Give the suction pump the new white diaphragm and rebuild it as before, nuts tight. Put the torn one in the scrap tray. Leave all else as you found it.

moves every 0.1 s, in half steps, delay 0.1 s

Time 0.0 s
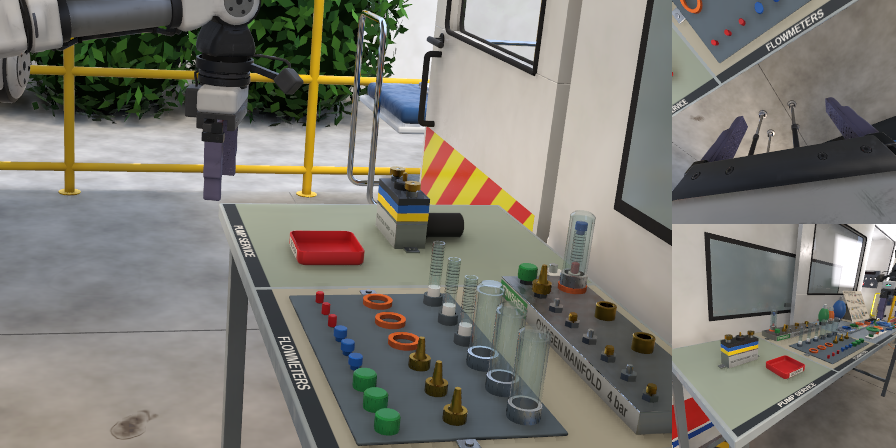C517 R469587563500600500494500400110e387543528

hold
B503499502
B512496507
B524491514
B536487521
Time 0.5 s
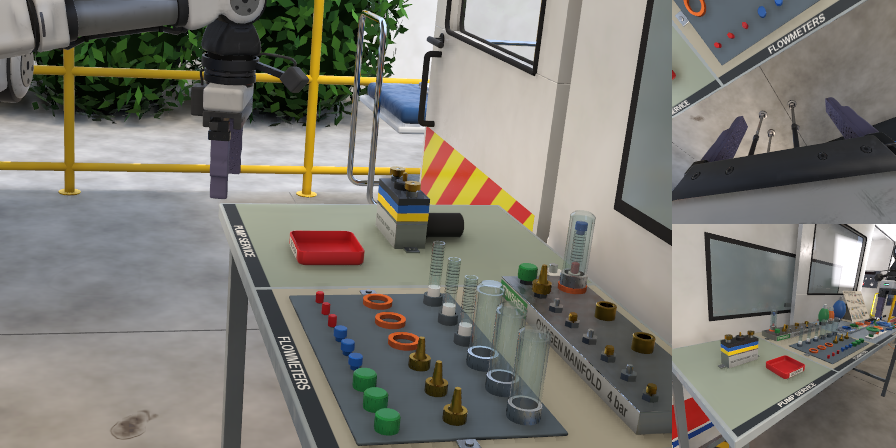C517 R472587564501600500495500400110e389543528

B546484527
B553482531
B558481534
B561480536
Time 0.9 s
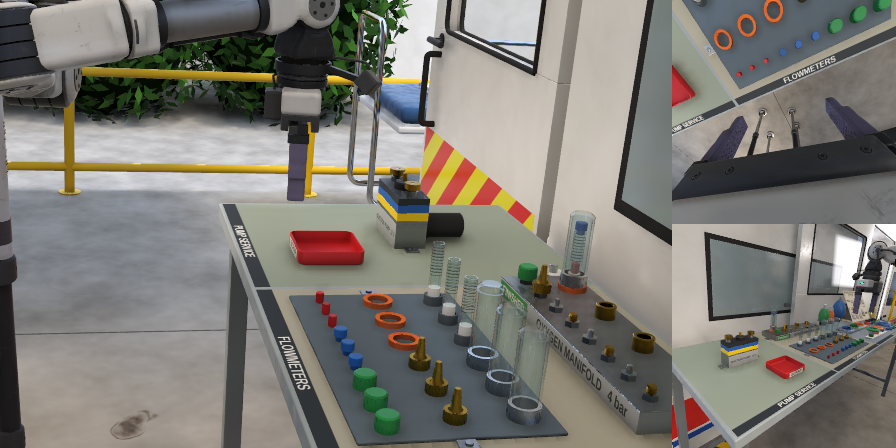C517 R497587568500600500503500400110e414543527

B562480537
B560480536
B555482533
B547484528
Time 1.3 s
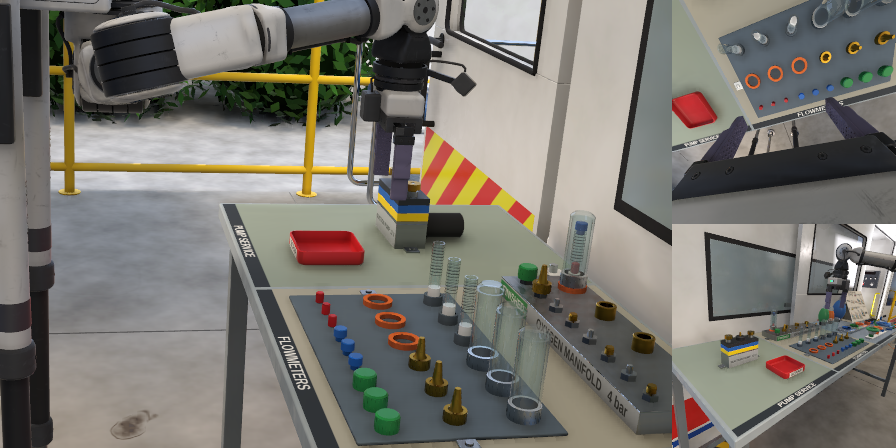C517 R527588578500600500514500401110e449543528

B538487523
B528490517
B516494510
hold
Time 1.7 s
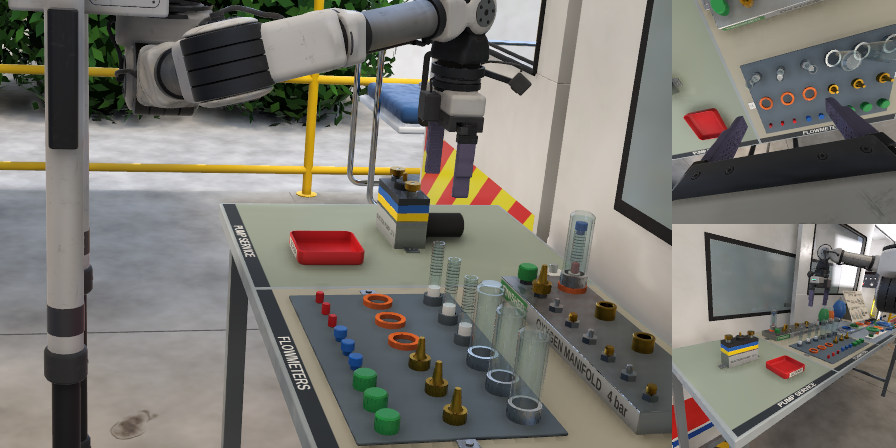C517 R545588586500600500520500402110e473543531

hold
hold
hold
hold
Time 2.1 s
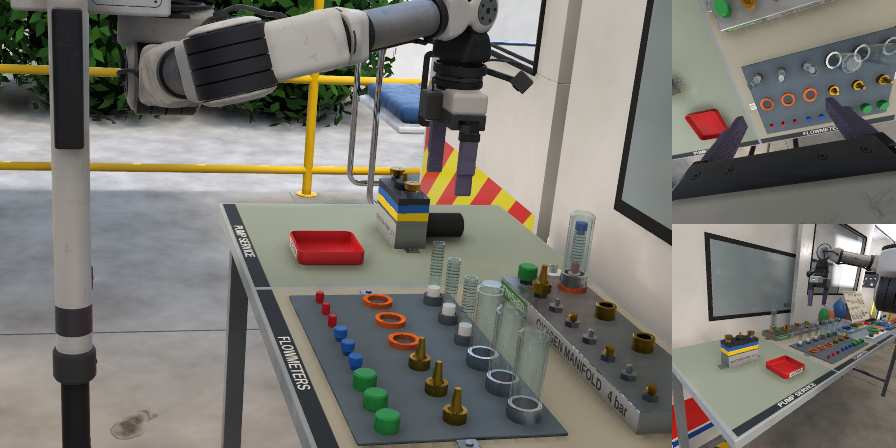C517 R544587586500600500520500402110e474543531

hold
hold
hold
R500500518500526500460
R498500539500554500460
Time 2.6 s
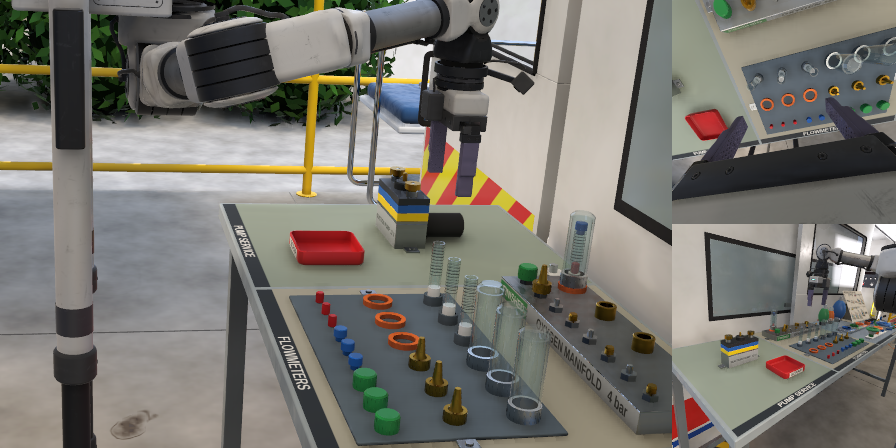C517 R545587586500600500518500402110e474543531

R499500560499580502460
R499500573500598500500
R498500580500608500460
R498500580500610500460e535440542
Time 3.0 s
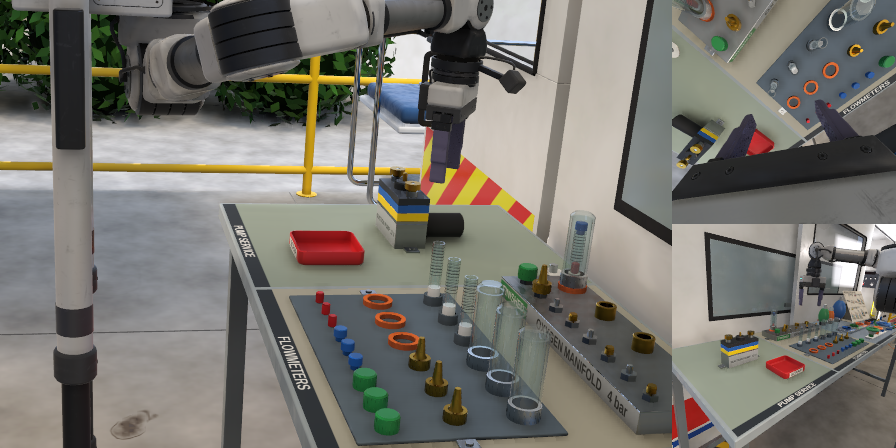C517 R544587599500600499458500409076e480536535

R499500578500608500468e538458540
R499500576500606500500e545484534
R499500576501606498500e552506531
R499500576501606498500e557516534
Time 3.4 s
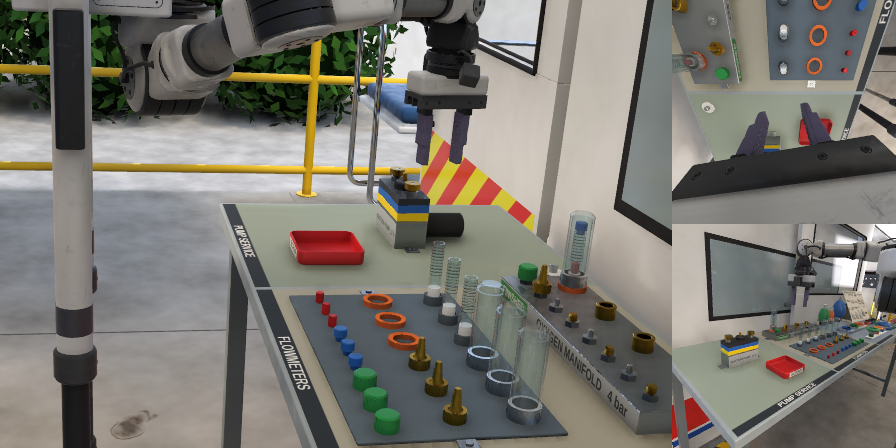C517 R544587616500600499406499466039e489528544

R497500577500606500500e558516536
R499500578500608500500e557510542
R500500579500610500500e557512547
R500500579500612500500e556518549
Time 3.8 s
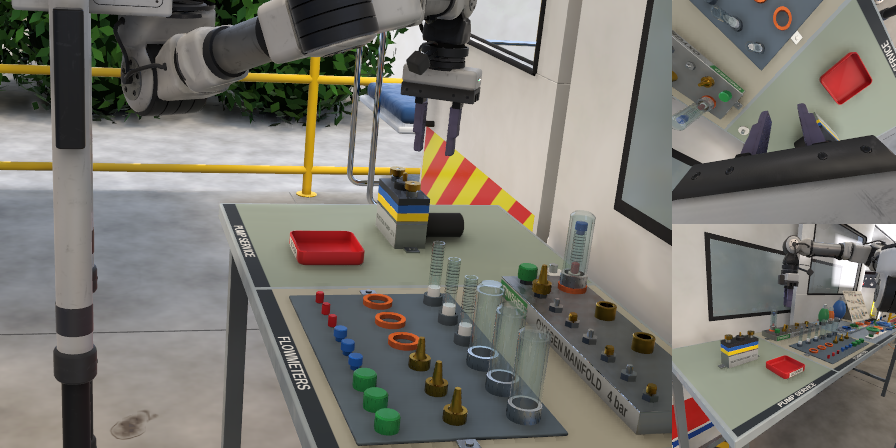C517 R544587633500600500410500543038e501530552

R499500578500612500500e551508555
R498500580500610500500e550510557
R498498580499610497500e544498563
R498500580498610499500e542502564
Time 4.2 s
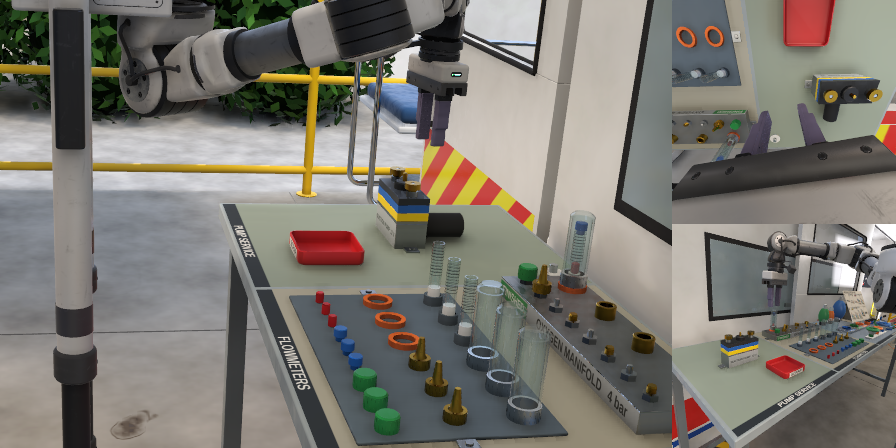C517 R544587650499600500469500595038e512533564

R499502578500612500500e536496566
R499506576500610500500e537510564
R499514572501610498500e529502562
R499528564501608498500e520492557
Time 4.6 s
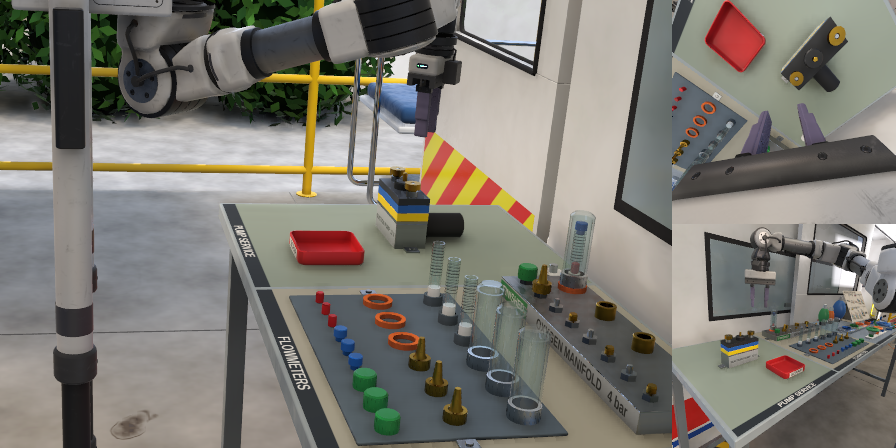C517 R544588666499600500547500588038e521533578

R500538545500592500500e512490542
R500544527500568500500
R499534511500538500500
R499514502500514500500
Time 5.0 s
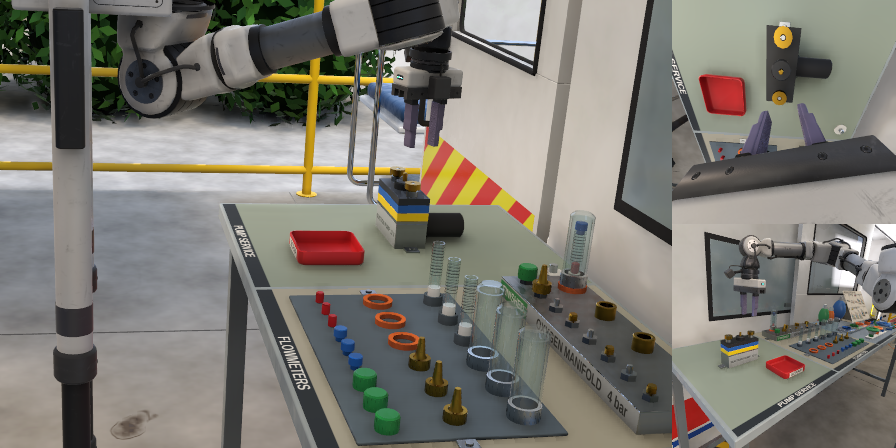C517 R544596675500600500589500546038e524532587

hold
hold
R497520496
R492544494
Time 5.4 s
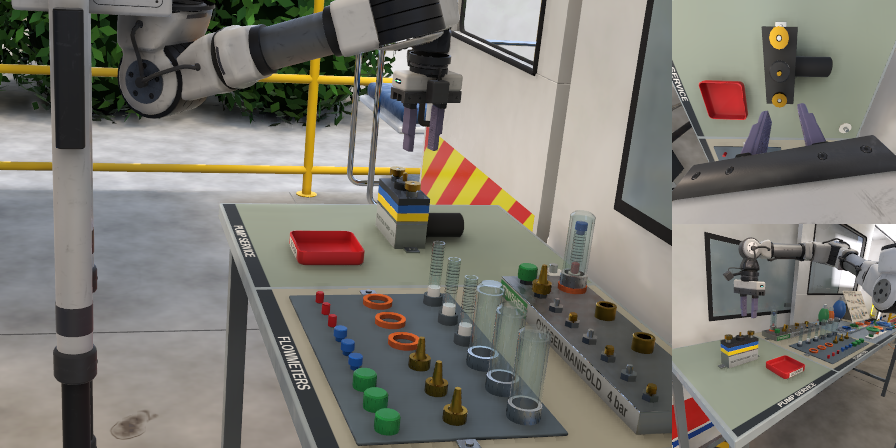C517 R544597675500600500590500543038e524532587

R491560491
R491562491500498500500
R494554495
R496542498
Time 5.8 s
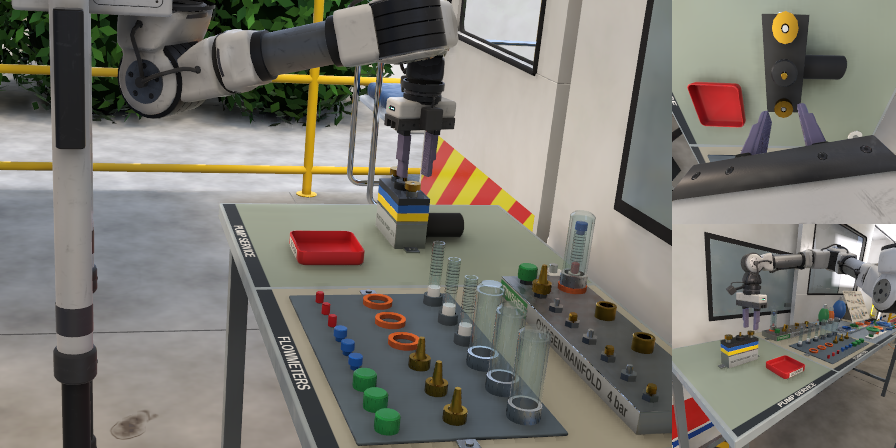C517 R542610673500600500590500544038e526536586

R500524500
hold
R500500500
hold
R500500500500500500479
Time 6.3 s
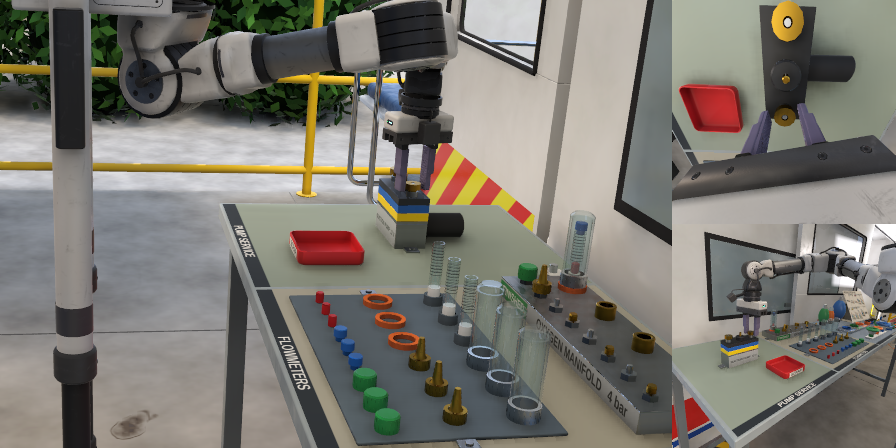C517 R542614673500600500590500544038e526539586

hold
hold
hold
hold
hold
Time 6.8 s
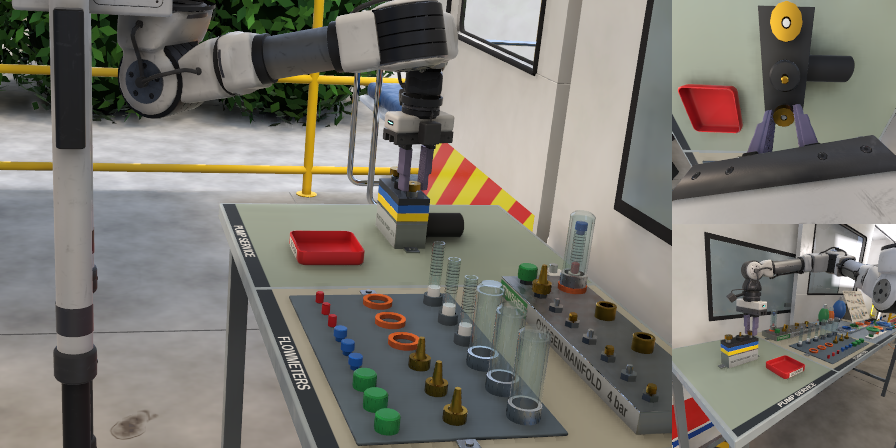C517 R542614673500600500590500544026e526539586

R498500499500492500500
R498498499500452500500
R498498499500408500500
R497498501502384501500
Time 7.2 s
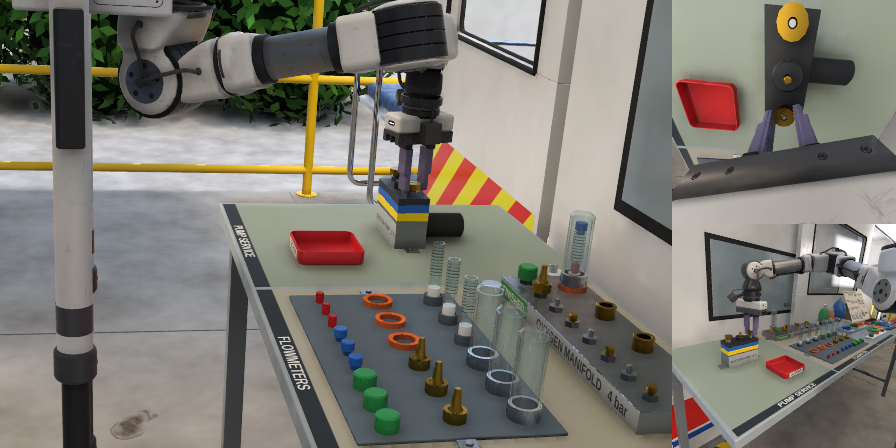C517 R542614673500600500583500556026e527539586

R497498501502380501500e505530494
R499498502502380501500
R499498502502378501500
R499498502502378501500
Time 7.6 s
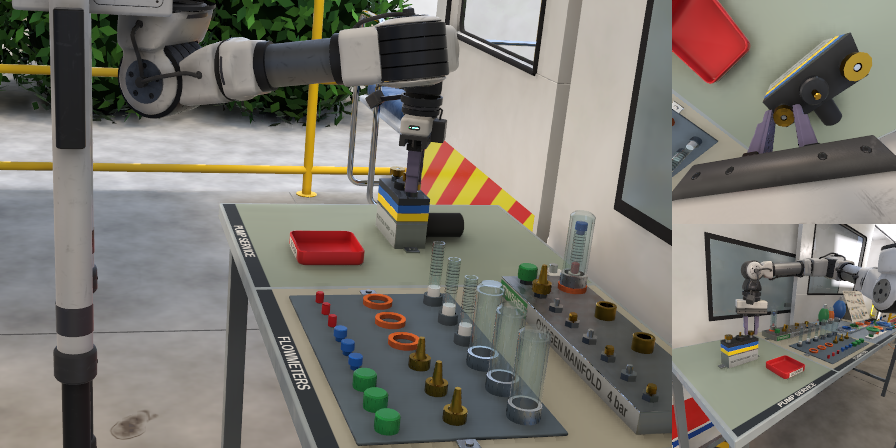C517 R542614673500600500513500599026e528545585

R497498501502380501500
R497498501502382501500
R497498501502382501500
R499498502502382501500
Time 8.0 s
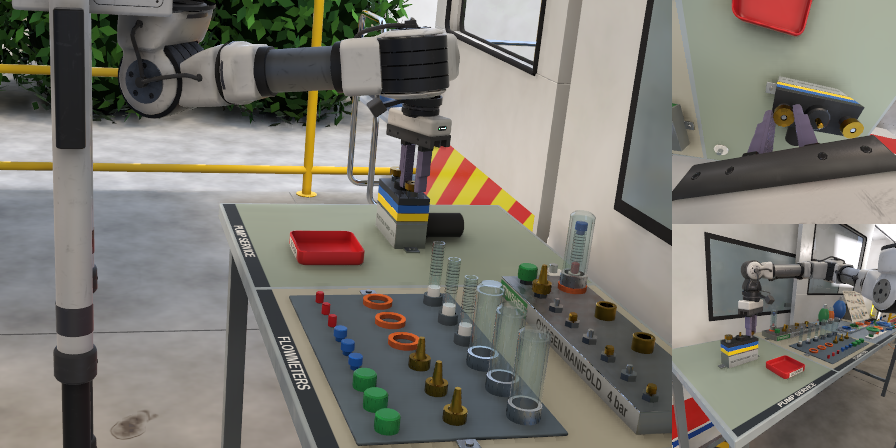C517 R542614673500600500432501573026e528548585

R499498502502380501500
R499498502502380501500
R499498502501382503500e502520496
R499498502501382503500
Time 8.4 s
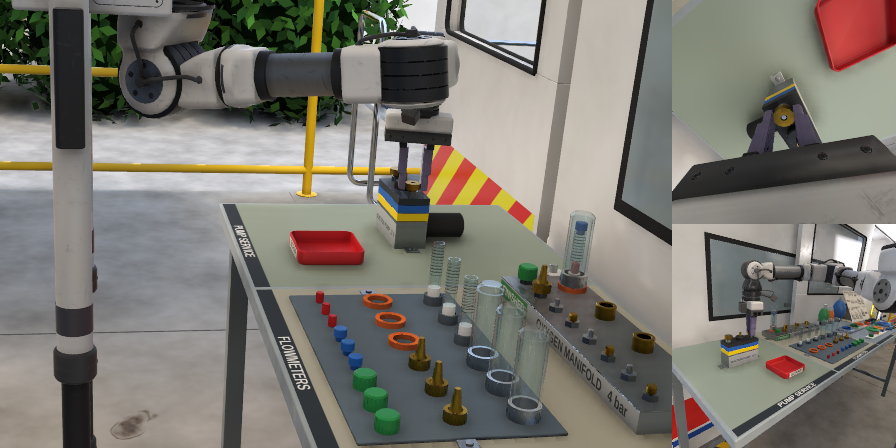C517 R542614673501600500400501494026e528551585

R499498502501382503500
R499498502502380501500
R499498502502380501500
R499498502500382500500
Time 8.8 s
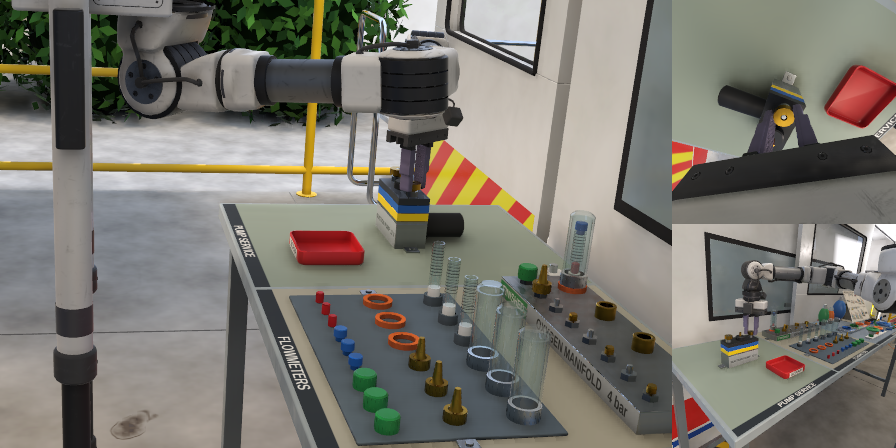C517 R542614673500600500440500420026e529554584

R499498502500382500500
R499498502500382500500
R499498502500380500500
R499498502500380500500e501516498
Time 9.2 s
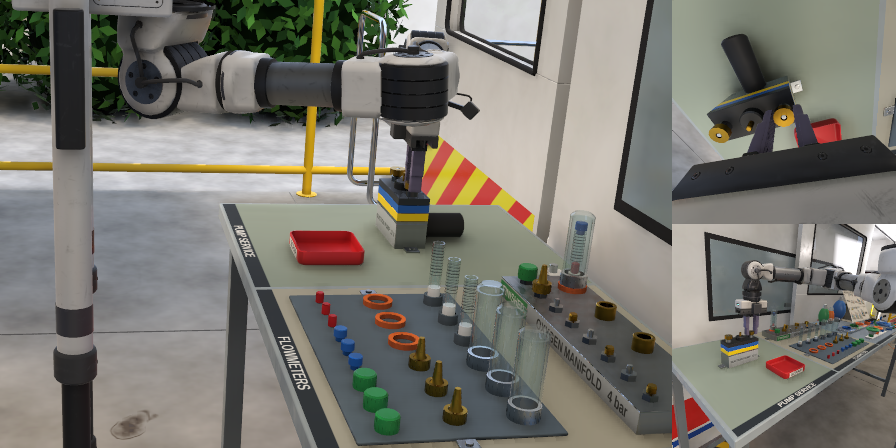C517 R542614673500600500522500403026e529556584

R499498502500390500500
R499498502500430500500
hold
R499498502500496500500
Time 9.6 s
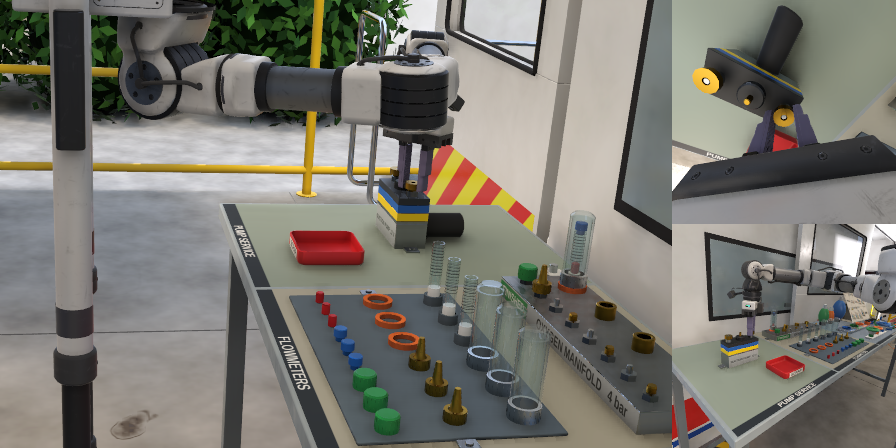C517 R542614673500600500582500443026e529558584

hold
R500500500
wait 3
R500500500500500500510
R500500500500500500508
hold
hold
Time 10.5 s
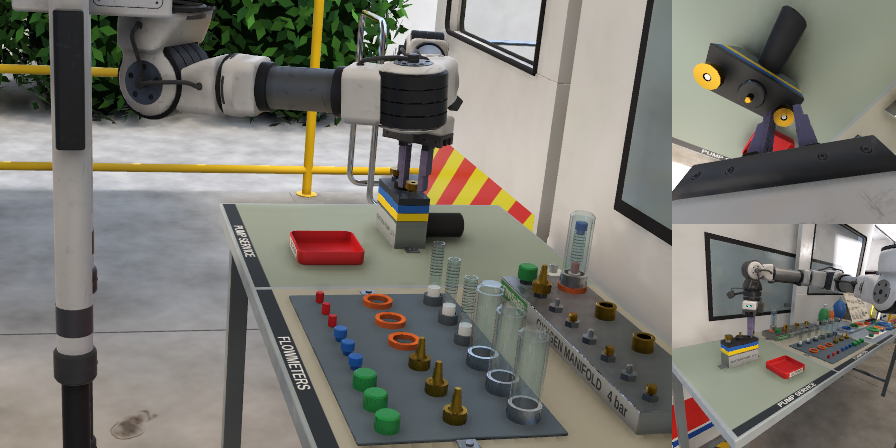C517 R542614673500600500583500444026e529558584

hold
hold
R500500500500504500500
R499500502500540500500
R499498502499584502500
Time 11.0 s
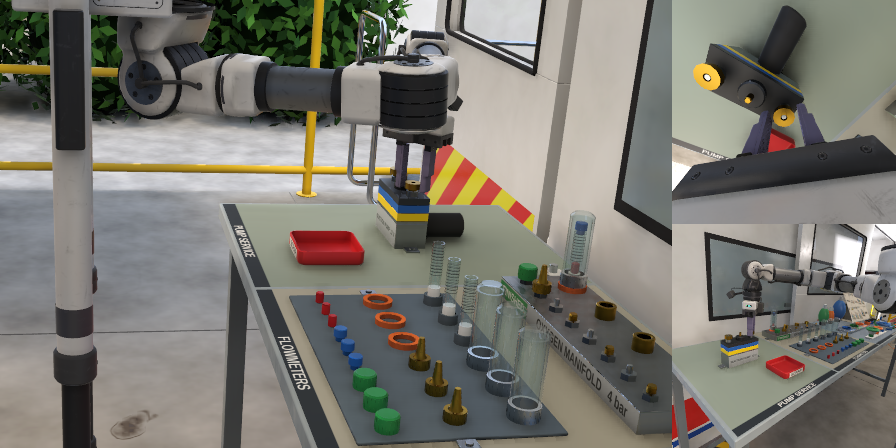C517 R542614673500600500583500444034e529558584

R500498500499610502500
R502500501500618500500
R500500500500620500500
R500500500500618500500
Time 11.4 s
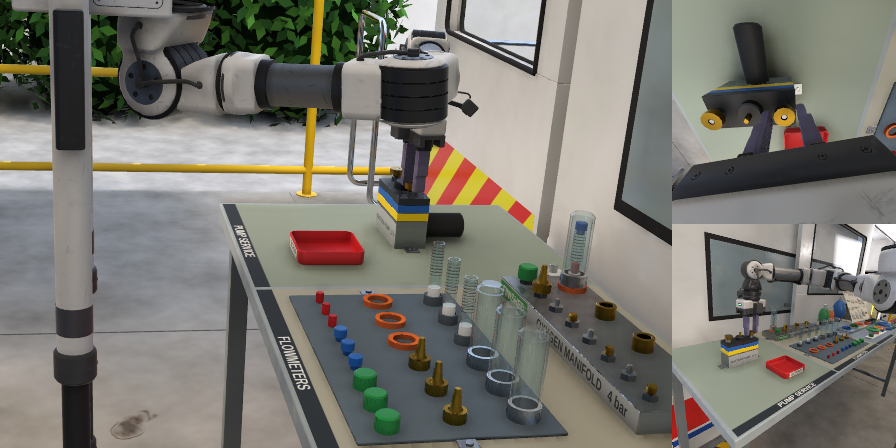C517 R542614673500600500525500403034e529556584

R500500500500618500500e499492502
R500500500500618500500
R500500500500620500500
R500500500498620499500
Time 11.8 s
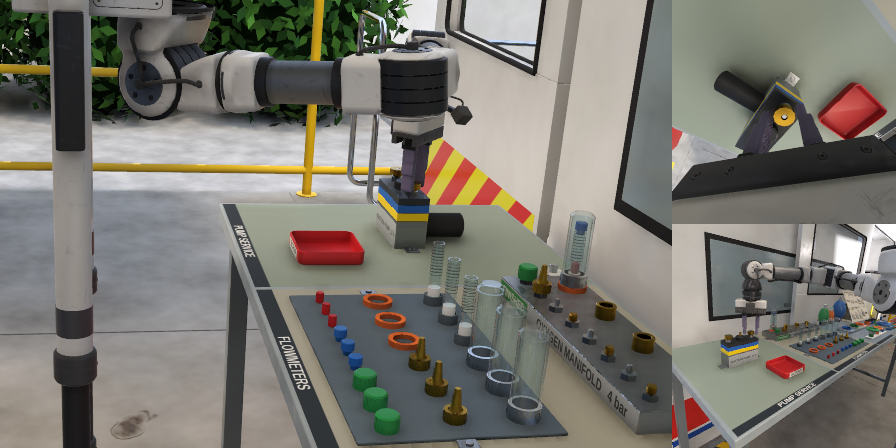C517 R542614673500600500442500419034e529554584

R500500500498618499500e500492500
R500500500500618500500
R500500500500618500500
R500500500500618500500
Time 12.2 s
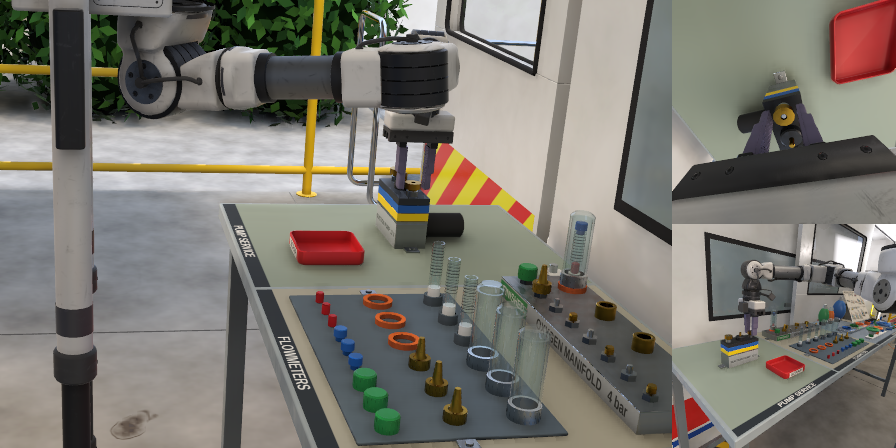C517 R542614673500600500400500493034e529552585

R500500500500620500500
R500500500500620500500
R500500500500618500500
R500500500500618500500
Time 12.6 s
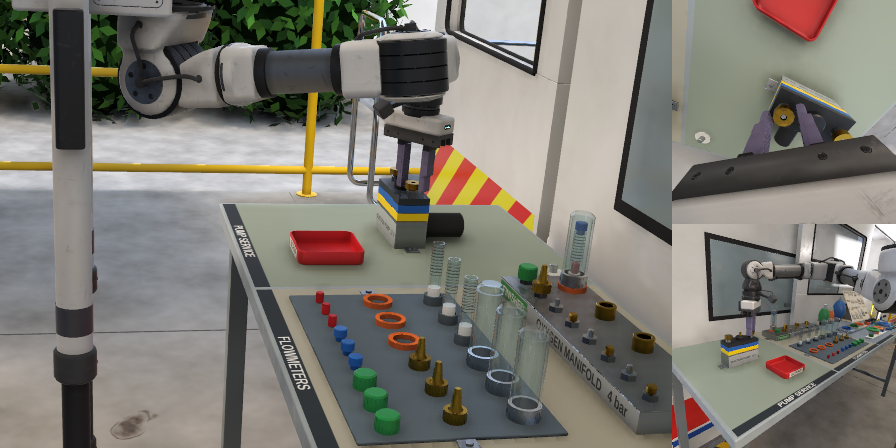C517 R542614674500600500431500572034e528548585

R500500500500618500500
R500500500498618499500e498486504
R500500500497618501500
R500500500500620500500
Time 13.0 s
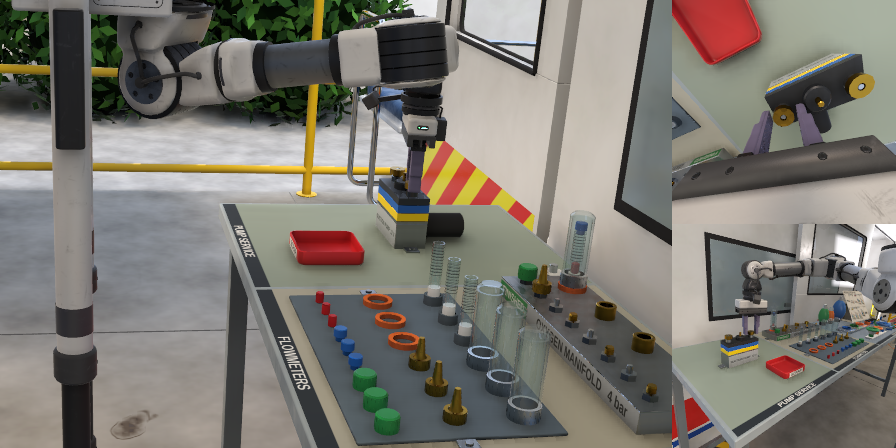C517 R542614673500600500510500600034e527544585

R500500500500620500500
R498498499500616500500
R500500500500580500500
hold
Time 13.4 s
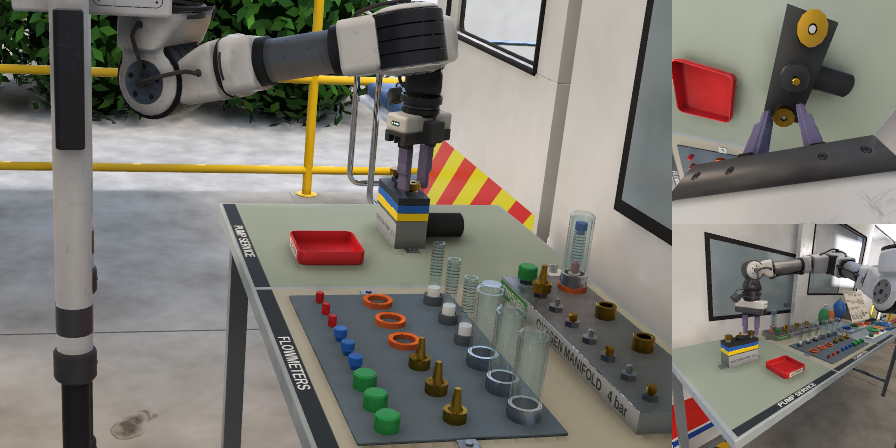C517 R542614673500600500582500557034e526540586

R500500500500506500500
hold
hold
R500500500500500500487
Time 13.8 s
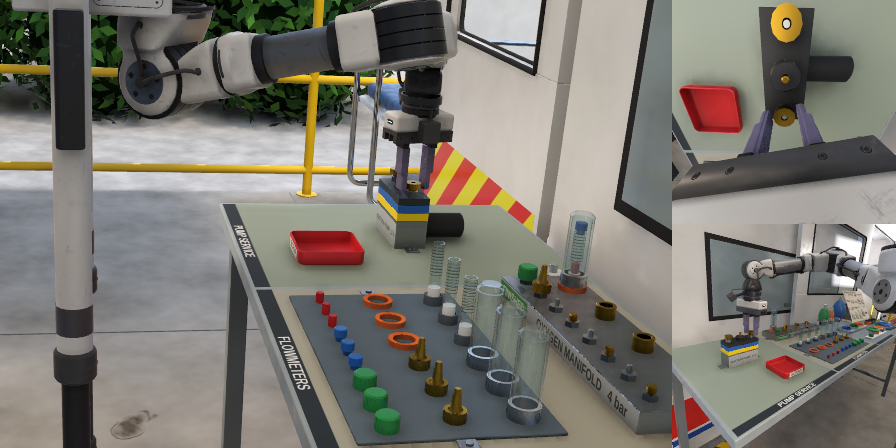C517 R542614673500600500590500544034e526539586

hold
hold
hold
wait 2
R500500500500496500500
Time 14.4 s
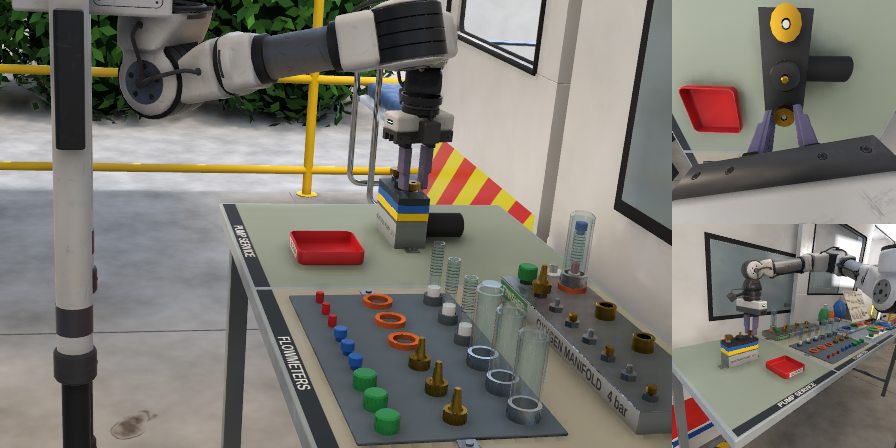C517 R542614673500600500590500544027e526539586

R500500500500460500500
R500500500500414500500
R500500500500388500500
R500500500500382500500
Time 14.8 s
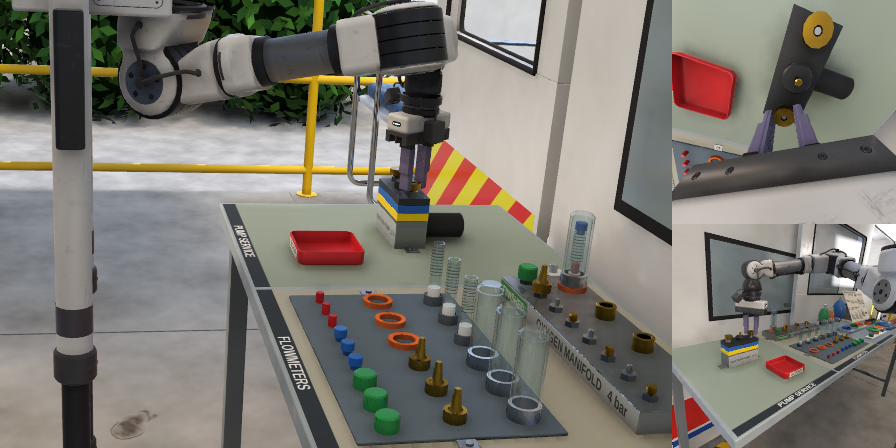C517 R542614673500600500565500576027e527540586

R500500500500382500500
R499500502500382500500e505528498
R499500502500382500500
R499500502502380501500
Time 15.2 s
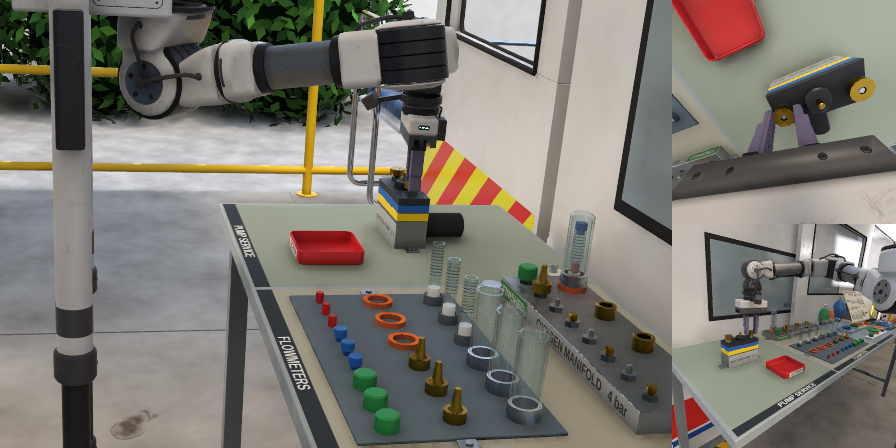C517 R542614673500600500484500599027e528545585

R501500503502380501500
R501500503500382500500
R501500503500382500500
R499500502502380501500
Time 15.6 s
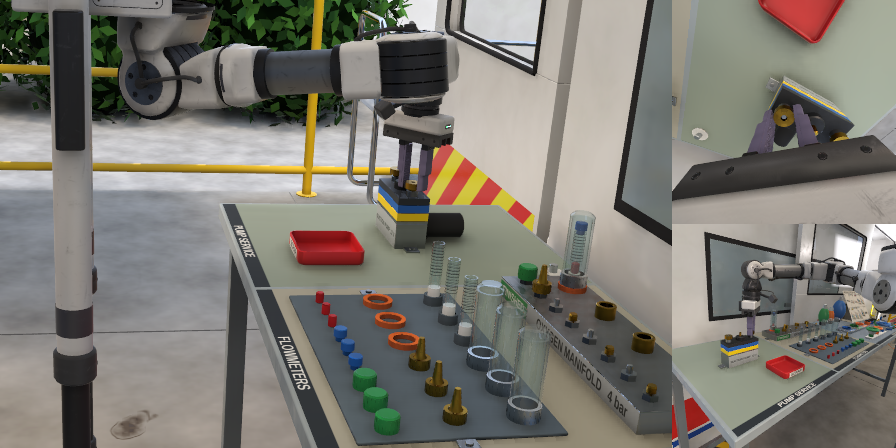C517 R542614673500600500414500551027e528549585

R499498502502380501500
R499498502502382501500
R499498502502382501500
R499498502502380501500
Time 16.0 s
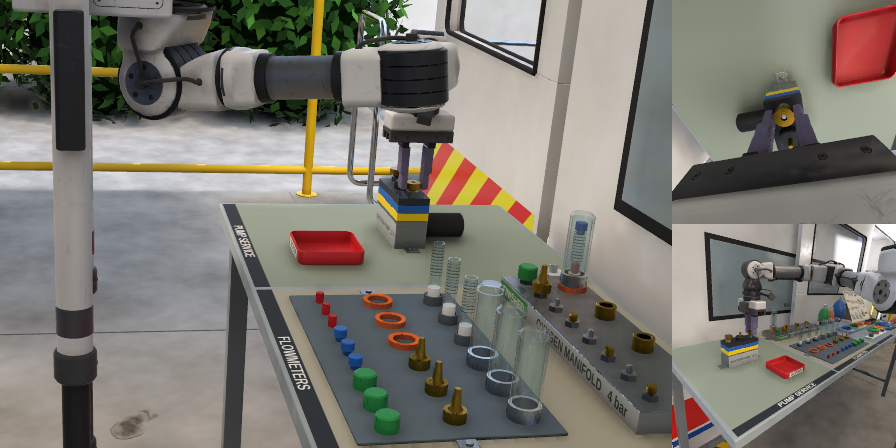C517 R542614673501600500406500467027e528552584

R499498502502380501500
R499498502500382500500
R499498502500382500500e503516504
R499498502500380500500
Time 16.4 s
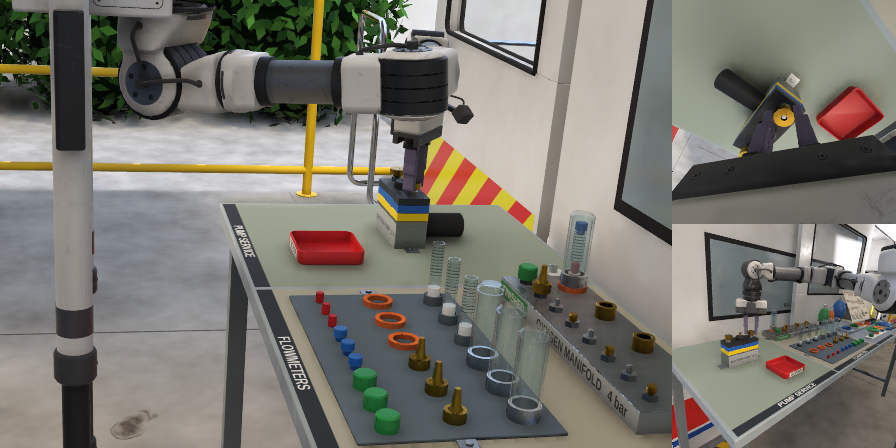C517 R542614673501600500465500406027e529554584

R499498502500380500500
R499498502499382502500
R499498502499382502500
R499498502500384500500
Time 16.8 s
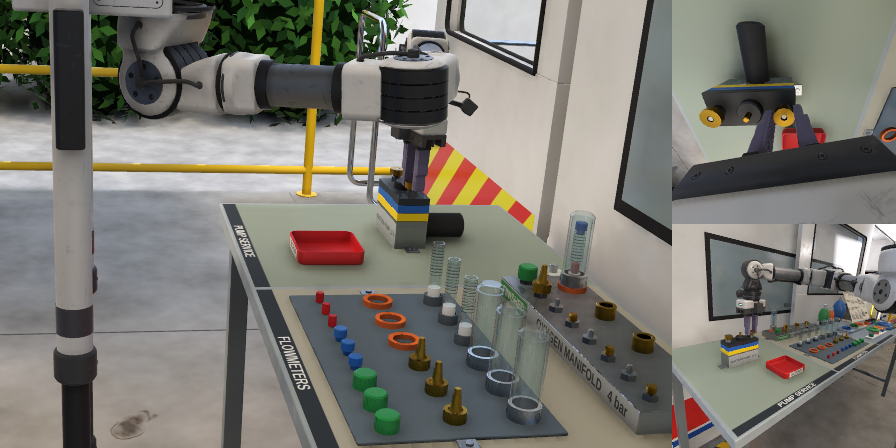C517 R542614673500600500549500413027e529557584

R499498502502420501500
R499498502502466501500
hold
hold
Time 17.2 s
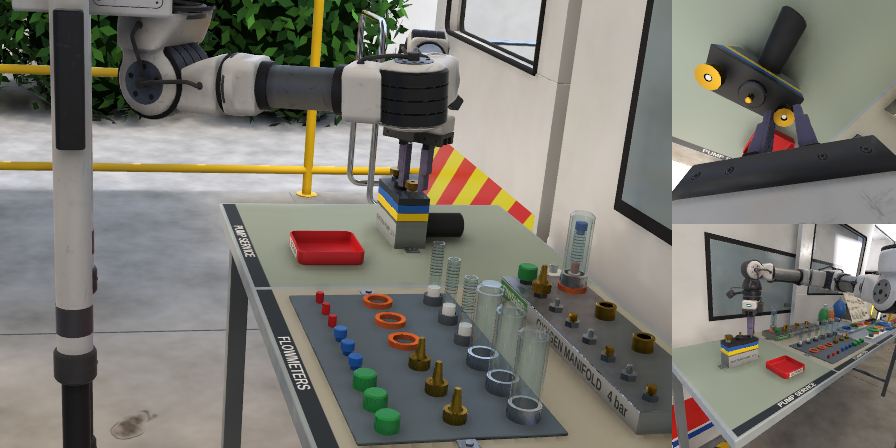C517 R542614673500600500583500444027e529558584

R499498502500500500510
R499498502500500500507
hold
hold
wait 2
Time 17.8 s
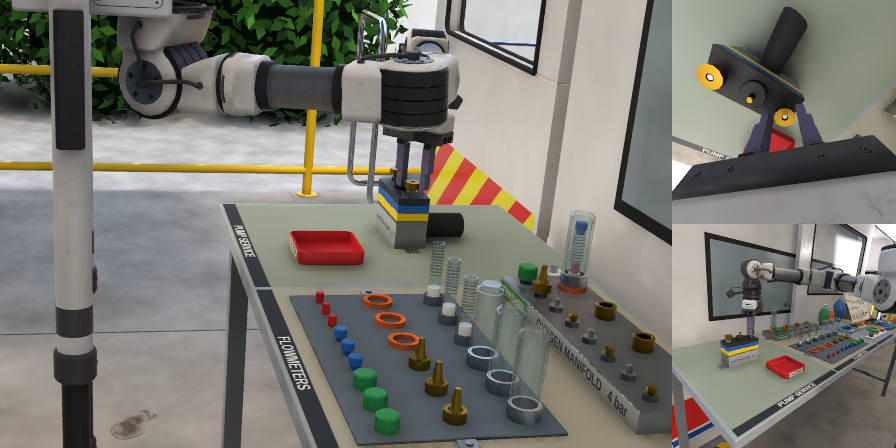C517 R542613674500600500583500445034e529558585

R501502498500504500500
R501502498500540500500
R500500500500586500500e500502500
R500500500500612500500
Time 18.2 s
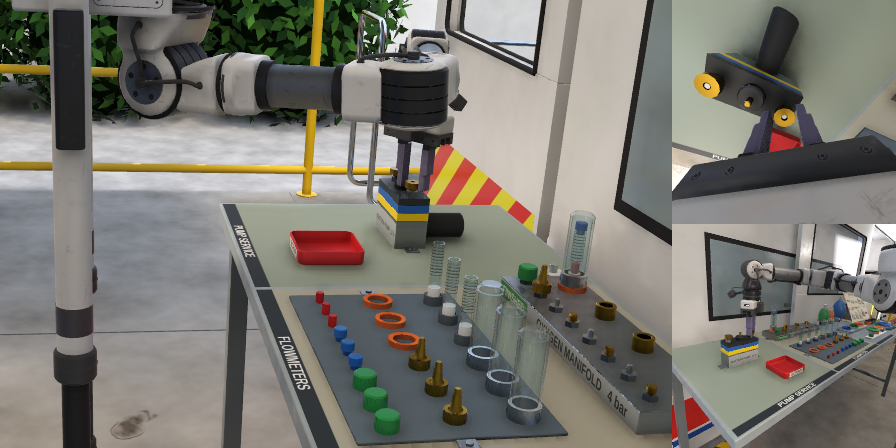C517 R542614673500600500571500429034e529558584

R500500500500618500500
R500500500500618500500
R500500500500618500500
R500500500500618500500
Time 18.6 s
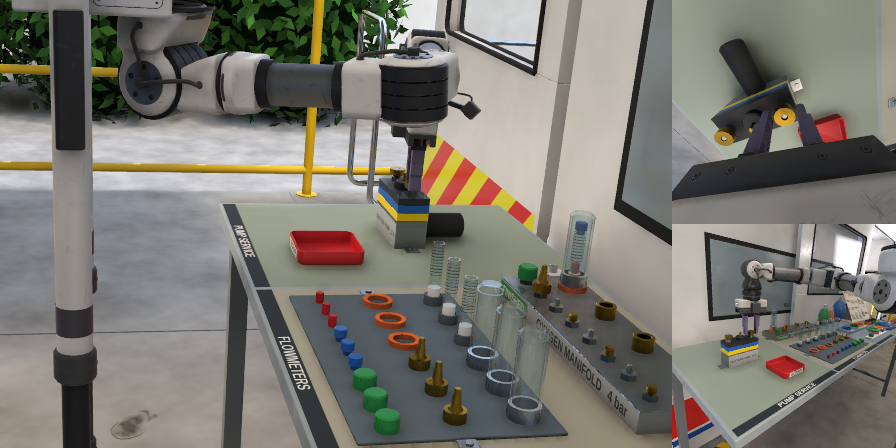C517 R542614674500600500492500400034e529556584

R500500500500620500500
R500500500500620500500
R500500500500618500500
R500500500500618500500e499490502
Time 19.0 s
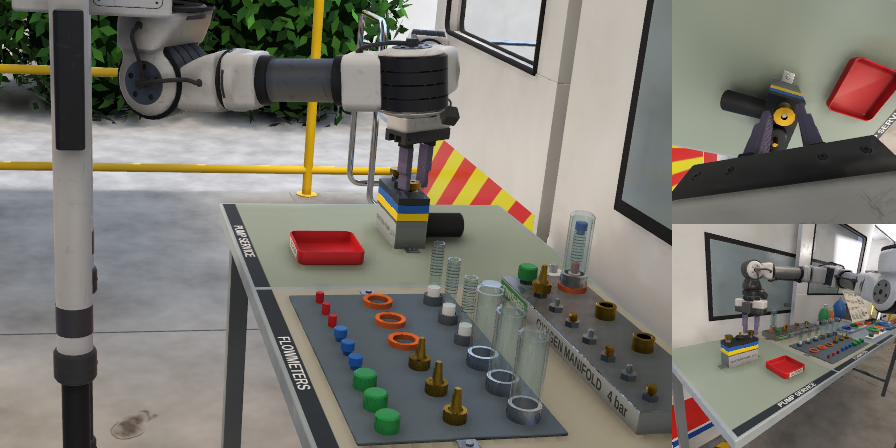C517 R542614674500600500418500442034e529553584

R500500500500618500500
R500500500500618500500
R500500500500620500500
R500500500500620500500
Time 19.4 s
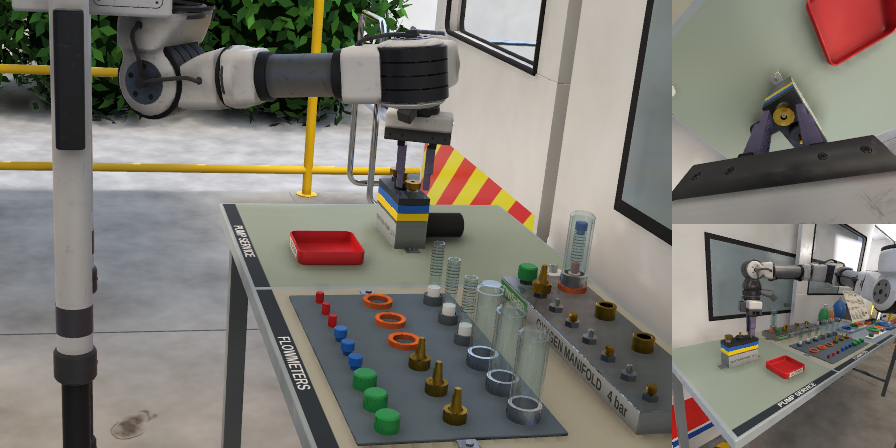C517 R542614674500600500403500525034e528551584

R500500500500618500500e498490499
R500500500499618502500
R500500500499618502500
R500500500498618499500
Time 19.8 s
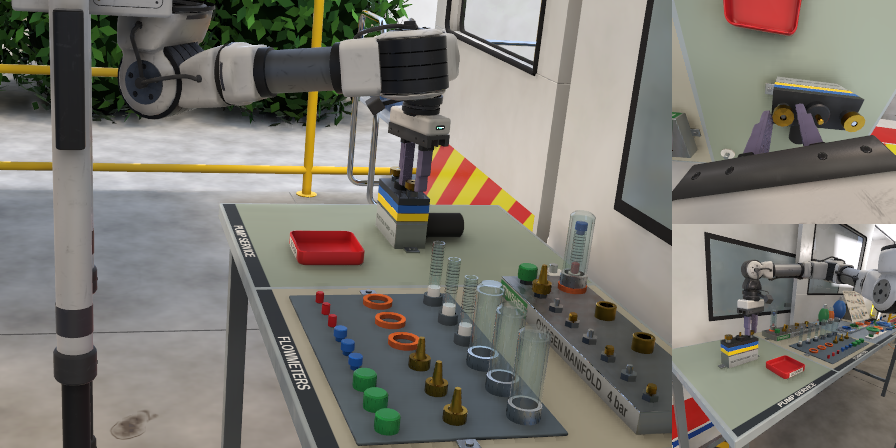C517 R542614674500600500457499590034e528548585

R500500500498618499500
R500498500500620500500
R500500500500620500500
R500500500500618500500
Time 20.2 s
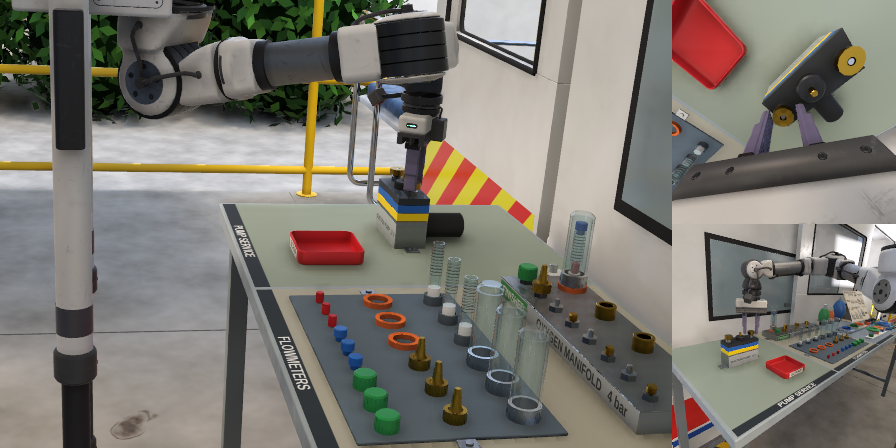C517 R542614674500600500542500591034e527543585

R500500500500614500500e496484503
R498500499500580500500
R500500500499534502500
R500500500
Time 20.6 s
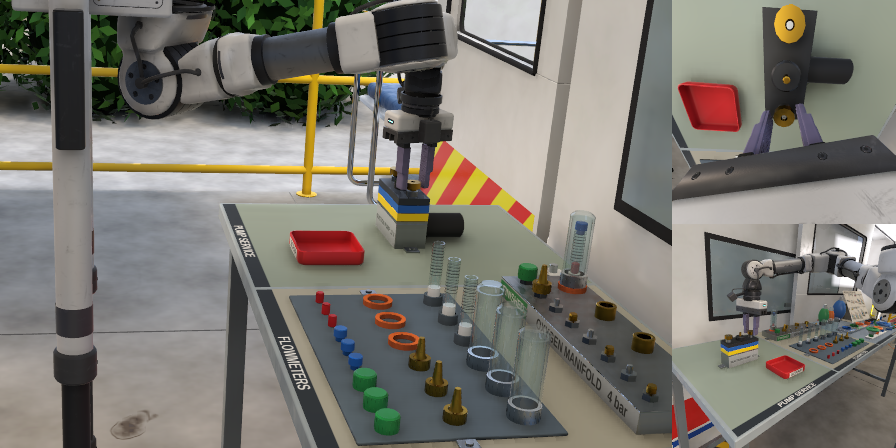C517 R542614673500600500589500545034e526539586

R500500500500500500500
hold
R500500500500500500488
hold
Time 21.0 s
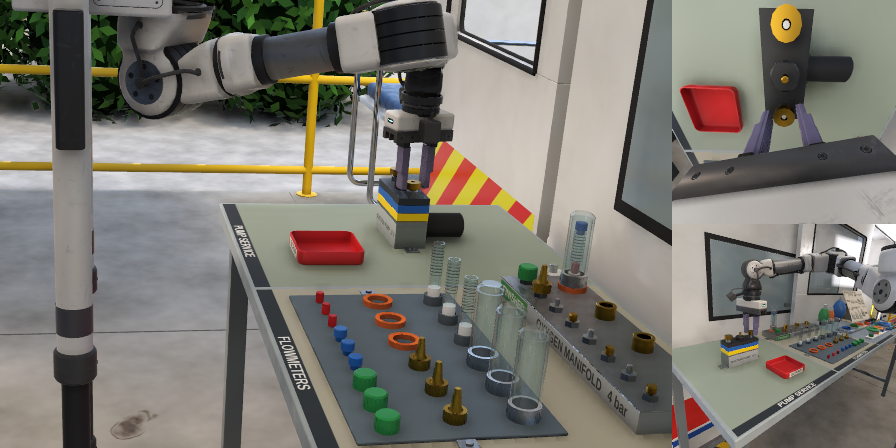C517 R542613673500600500590500544034e526539586

hold
hold
R500500500500496500500
R500500500500460500500
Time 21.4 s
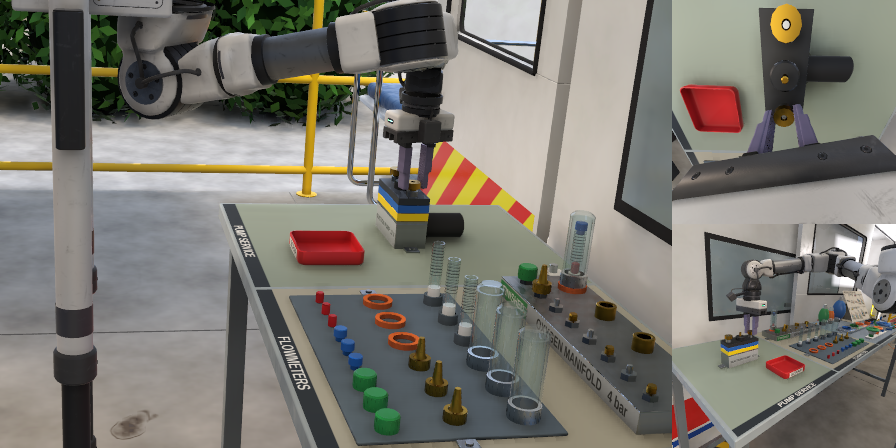C517 R542614673500600500590500544027e526539586

R500500500500414500500
R500500500500388500500
R502500501501382498500
R502500501502382501500
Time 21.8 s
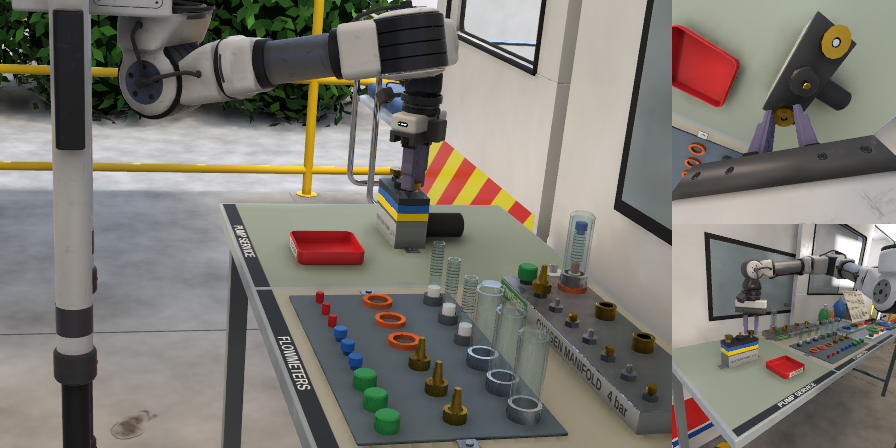C517 R542614673500600500547500588027e527542586

R502500501502382501500
R502500501503382499500
R502500501503382499500
R502500501503380499500
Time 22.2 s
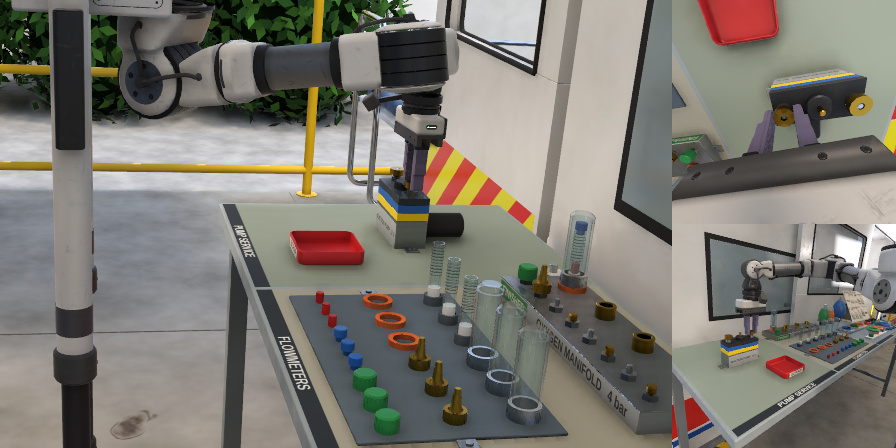C517 R542614673500600500463500593027e528546585

R502500501502380501500e503524495
R502500501502382501500
R501498503502382501500
R501498503502380501500
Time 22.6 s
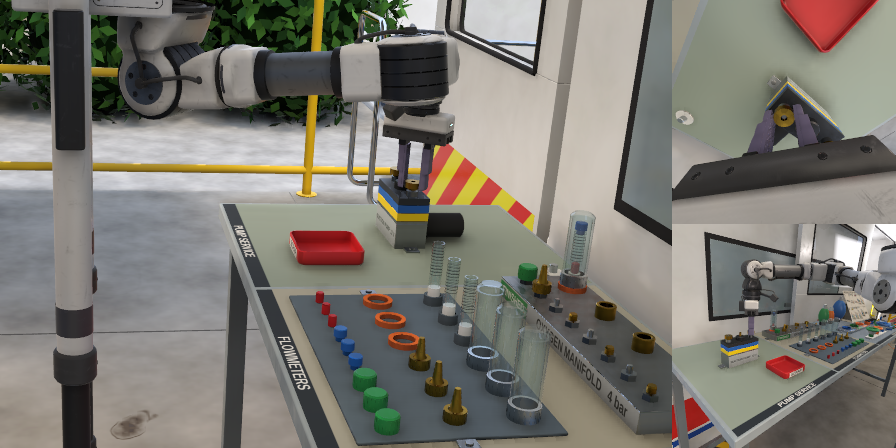C517 R542613673500600499405500531027e528550585

R501498503502380501500
R501498503502382501500
R501498503502382501500
R499498502502382501500
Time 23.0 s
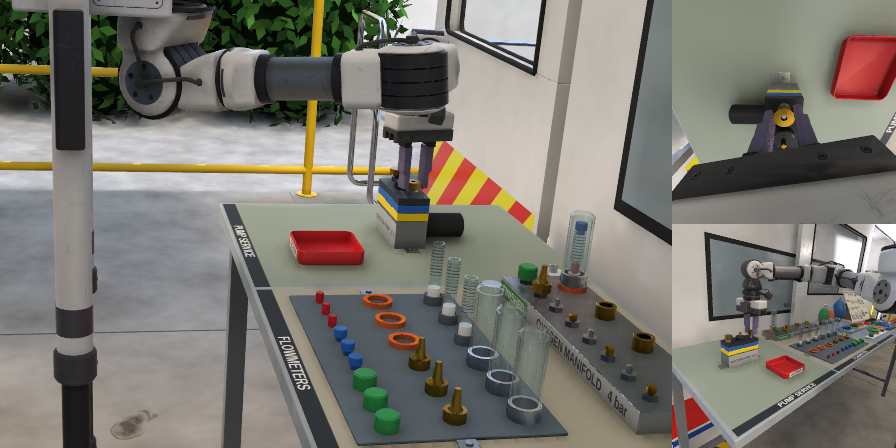C517 R542613673501600500415500447027e529553584

R499498502502382501500
R499498502501380503500
R499498502501380503500
R499498502500382500500e502516501
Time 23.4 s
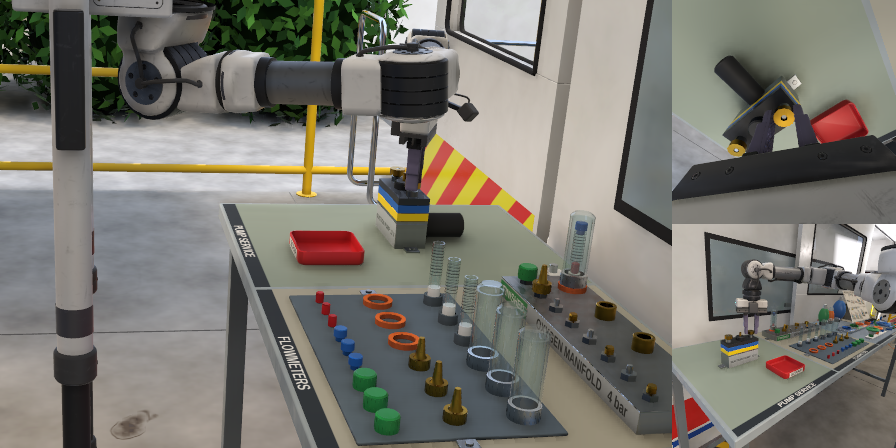C517 R542613673500600500486500401027e529555584

R499498502500382500500
R499498502500380500500
R500498500500384500500
R500498500500420500500
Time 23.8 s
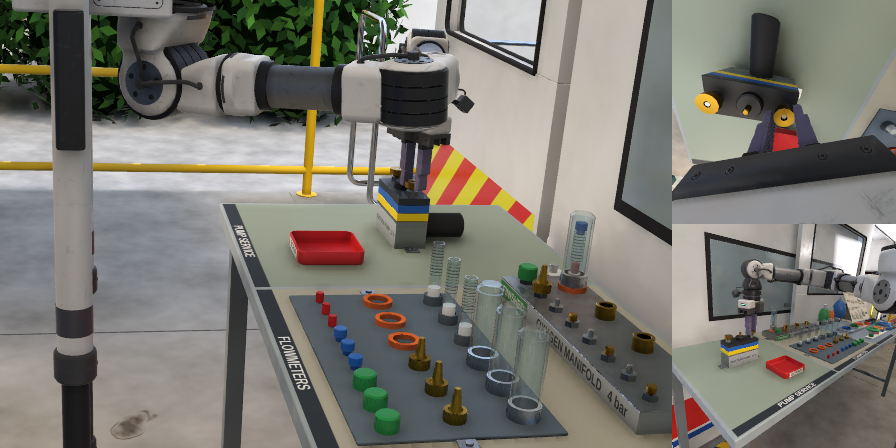C517 R542613673500600500567500426027e529558584

R500498500500466500500
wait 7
R500496500500500500510
R500496500500500500507
hold
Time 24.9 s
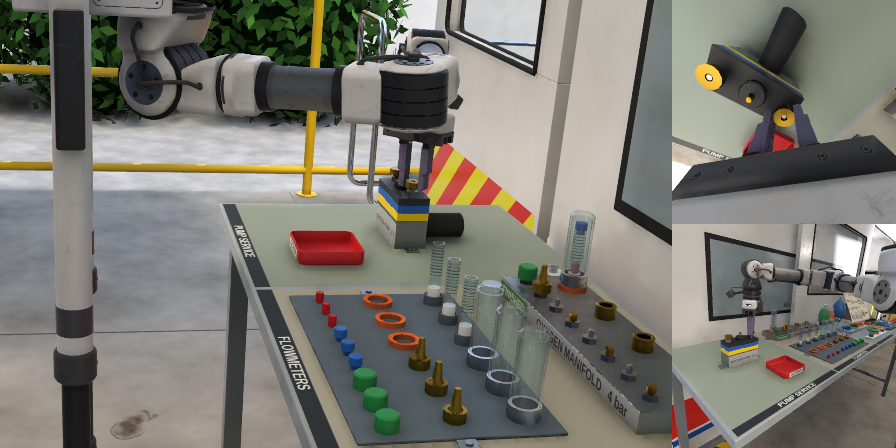C517 R542613673500600500583500445027e529558584

hold
R500500500
hold
R500502500500518500500
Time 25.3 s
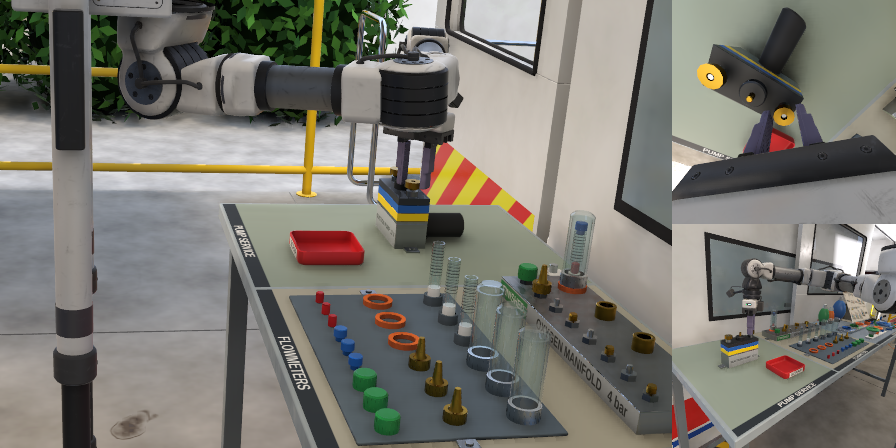C517 R542613673500600500583500444034e529558584

R500500500500562500500
R500500500500600500500
R500500500500616500500
R500500500500620500500e500498500
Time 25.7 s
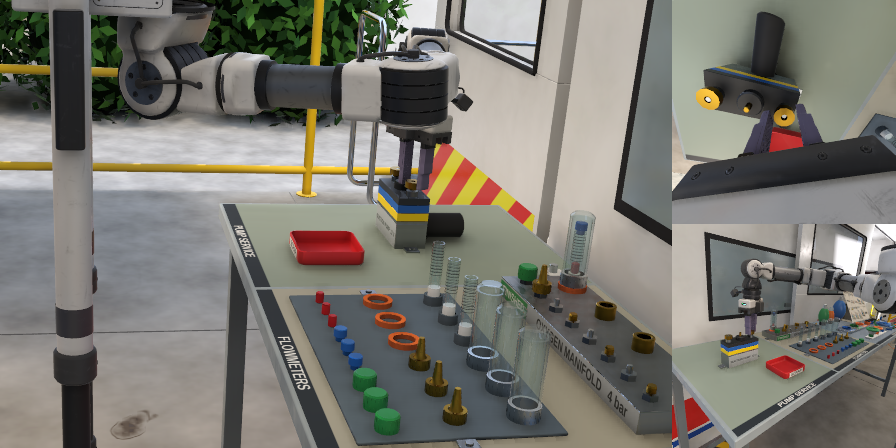C517 R542613673500600500555500416034e529557584

R500500500500620500500
R500500500500618500500
R500500500500618500500
R500500500500618500500
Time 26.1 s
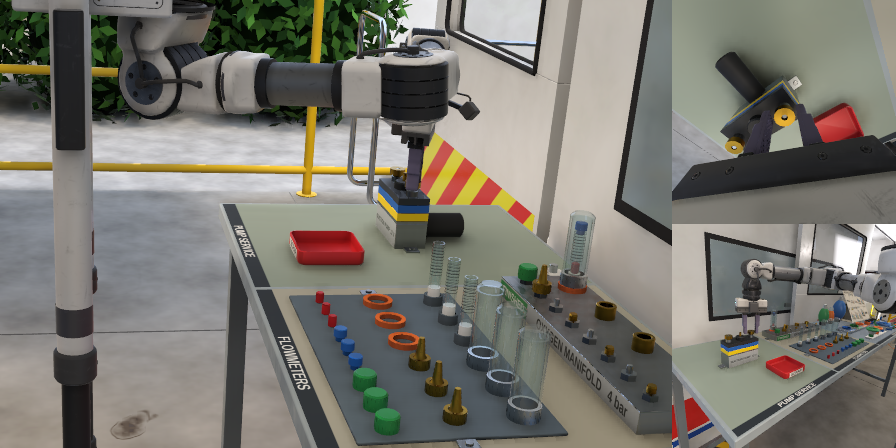C517 R542613673500600500471500404034e529555584

R500500500500620500500
R500500500500620500500
R500500500500618500500
R498500499500618500500
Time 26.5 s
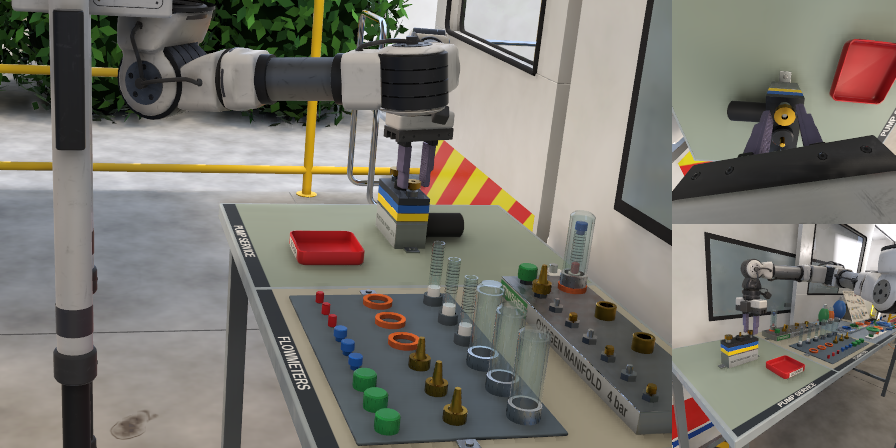C517 R542613673500600500408500461034e529552585

R500500500500618500500e498490499
R500500500500618500500
R500500500500620500500
R500500500498620499500
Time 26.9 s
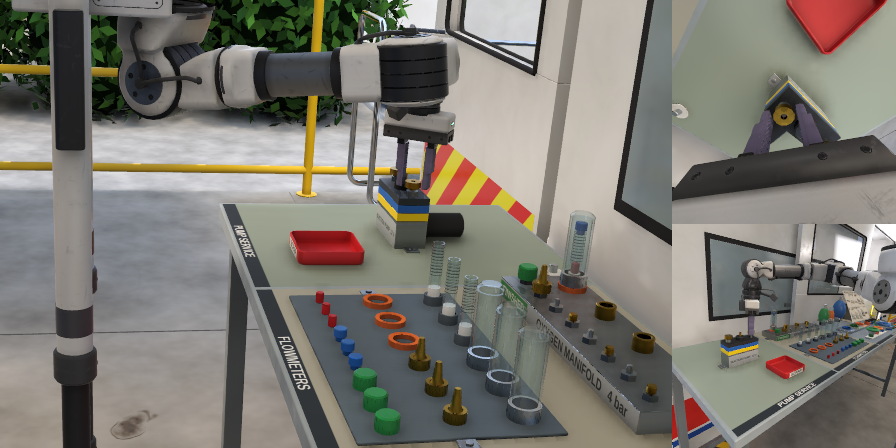C517 R542613673500600500411500545034e528550584

R500500500500618500500
R500500500500618500500
R501500498500618500500e497486501
R500498500500618500500
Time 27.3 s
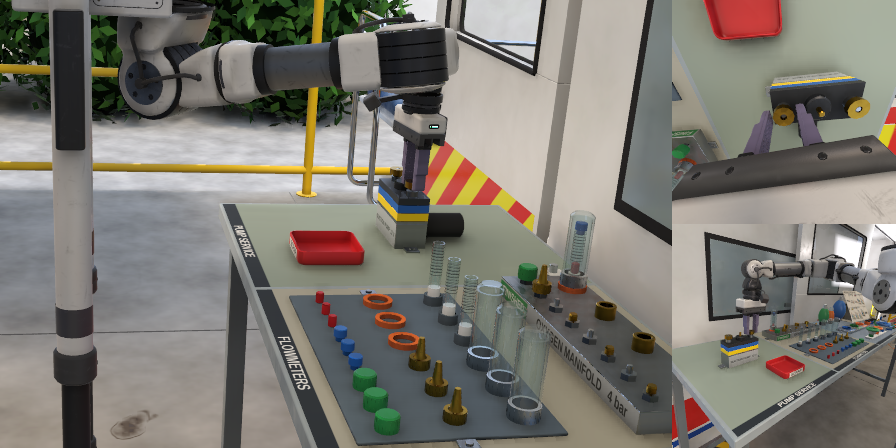C517 R542613673500600500477500597034e527545585

R500500500500620500500
R500500500499620502500
R500500500499618502500
R500500500500600500500
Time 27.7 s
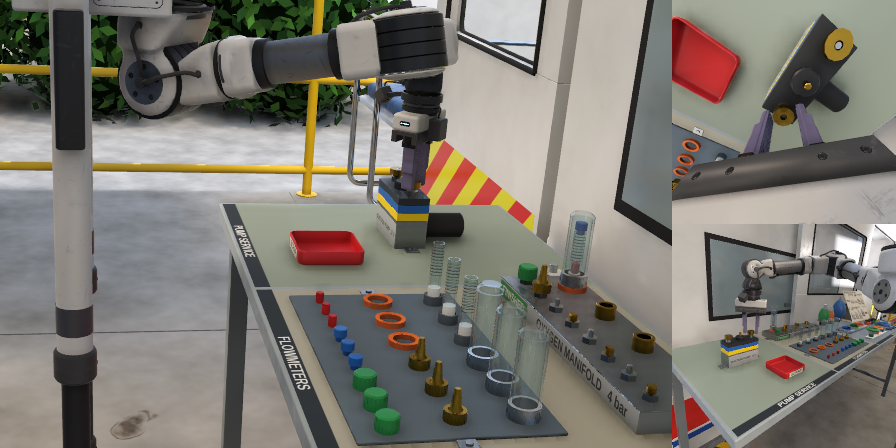C517 R542613673500600500560500580034e527541585

R500500500498556499500
hold
R500500500500502500500
hold
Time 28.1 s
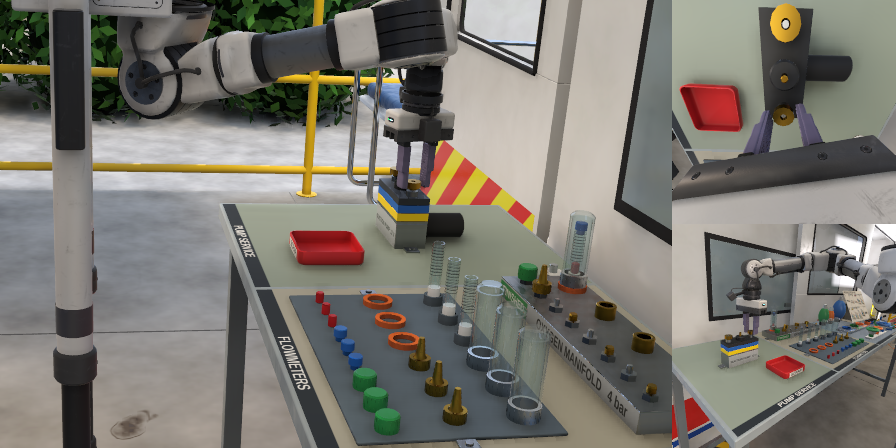C517 R542613673500600500590500544034e526538587

hold
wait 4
R499502502500500500488
hold
R500500500
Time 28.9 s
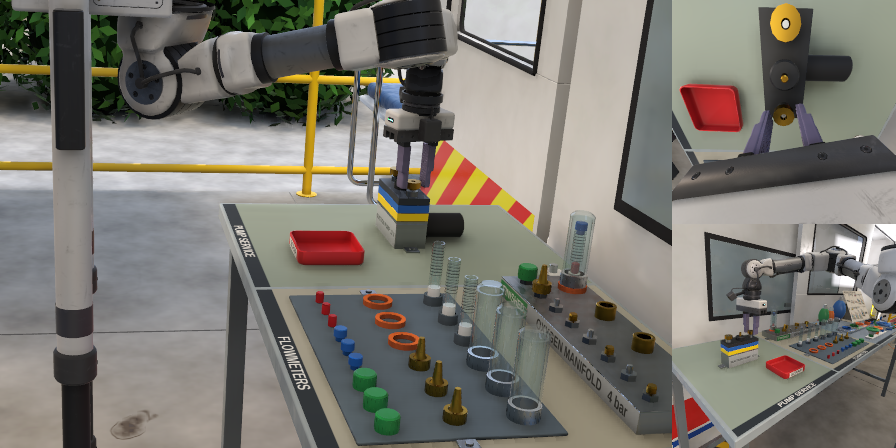C517 R542613673500600500590500544034e526538586

hold
hold
hold
R500500500500482500500
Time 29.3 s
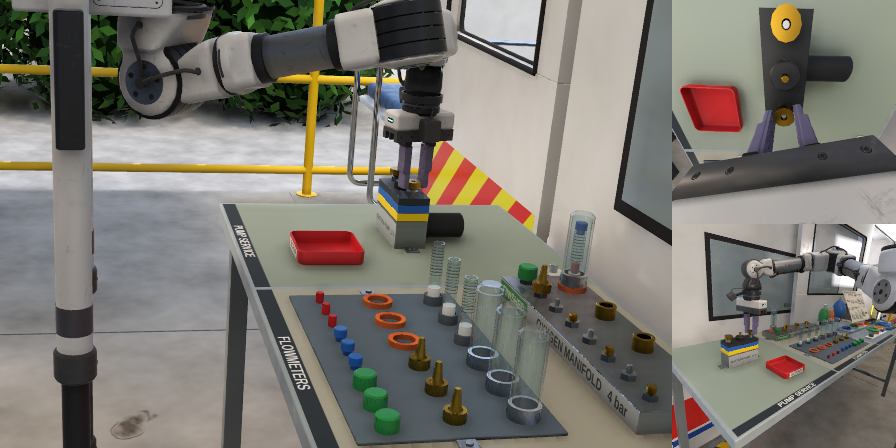C517 R542613673500600500590500544027e526538586

R500498500500436500500
R500498500500398500500e505528494
R500498500502384501500
R500496500502382501500
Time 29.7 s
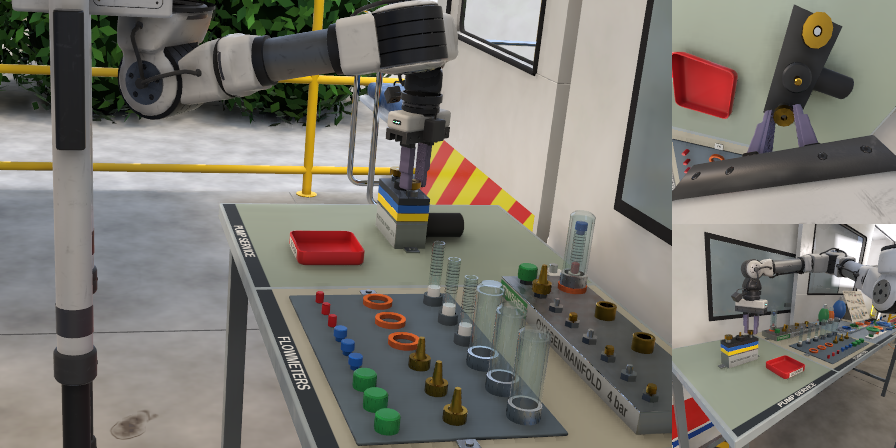C517 R542613673500600500565500576027e527541586

R500496500500382500500
R501496503500382500500
R501494503502382501500
R501494503502380501500
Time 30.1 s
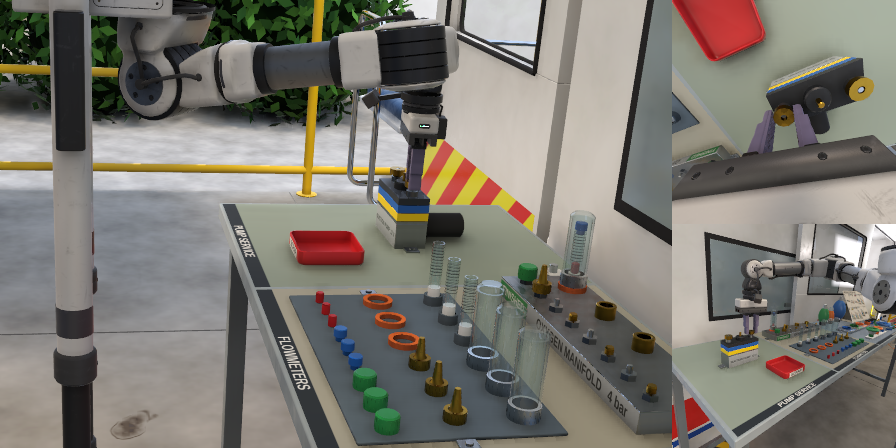C517 R542613673500600500484500599027e528546585

R502494501503380499500
R501494503503382499500
R501494503503382499500
R501494503502380501500
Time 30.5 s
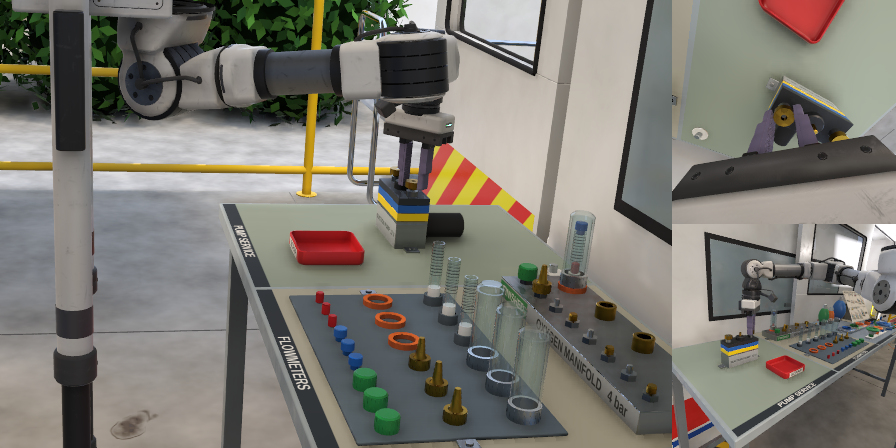C517 R542613673500600500414500551027e528549585

R501494503502380501500
R501494503502382501500
R501494503502382501500
R501494503502380501500
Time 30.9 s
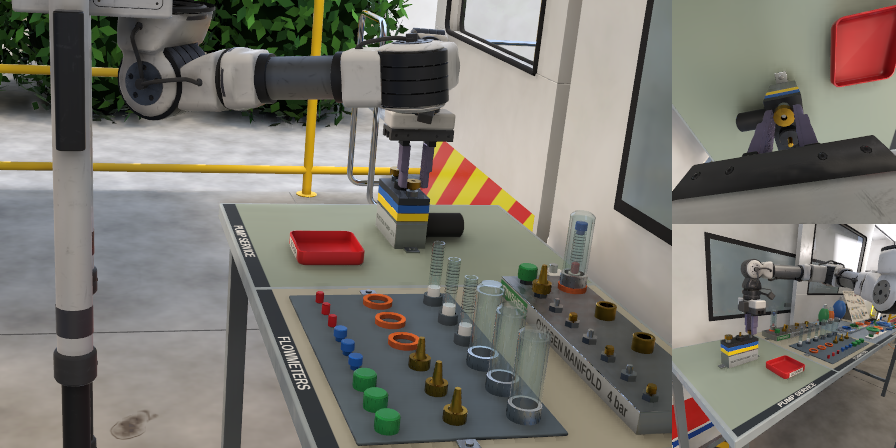C517 R542613673500600499406500467027e529552585

R501494503502380501500
R501494503502382501500
R501494503502382501500
R499494502502382501500
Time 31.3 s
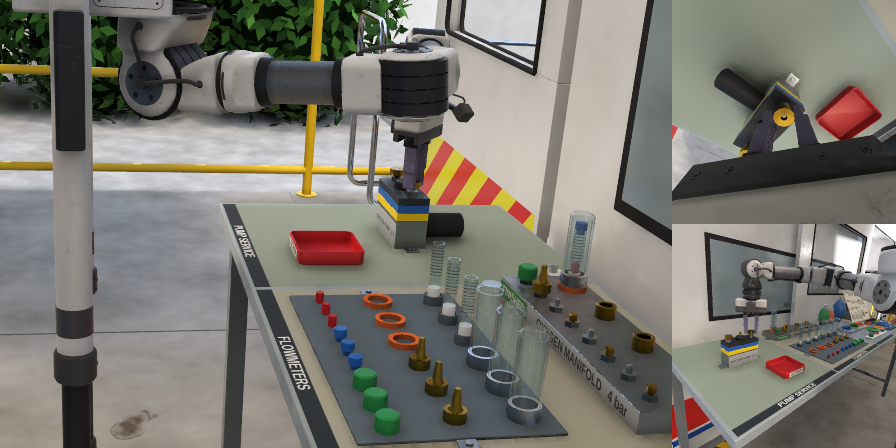C517 R542613673500600500465500406027e529555584

R499494502503380499500
R501494503503380499500e501514498
R501494503502382501500
R501494503500400500500
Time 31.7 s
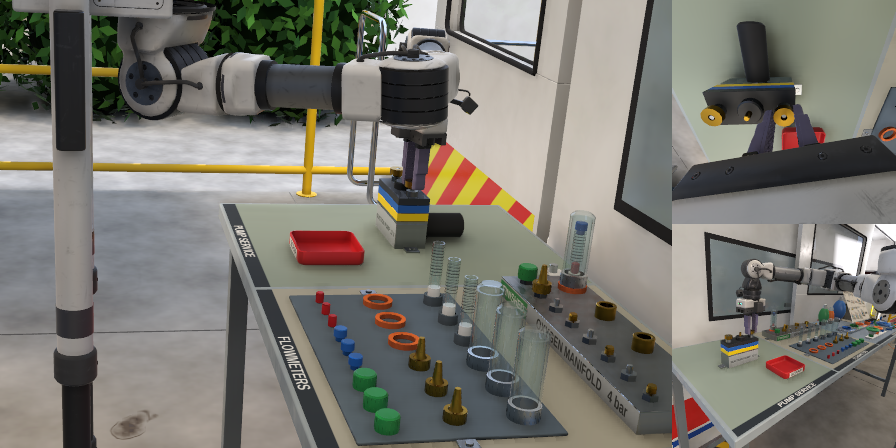C517 R542613673500600500549500413027e529557584

R501494503500444500500
hold
R499494502501498498500
hold
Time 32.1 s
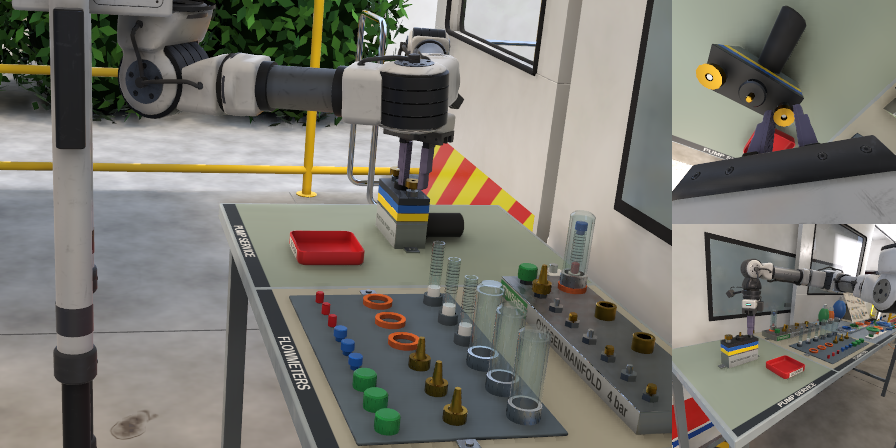C517 R542613673500600499583500444027e529558585

hold
R500500500500500500500
hold
hold
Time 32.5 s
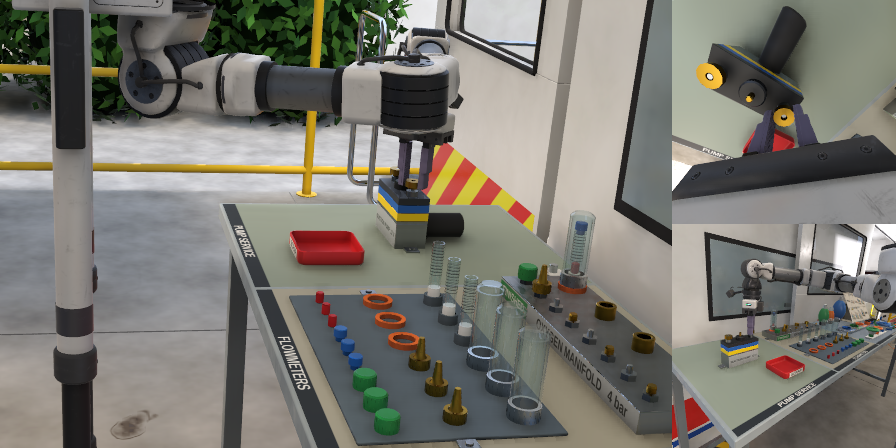C517 R542613673500600500583500445027e529558585

hold
R500500500500500500510
R500500500500500500507
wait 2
R500498500500512500500
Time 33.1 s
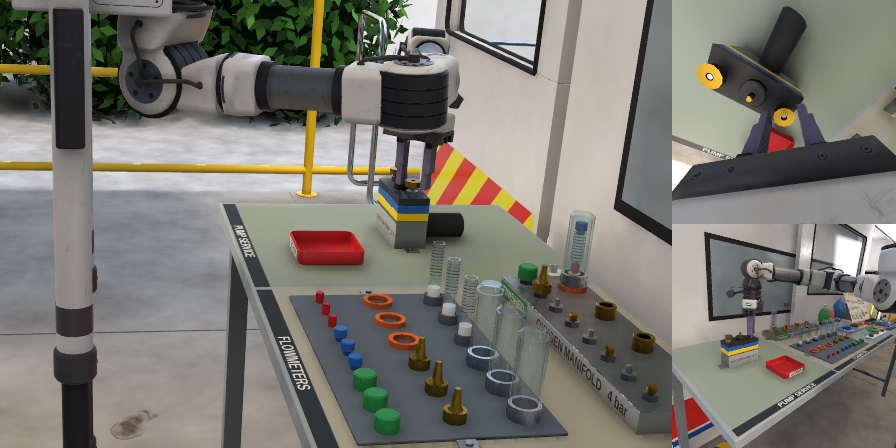C517 R542613673500600500583500445033e529558585

R499496502500554500500
R499496502500596500500
R500498500500614500500
R501500498500618500500
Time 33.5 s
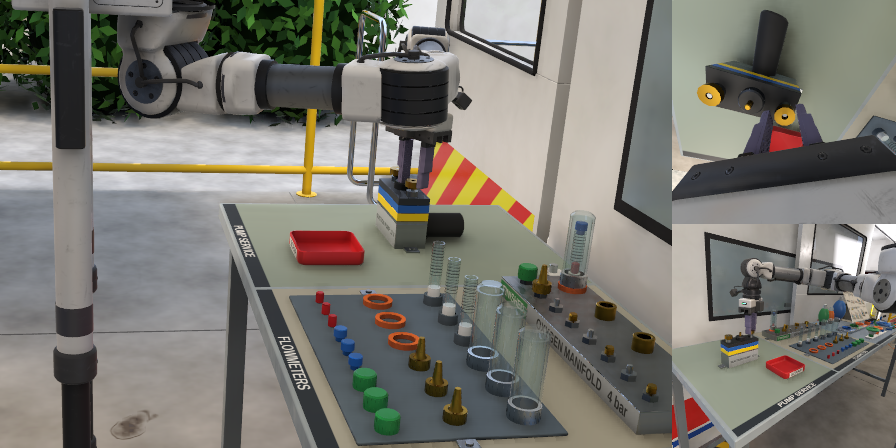C517 R542612674500600500558500418034e529557585

R500500500500618500500
R500500500500618500500e499496497
R500500500500620500500
R500502500500620500500
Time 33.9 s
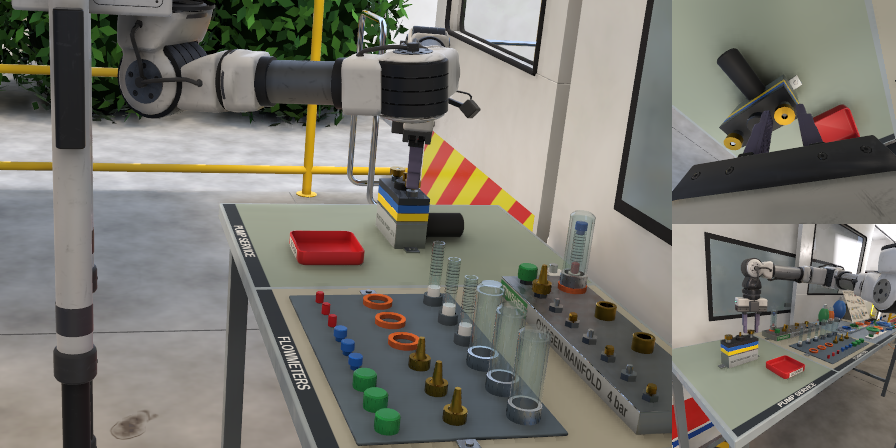C517 R542612673500600500475500403034e529555584

R500502500500618500500
R500500500500618500500
R500500500500618500500
R500500500498620499500
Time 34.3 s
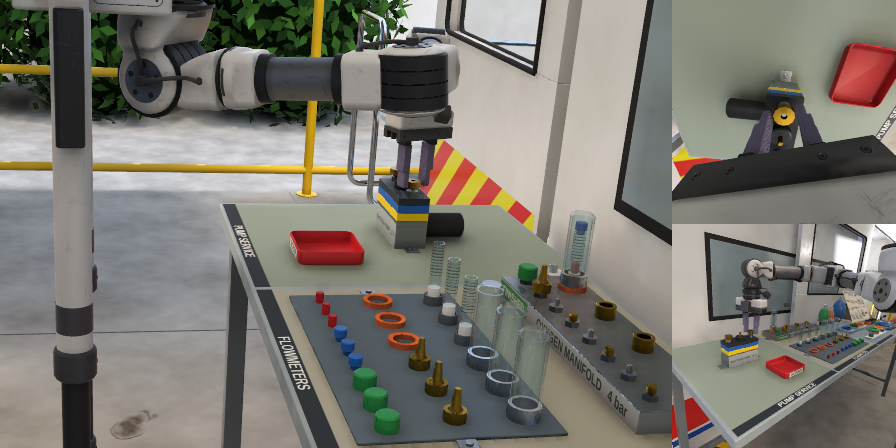C517 R542613673500600500410500457034e529553584

R500500500500620500500
R500500500500618500500e499494502
R500502500500618500500
R500502500500618500500
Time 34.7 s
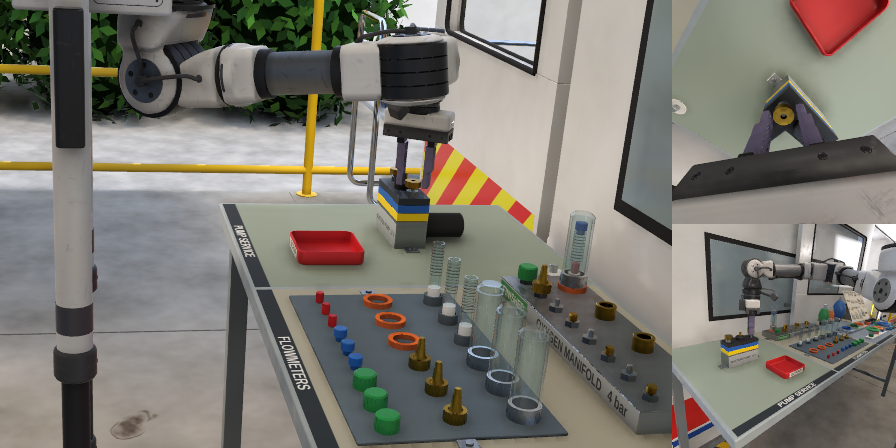C517 R542613673500600500409500541034e528550584

R500500500500618500500
R500500500500620500500
R500500500499620502500
R500500500499618502500
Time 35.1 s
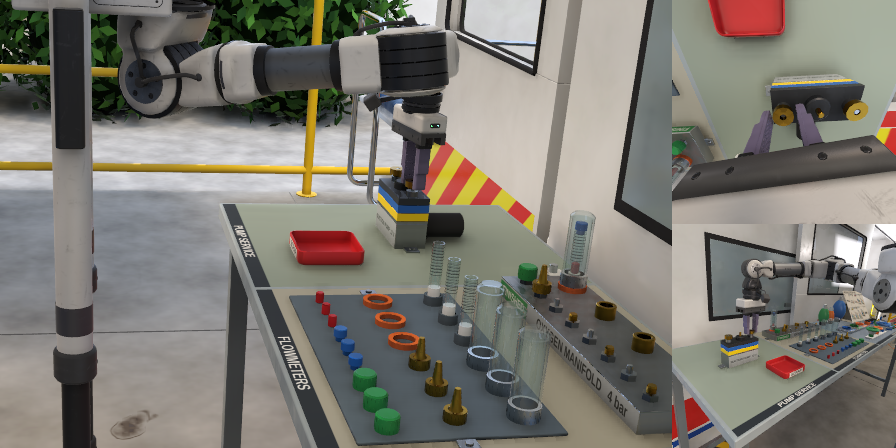C517 R542613674500600500473500596034e528546585

R500500500500618500500
R500500500498618499500
R500502500498618499500e497482505
R500502500500608500500
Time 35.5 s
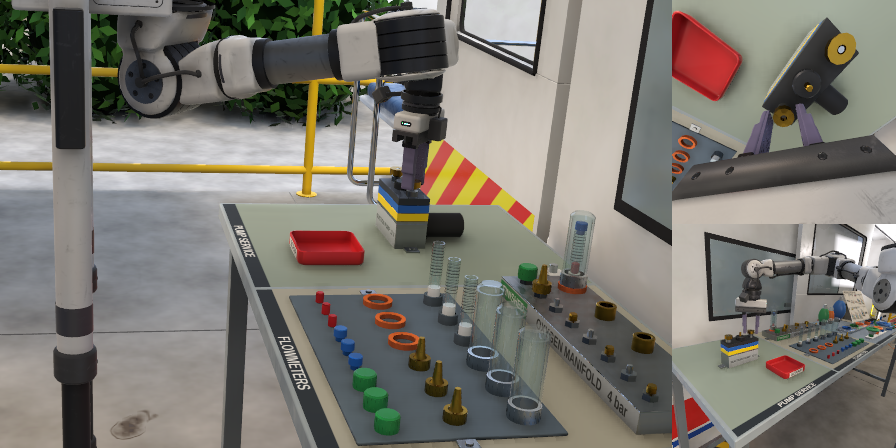C517 R542613673500600500557500582034e527541586

R500500500500566500500
R500498500500524500500
R500500500
hold
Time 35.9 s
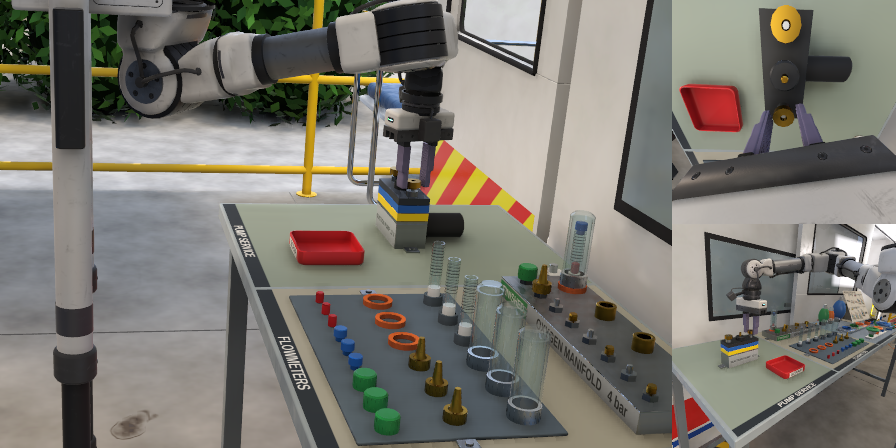C517 R542613674500600500590500544034e526539586

R500500500500498500488
hold
R500500500500500500500
hold
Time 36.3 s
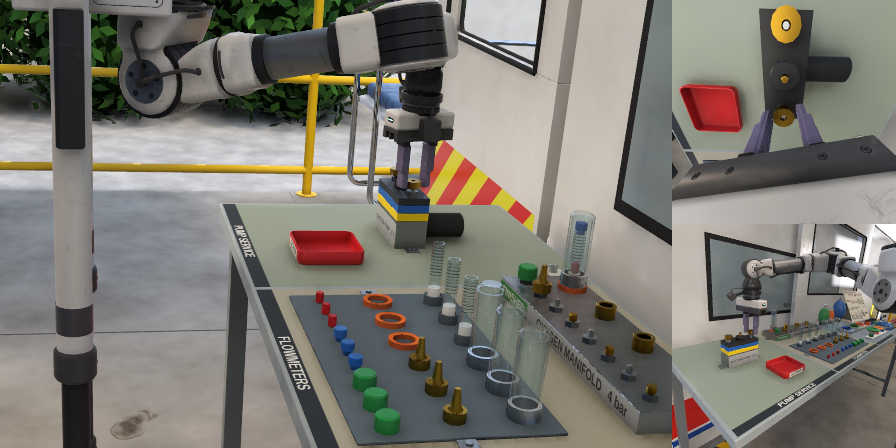C517 R542613674500600500590500544034e526539586

hold
hold
R500500500500490500500
R500500500500446500500
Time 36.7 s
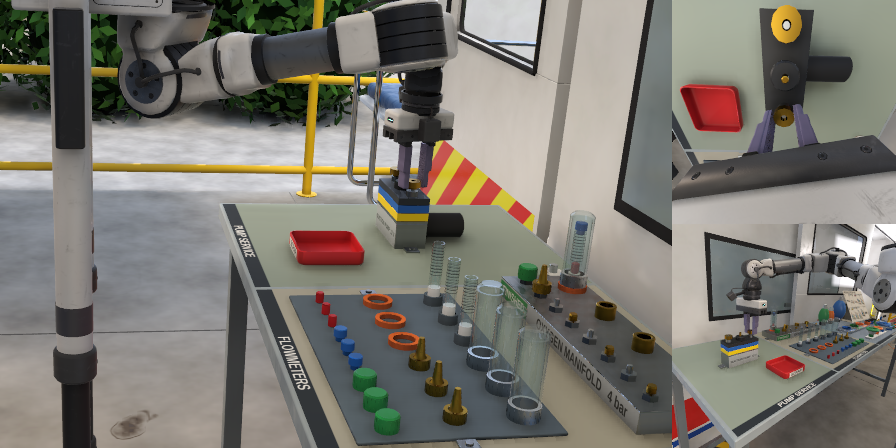C517 R542613673500600500590500544027e526539586

R500498500500404500500
R500498500500386500500
R500498500500382500500
R502496501502380501500
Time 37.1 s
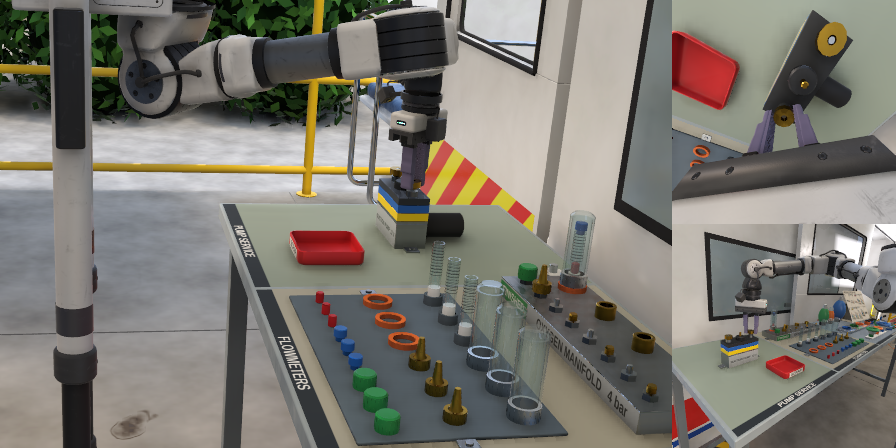C517 R542613673500600500551500586027e527542585

R502496501502380501500
R502494501500382500500
R502494501501382498500
R502494501503382499500e503524495
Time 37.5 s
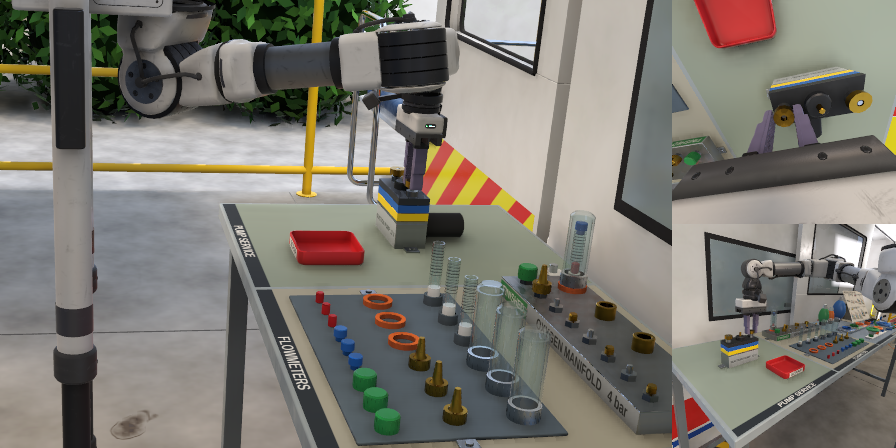C517 R542613673500600500467500594027e528546585

R502494501502382501500
R502494501502380501500
R502494501503380499500
R501494503503382499500
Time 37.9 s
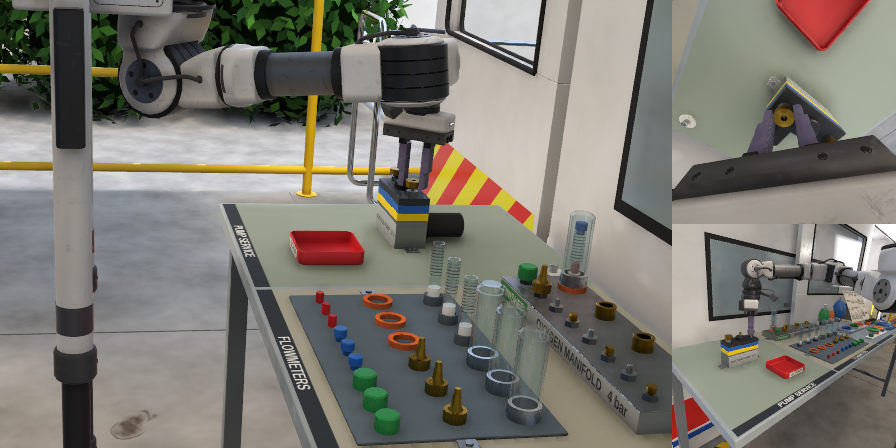C517 R542613673500600499406500535027e528551585

R501494503502382501500
R501494503502380501500
R499494502502380501500
R499494502502382501500
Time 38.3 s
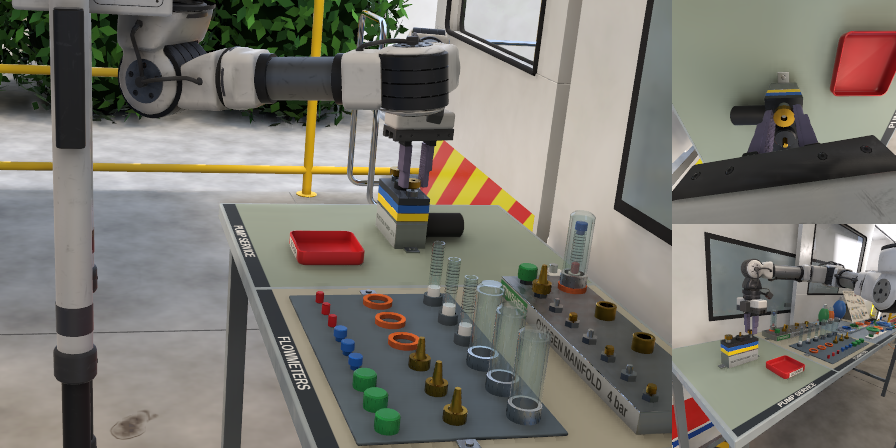C517 R542613673500600500413500451027e529553584

R499494502502382501500
R499494502502382501500
R499494502502380501500
R499494502502380501500e501516498
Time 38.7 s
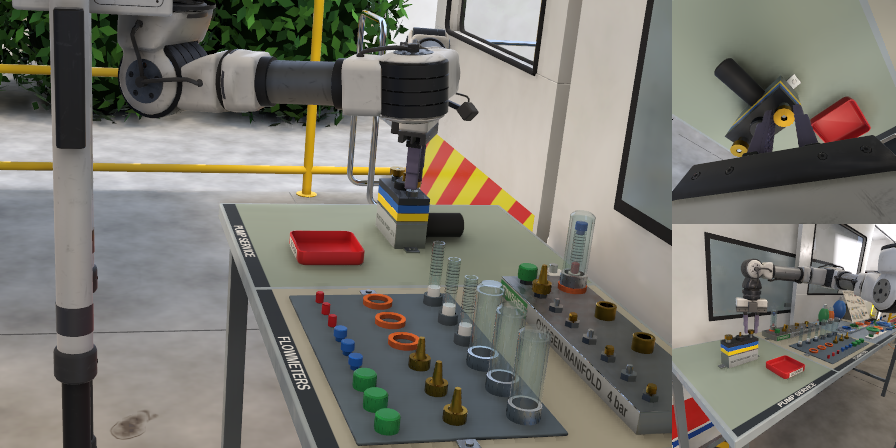C517 R542613673500600500481500402027e529555584

R500494500502382501500
R500500500500382500500
R500502500500392500500
R500500500500434500500
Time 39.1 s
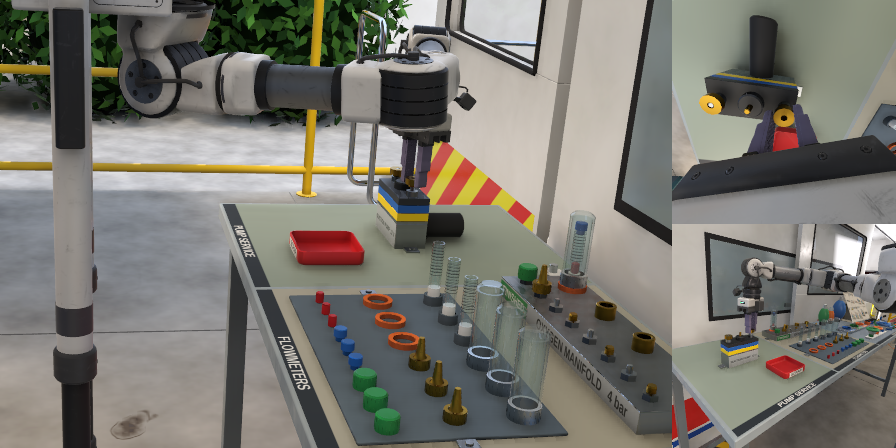C517 R542612673500600500563500423027e529558584

hold
hold
R500498500500500500500
R500490500
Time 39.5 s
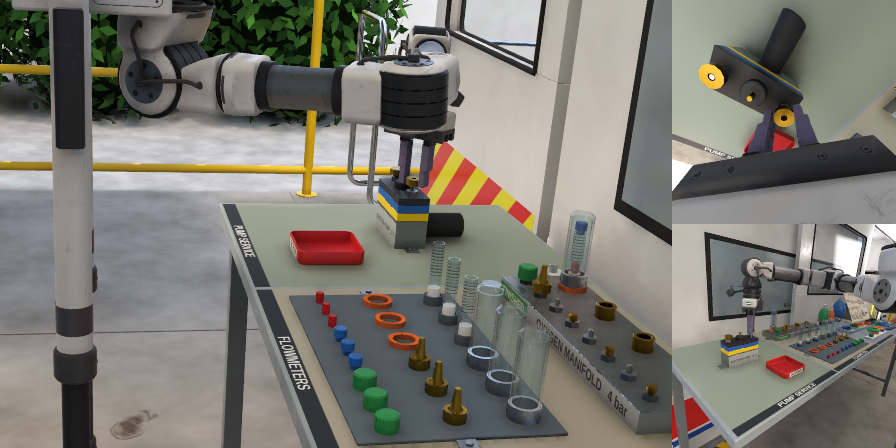C517 R542612673500600500583500444027e529558584

R499480497500502500500
R497476485500522500500
R494478468500546500500
R492484437500574500500
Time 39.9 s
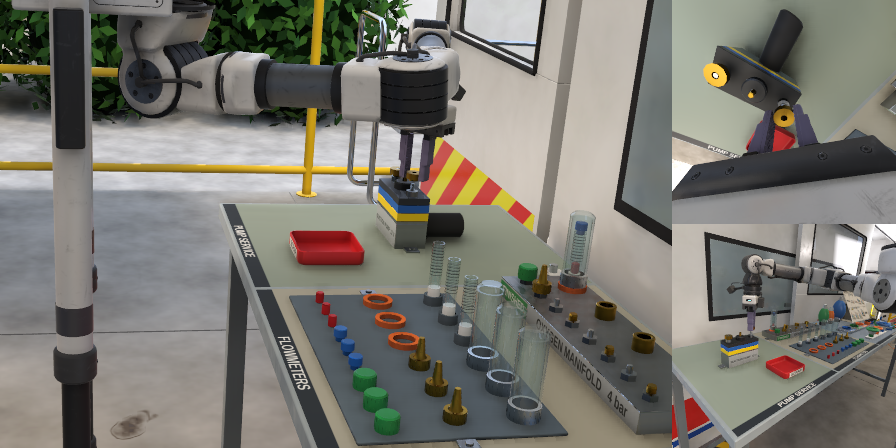C517 R542609672500600500579500439027e529556583

R488488413500594500500
R486496401500602500500
R485506402499604502500e447496415
R487522415499606502500e449504424
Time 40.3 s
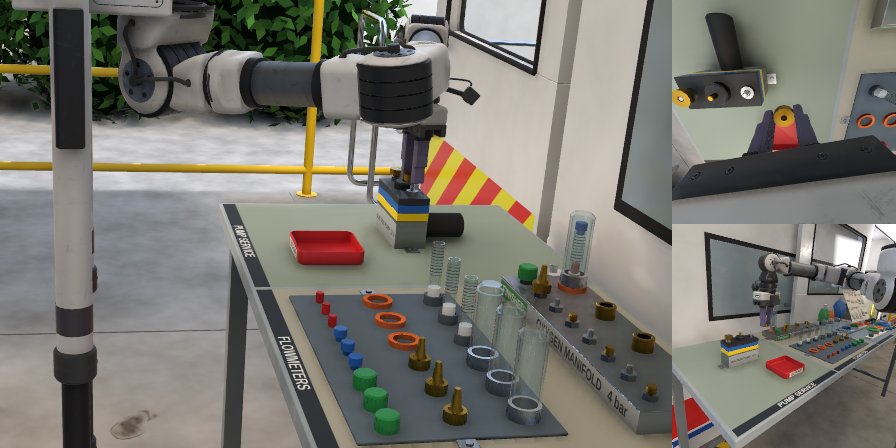C517 R539606656501600501528501404027e521553567

R490536427499606502500e453508438
R492552444499606502500e462516451
R493568461499606502500e473522466
R497584476498606499500e487534482
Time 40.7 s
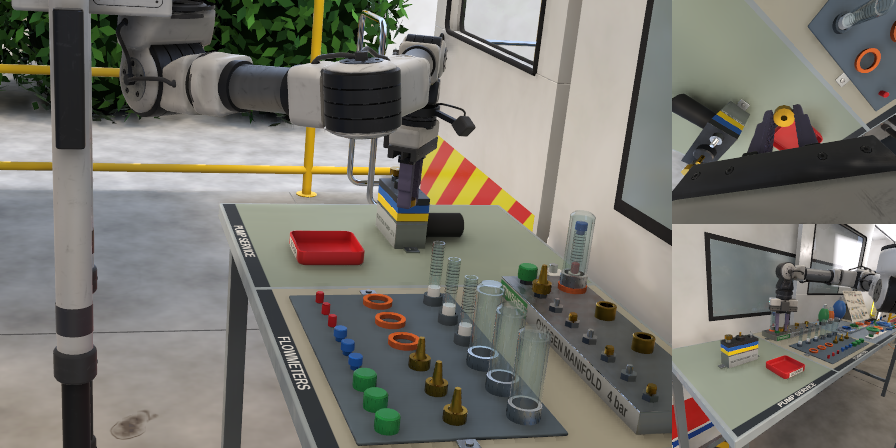C517 R537614640500600501452500412027e511555553

R498590486498602499500e494544490
R498582495500584500500
R498566499500564500500
R500546500500536500500
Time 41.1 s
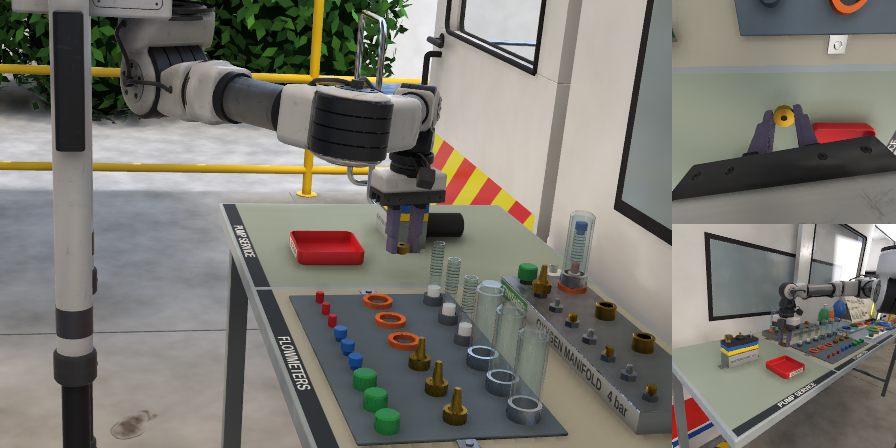C517 R536632636500600500406500465027e509564551

R500534500
R500518500
hold
hold
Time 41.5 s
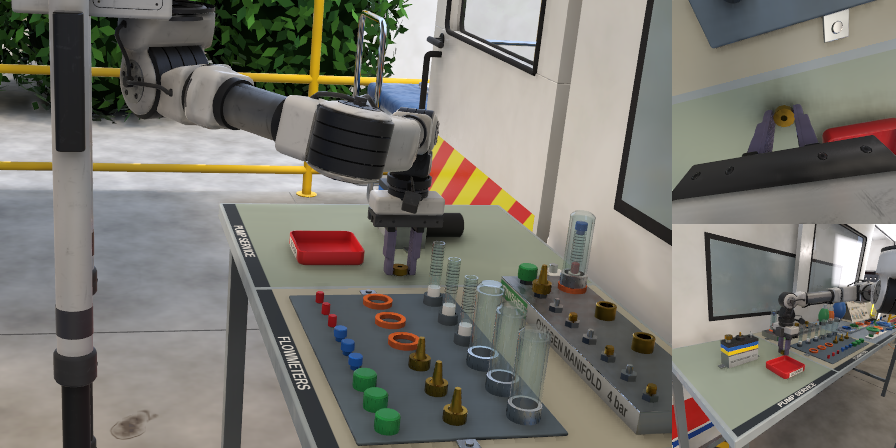C517 R536639636500600500402500480027e509568551

R500500500
hold
hold
hold
R500500500500500500511
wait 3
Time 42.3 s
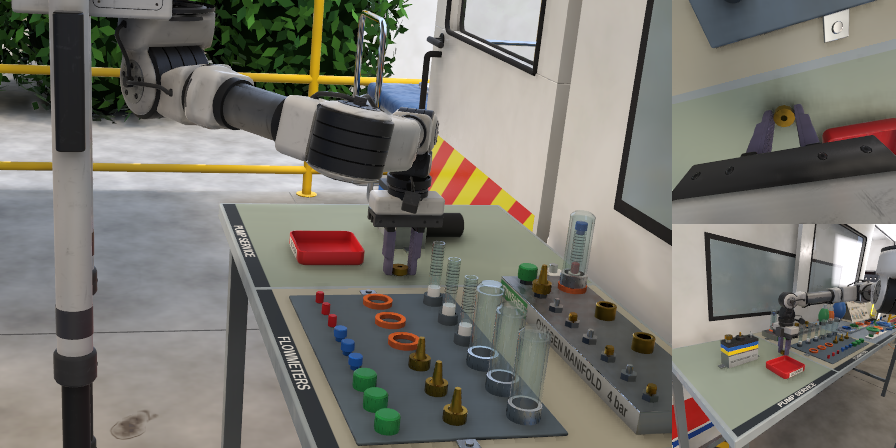C517 R536639636500600500402500480036e509568551

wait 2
R500492500
R500470500
R502442501500512500500
R501418503498544499500
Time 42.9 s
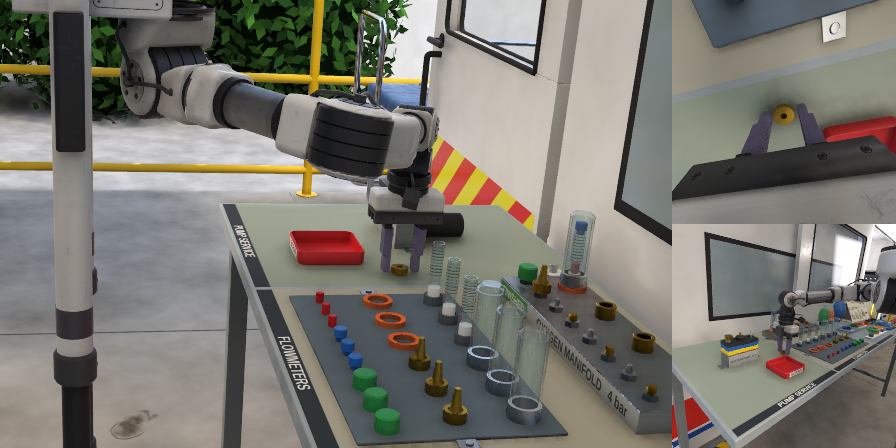C517 R536637636500600500402500480038e509566551

R500406509498574499500
R499410520500592500500
R501422534500602500500
R501436550499606502500
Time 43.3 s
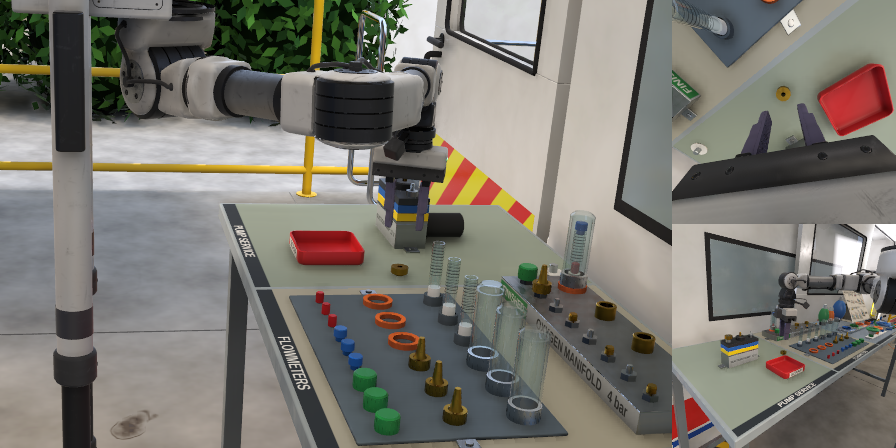C517 R536618638500600500404500527038e509556552

R501452564499608502500
R500468579500608500500
R502482593500606500500e548470583
R502492602500602500500e548476594
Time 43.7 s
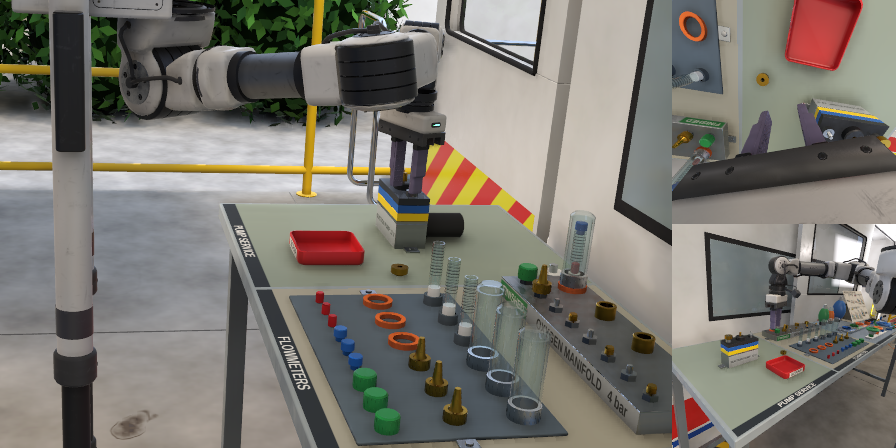C517 R537607651500600500451500587038e517546564

R501500604500600500500e542476598
R501502604500600500500e535476603
R500502606500602500500e529480602
R500504606500604500500e523484604
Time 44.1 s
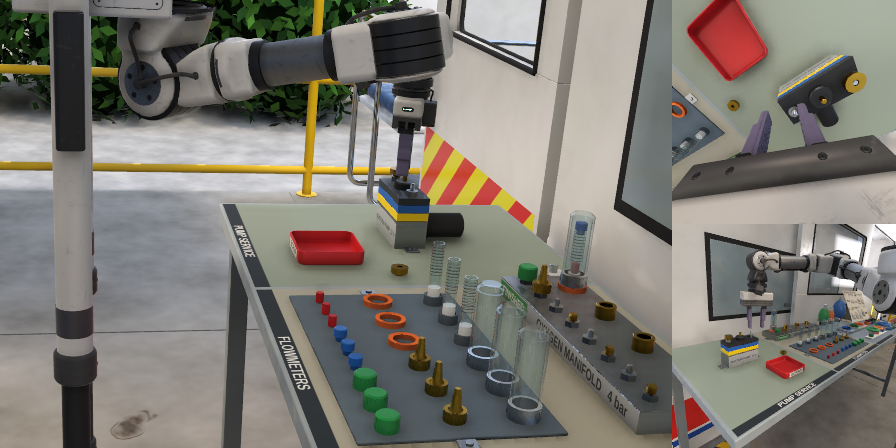C517 R537606673500600500523500597038e526541584

R500510597498600499500e516488596
R501518577499590497500
R500526552501570498500
R501534525503536499500
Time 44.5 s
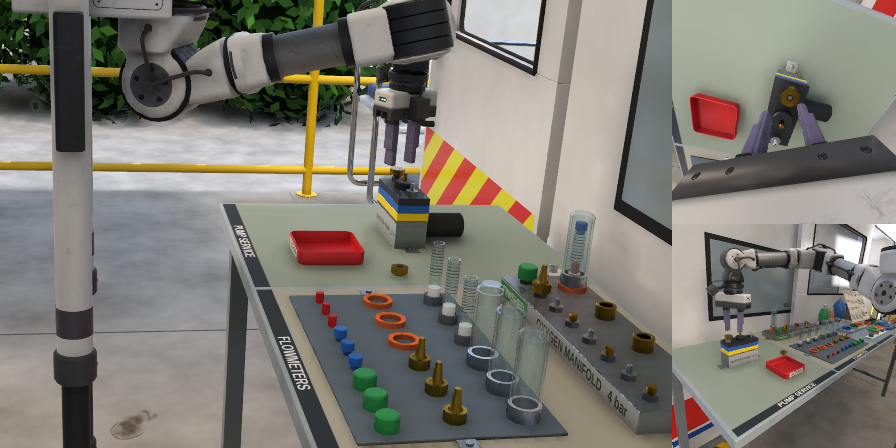C517 R537609694500600499581501558038e530538605

R502532505
R500518500500500500500
hold
hold
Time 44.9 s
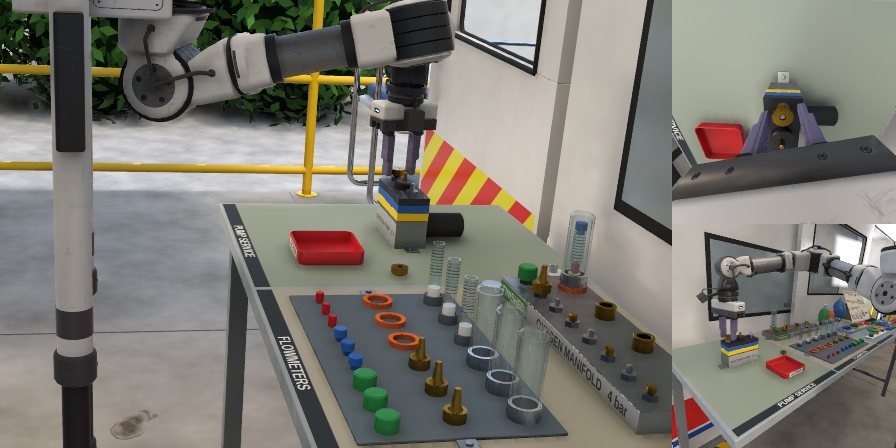C517 R537614697500600500590500544038e531540608

hold
R500500500500500500479
hold
hold
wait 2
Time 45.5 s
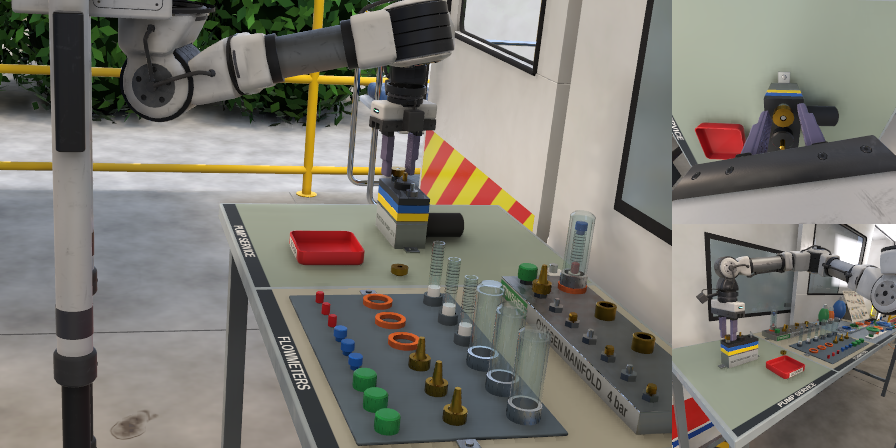C517 R537614697500600500590500544035e531540609

hold
R502500501500482500500
R502500501500438500500
R502500501502400501500
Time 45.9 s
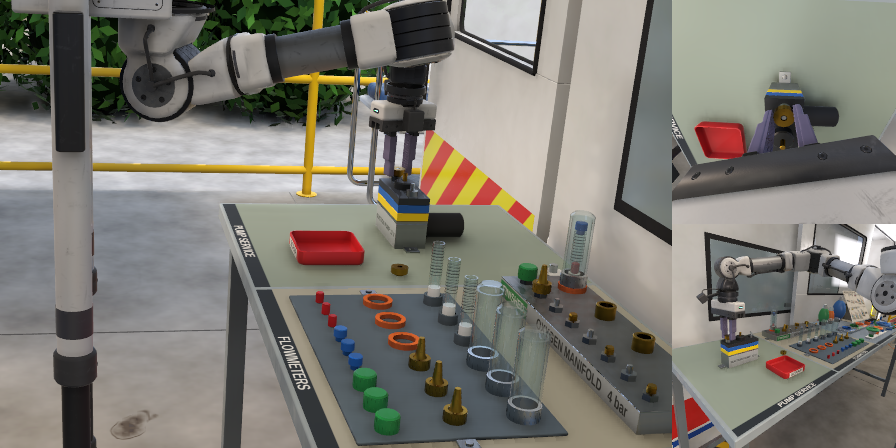C517 R537614697500600500587500549026e531541609

R500500500502384501500
R500500500502380501500
R500500500502380501500
R500500500502382501500
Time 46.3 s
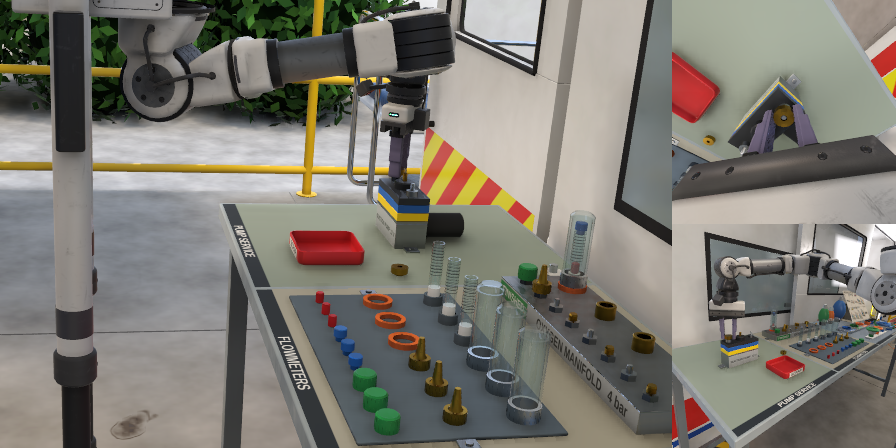C517 R537614697500600500527500596026e532544608

R500500500502382501500
R500500500502380501500
R500500500502380501500
R500500500502382501500
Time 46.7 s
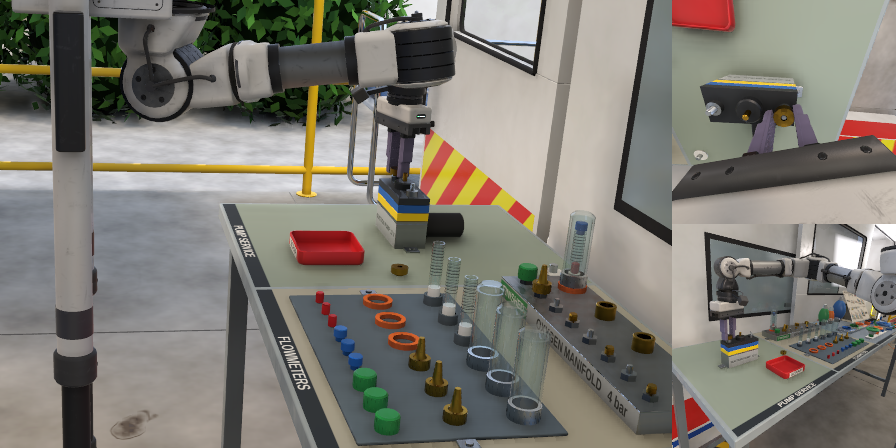C517 R537614697500600499443501582026e533548608

R500500500502382501500
R500498500502382501500
R500498500502380501500
R500498500501380503500e503522495
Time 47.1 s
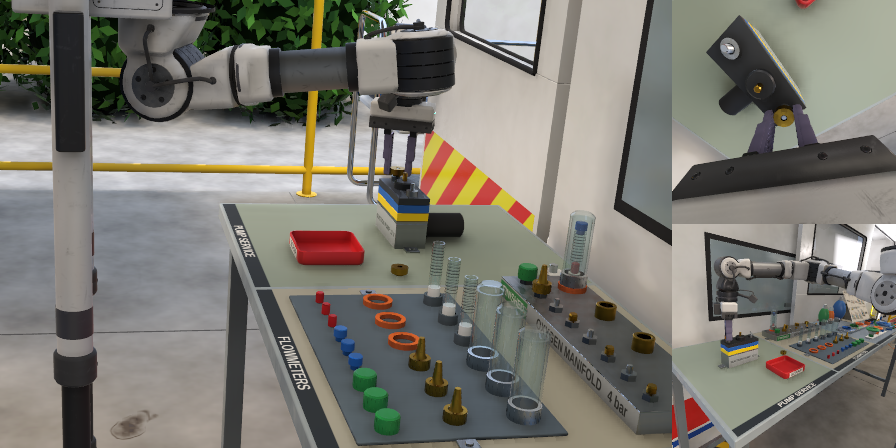C517 R537614697501600500400501510026e533551607

R500498500501382503500
R500498500501382503500
R500498500500382500500
R500498500500382500500
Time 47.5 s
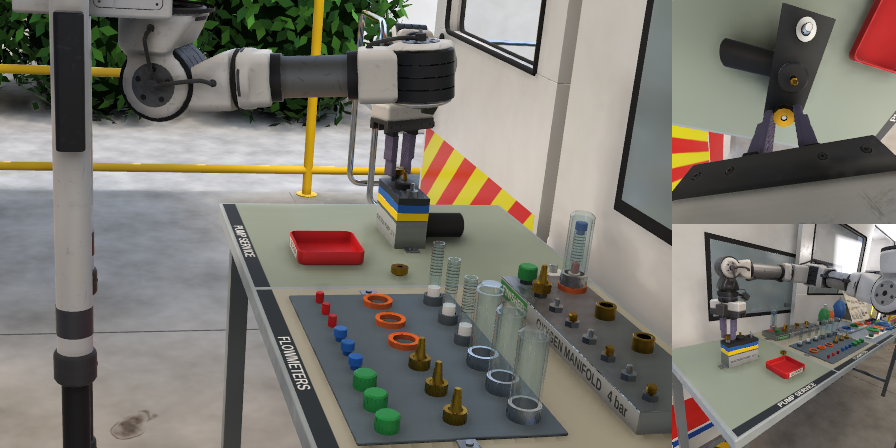C517 R537614697500600500429500430026e533555607

R500498500500380500500
R500498500500380500500
R500498500500382500500
R500498500500382500500
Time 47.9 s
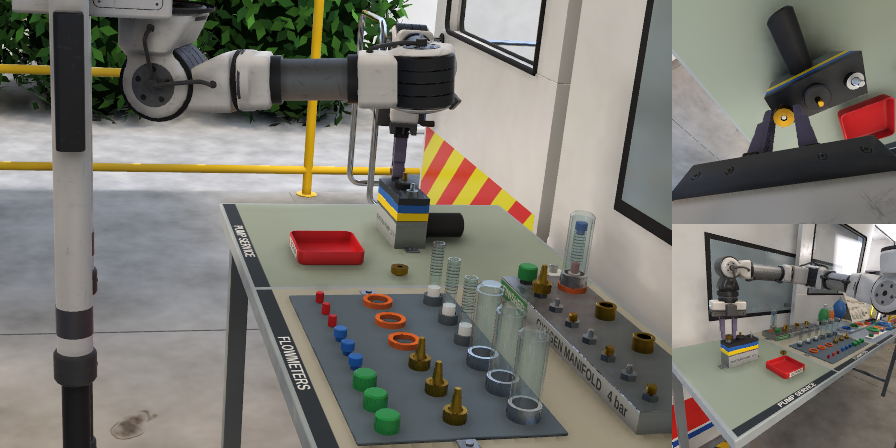C517 R537614697500600500508500400026e534556607

R500498500500380500500
R500498500500398500500
R500498500500444500500
R500498500500482500500
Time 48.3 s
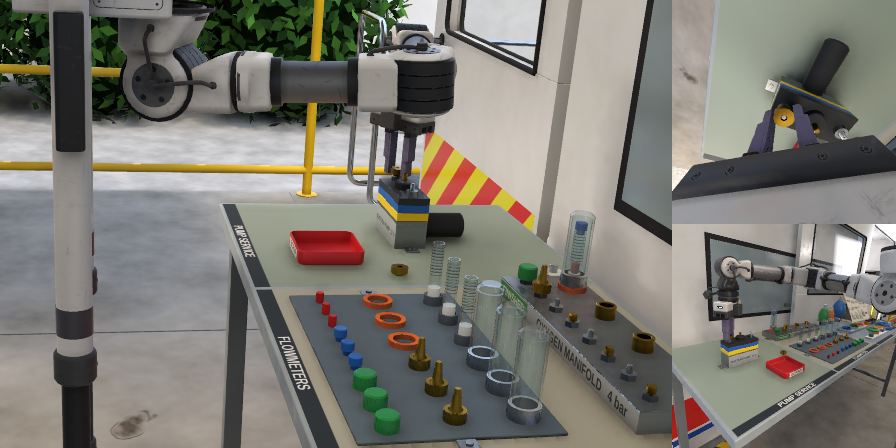C517 R537614697500600500579500438026e534558607

hold
hold
R500498500500500500510
R500498500500500500508
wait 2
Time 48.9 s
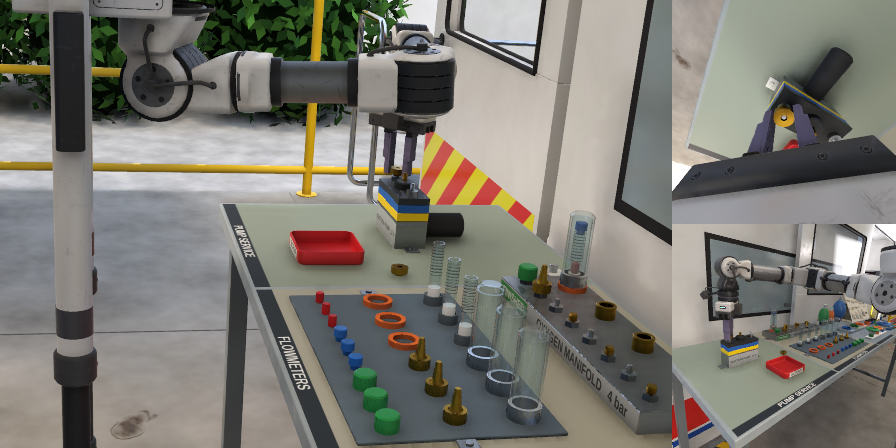C517 R537614697500600500583500445026e534558607

R500500500
hold
R500502500500518500500
R500500500500564500500
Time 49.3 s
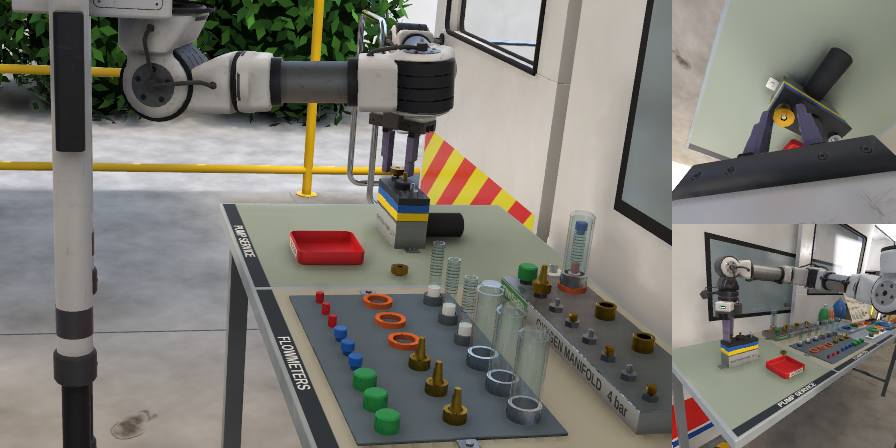C517 R537614697500600500583500444034e534557607

R500500500500602500500e500500500
R500500500500616500500
R500500500500618500500
R500500500500618500500
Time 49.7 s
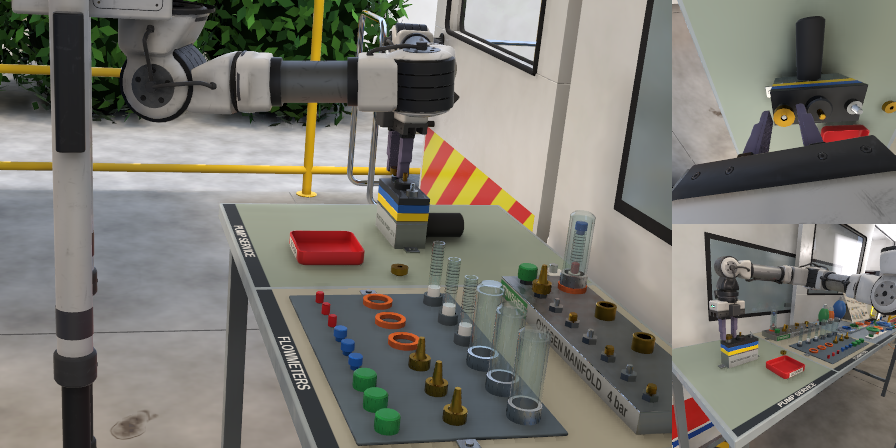C517 R537614697500600500525500403034e534557607

R500500500500618500500
R500500500500620500500
R500500500500620500500
R500500500500618500500
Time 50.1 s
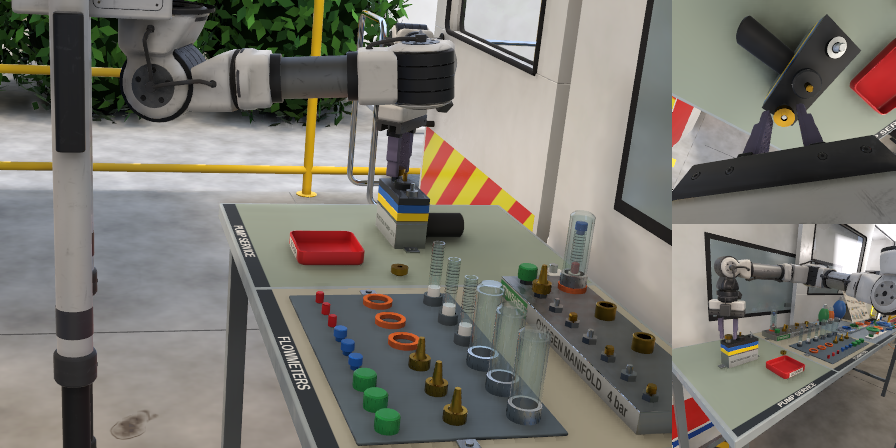C517 R537614697500600500441500419034e533555607

R500500500500618500500e500498500
R500500500500618500500
R500500500500618500500
R500500500500620500500
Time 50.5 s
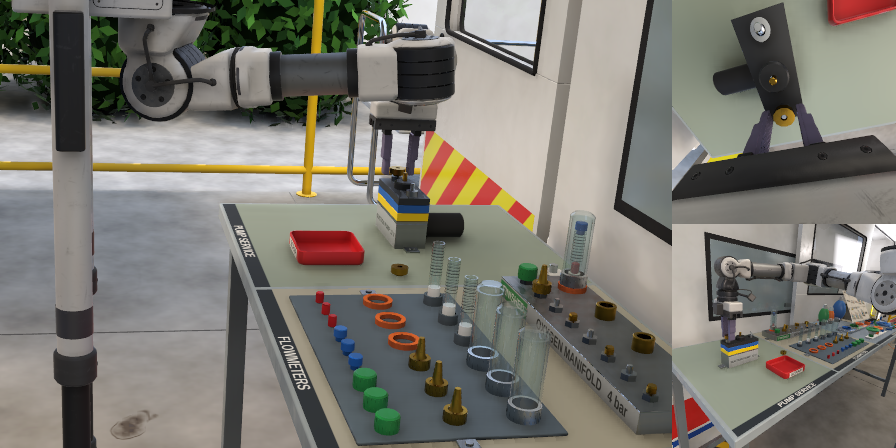C517 R537614697500600500400500492034e533553607

R498500499500620500500
R500500500500618500500
R500500500500618500500
R500500500500618500500
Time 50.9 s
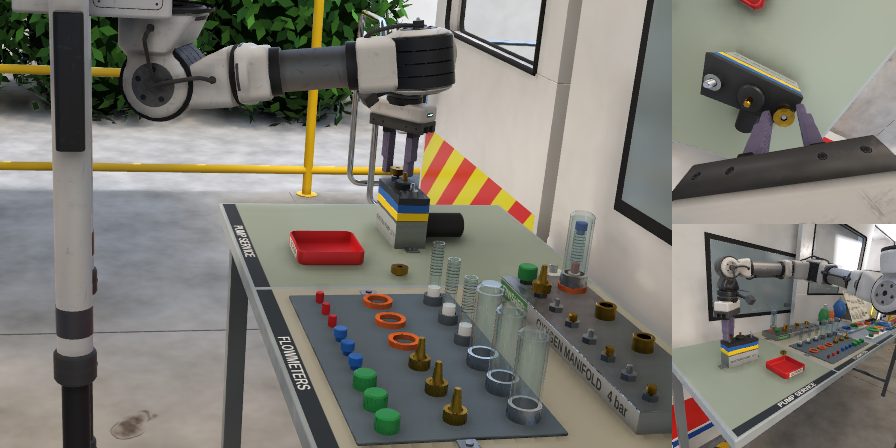C517 R537614697500600500430500572034e533550607

R500500500500618500500
R500500500498620499500
R500500500499620502500
R500498500500618500500
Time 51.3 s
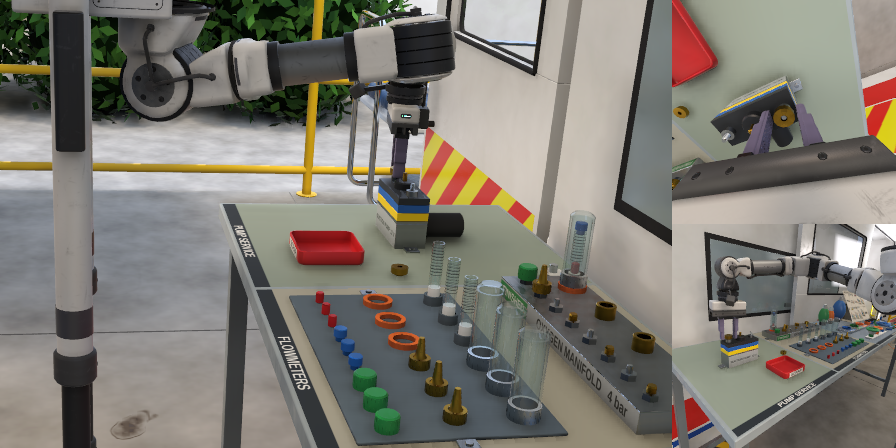C517 R537614697500600500510500599034e532546607

R501500498500618500500
R500500500500618500500e496484503
R500500500499600502500
R500500500500556500500
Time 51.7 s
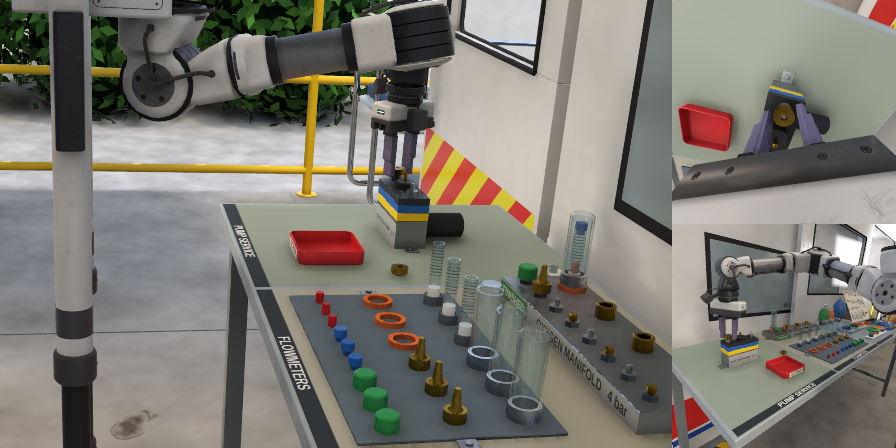C517 R537614697500600501582500558034e531542608

R500500500500518500500
hold
hold
R500500500500500500487
hold
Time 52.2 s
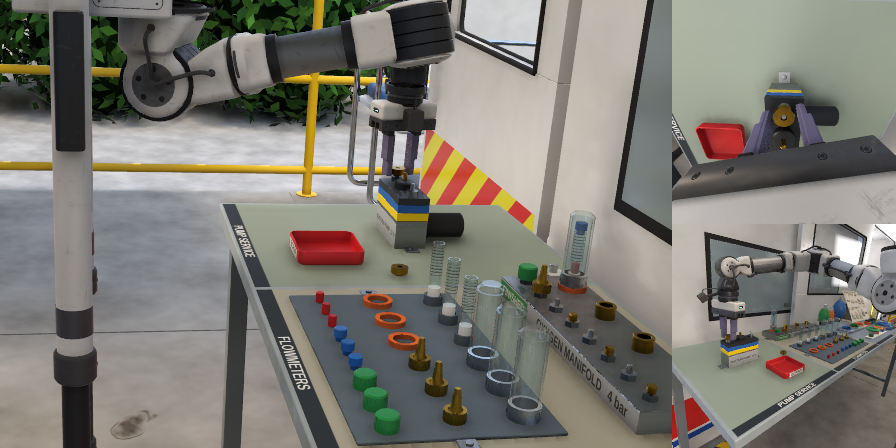C517 R537614697500600501590500544034e531541608

hold
hold
hold
hold
R500500500500482500500
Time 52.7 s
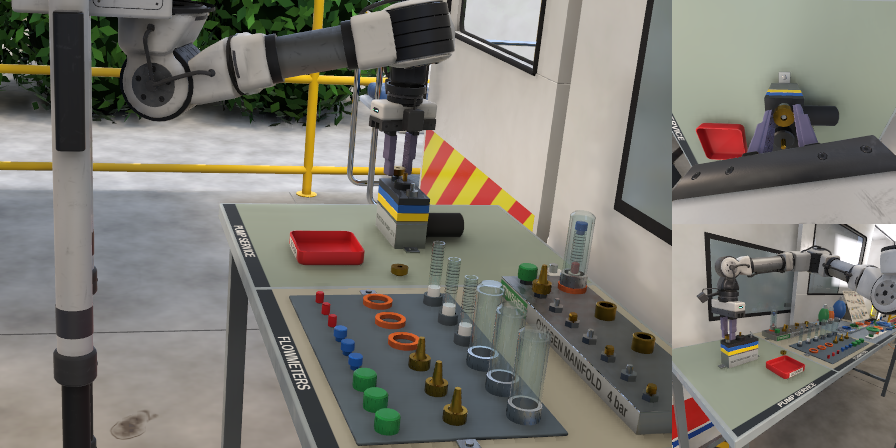C517 R537614697500600501590500544027e531541608

R500500500500436500500
R500500500500398500500
R500500500500384500500
R500500500500382500500
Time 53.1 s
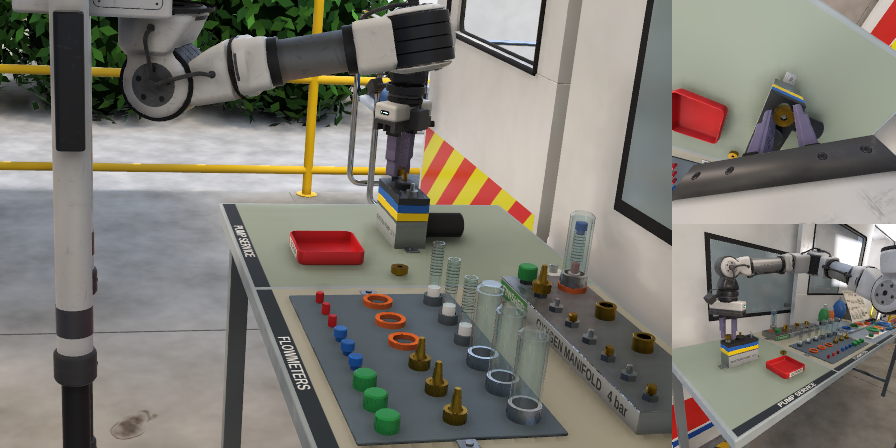C517 R537614697500600500556500583027e531543608

R500500500500382500500
R500500500500382500500
R500500500502380501500
R500500500502380501500
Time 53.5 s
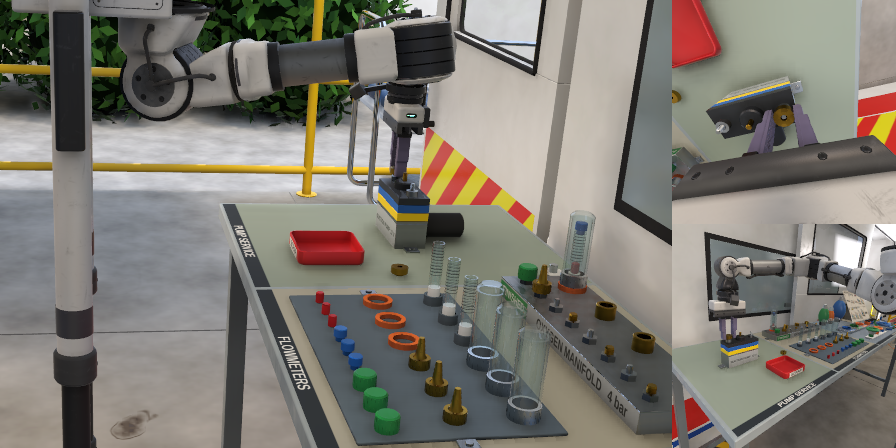C517 R537614697500600500473500596027e532546608

R500500500502382501500
R500500500502382501500
R500500500502380501500
R500500500502380501500e503522495
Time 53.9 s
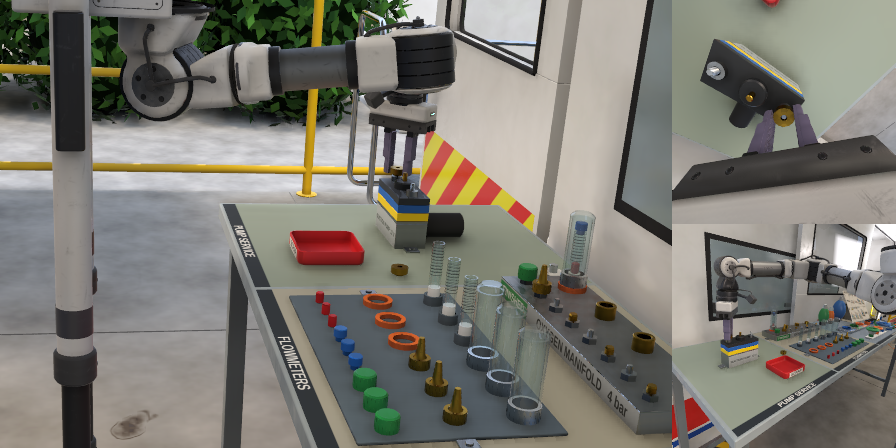C517 R537614697500600500409500541027e533550607

R500500500502382501500
R500500500502382501500
R500500500500382500500
R500498500500382500500
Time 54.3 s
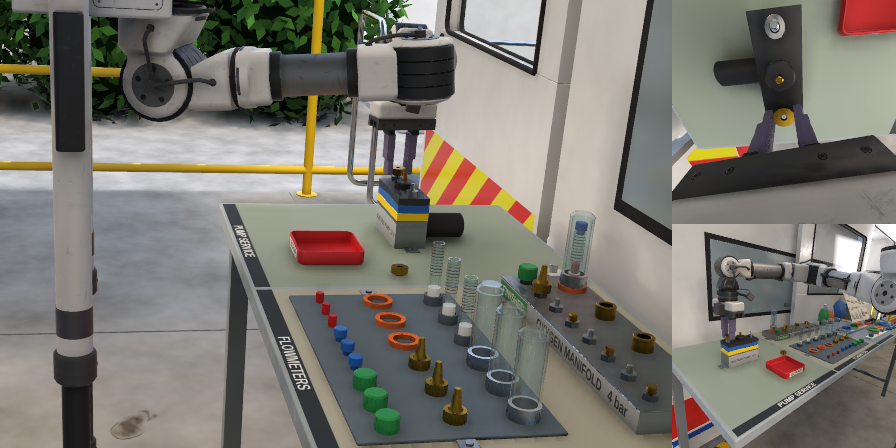C517 R537614697500600500410500457027e533553607

R500498500500380500500
R500498500500380500500
R500498500500382500500
R500498500500382500500
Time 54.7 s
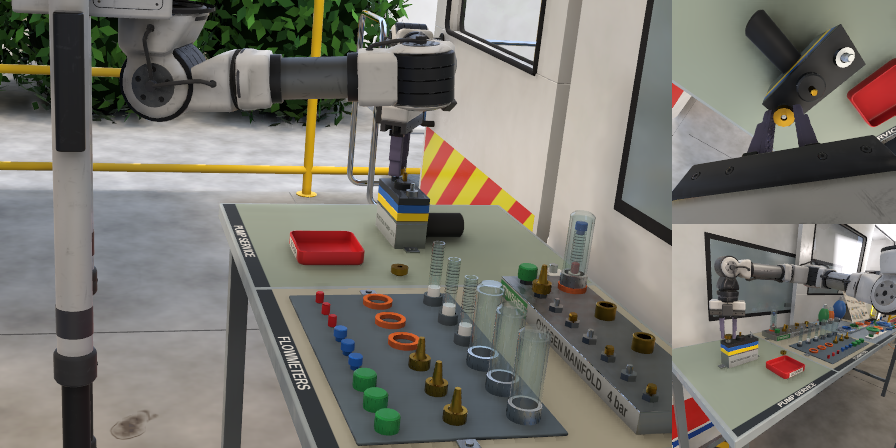C517 R537614697500600500475500403026e533555607

R500498500499380502500
R500498500499380502500
R500498500500382500500
R500498500500400500500
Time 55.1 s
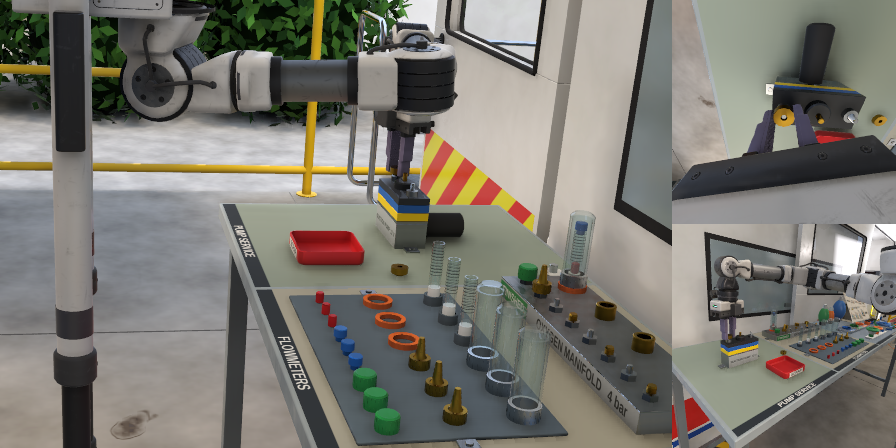C517 R537614697500600500559500419027e534557607

R500498500500444500500
R500498500500482500500
hold
hold
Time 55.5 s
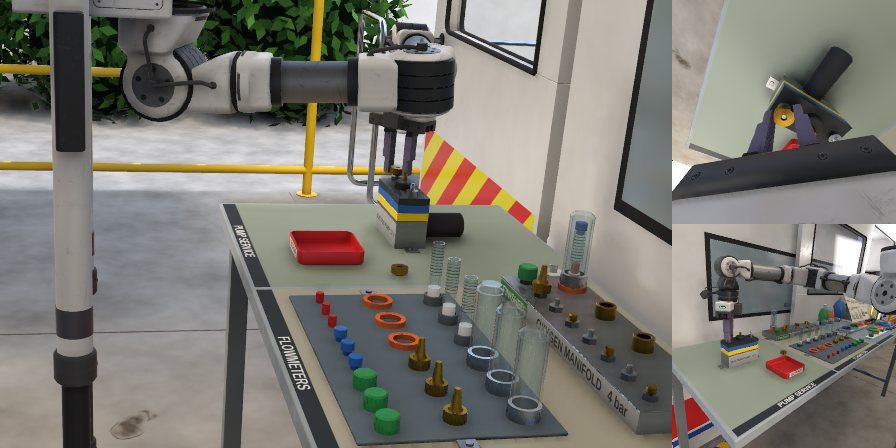C517 R537614697500600500583500445026e534557607

R500498500500500500510
R500498500500500500507e501508503
hold
hold
hold
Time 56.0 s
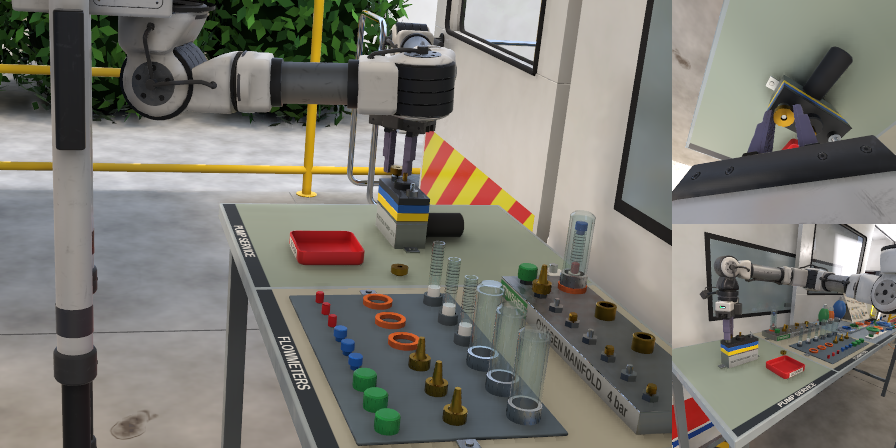C517 R537614697500600500583500445032e534559607

R499500502
R500502500500518500500
R500502500500562500500
R500500500500600500500
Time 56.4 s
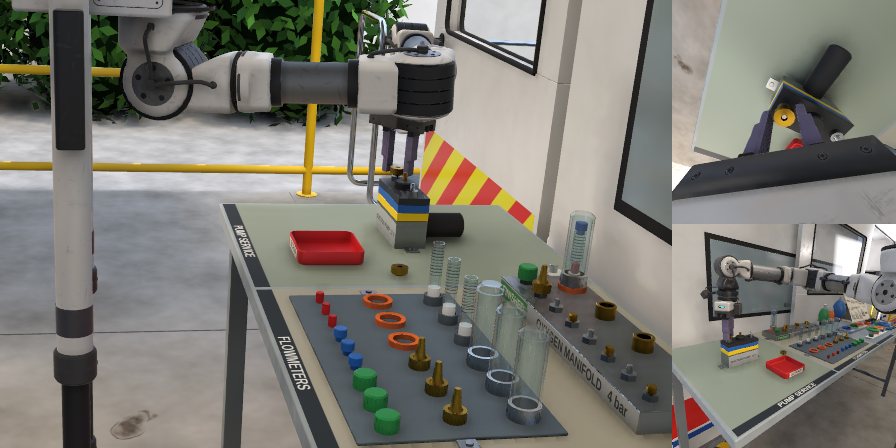C517 R537614697500600500577500436033e534558607

R500500500500616500500
R500500500500620500500
R500500500500620500500
R500500500500618500500
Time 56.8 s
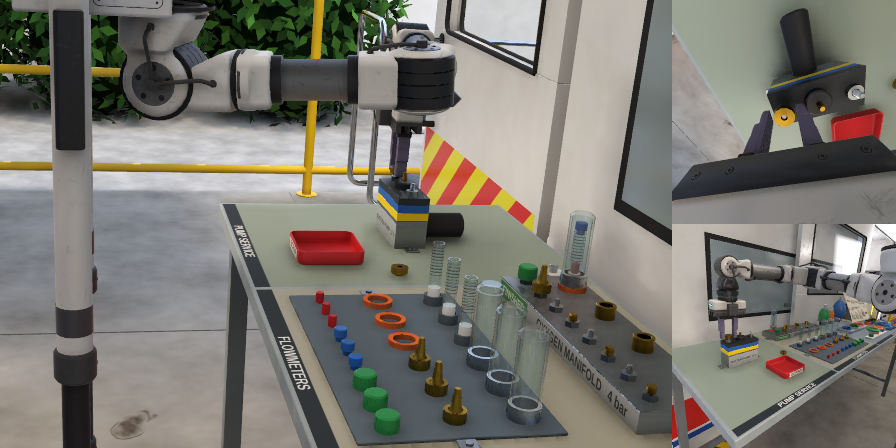C517 R537614697500600500503500400033e534557607

R501500498500618500500
R500500500500618500500
R500500500500620500500
R500500500500620500500
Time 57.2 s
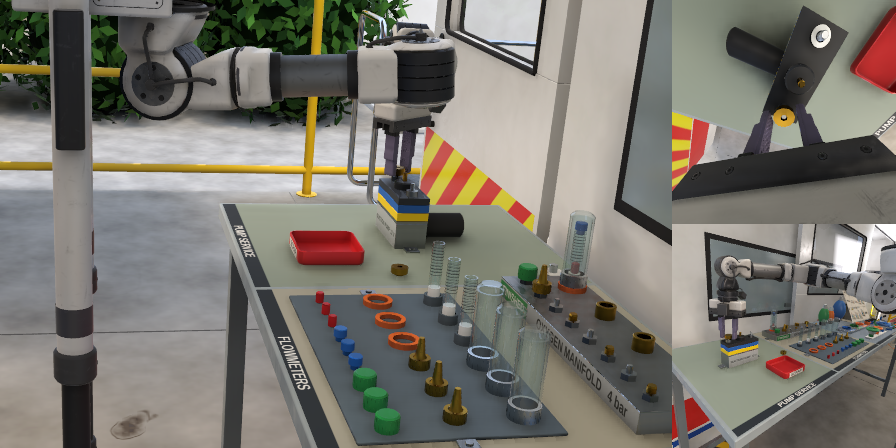C517 R537614697500600500426500433033e533554607

R500500500498618499500e499494502
R500500500498618499500
R500500500500618500500
R500500500500618500500
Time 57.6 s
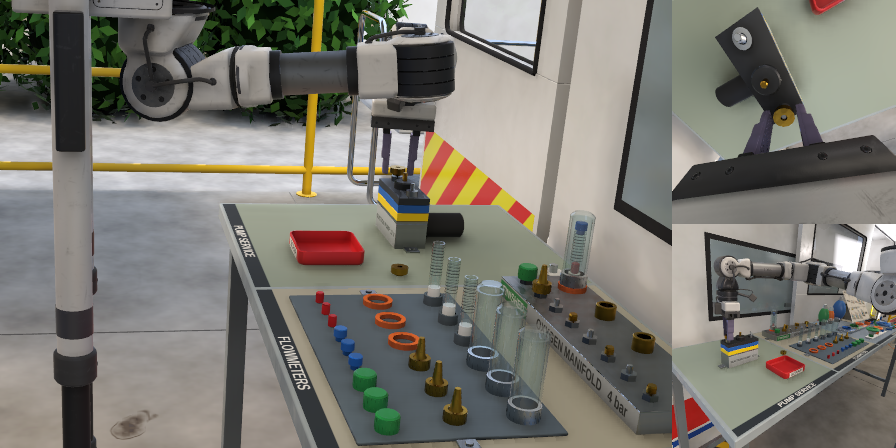C517 R537614697500600500401500514033e533552607

R500500500500618500500
R500500500500620500500
R500500500500620500500
R500498500500618500500
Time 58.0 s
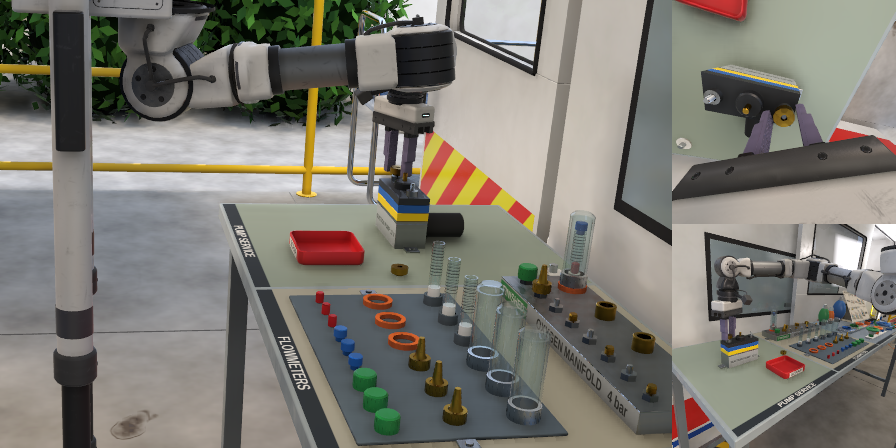C517 R537614697500600500448500585033e533549607

R500500500498618499500
R500500500498618499500e497486501
R500500500500618500500
R500500500500620500500
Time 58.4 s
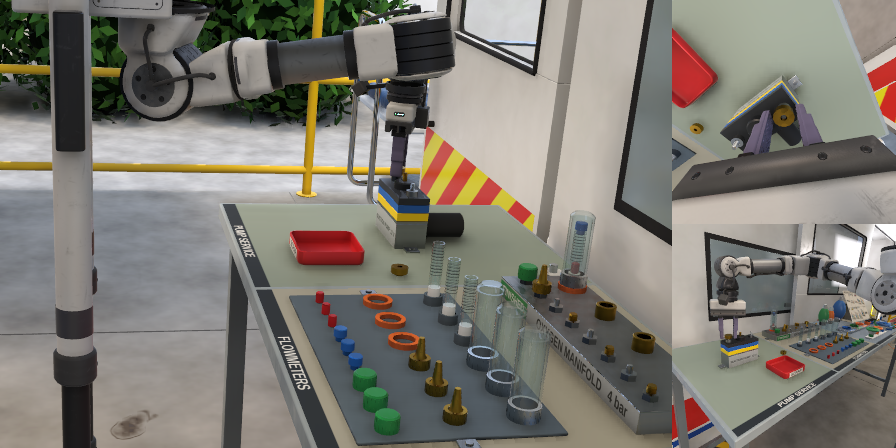C517 R537614697500600500531500595033e532545608

R500500500500620500500
R500500500500600500500
R500500500500556500500
R500500500
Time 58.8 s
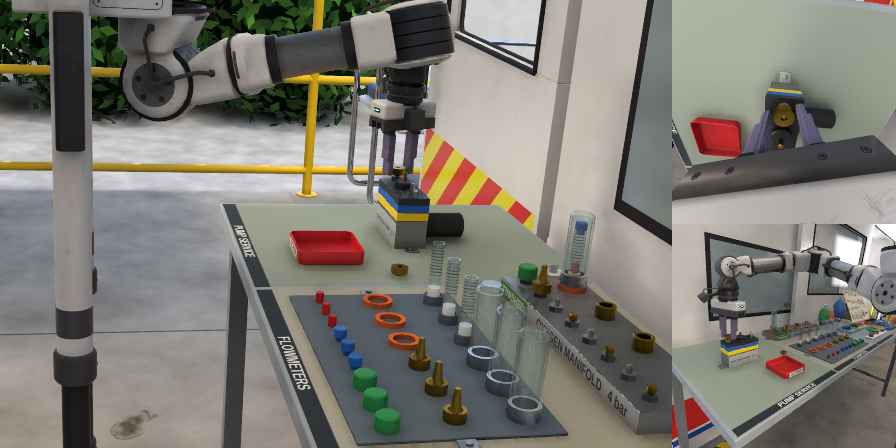C517 R537614697500600500588500547033e531541608

hold
hold
R500500500500500500488
hold
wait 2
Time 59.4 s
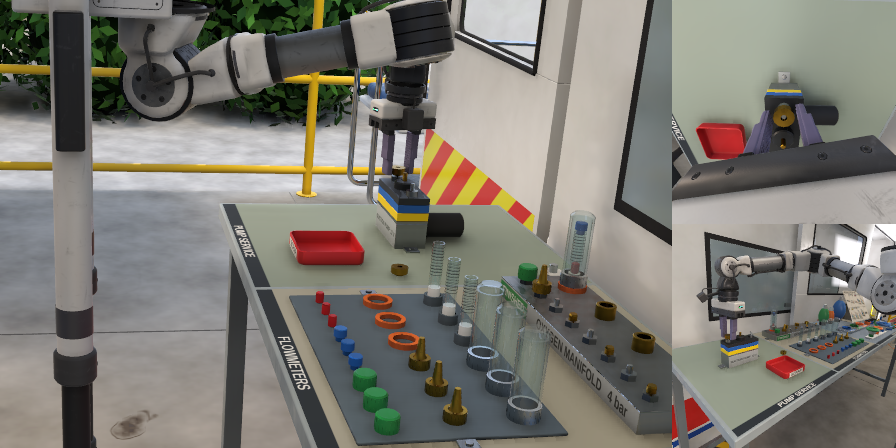C517 R537614697500600500590500544033e531540608

hold
hold
R500500500500482500500
R500500500500436500500
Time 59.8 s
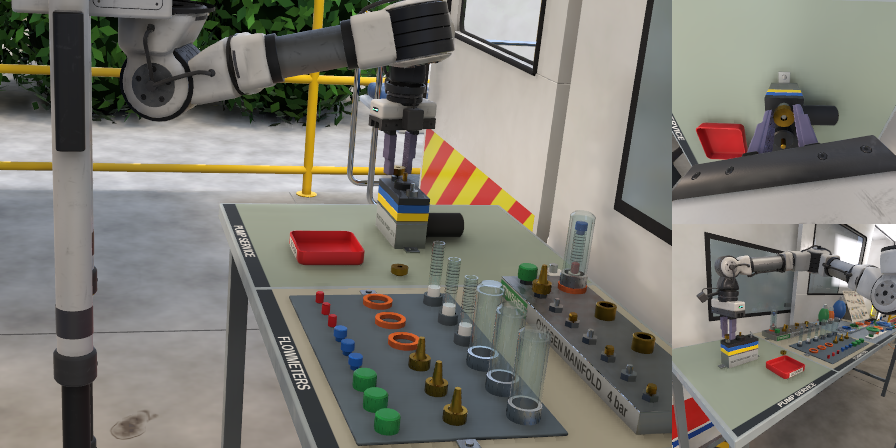C517 R537614697500600500589500545027e531540608

R500500500500398500500
R500500500500384500500
R500500500500382500500
R500500500500382500500
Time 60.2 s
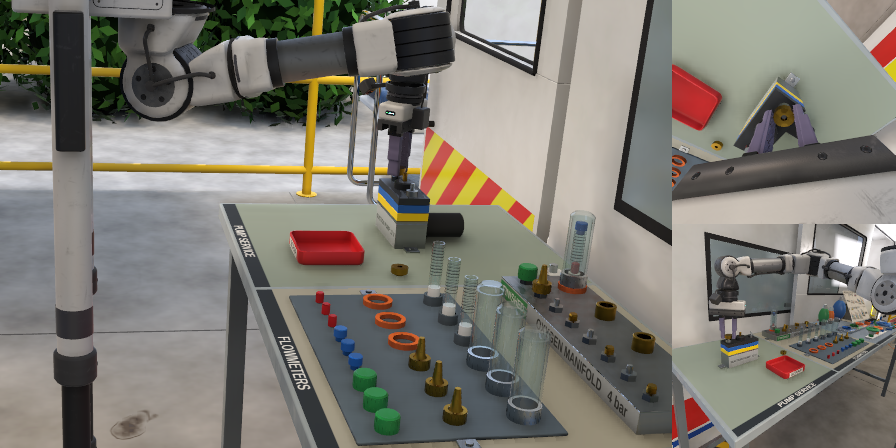C517 R537614697500600500537500593027e532543608

R500500500500382500500
R500500500500380500500e504524500
R500500500500380500500
R500500500500382500500
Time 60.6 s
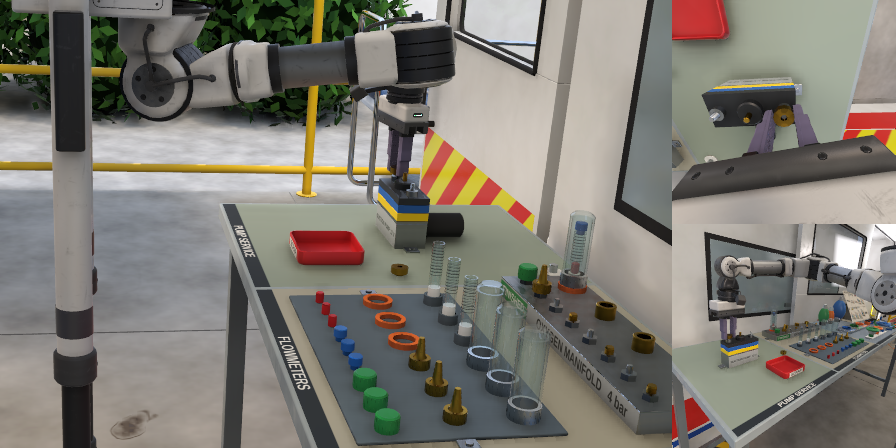C517 R537614697500600500452500588027e532548607

R500500500499382502500
R500500500499380502500
R500500500502380501500
R500498500502382501500
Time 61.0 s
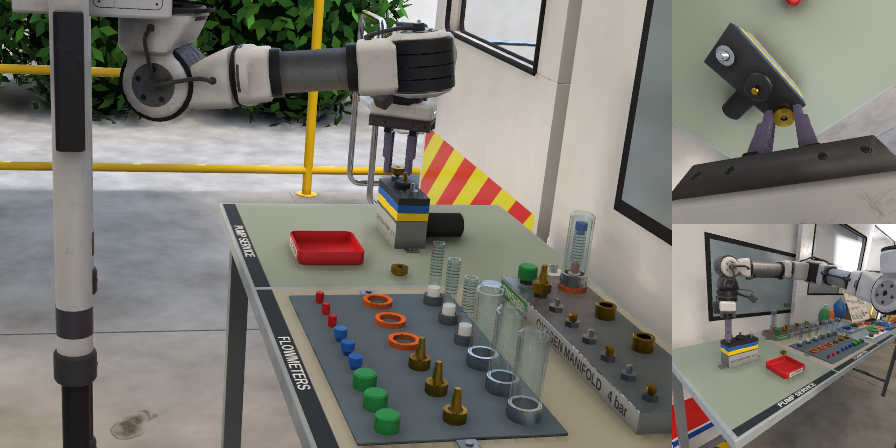C517 R537614697500600500402500520027e533551607

R500498500502382501500
R500498500500382500500
R500498500500380500500
R500498500499380502500
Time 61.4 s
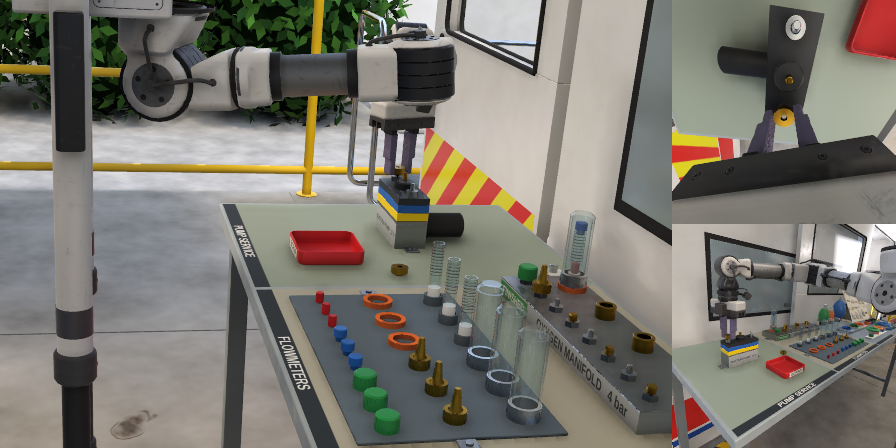C517 R537614697500600500421500438027e533553607

R500498500500382500500
R500498500502382501500e502520501
R500498500499382502500
R500498500500380500500
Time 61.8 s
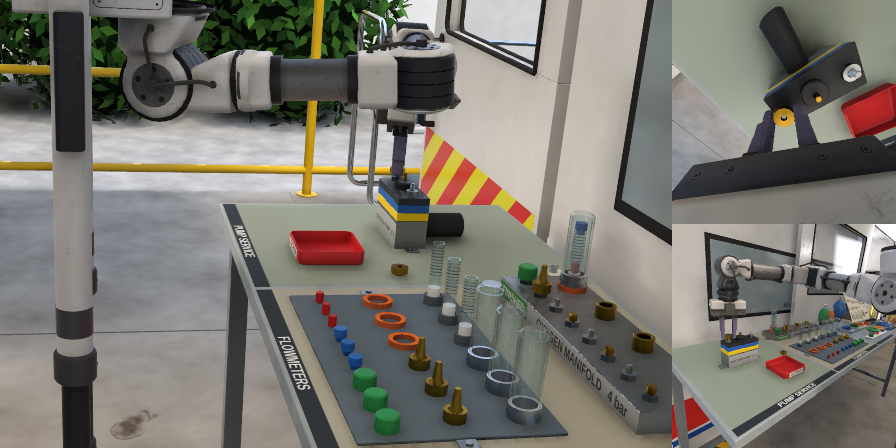C517 R537614697500600500497500400027e534556607

R500498500500380500500
R500498500500382500500
R500498500502400501500
R500498500500444500500
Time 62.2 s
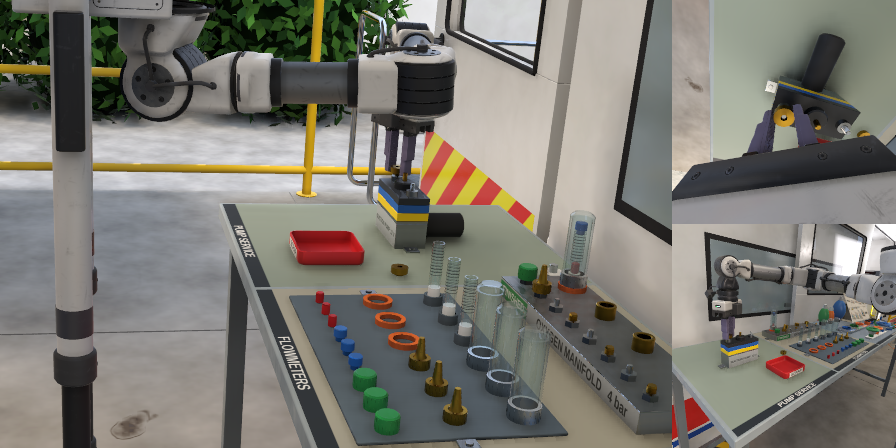C517 R537613697500600500574500432027e534558607

R500498500500482500500
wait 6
R500496500500500500510
R500496500500500500507
hold
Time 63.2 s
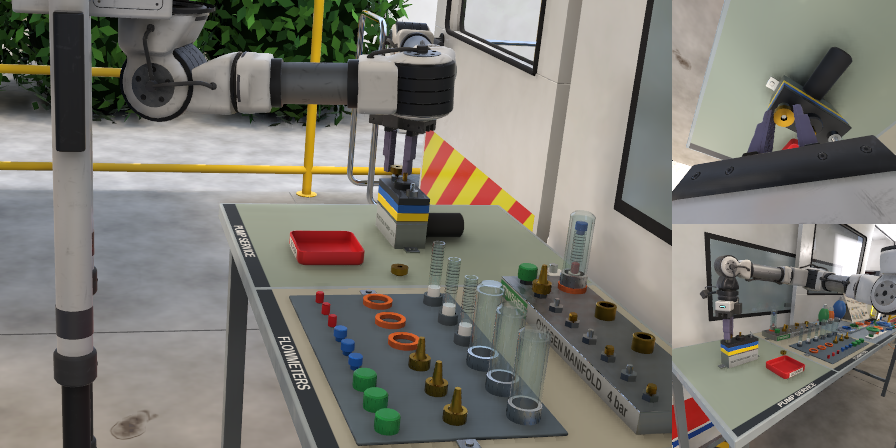C517 R537613697500600500583500445027e534558607

hold
R500500500500518500500
R500502500500562500500
R500502500500600500500
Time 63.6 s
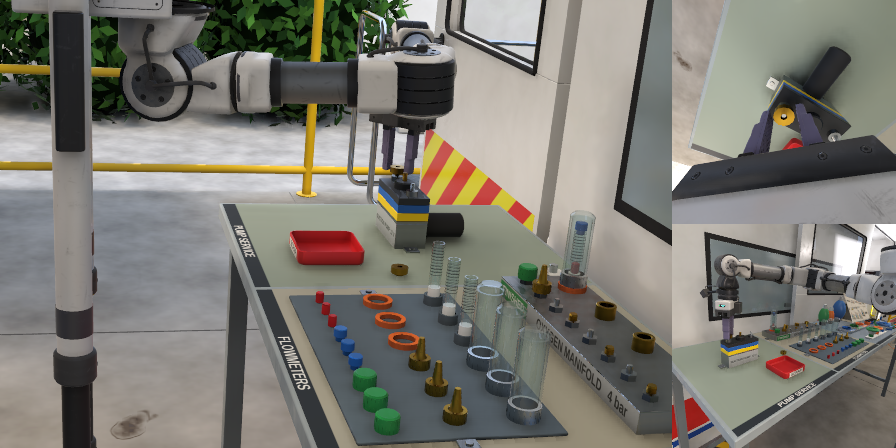C517 R537613697500600500580500441034e534558607

R500500500500616500500
R500500500500620500500
R500500500500620500500
R500500500500618500500e500498500
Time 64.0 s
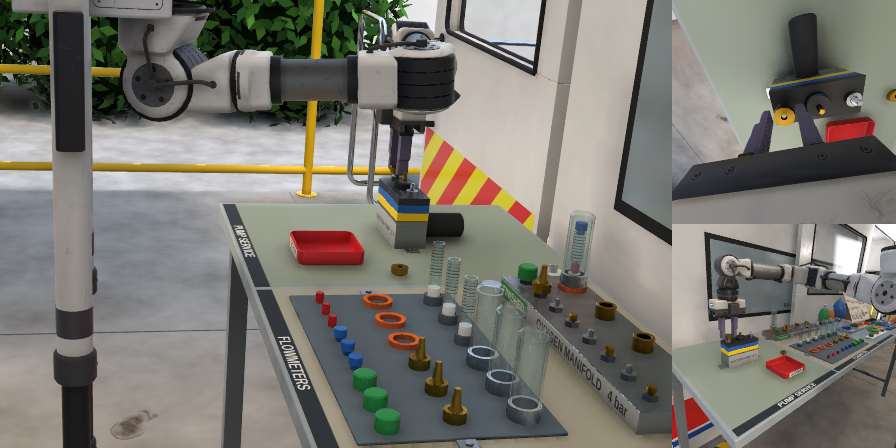C517 R537613697500600500514500401034e534556607

R500500500500618500500
R500500500500618500500
R498500499500618500500
R500500500500620500500
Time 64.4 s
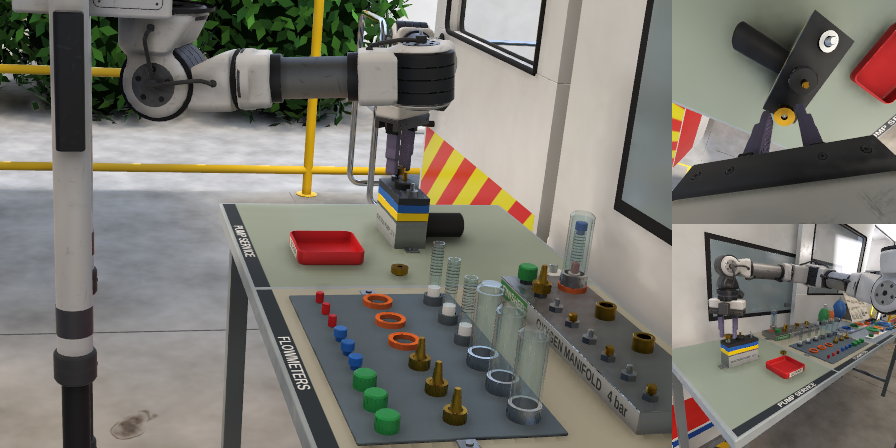C517 R537613697500600500433500425034e533555607

R500500500500620500500
R500500500500618500500
R500500500500618500500
R500500500500618500500
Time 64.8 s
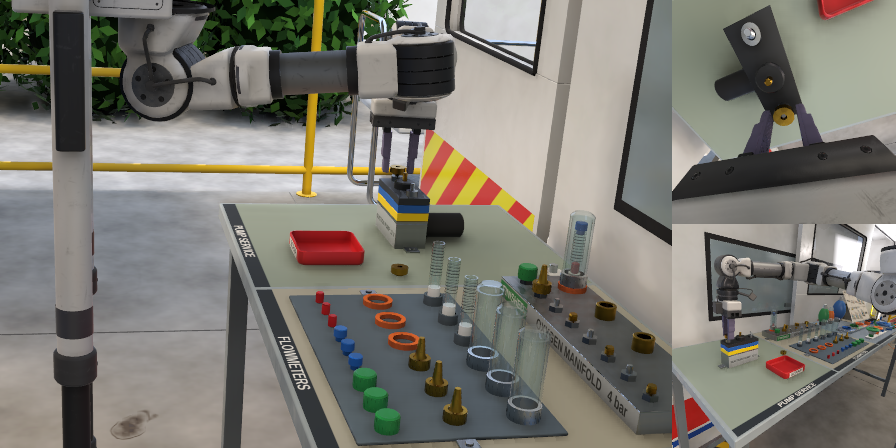C517 R537613697500600500400500503034e533552607

R500500500500618500500
R501500498500620500500
R500500500498620499500e498490499
R500500500498618499500
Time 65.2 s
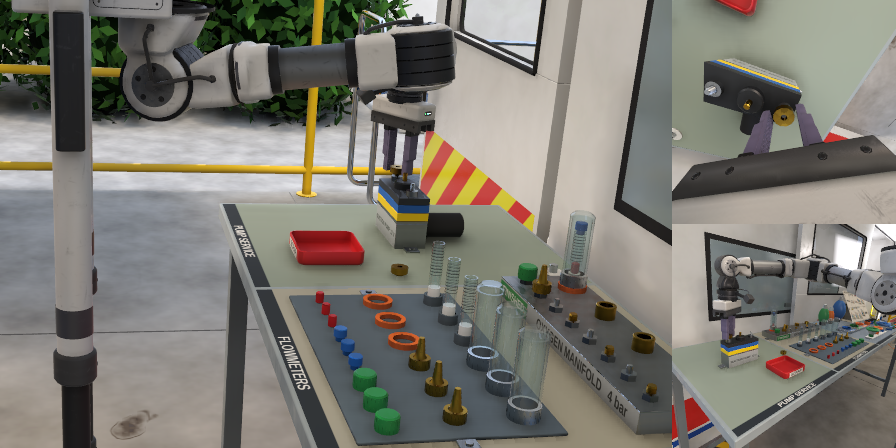C517 R537613697500600500438500579034e533548607

R500500500500618500500
R500500500500618500500
R500500500500618500500
R500500500500618500500
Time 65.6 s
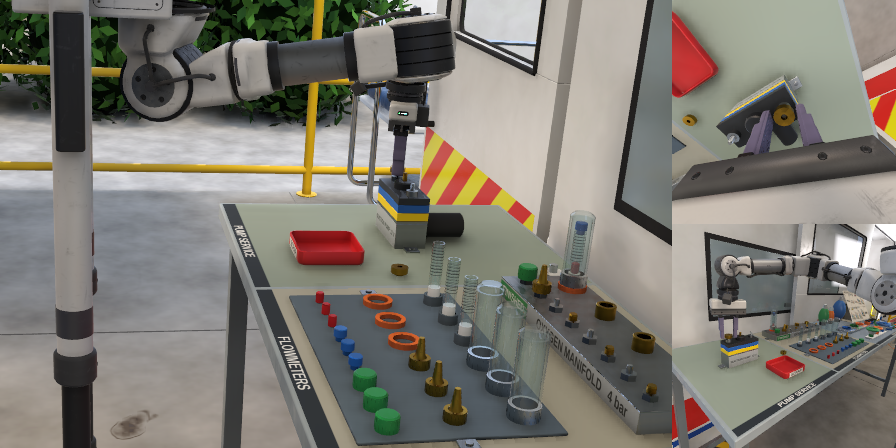C517 R537613697500600500521500598034e532545607

R500500500500620500500
R500500500499602502500
R500500500500556500500
hold
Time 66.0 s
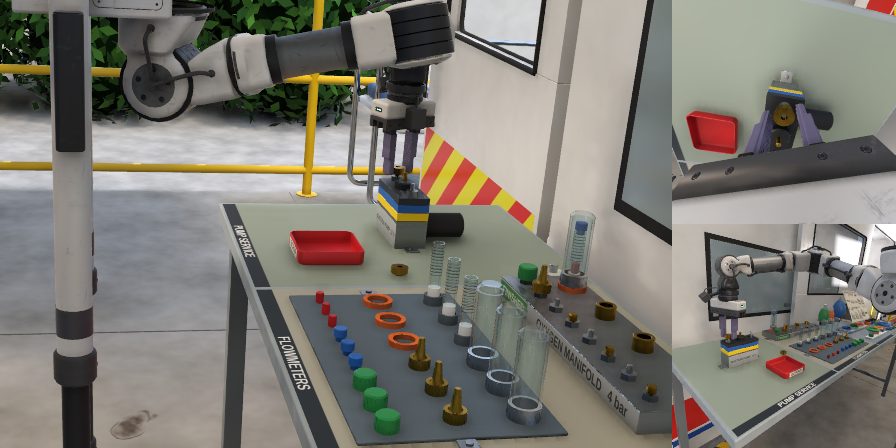C517 R537613697500600500586500551034e531540608

hold
hold
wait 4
R500502500500500500488
hold
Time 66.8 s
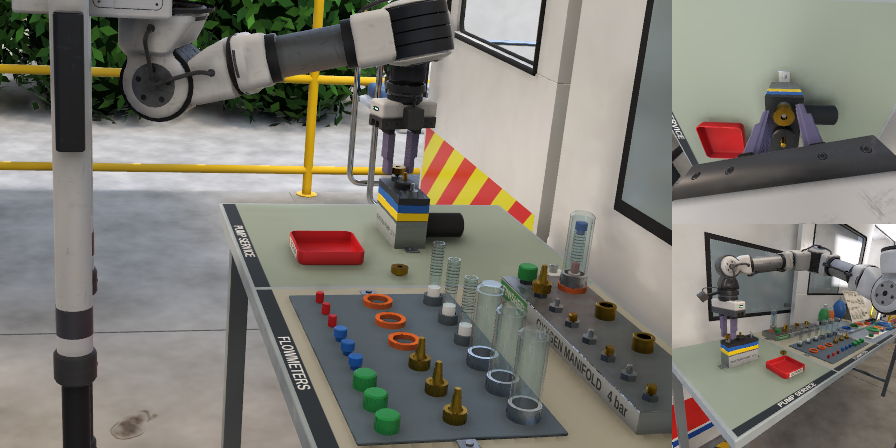C517 R537613697500600500590500545034e531540608

hold
hold
hold
hold
R499498502500482500500
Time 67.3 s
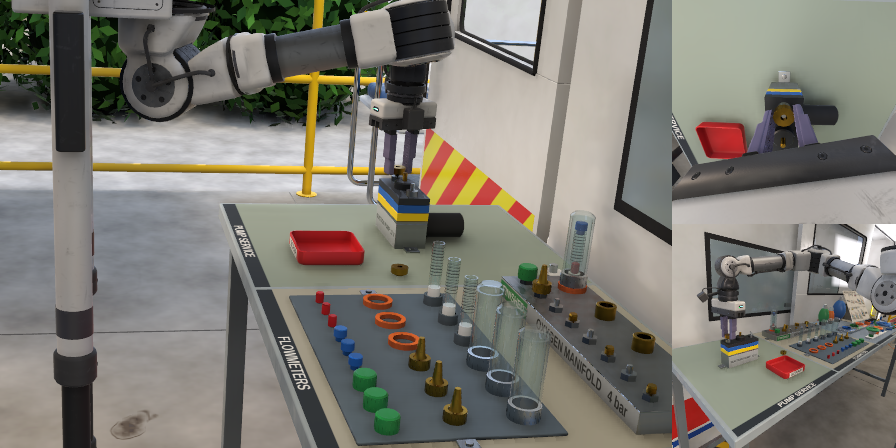C517 R537613697500600500590500545027e531540608

R499498502500438500500
R499498502500400500500
R499496502500384500500
R499496502500380500500
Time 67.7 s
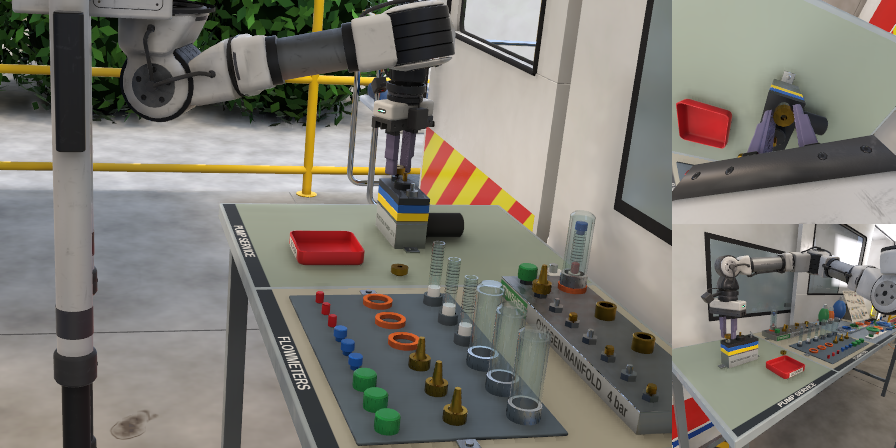C517 R537613697500600500565500576027e531542608

R499496502500380500500e505526498
R499494502500380500500
R499494502501380503500
R497494501502380501500
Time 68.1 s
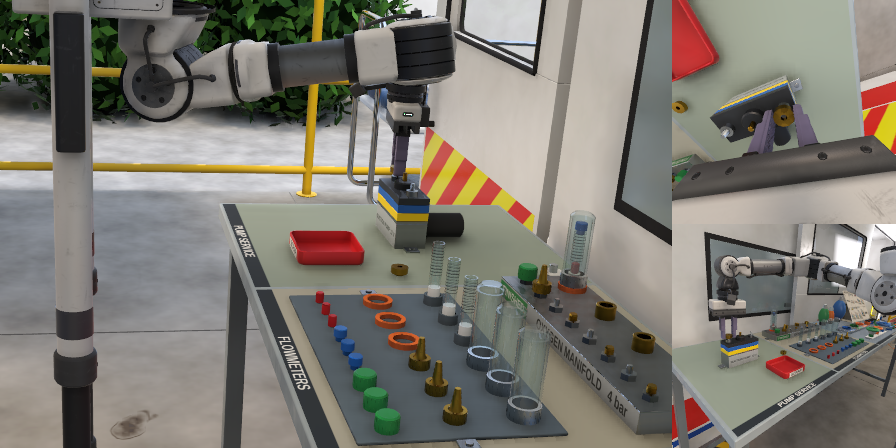C517 R537613697500600500484500599027e532547607

R499494502502382501500
R500494500500382500500
R500494500502380501500
R500492500502380501500
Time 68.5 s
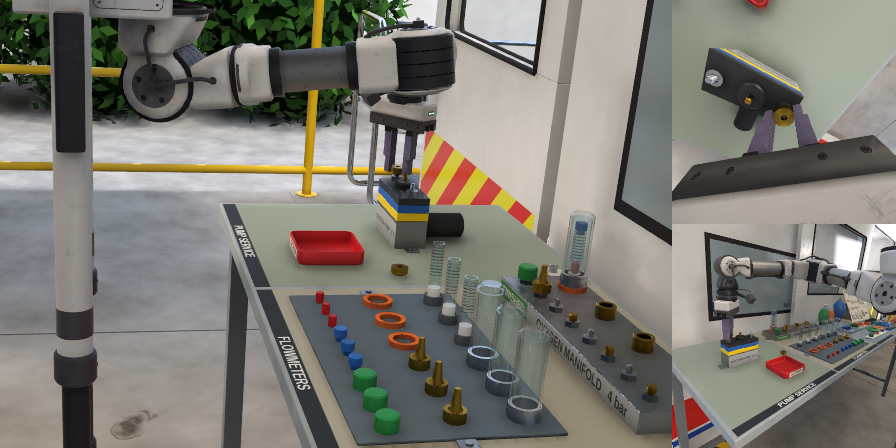C517 R537613697500600500414500551027e533550607

R500494500502382501500
R500494500502382501500
R500492500500382500500
R500492500500380500500
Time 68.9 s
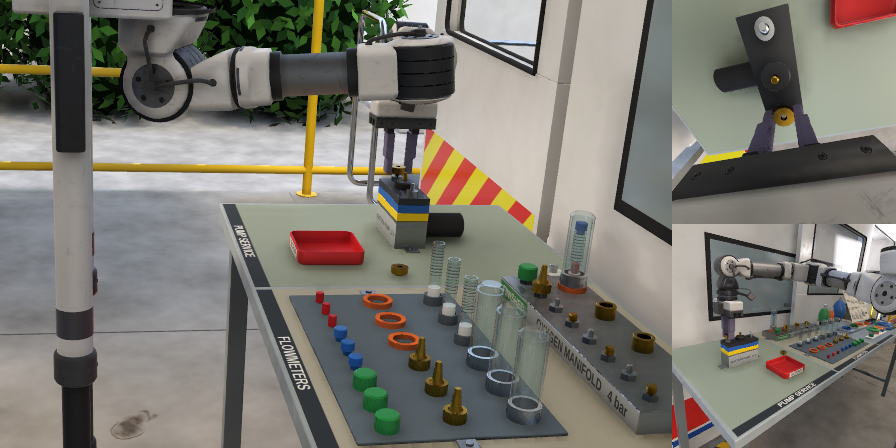C517 R537613697500600500406500467027e533553607

R500492500502380501500
R500492500502382501500
R502492501500382500500
R502492501500382500500
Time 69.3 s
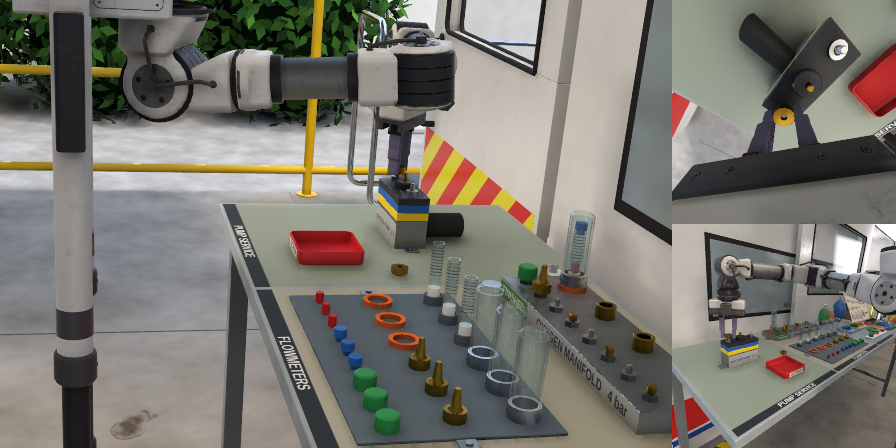C517 R537613697500600500465500406027e533555607

R502492501502382501500
R502492501502380501500
R502492501502380501500
R501494503503400499500
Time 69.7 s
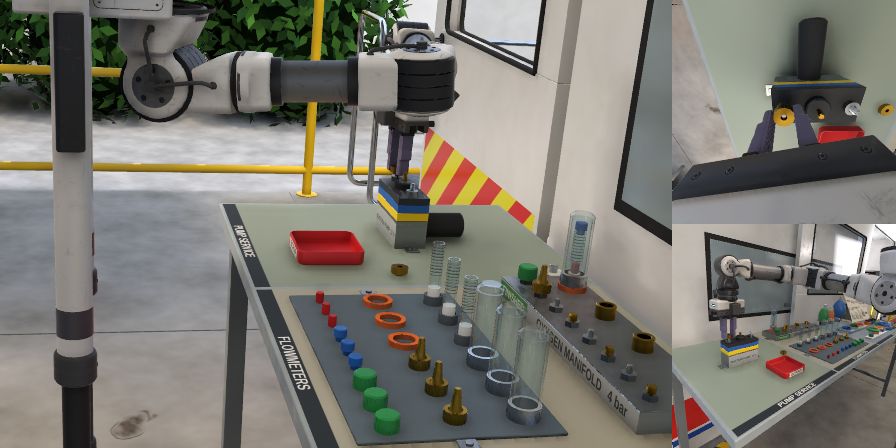C517 R537613697499600500549500413027e534557607

R501494503501444498500
hold
hold
R500500500500500500500
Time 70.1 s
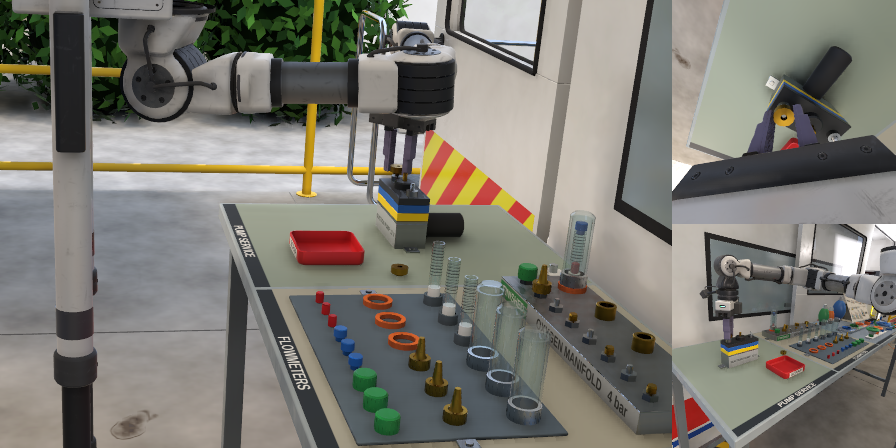C517 R537613697500600499583500445027e534558607

hold
hold
hold
R500500500500500500510
R500500500500500500507
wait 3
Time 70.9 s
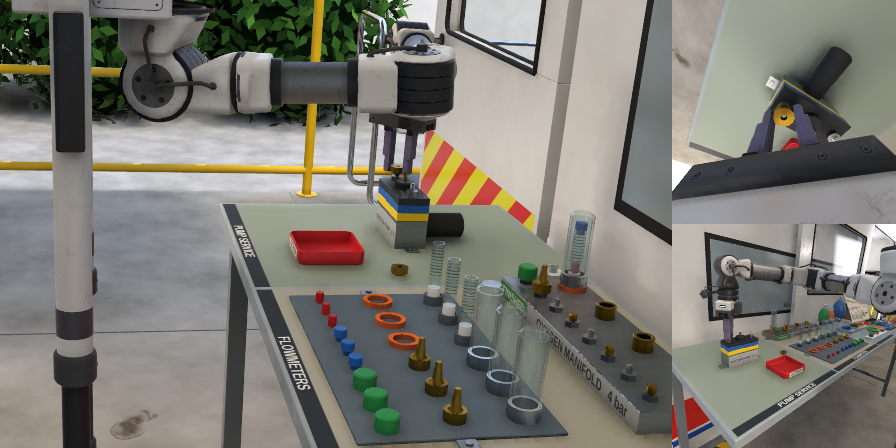C517 R537613697500600499584500445035e534558607

hold
hold
R499498502500532500500
R499496502500578500500
R501496503500608500500
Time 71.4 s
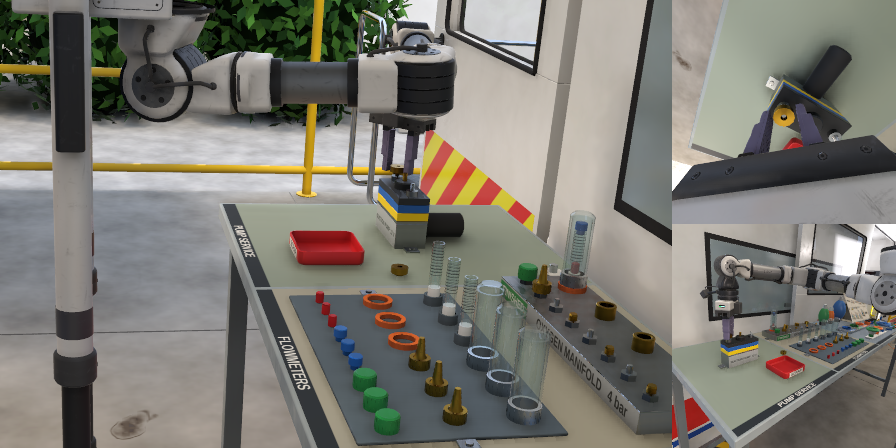C517 R537613697500600499578500438034e534558607

R502498501500618500500
R500500500500618500500
R498500499498618499500
R500500500498620499500
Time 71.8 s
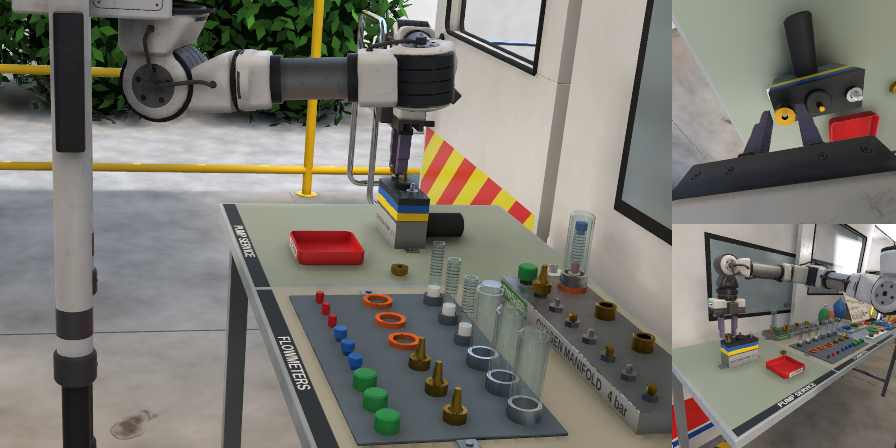C517 R537613697500600500508500400034e533555607

R500500500500620500500e499494497
R500500500500618500500
R500502500500618500500
R500500500498618499500
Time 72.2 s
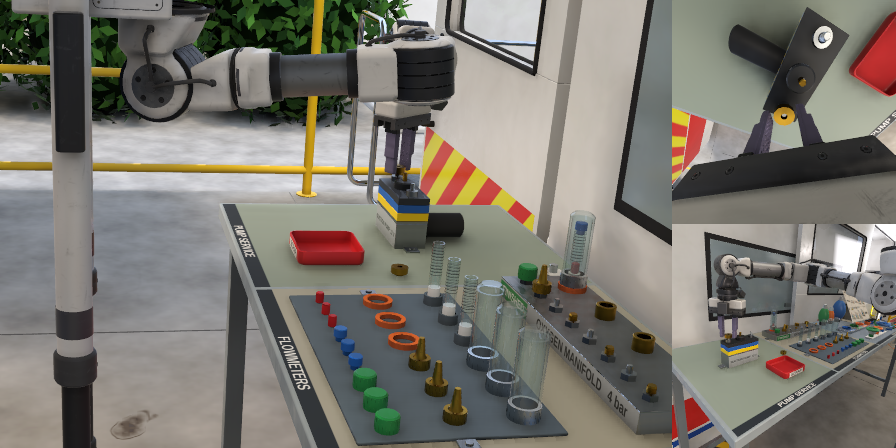C517 R537613697499600500428500430034e533553607

R500500500498618499500
R500500500501620498500
R500502500501620498500
R501500498500618500500e498490499
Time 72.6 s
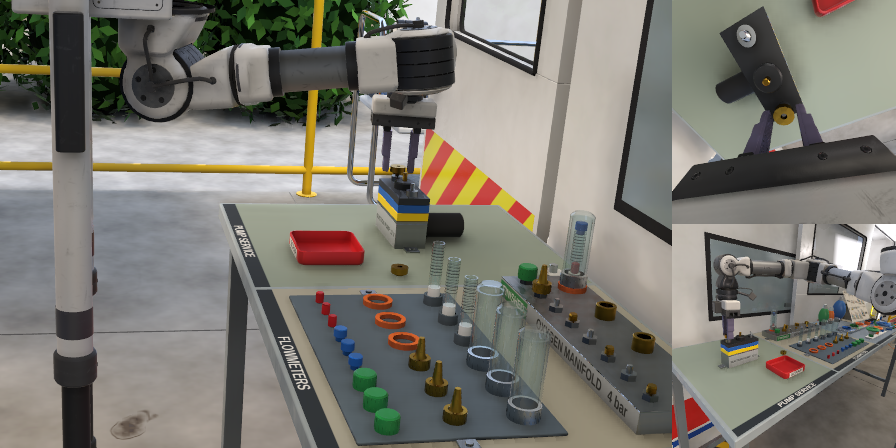C517 R537613697500600500401500510034e533550607

R500500500500618500500
R500500500500618500500
R500500500498618499500
R500500500500620500500
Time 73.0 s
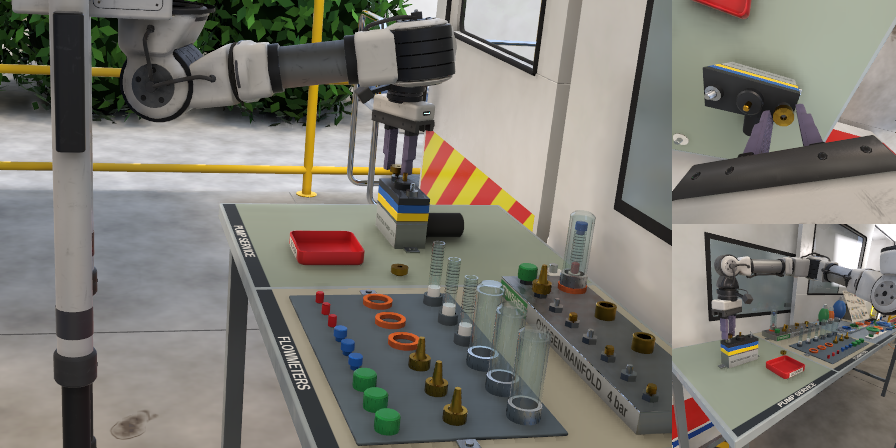C517 R537613697500600500444500583034e532547607

R500502500500620500500
R500502500500618500500
R500500500500618500500
R500500500499618502500
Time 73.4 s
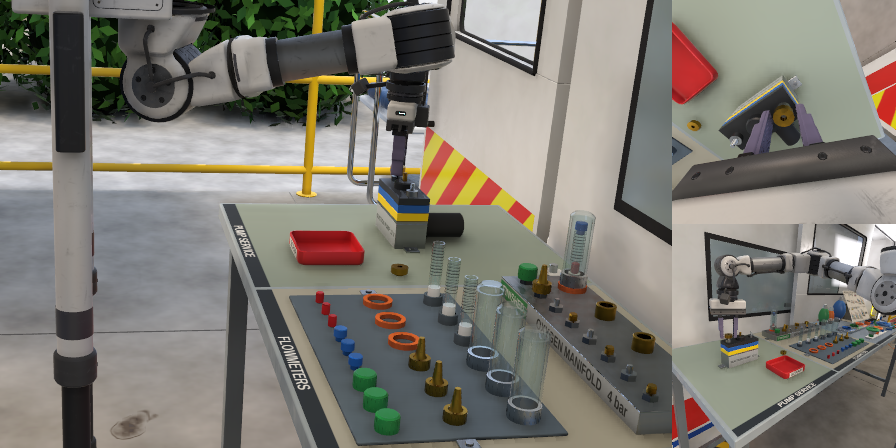C517 R537613697500600500527500596034e531542608

R500500500499618502500e495482504
R500502500498588499500
R500500500498542499500
hold
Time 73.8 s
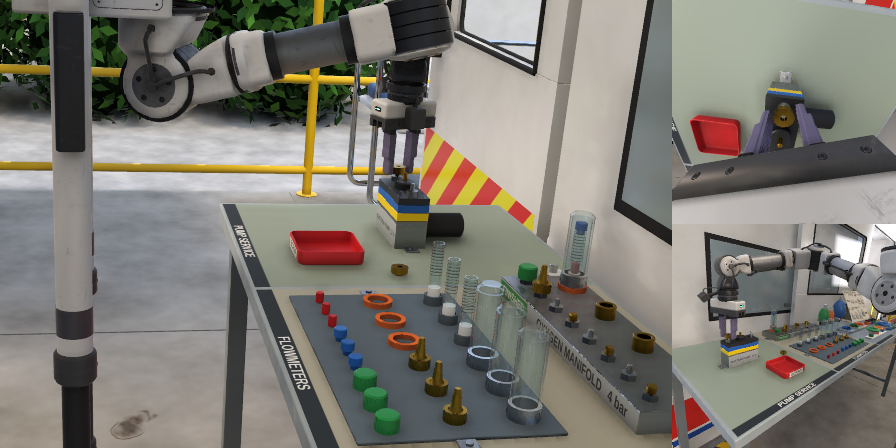C517 R537613697500600500587500548034e530538609

hold
R500500500500500500488
hold
hold
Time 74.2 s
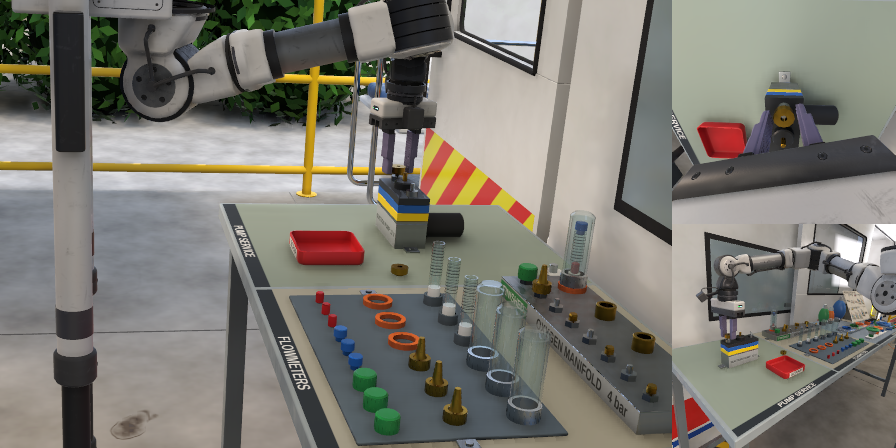C517 R537613697500600500590500544034e530537609

hold
hold
R500500500502468501500
R500500500502422501500
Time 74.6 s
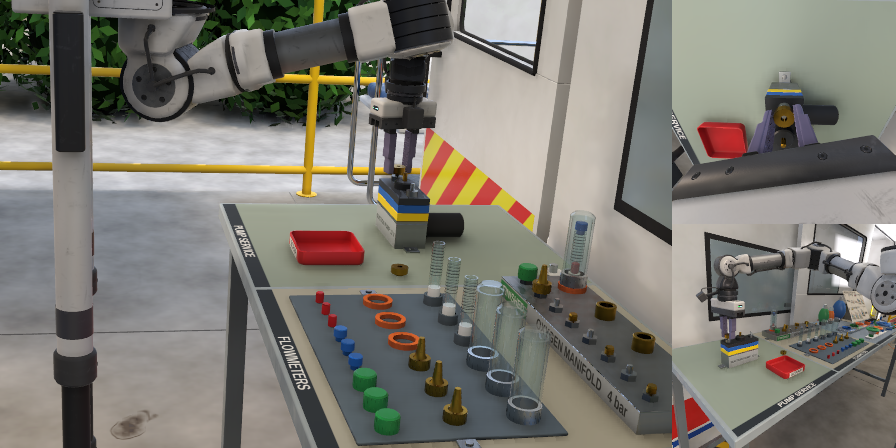C517 R537613697500600500589500546027e530537609

R500498500500392500500
R500498500500382500500
R500496500502382501500
R500496500502382501500
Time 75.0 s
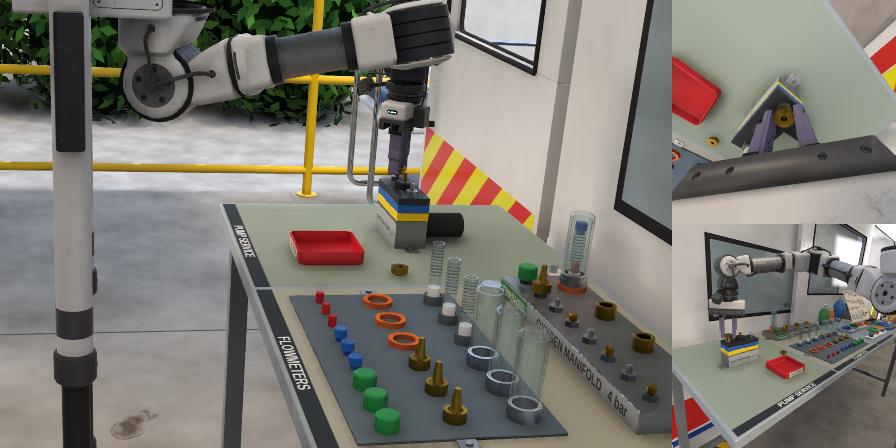C517 R537613697500600500531500595027e531541608

R502496501502382501500
R502494501502380501500
R502494501502380501500
R502494501502382501500
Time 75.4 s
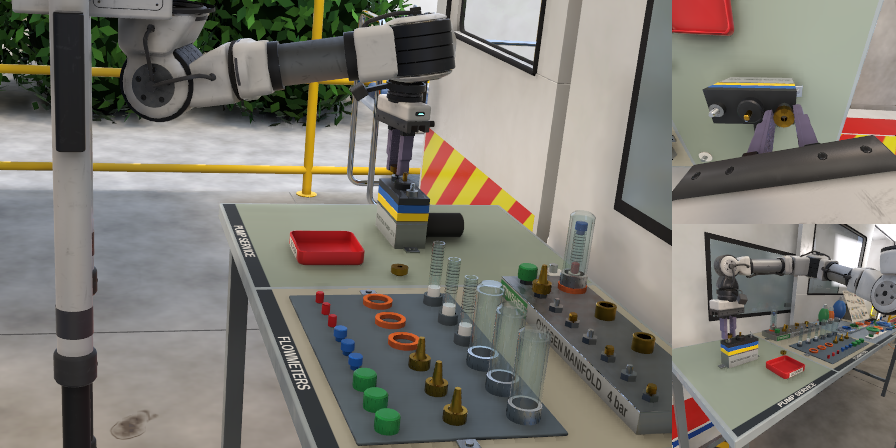C517 R537613697500600499447500585027e532546608

R502494501503382499500
R501494503503382499500
R501494503502380501500e504522497
R501494503502380501500
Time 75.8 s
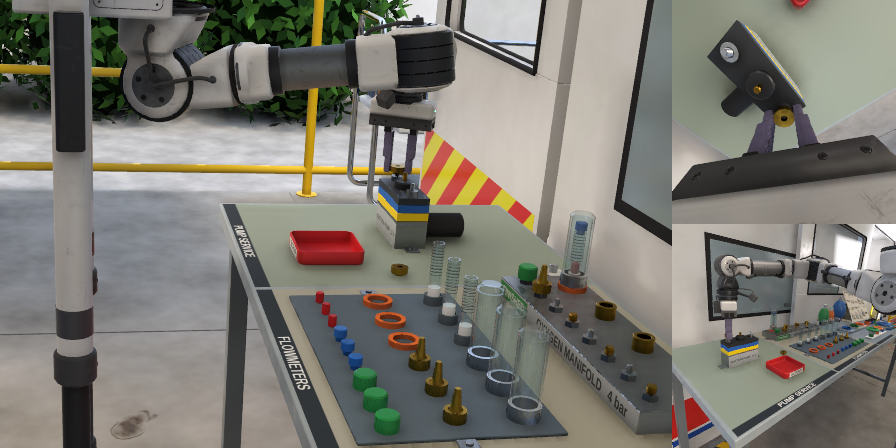C517 R537613697500600499401500514027e533549607

R499494502502382501500
R499494502502382501500
R499494502502380501500
R499494502501380503500
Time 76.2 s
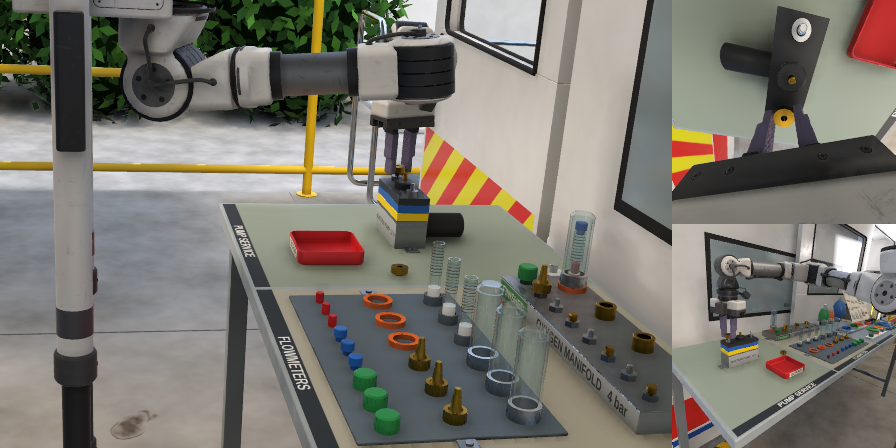C517 R537613697501600500426500433027e533553607

R499494502501382503500
R499494502502382501500
R499494502502380501500
R499494502500380500500
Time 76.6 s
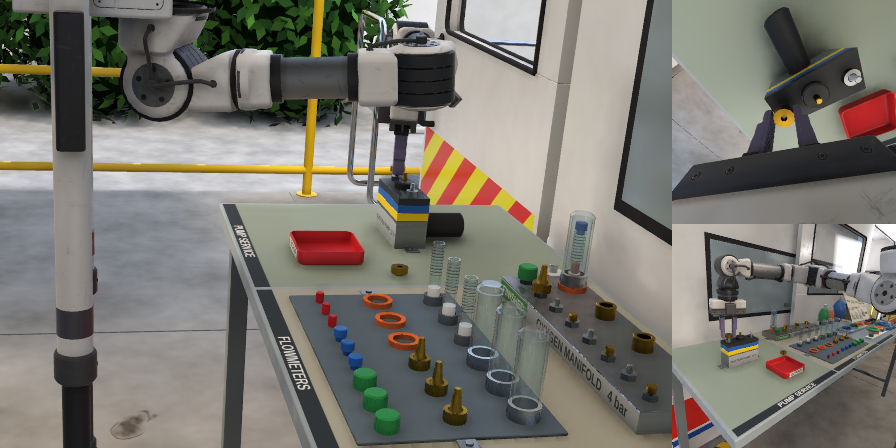C517 R537613697500600500503500400027e533555607

R498496499500382500500
R498502499500382500500
R500502500500412500500
R500500500500458500500
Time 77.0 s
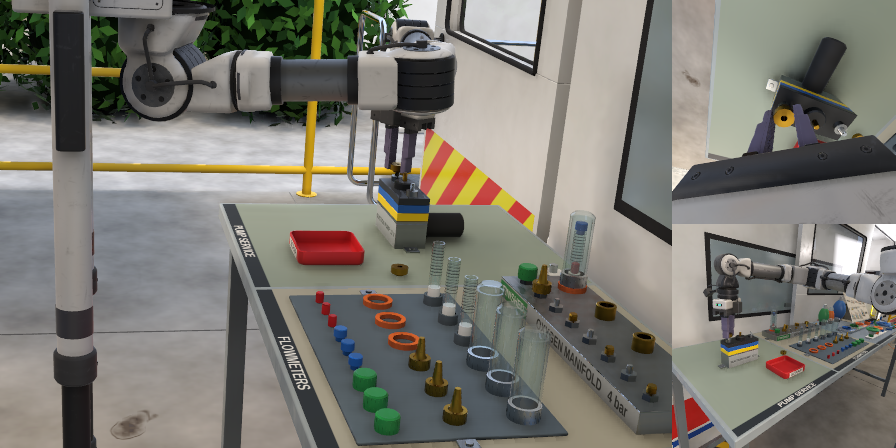C517 R537612697500600500577500437027e534557607

hold
hold
R500498500
R500490500
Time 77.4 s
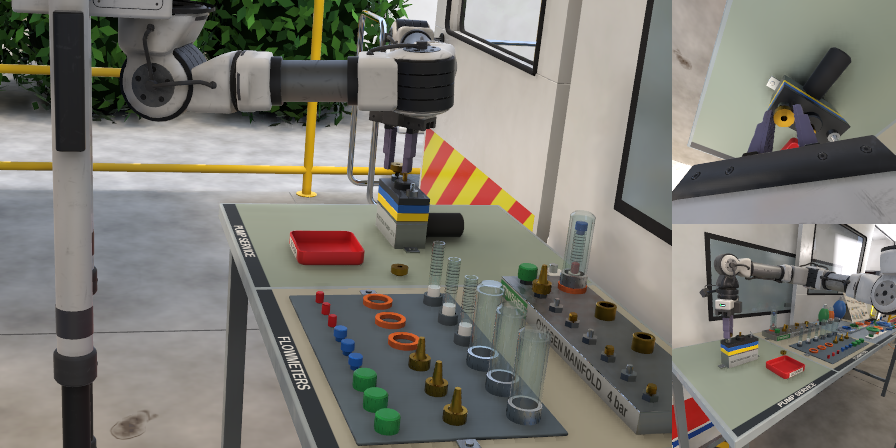C517 R537612697500600500583500445027e534557607

R499480502500504500500
R494476508500522500500
R486476520500546500500e500490522
R470482541500572500500
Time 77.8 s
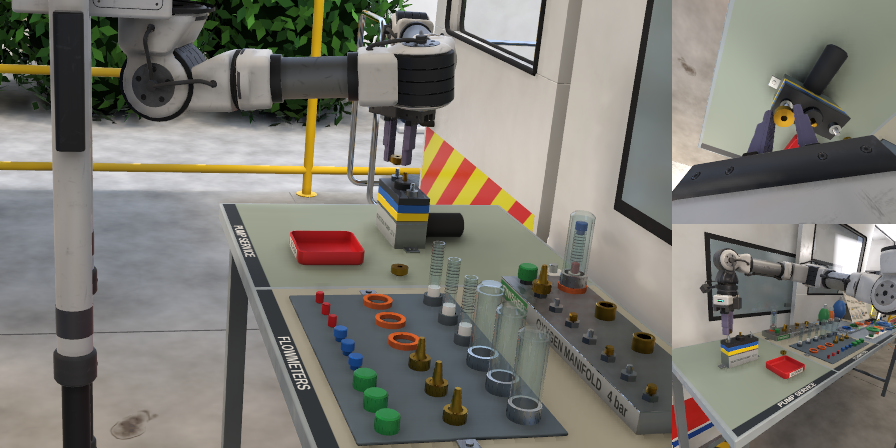C517 R536608698500600500576500436027e534555608

R456488560500592500500
R448498568500602500500
R449510566500606500500
R458526555500606500500
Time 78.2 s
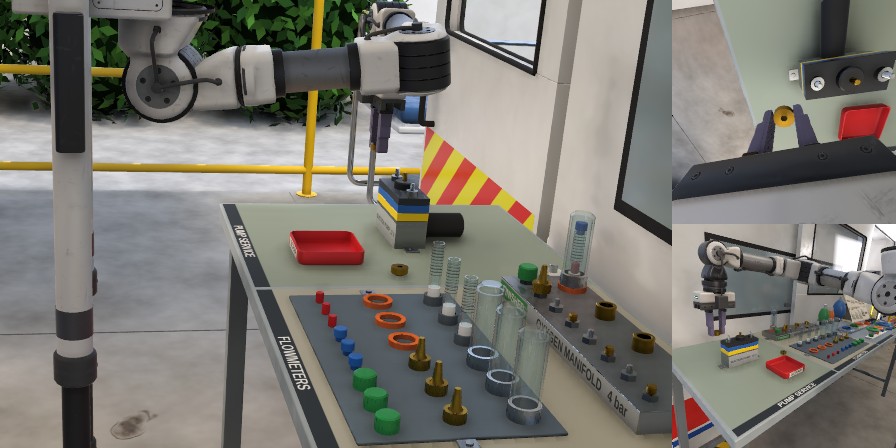C517 R527607711500600500519500402027e533552619

R467540544500606500500
R475558532500606500500
R482570522500606500500
R491580513500606500500
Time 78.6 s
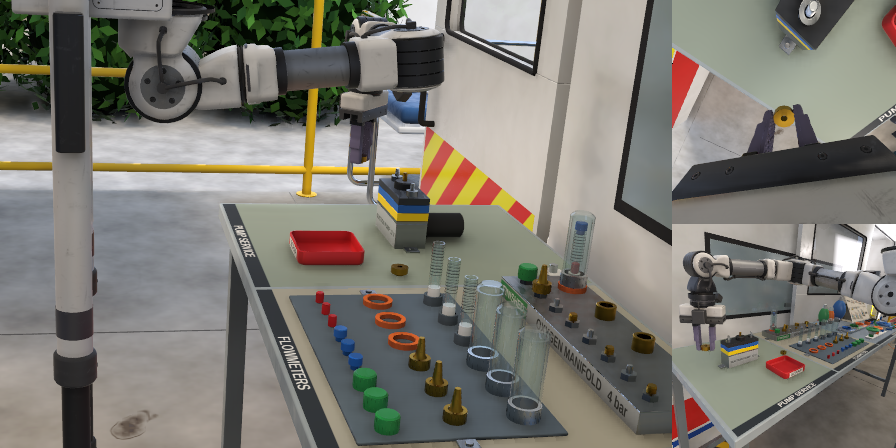C517 R520617719500600499445499417027e532553630

R497586505501602498500e502544510
R499576502501586498500
R498562499502566501500
R498546499500538500500
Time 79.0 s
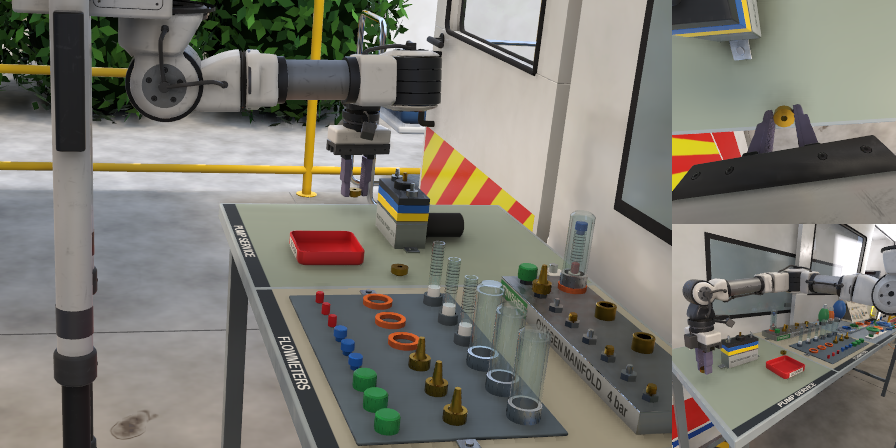C517 R520634721500600500405500470027e532561633

R500532500
R500516500
hold
hold
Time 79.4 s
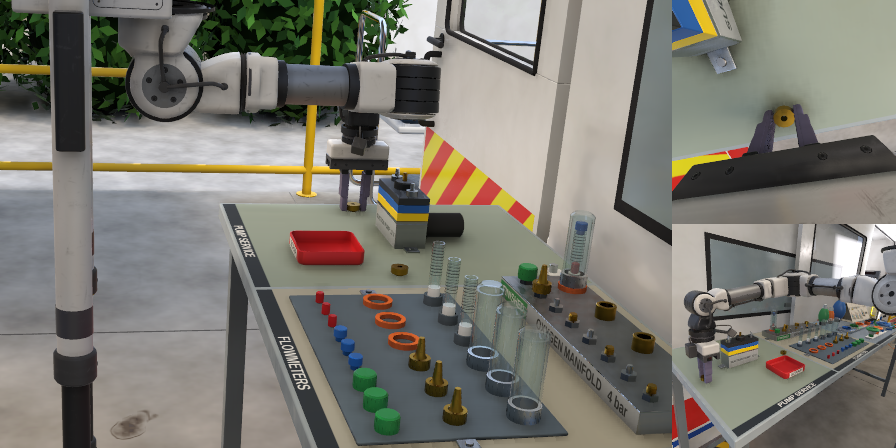C517 R520639721500600500402500481027e532565633

R500502500500500500540
R500502500500500500540
R500502500500500500540
R500502500500500500540
R500500500500500500540
R500498500500500500527
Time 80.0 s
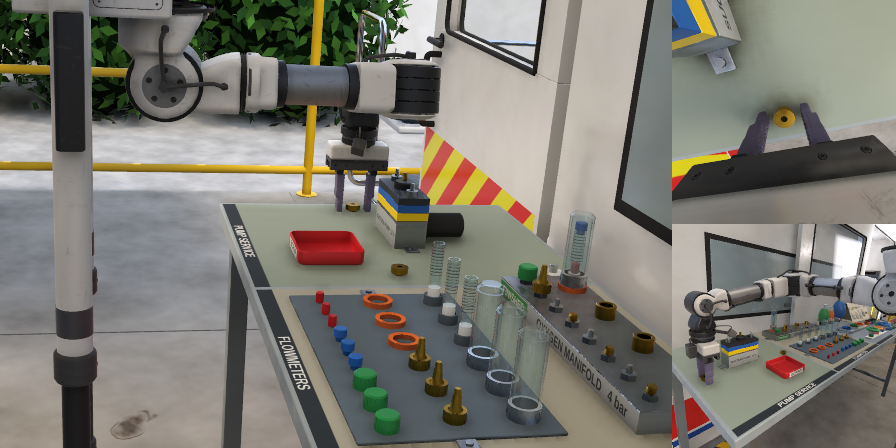C517 R520640721500600500402500481052e532565633

hold
R500500500
R500488500
R500464500
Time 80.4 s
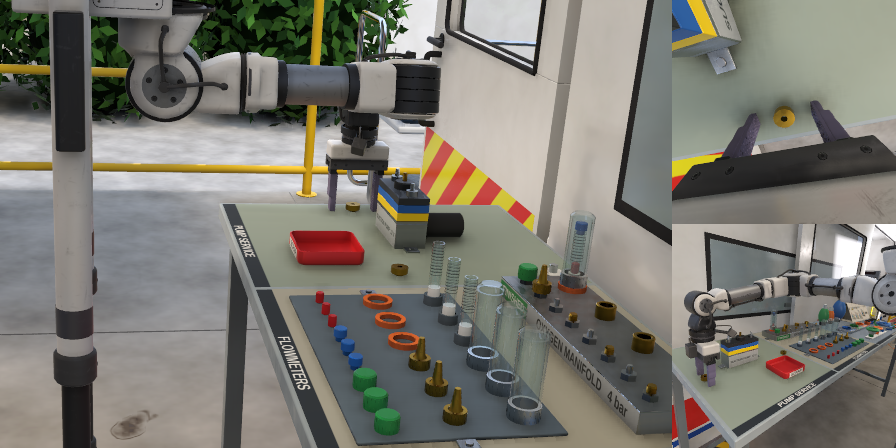C517 R520639721500600500402500481072e532565633

R501436498
R503416495
R508404488
R514404476
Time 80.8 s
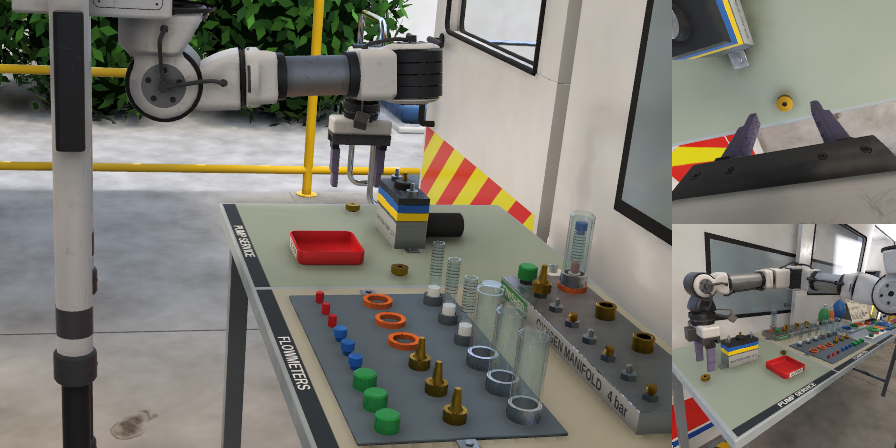C517 R520625720500600500402500481072e532558632

R525414459
R535432439
R544456426
R549478417
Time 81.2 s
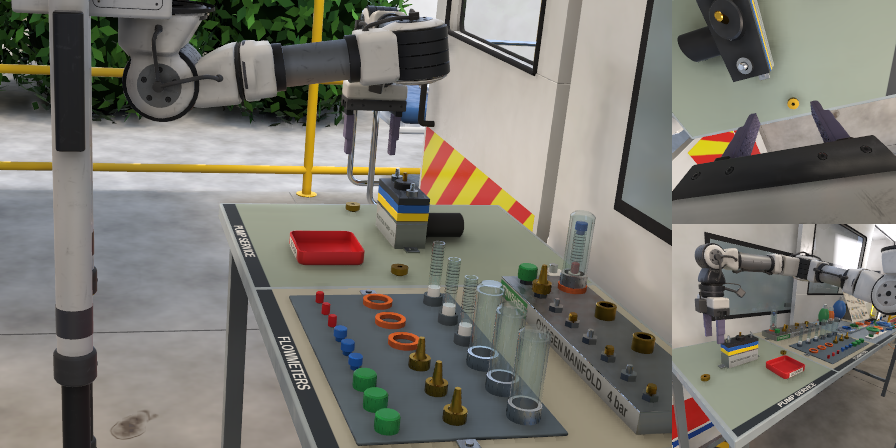C517 R526608710500600500402500481072e533549622

R552492412
R550500411
R544506423
R533514445
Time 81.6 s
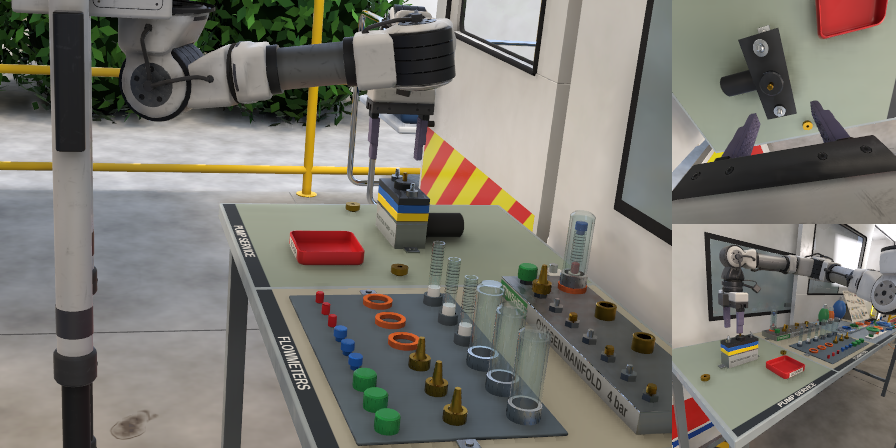C517 R536606691500600500402500481072e532547603

R519514467
hold
hold
hold
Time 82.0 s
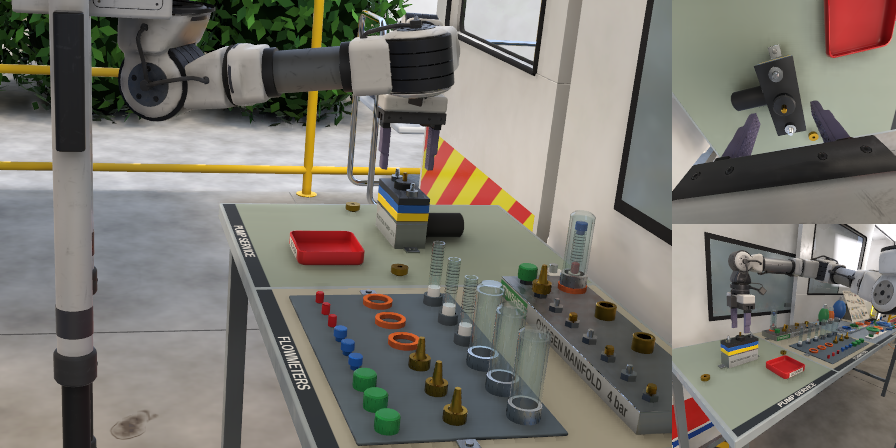C517 R540608685500600500402500481072e531549595

R503522499
R503546499500498500500
R502560501
R500562500
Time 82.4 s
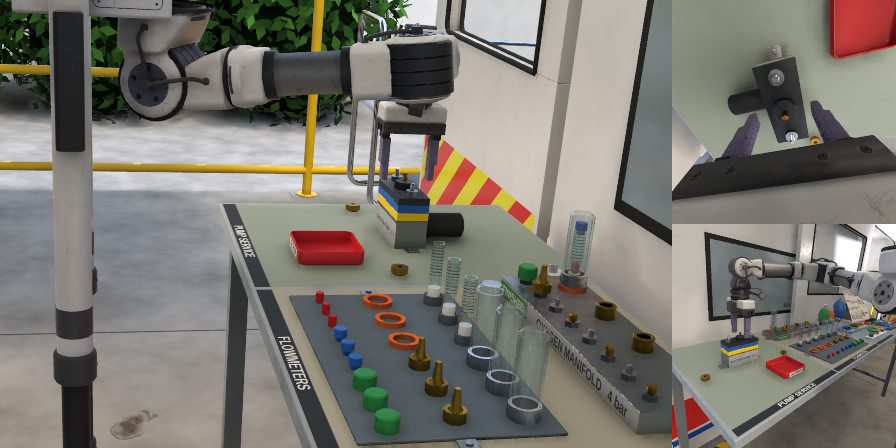C517 R540615685500600500402500480072e531551596

R500558500e504538497
R500548500e503532499
R500528500
hold
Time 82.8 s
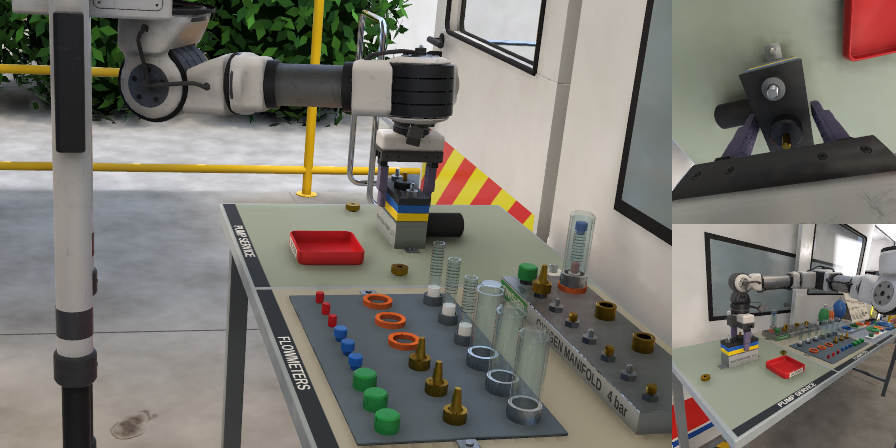C517 R540626685500600500402500480072e532558596

hold
R500500500
R500500500500500500476
hold
R500500500
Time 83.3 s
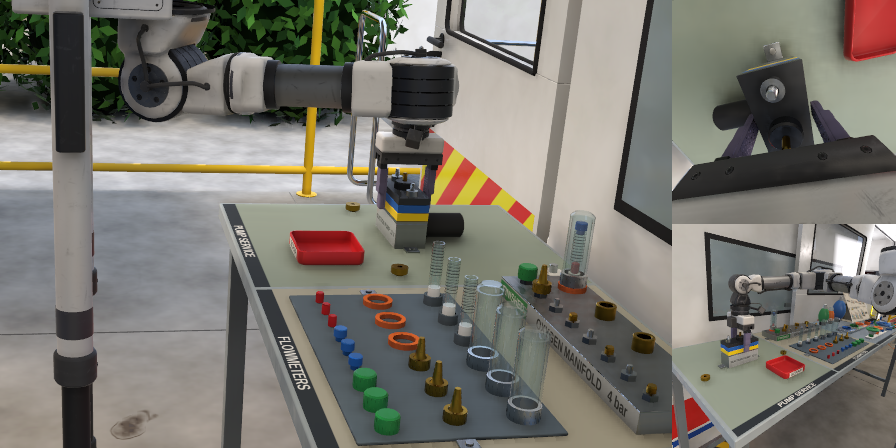C517 R540626685500600500402500480072e532558596

hold
hold
hold
R502498501
R500482500
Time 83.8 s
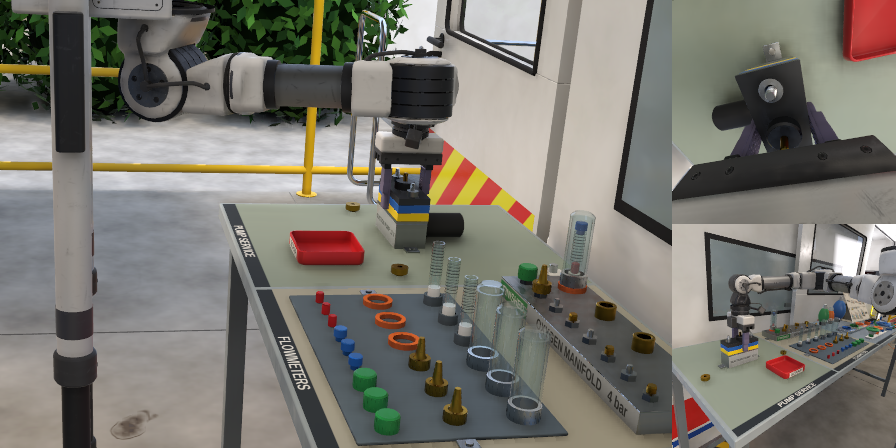C517 R540626685500600500402500480056e532558596

R500464500
R500448500
R500444500
R500440500
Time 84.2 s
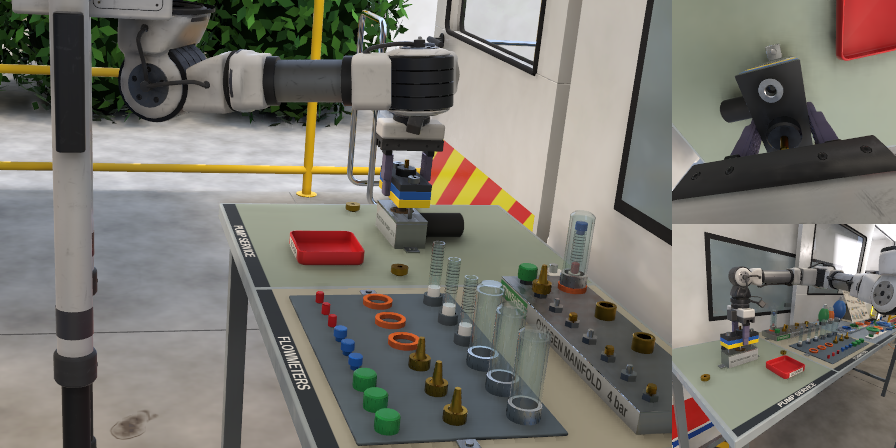C517 R540619685500600500402500480056e532555596

R496442500
R475452505
R452468511
R432482515
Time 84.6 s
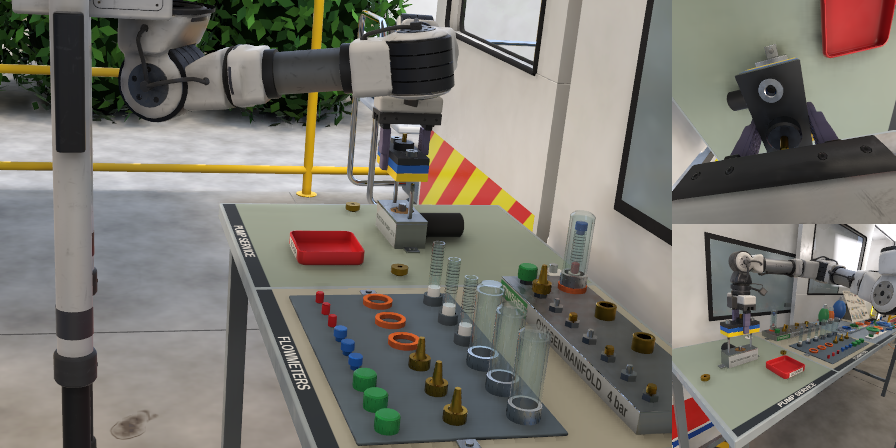C517 R536608686500600500402500480056e531549596

R422492516
R419508517
R425526516
R437546513
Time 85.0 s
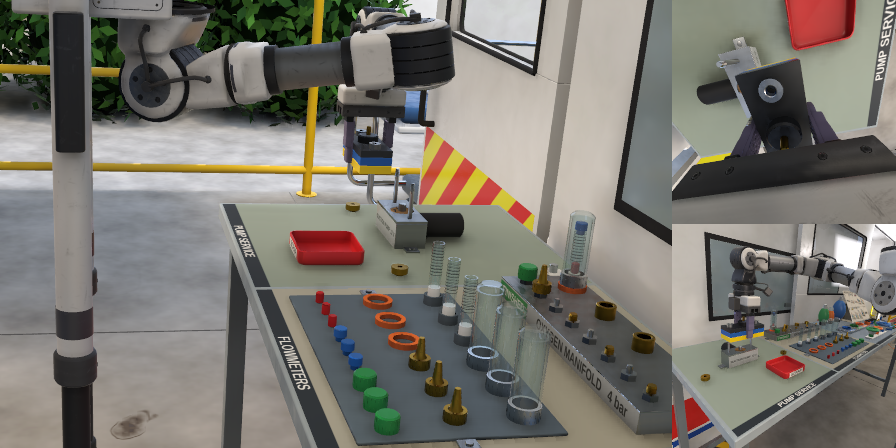C517 R520608689500600500402500480056e531547599

R452562511
R468574506
R479580503
R487576503
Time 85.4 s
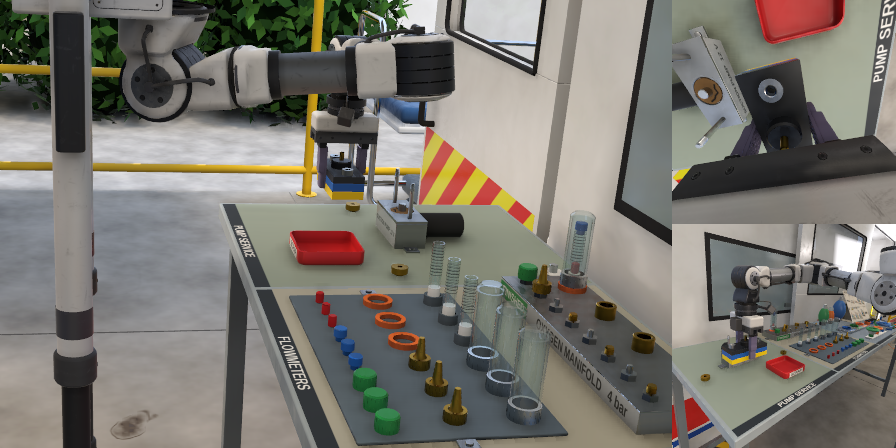C517 R511623691500600500402500480056e533552605

R493566501e503542511
R497548501
R500532500
R500522500
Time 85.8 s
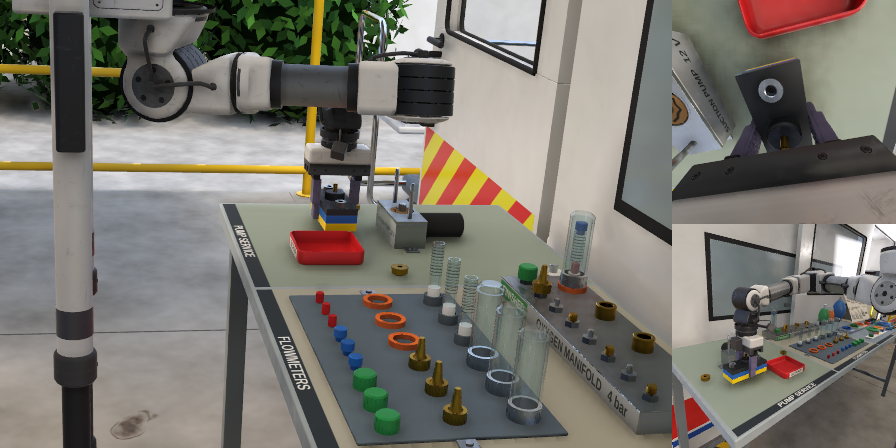C517 R510636692500600500402500480056e534560607

R500518500
R500510500
hold
hold
R500498500
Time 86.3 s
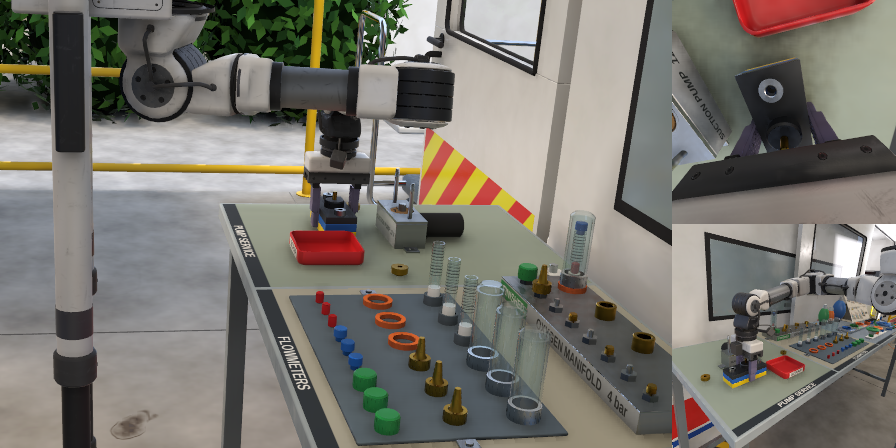C517 R510639692500600500402500480056e534562607

hold
hold
hold
R500500500500500500512
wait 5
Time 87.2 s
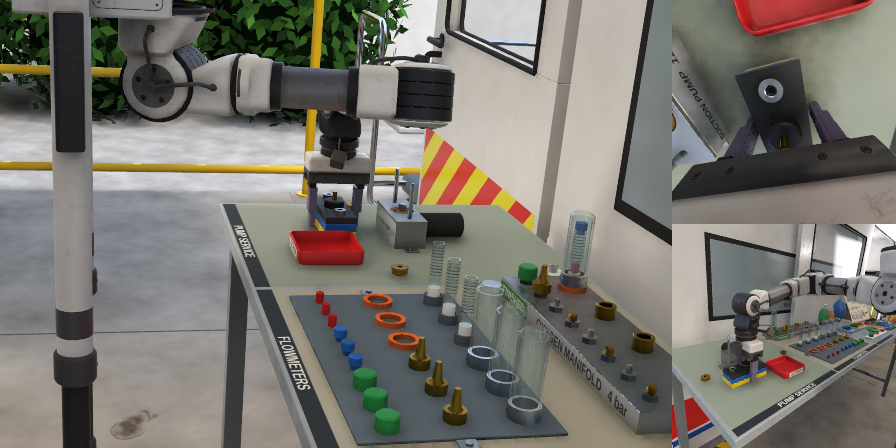C517 R510639692500600500402500480068e534562607

R500490500
R500468500
R501440498
R503412499
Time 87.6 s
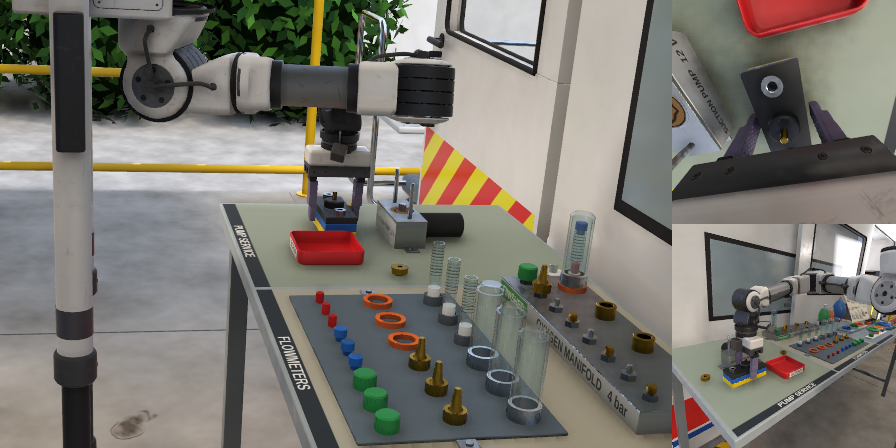C517 R510634692500600500402500480068e534560607

R513398497
R532400494
R556416488
R582446484
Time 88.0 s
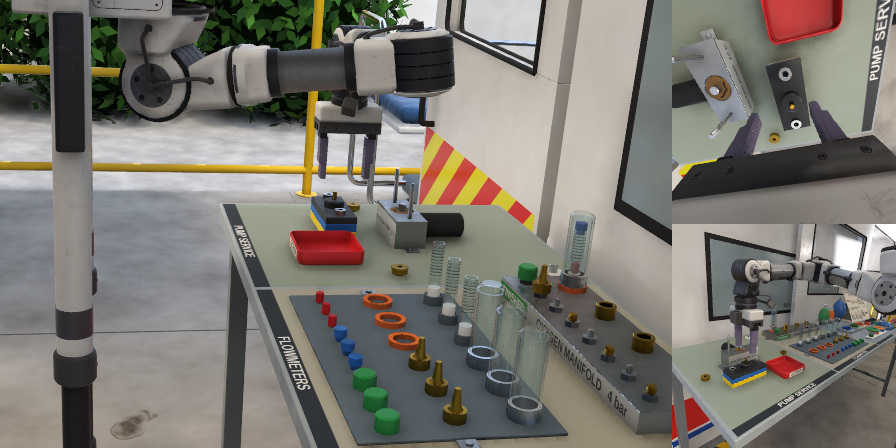C517 R514614691500600500402500480068e532550603

R599478481
R603510478
R588534482
R555550490
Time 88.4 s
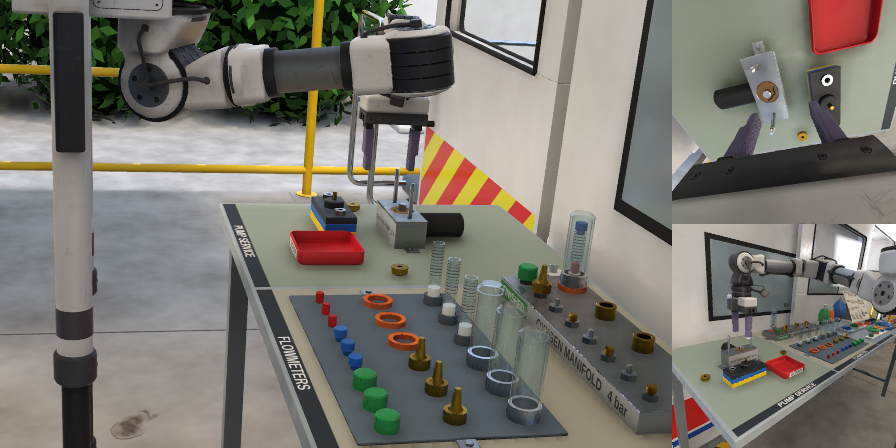C517 R532610687499600500402499480068e531549597

R524546497
R507526499
hold
hold
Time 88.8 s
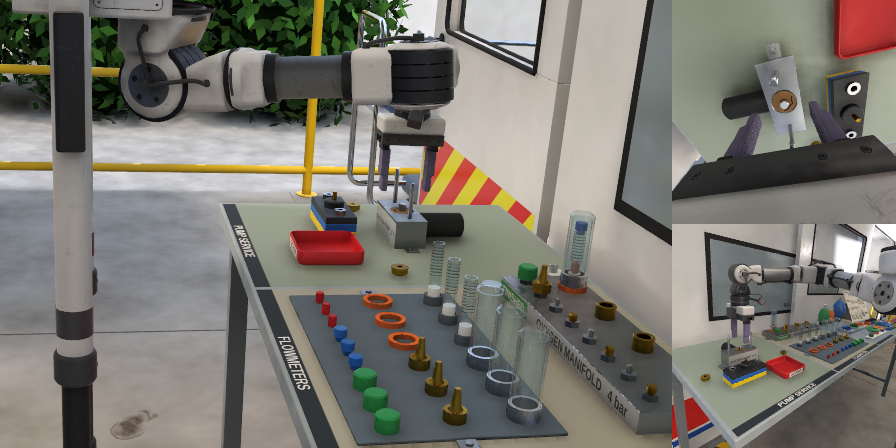C517 R540618685500600500402500480068e532553596

hold
R500518500500500500462
R500536500
R499542502
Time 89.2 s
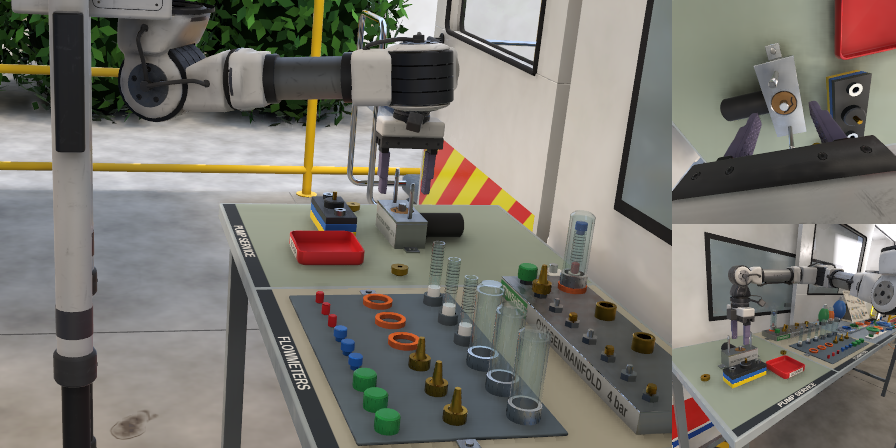C517 R540621685500600500402500480068e532554596

R500536500
R500520500
R500508500
hold
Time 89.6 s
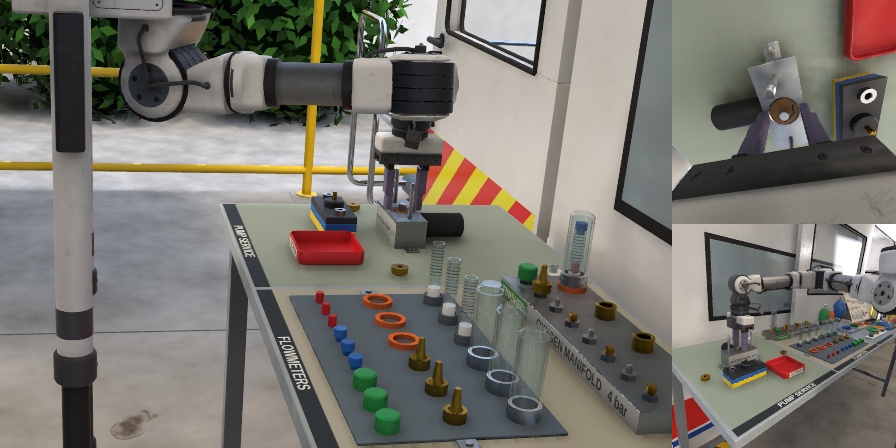C517 R540627685500600500402500480037e532557596

hold
hold
hold
R500500500500500500479
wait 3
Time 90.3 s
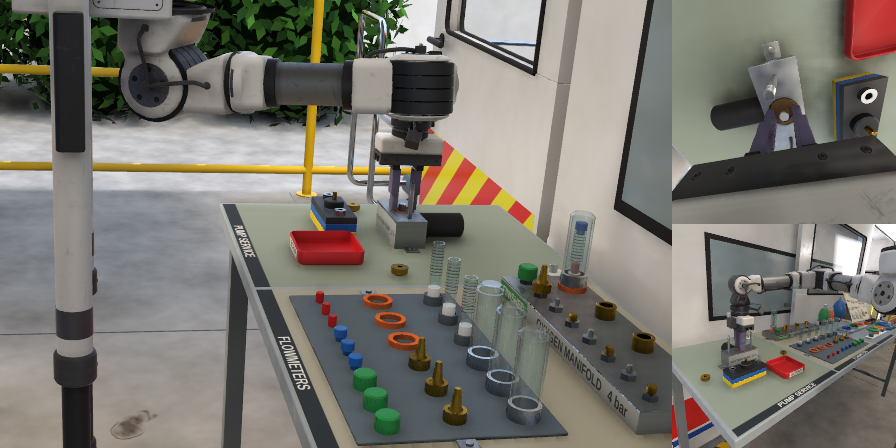C517 R540627685500600500402500480016e532557596

hold
hold
R500492500
R500478500e499496497
R496460498
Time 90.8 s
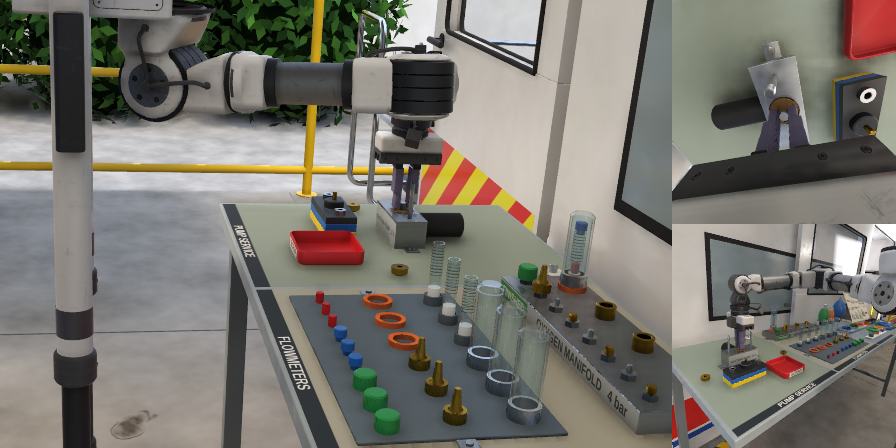C517 R540626685500600500402500480013e532557596

R492442494
R479432480
R460430464
R445444449
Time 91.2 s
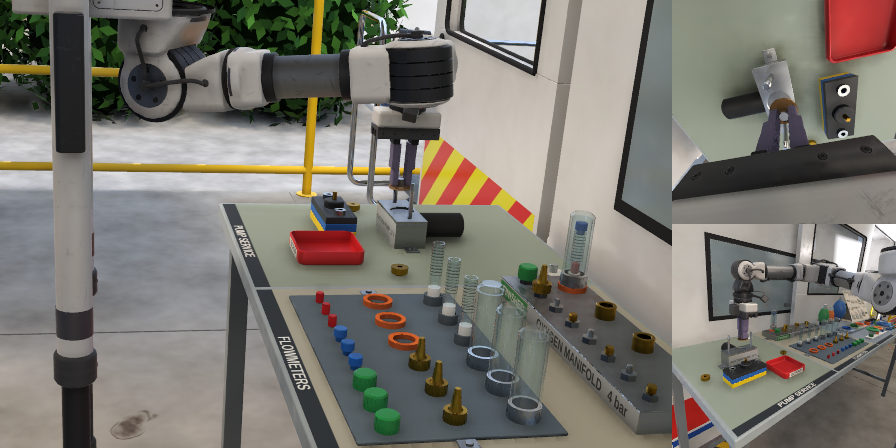C517 R536613683500600500402500480013e531552594

R433466441
R427486436
R424502432
R427520436
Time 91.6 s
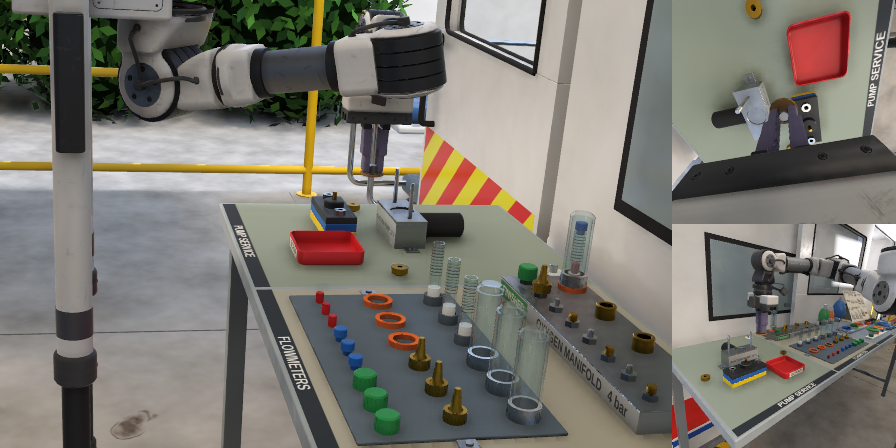C517 R522607670500600500402500480013e526546582

R433542441
R445564454e487534460
R461580467
R476580481
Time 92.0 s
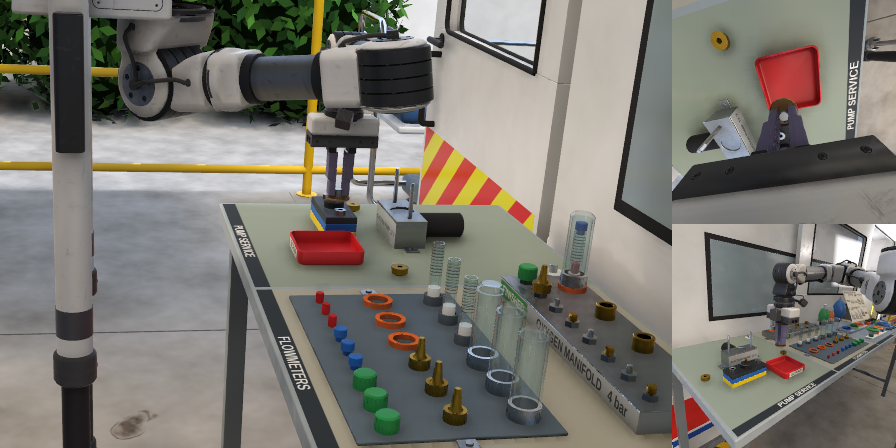C517 R509617659500600500402500480013e522550571

R488566492
R496544498
hold
hold
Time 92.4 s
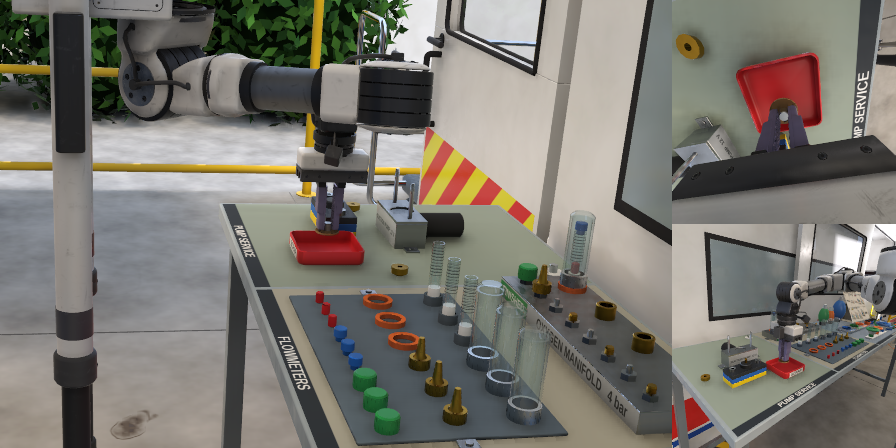C517 R507630657500600500402500480013e522557570

R500500500
hold
R500512500
R500530500
R500540500
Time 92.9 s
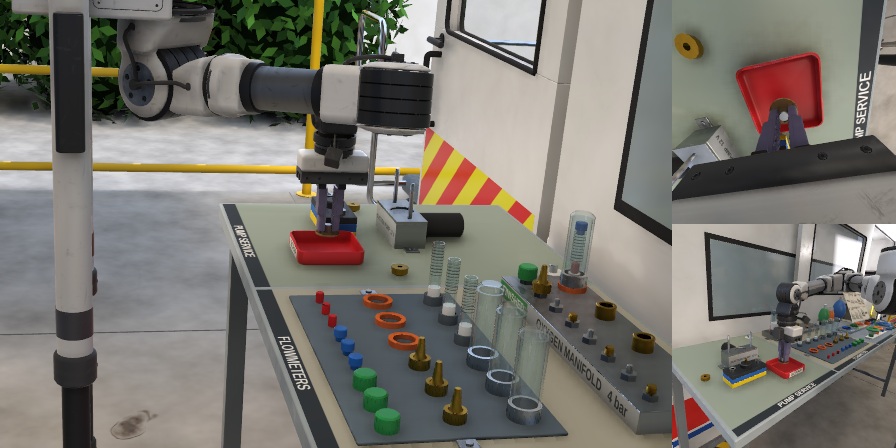C517 R507631657500600500402500480013e522557570

R500536500
R500524500
hold
R500504500
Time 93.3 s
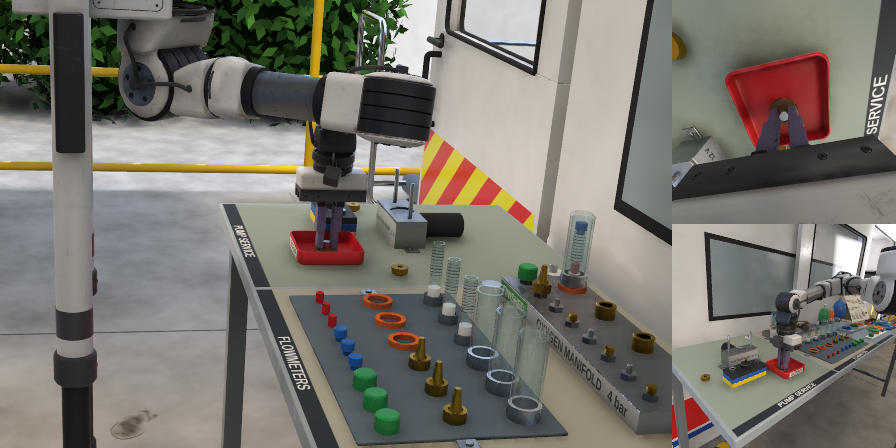C517 R507638657500600500402500480013e523561571

hold
hold
R500500500
hold
hold
hold
R500500500500500500517
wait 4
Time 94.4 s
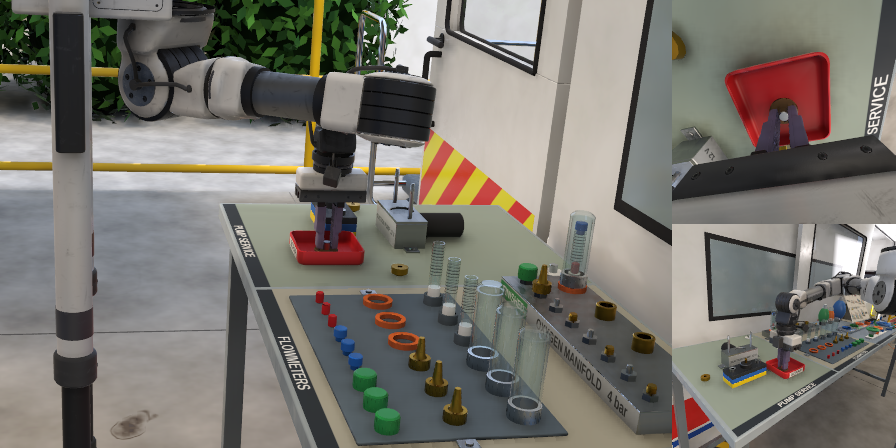C517 R507638657500600500402500480019e523561571

hold
R500492500
R500470500
R503442499
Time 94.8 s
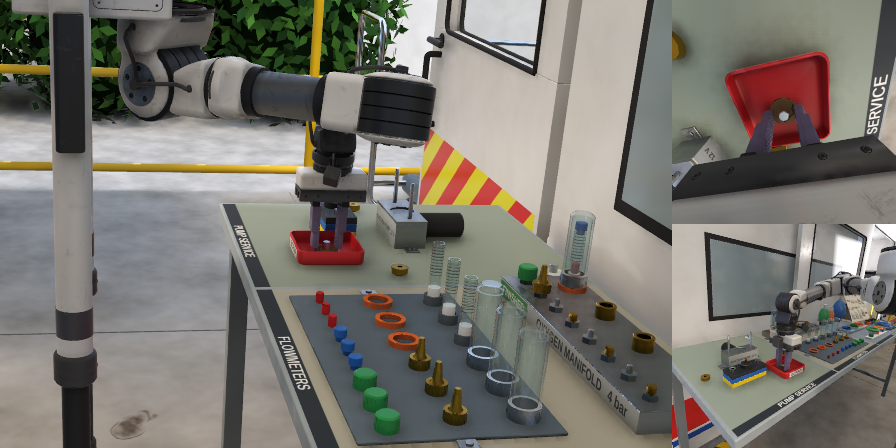C517 R507637657500600500402500480030e523560571

R507416499
R521406497
R547410497
R570424495
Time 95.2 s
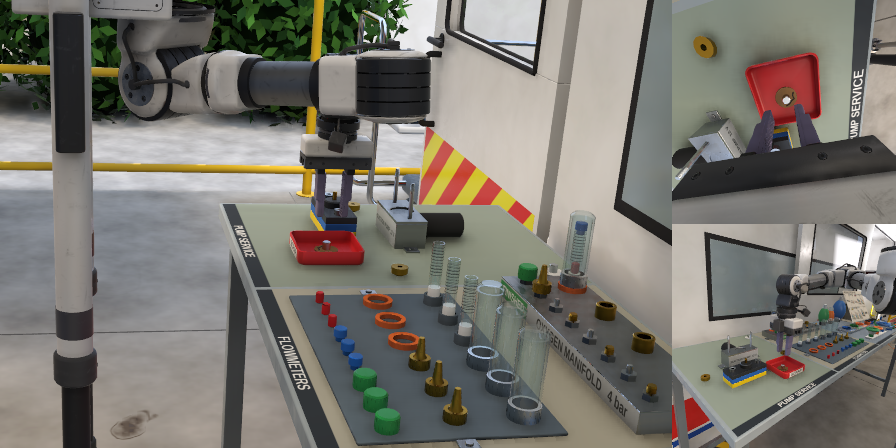C517 R509621657500600500402500480030e521552568

R588444495
R599464494
R606480494
R609492493
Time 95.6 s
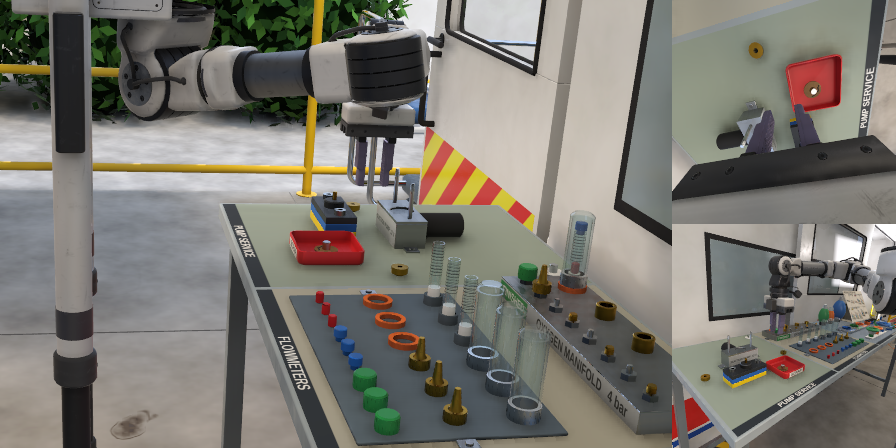C517 R526608656500600500402500480030e518547566

R609498493e511516510
R609500493501500498500
R609502493
R609502493
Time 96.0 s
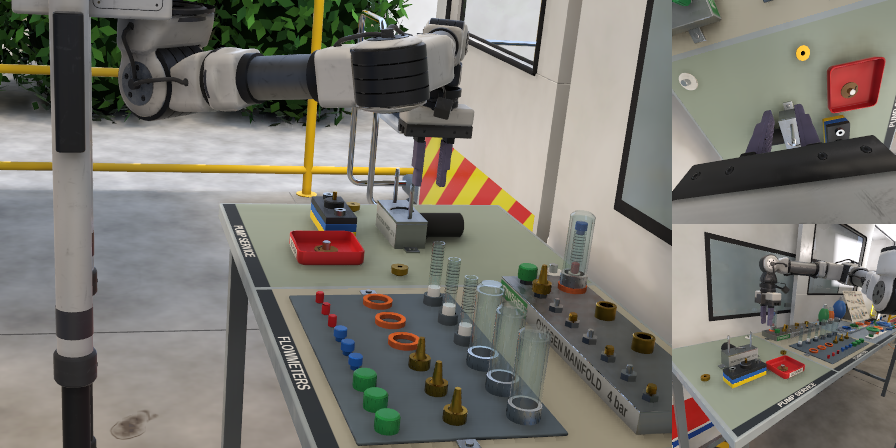C517 R549607654499600500402499480030e521549568

R609502493
R608504495
R608508495
R606516494
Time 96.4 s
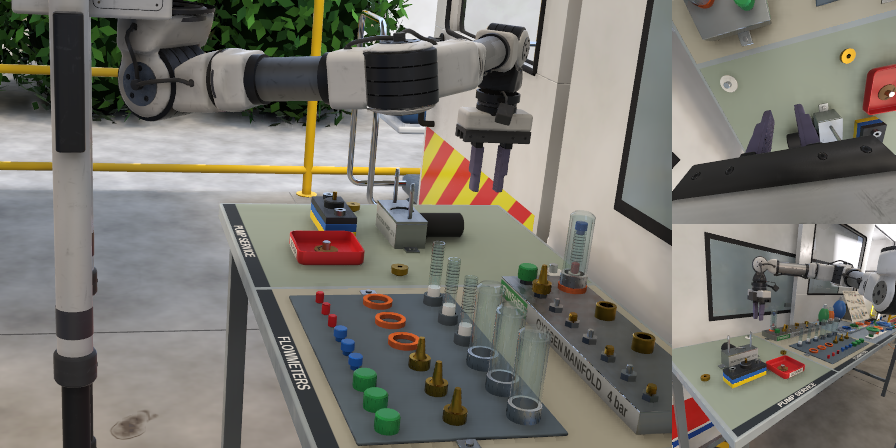C517 R572607652499600500402499480030e525551576

R605530493
R595548494
R576570496
R555580499
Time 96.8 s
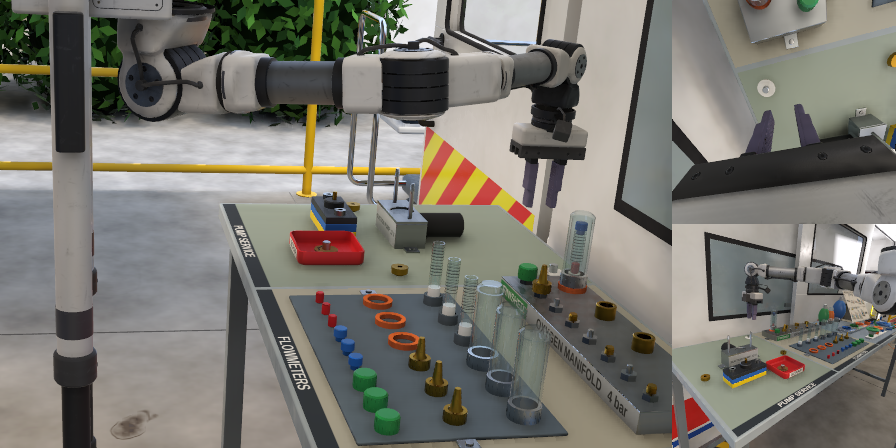C517 R594613650499600500402499480030e530556587

R530576499
R511556501
R502528501
hold
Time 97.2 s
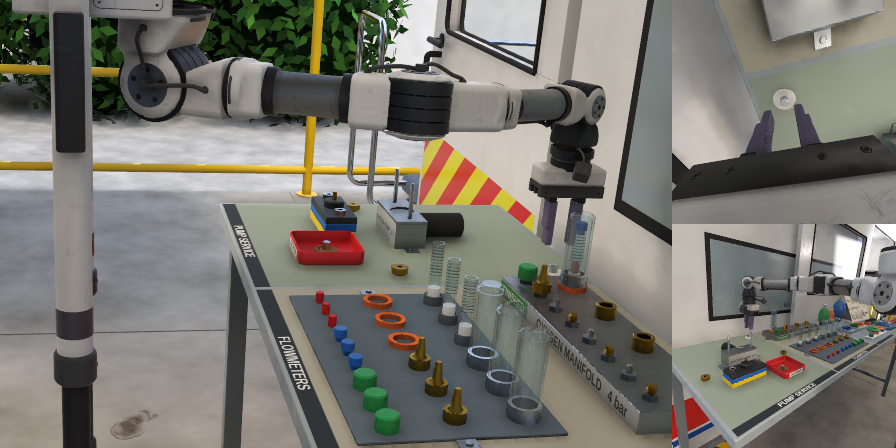C517 R601628649499600500402499480030e532563593

hold
hold
R500520500
R499538502
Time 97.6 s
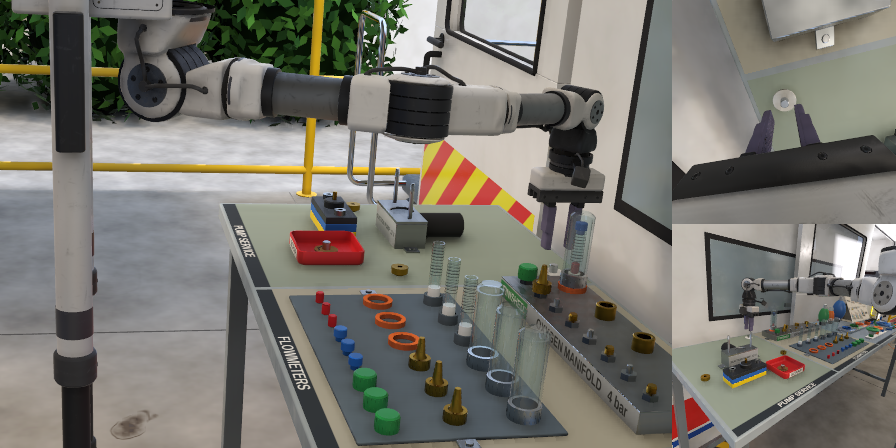C517 R601629650500600500402500480030e532564593

R499546502
R500540500
R500522500
hold
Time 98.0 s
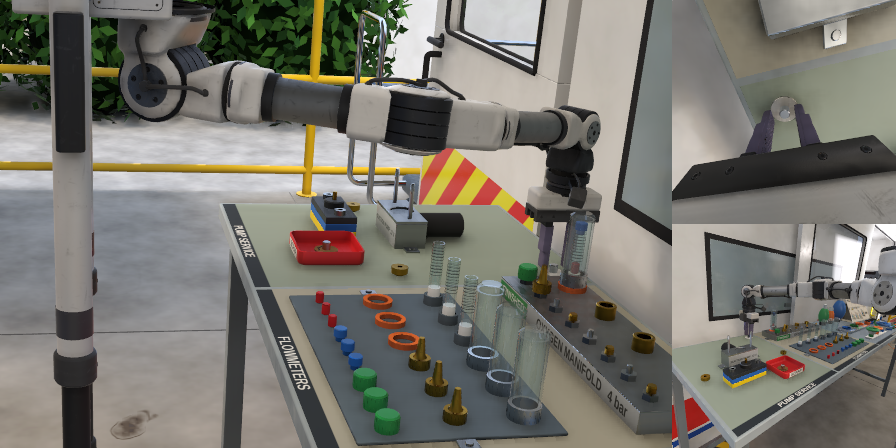C517 R601638650500600500402500480030e532568593

hold
R500500500500500500479
hold
hold
hold
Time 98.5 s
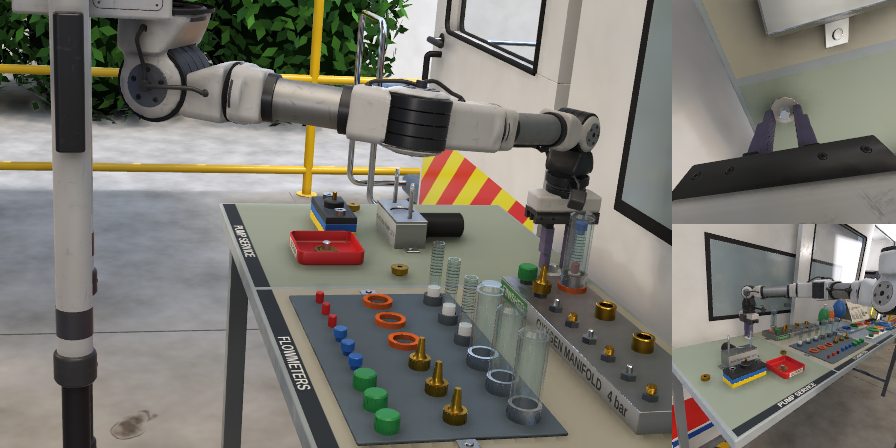C517 R601638650500600500402500480019e532568593

hold
hold
R500496500
R500474500
R497448501
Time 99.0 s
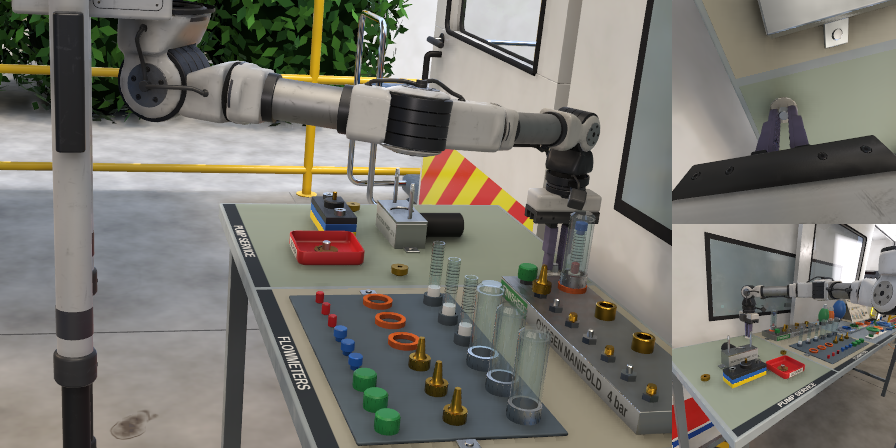C517 R601637650500600500402500480013e532568593

R491420504
R482406509
R463406519
R446416531
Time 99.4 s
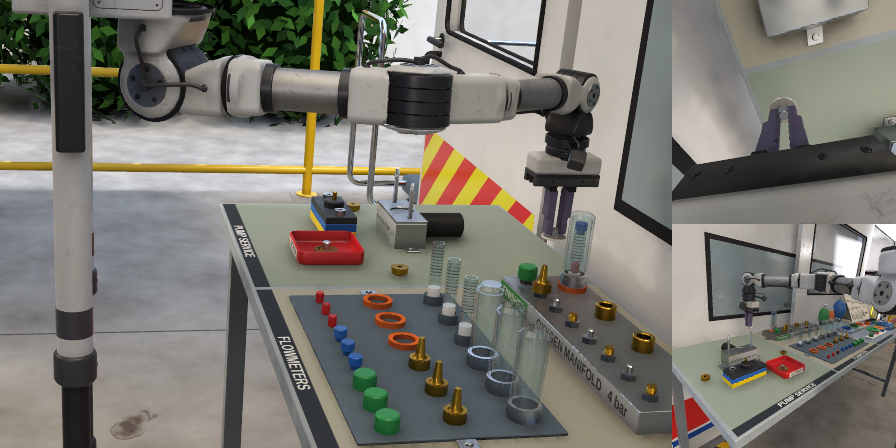C517 R598620651500600500402500480013e531560592

R428436540
R416456545
R409476550
R407488554
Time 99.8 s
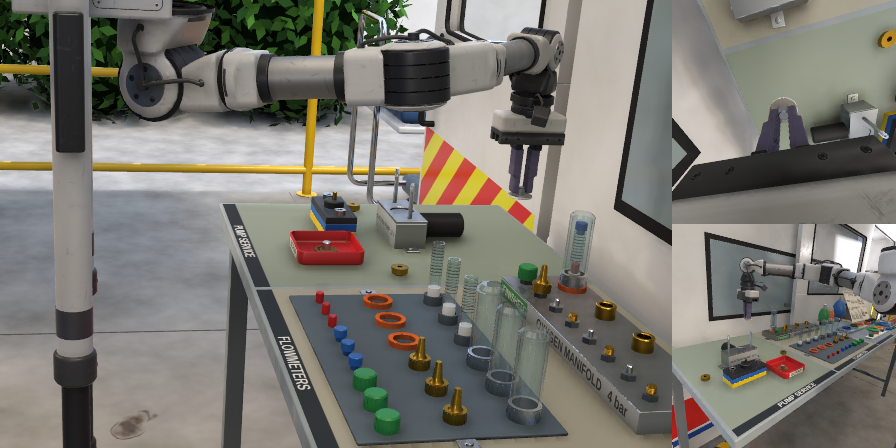C517 R583607660501600500402501480013e529552588

R406496553e501500503
R406500553e502502505
R406504553
R406508553
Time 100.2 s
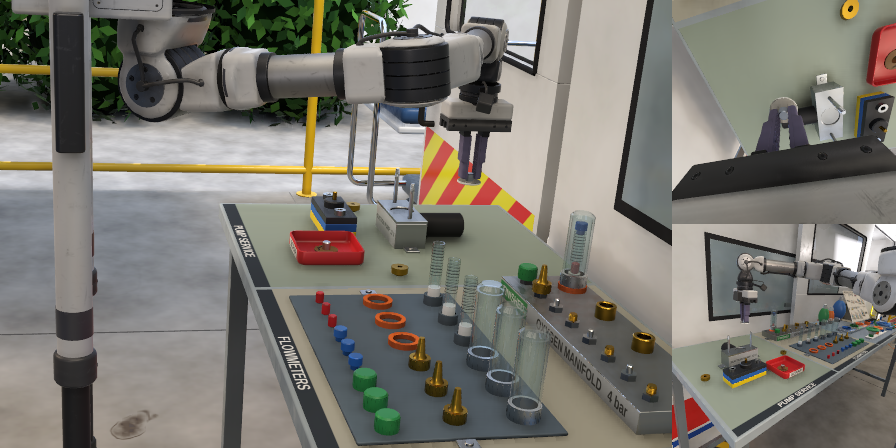C517 R563607672501600500402501480013e529551588

R408518552
R413530548
R431548539
R452562527
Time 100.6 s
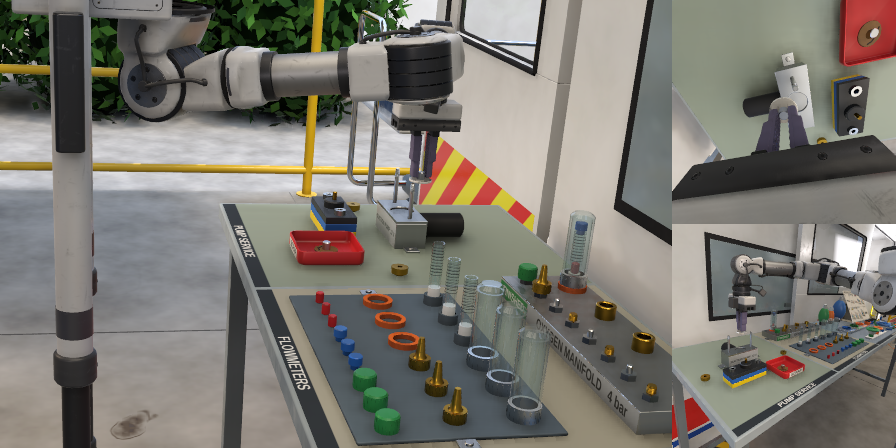C517 R544612683500600500402500480013e531551593

R478560513
R492548503
R500526500
hold
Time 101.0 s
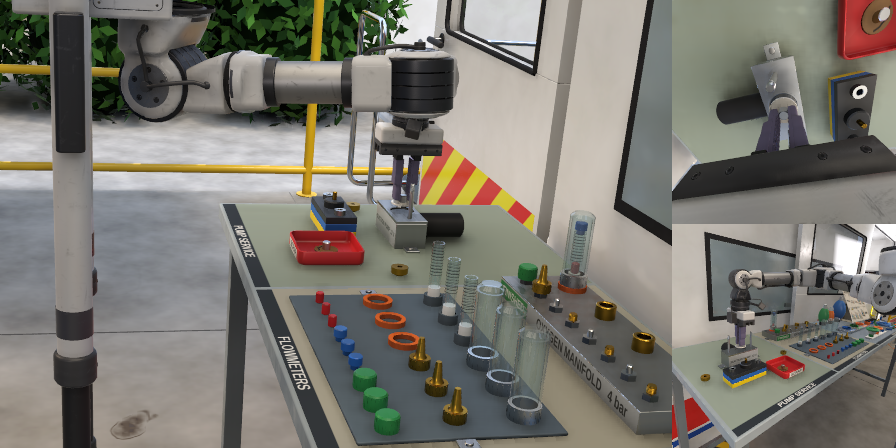C517 R539623685500600500402500480013e532556596

R500500500
hold
R500500500
R503504499
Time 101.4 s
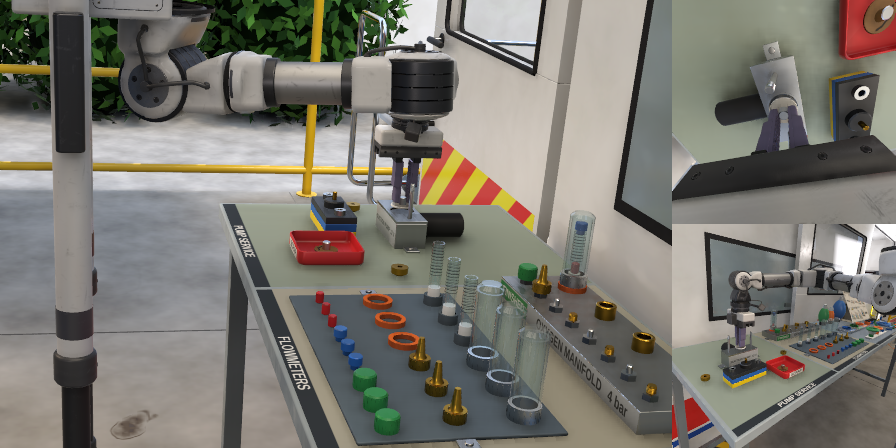C517 R539623685500600500402500480013e532557596

R503508499
R501510498
R500510500
R500508500500492500500
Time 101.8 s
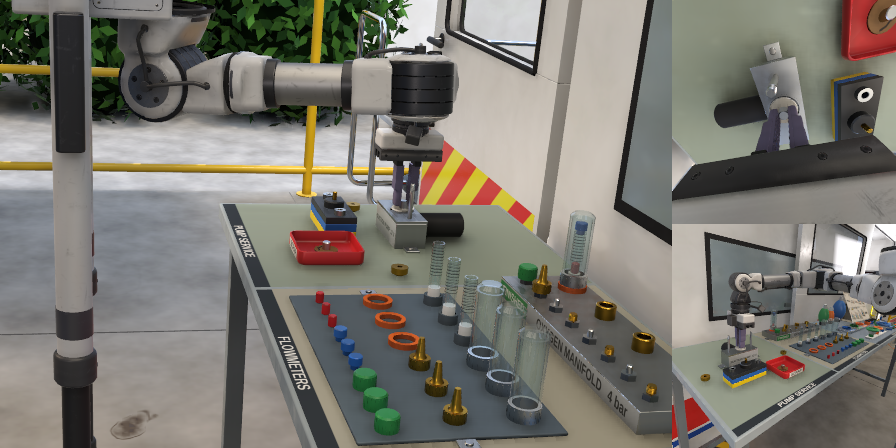C517 R540625685500600500402500480013e532557596

R500508500500482500500
R500508500500476500500
R500508500500478500500
R503506499500486500500
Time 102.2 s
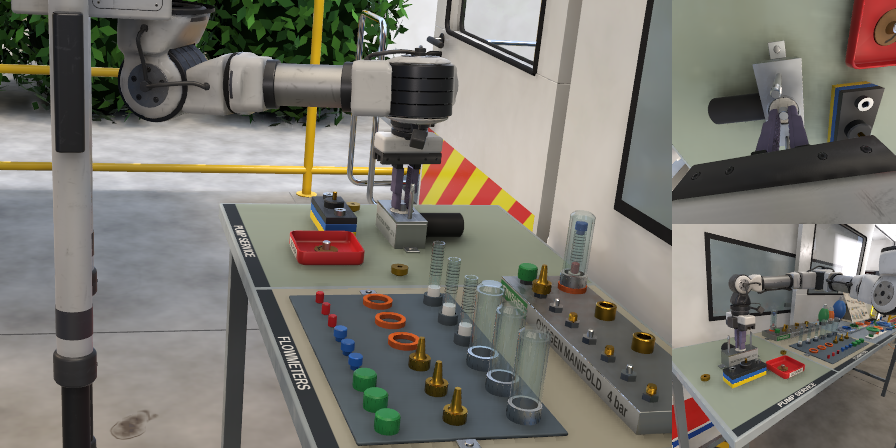C517 R540626685500600500405500467013e532558596

hold
hold
R500500500
hold
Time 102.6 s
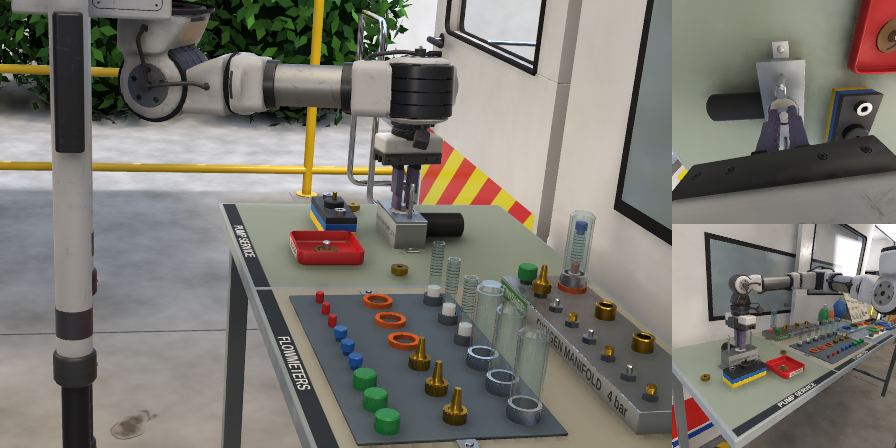C517 R540626685500600500407500463013e532558596

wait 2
R500500500500500500540
R500500500500500500540
R500500500500500500540
R500500500500500500540
R500500500500500500540
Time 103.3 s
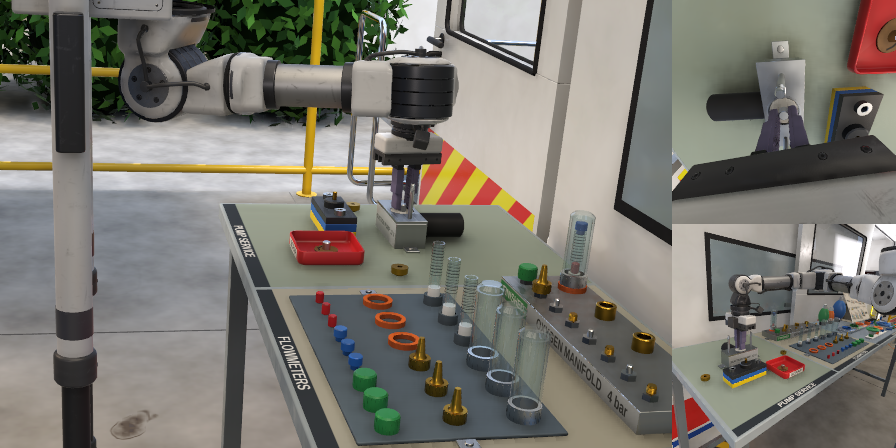C517 R540626685500600500407500463020e532558596

R500500500500500500538
hold
hold
hold
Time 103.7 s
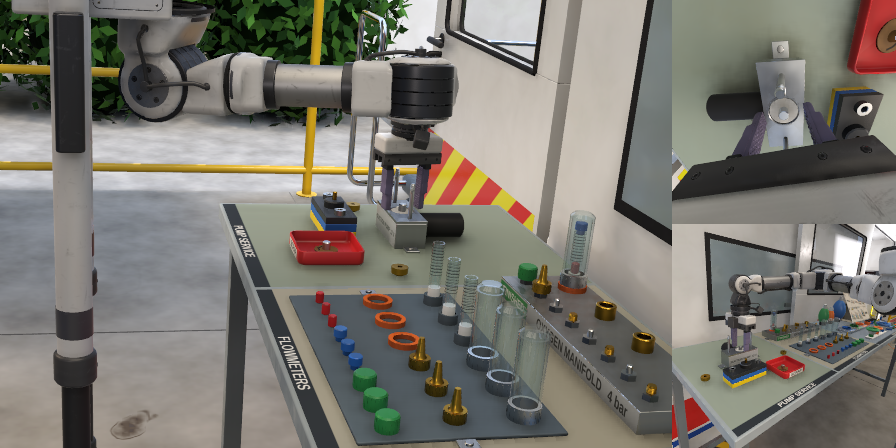C517 R540626685500600500407500463055e532558596

hold
hold
R500484500
R500464500
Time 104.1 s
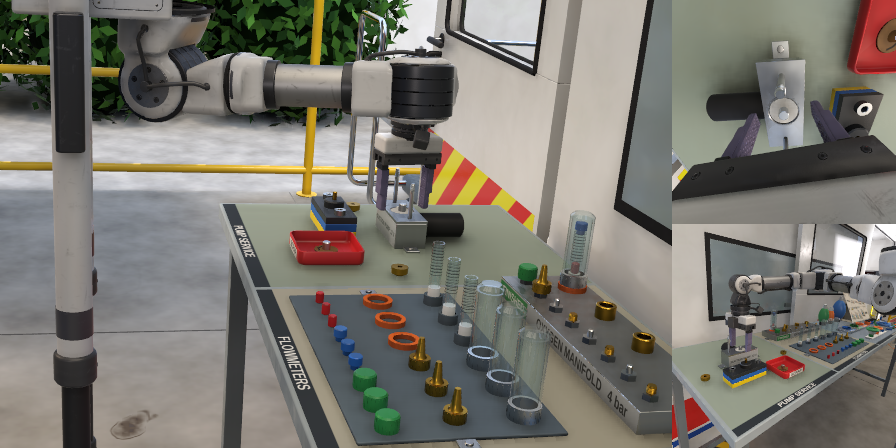C517 R540626685500600500407500463072e532558596

R496440500500502500500
R486422502500506500500
R460430509500508500500
R430454514498510499500
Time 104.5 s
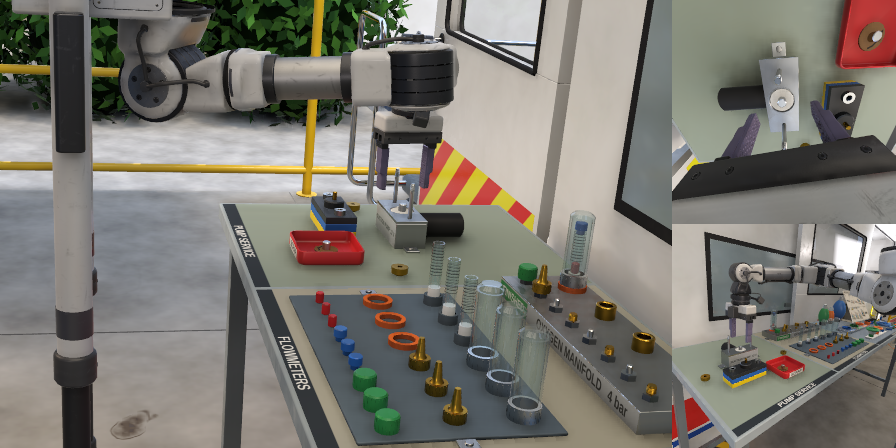C517 R538615685500600501406500465072e531552595

R411480520500512500500
R407496520500512500500
R412520518499512502500
R422540516499512502500
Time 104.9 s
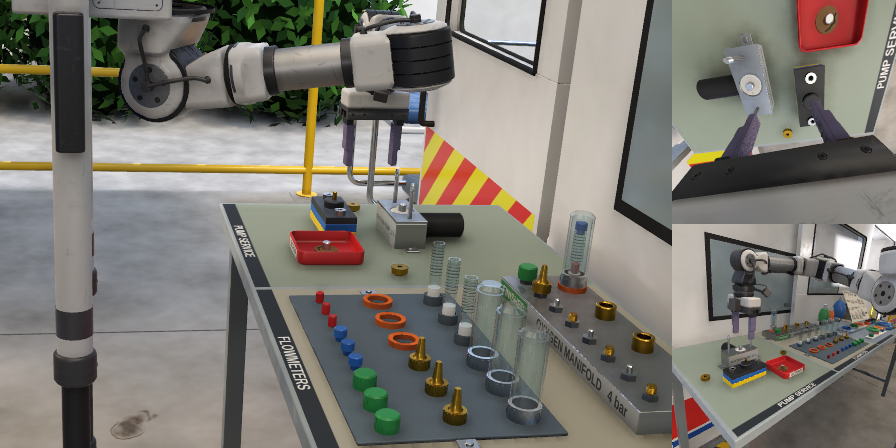C517 R521609689501600500404501473072e531547600

R448550509500510500500
R475548505500506500500
R493532501
hold
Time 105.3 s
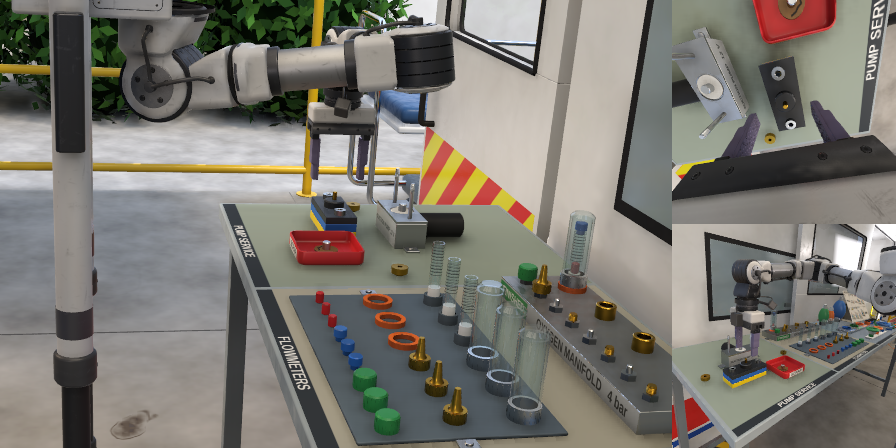C517 R510618692501600500402501480072e533549605

hold
hold
R502524501
R503548504
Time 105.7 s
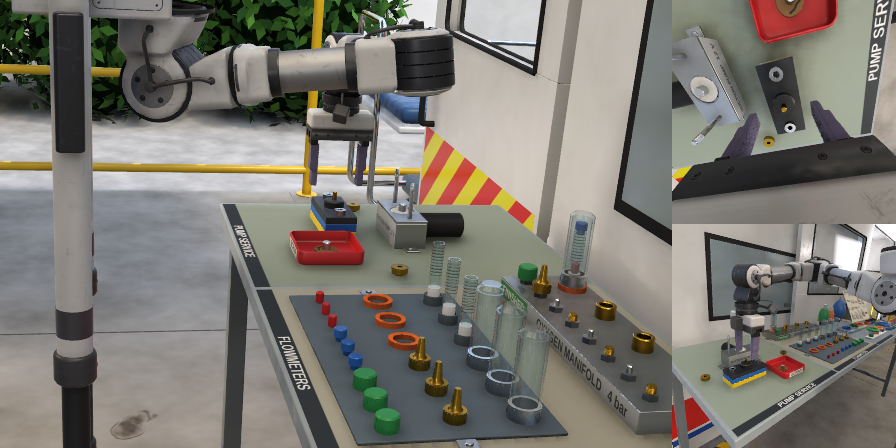C517 R510619692500600500402500480072e533550605

R501564503
R501566503
R500564500
R500554500e503536504
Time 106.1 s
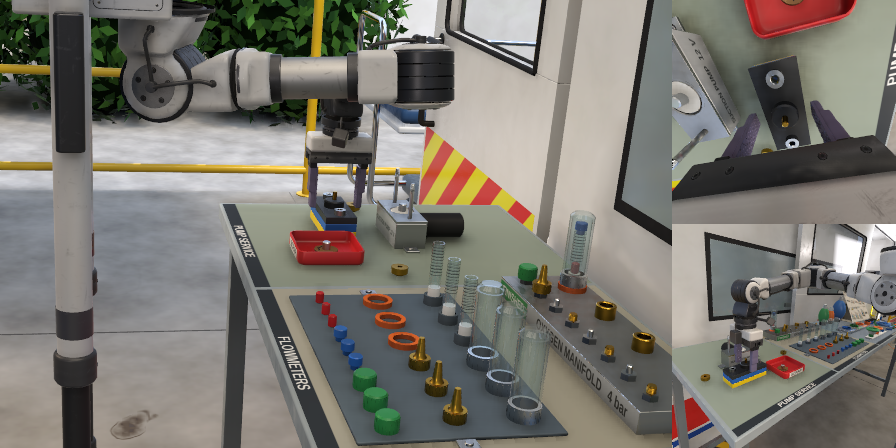C517 R510632692500600499402500480072e534556607

R500532500
hold
hold
hold
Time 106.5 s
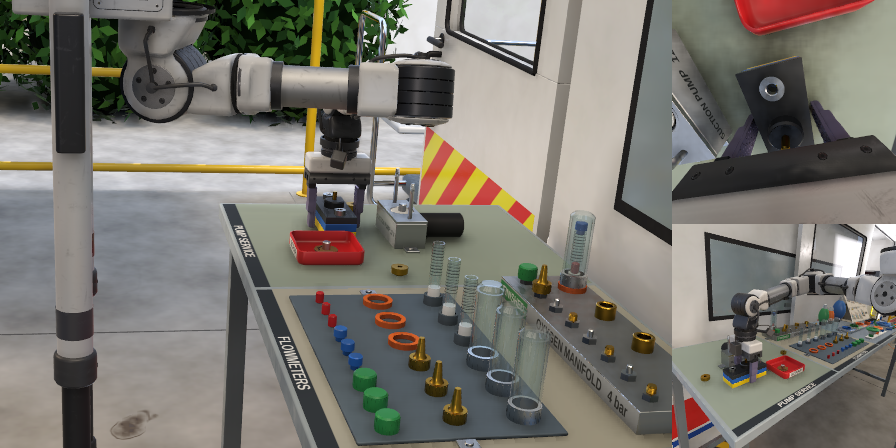C517 R510639692500600500402500480072e534561608

R500500500502498501476
hold
R500500500500500500500
hold
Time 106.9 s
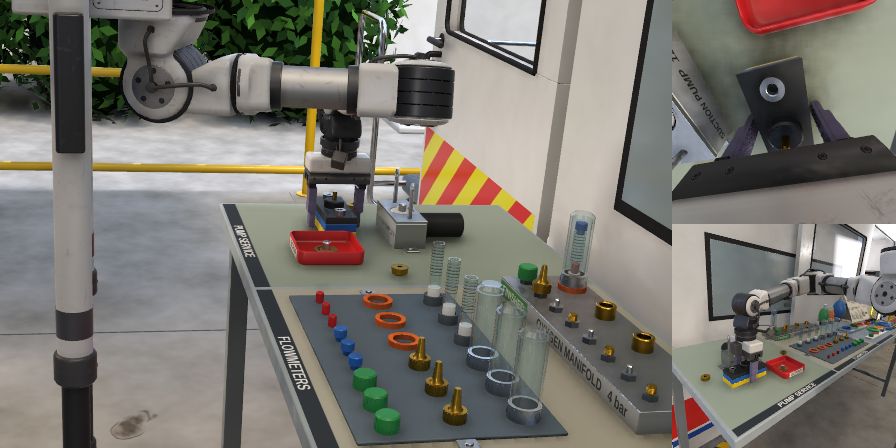C517 R510639692500600500402500479072e534561607

hold
hold
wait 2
R500490500
R500476500
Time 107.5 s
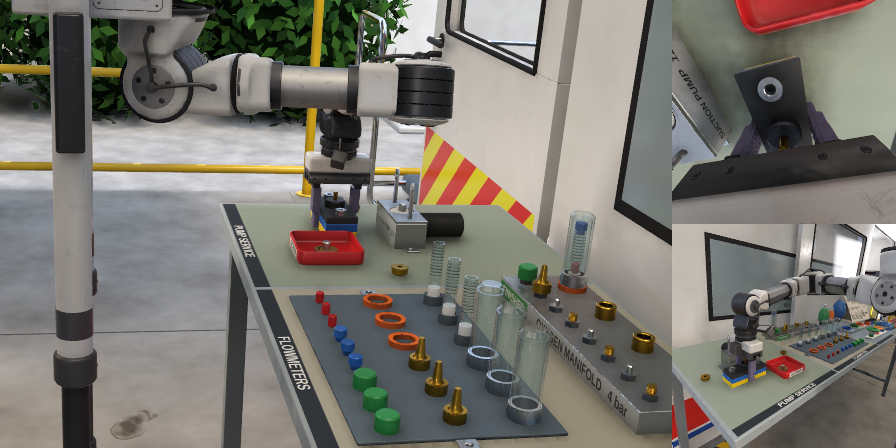C517 R510639692500600500402500480056e534561607

R500458500
R503442499
R505428498
R508420497
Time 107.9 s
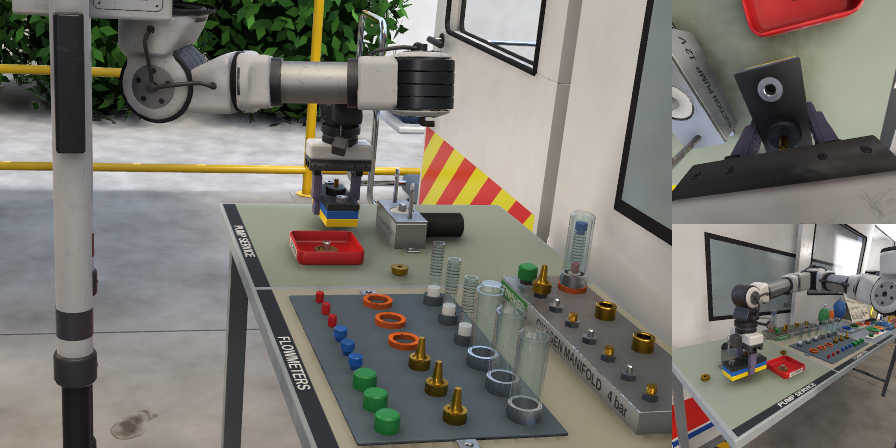C517 R510631692500600500402500480056e534557607

R518420496
R528422494
R540432491
R556444488
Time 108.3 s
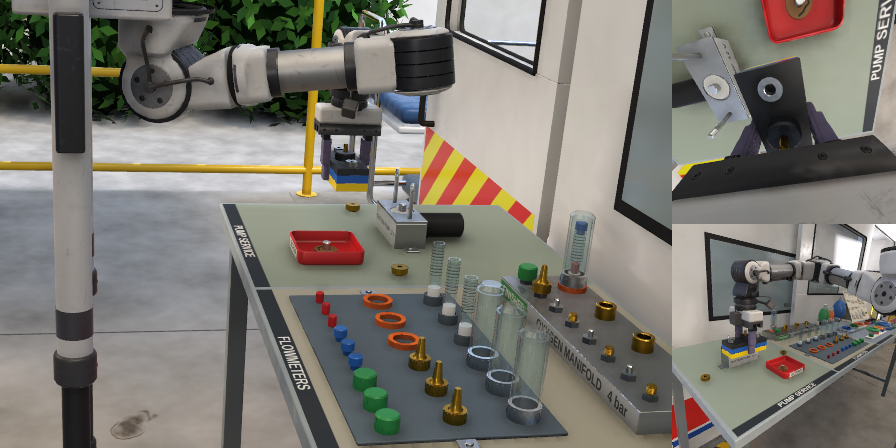C517 R514615691500600500402500480056e532549603

R568464485
R579484482
R578496484
R571502484
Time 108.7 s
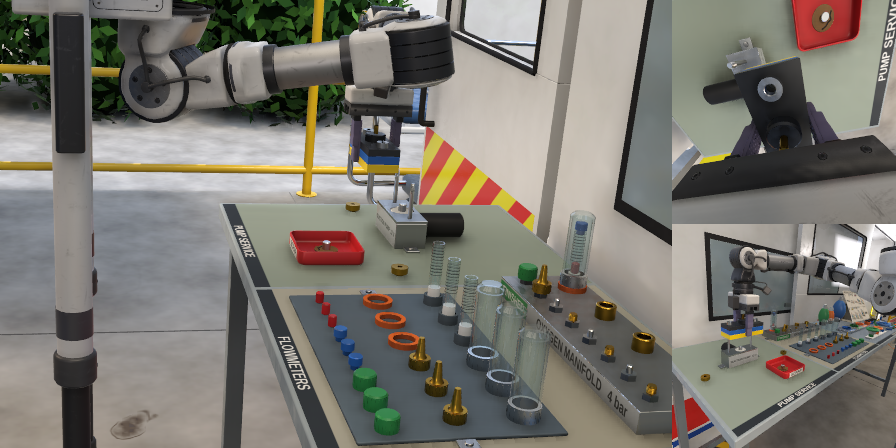C517 R527607688500600500402500479056e531546598

R553506489
R530512493
R513512497
hold
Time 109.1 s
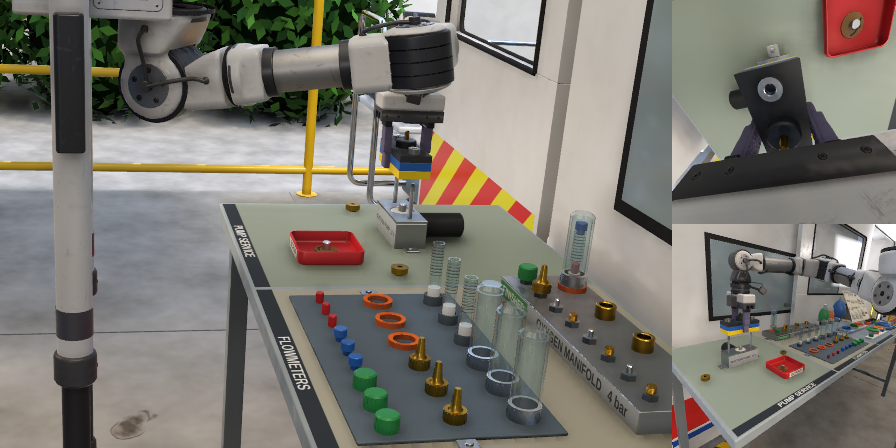C517 R539608685500600500402500479056e531548596

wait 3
R500498500
R500500500
R500502500
R500504500
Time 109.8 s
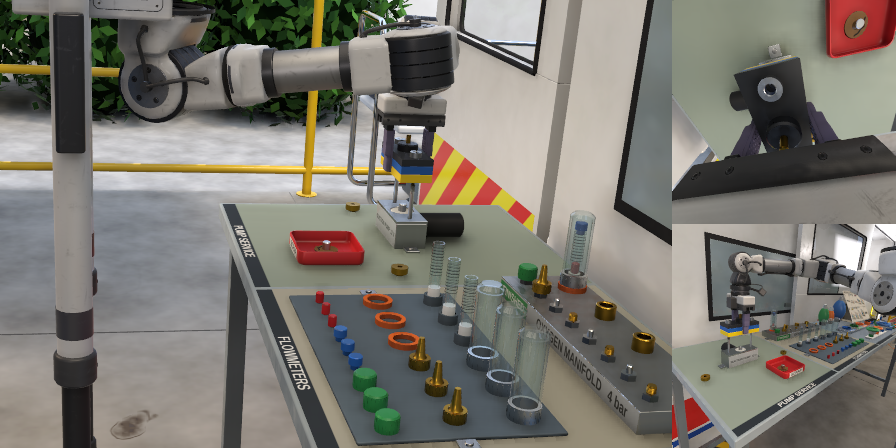C517 R539609685500600500402500480056e531548596

R500508500
R500510500
R500510500
R500508500
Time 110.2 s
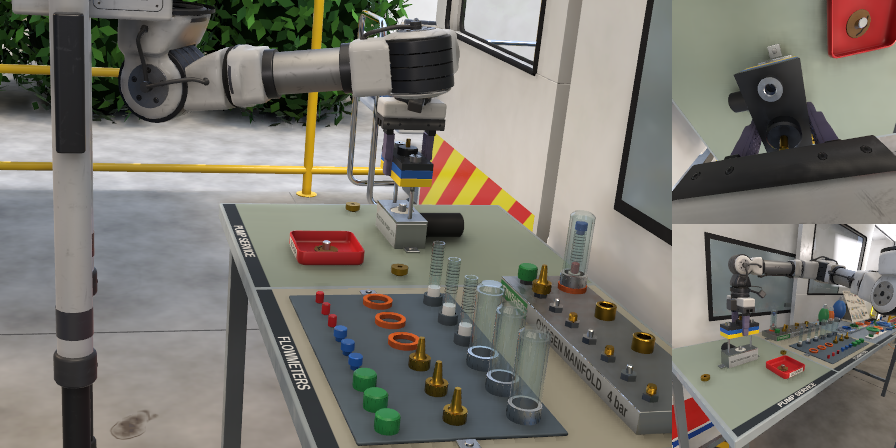C517 R540611685500600500402500480056e531549596

R498508499
R498508499
R500508500
R500508500
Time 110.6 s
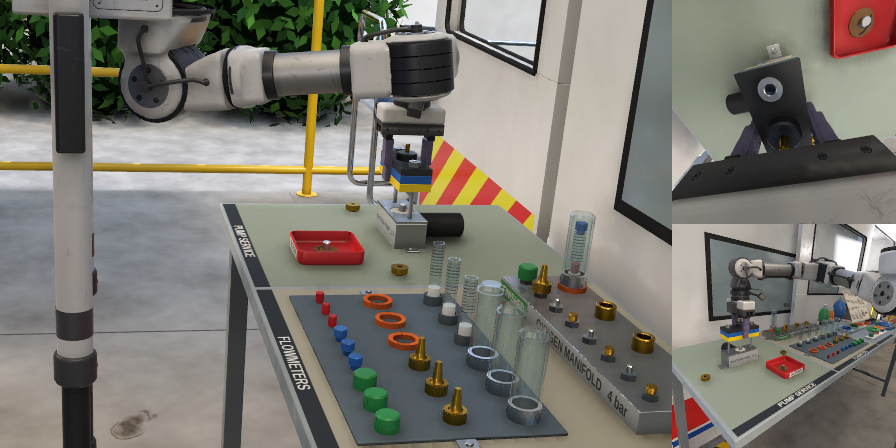C517 R539614685500600500402500479056e531550596

R500510500
R500510500
R500508500
R500508500
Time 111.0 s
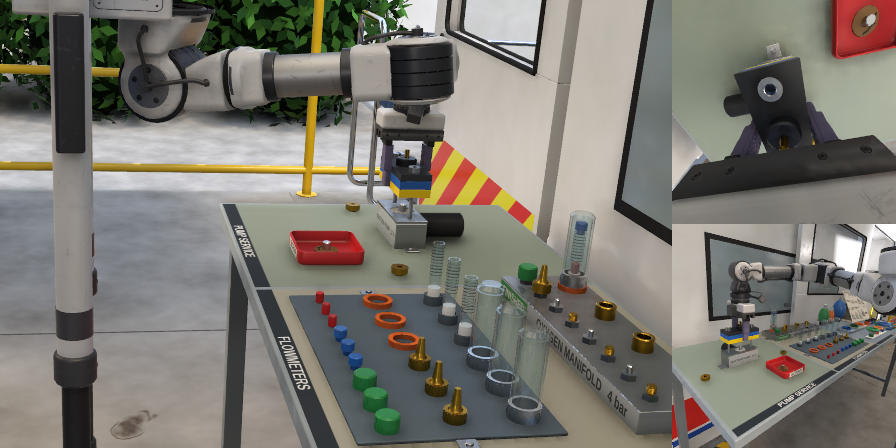C517 R539616685500600500402500480056e531552596

R500510500
R500510500
R500508500
R498508499
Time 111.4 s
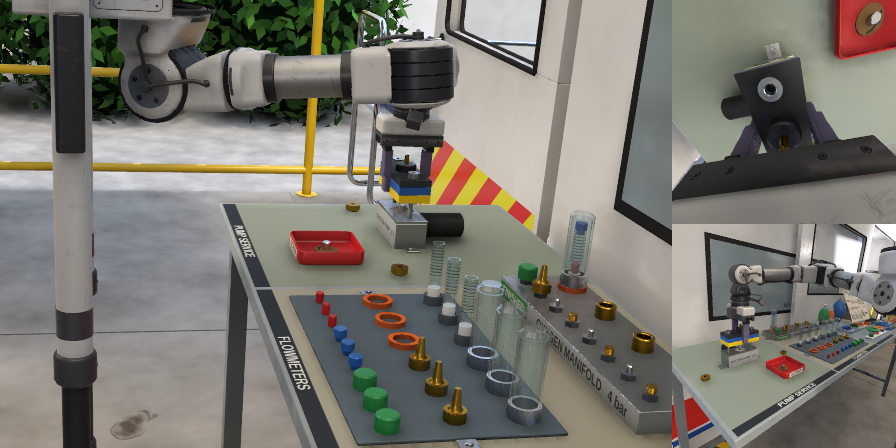C517 R540619685500600500402500480056e532553596

R498508499
R500508500
R500508500
R500510500
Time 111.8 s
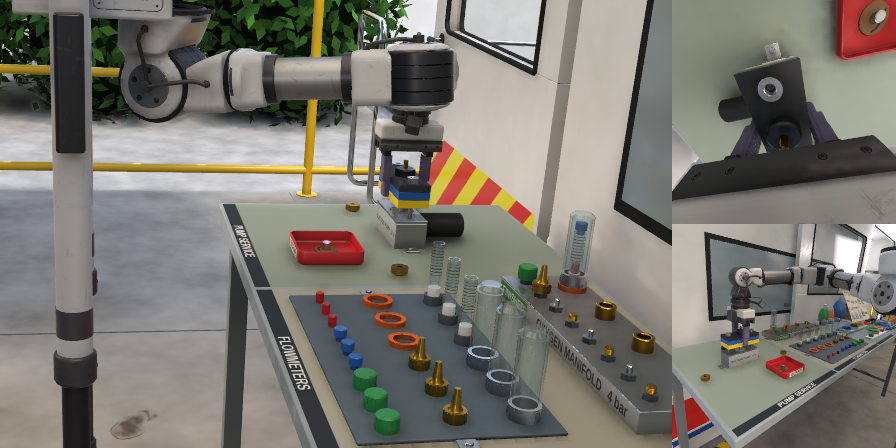C517 R539621685500600500402500480056e532554596

R500510500
R500508500
R500508500
R500508500
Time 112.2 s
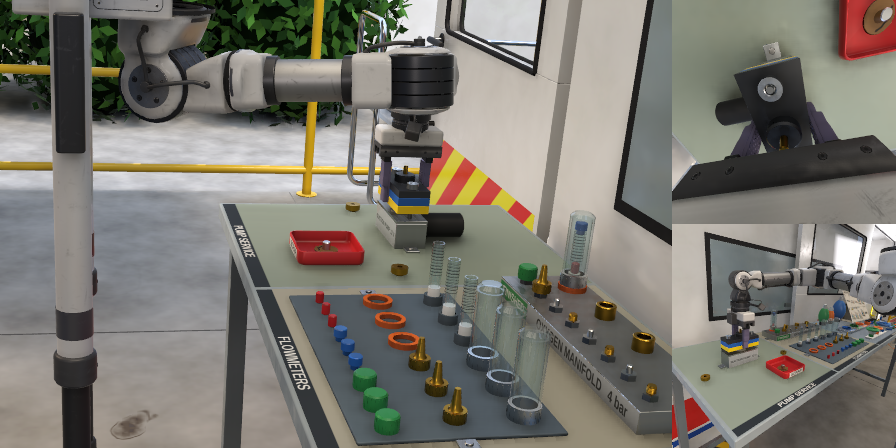C517 R539623685500600500402500480056e532555596

R500508500
R500508500
R500508500
R500504500
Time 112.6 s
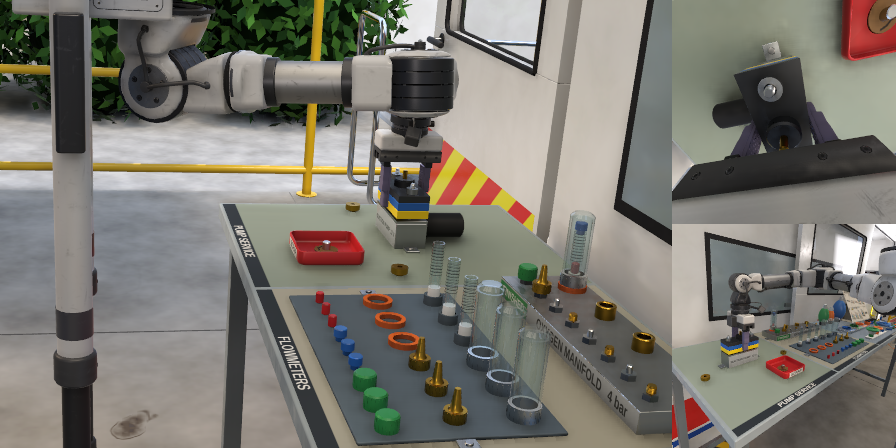C517 R540626685500600500402500480056e532556596

hold
hold
R498500499500500500512
hold
hold
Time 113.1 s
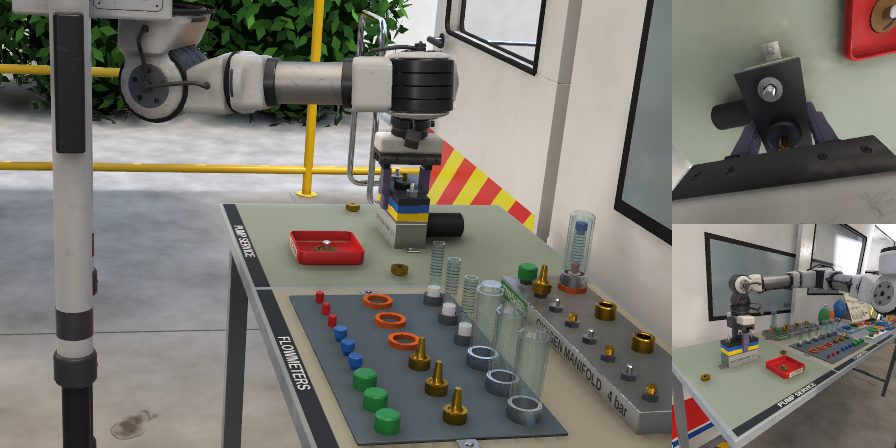C517 R540626685500600500402500480056e532556596

hold
R500486500
R500462500
R498434504
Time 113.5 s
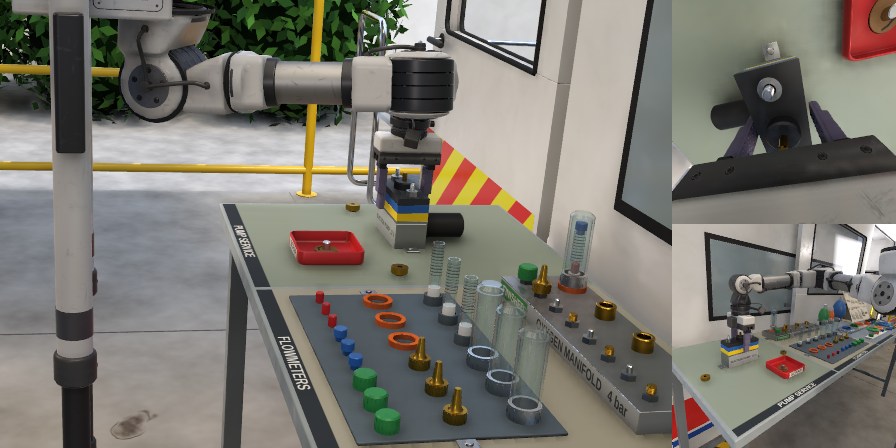C517 R539625685500600500402500480068e532556596

R495412509
R485422530
R465454565e507484562
R450484589
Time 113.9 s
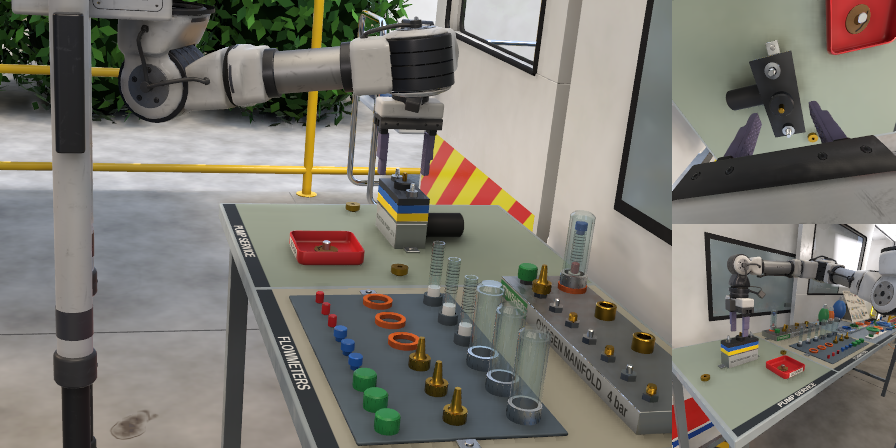C517 R538610688500600500402500480068e531548598

R445498595
R447512592
R448530588
R457556575
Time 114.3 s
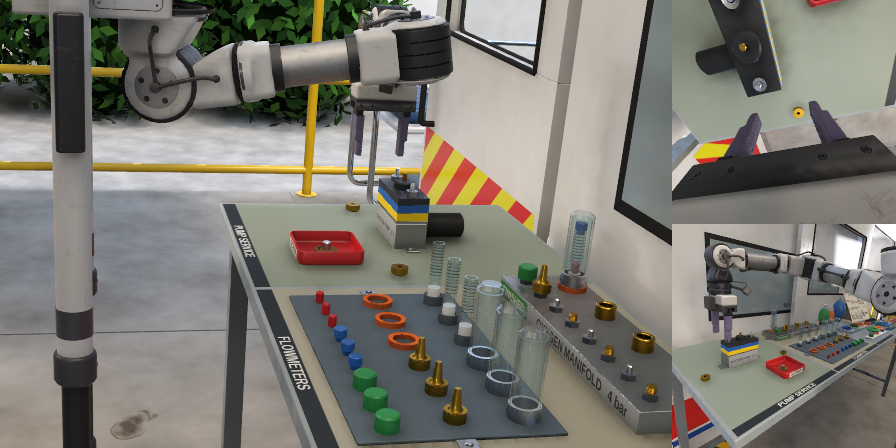C517 R527608707500600500402500480068e533548618

R469580556
R481586533
R492574516
R497550505
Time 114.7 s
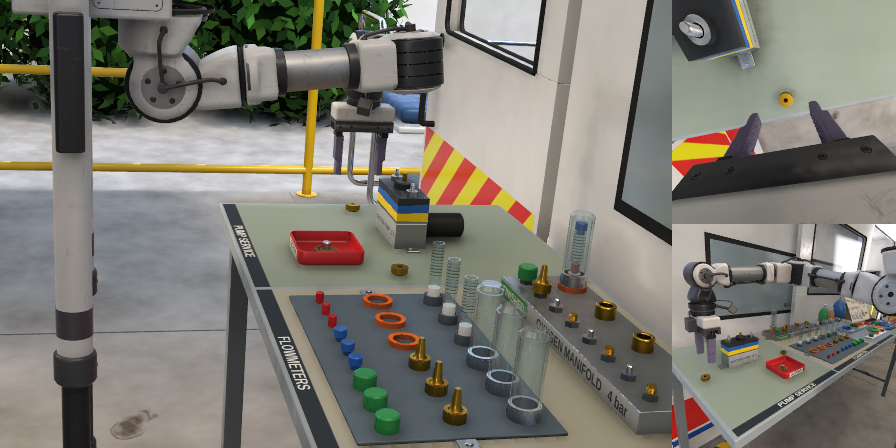C517 R520623720500600500402500480068e532555631

hold
R500504500
hold
R500500500500502500500
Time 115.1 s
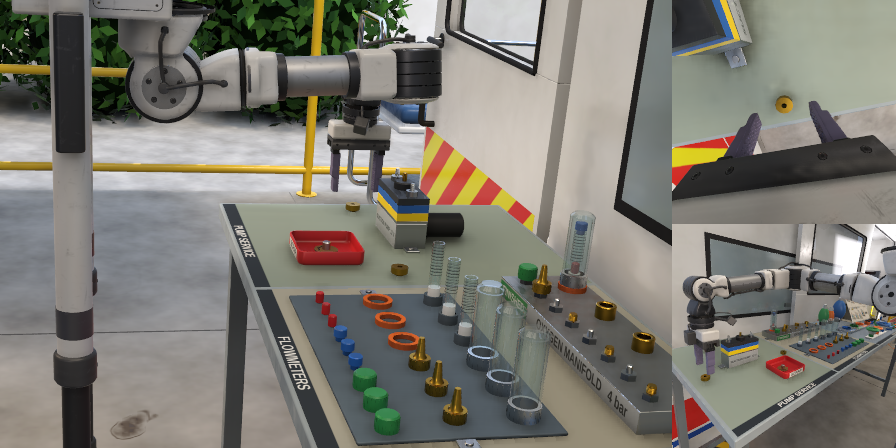C517 R520630721500600500402500480068e532558632

hold
R500500500500500500500
R500510500500500500472
R500528500
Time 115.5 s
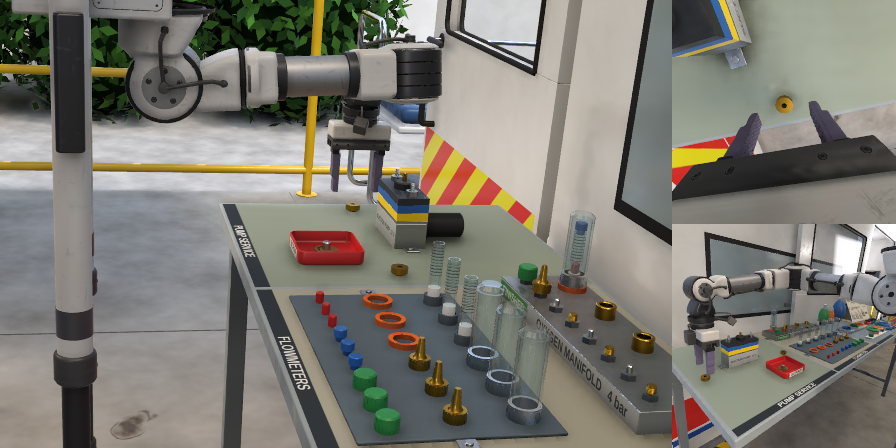C517 R520630721500600500402500480068e532558632

R501542503
R501544503
R500532500
hold
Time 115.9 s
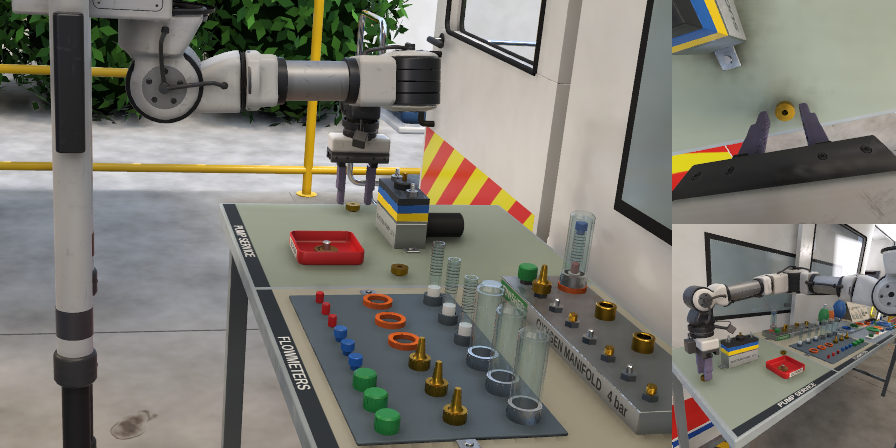C517 R520637721500600500402500480040e532562634

hold
R500500500
hold
R500502500500500500481
hold
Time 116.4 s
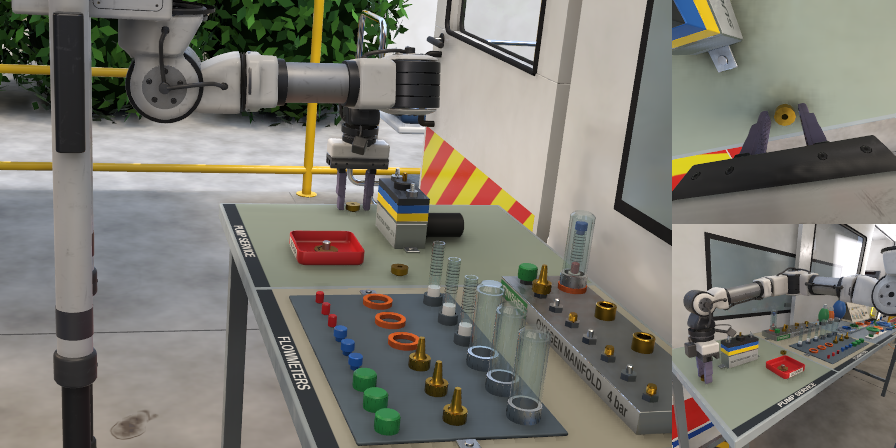C517 R520639721500600500402500480040e532563634

hold
hold
hold
hold
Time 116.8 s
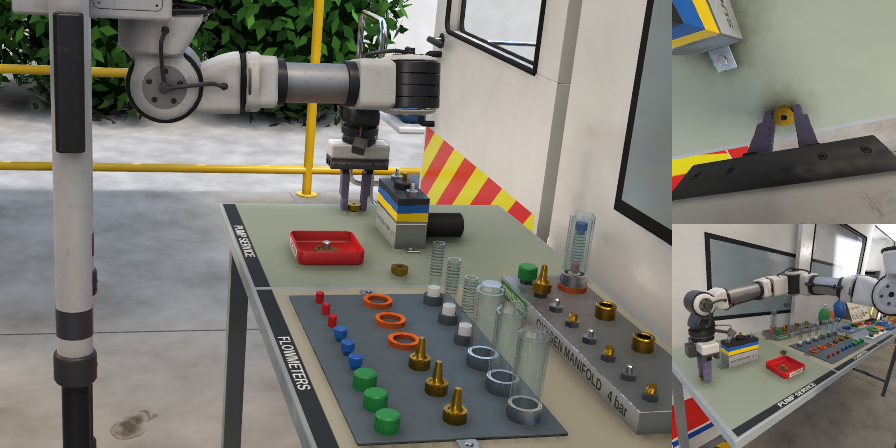C517 R520639721500600500402500480026e532563634

R500486500
R500464500
R500440500500484500500
R500424500500452500500
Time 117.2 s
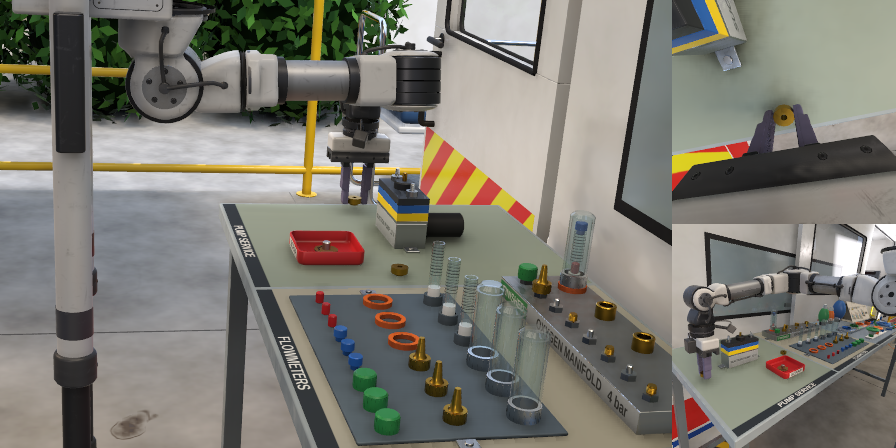C517 R520634721500600500402500479026e532561633

R501422498500422500500
R502424496500404500500
R506432492500398500500
R511440488500396500500
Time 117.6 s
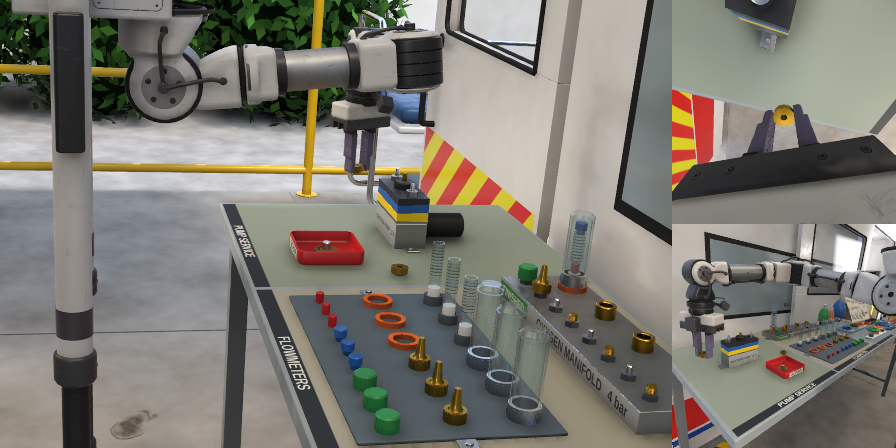C517 R520618720500600500430501428026e532554632

R515450479499394502500
R521458472500394500500
R528470463500394500500
R532480456500394500500
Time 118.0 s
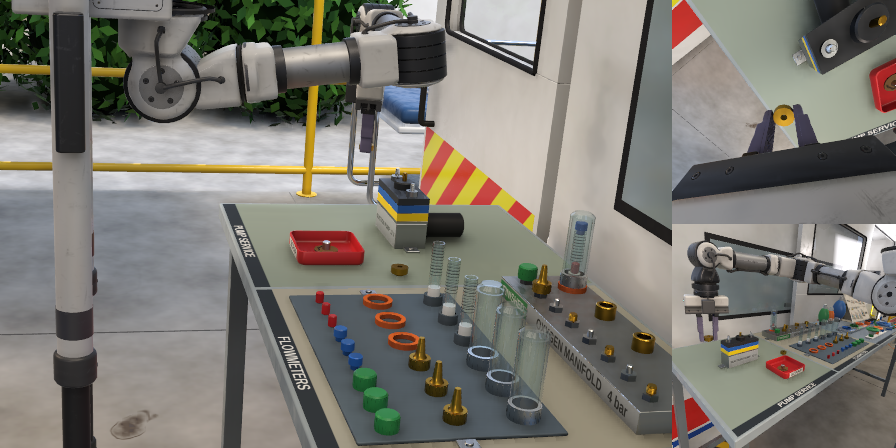C517 R524608715500600501500501400026e532551627

R538490448500396500500
R542496443500396500500
R542502443500396500500
R538508448500400500500
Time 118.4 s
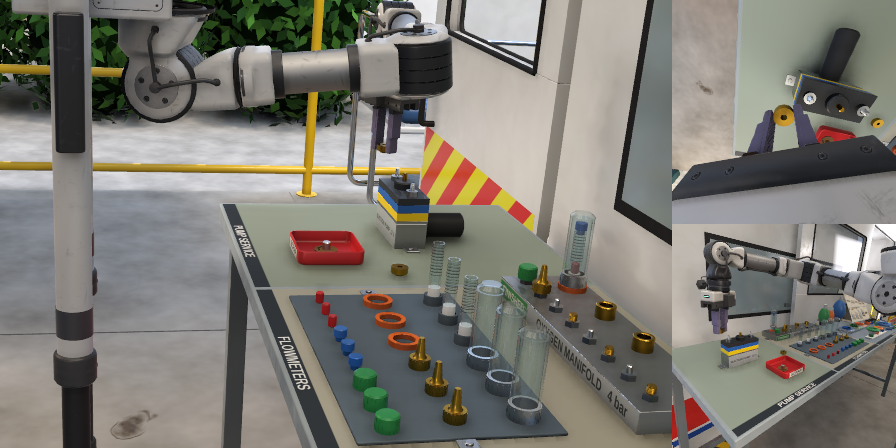C517 R532606704500600501570500428026e533552615

R529514461500418500500
R515518479498446499500
R506516492498472499500
R501508498
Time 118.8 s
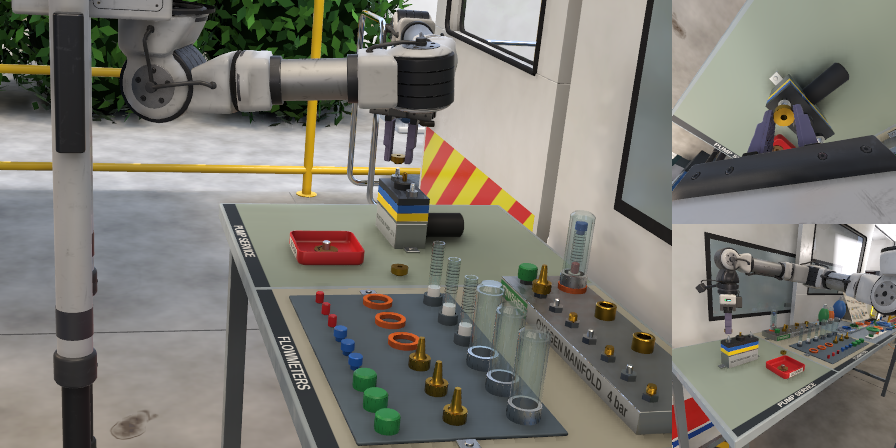C517 R537609697500600500596500472026e534556607

R500502500500498500500
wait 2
R500500500
R500502500
R500506500
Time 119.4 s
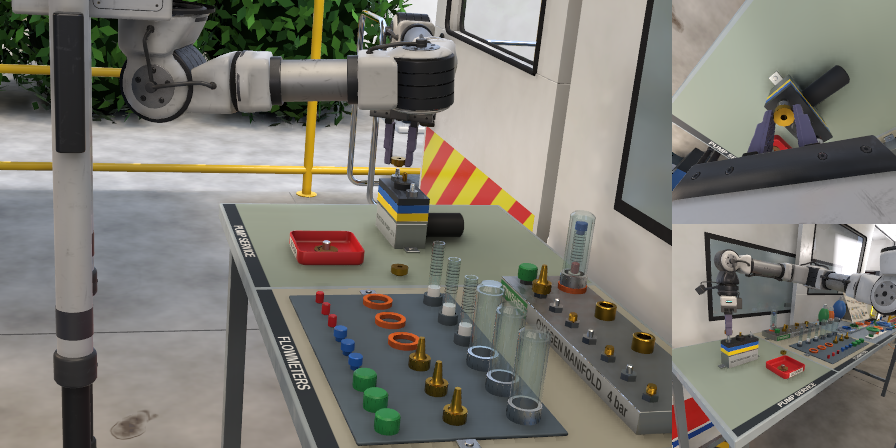C517 R537610697500600500597500474026e534556607

R500508500
R500508500
R500508500
R500510500
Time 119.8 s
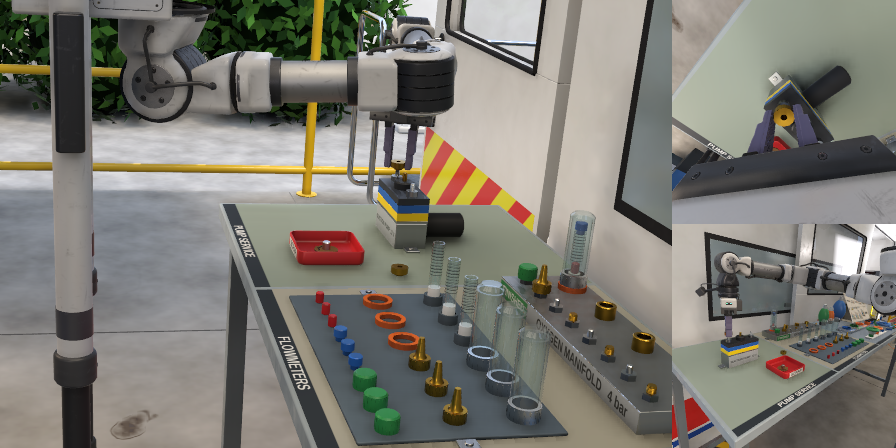C517 R537611697500600500597500474026e534557607

R500510500e501514498
R500506500
R500502500
hold
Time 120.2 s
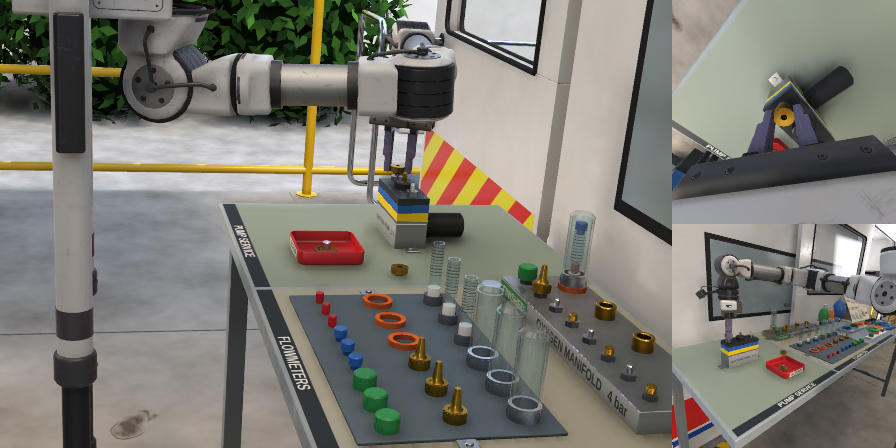C517 R537613697500600500597500474026e534559607

hold
R500500500500548500500
R500500500500596500500
R498502499500616500500
R497502501500618500500
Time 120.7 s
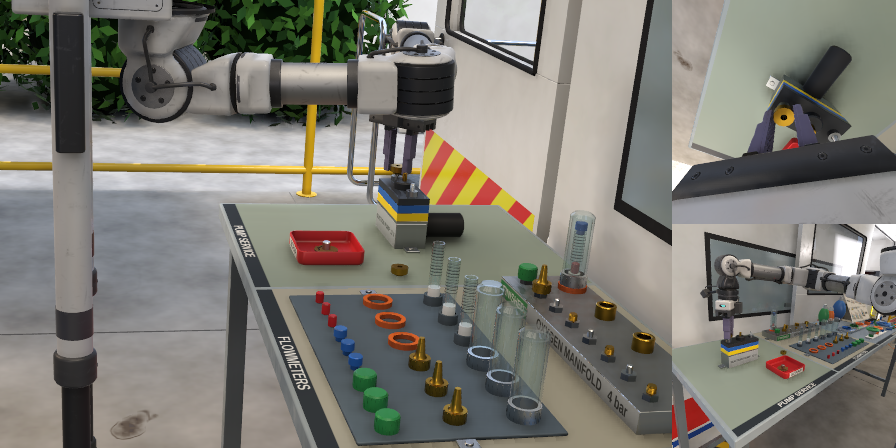C517 R537613697500600500576500435026e534558607

R499502502500618500500
R499502502500618500500
R499502502500618500500
R499502502500618500500e500496504
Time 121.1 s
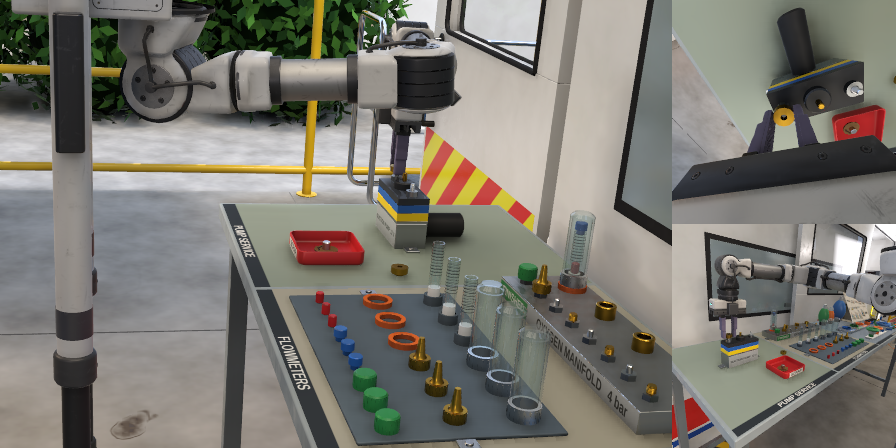C517 R537613697500600501499501400026e534556607

R499502502500620500500
R499502502500620500500
R499502502499618502500
R501502503499618502500
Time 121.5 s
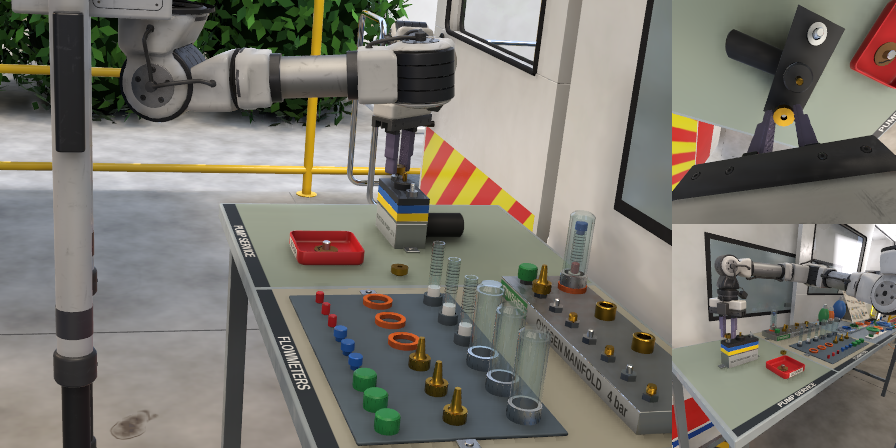C517 R537613697500600501423501436026e533554607

R501502503499618502500
R501502503500618500500
R501502503500618500500
R501502503500620500500
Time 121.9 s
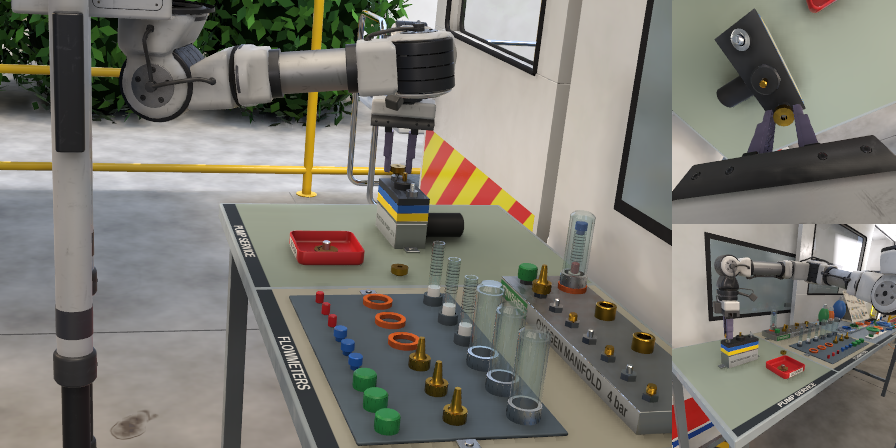C517 R537613697500600500402500517026e533551607

R502502501500620500500e499494502
R502502501500618500500
R502502501499618502500
R502502501499618502500
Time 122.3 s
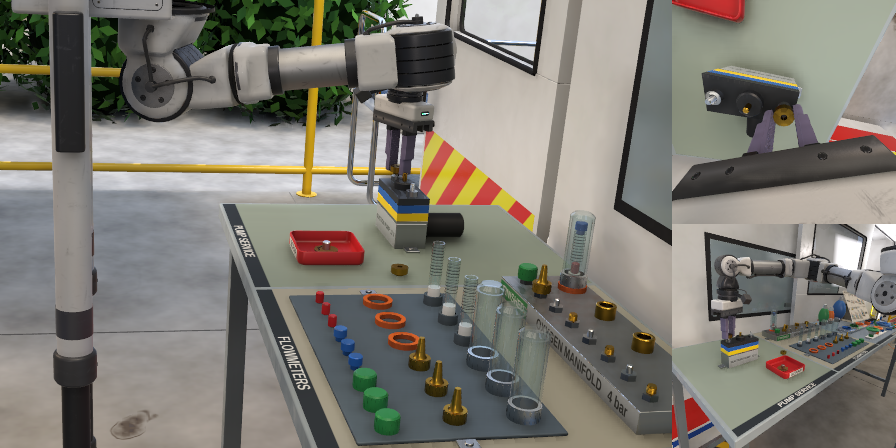C517 R537613697500600500450500587026e533549607

R502502501500620500500
R502504501500620500500
R501504498500618500500
R501504498498618499500
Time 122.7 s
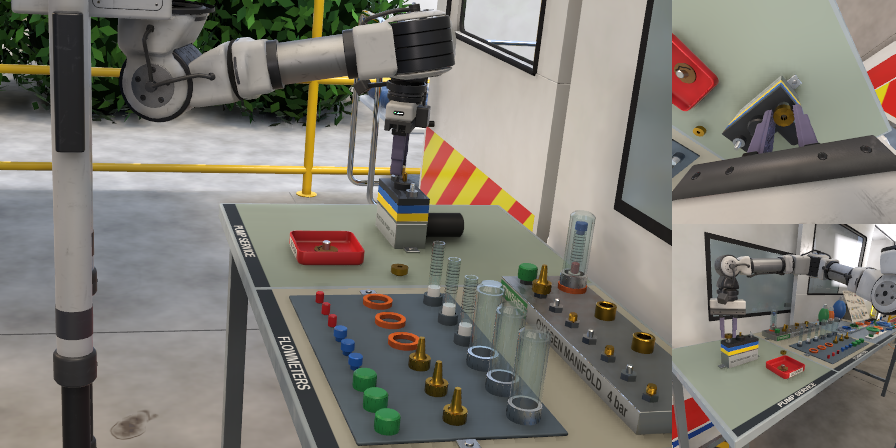C517 R537613697500600501534500594026e532545607

R501504498498618499500
R501504498500612500500
R500504500500572500500
hold
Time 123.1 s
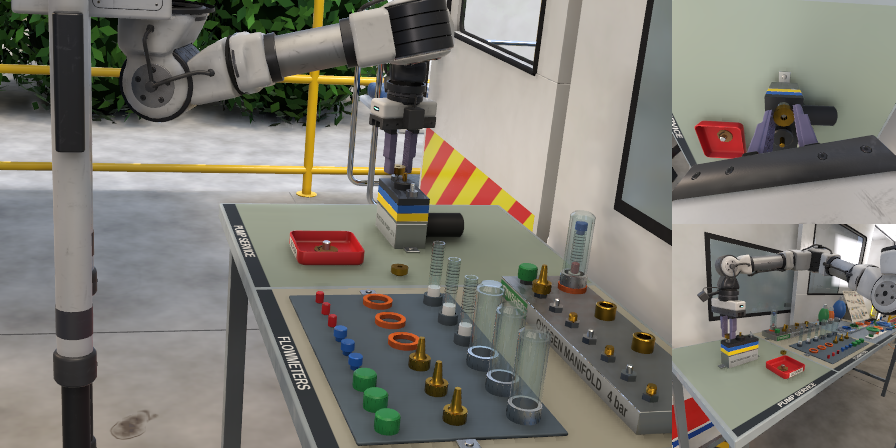C517 R537613697500600501592499540026e531539608

hold
hold
R500500500500500500500
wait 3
R500500500500500500510
R500500500500500500508
hold
hold
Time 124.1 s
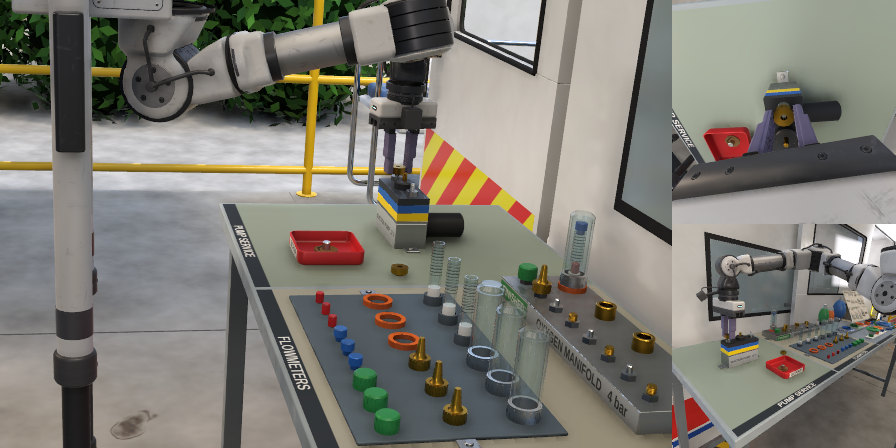C517 R537613697500600501594499535026e530539608

hold
hold
R500500500500480500500
R500502500500436500500
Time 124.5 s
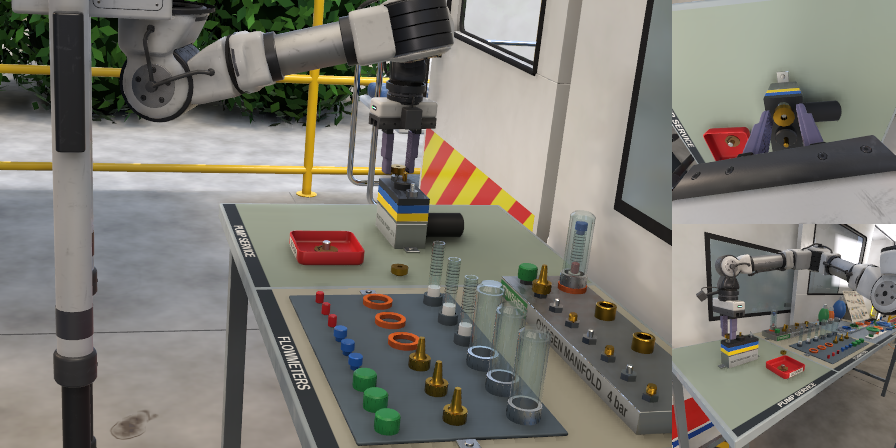C517 R537613697500600501594499535034e530539608

R500502500500398500500
R500502500500382500500
R499502502500380500500
R501500503500380500500
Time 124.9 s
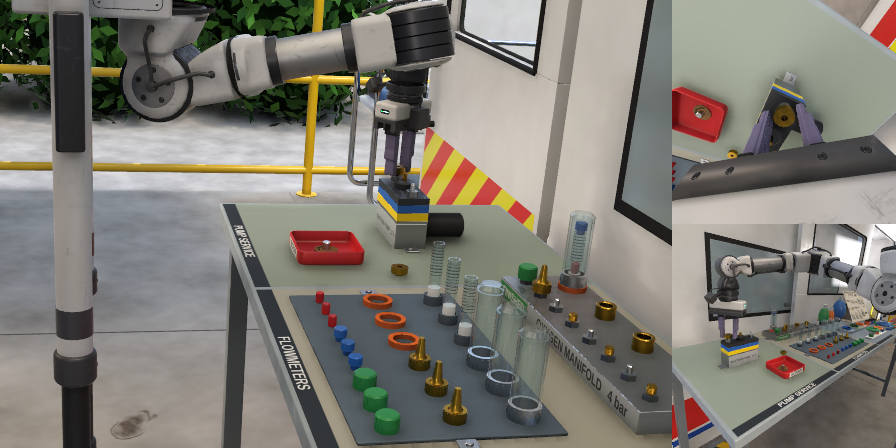C517 R537613697500600501555500584034e531542607

R500500500500378500500
R500500500500378500500
R500500500500380500500
R500500500500380500500
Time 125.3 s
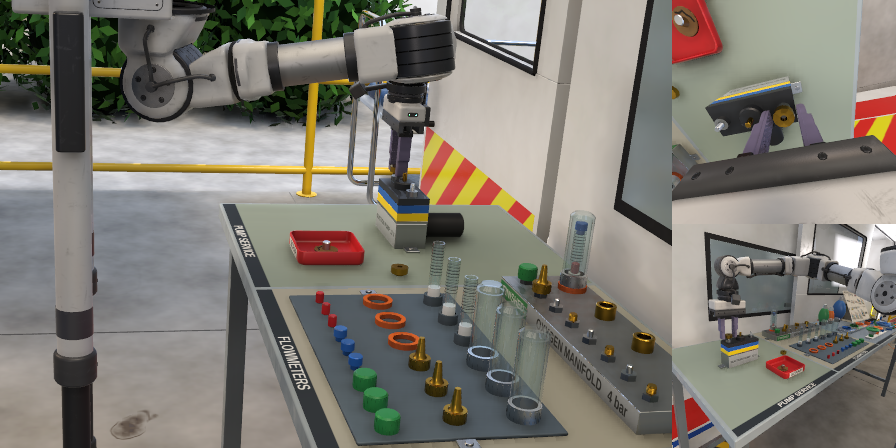C517 R537613697500600500469500595034e532546607

R500500500503380499500
R500500500502380501500
R500500500500380500500
R500500500500380500500
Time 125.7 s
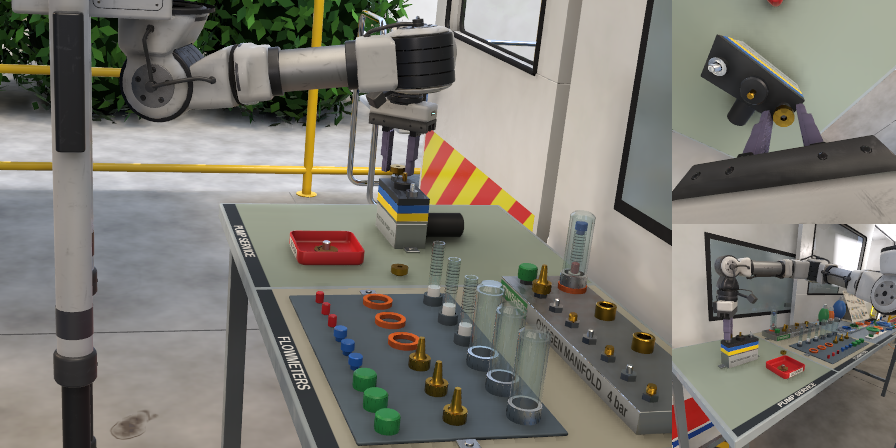C517 R537613697500600500407500537034e533550607

R500500500500378500500
R500500500500378500500
R500500500502380501500
R500500500502380501500e502518496
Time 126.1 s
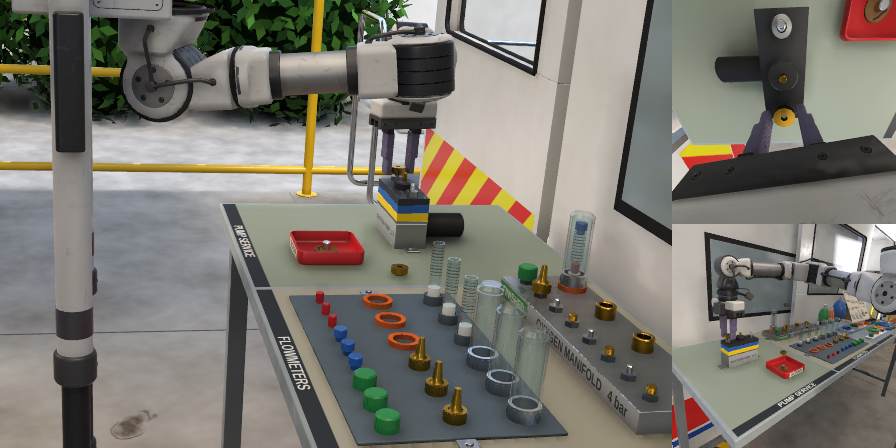C517 R537613697500600500413500451034e533552607

R500500500500380500500
R500500500500380500500
R500498500500380500500
R500500500500380500500
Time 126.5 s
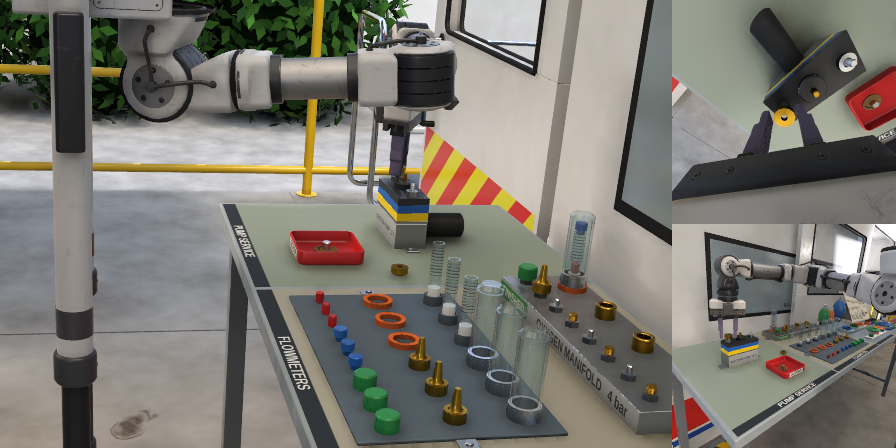C517 R537613697500600500483500402034e534555607

R500500500500378500500
R500500500500378500500
R500500500502380501500
R500500500502380501500
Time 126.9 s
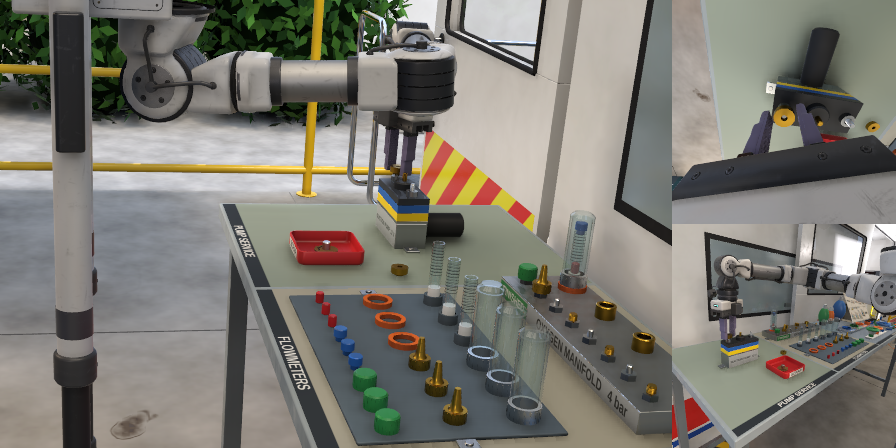C517 R537613697500600500566500425034e534557607

R500500500500398500500
R500500500500444500500
R500500500500482500500
hold
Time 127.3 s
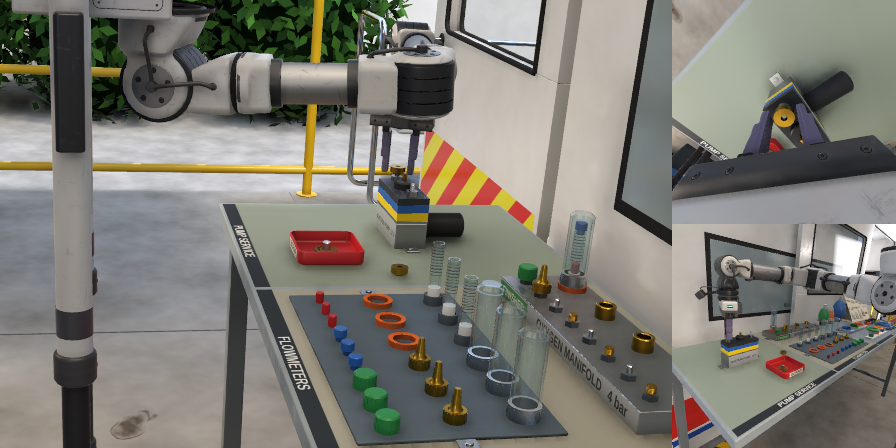C517 R537613697500600500599500483034e534558607

hold
R500500500500500500487
hold
hold
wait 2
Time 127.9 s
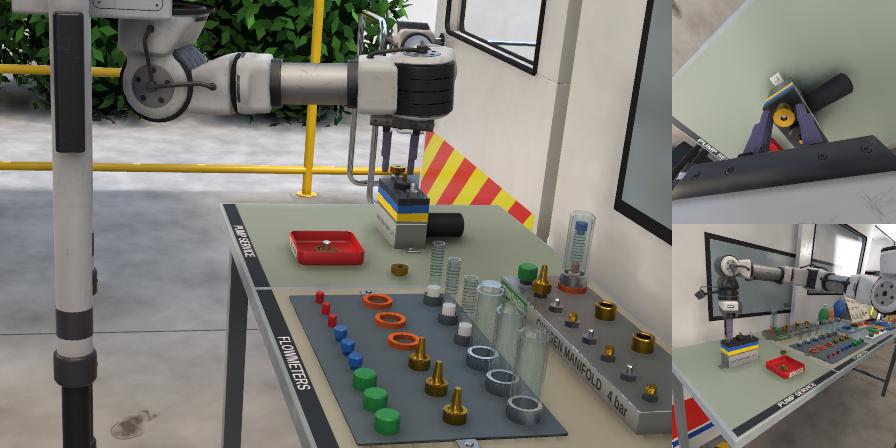C517 R537613697500600500599500484027e534558607

hold
R500500500500520500500
R500500500500564500500e500500500
R500500500498602499500
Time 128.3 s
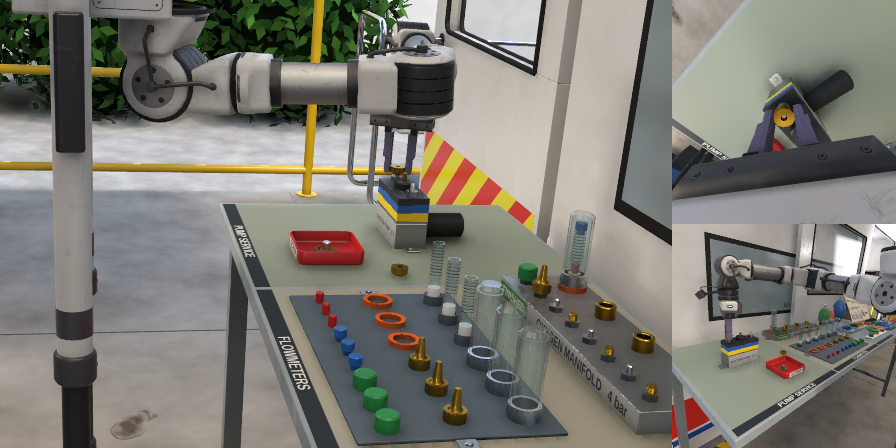C517 R537613697500600500596500473027e534558607

R500500500498618499500
R500500500500620500500
R500500500500620500500e500498500
R500500500498622499500
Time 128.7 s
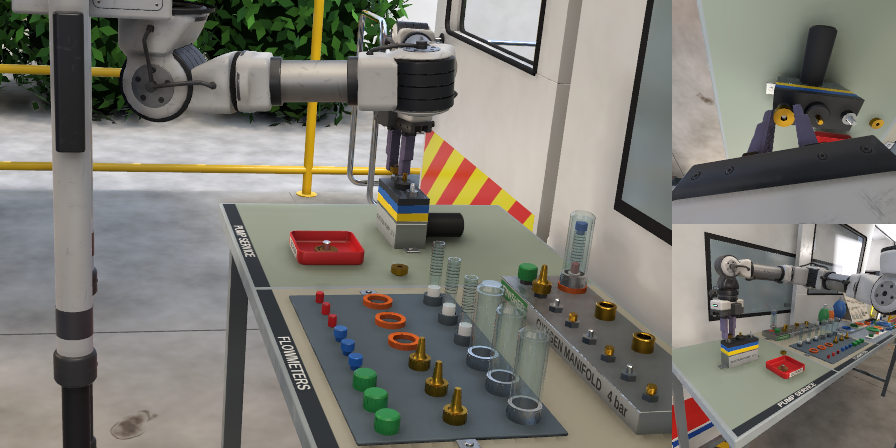C517 R537613697500600500543500410027e534557607

R500500500498622499500
R500500500500620500500
R500500500500620500500
R500500500498620499500
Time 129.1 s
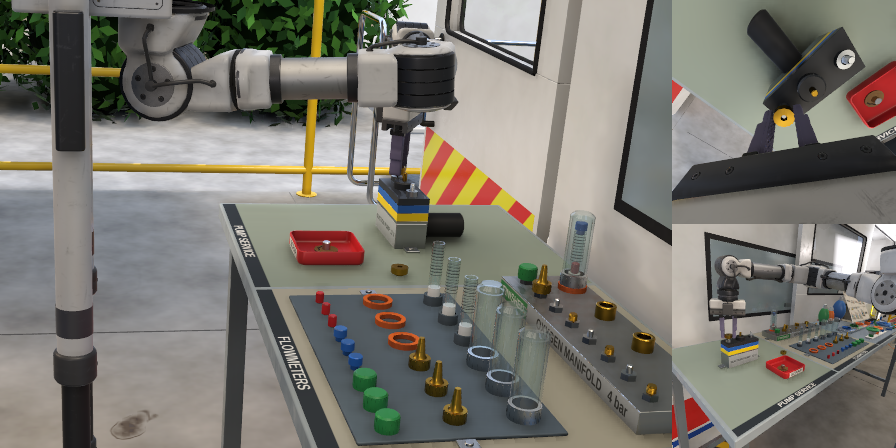C517 R537613697500600501457501410027e534555607

R499500502500622500500
R499500502500622500500
R500500500500620500500
R500500500500620500500
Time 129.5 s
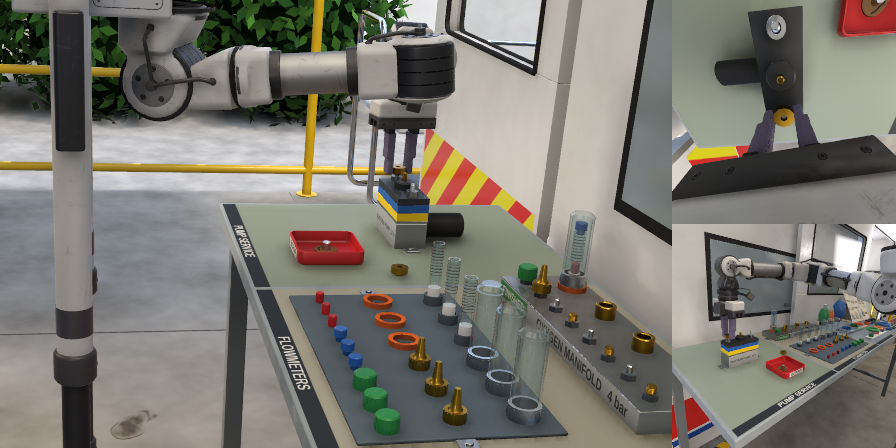C517 R537613697500600500403500476027e533552607

R500500500500620500500
R499500502500620500500e498490504
R499500502500622500500
R500500500500622500500
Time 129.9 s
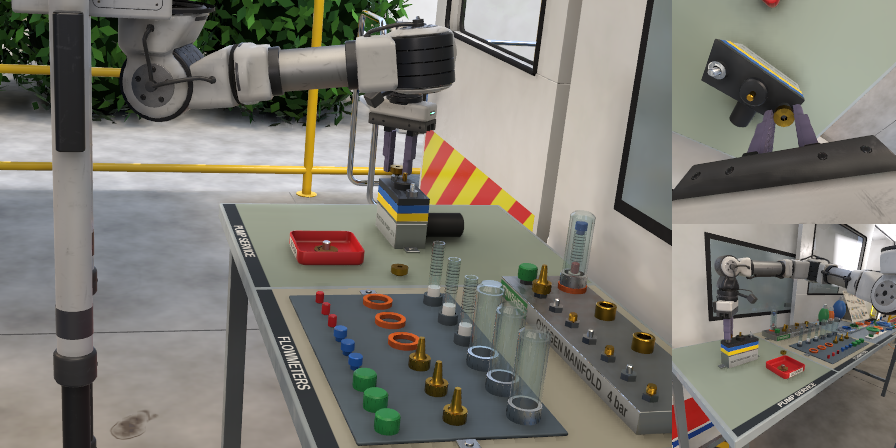C517 R537613697501600500420500560027e533550607

R500500500500620500500
R500500500500620500500
R500500500500620500500
R500500500500620500500
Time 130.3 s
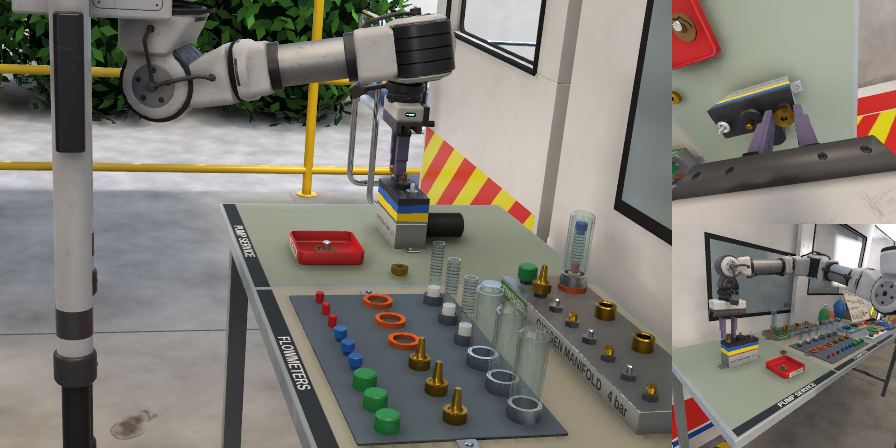C517 R537613697501600500496500600027e532546607

R500500500500620500500e496484503
R500500500500622500500
R500500500500622500500
R500500500500602500500
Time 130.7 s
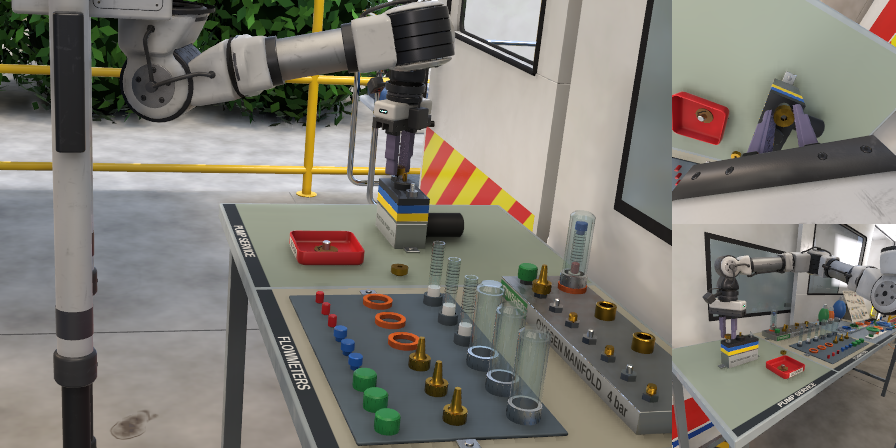C517 R537613697500600500575500566027e531542608

R500500500500556500500
R500500500500518500500
hold
hold
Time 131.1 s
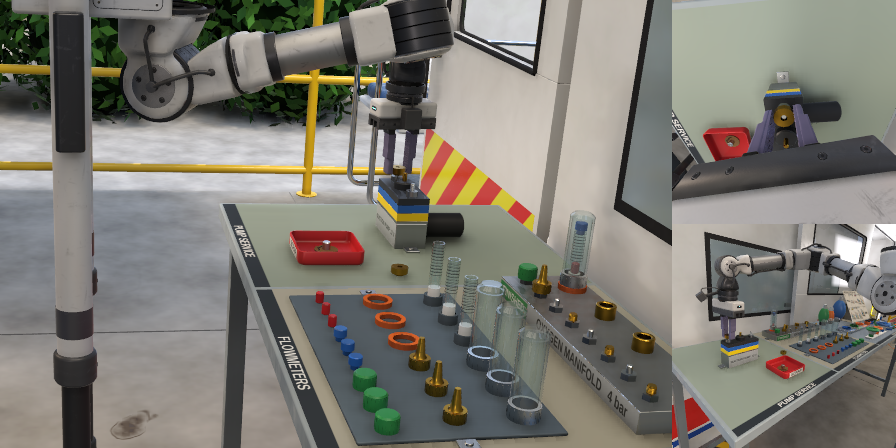C517 R537613697500600500594500535027e530539609

R500500500500500500510
R500500500500500500507
hold
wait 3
R500500500500482500500
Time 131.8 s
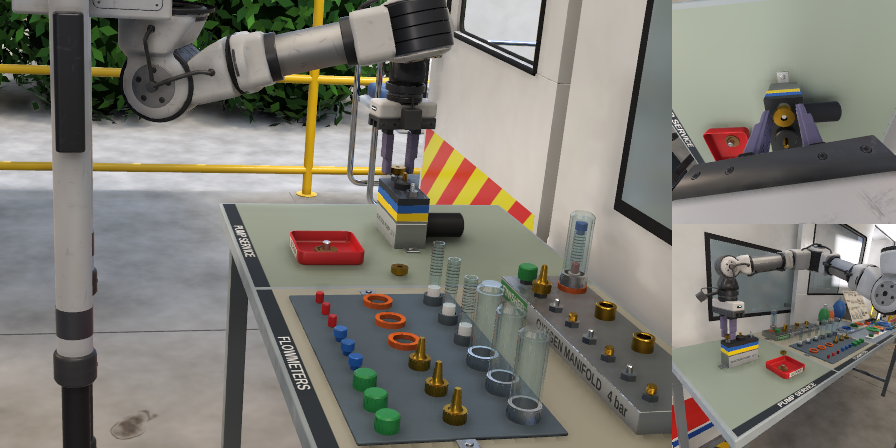C517 R537613697500600500594500535034e530539609

R500500500500438500500
R500500500500400500500
R500502500500384500500
R500502500500380500500
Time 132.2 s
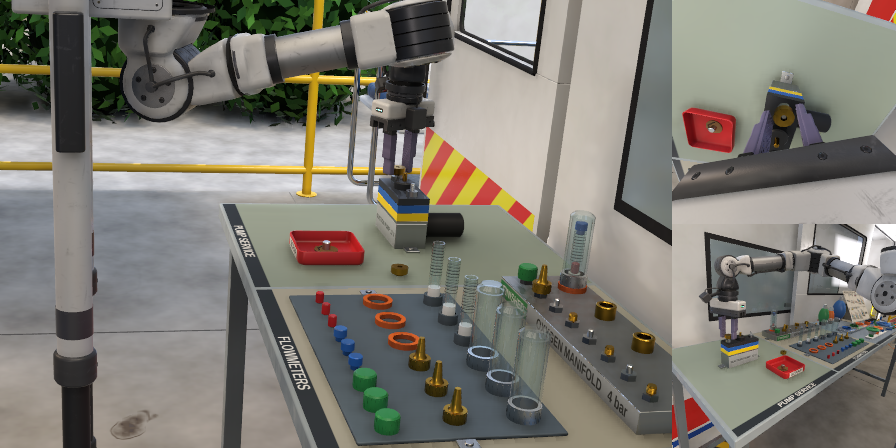C517 R537613697500600500572500569034e531541608

R500500500500380500500
R500500500500382500500e506528496
R502500501500382500500
R500500500500382500500
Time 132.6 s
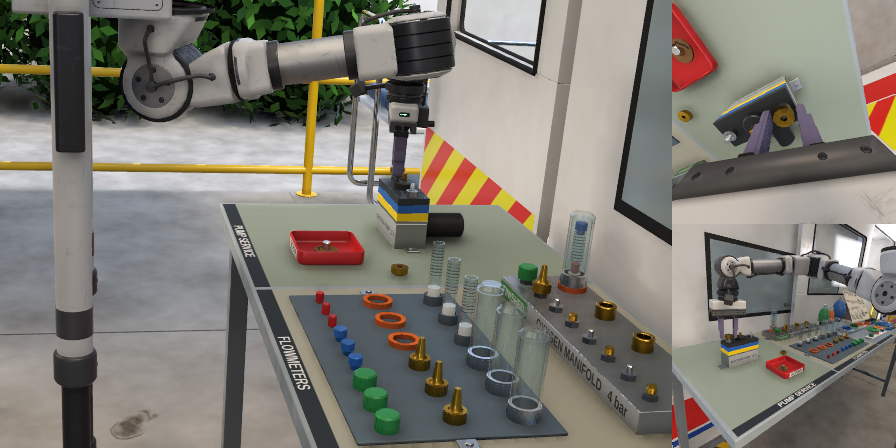C517 R537614697500600500493500600034e532546607

R500500500500382500500
R500500500500380500500
R500500500500380500500
R500500500500382500500
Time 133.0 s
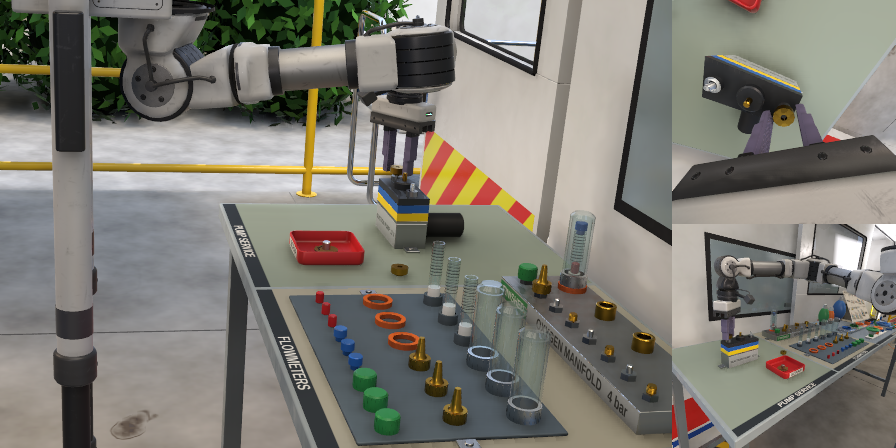C517 R537614697500600500419500559034e533550607

R500500500500382500500
R500500500500382500500
R500500500500382500500
R500500500500380500500
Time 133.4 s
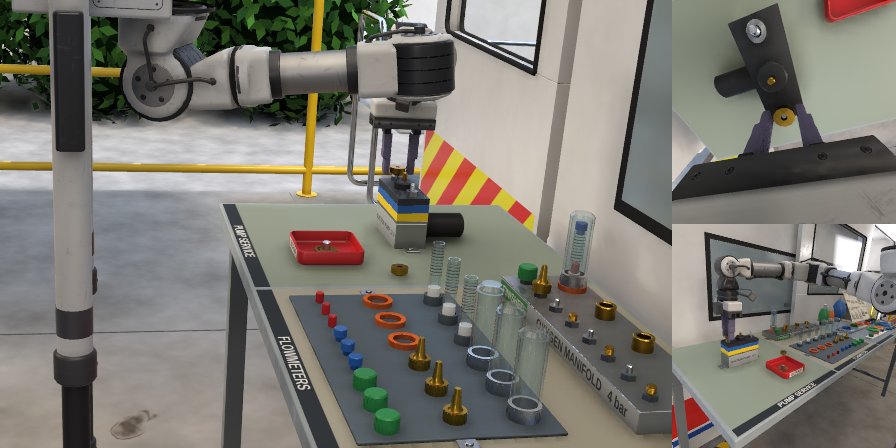C517 R537614697501600500403501476034e533552607

R500500500499380502500
R500500500499382502500
R500500500502382501500e502518501
R500500500502382501500
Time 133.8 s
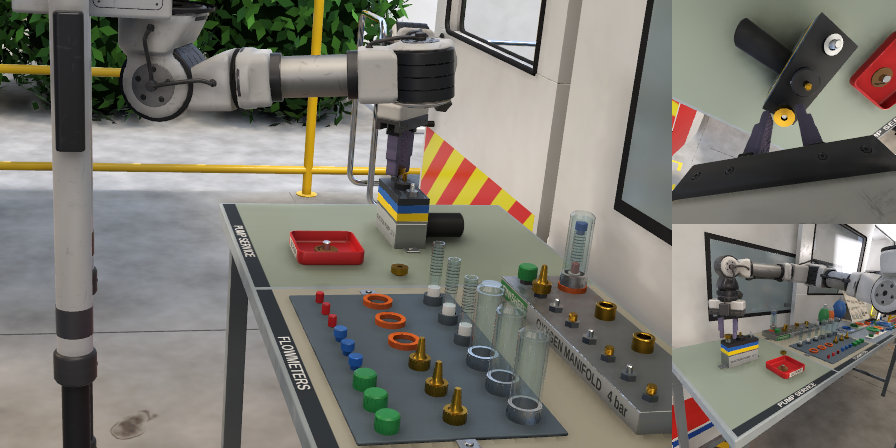C517 R537614697500600500456500410034e533554607

R500500500500382500500
R500500500500380500500
R500500500500380500500
R500500500500400500500
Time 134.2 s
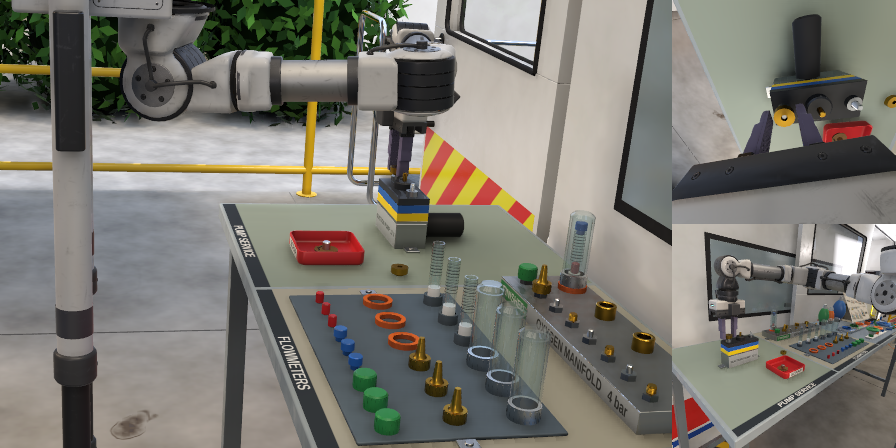C517 R537614697500600500541500409034e534557607

R500500500500444500500
hold
hold
R500500500500500500488
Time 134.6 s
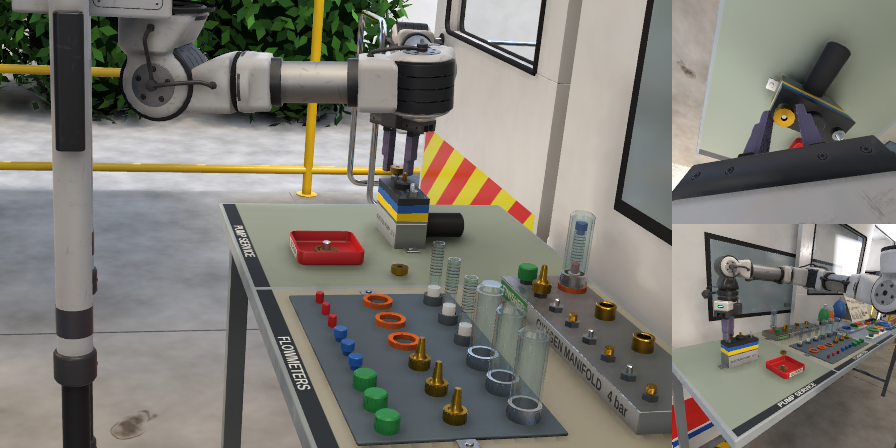C517 R537614697500600500578500437034e534558607

hold
hold
hold
hold
hold
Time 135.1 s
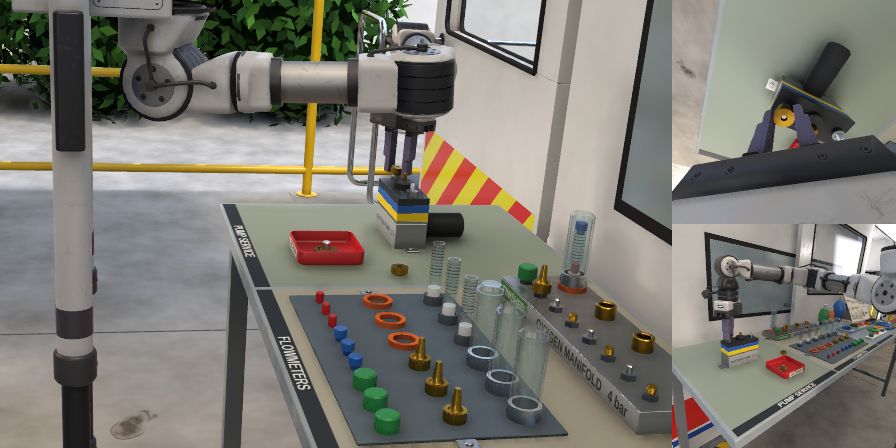C517 R537614697500600500578500437027e534558607

R500500500500504500500
R500500500500540500500
R500500500500586500500
R500500500500612500500
R500500500500618500500e500500500
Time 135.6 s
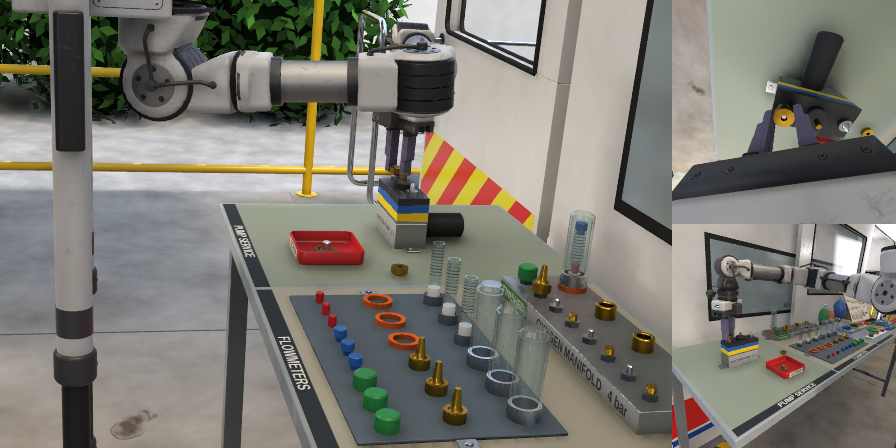C517 R537614697500600500555500417027e534557607

R500500500500618500500
R500500500500618500500
R500500500498620499500
R499500502498620499500
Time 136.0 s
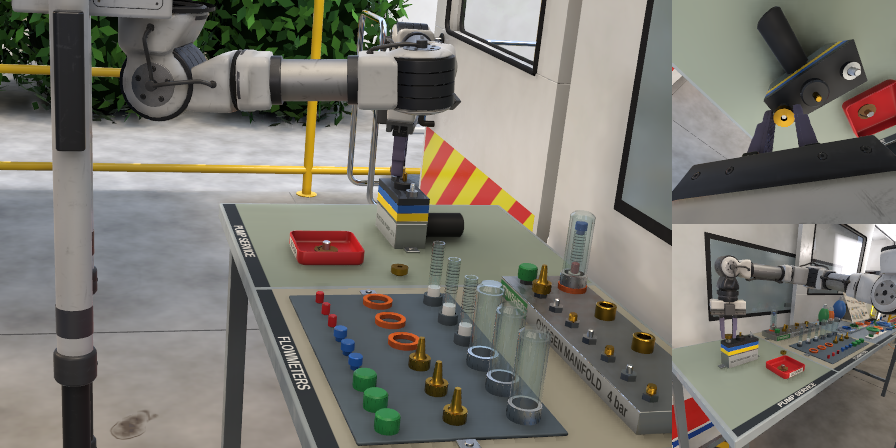C517 R537614697500600501472501404027e534556607

R499500502500618500500
R499500502500618500500
R499500502500618500500
R499500502500620500500
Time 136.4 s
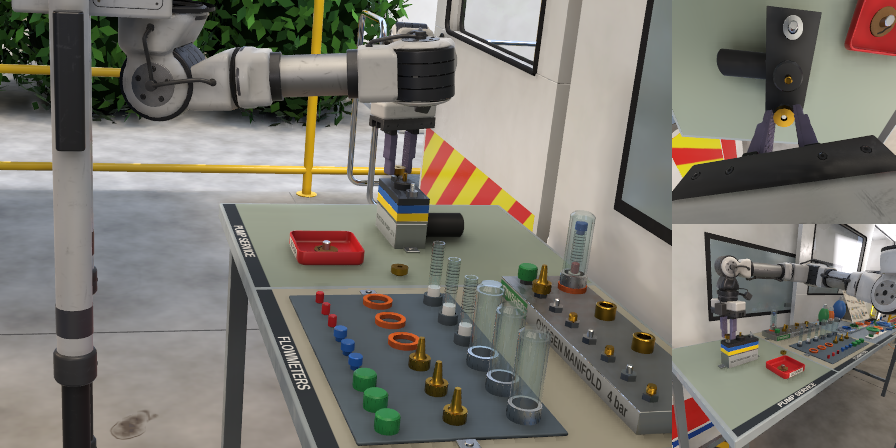C517 R537614697500600500408500460027e533553607

R499500502500620500500
R499500502500618500500
R499500502500618500500
R500500500500618500500
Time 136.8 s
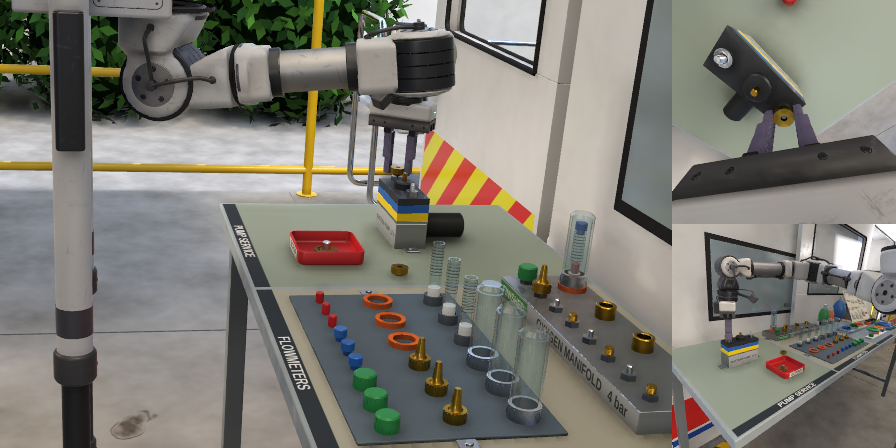C517 R537614697500600500410500544027e533550607

R500500500500620500500e498492504
R502500501500620500500
R502500501500618500500
R500502500500618500500
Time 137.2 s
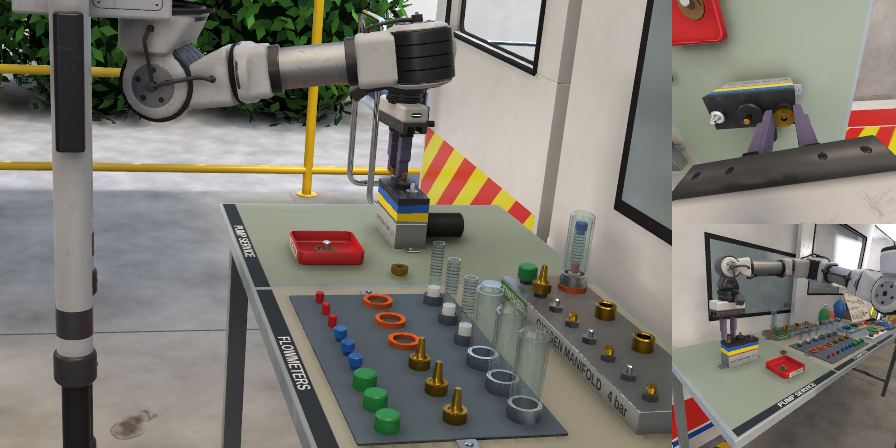C517 R537614697500600500477500597027e532548607

R500502500500620500500
R500502500500620500500
R500502500500618500500
R500502500500616500500
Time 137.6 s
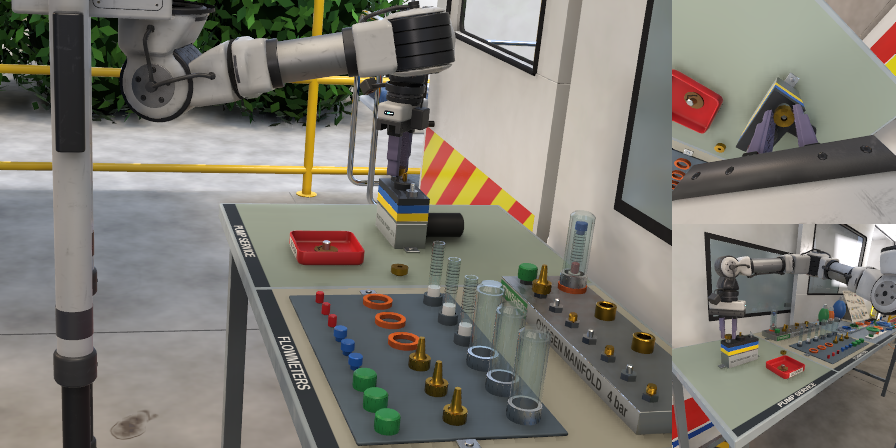C517 R537614697500600500559500580027e531543608

R500502500500580500500
R500502500500534500500
hold
hold
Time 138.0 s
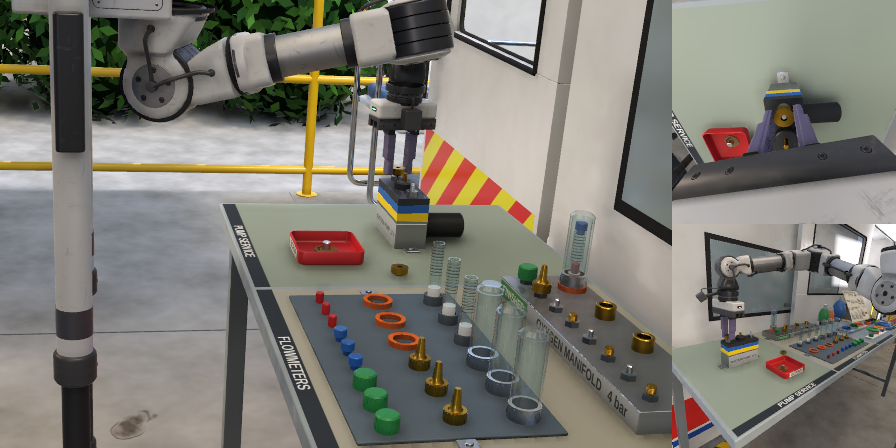C517 R537614697500600500594500535027e531540608

R500502500500498500510
R500502500500498500507
hold
hold
R500498500500496500500
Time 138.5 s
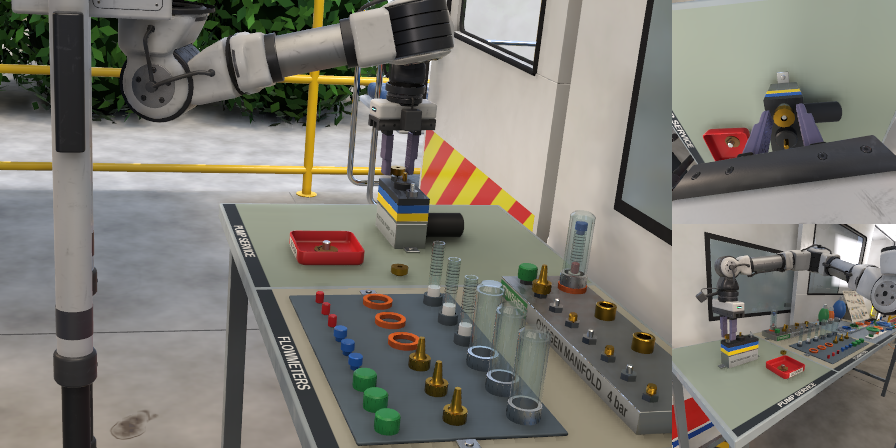C517 R537614697500600500594500535037e531540608

R500498500500460500500
R500500500500414500500
R500500500500388500500
R500500500500382500500
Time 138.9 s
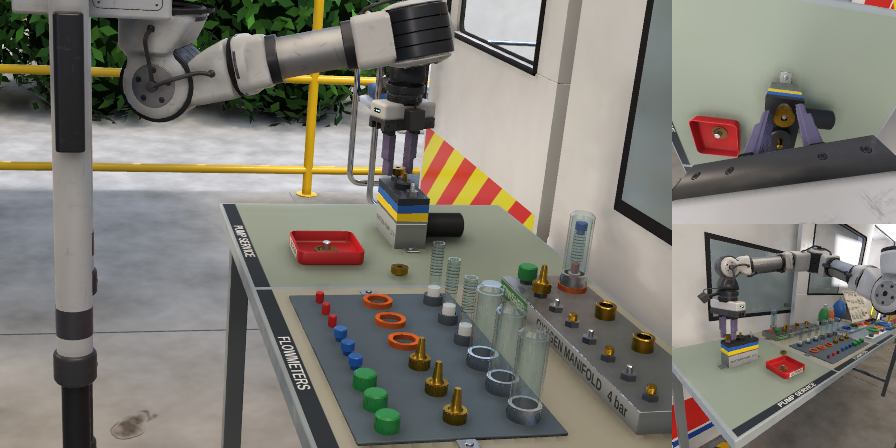C517 R537614697500600500579500562034e531541608

R500500500500382500500e506528496
R500500500500382500500
R502500501500382500500
R500500500500382500500
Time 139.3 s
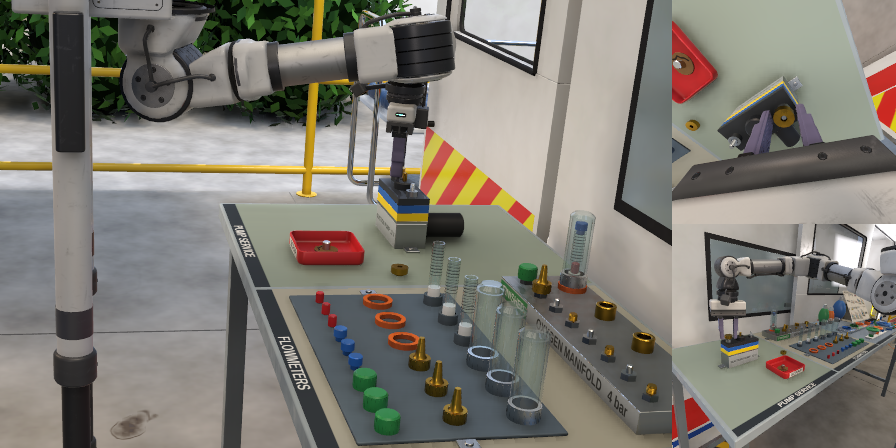C517 R537614697500600500504500600034e532546607

R500500500500380500500
R500500500502380501500
R500500500502382501500
R500500500500382500500
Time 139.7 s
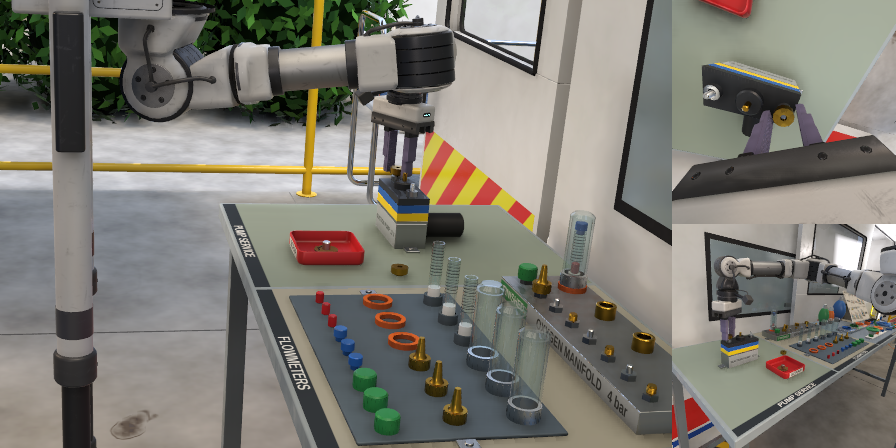C517 R537614697500600500426500567034e533550607

R500500500500382500500
R500500500500382500500
R500500500500382500500
R500500500500380500500
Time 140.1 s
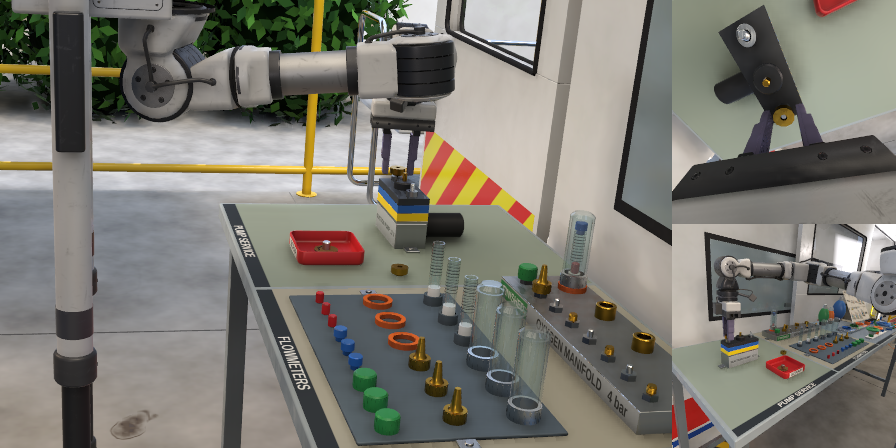C517 R537614697500600500401500487034e533552607

R500500500502380501500
R500500500502382501500
R500500500500382500500
R500500500500382500500
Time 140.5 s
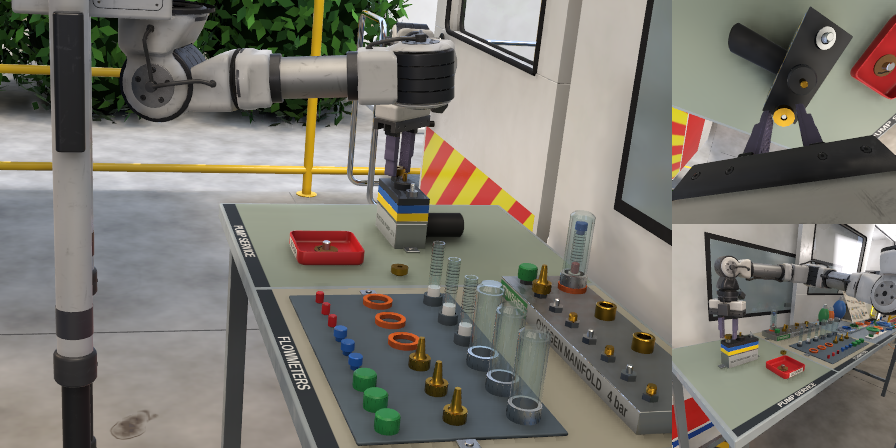C517 R537614697500600500446500416034e533555607

R500500500500382500500
R500500500500380500500
R500500500500380500500
R500500500500384500500e501514498
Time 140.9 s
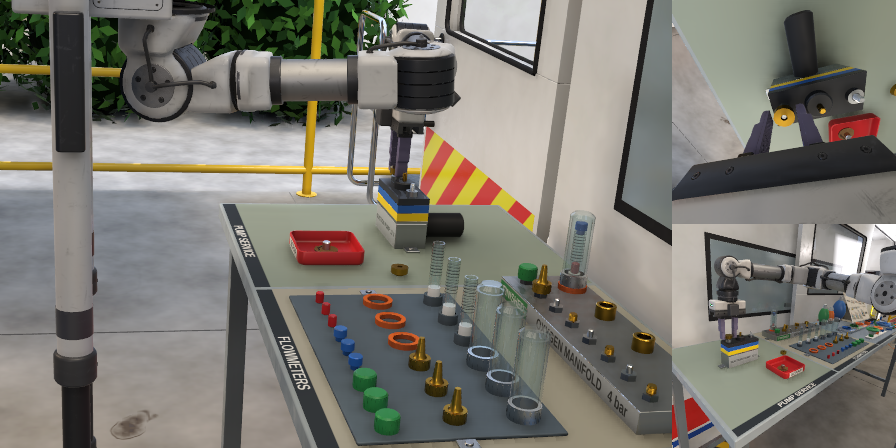C517 R537614697500600500530500405034e534556607

R500500500500422500500
R500502500500468500500
hold
R500500500
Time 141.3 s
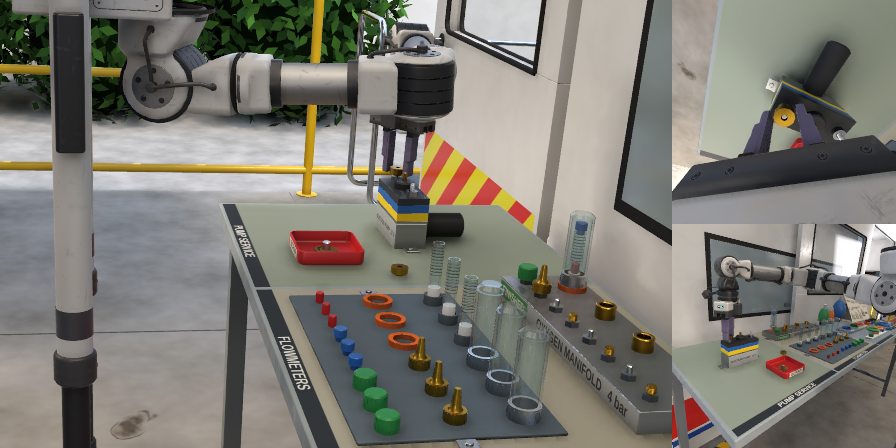C517 R537614697500600500577500436034e534558607

R500500500500500500488
hold
R500500500
hold
hold
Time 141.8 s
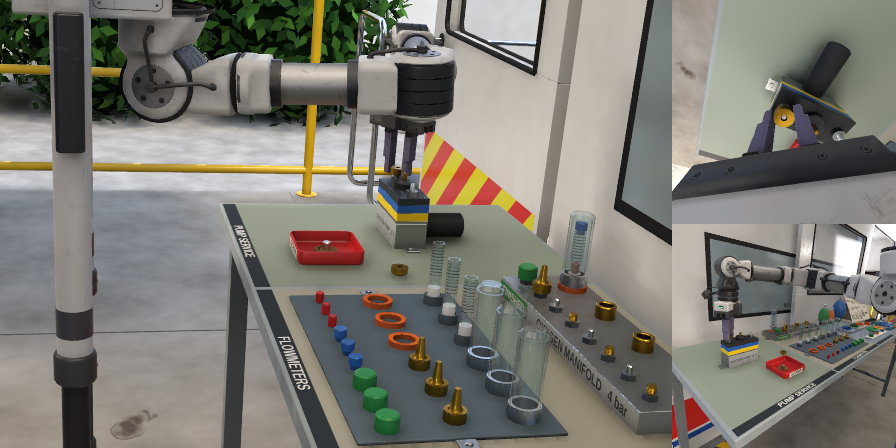C517 R537614697500600500577500437027e534558607

hold
R500500500500504500500
R500500500500538500500
R500500500500584500500
R500500500500612500500
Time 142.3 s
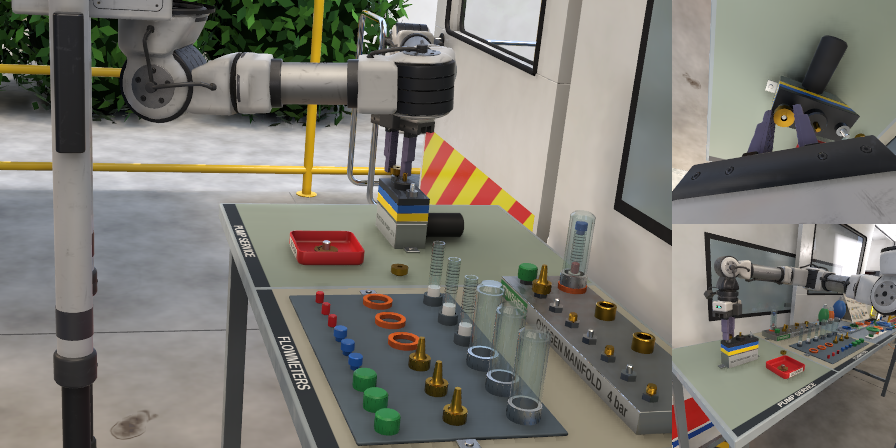C517 R537614697500600500570500429027e534558607

R500500500500618500500
R500500500500618500500
R500500500500620500500
R500500500500620500500e500498500
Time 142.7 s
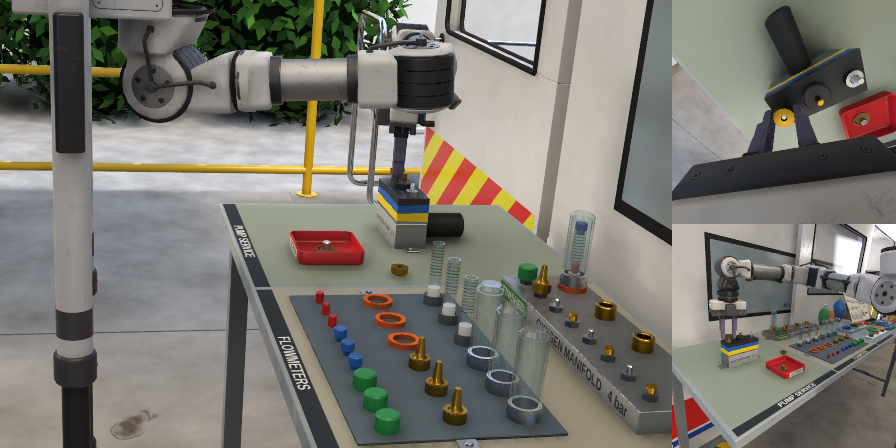C517 R537614697500600500483500401027e534556607

R500500500500618500500
R500500500500618500500
R500500500500620500500
R500500500500620500500
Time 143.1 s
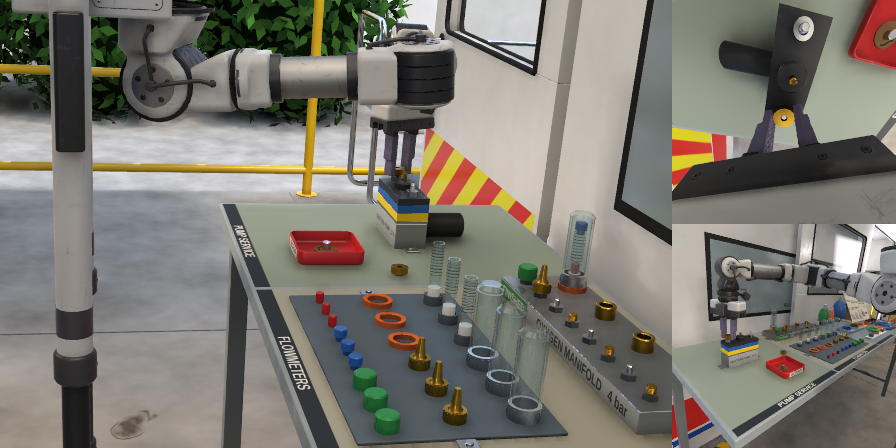C517 R537614697500600500413500450027e533555607

R500500500500618500500
R500500500500618500500
R500500500499618502500
R500500500499618502500
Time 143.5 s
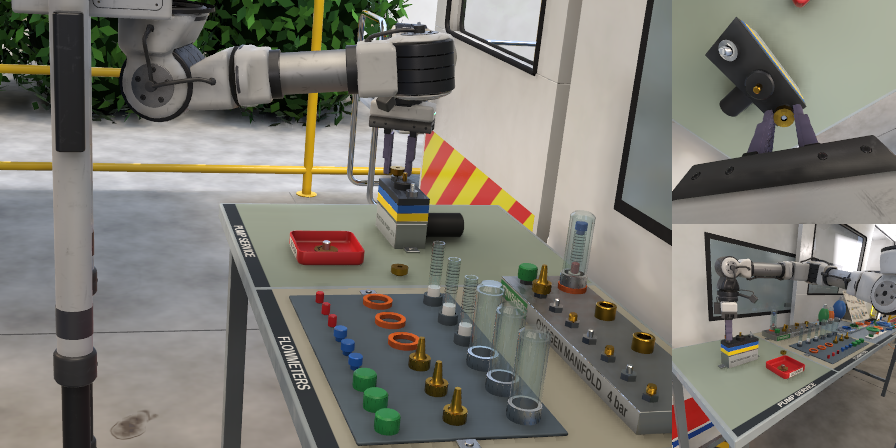C517 R537614697500600500406500534027e533552607

R500500500500620500500
R500500500500620500500e498490499
R500500500500618500500
R500500500500618500500
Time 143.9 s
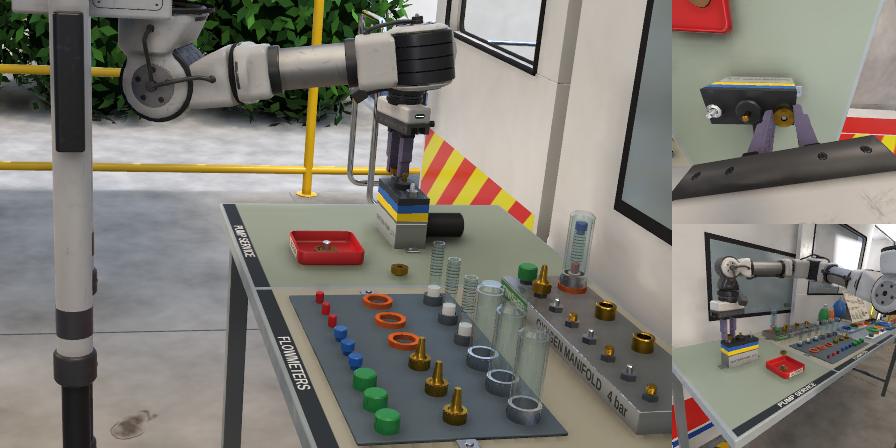C517 R537614697500600500466500594027e533549607

R500500500500620500500
R500500500500620500500
R500500500500618500500
R500500500499618502500
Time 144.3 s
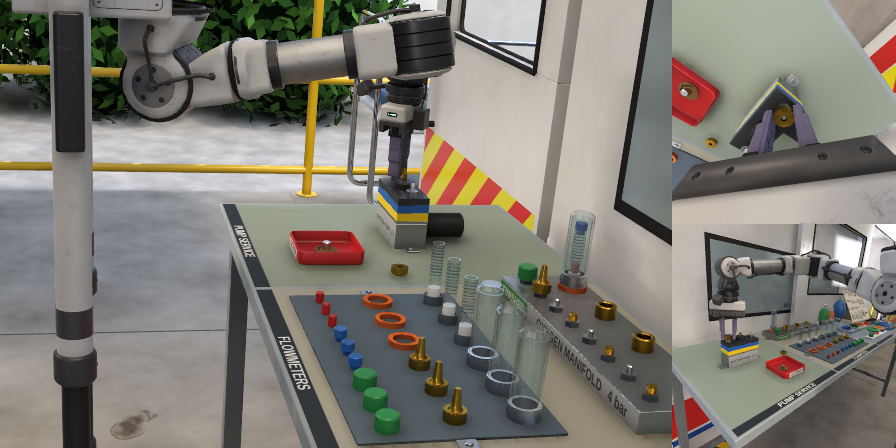C517 R537614697500600500550499586027e532545607

R500500500499616502500
R500500500500580500500
R500500500500534500500
hold
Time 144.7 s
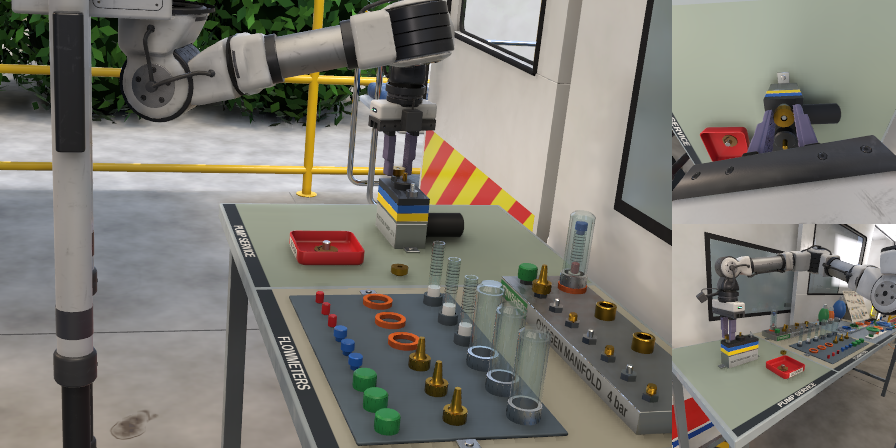C517 R537614697500600501593500536027e531540608

hold
R500500500500500500510
R500500500500500500507
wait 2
R500500500500496500500
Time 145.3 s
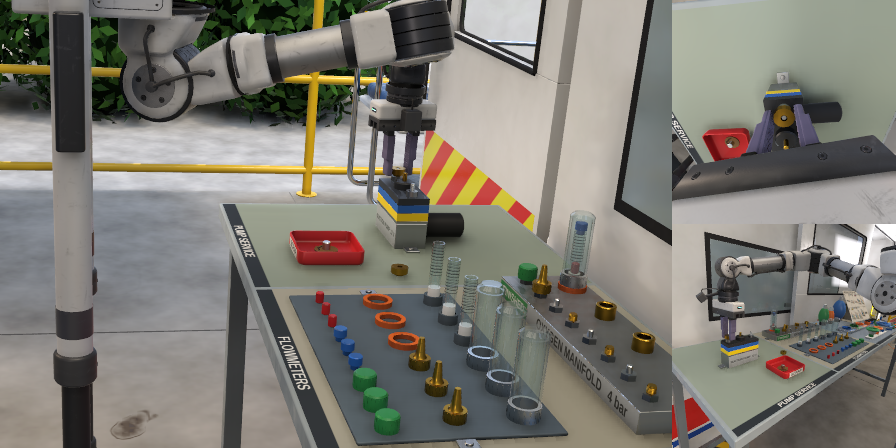C517 R537614697500600501594500535036e531540608

R500500500500460500500e504516500
R500500500500414500500
R501500498500388500500
R500500500500382500500
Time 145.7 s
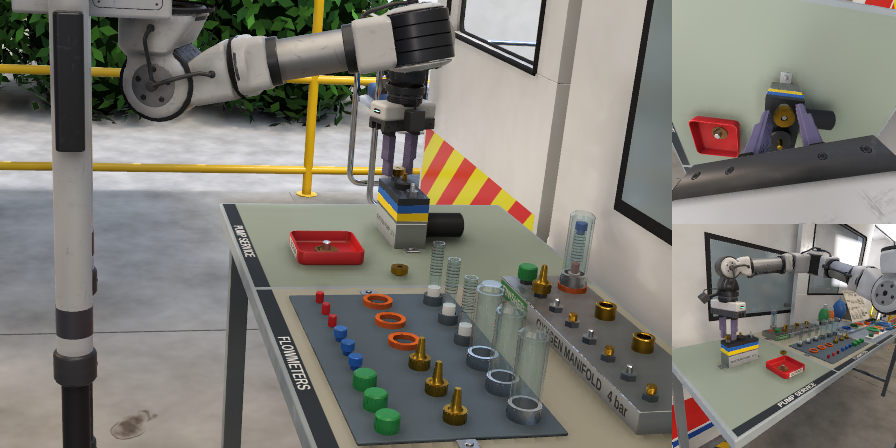C517 R537614697500600500579500562034e531543608

R500500500500382500500
R500500500500382500500
R500500500500382500500
R500500500501382498500
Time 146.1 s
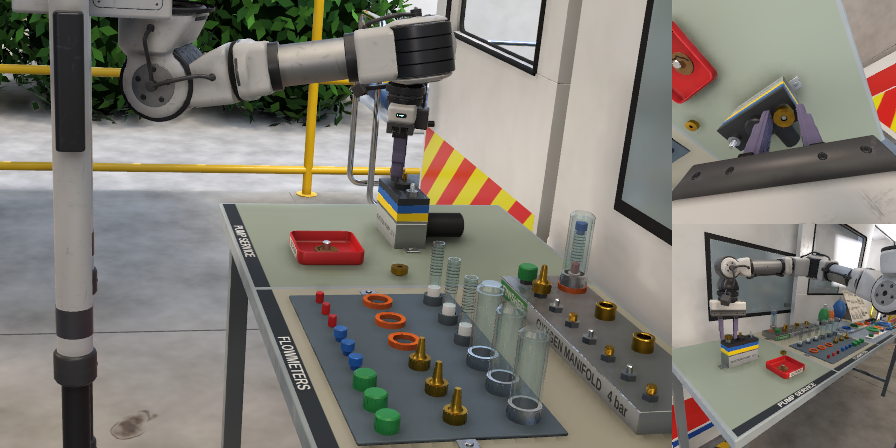C517 R537614697500600500504500600034e532547607

R500500500501380498500
R500500500500380500500
R500500500500382500500
R502500501500382500500e503522499
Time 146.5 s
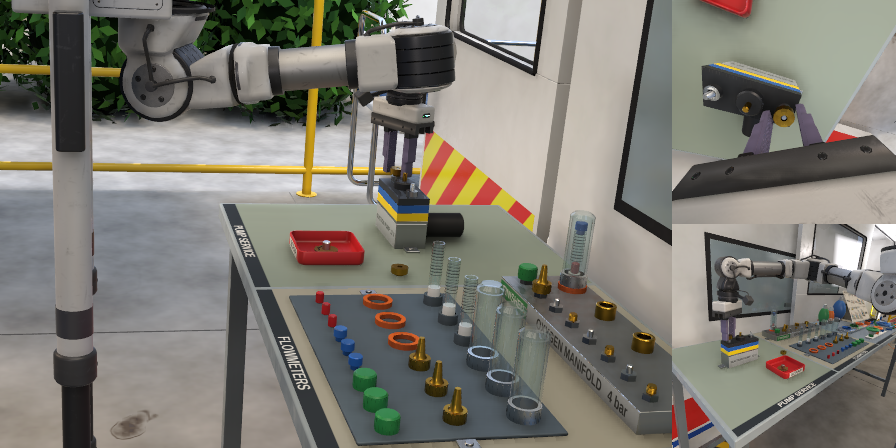C517 R537614697500600500426500567034e533550607

R500500500500382500500
R500500500500382500500
R500500500500380500500
R500502500500380500500
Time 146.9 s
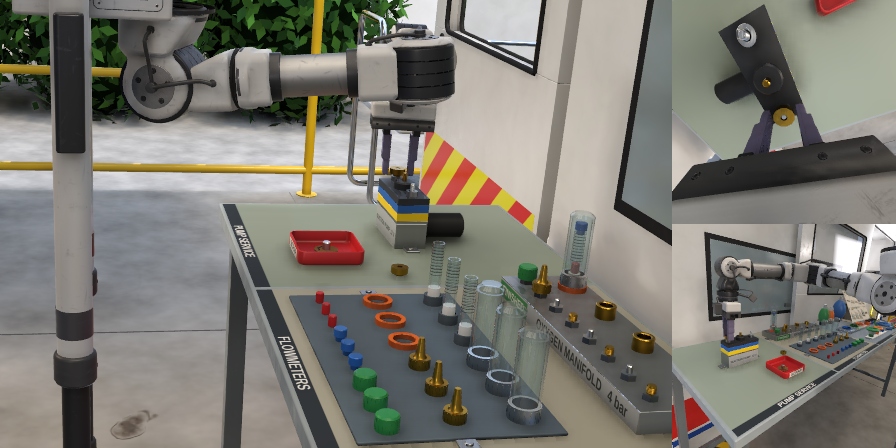C517 R537614697501600500401501487034e533553607

R500500500500382500500
R500500500500382500500
R500500500500382500500
R500500500500382500500
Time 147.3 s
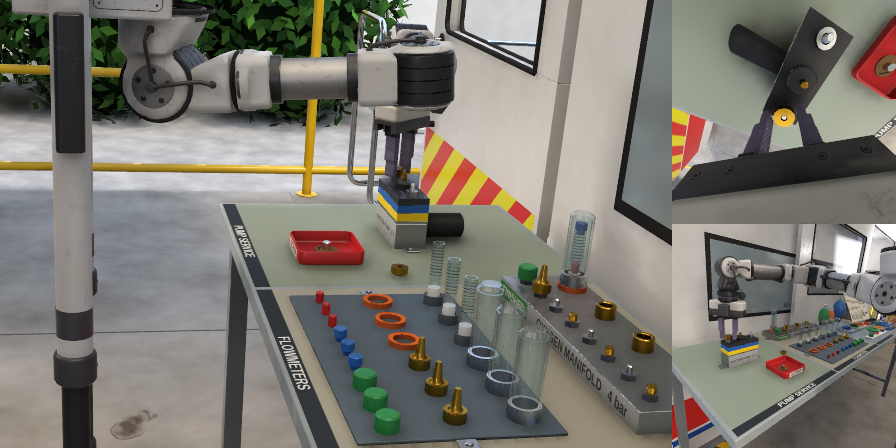C517 R537614697501600500446501416034e533555607

R500500500500380500500
R500500500500380500500
R500500500500382500500
R500500500500386500500
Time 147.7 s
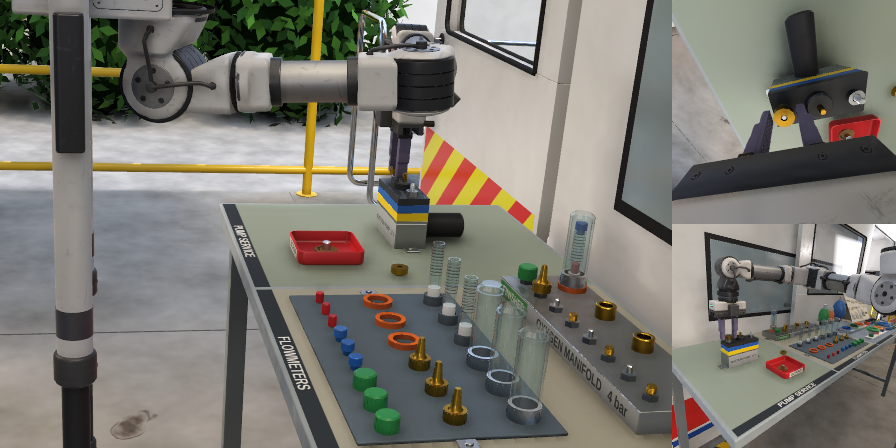C517 R537614697500600501531500405034e534557607

R500500500500420500500
R500500500500466500500
hold
hold
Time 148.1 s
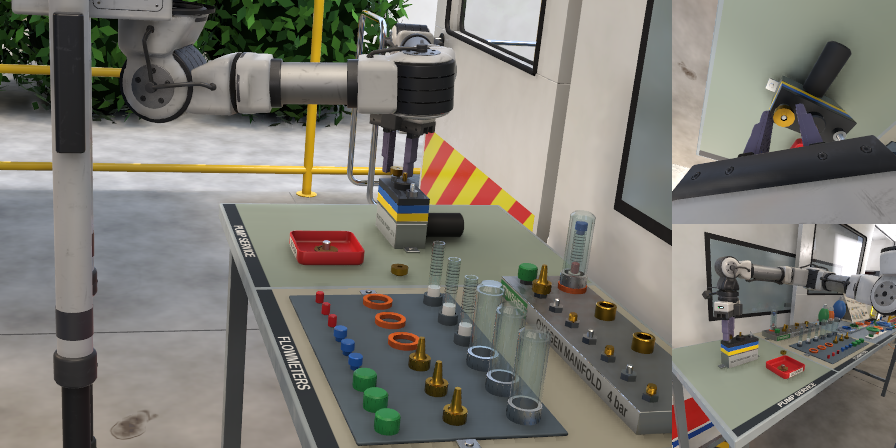C517 R537614697500600501577500437034e534558607

R500500500500500500484
hold
hold
hold
hold
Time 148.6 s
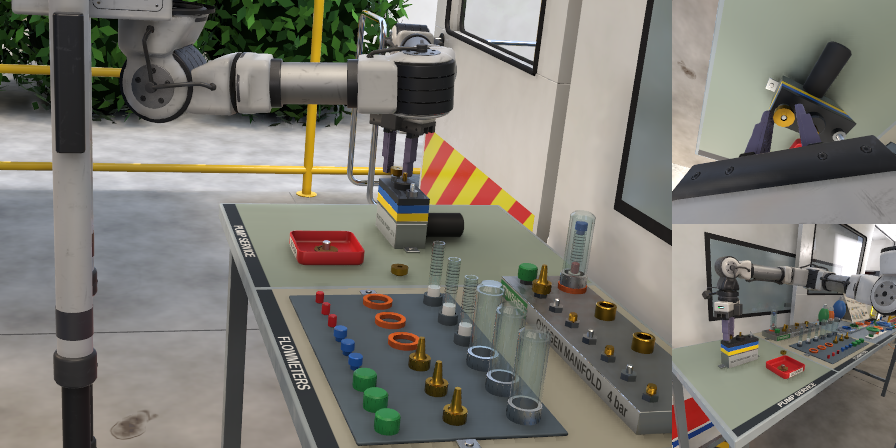C517 R537614697500600500578500437027e534558607

hold
R500500500500518500500
R500500500500564500500e500502500
R500500500498602499500
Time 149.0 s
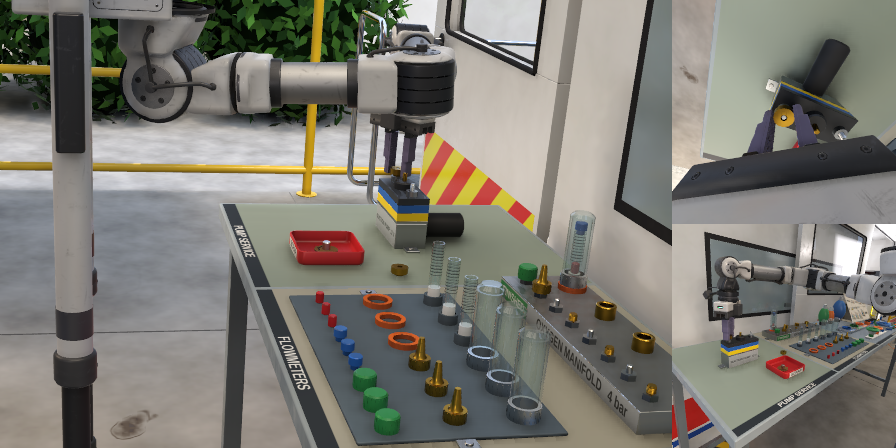C517 R537614697500600501570500429026e534558607

R500500500498616499500
R500500500500618500500
R500500500500618500500
R500500500500618500500
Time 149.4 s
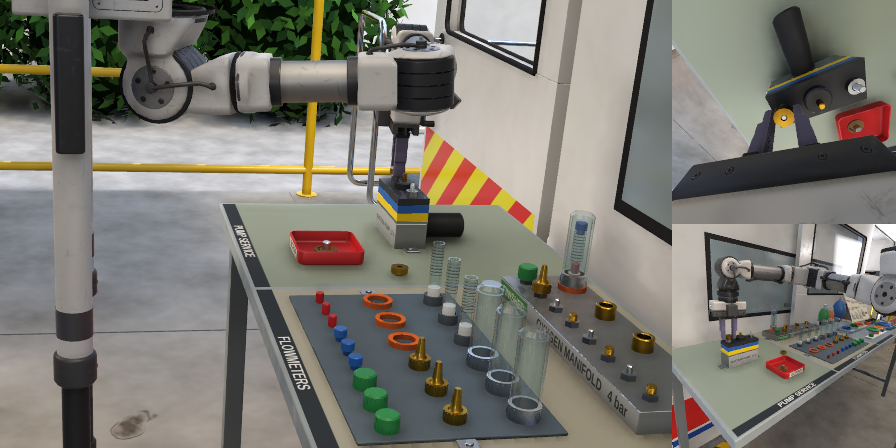C517 R537614697500600500493500400026e534557607

R500500500500620500500e500494504
R500500500500620500500
R500500500500618500500
R500500500499618502500
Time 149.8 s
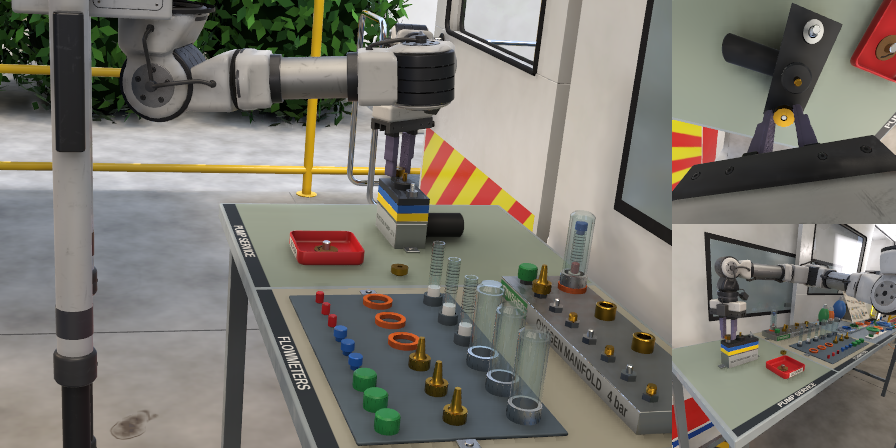C517 R537614697500600500419501441026e533555607

R500500500499620502500
R500500500500620500500
R500500500500618500500
R500500500500618500500e499492502
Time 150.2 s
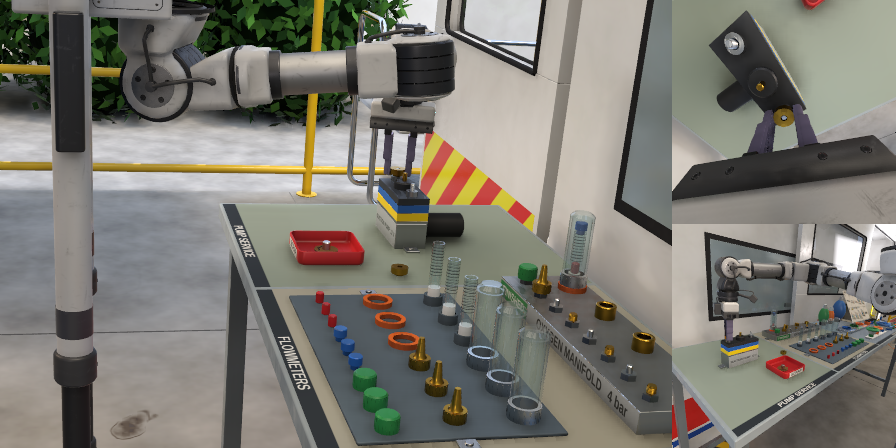C517 R537614697500600500403500524026e533552607

R500500500500620500500
R500500500499620502500
R500500500499618502500
R500500500500618500500
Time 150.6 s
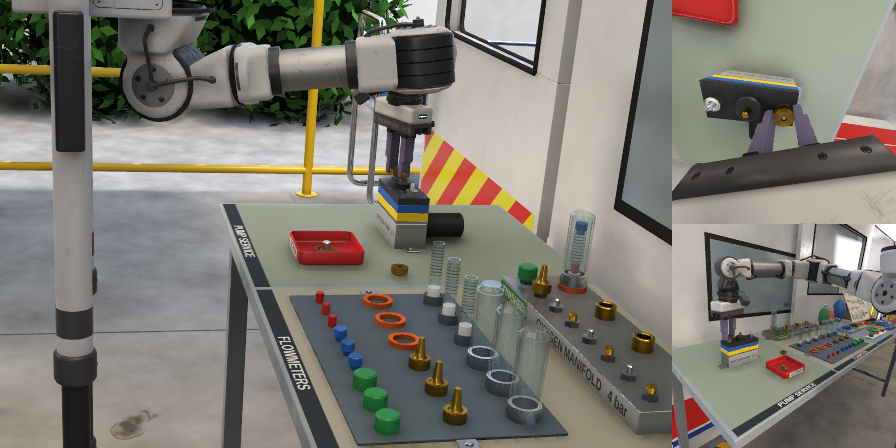C517 R537614697500600500456500590026e533550607

R500500500500620500500
R500500500500620500500
R500500500500618500500
R500500500500490500500
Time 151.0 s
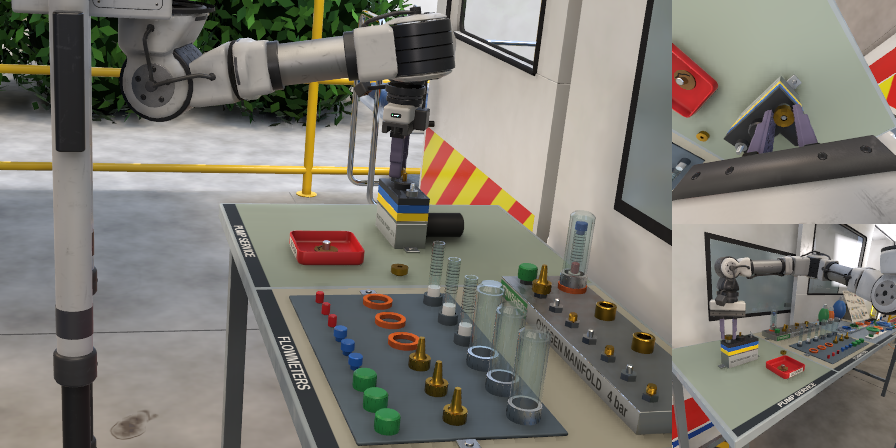C517 R537614697500600500540500592026e532545607

hold
hold
hold
hold
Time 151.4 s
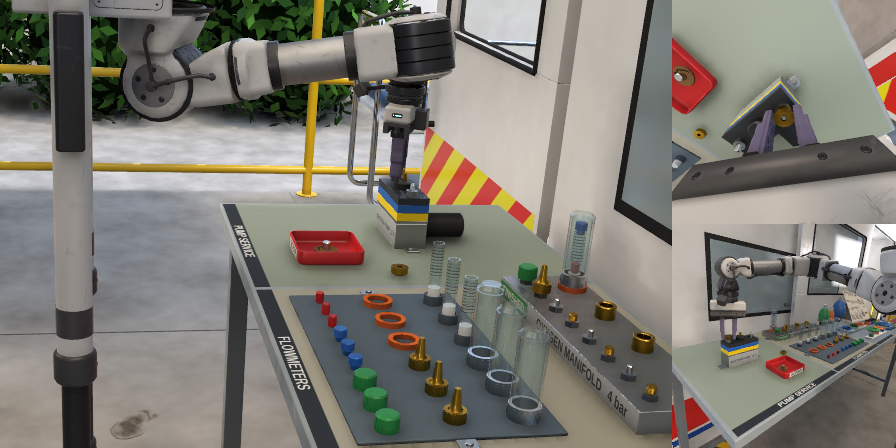C517 R537614697500600500526500597026e532545607

R500500500500516500500
R500500500500528500500
R500500500499522502500
hold
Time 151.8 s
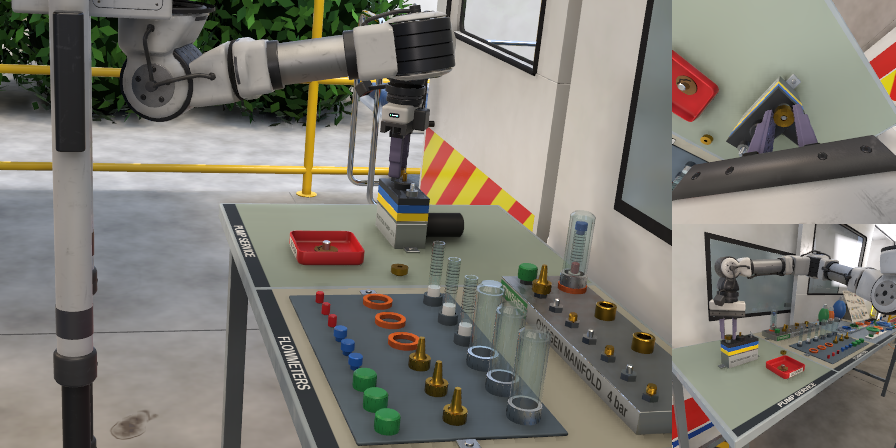C517 R537614697500600500537500593026e532545607

R500500500500504500500
hold
hold
R500500500500502500512
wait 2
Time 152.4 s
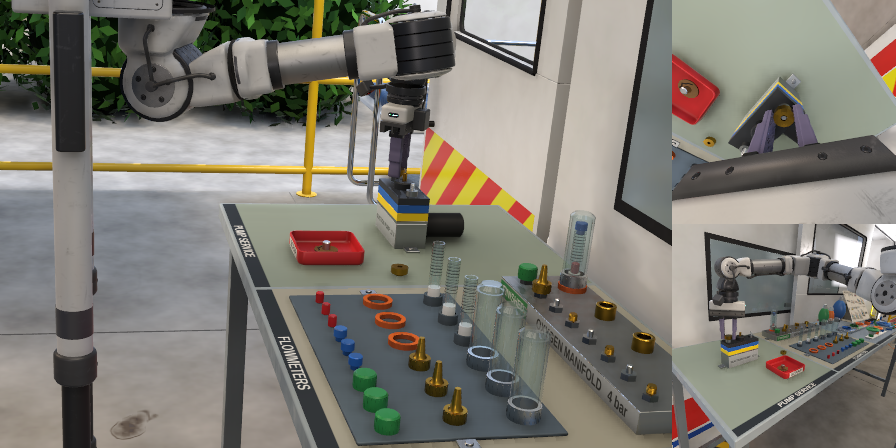C517 R537614697500600500538500592026e532545608

hold
hold
hold
R501496498
R501480494500492500500
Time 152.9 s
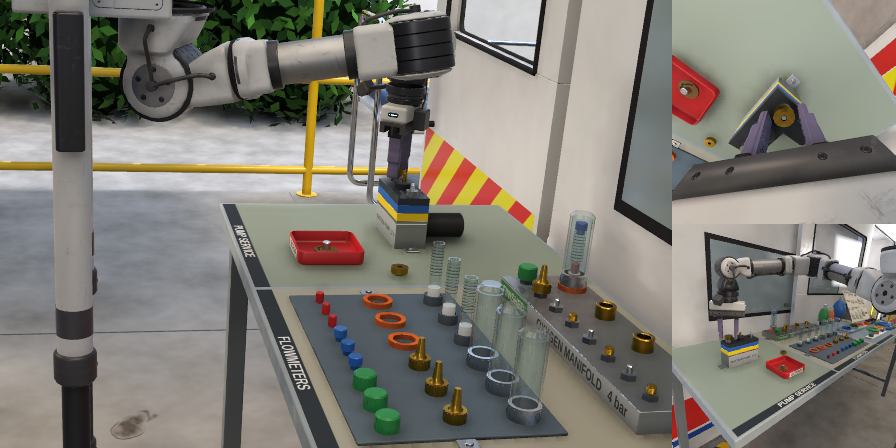C517 R537614697500600500539500592038e532545608

R500464482500478500500
R499466448500452500500
R500480412500430500500
R500492394500420500500
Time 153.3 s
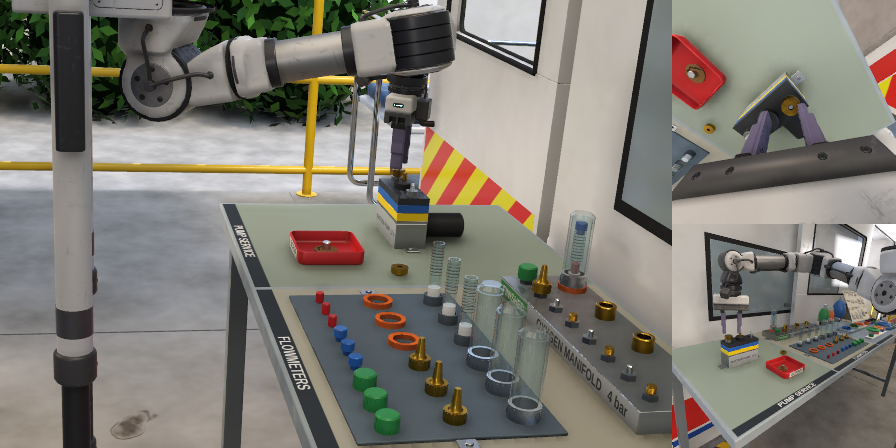C517 R537609692500600500522500598038e531543602

R500496394500420500500
R499498396500420500500
R499500396500420500500e463524400
R500506394499418502500
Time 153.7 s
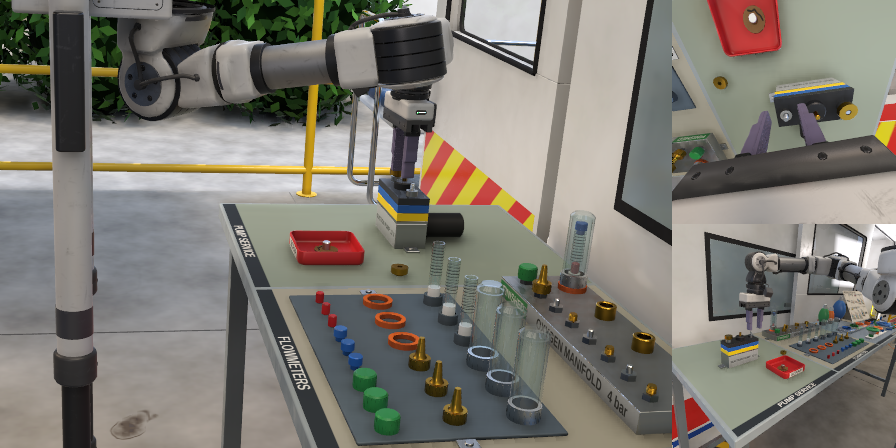C517 R537607669500600500464500593038e525544580

R501512397499414502500
R500528403500406500500
R500546412500400500500
R499570432500398500500
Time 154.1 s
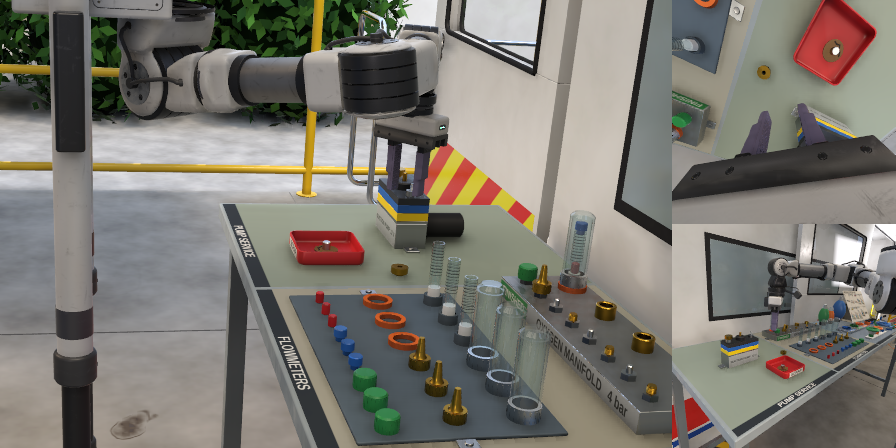C517 R537610647500600500416500554038e515551560

R499584453500404500500
R499578475500426500500
R500558491500452500500
R499532497498476499500
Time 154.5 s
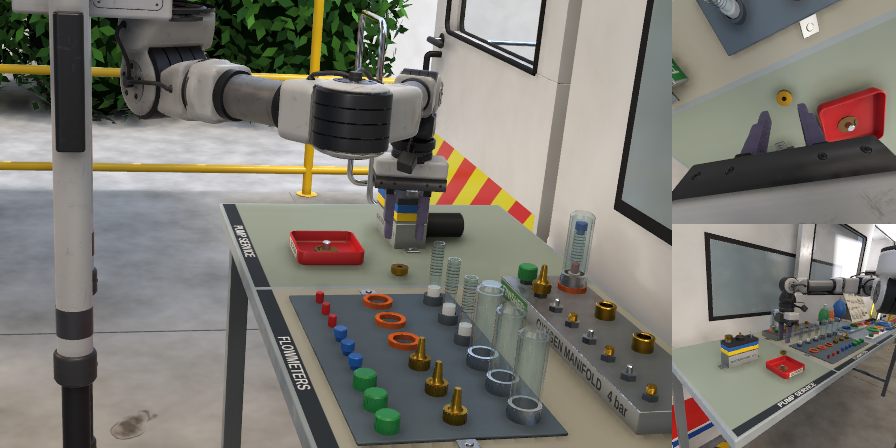C517 R536626636500600501400500490038e509561551

hold
hold
hold
hold
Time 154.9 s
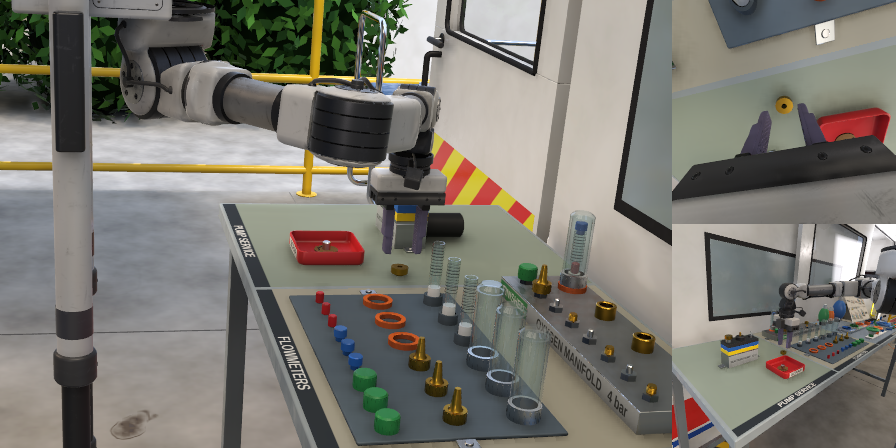C517 R536630636500600500402500480038e509563551

R502518501
R502538501
R502544501
R500538500
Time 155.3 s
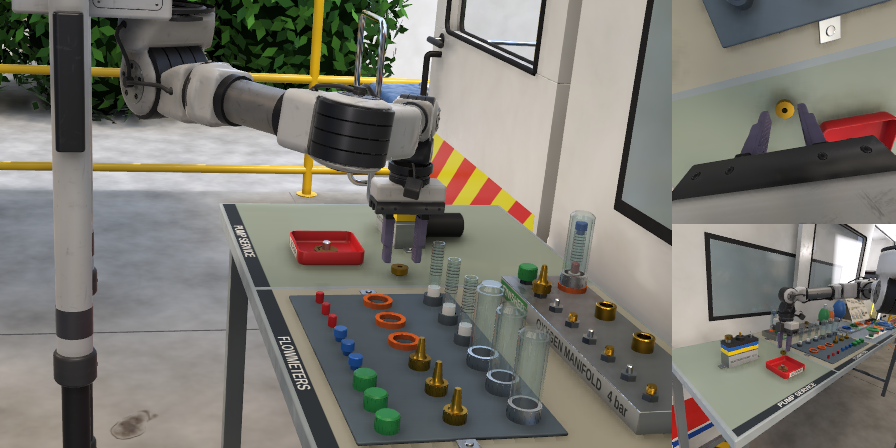C517 R537636636500600500402500480038e509565551

R499522502502502501500
hold
R500500500500500500500
hold
R500500500500500500482
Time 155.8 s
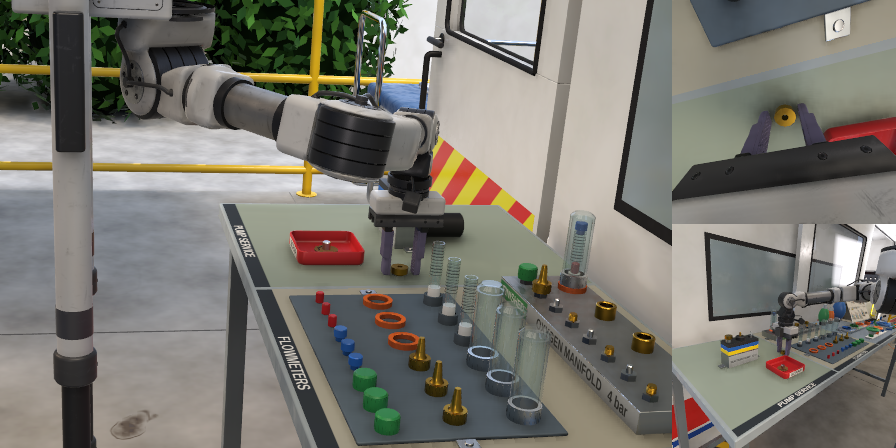C517 R537639636500600500402500480038e509567551

hold
hold
hold
hold
hold
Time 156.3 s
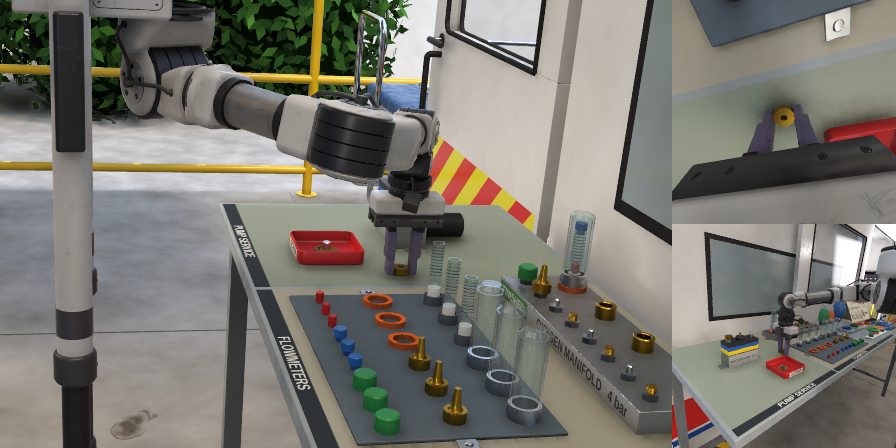C517 R537639636500600500402500481026e509567551

R500496500
R500476500
R500454500500494500500e497482496
R500432500500470500500
R500418500500440500500
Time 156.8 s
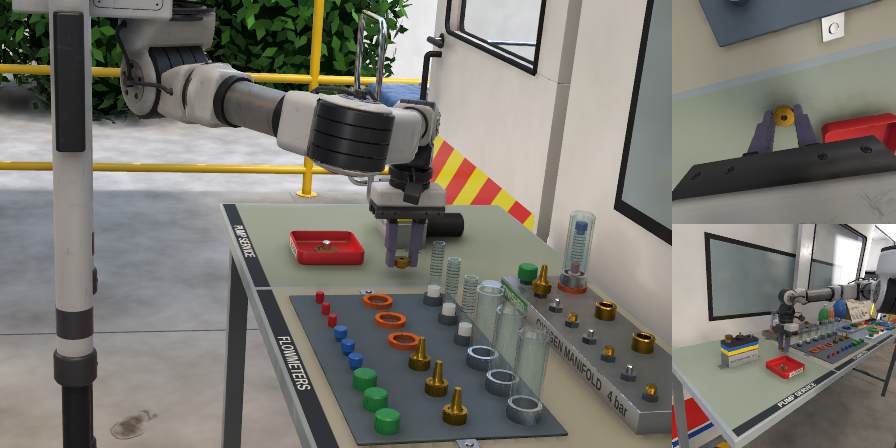C517 R537634636500600500402500479026e509565551

R502416505500418500500
R503422513500404500500e505470507
R503434521500400500500
R504444531500398500500
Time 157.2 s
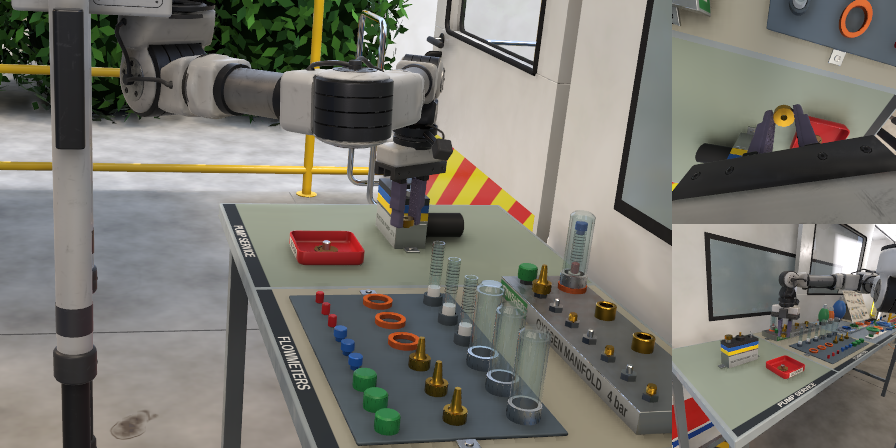C517 R537617638500600500428500431026e509557552

R508454542500398500500
R509466554500398500500
R509478565500398500500
R509488574500398500500
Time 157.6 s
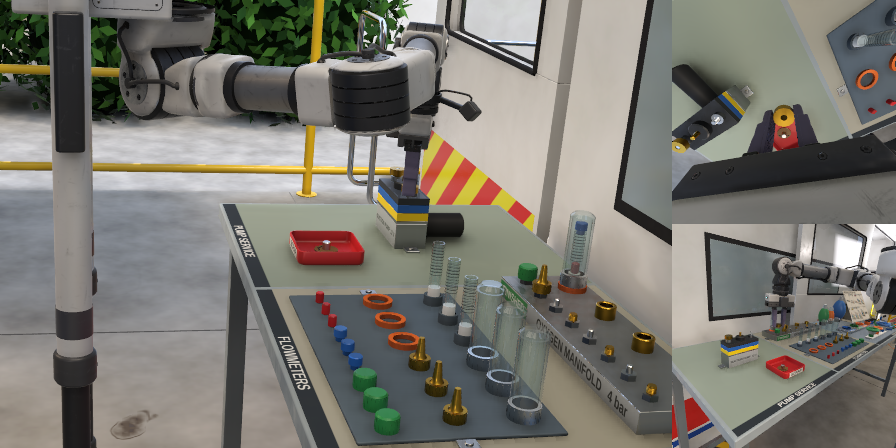C517 R538607646500600500495500400026e515554559

R510496581500398500500
R511502584500398500500
R512508578500402500500
R511512566503410499500
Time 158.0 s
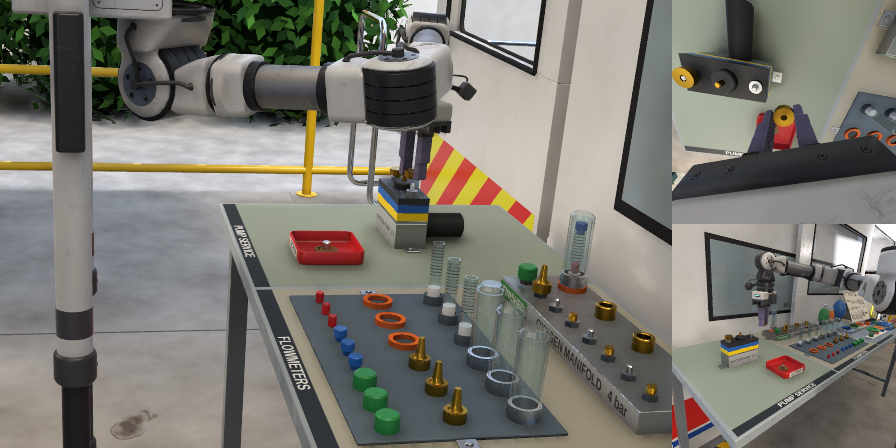C517 R540606663500600499564500423026e525555575

R505516543503436499500
R501518521501464498500
R501512507500484500500
hold
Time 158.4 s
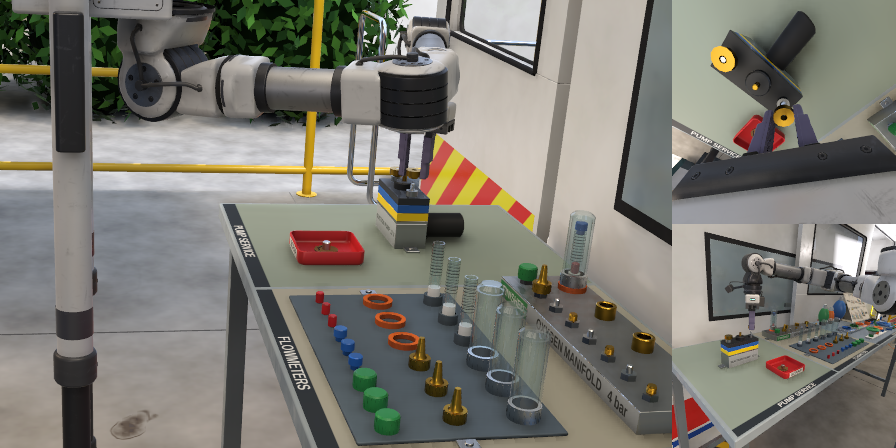C517 R542609673500600500593500462026e529558584

hold
hold
R501500498
R501502498
R499506497
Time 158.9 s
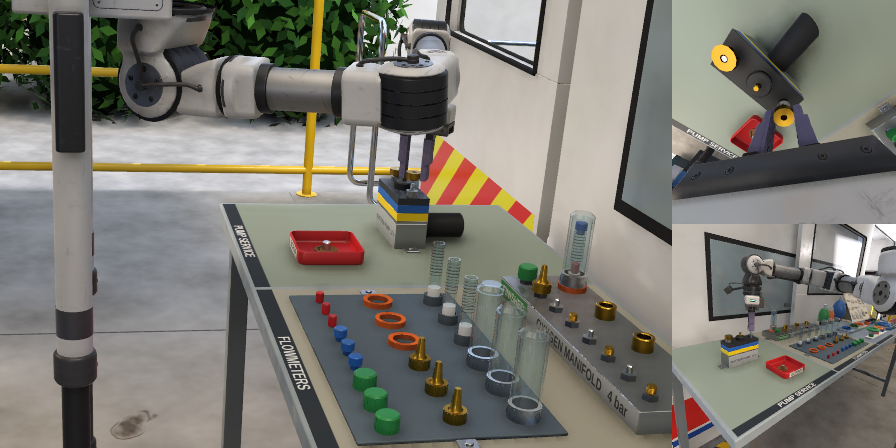C517 R542609673500600500593500465026e529559584

R498508499
R500510500
R500510500
R500510500
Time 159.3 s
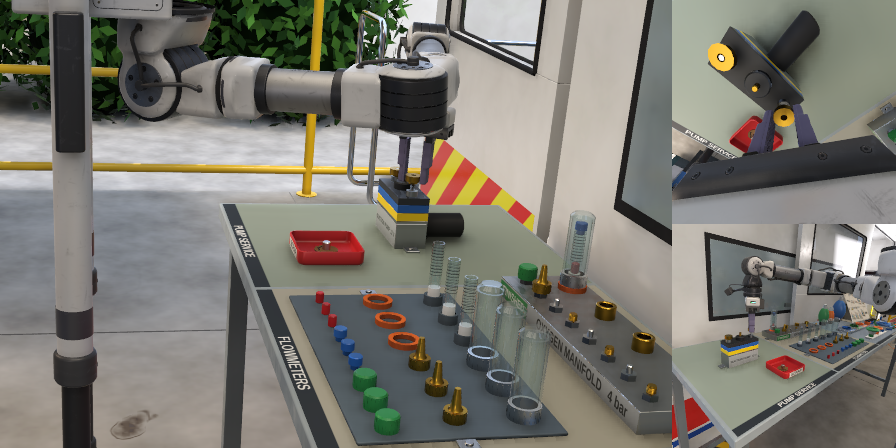C517 R542611673500600500593500464026e529559584

R500510500
R500508500
hold
hold
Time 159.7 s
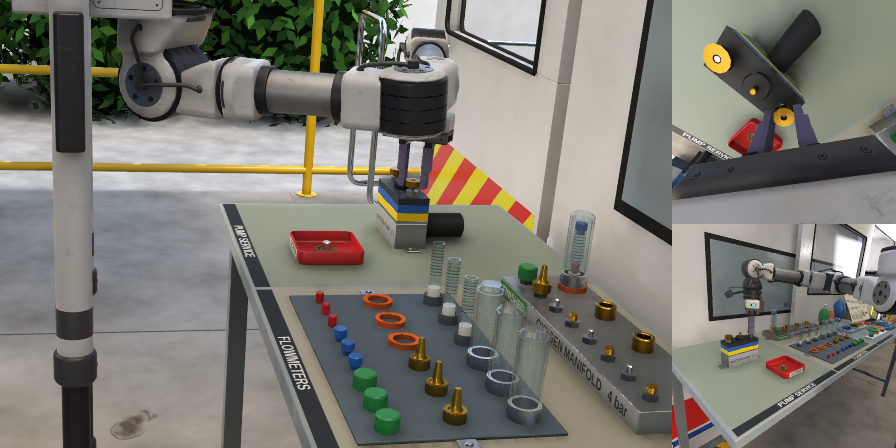C517 R542613673500600500593500464027e529560584

R500500500500548500500
R500502500500596500500
R500502500500616500500e500500500
R500502500500618500500
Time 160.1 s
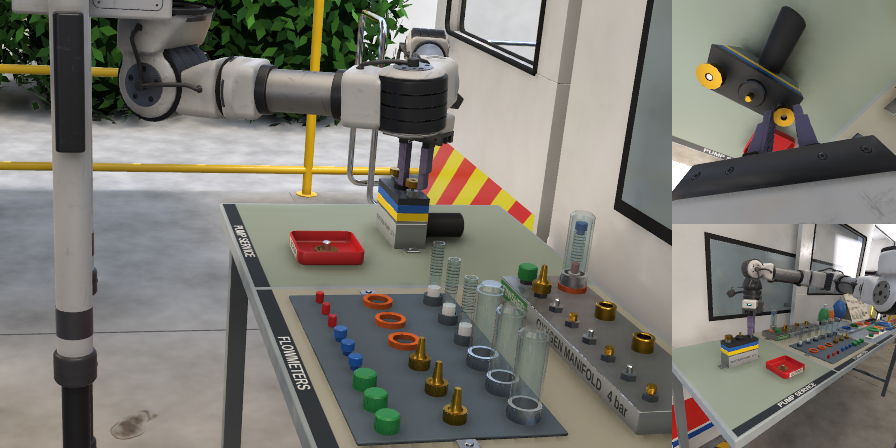C517 R542613673500600500576500435026e529559584

R500502500500620500500
R500502500500620500500
R500502500500618500500
R500502500500618500500
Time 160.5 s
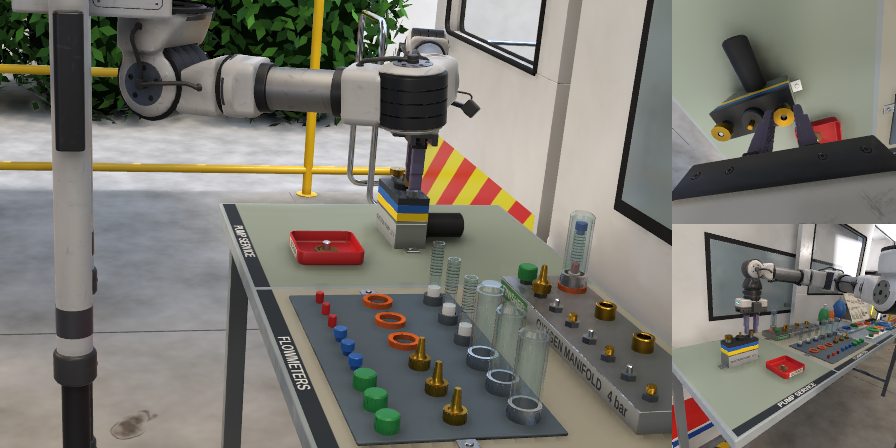C517 R542613673500600500499500400026e529558584

R500502500499618502500
R500502500499620502500e500496500
R500502500500620500500
R500502500498618499500
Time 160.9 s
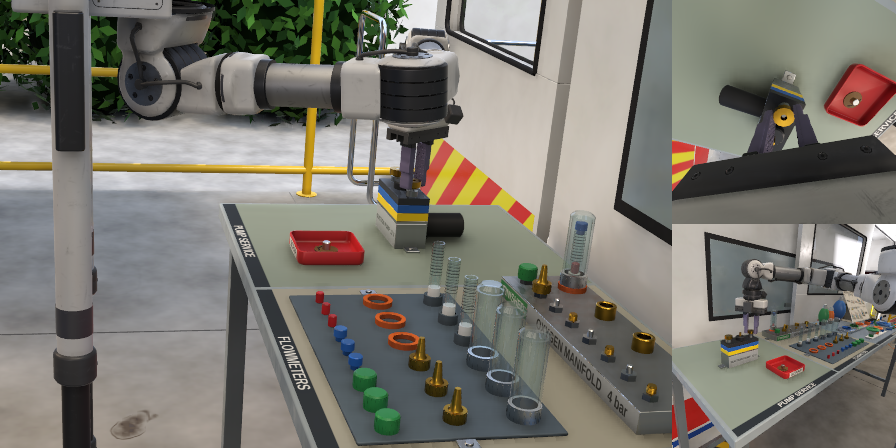C517 R542613673500600500423500436026e529556584

R500502500499618502500
R500502500499620502500
R500502500500620500500
R500502500500618500500
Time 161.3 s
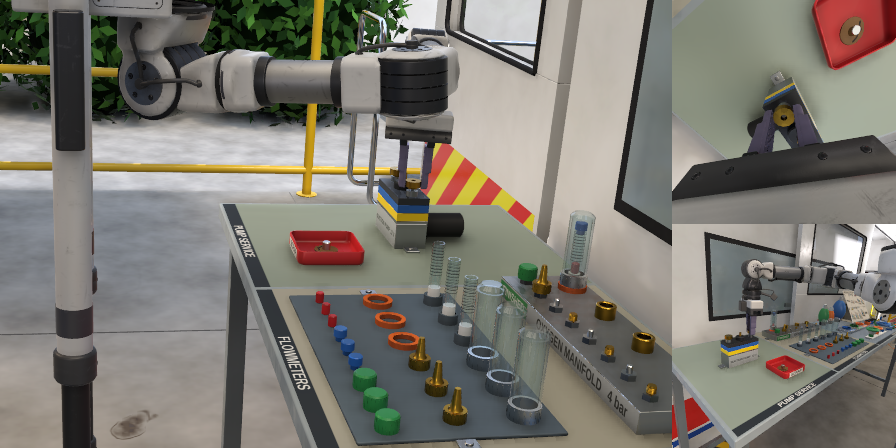C517 R542613673500600500402500518026e529554584

R500502500499618502500e499492502
R501502498499618502500
R501502498500618500500
R501502498498620499500
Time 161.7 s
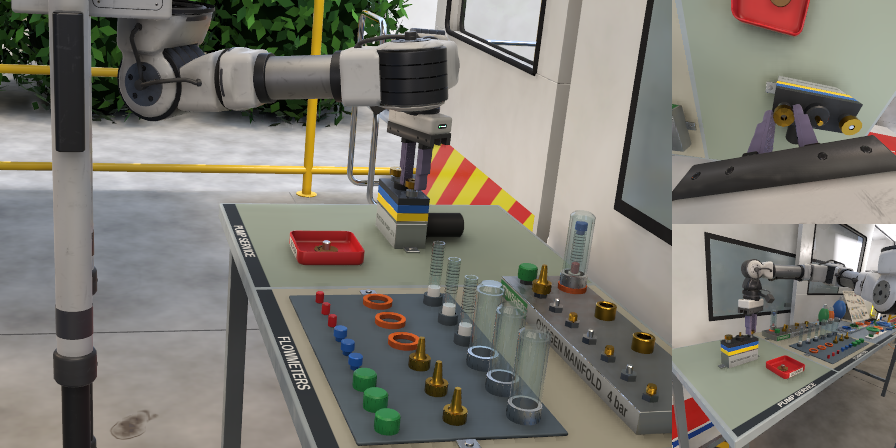C517 R542613673500600500450500587026e528551584

R501502498499620502500
R501502498500618500500e498488504
R501502498498618499500
R501502498497618501500
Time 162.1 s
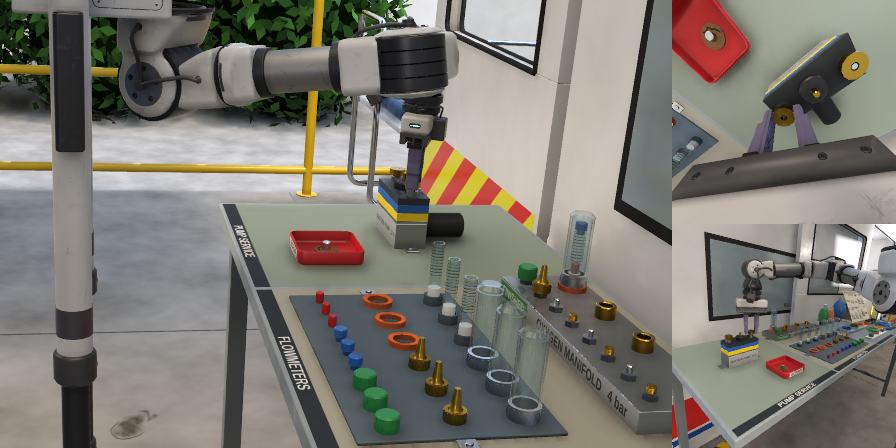C517 R542613673500600500534500594026e528547584

R501502498497620501500
R499502497498612499500
R499502497500570500500
R501502498499526502500
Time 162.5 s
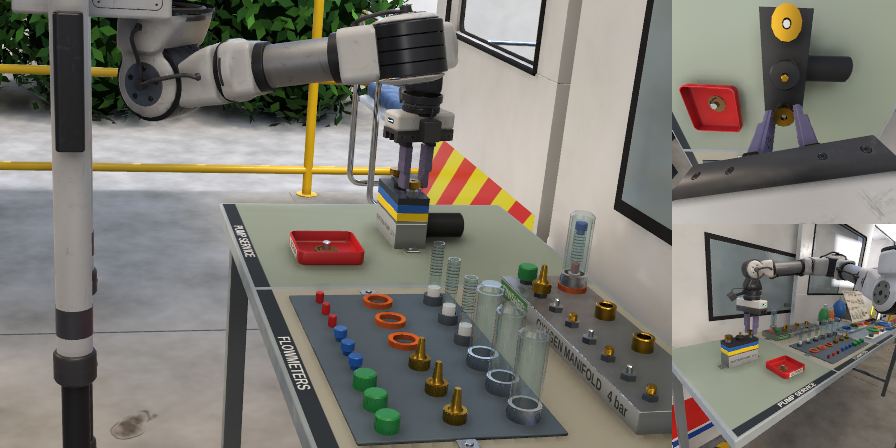C517 R542613673500600500593499536026e527543585

hold
hold
R501502498500500500510
R501502498500500500508
hold
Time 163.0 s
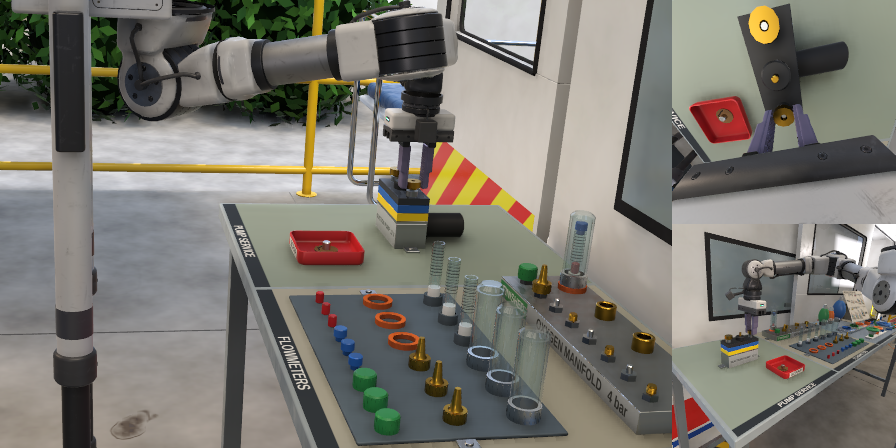C517 R542613673500600501597500524026e527542585

hold
hold
hold
R499500502500490500500
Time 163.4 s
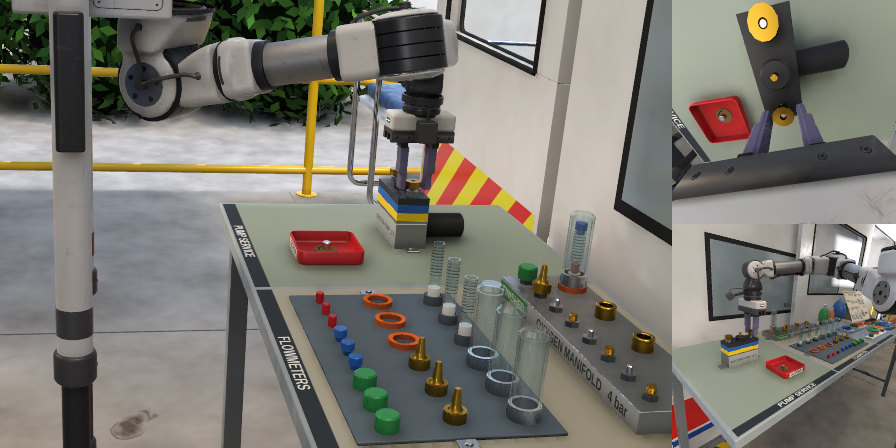C517 R542614673500600500597500525034e527542585

R499500502500450500500e504516500
R499500502500408500500
R500500500500386500500
R500500500500382500500
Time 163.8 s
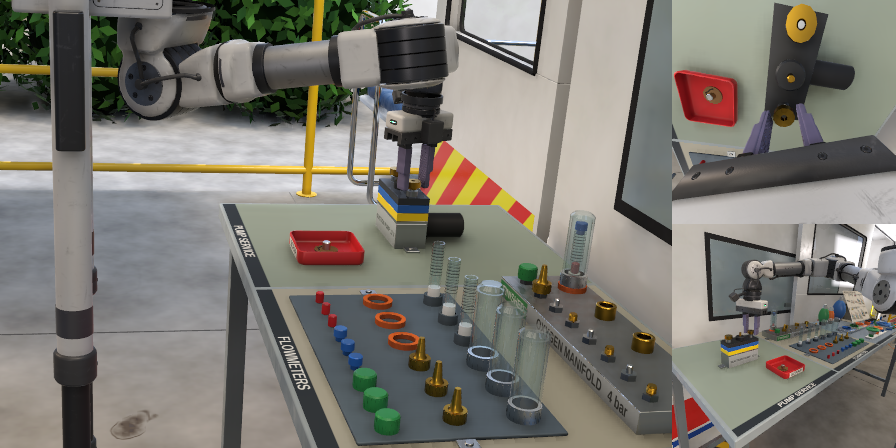C517 R542614673500600500576500565034e527545585

R500500500500382500500
R499500502500382500500
R500500500500380500500
R500500500502380501500e503522499
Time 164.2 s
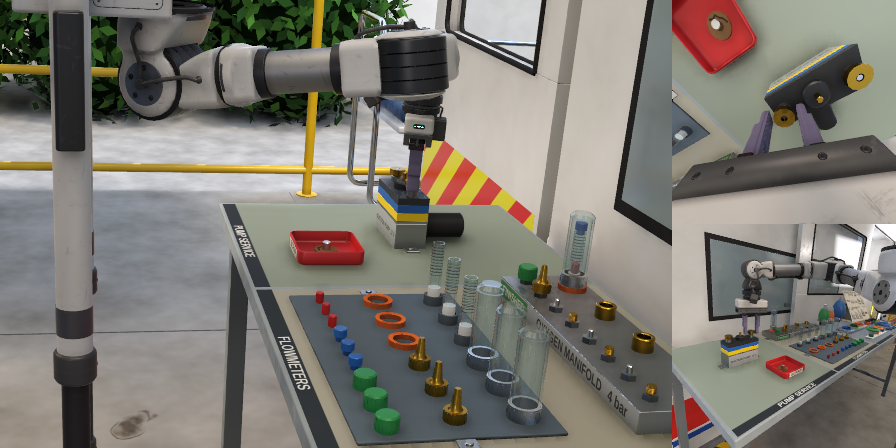C517 R542614673500600500500500600034e528548585

R500498500502382501500
R500500500501382498500
R500500500501382498500
R500500500500382500500
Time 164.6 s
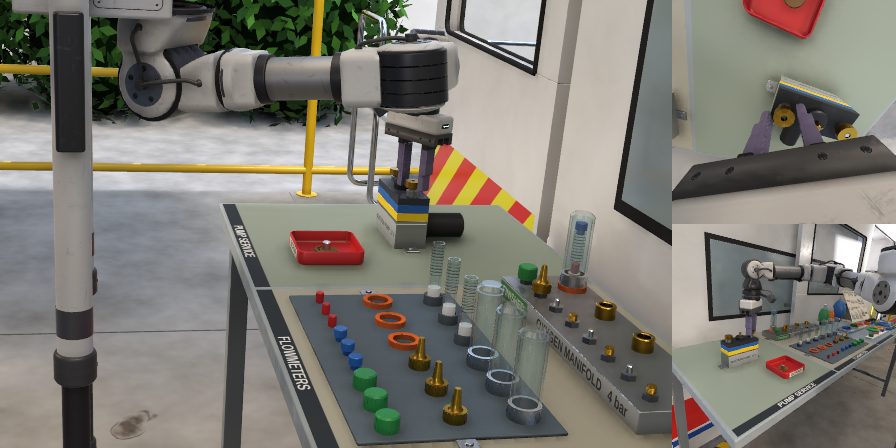C517 R542614673500600500423500564034e528552584

R500500500500382500500
R500500500500380500500
R500500500500380500500e502516501
R500500500500382500500
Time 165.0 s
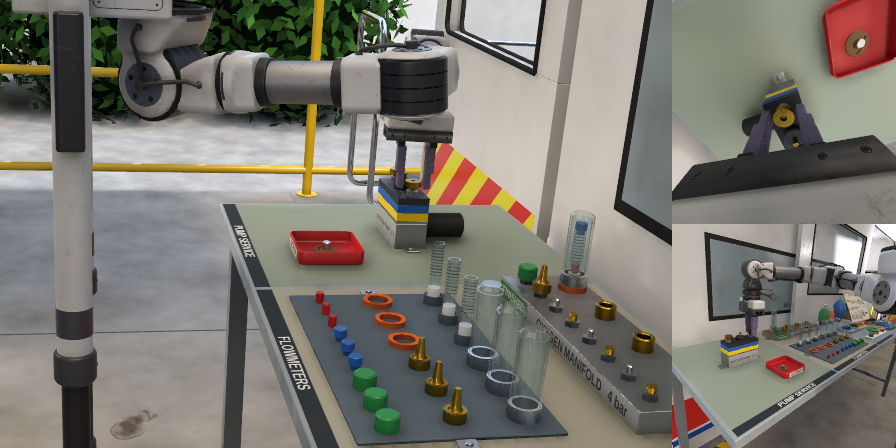C517 R542613673500600500402500482034e529554584

R500500500499382502500
R500500500499382502500
R500500500502382501500
R500500500502380501500
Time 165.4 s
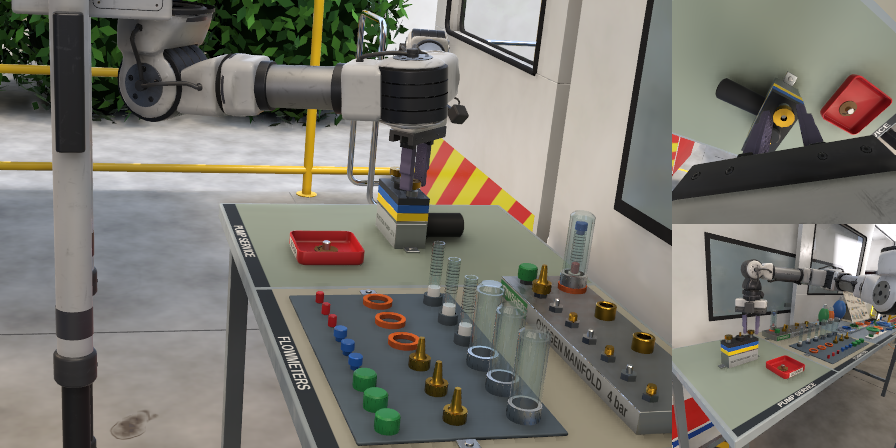C517 R542613673500600500450500413034e529557584

R500498500500380500500
R500500500500382500500
R500500500500382500500
R500500500500390500500e501514498
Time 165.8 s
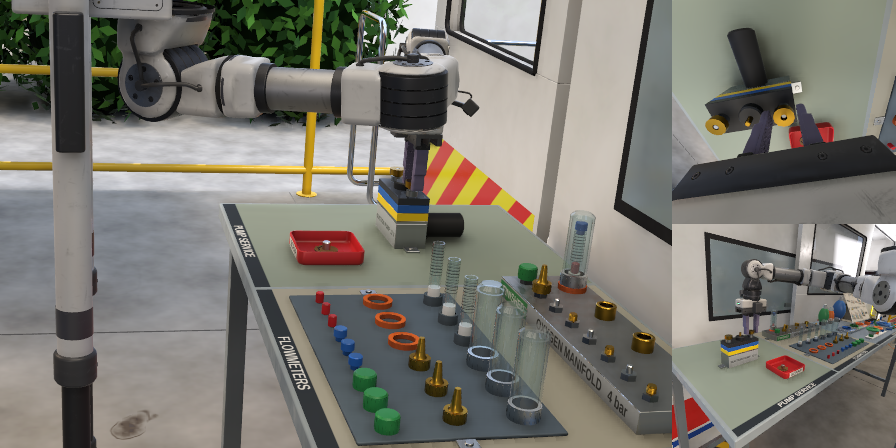C517 R542613673500600500534500406034e529558584

R500500500500430500500
R500500500500472500500
hold
hold
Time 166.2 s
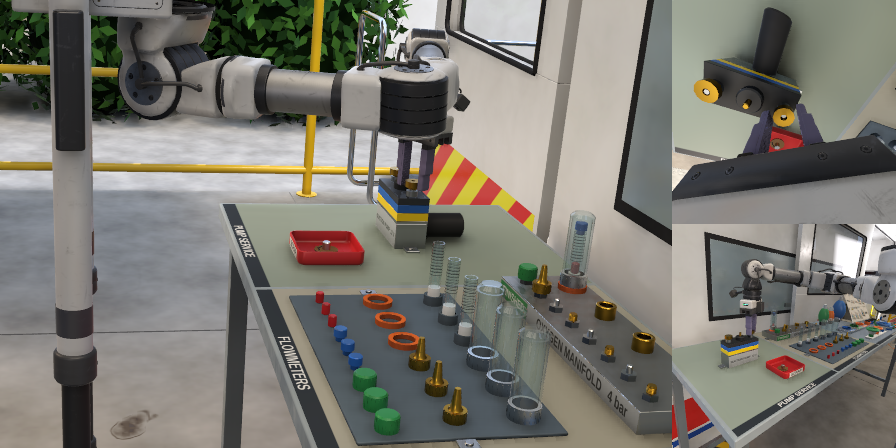C517 R542613673500600500571500429034e529560584

R500500500500502500487
hold
hold
hold
hold
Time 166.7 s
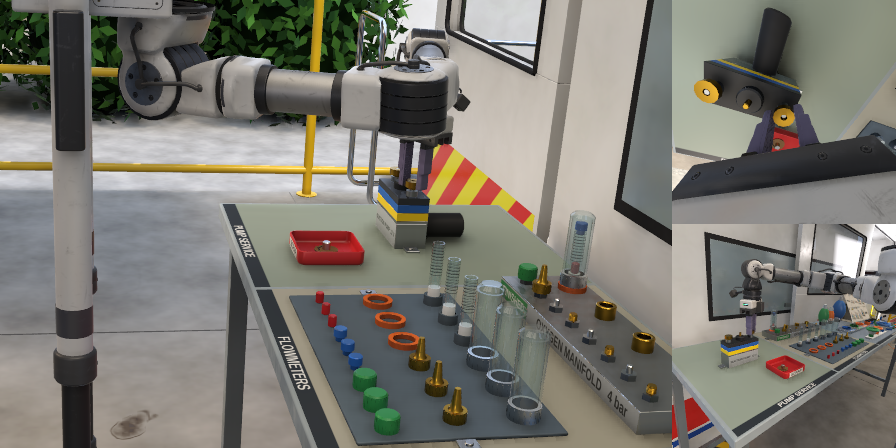C517 R542613673500600500570500429027e529560584

hold
R500500500500508500500
R500500500500548500500
R500500500500592500500
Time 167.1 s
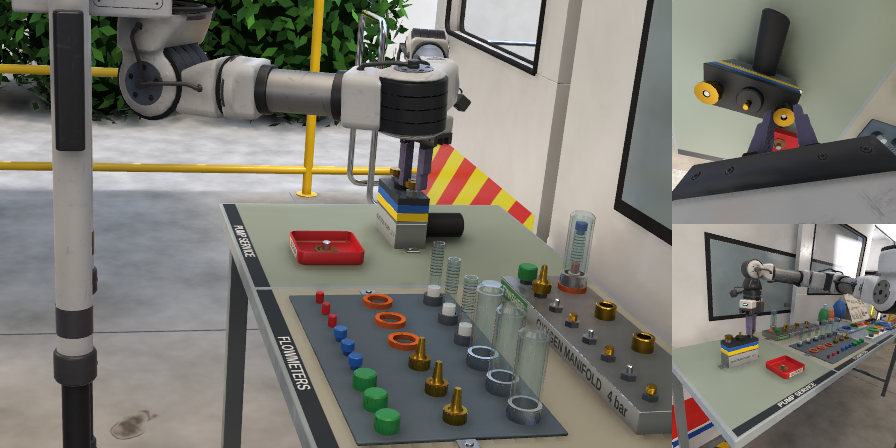C517 R542613673500600500566500424027e529560584

R500500500500614500500
R502500501500618500500
R502500501500620500500
R500500500500620500500e500496504
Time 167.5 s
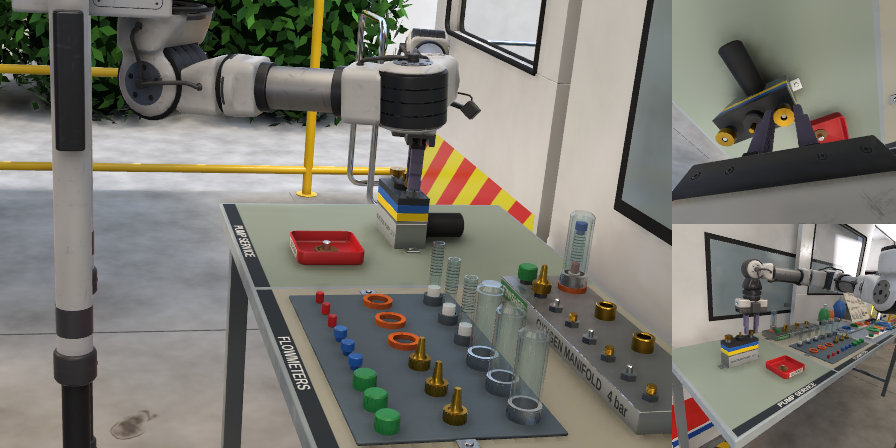C517 R542613673500600500489500401027e529558584

R500500500500618500500
R500500500500618500500
R500500500498620499500
R500500500499620502500
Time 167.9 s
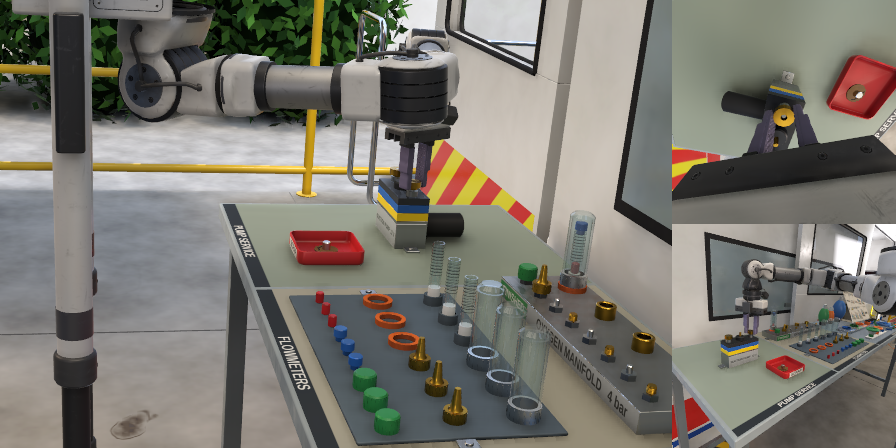C517 R542613673500600500417500445027e529557584

R500500500500618500500
R500500500500618500500e500492504
R500500500499618502500
R500500500500620500500
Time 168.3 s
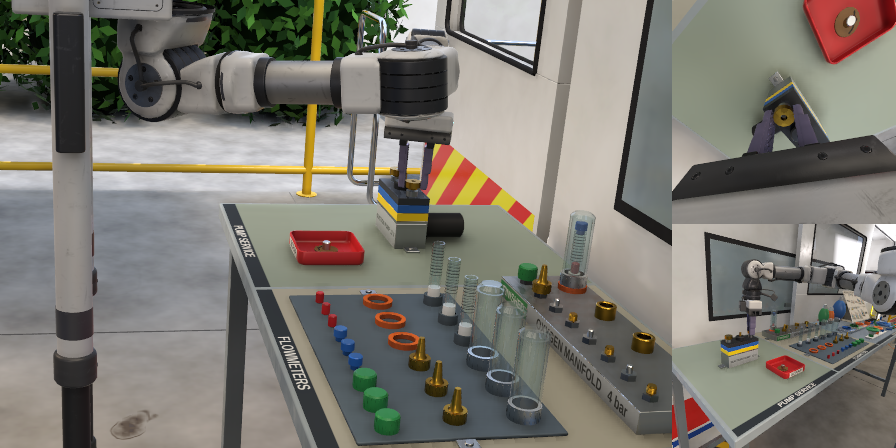C517 R542613673500600500404500528027e529554584

R500500500498620499500
R500500500499618502500
R500500500500618500500e499490502
R500500500500618500500
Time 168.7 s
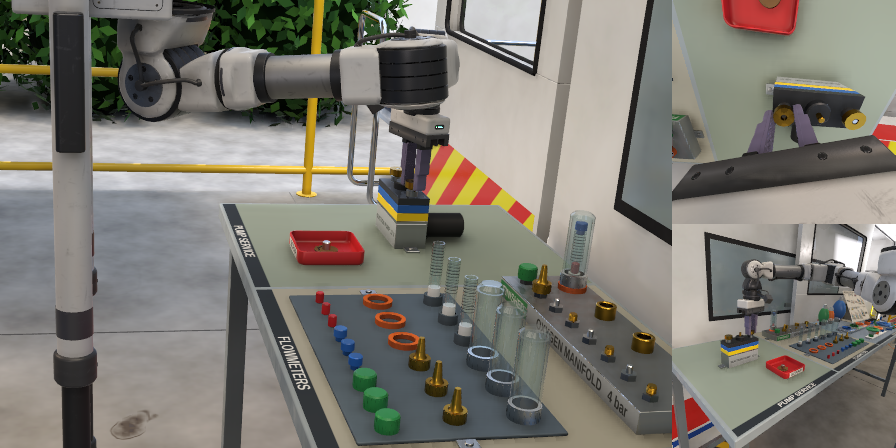C517 R542613673500600500460500592027e528551584

R500500500500620500500
R500502500497620501500
R500502500499618502500
R500502500500618500500
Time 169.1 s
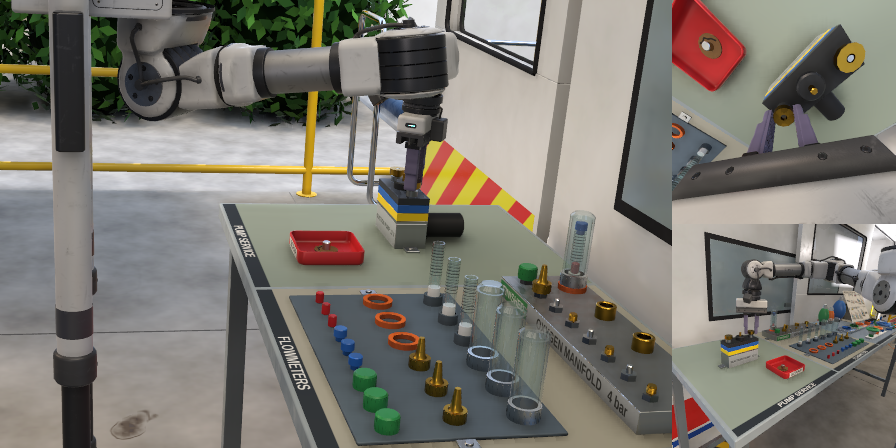C517 R542613673500600500544500590027e528548585

R500502500498620499500e498484504
R500502500500612500500
R500502500500570500500
R500500500499526502500
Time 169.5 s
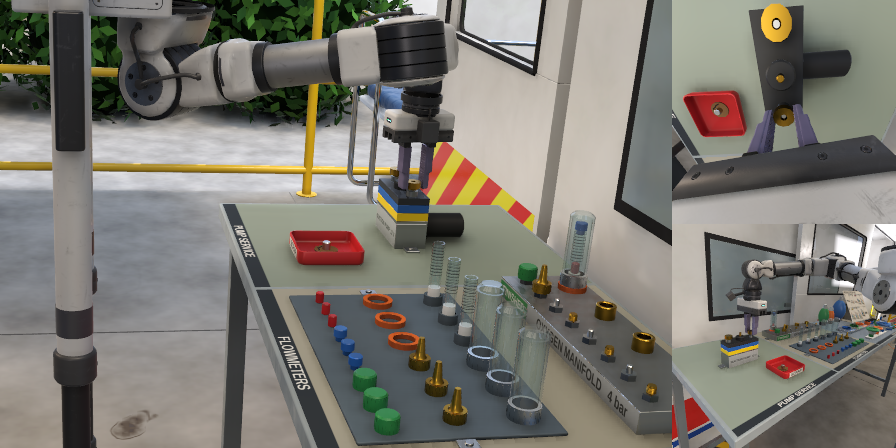C517 R542613673500600500596500529027e527544585

hold
R500500500500500500500
hold
R500500500500500500510
R500500500500500500507
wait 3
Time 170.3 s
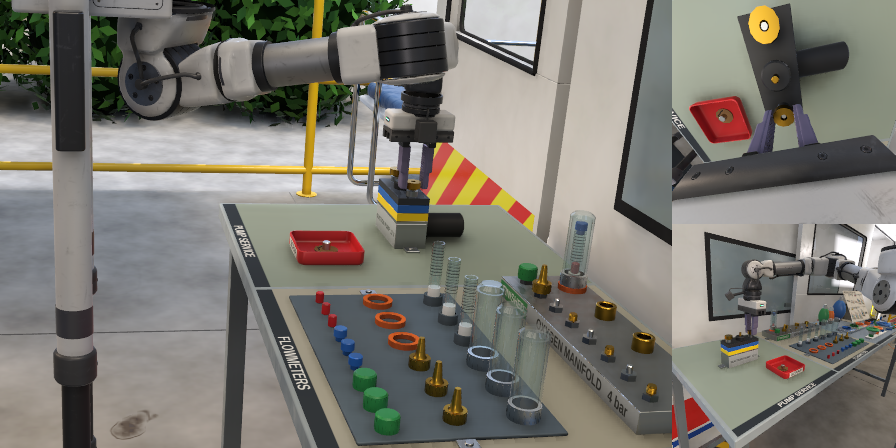C517 R542613673500600500597500525027e527543585

hold
hold
hold
R500500500500492500500
R500500500500452500500
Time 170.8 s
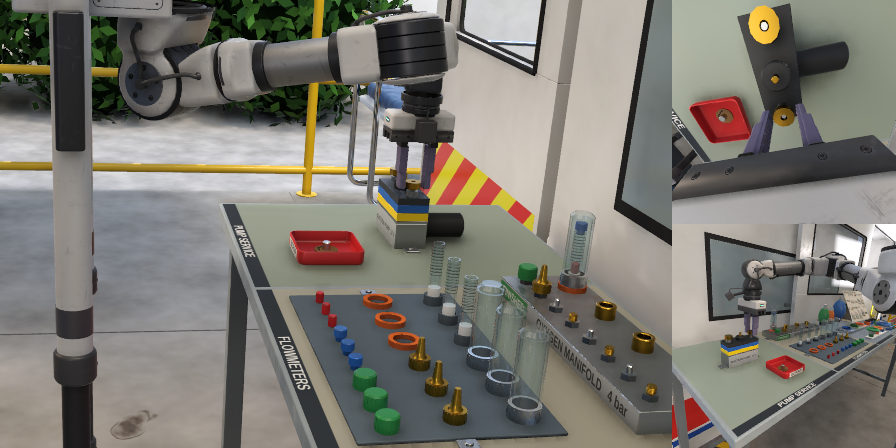C517 R542613673500600500597500525034e527543585

R500500500500408500500
R500500500500386500500
R500500500500382500500
R500500500500380500500
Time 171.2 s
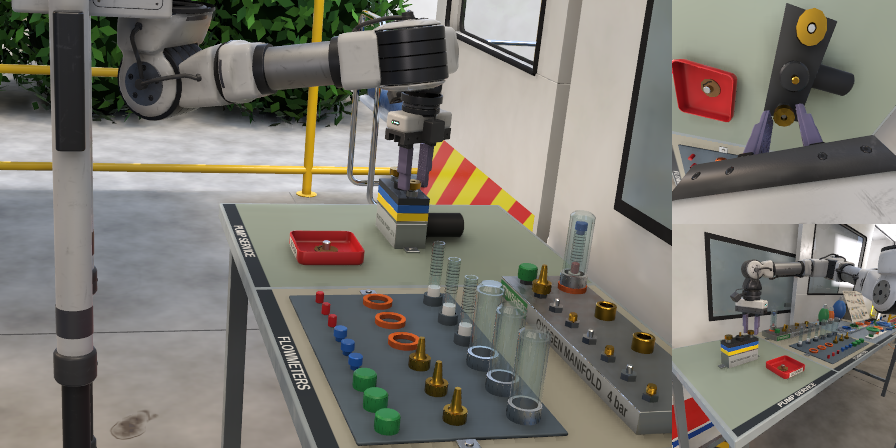C517 R542613673500600500569500572034e527546585

R500500500500380500500
R500502500500382500500e504526497
R499500502502382501500
R500500500502382501500
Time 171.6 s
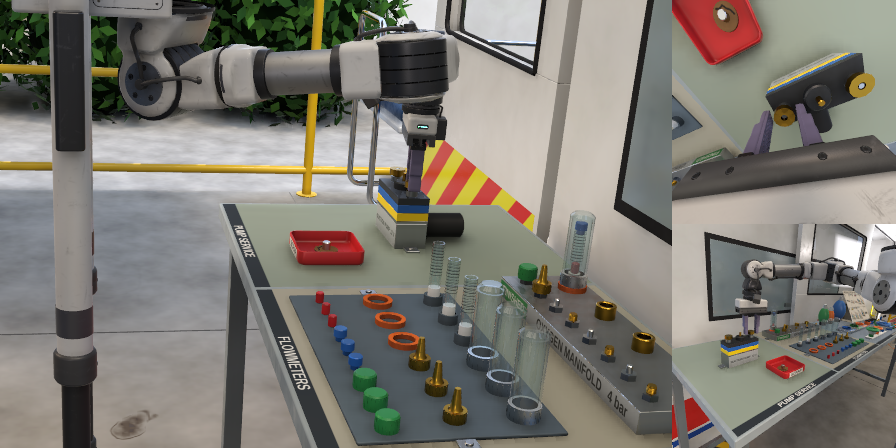C517 R542614673500600500489500599034e528550585

R500500500500382500500
R500500500500380500500
R500500500500380500500
R500500500500382500500
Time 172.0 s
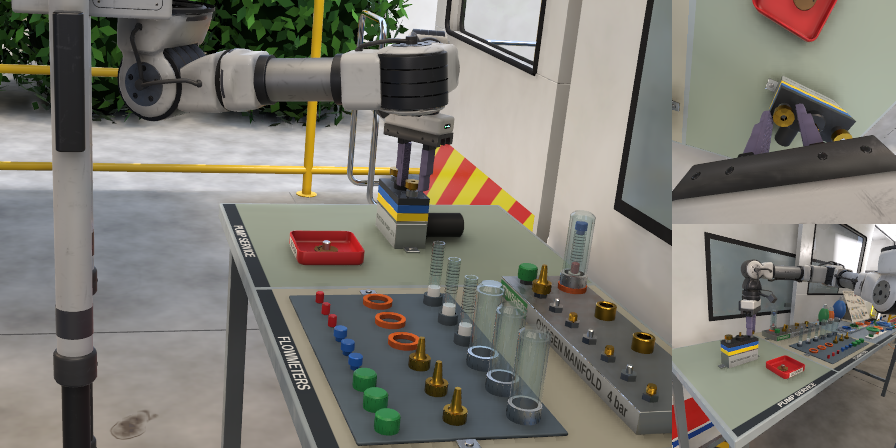C517 R542614673500600500417500555034e529553584

R500500500502382501500
R500500500502382501500
R500500500500382500500
R500500500500380500500
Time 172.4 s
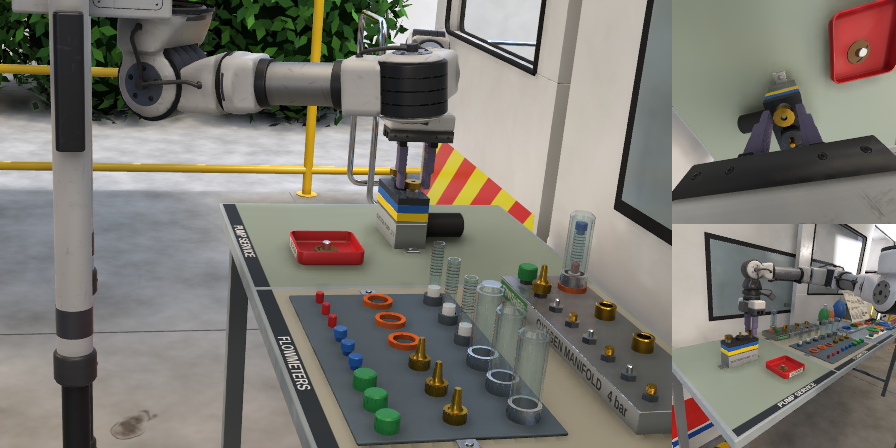C517 R542614673500600500404500472034e529555584

R500500500500380500500
R500500500502382501500e501518498
R500500500502382501500
R500500500500382500500
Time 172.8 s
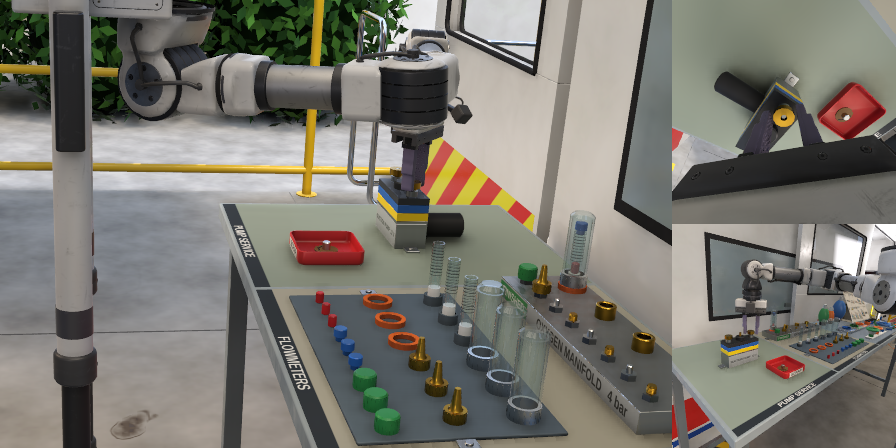C517 R542613673500600500460500408034e529558584

R500500500500382500500
R500500500500380500500
R502500501500388500500
R500500500500430500500
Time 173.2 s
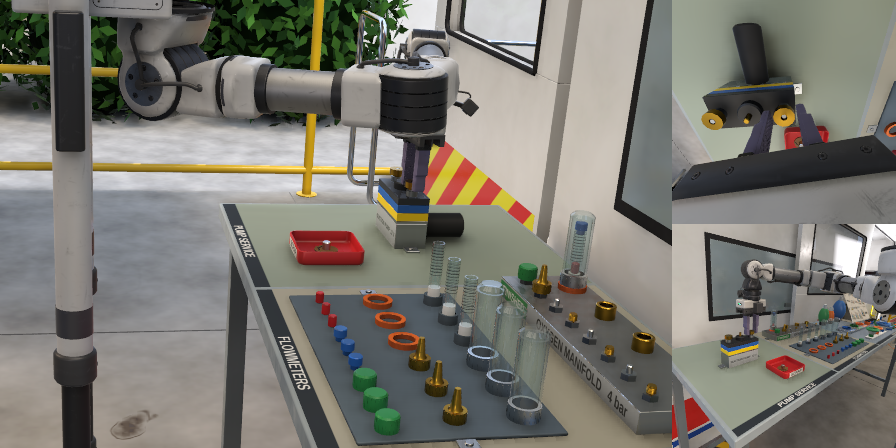C517 R542614673500600500544500410034e529560584

R500500500500474500500
hold
hold
R499500502500500500488
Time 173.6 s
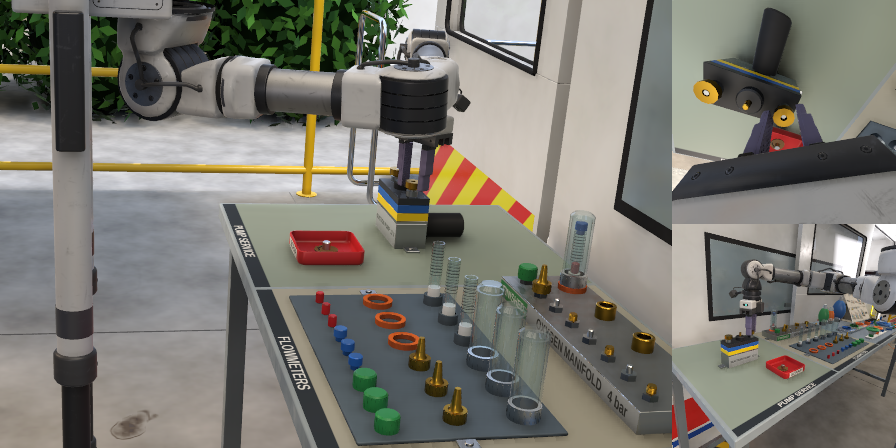C517 R542614673500600500570500429034e529560584

hold
R500500500
hold
hold
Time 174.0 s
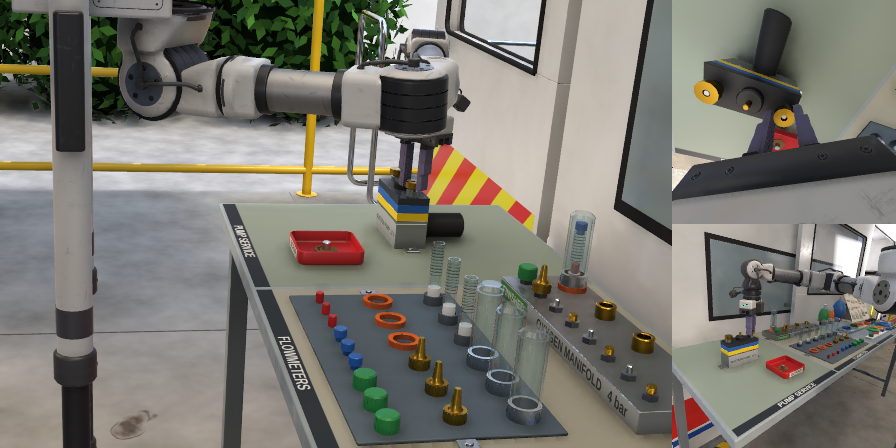C517 R542614673500600500570500429027e529560585

hold
R500500500500508500500
R500500500500550500500
R500500500500594500500
R500500500500614500500e500502500
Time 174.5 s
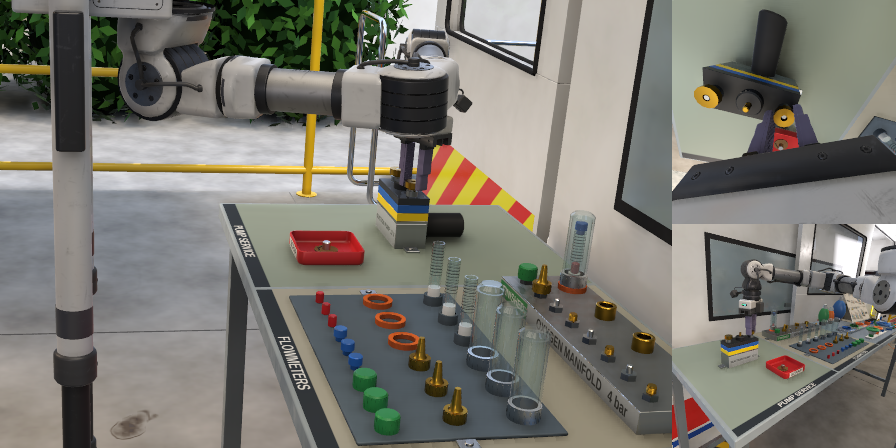C517 R542614673500600500559500419027e529559585

R499500502500618500500
R499500502500618500500
R499500502500618500500
R499500502500618500500
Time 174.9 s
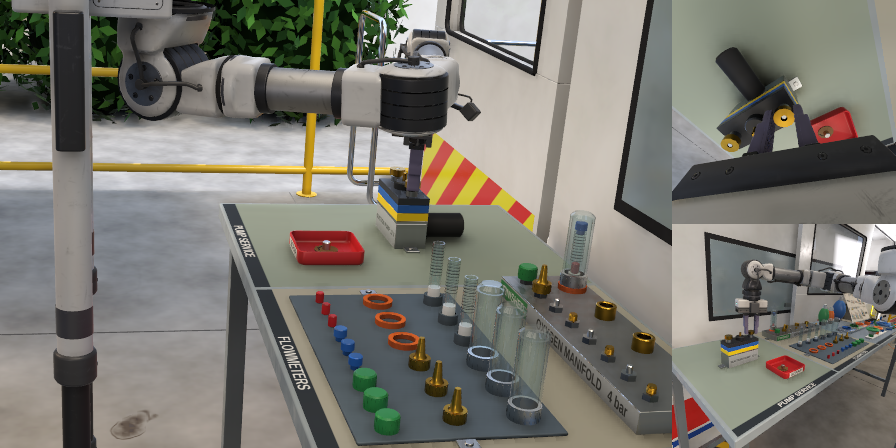C517 R542614673500600500478500402027e529559584

R499500502500618500500
R499500502500620500500
R499500502498620499500
R499502502498618499500
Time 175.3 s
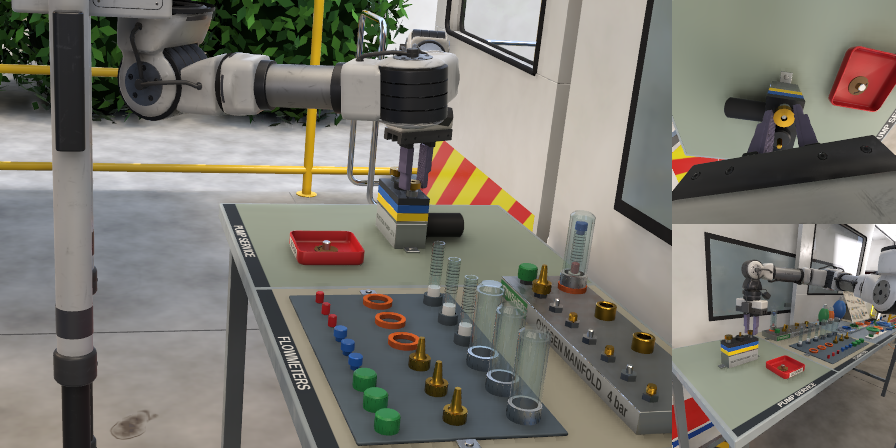C517 R542614673500600500411500454027e529556584

R499502502500618500500e500492504
R499502502500620500500
R501502503500620500500
R501502503500618500500
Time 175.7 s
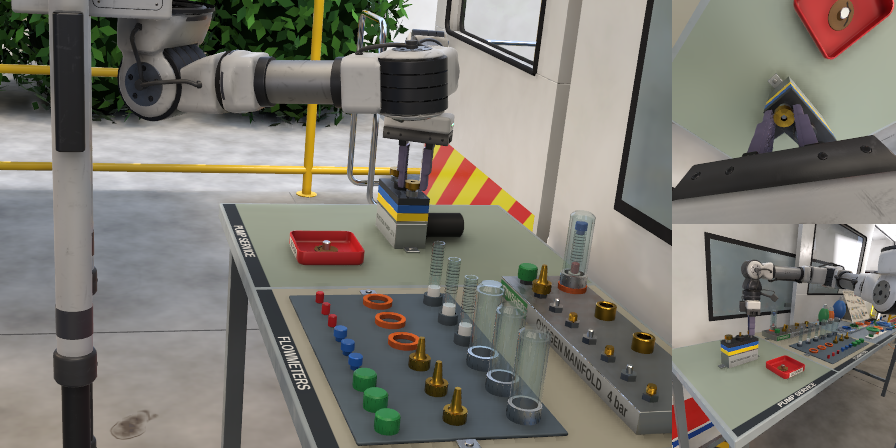C517 R542614673500600500408500539027e529554584

R501502503500618500500
R501502503500618500500e500492504
R501502503500620500500
R502502501500620500500
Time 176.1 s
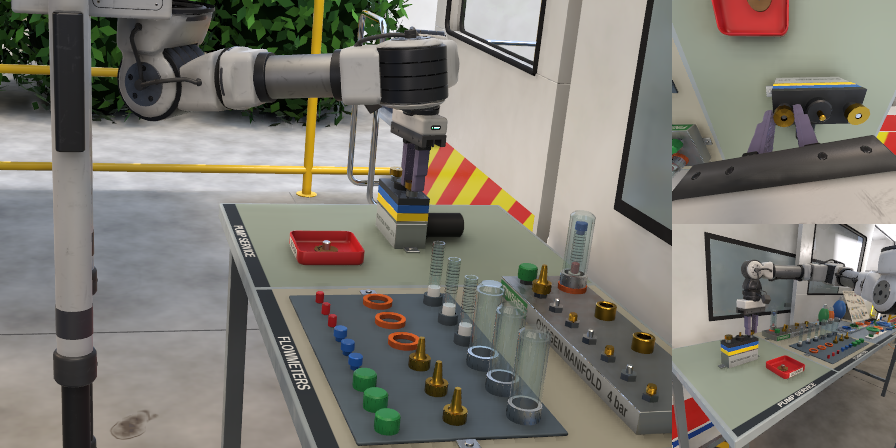C517 R542614673500600500470500595027e528551584

R502502501500618500500
R502502501500618500500
R502502501498620499500
R500502500498620499500e498484504
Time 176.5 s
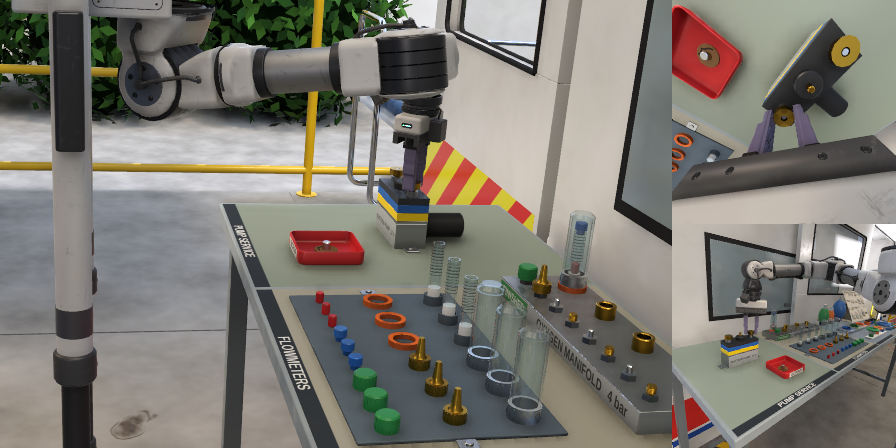C517 R542614673500600500554500584027e528547585

R500502500500610500500
R500502500500570500500
hold
R500502500500504500500
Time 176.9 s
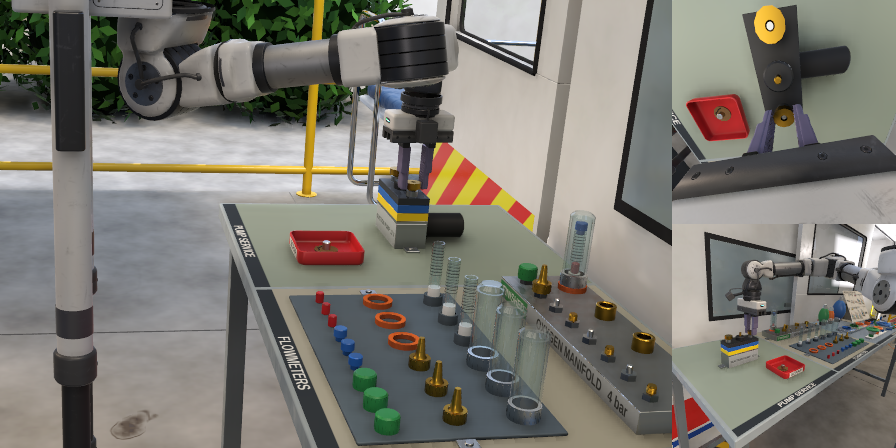C517 R542614673500600500596500527027e527544585

hold
R500502500500500500510
R500502500500500500507
hold
hold
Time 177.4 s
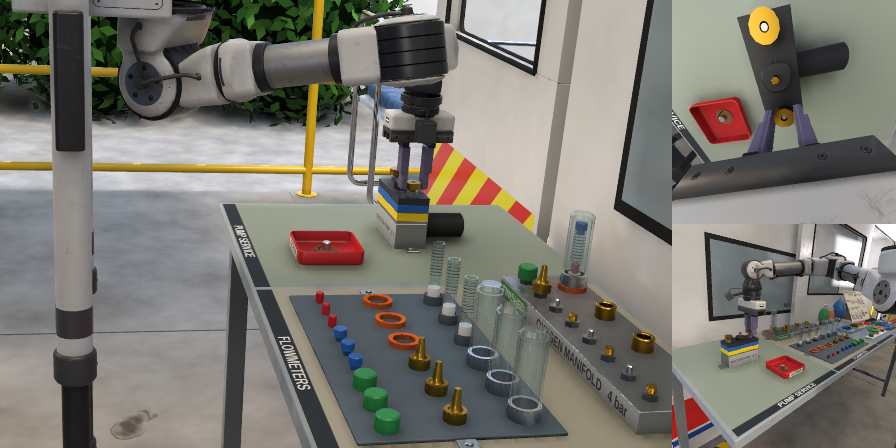C517 R542614673500600500597500524027e527544585

hold
hold
R500498500500492500500
R500500500500452500500
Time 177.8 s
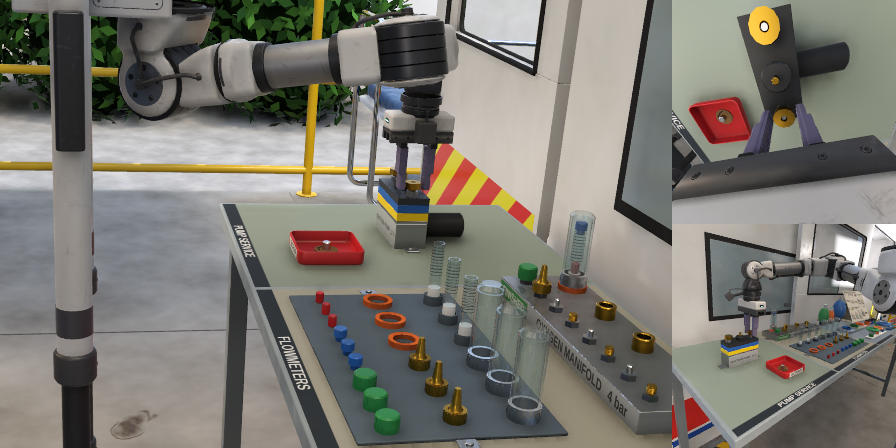C517 R542614673500600500597500525034e527544585

R500500500500408500500
R500500500500386500500
R500500500500382500500
R500500500500380500500
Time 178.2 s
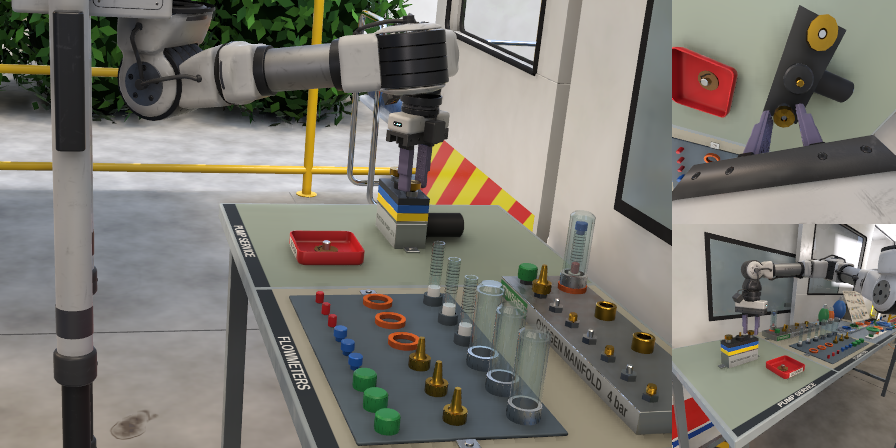C517 R542614673500600500561500579034e528546585

R500500500500380500500e504524497
R500500500500382500500
R502500501500382500500
R500500500500382500500
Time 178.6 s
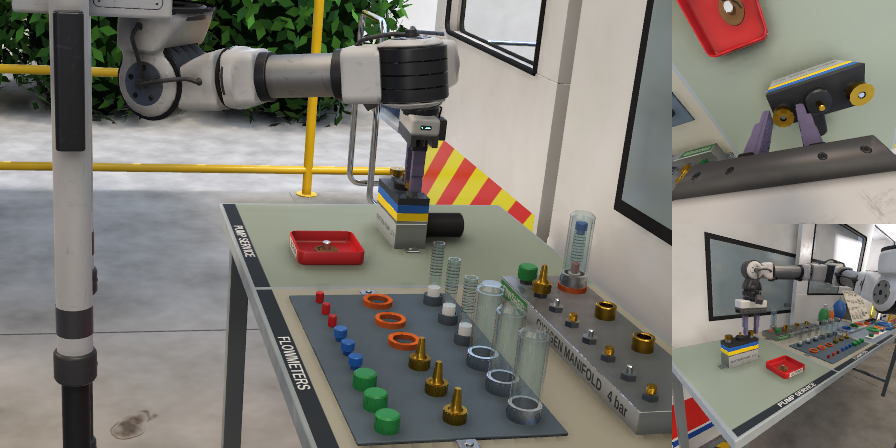C517 R542614673500600500478500598034e528551585

R500500500502382501500
R500500500502380501500
R500500500500380500500
R500500500500382500500
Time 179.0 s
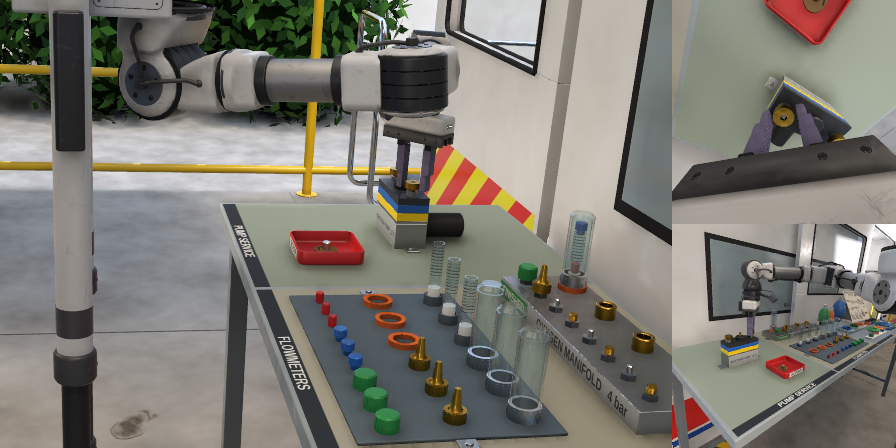C517 R542614673500600500411500546034e529553584

R500500500500382500500
R500500500500382500500e502518501
R500500500500382500500
R500500500502380501500
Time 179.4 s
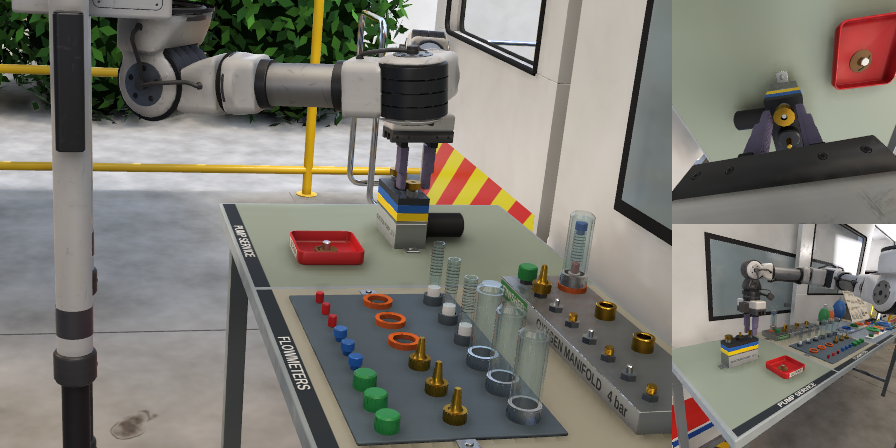C517 R542614673500600500408500462034e529556585

R500500500502380501500
R500500500500382500500
R500500500500382500500
R500500500500382500500
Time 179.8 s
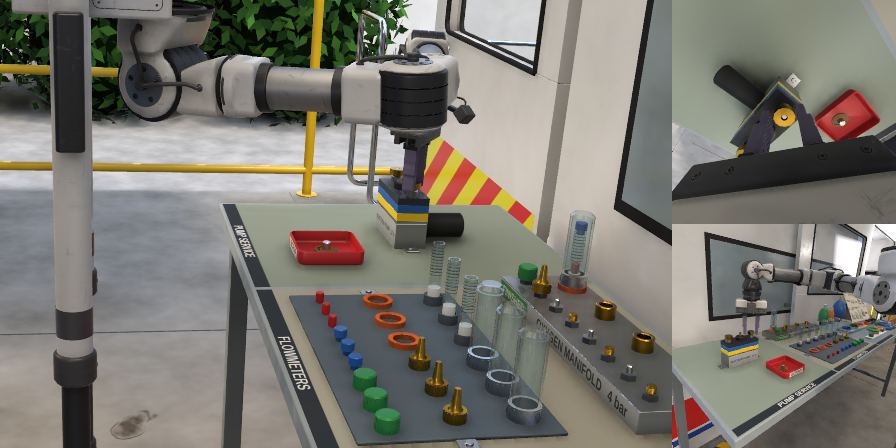C517 R542614673500600500470500405034e529558584

R500500500500382500500
R500500500500380500500
R500500500500388500500
R500500500500430500500
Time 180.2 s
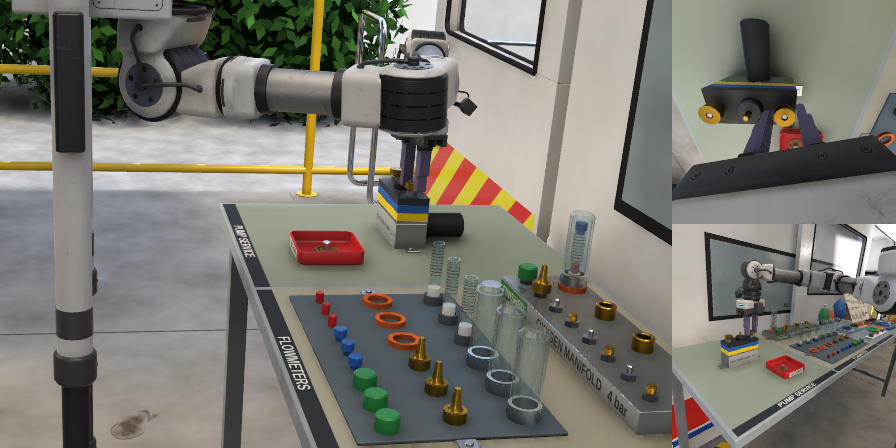C517 R542614673500600500554500416034e529559584

R500500500500474500500
hold
hold
R500500500500500500488
hold
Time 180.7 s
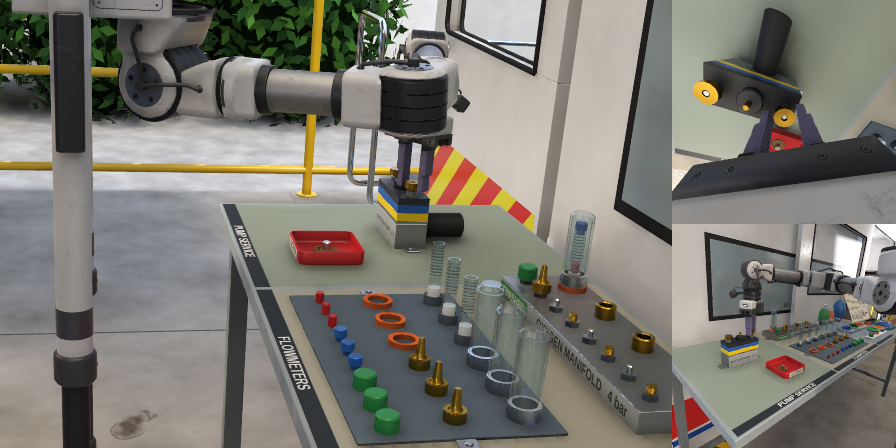C517 R542614673500600500570500429034e529560584

hold
hold
hold
hold
R500500500500508500500
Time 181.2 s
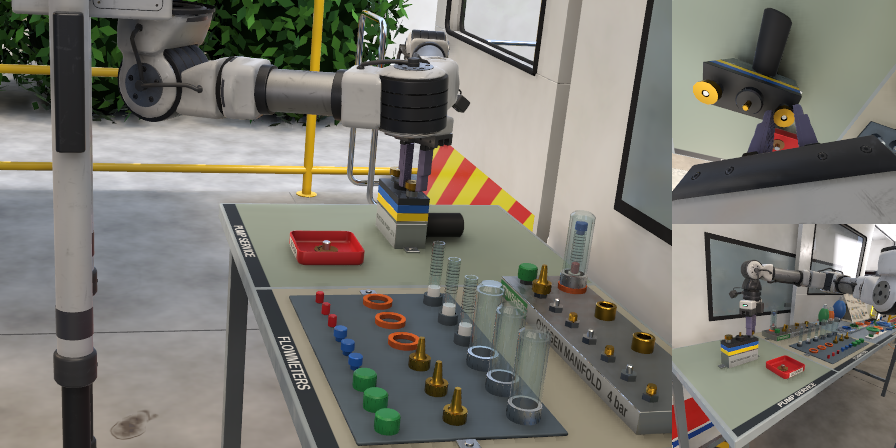C517 R542614673500600500570500429027e529560584

R500500500500550500500e501504503
R500500500500594500500
R500500500500614500500
R499500502500618500500
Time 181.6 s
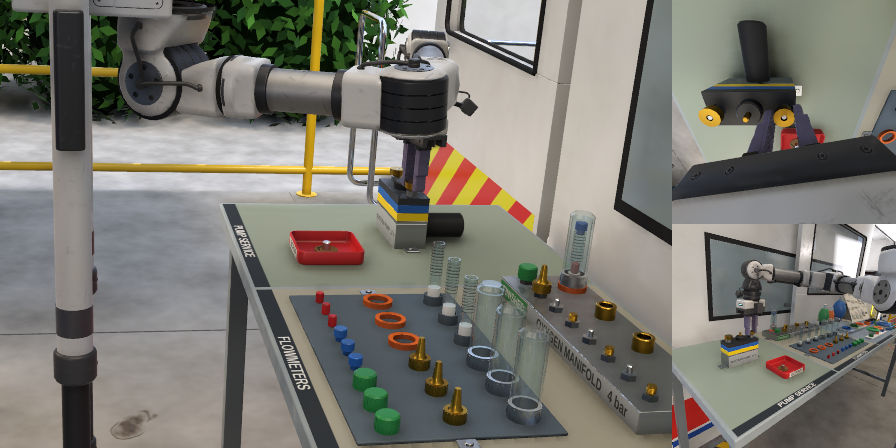C517 R542614673500600500532500405027e529560584

R499500502500618500500
R499500502500618500500
R499500502500618500500
R499500502500620500500e499496497
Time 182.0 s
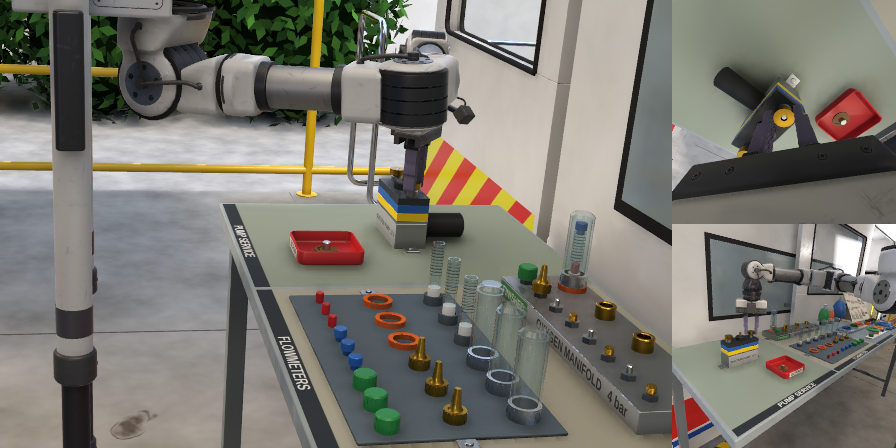C517 R542614673500600500448500415027e529558584

R499500502500620500500
R499500502500618500500
R499500502500618500500
R499500502499618502500
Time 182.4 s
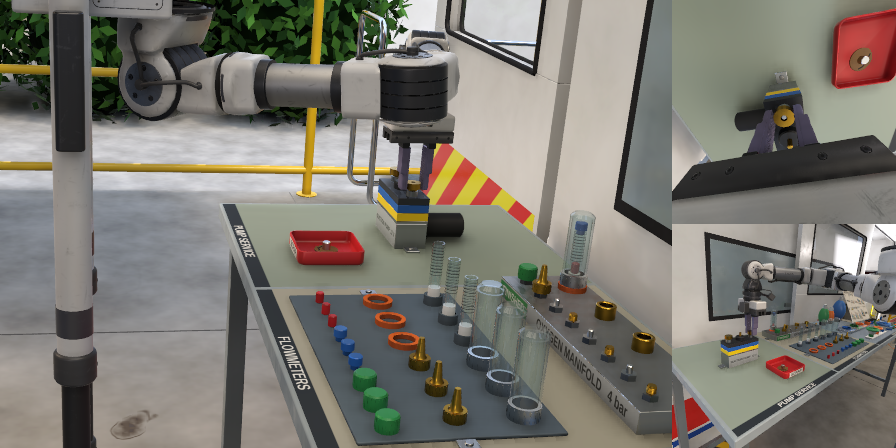C517 R542614673500600500401500485027e529556584

R501500503499620502500
R501500503500620500500e500490504
R501500503500618500500
R501502503500618500500
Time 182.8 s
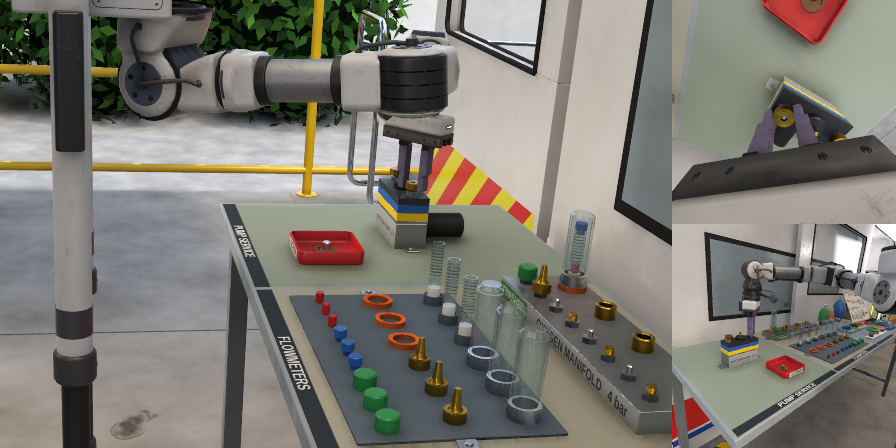C517 R542614673500600500425500566027e529553584

R501502503500620500500
R502502501498620499500e499488502
R502502501498618499500
R502502501500618500500
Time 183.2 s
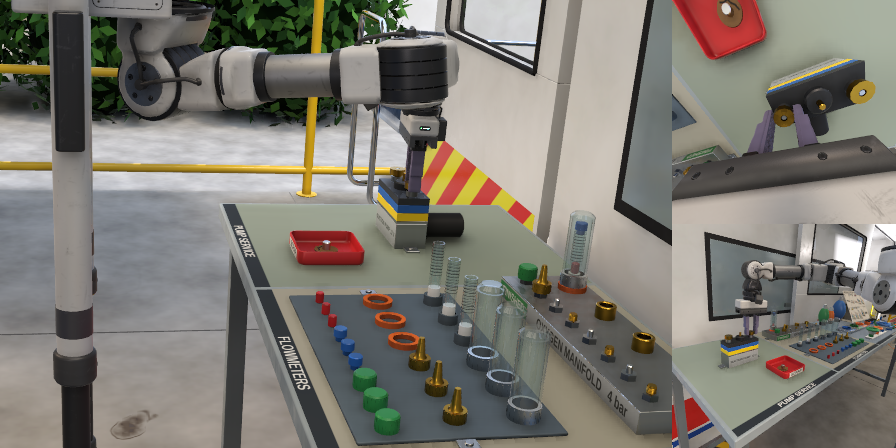C517 R542614673500600500503500600027e528551584

R502502501500618500500
R502502501498620499500
R500502500498620499500
R500502500500610500500e498488504
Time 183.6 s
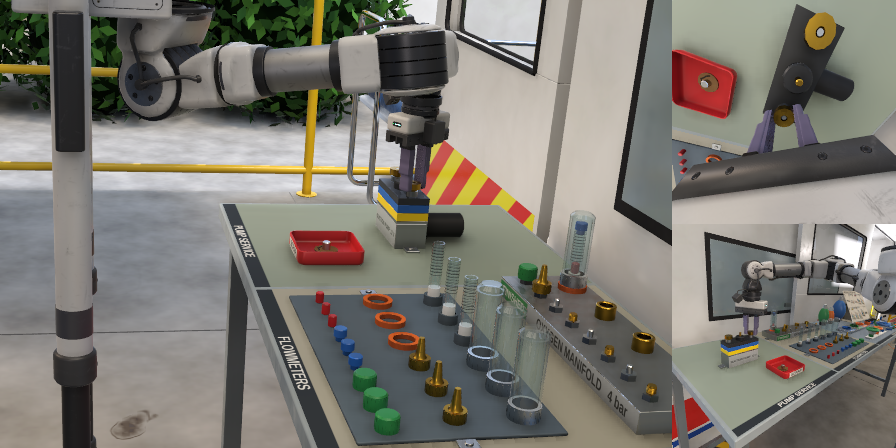C517 R542614673500600500578500562027e528547585

R500502500500570500500
hold
R500502500500504500500
hold
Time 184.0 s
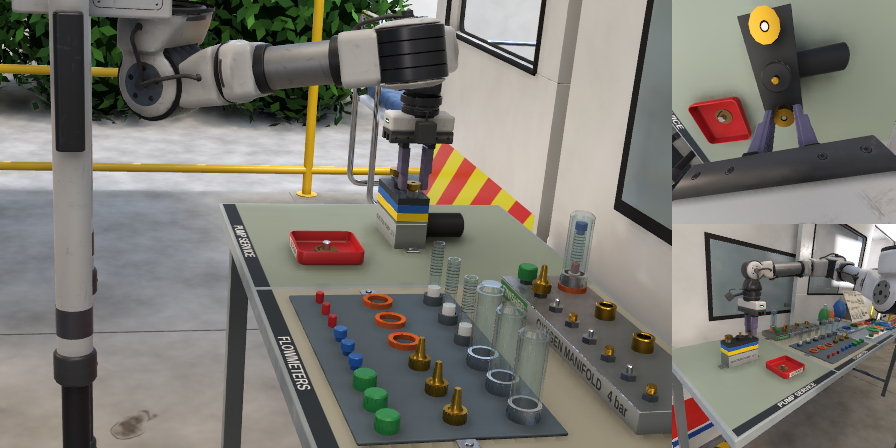C517 R542614673500600500597500525027e527545585

R500502500500500500510
R500502500500500500507
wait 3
R500500500
R500498500500492500500
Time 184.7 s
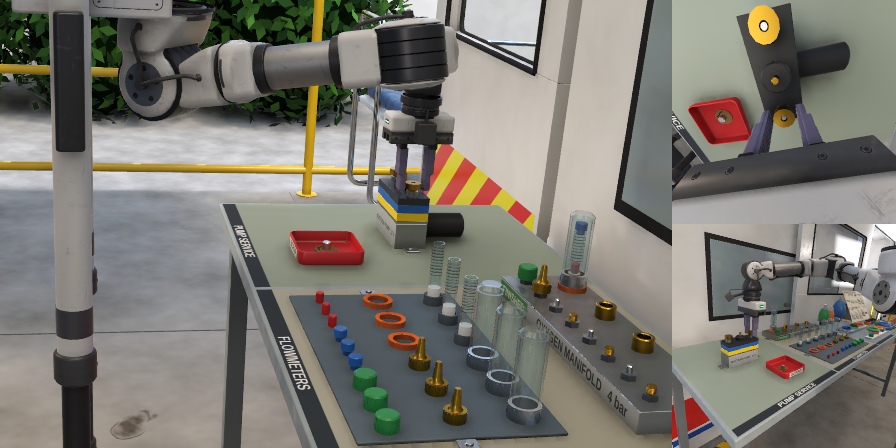C517 R542614673500600500597500525034e527545585

R500498500500452500500
R500500500500408500500
R500500500500386500500
R500500500500382500500
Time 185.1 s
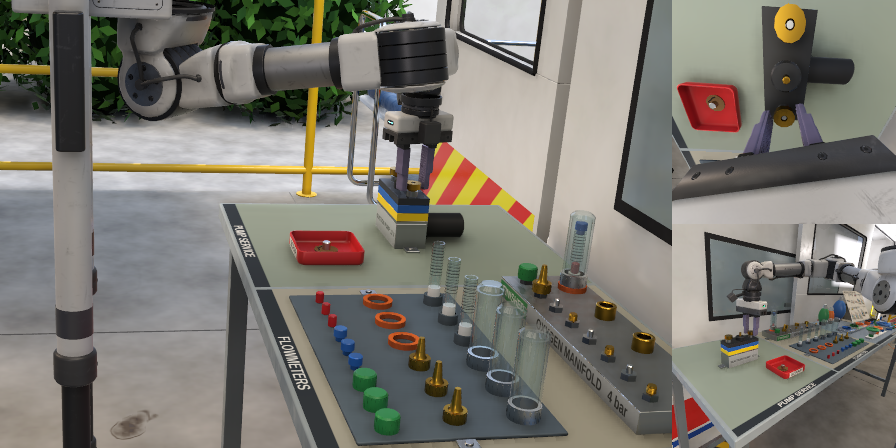C517 R542614673500600500583500556034e528546585

R500500500500382500500
R500500500500382500500
R502500501500380500500e503522495
R502500501500380500500
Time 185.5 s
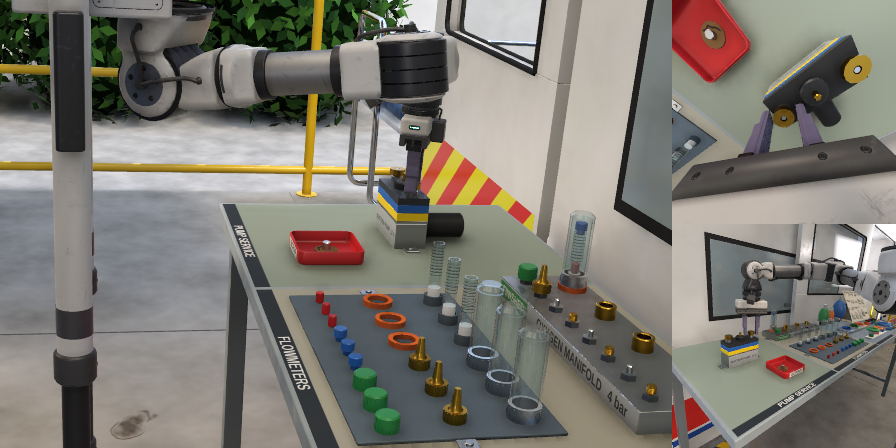C517 R542614673500600500511500599034e528549585

R500500500500382500500
R500500500500382500500
R500500500500382500500
R500500500502380501500
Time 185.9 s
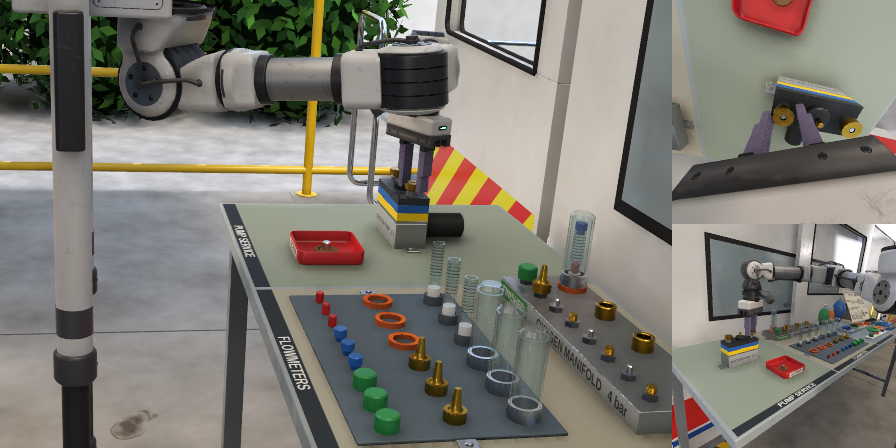C517 R542614673500600500431500572034e529553585

R500500500502380501500
R500500500500382500500
R500500500500382500500e502516501
R500500500500382500500
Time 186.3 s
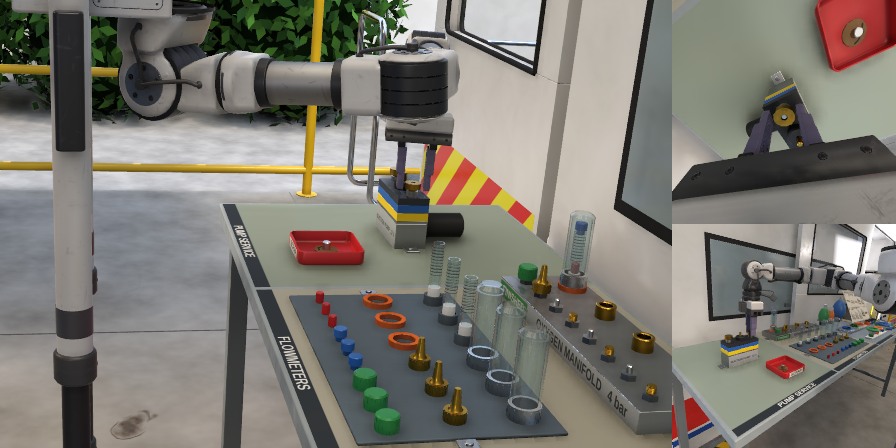C517 R542614673500600500400500493034e529555584

R500502500500382500500
R500500500500380500500
R500500500500380500500
R500500500500382500500
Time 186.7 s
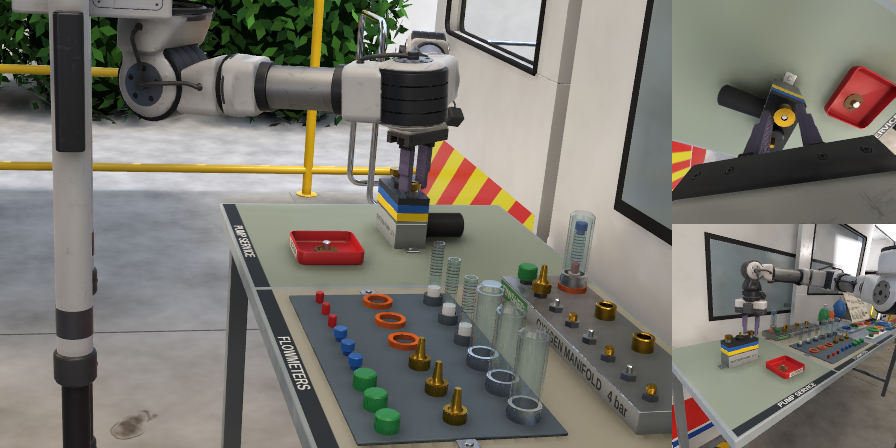C517 R542614673500600500441500419034e529558584

R500500500500382500500
R500500500500382500500
R500500500500382500500e501514503
R500500500500388500500
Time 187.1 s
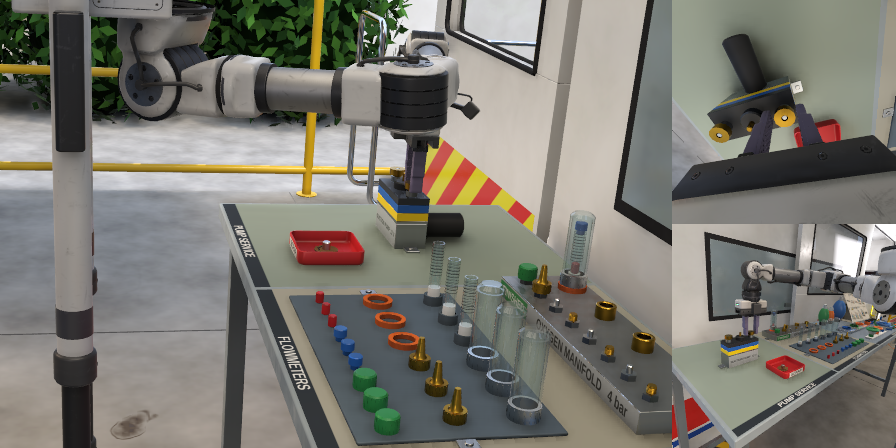C517 R542614673500600500524500403034e529559584

R500500500500428500500
hold
hold
hold
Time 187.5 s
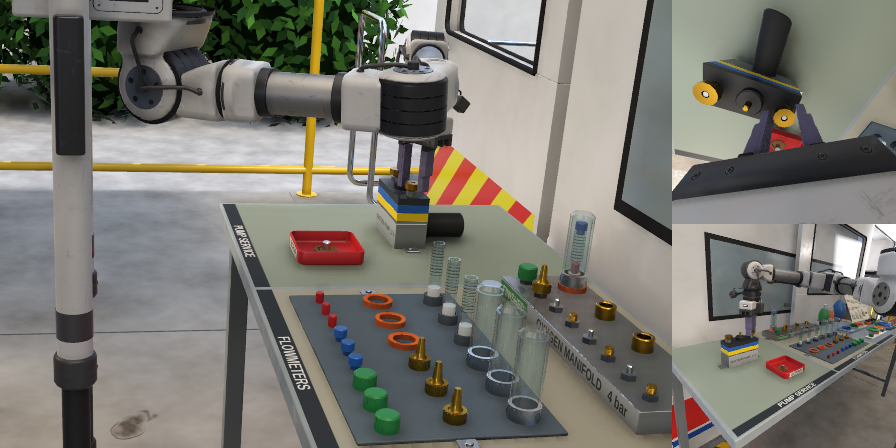C517 R542614673501600500570500429034e529561584

R500500500499500502484
hold
hold
hold
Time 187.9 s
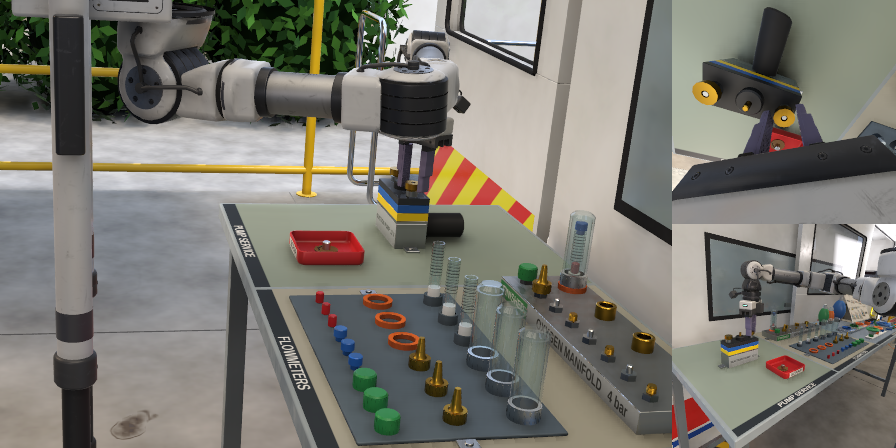C517 R542614673500600500570500429034e529561585

hold
hold
R500500500500526500500
R500500500500572500500
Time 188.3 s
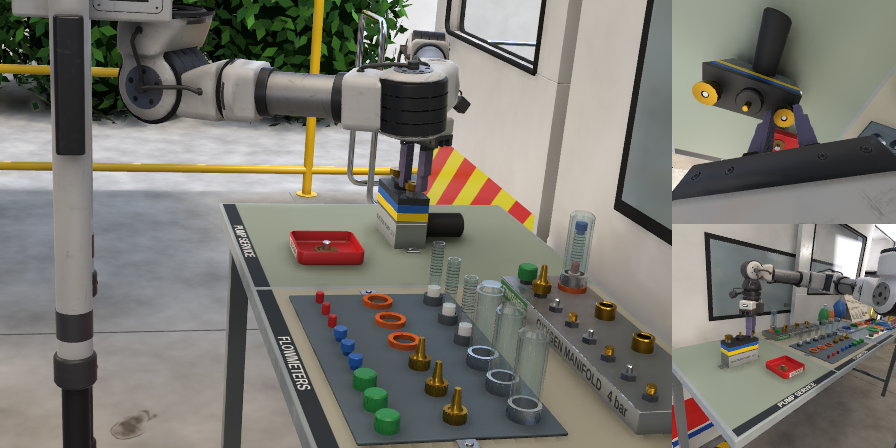C517 R542614673500600500569500427026e529561585

R500500500500606500500
R500500500500618500500
R500500500500620500500
R500500500498618499500e500496500
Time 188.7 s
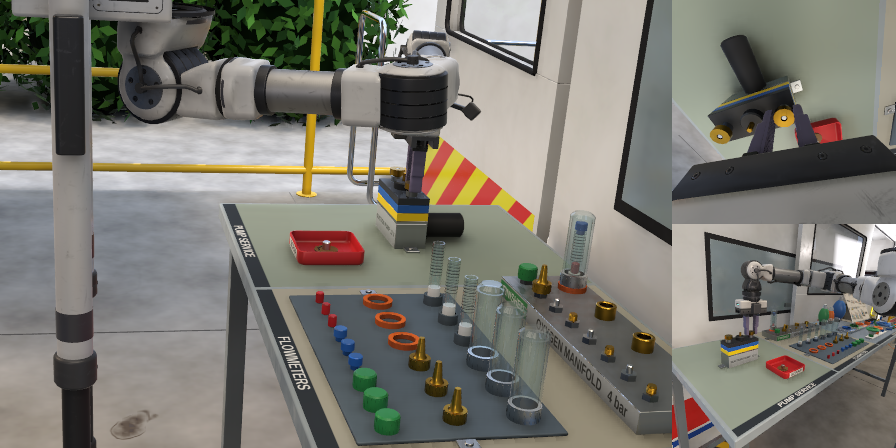C517 R542614673500600500500500400026e529559584

R499500502498618499500
R499500502498618499500
R499500502500620500500
R499502502500620500500
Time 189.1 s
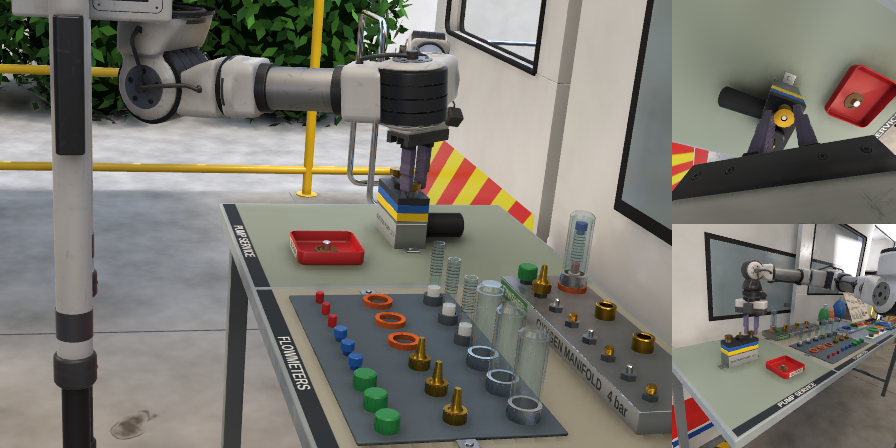C517 R542614673500600500423500436026e529557584

R499502502500618500500
R499502502500618500500
R501502503500620500500
R501502503500620500500
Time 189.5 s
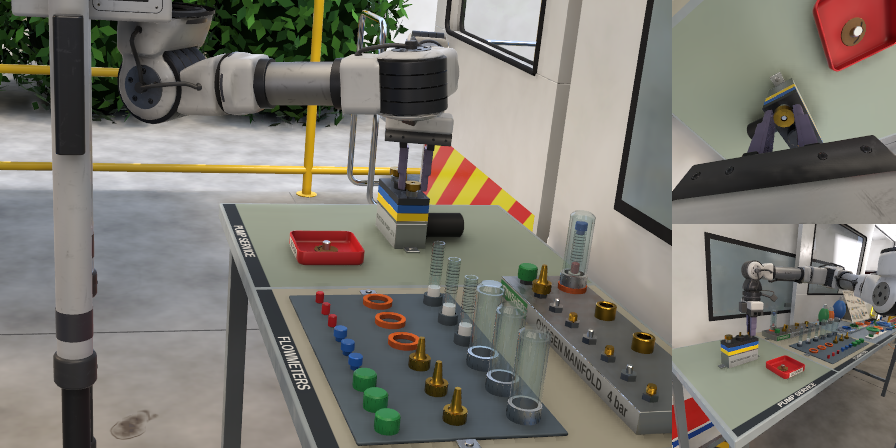C517 R542614673500600500401500517026e529554584

R501502503500604500500
R501502503500572500500e500498500
R500500500500470500500
hold
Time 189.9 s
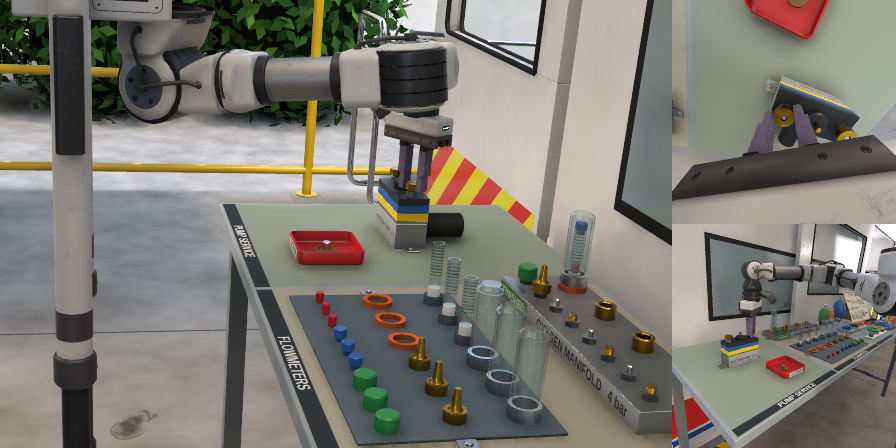C517 R542614673500600500427500569026e528552584

hold
hold
hold
R500500500500528500500
R500500500500558500500
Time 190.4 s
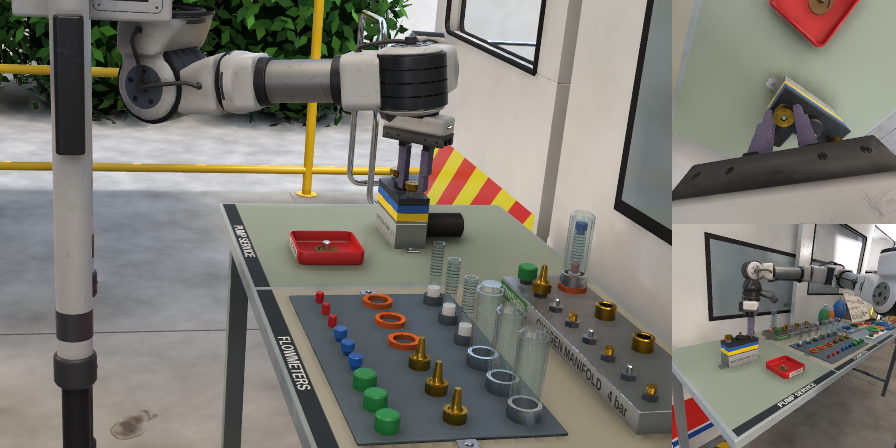C517 R542614673500600500414500552026e528553584

R500500500499572502500
R500500500499568502500
R500500500500544500500
hold
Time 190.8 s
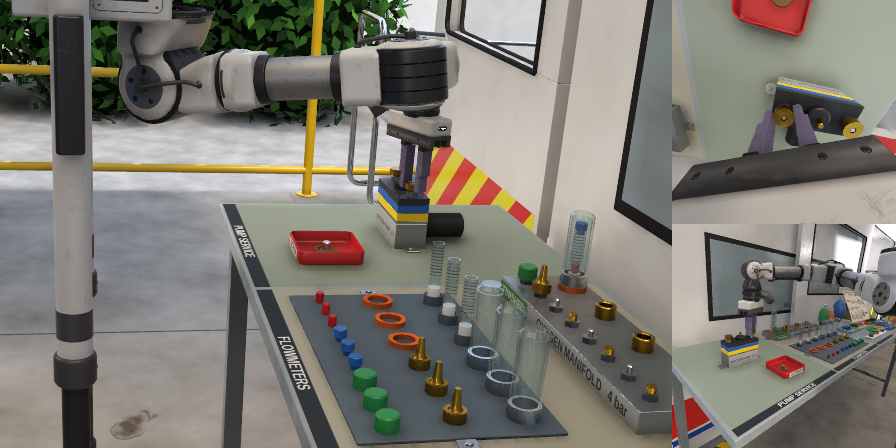C517 R542614673500600500444500583026e528551585

hold
hold
R500500500500522500500
R500500500500538500500
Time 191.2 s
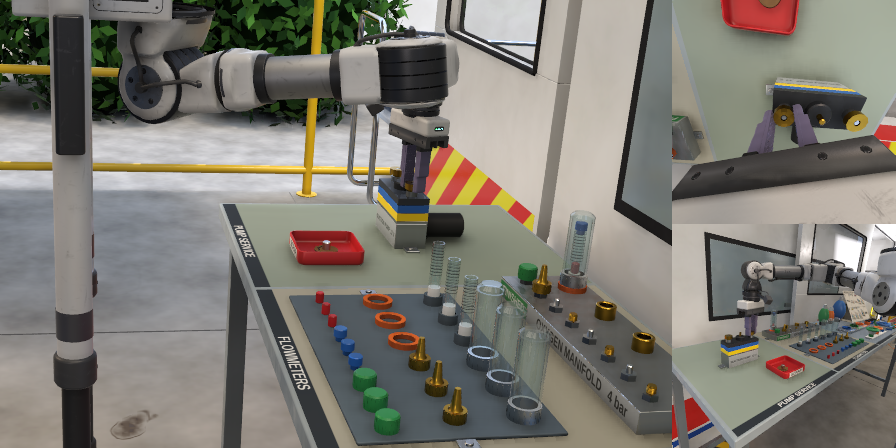C517 R542614673500600500450500587026e528551584

R500500500500530500500
hold
hold
R500500500500504500514
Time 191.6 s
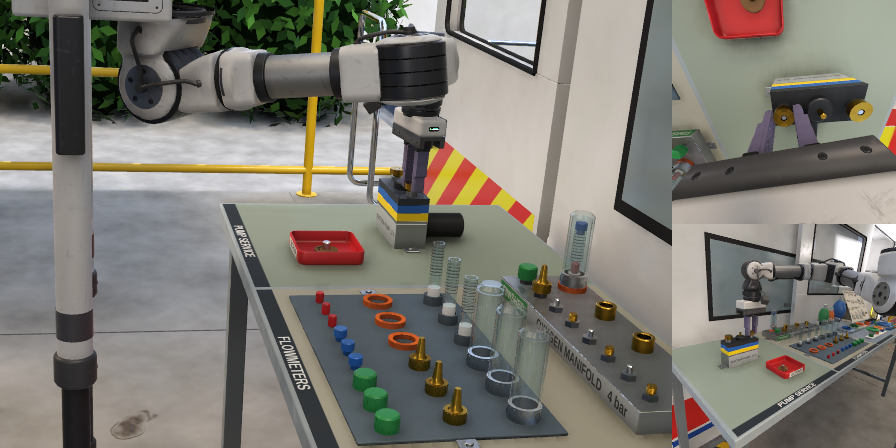C517 R542614673500600500466500594026e528550585

hold
hold
hold
hold
hold
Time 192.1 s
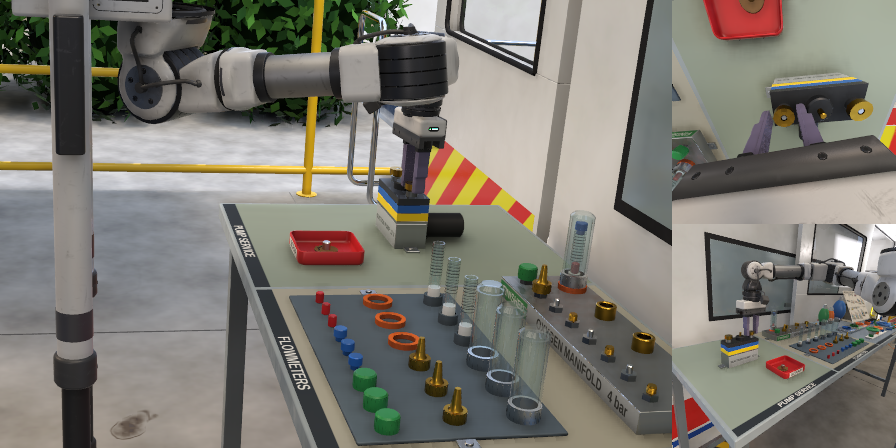C517 R542614673500600500467500594041e528550584

R500496500
R500478500
R500456500
R496430495
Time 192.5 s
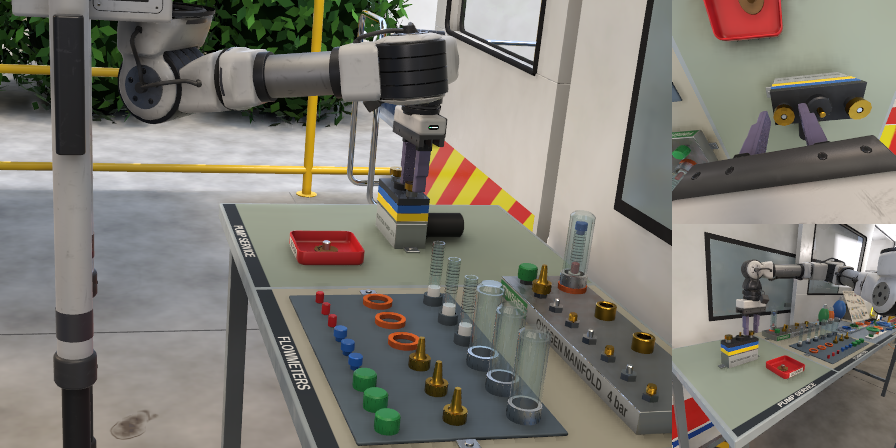C517 R542612673500600500467500595040e528549584

R490414493
R481408488
R474412485
R474430485
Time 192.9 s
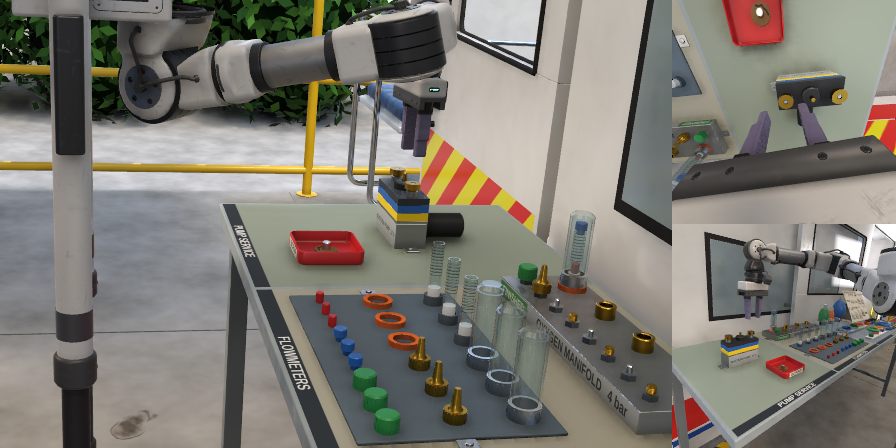C517 R540595672500600500467500595040e525540583

R481452488
R490476493
R497492496
hold
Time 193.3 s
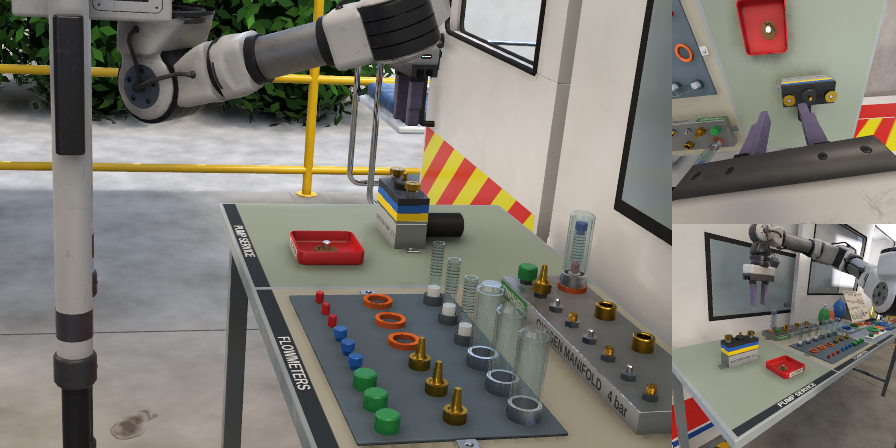C517 R536584669500600500467500594040e522535581

hold
hold
hold
hold
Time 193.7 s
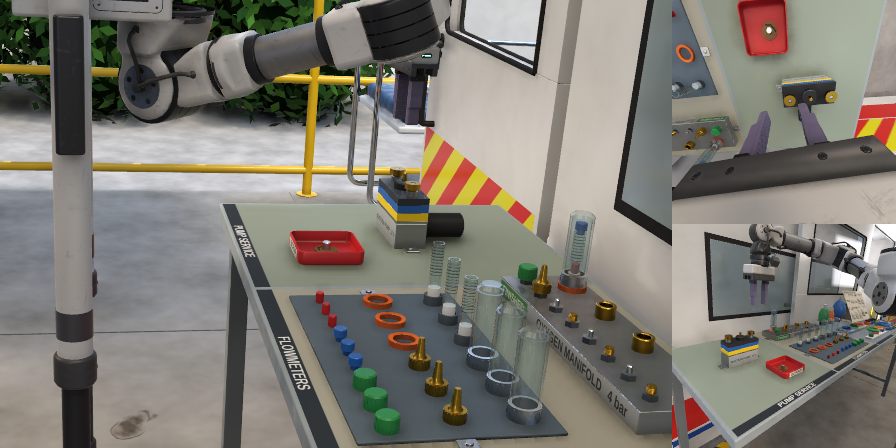C517 R536584669500600500467500595040e522535581

hold
hold
hold
hold
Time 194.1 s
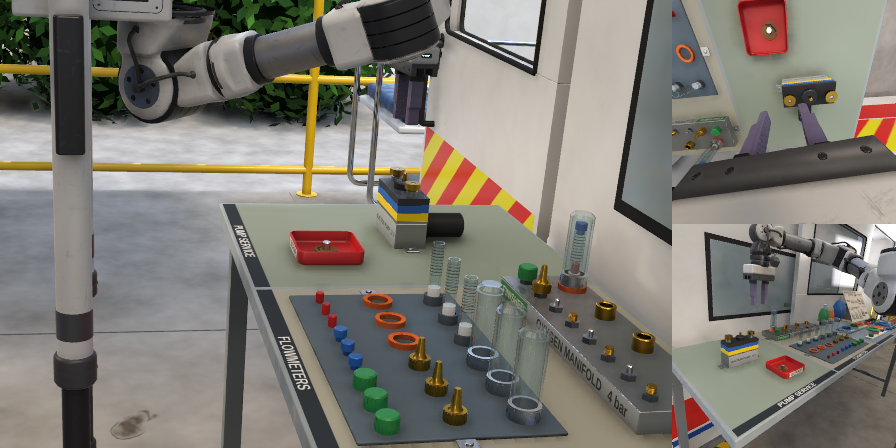C517 R536584669500600500467500595040e522535581

done
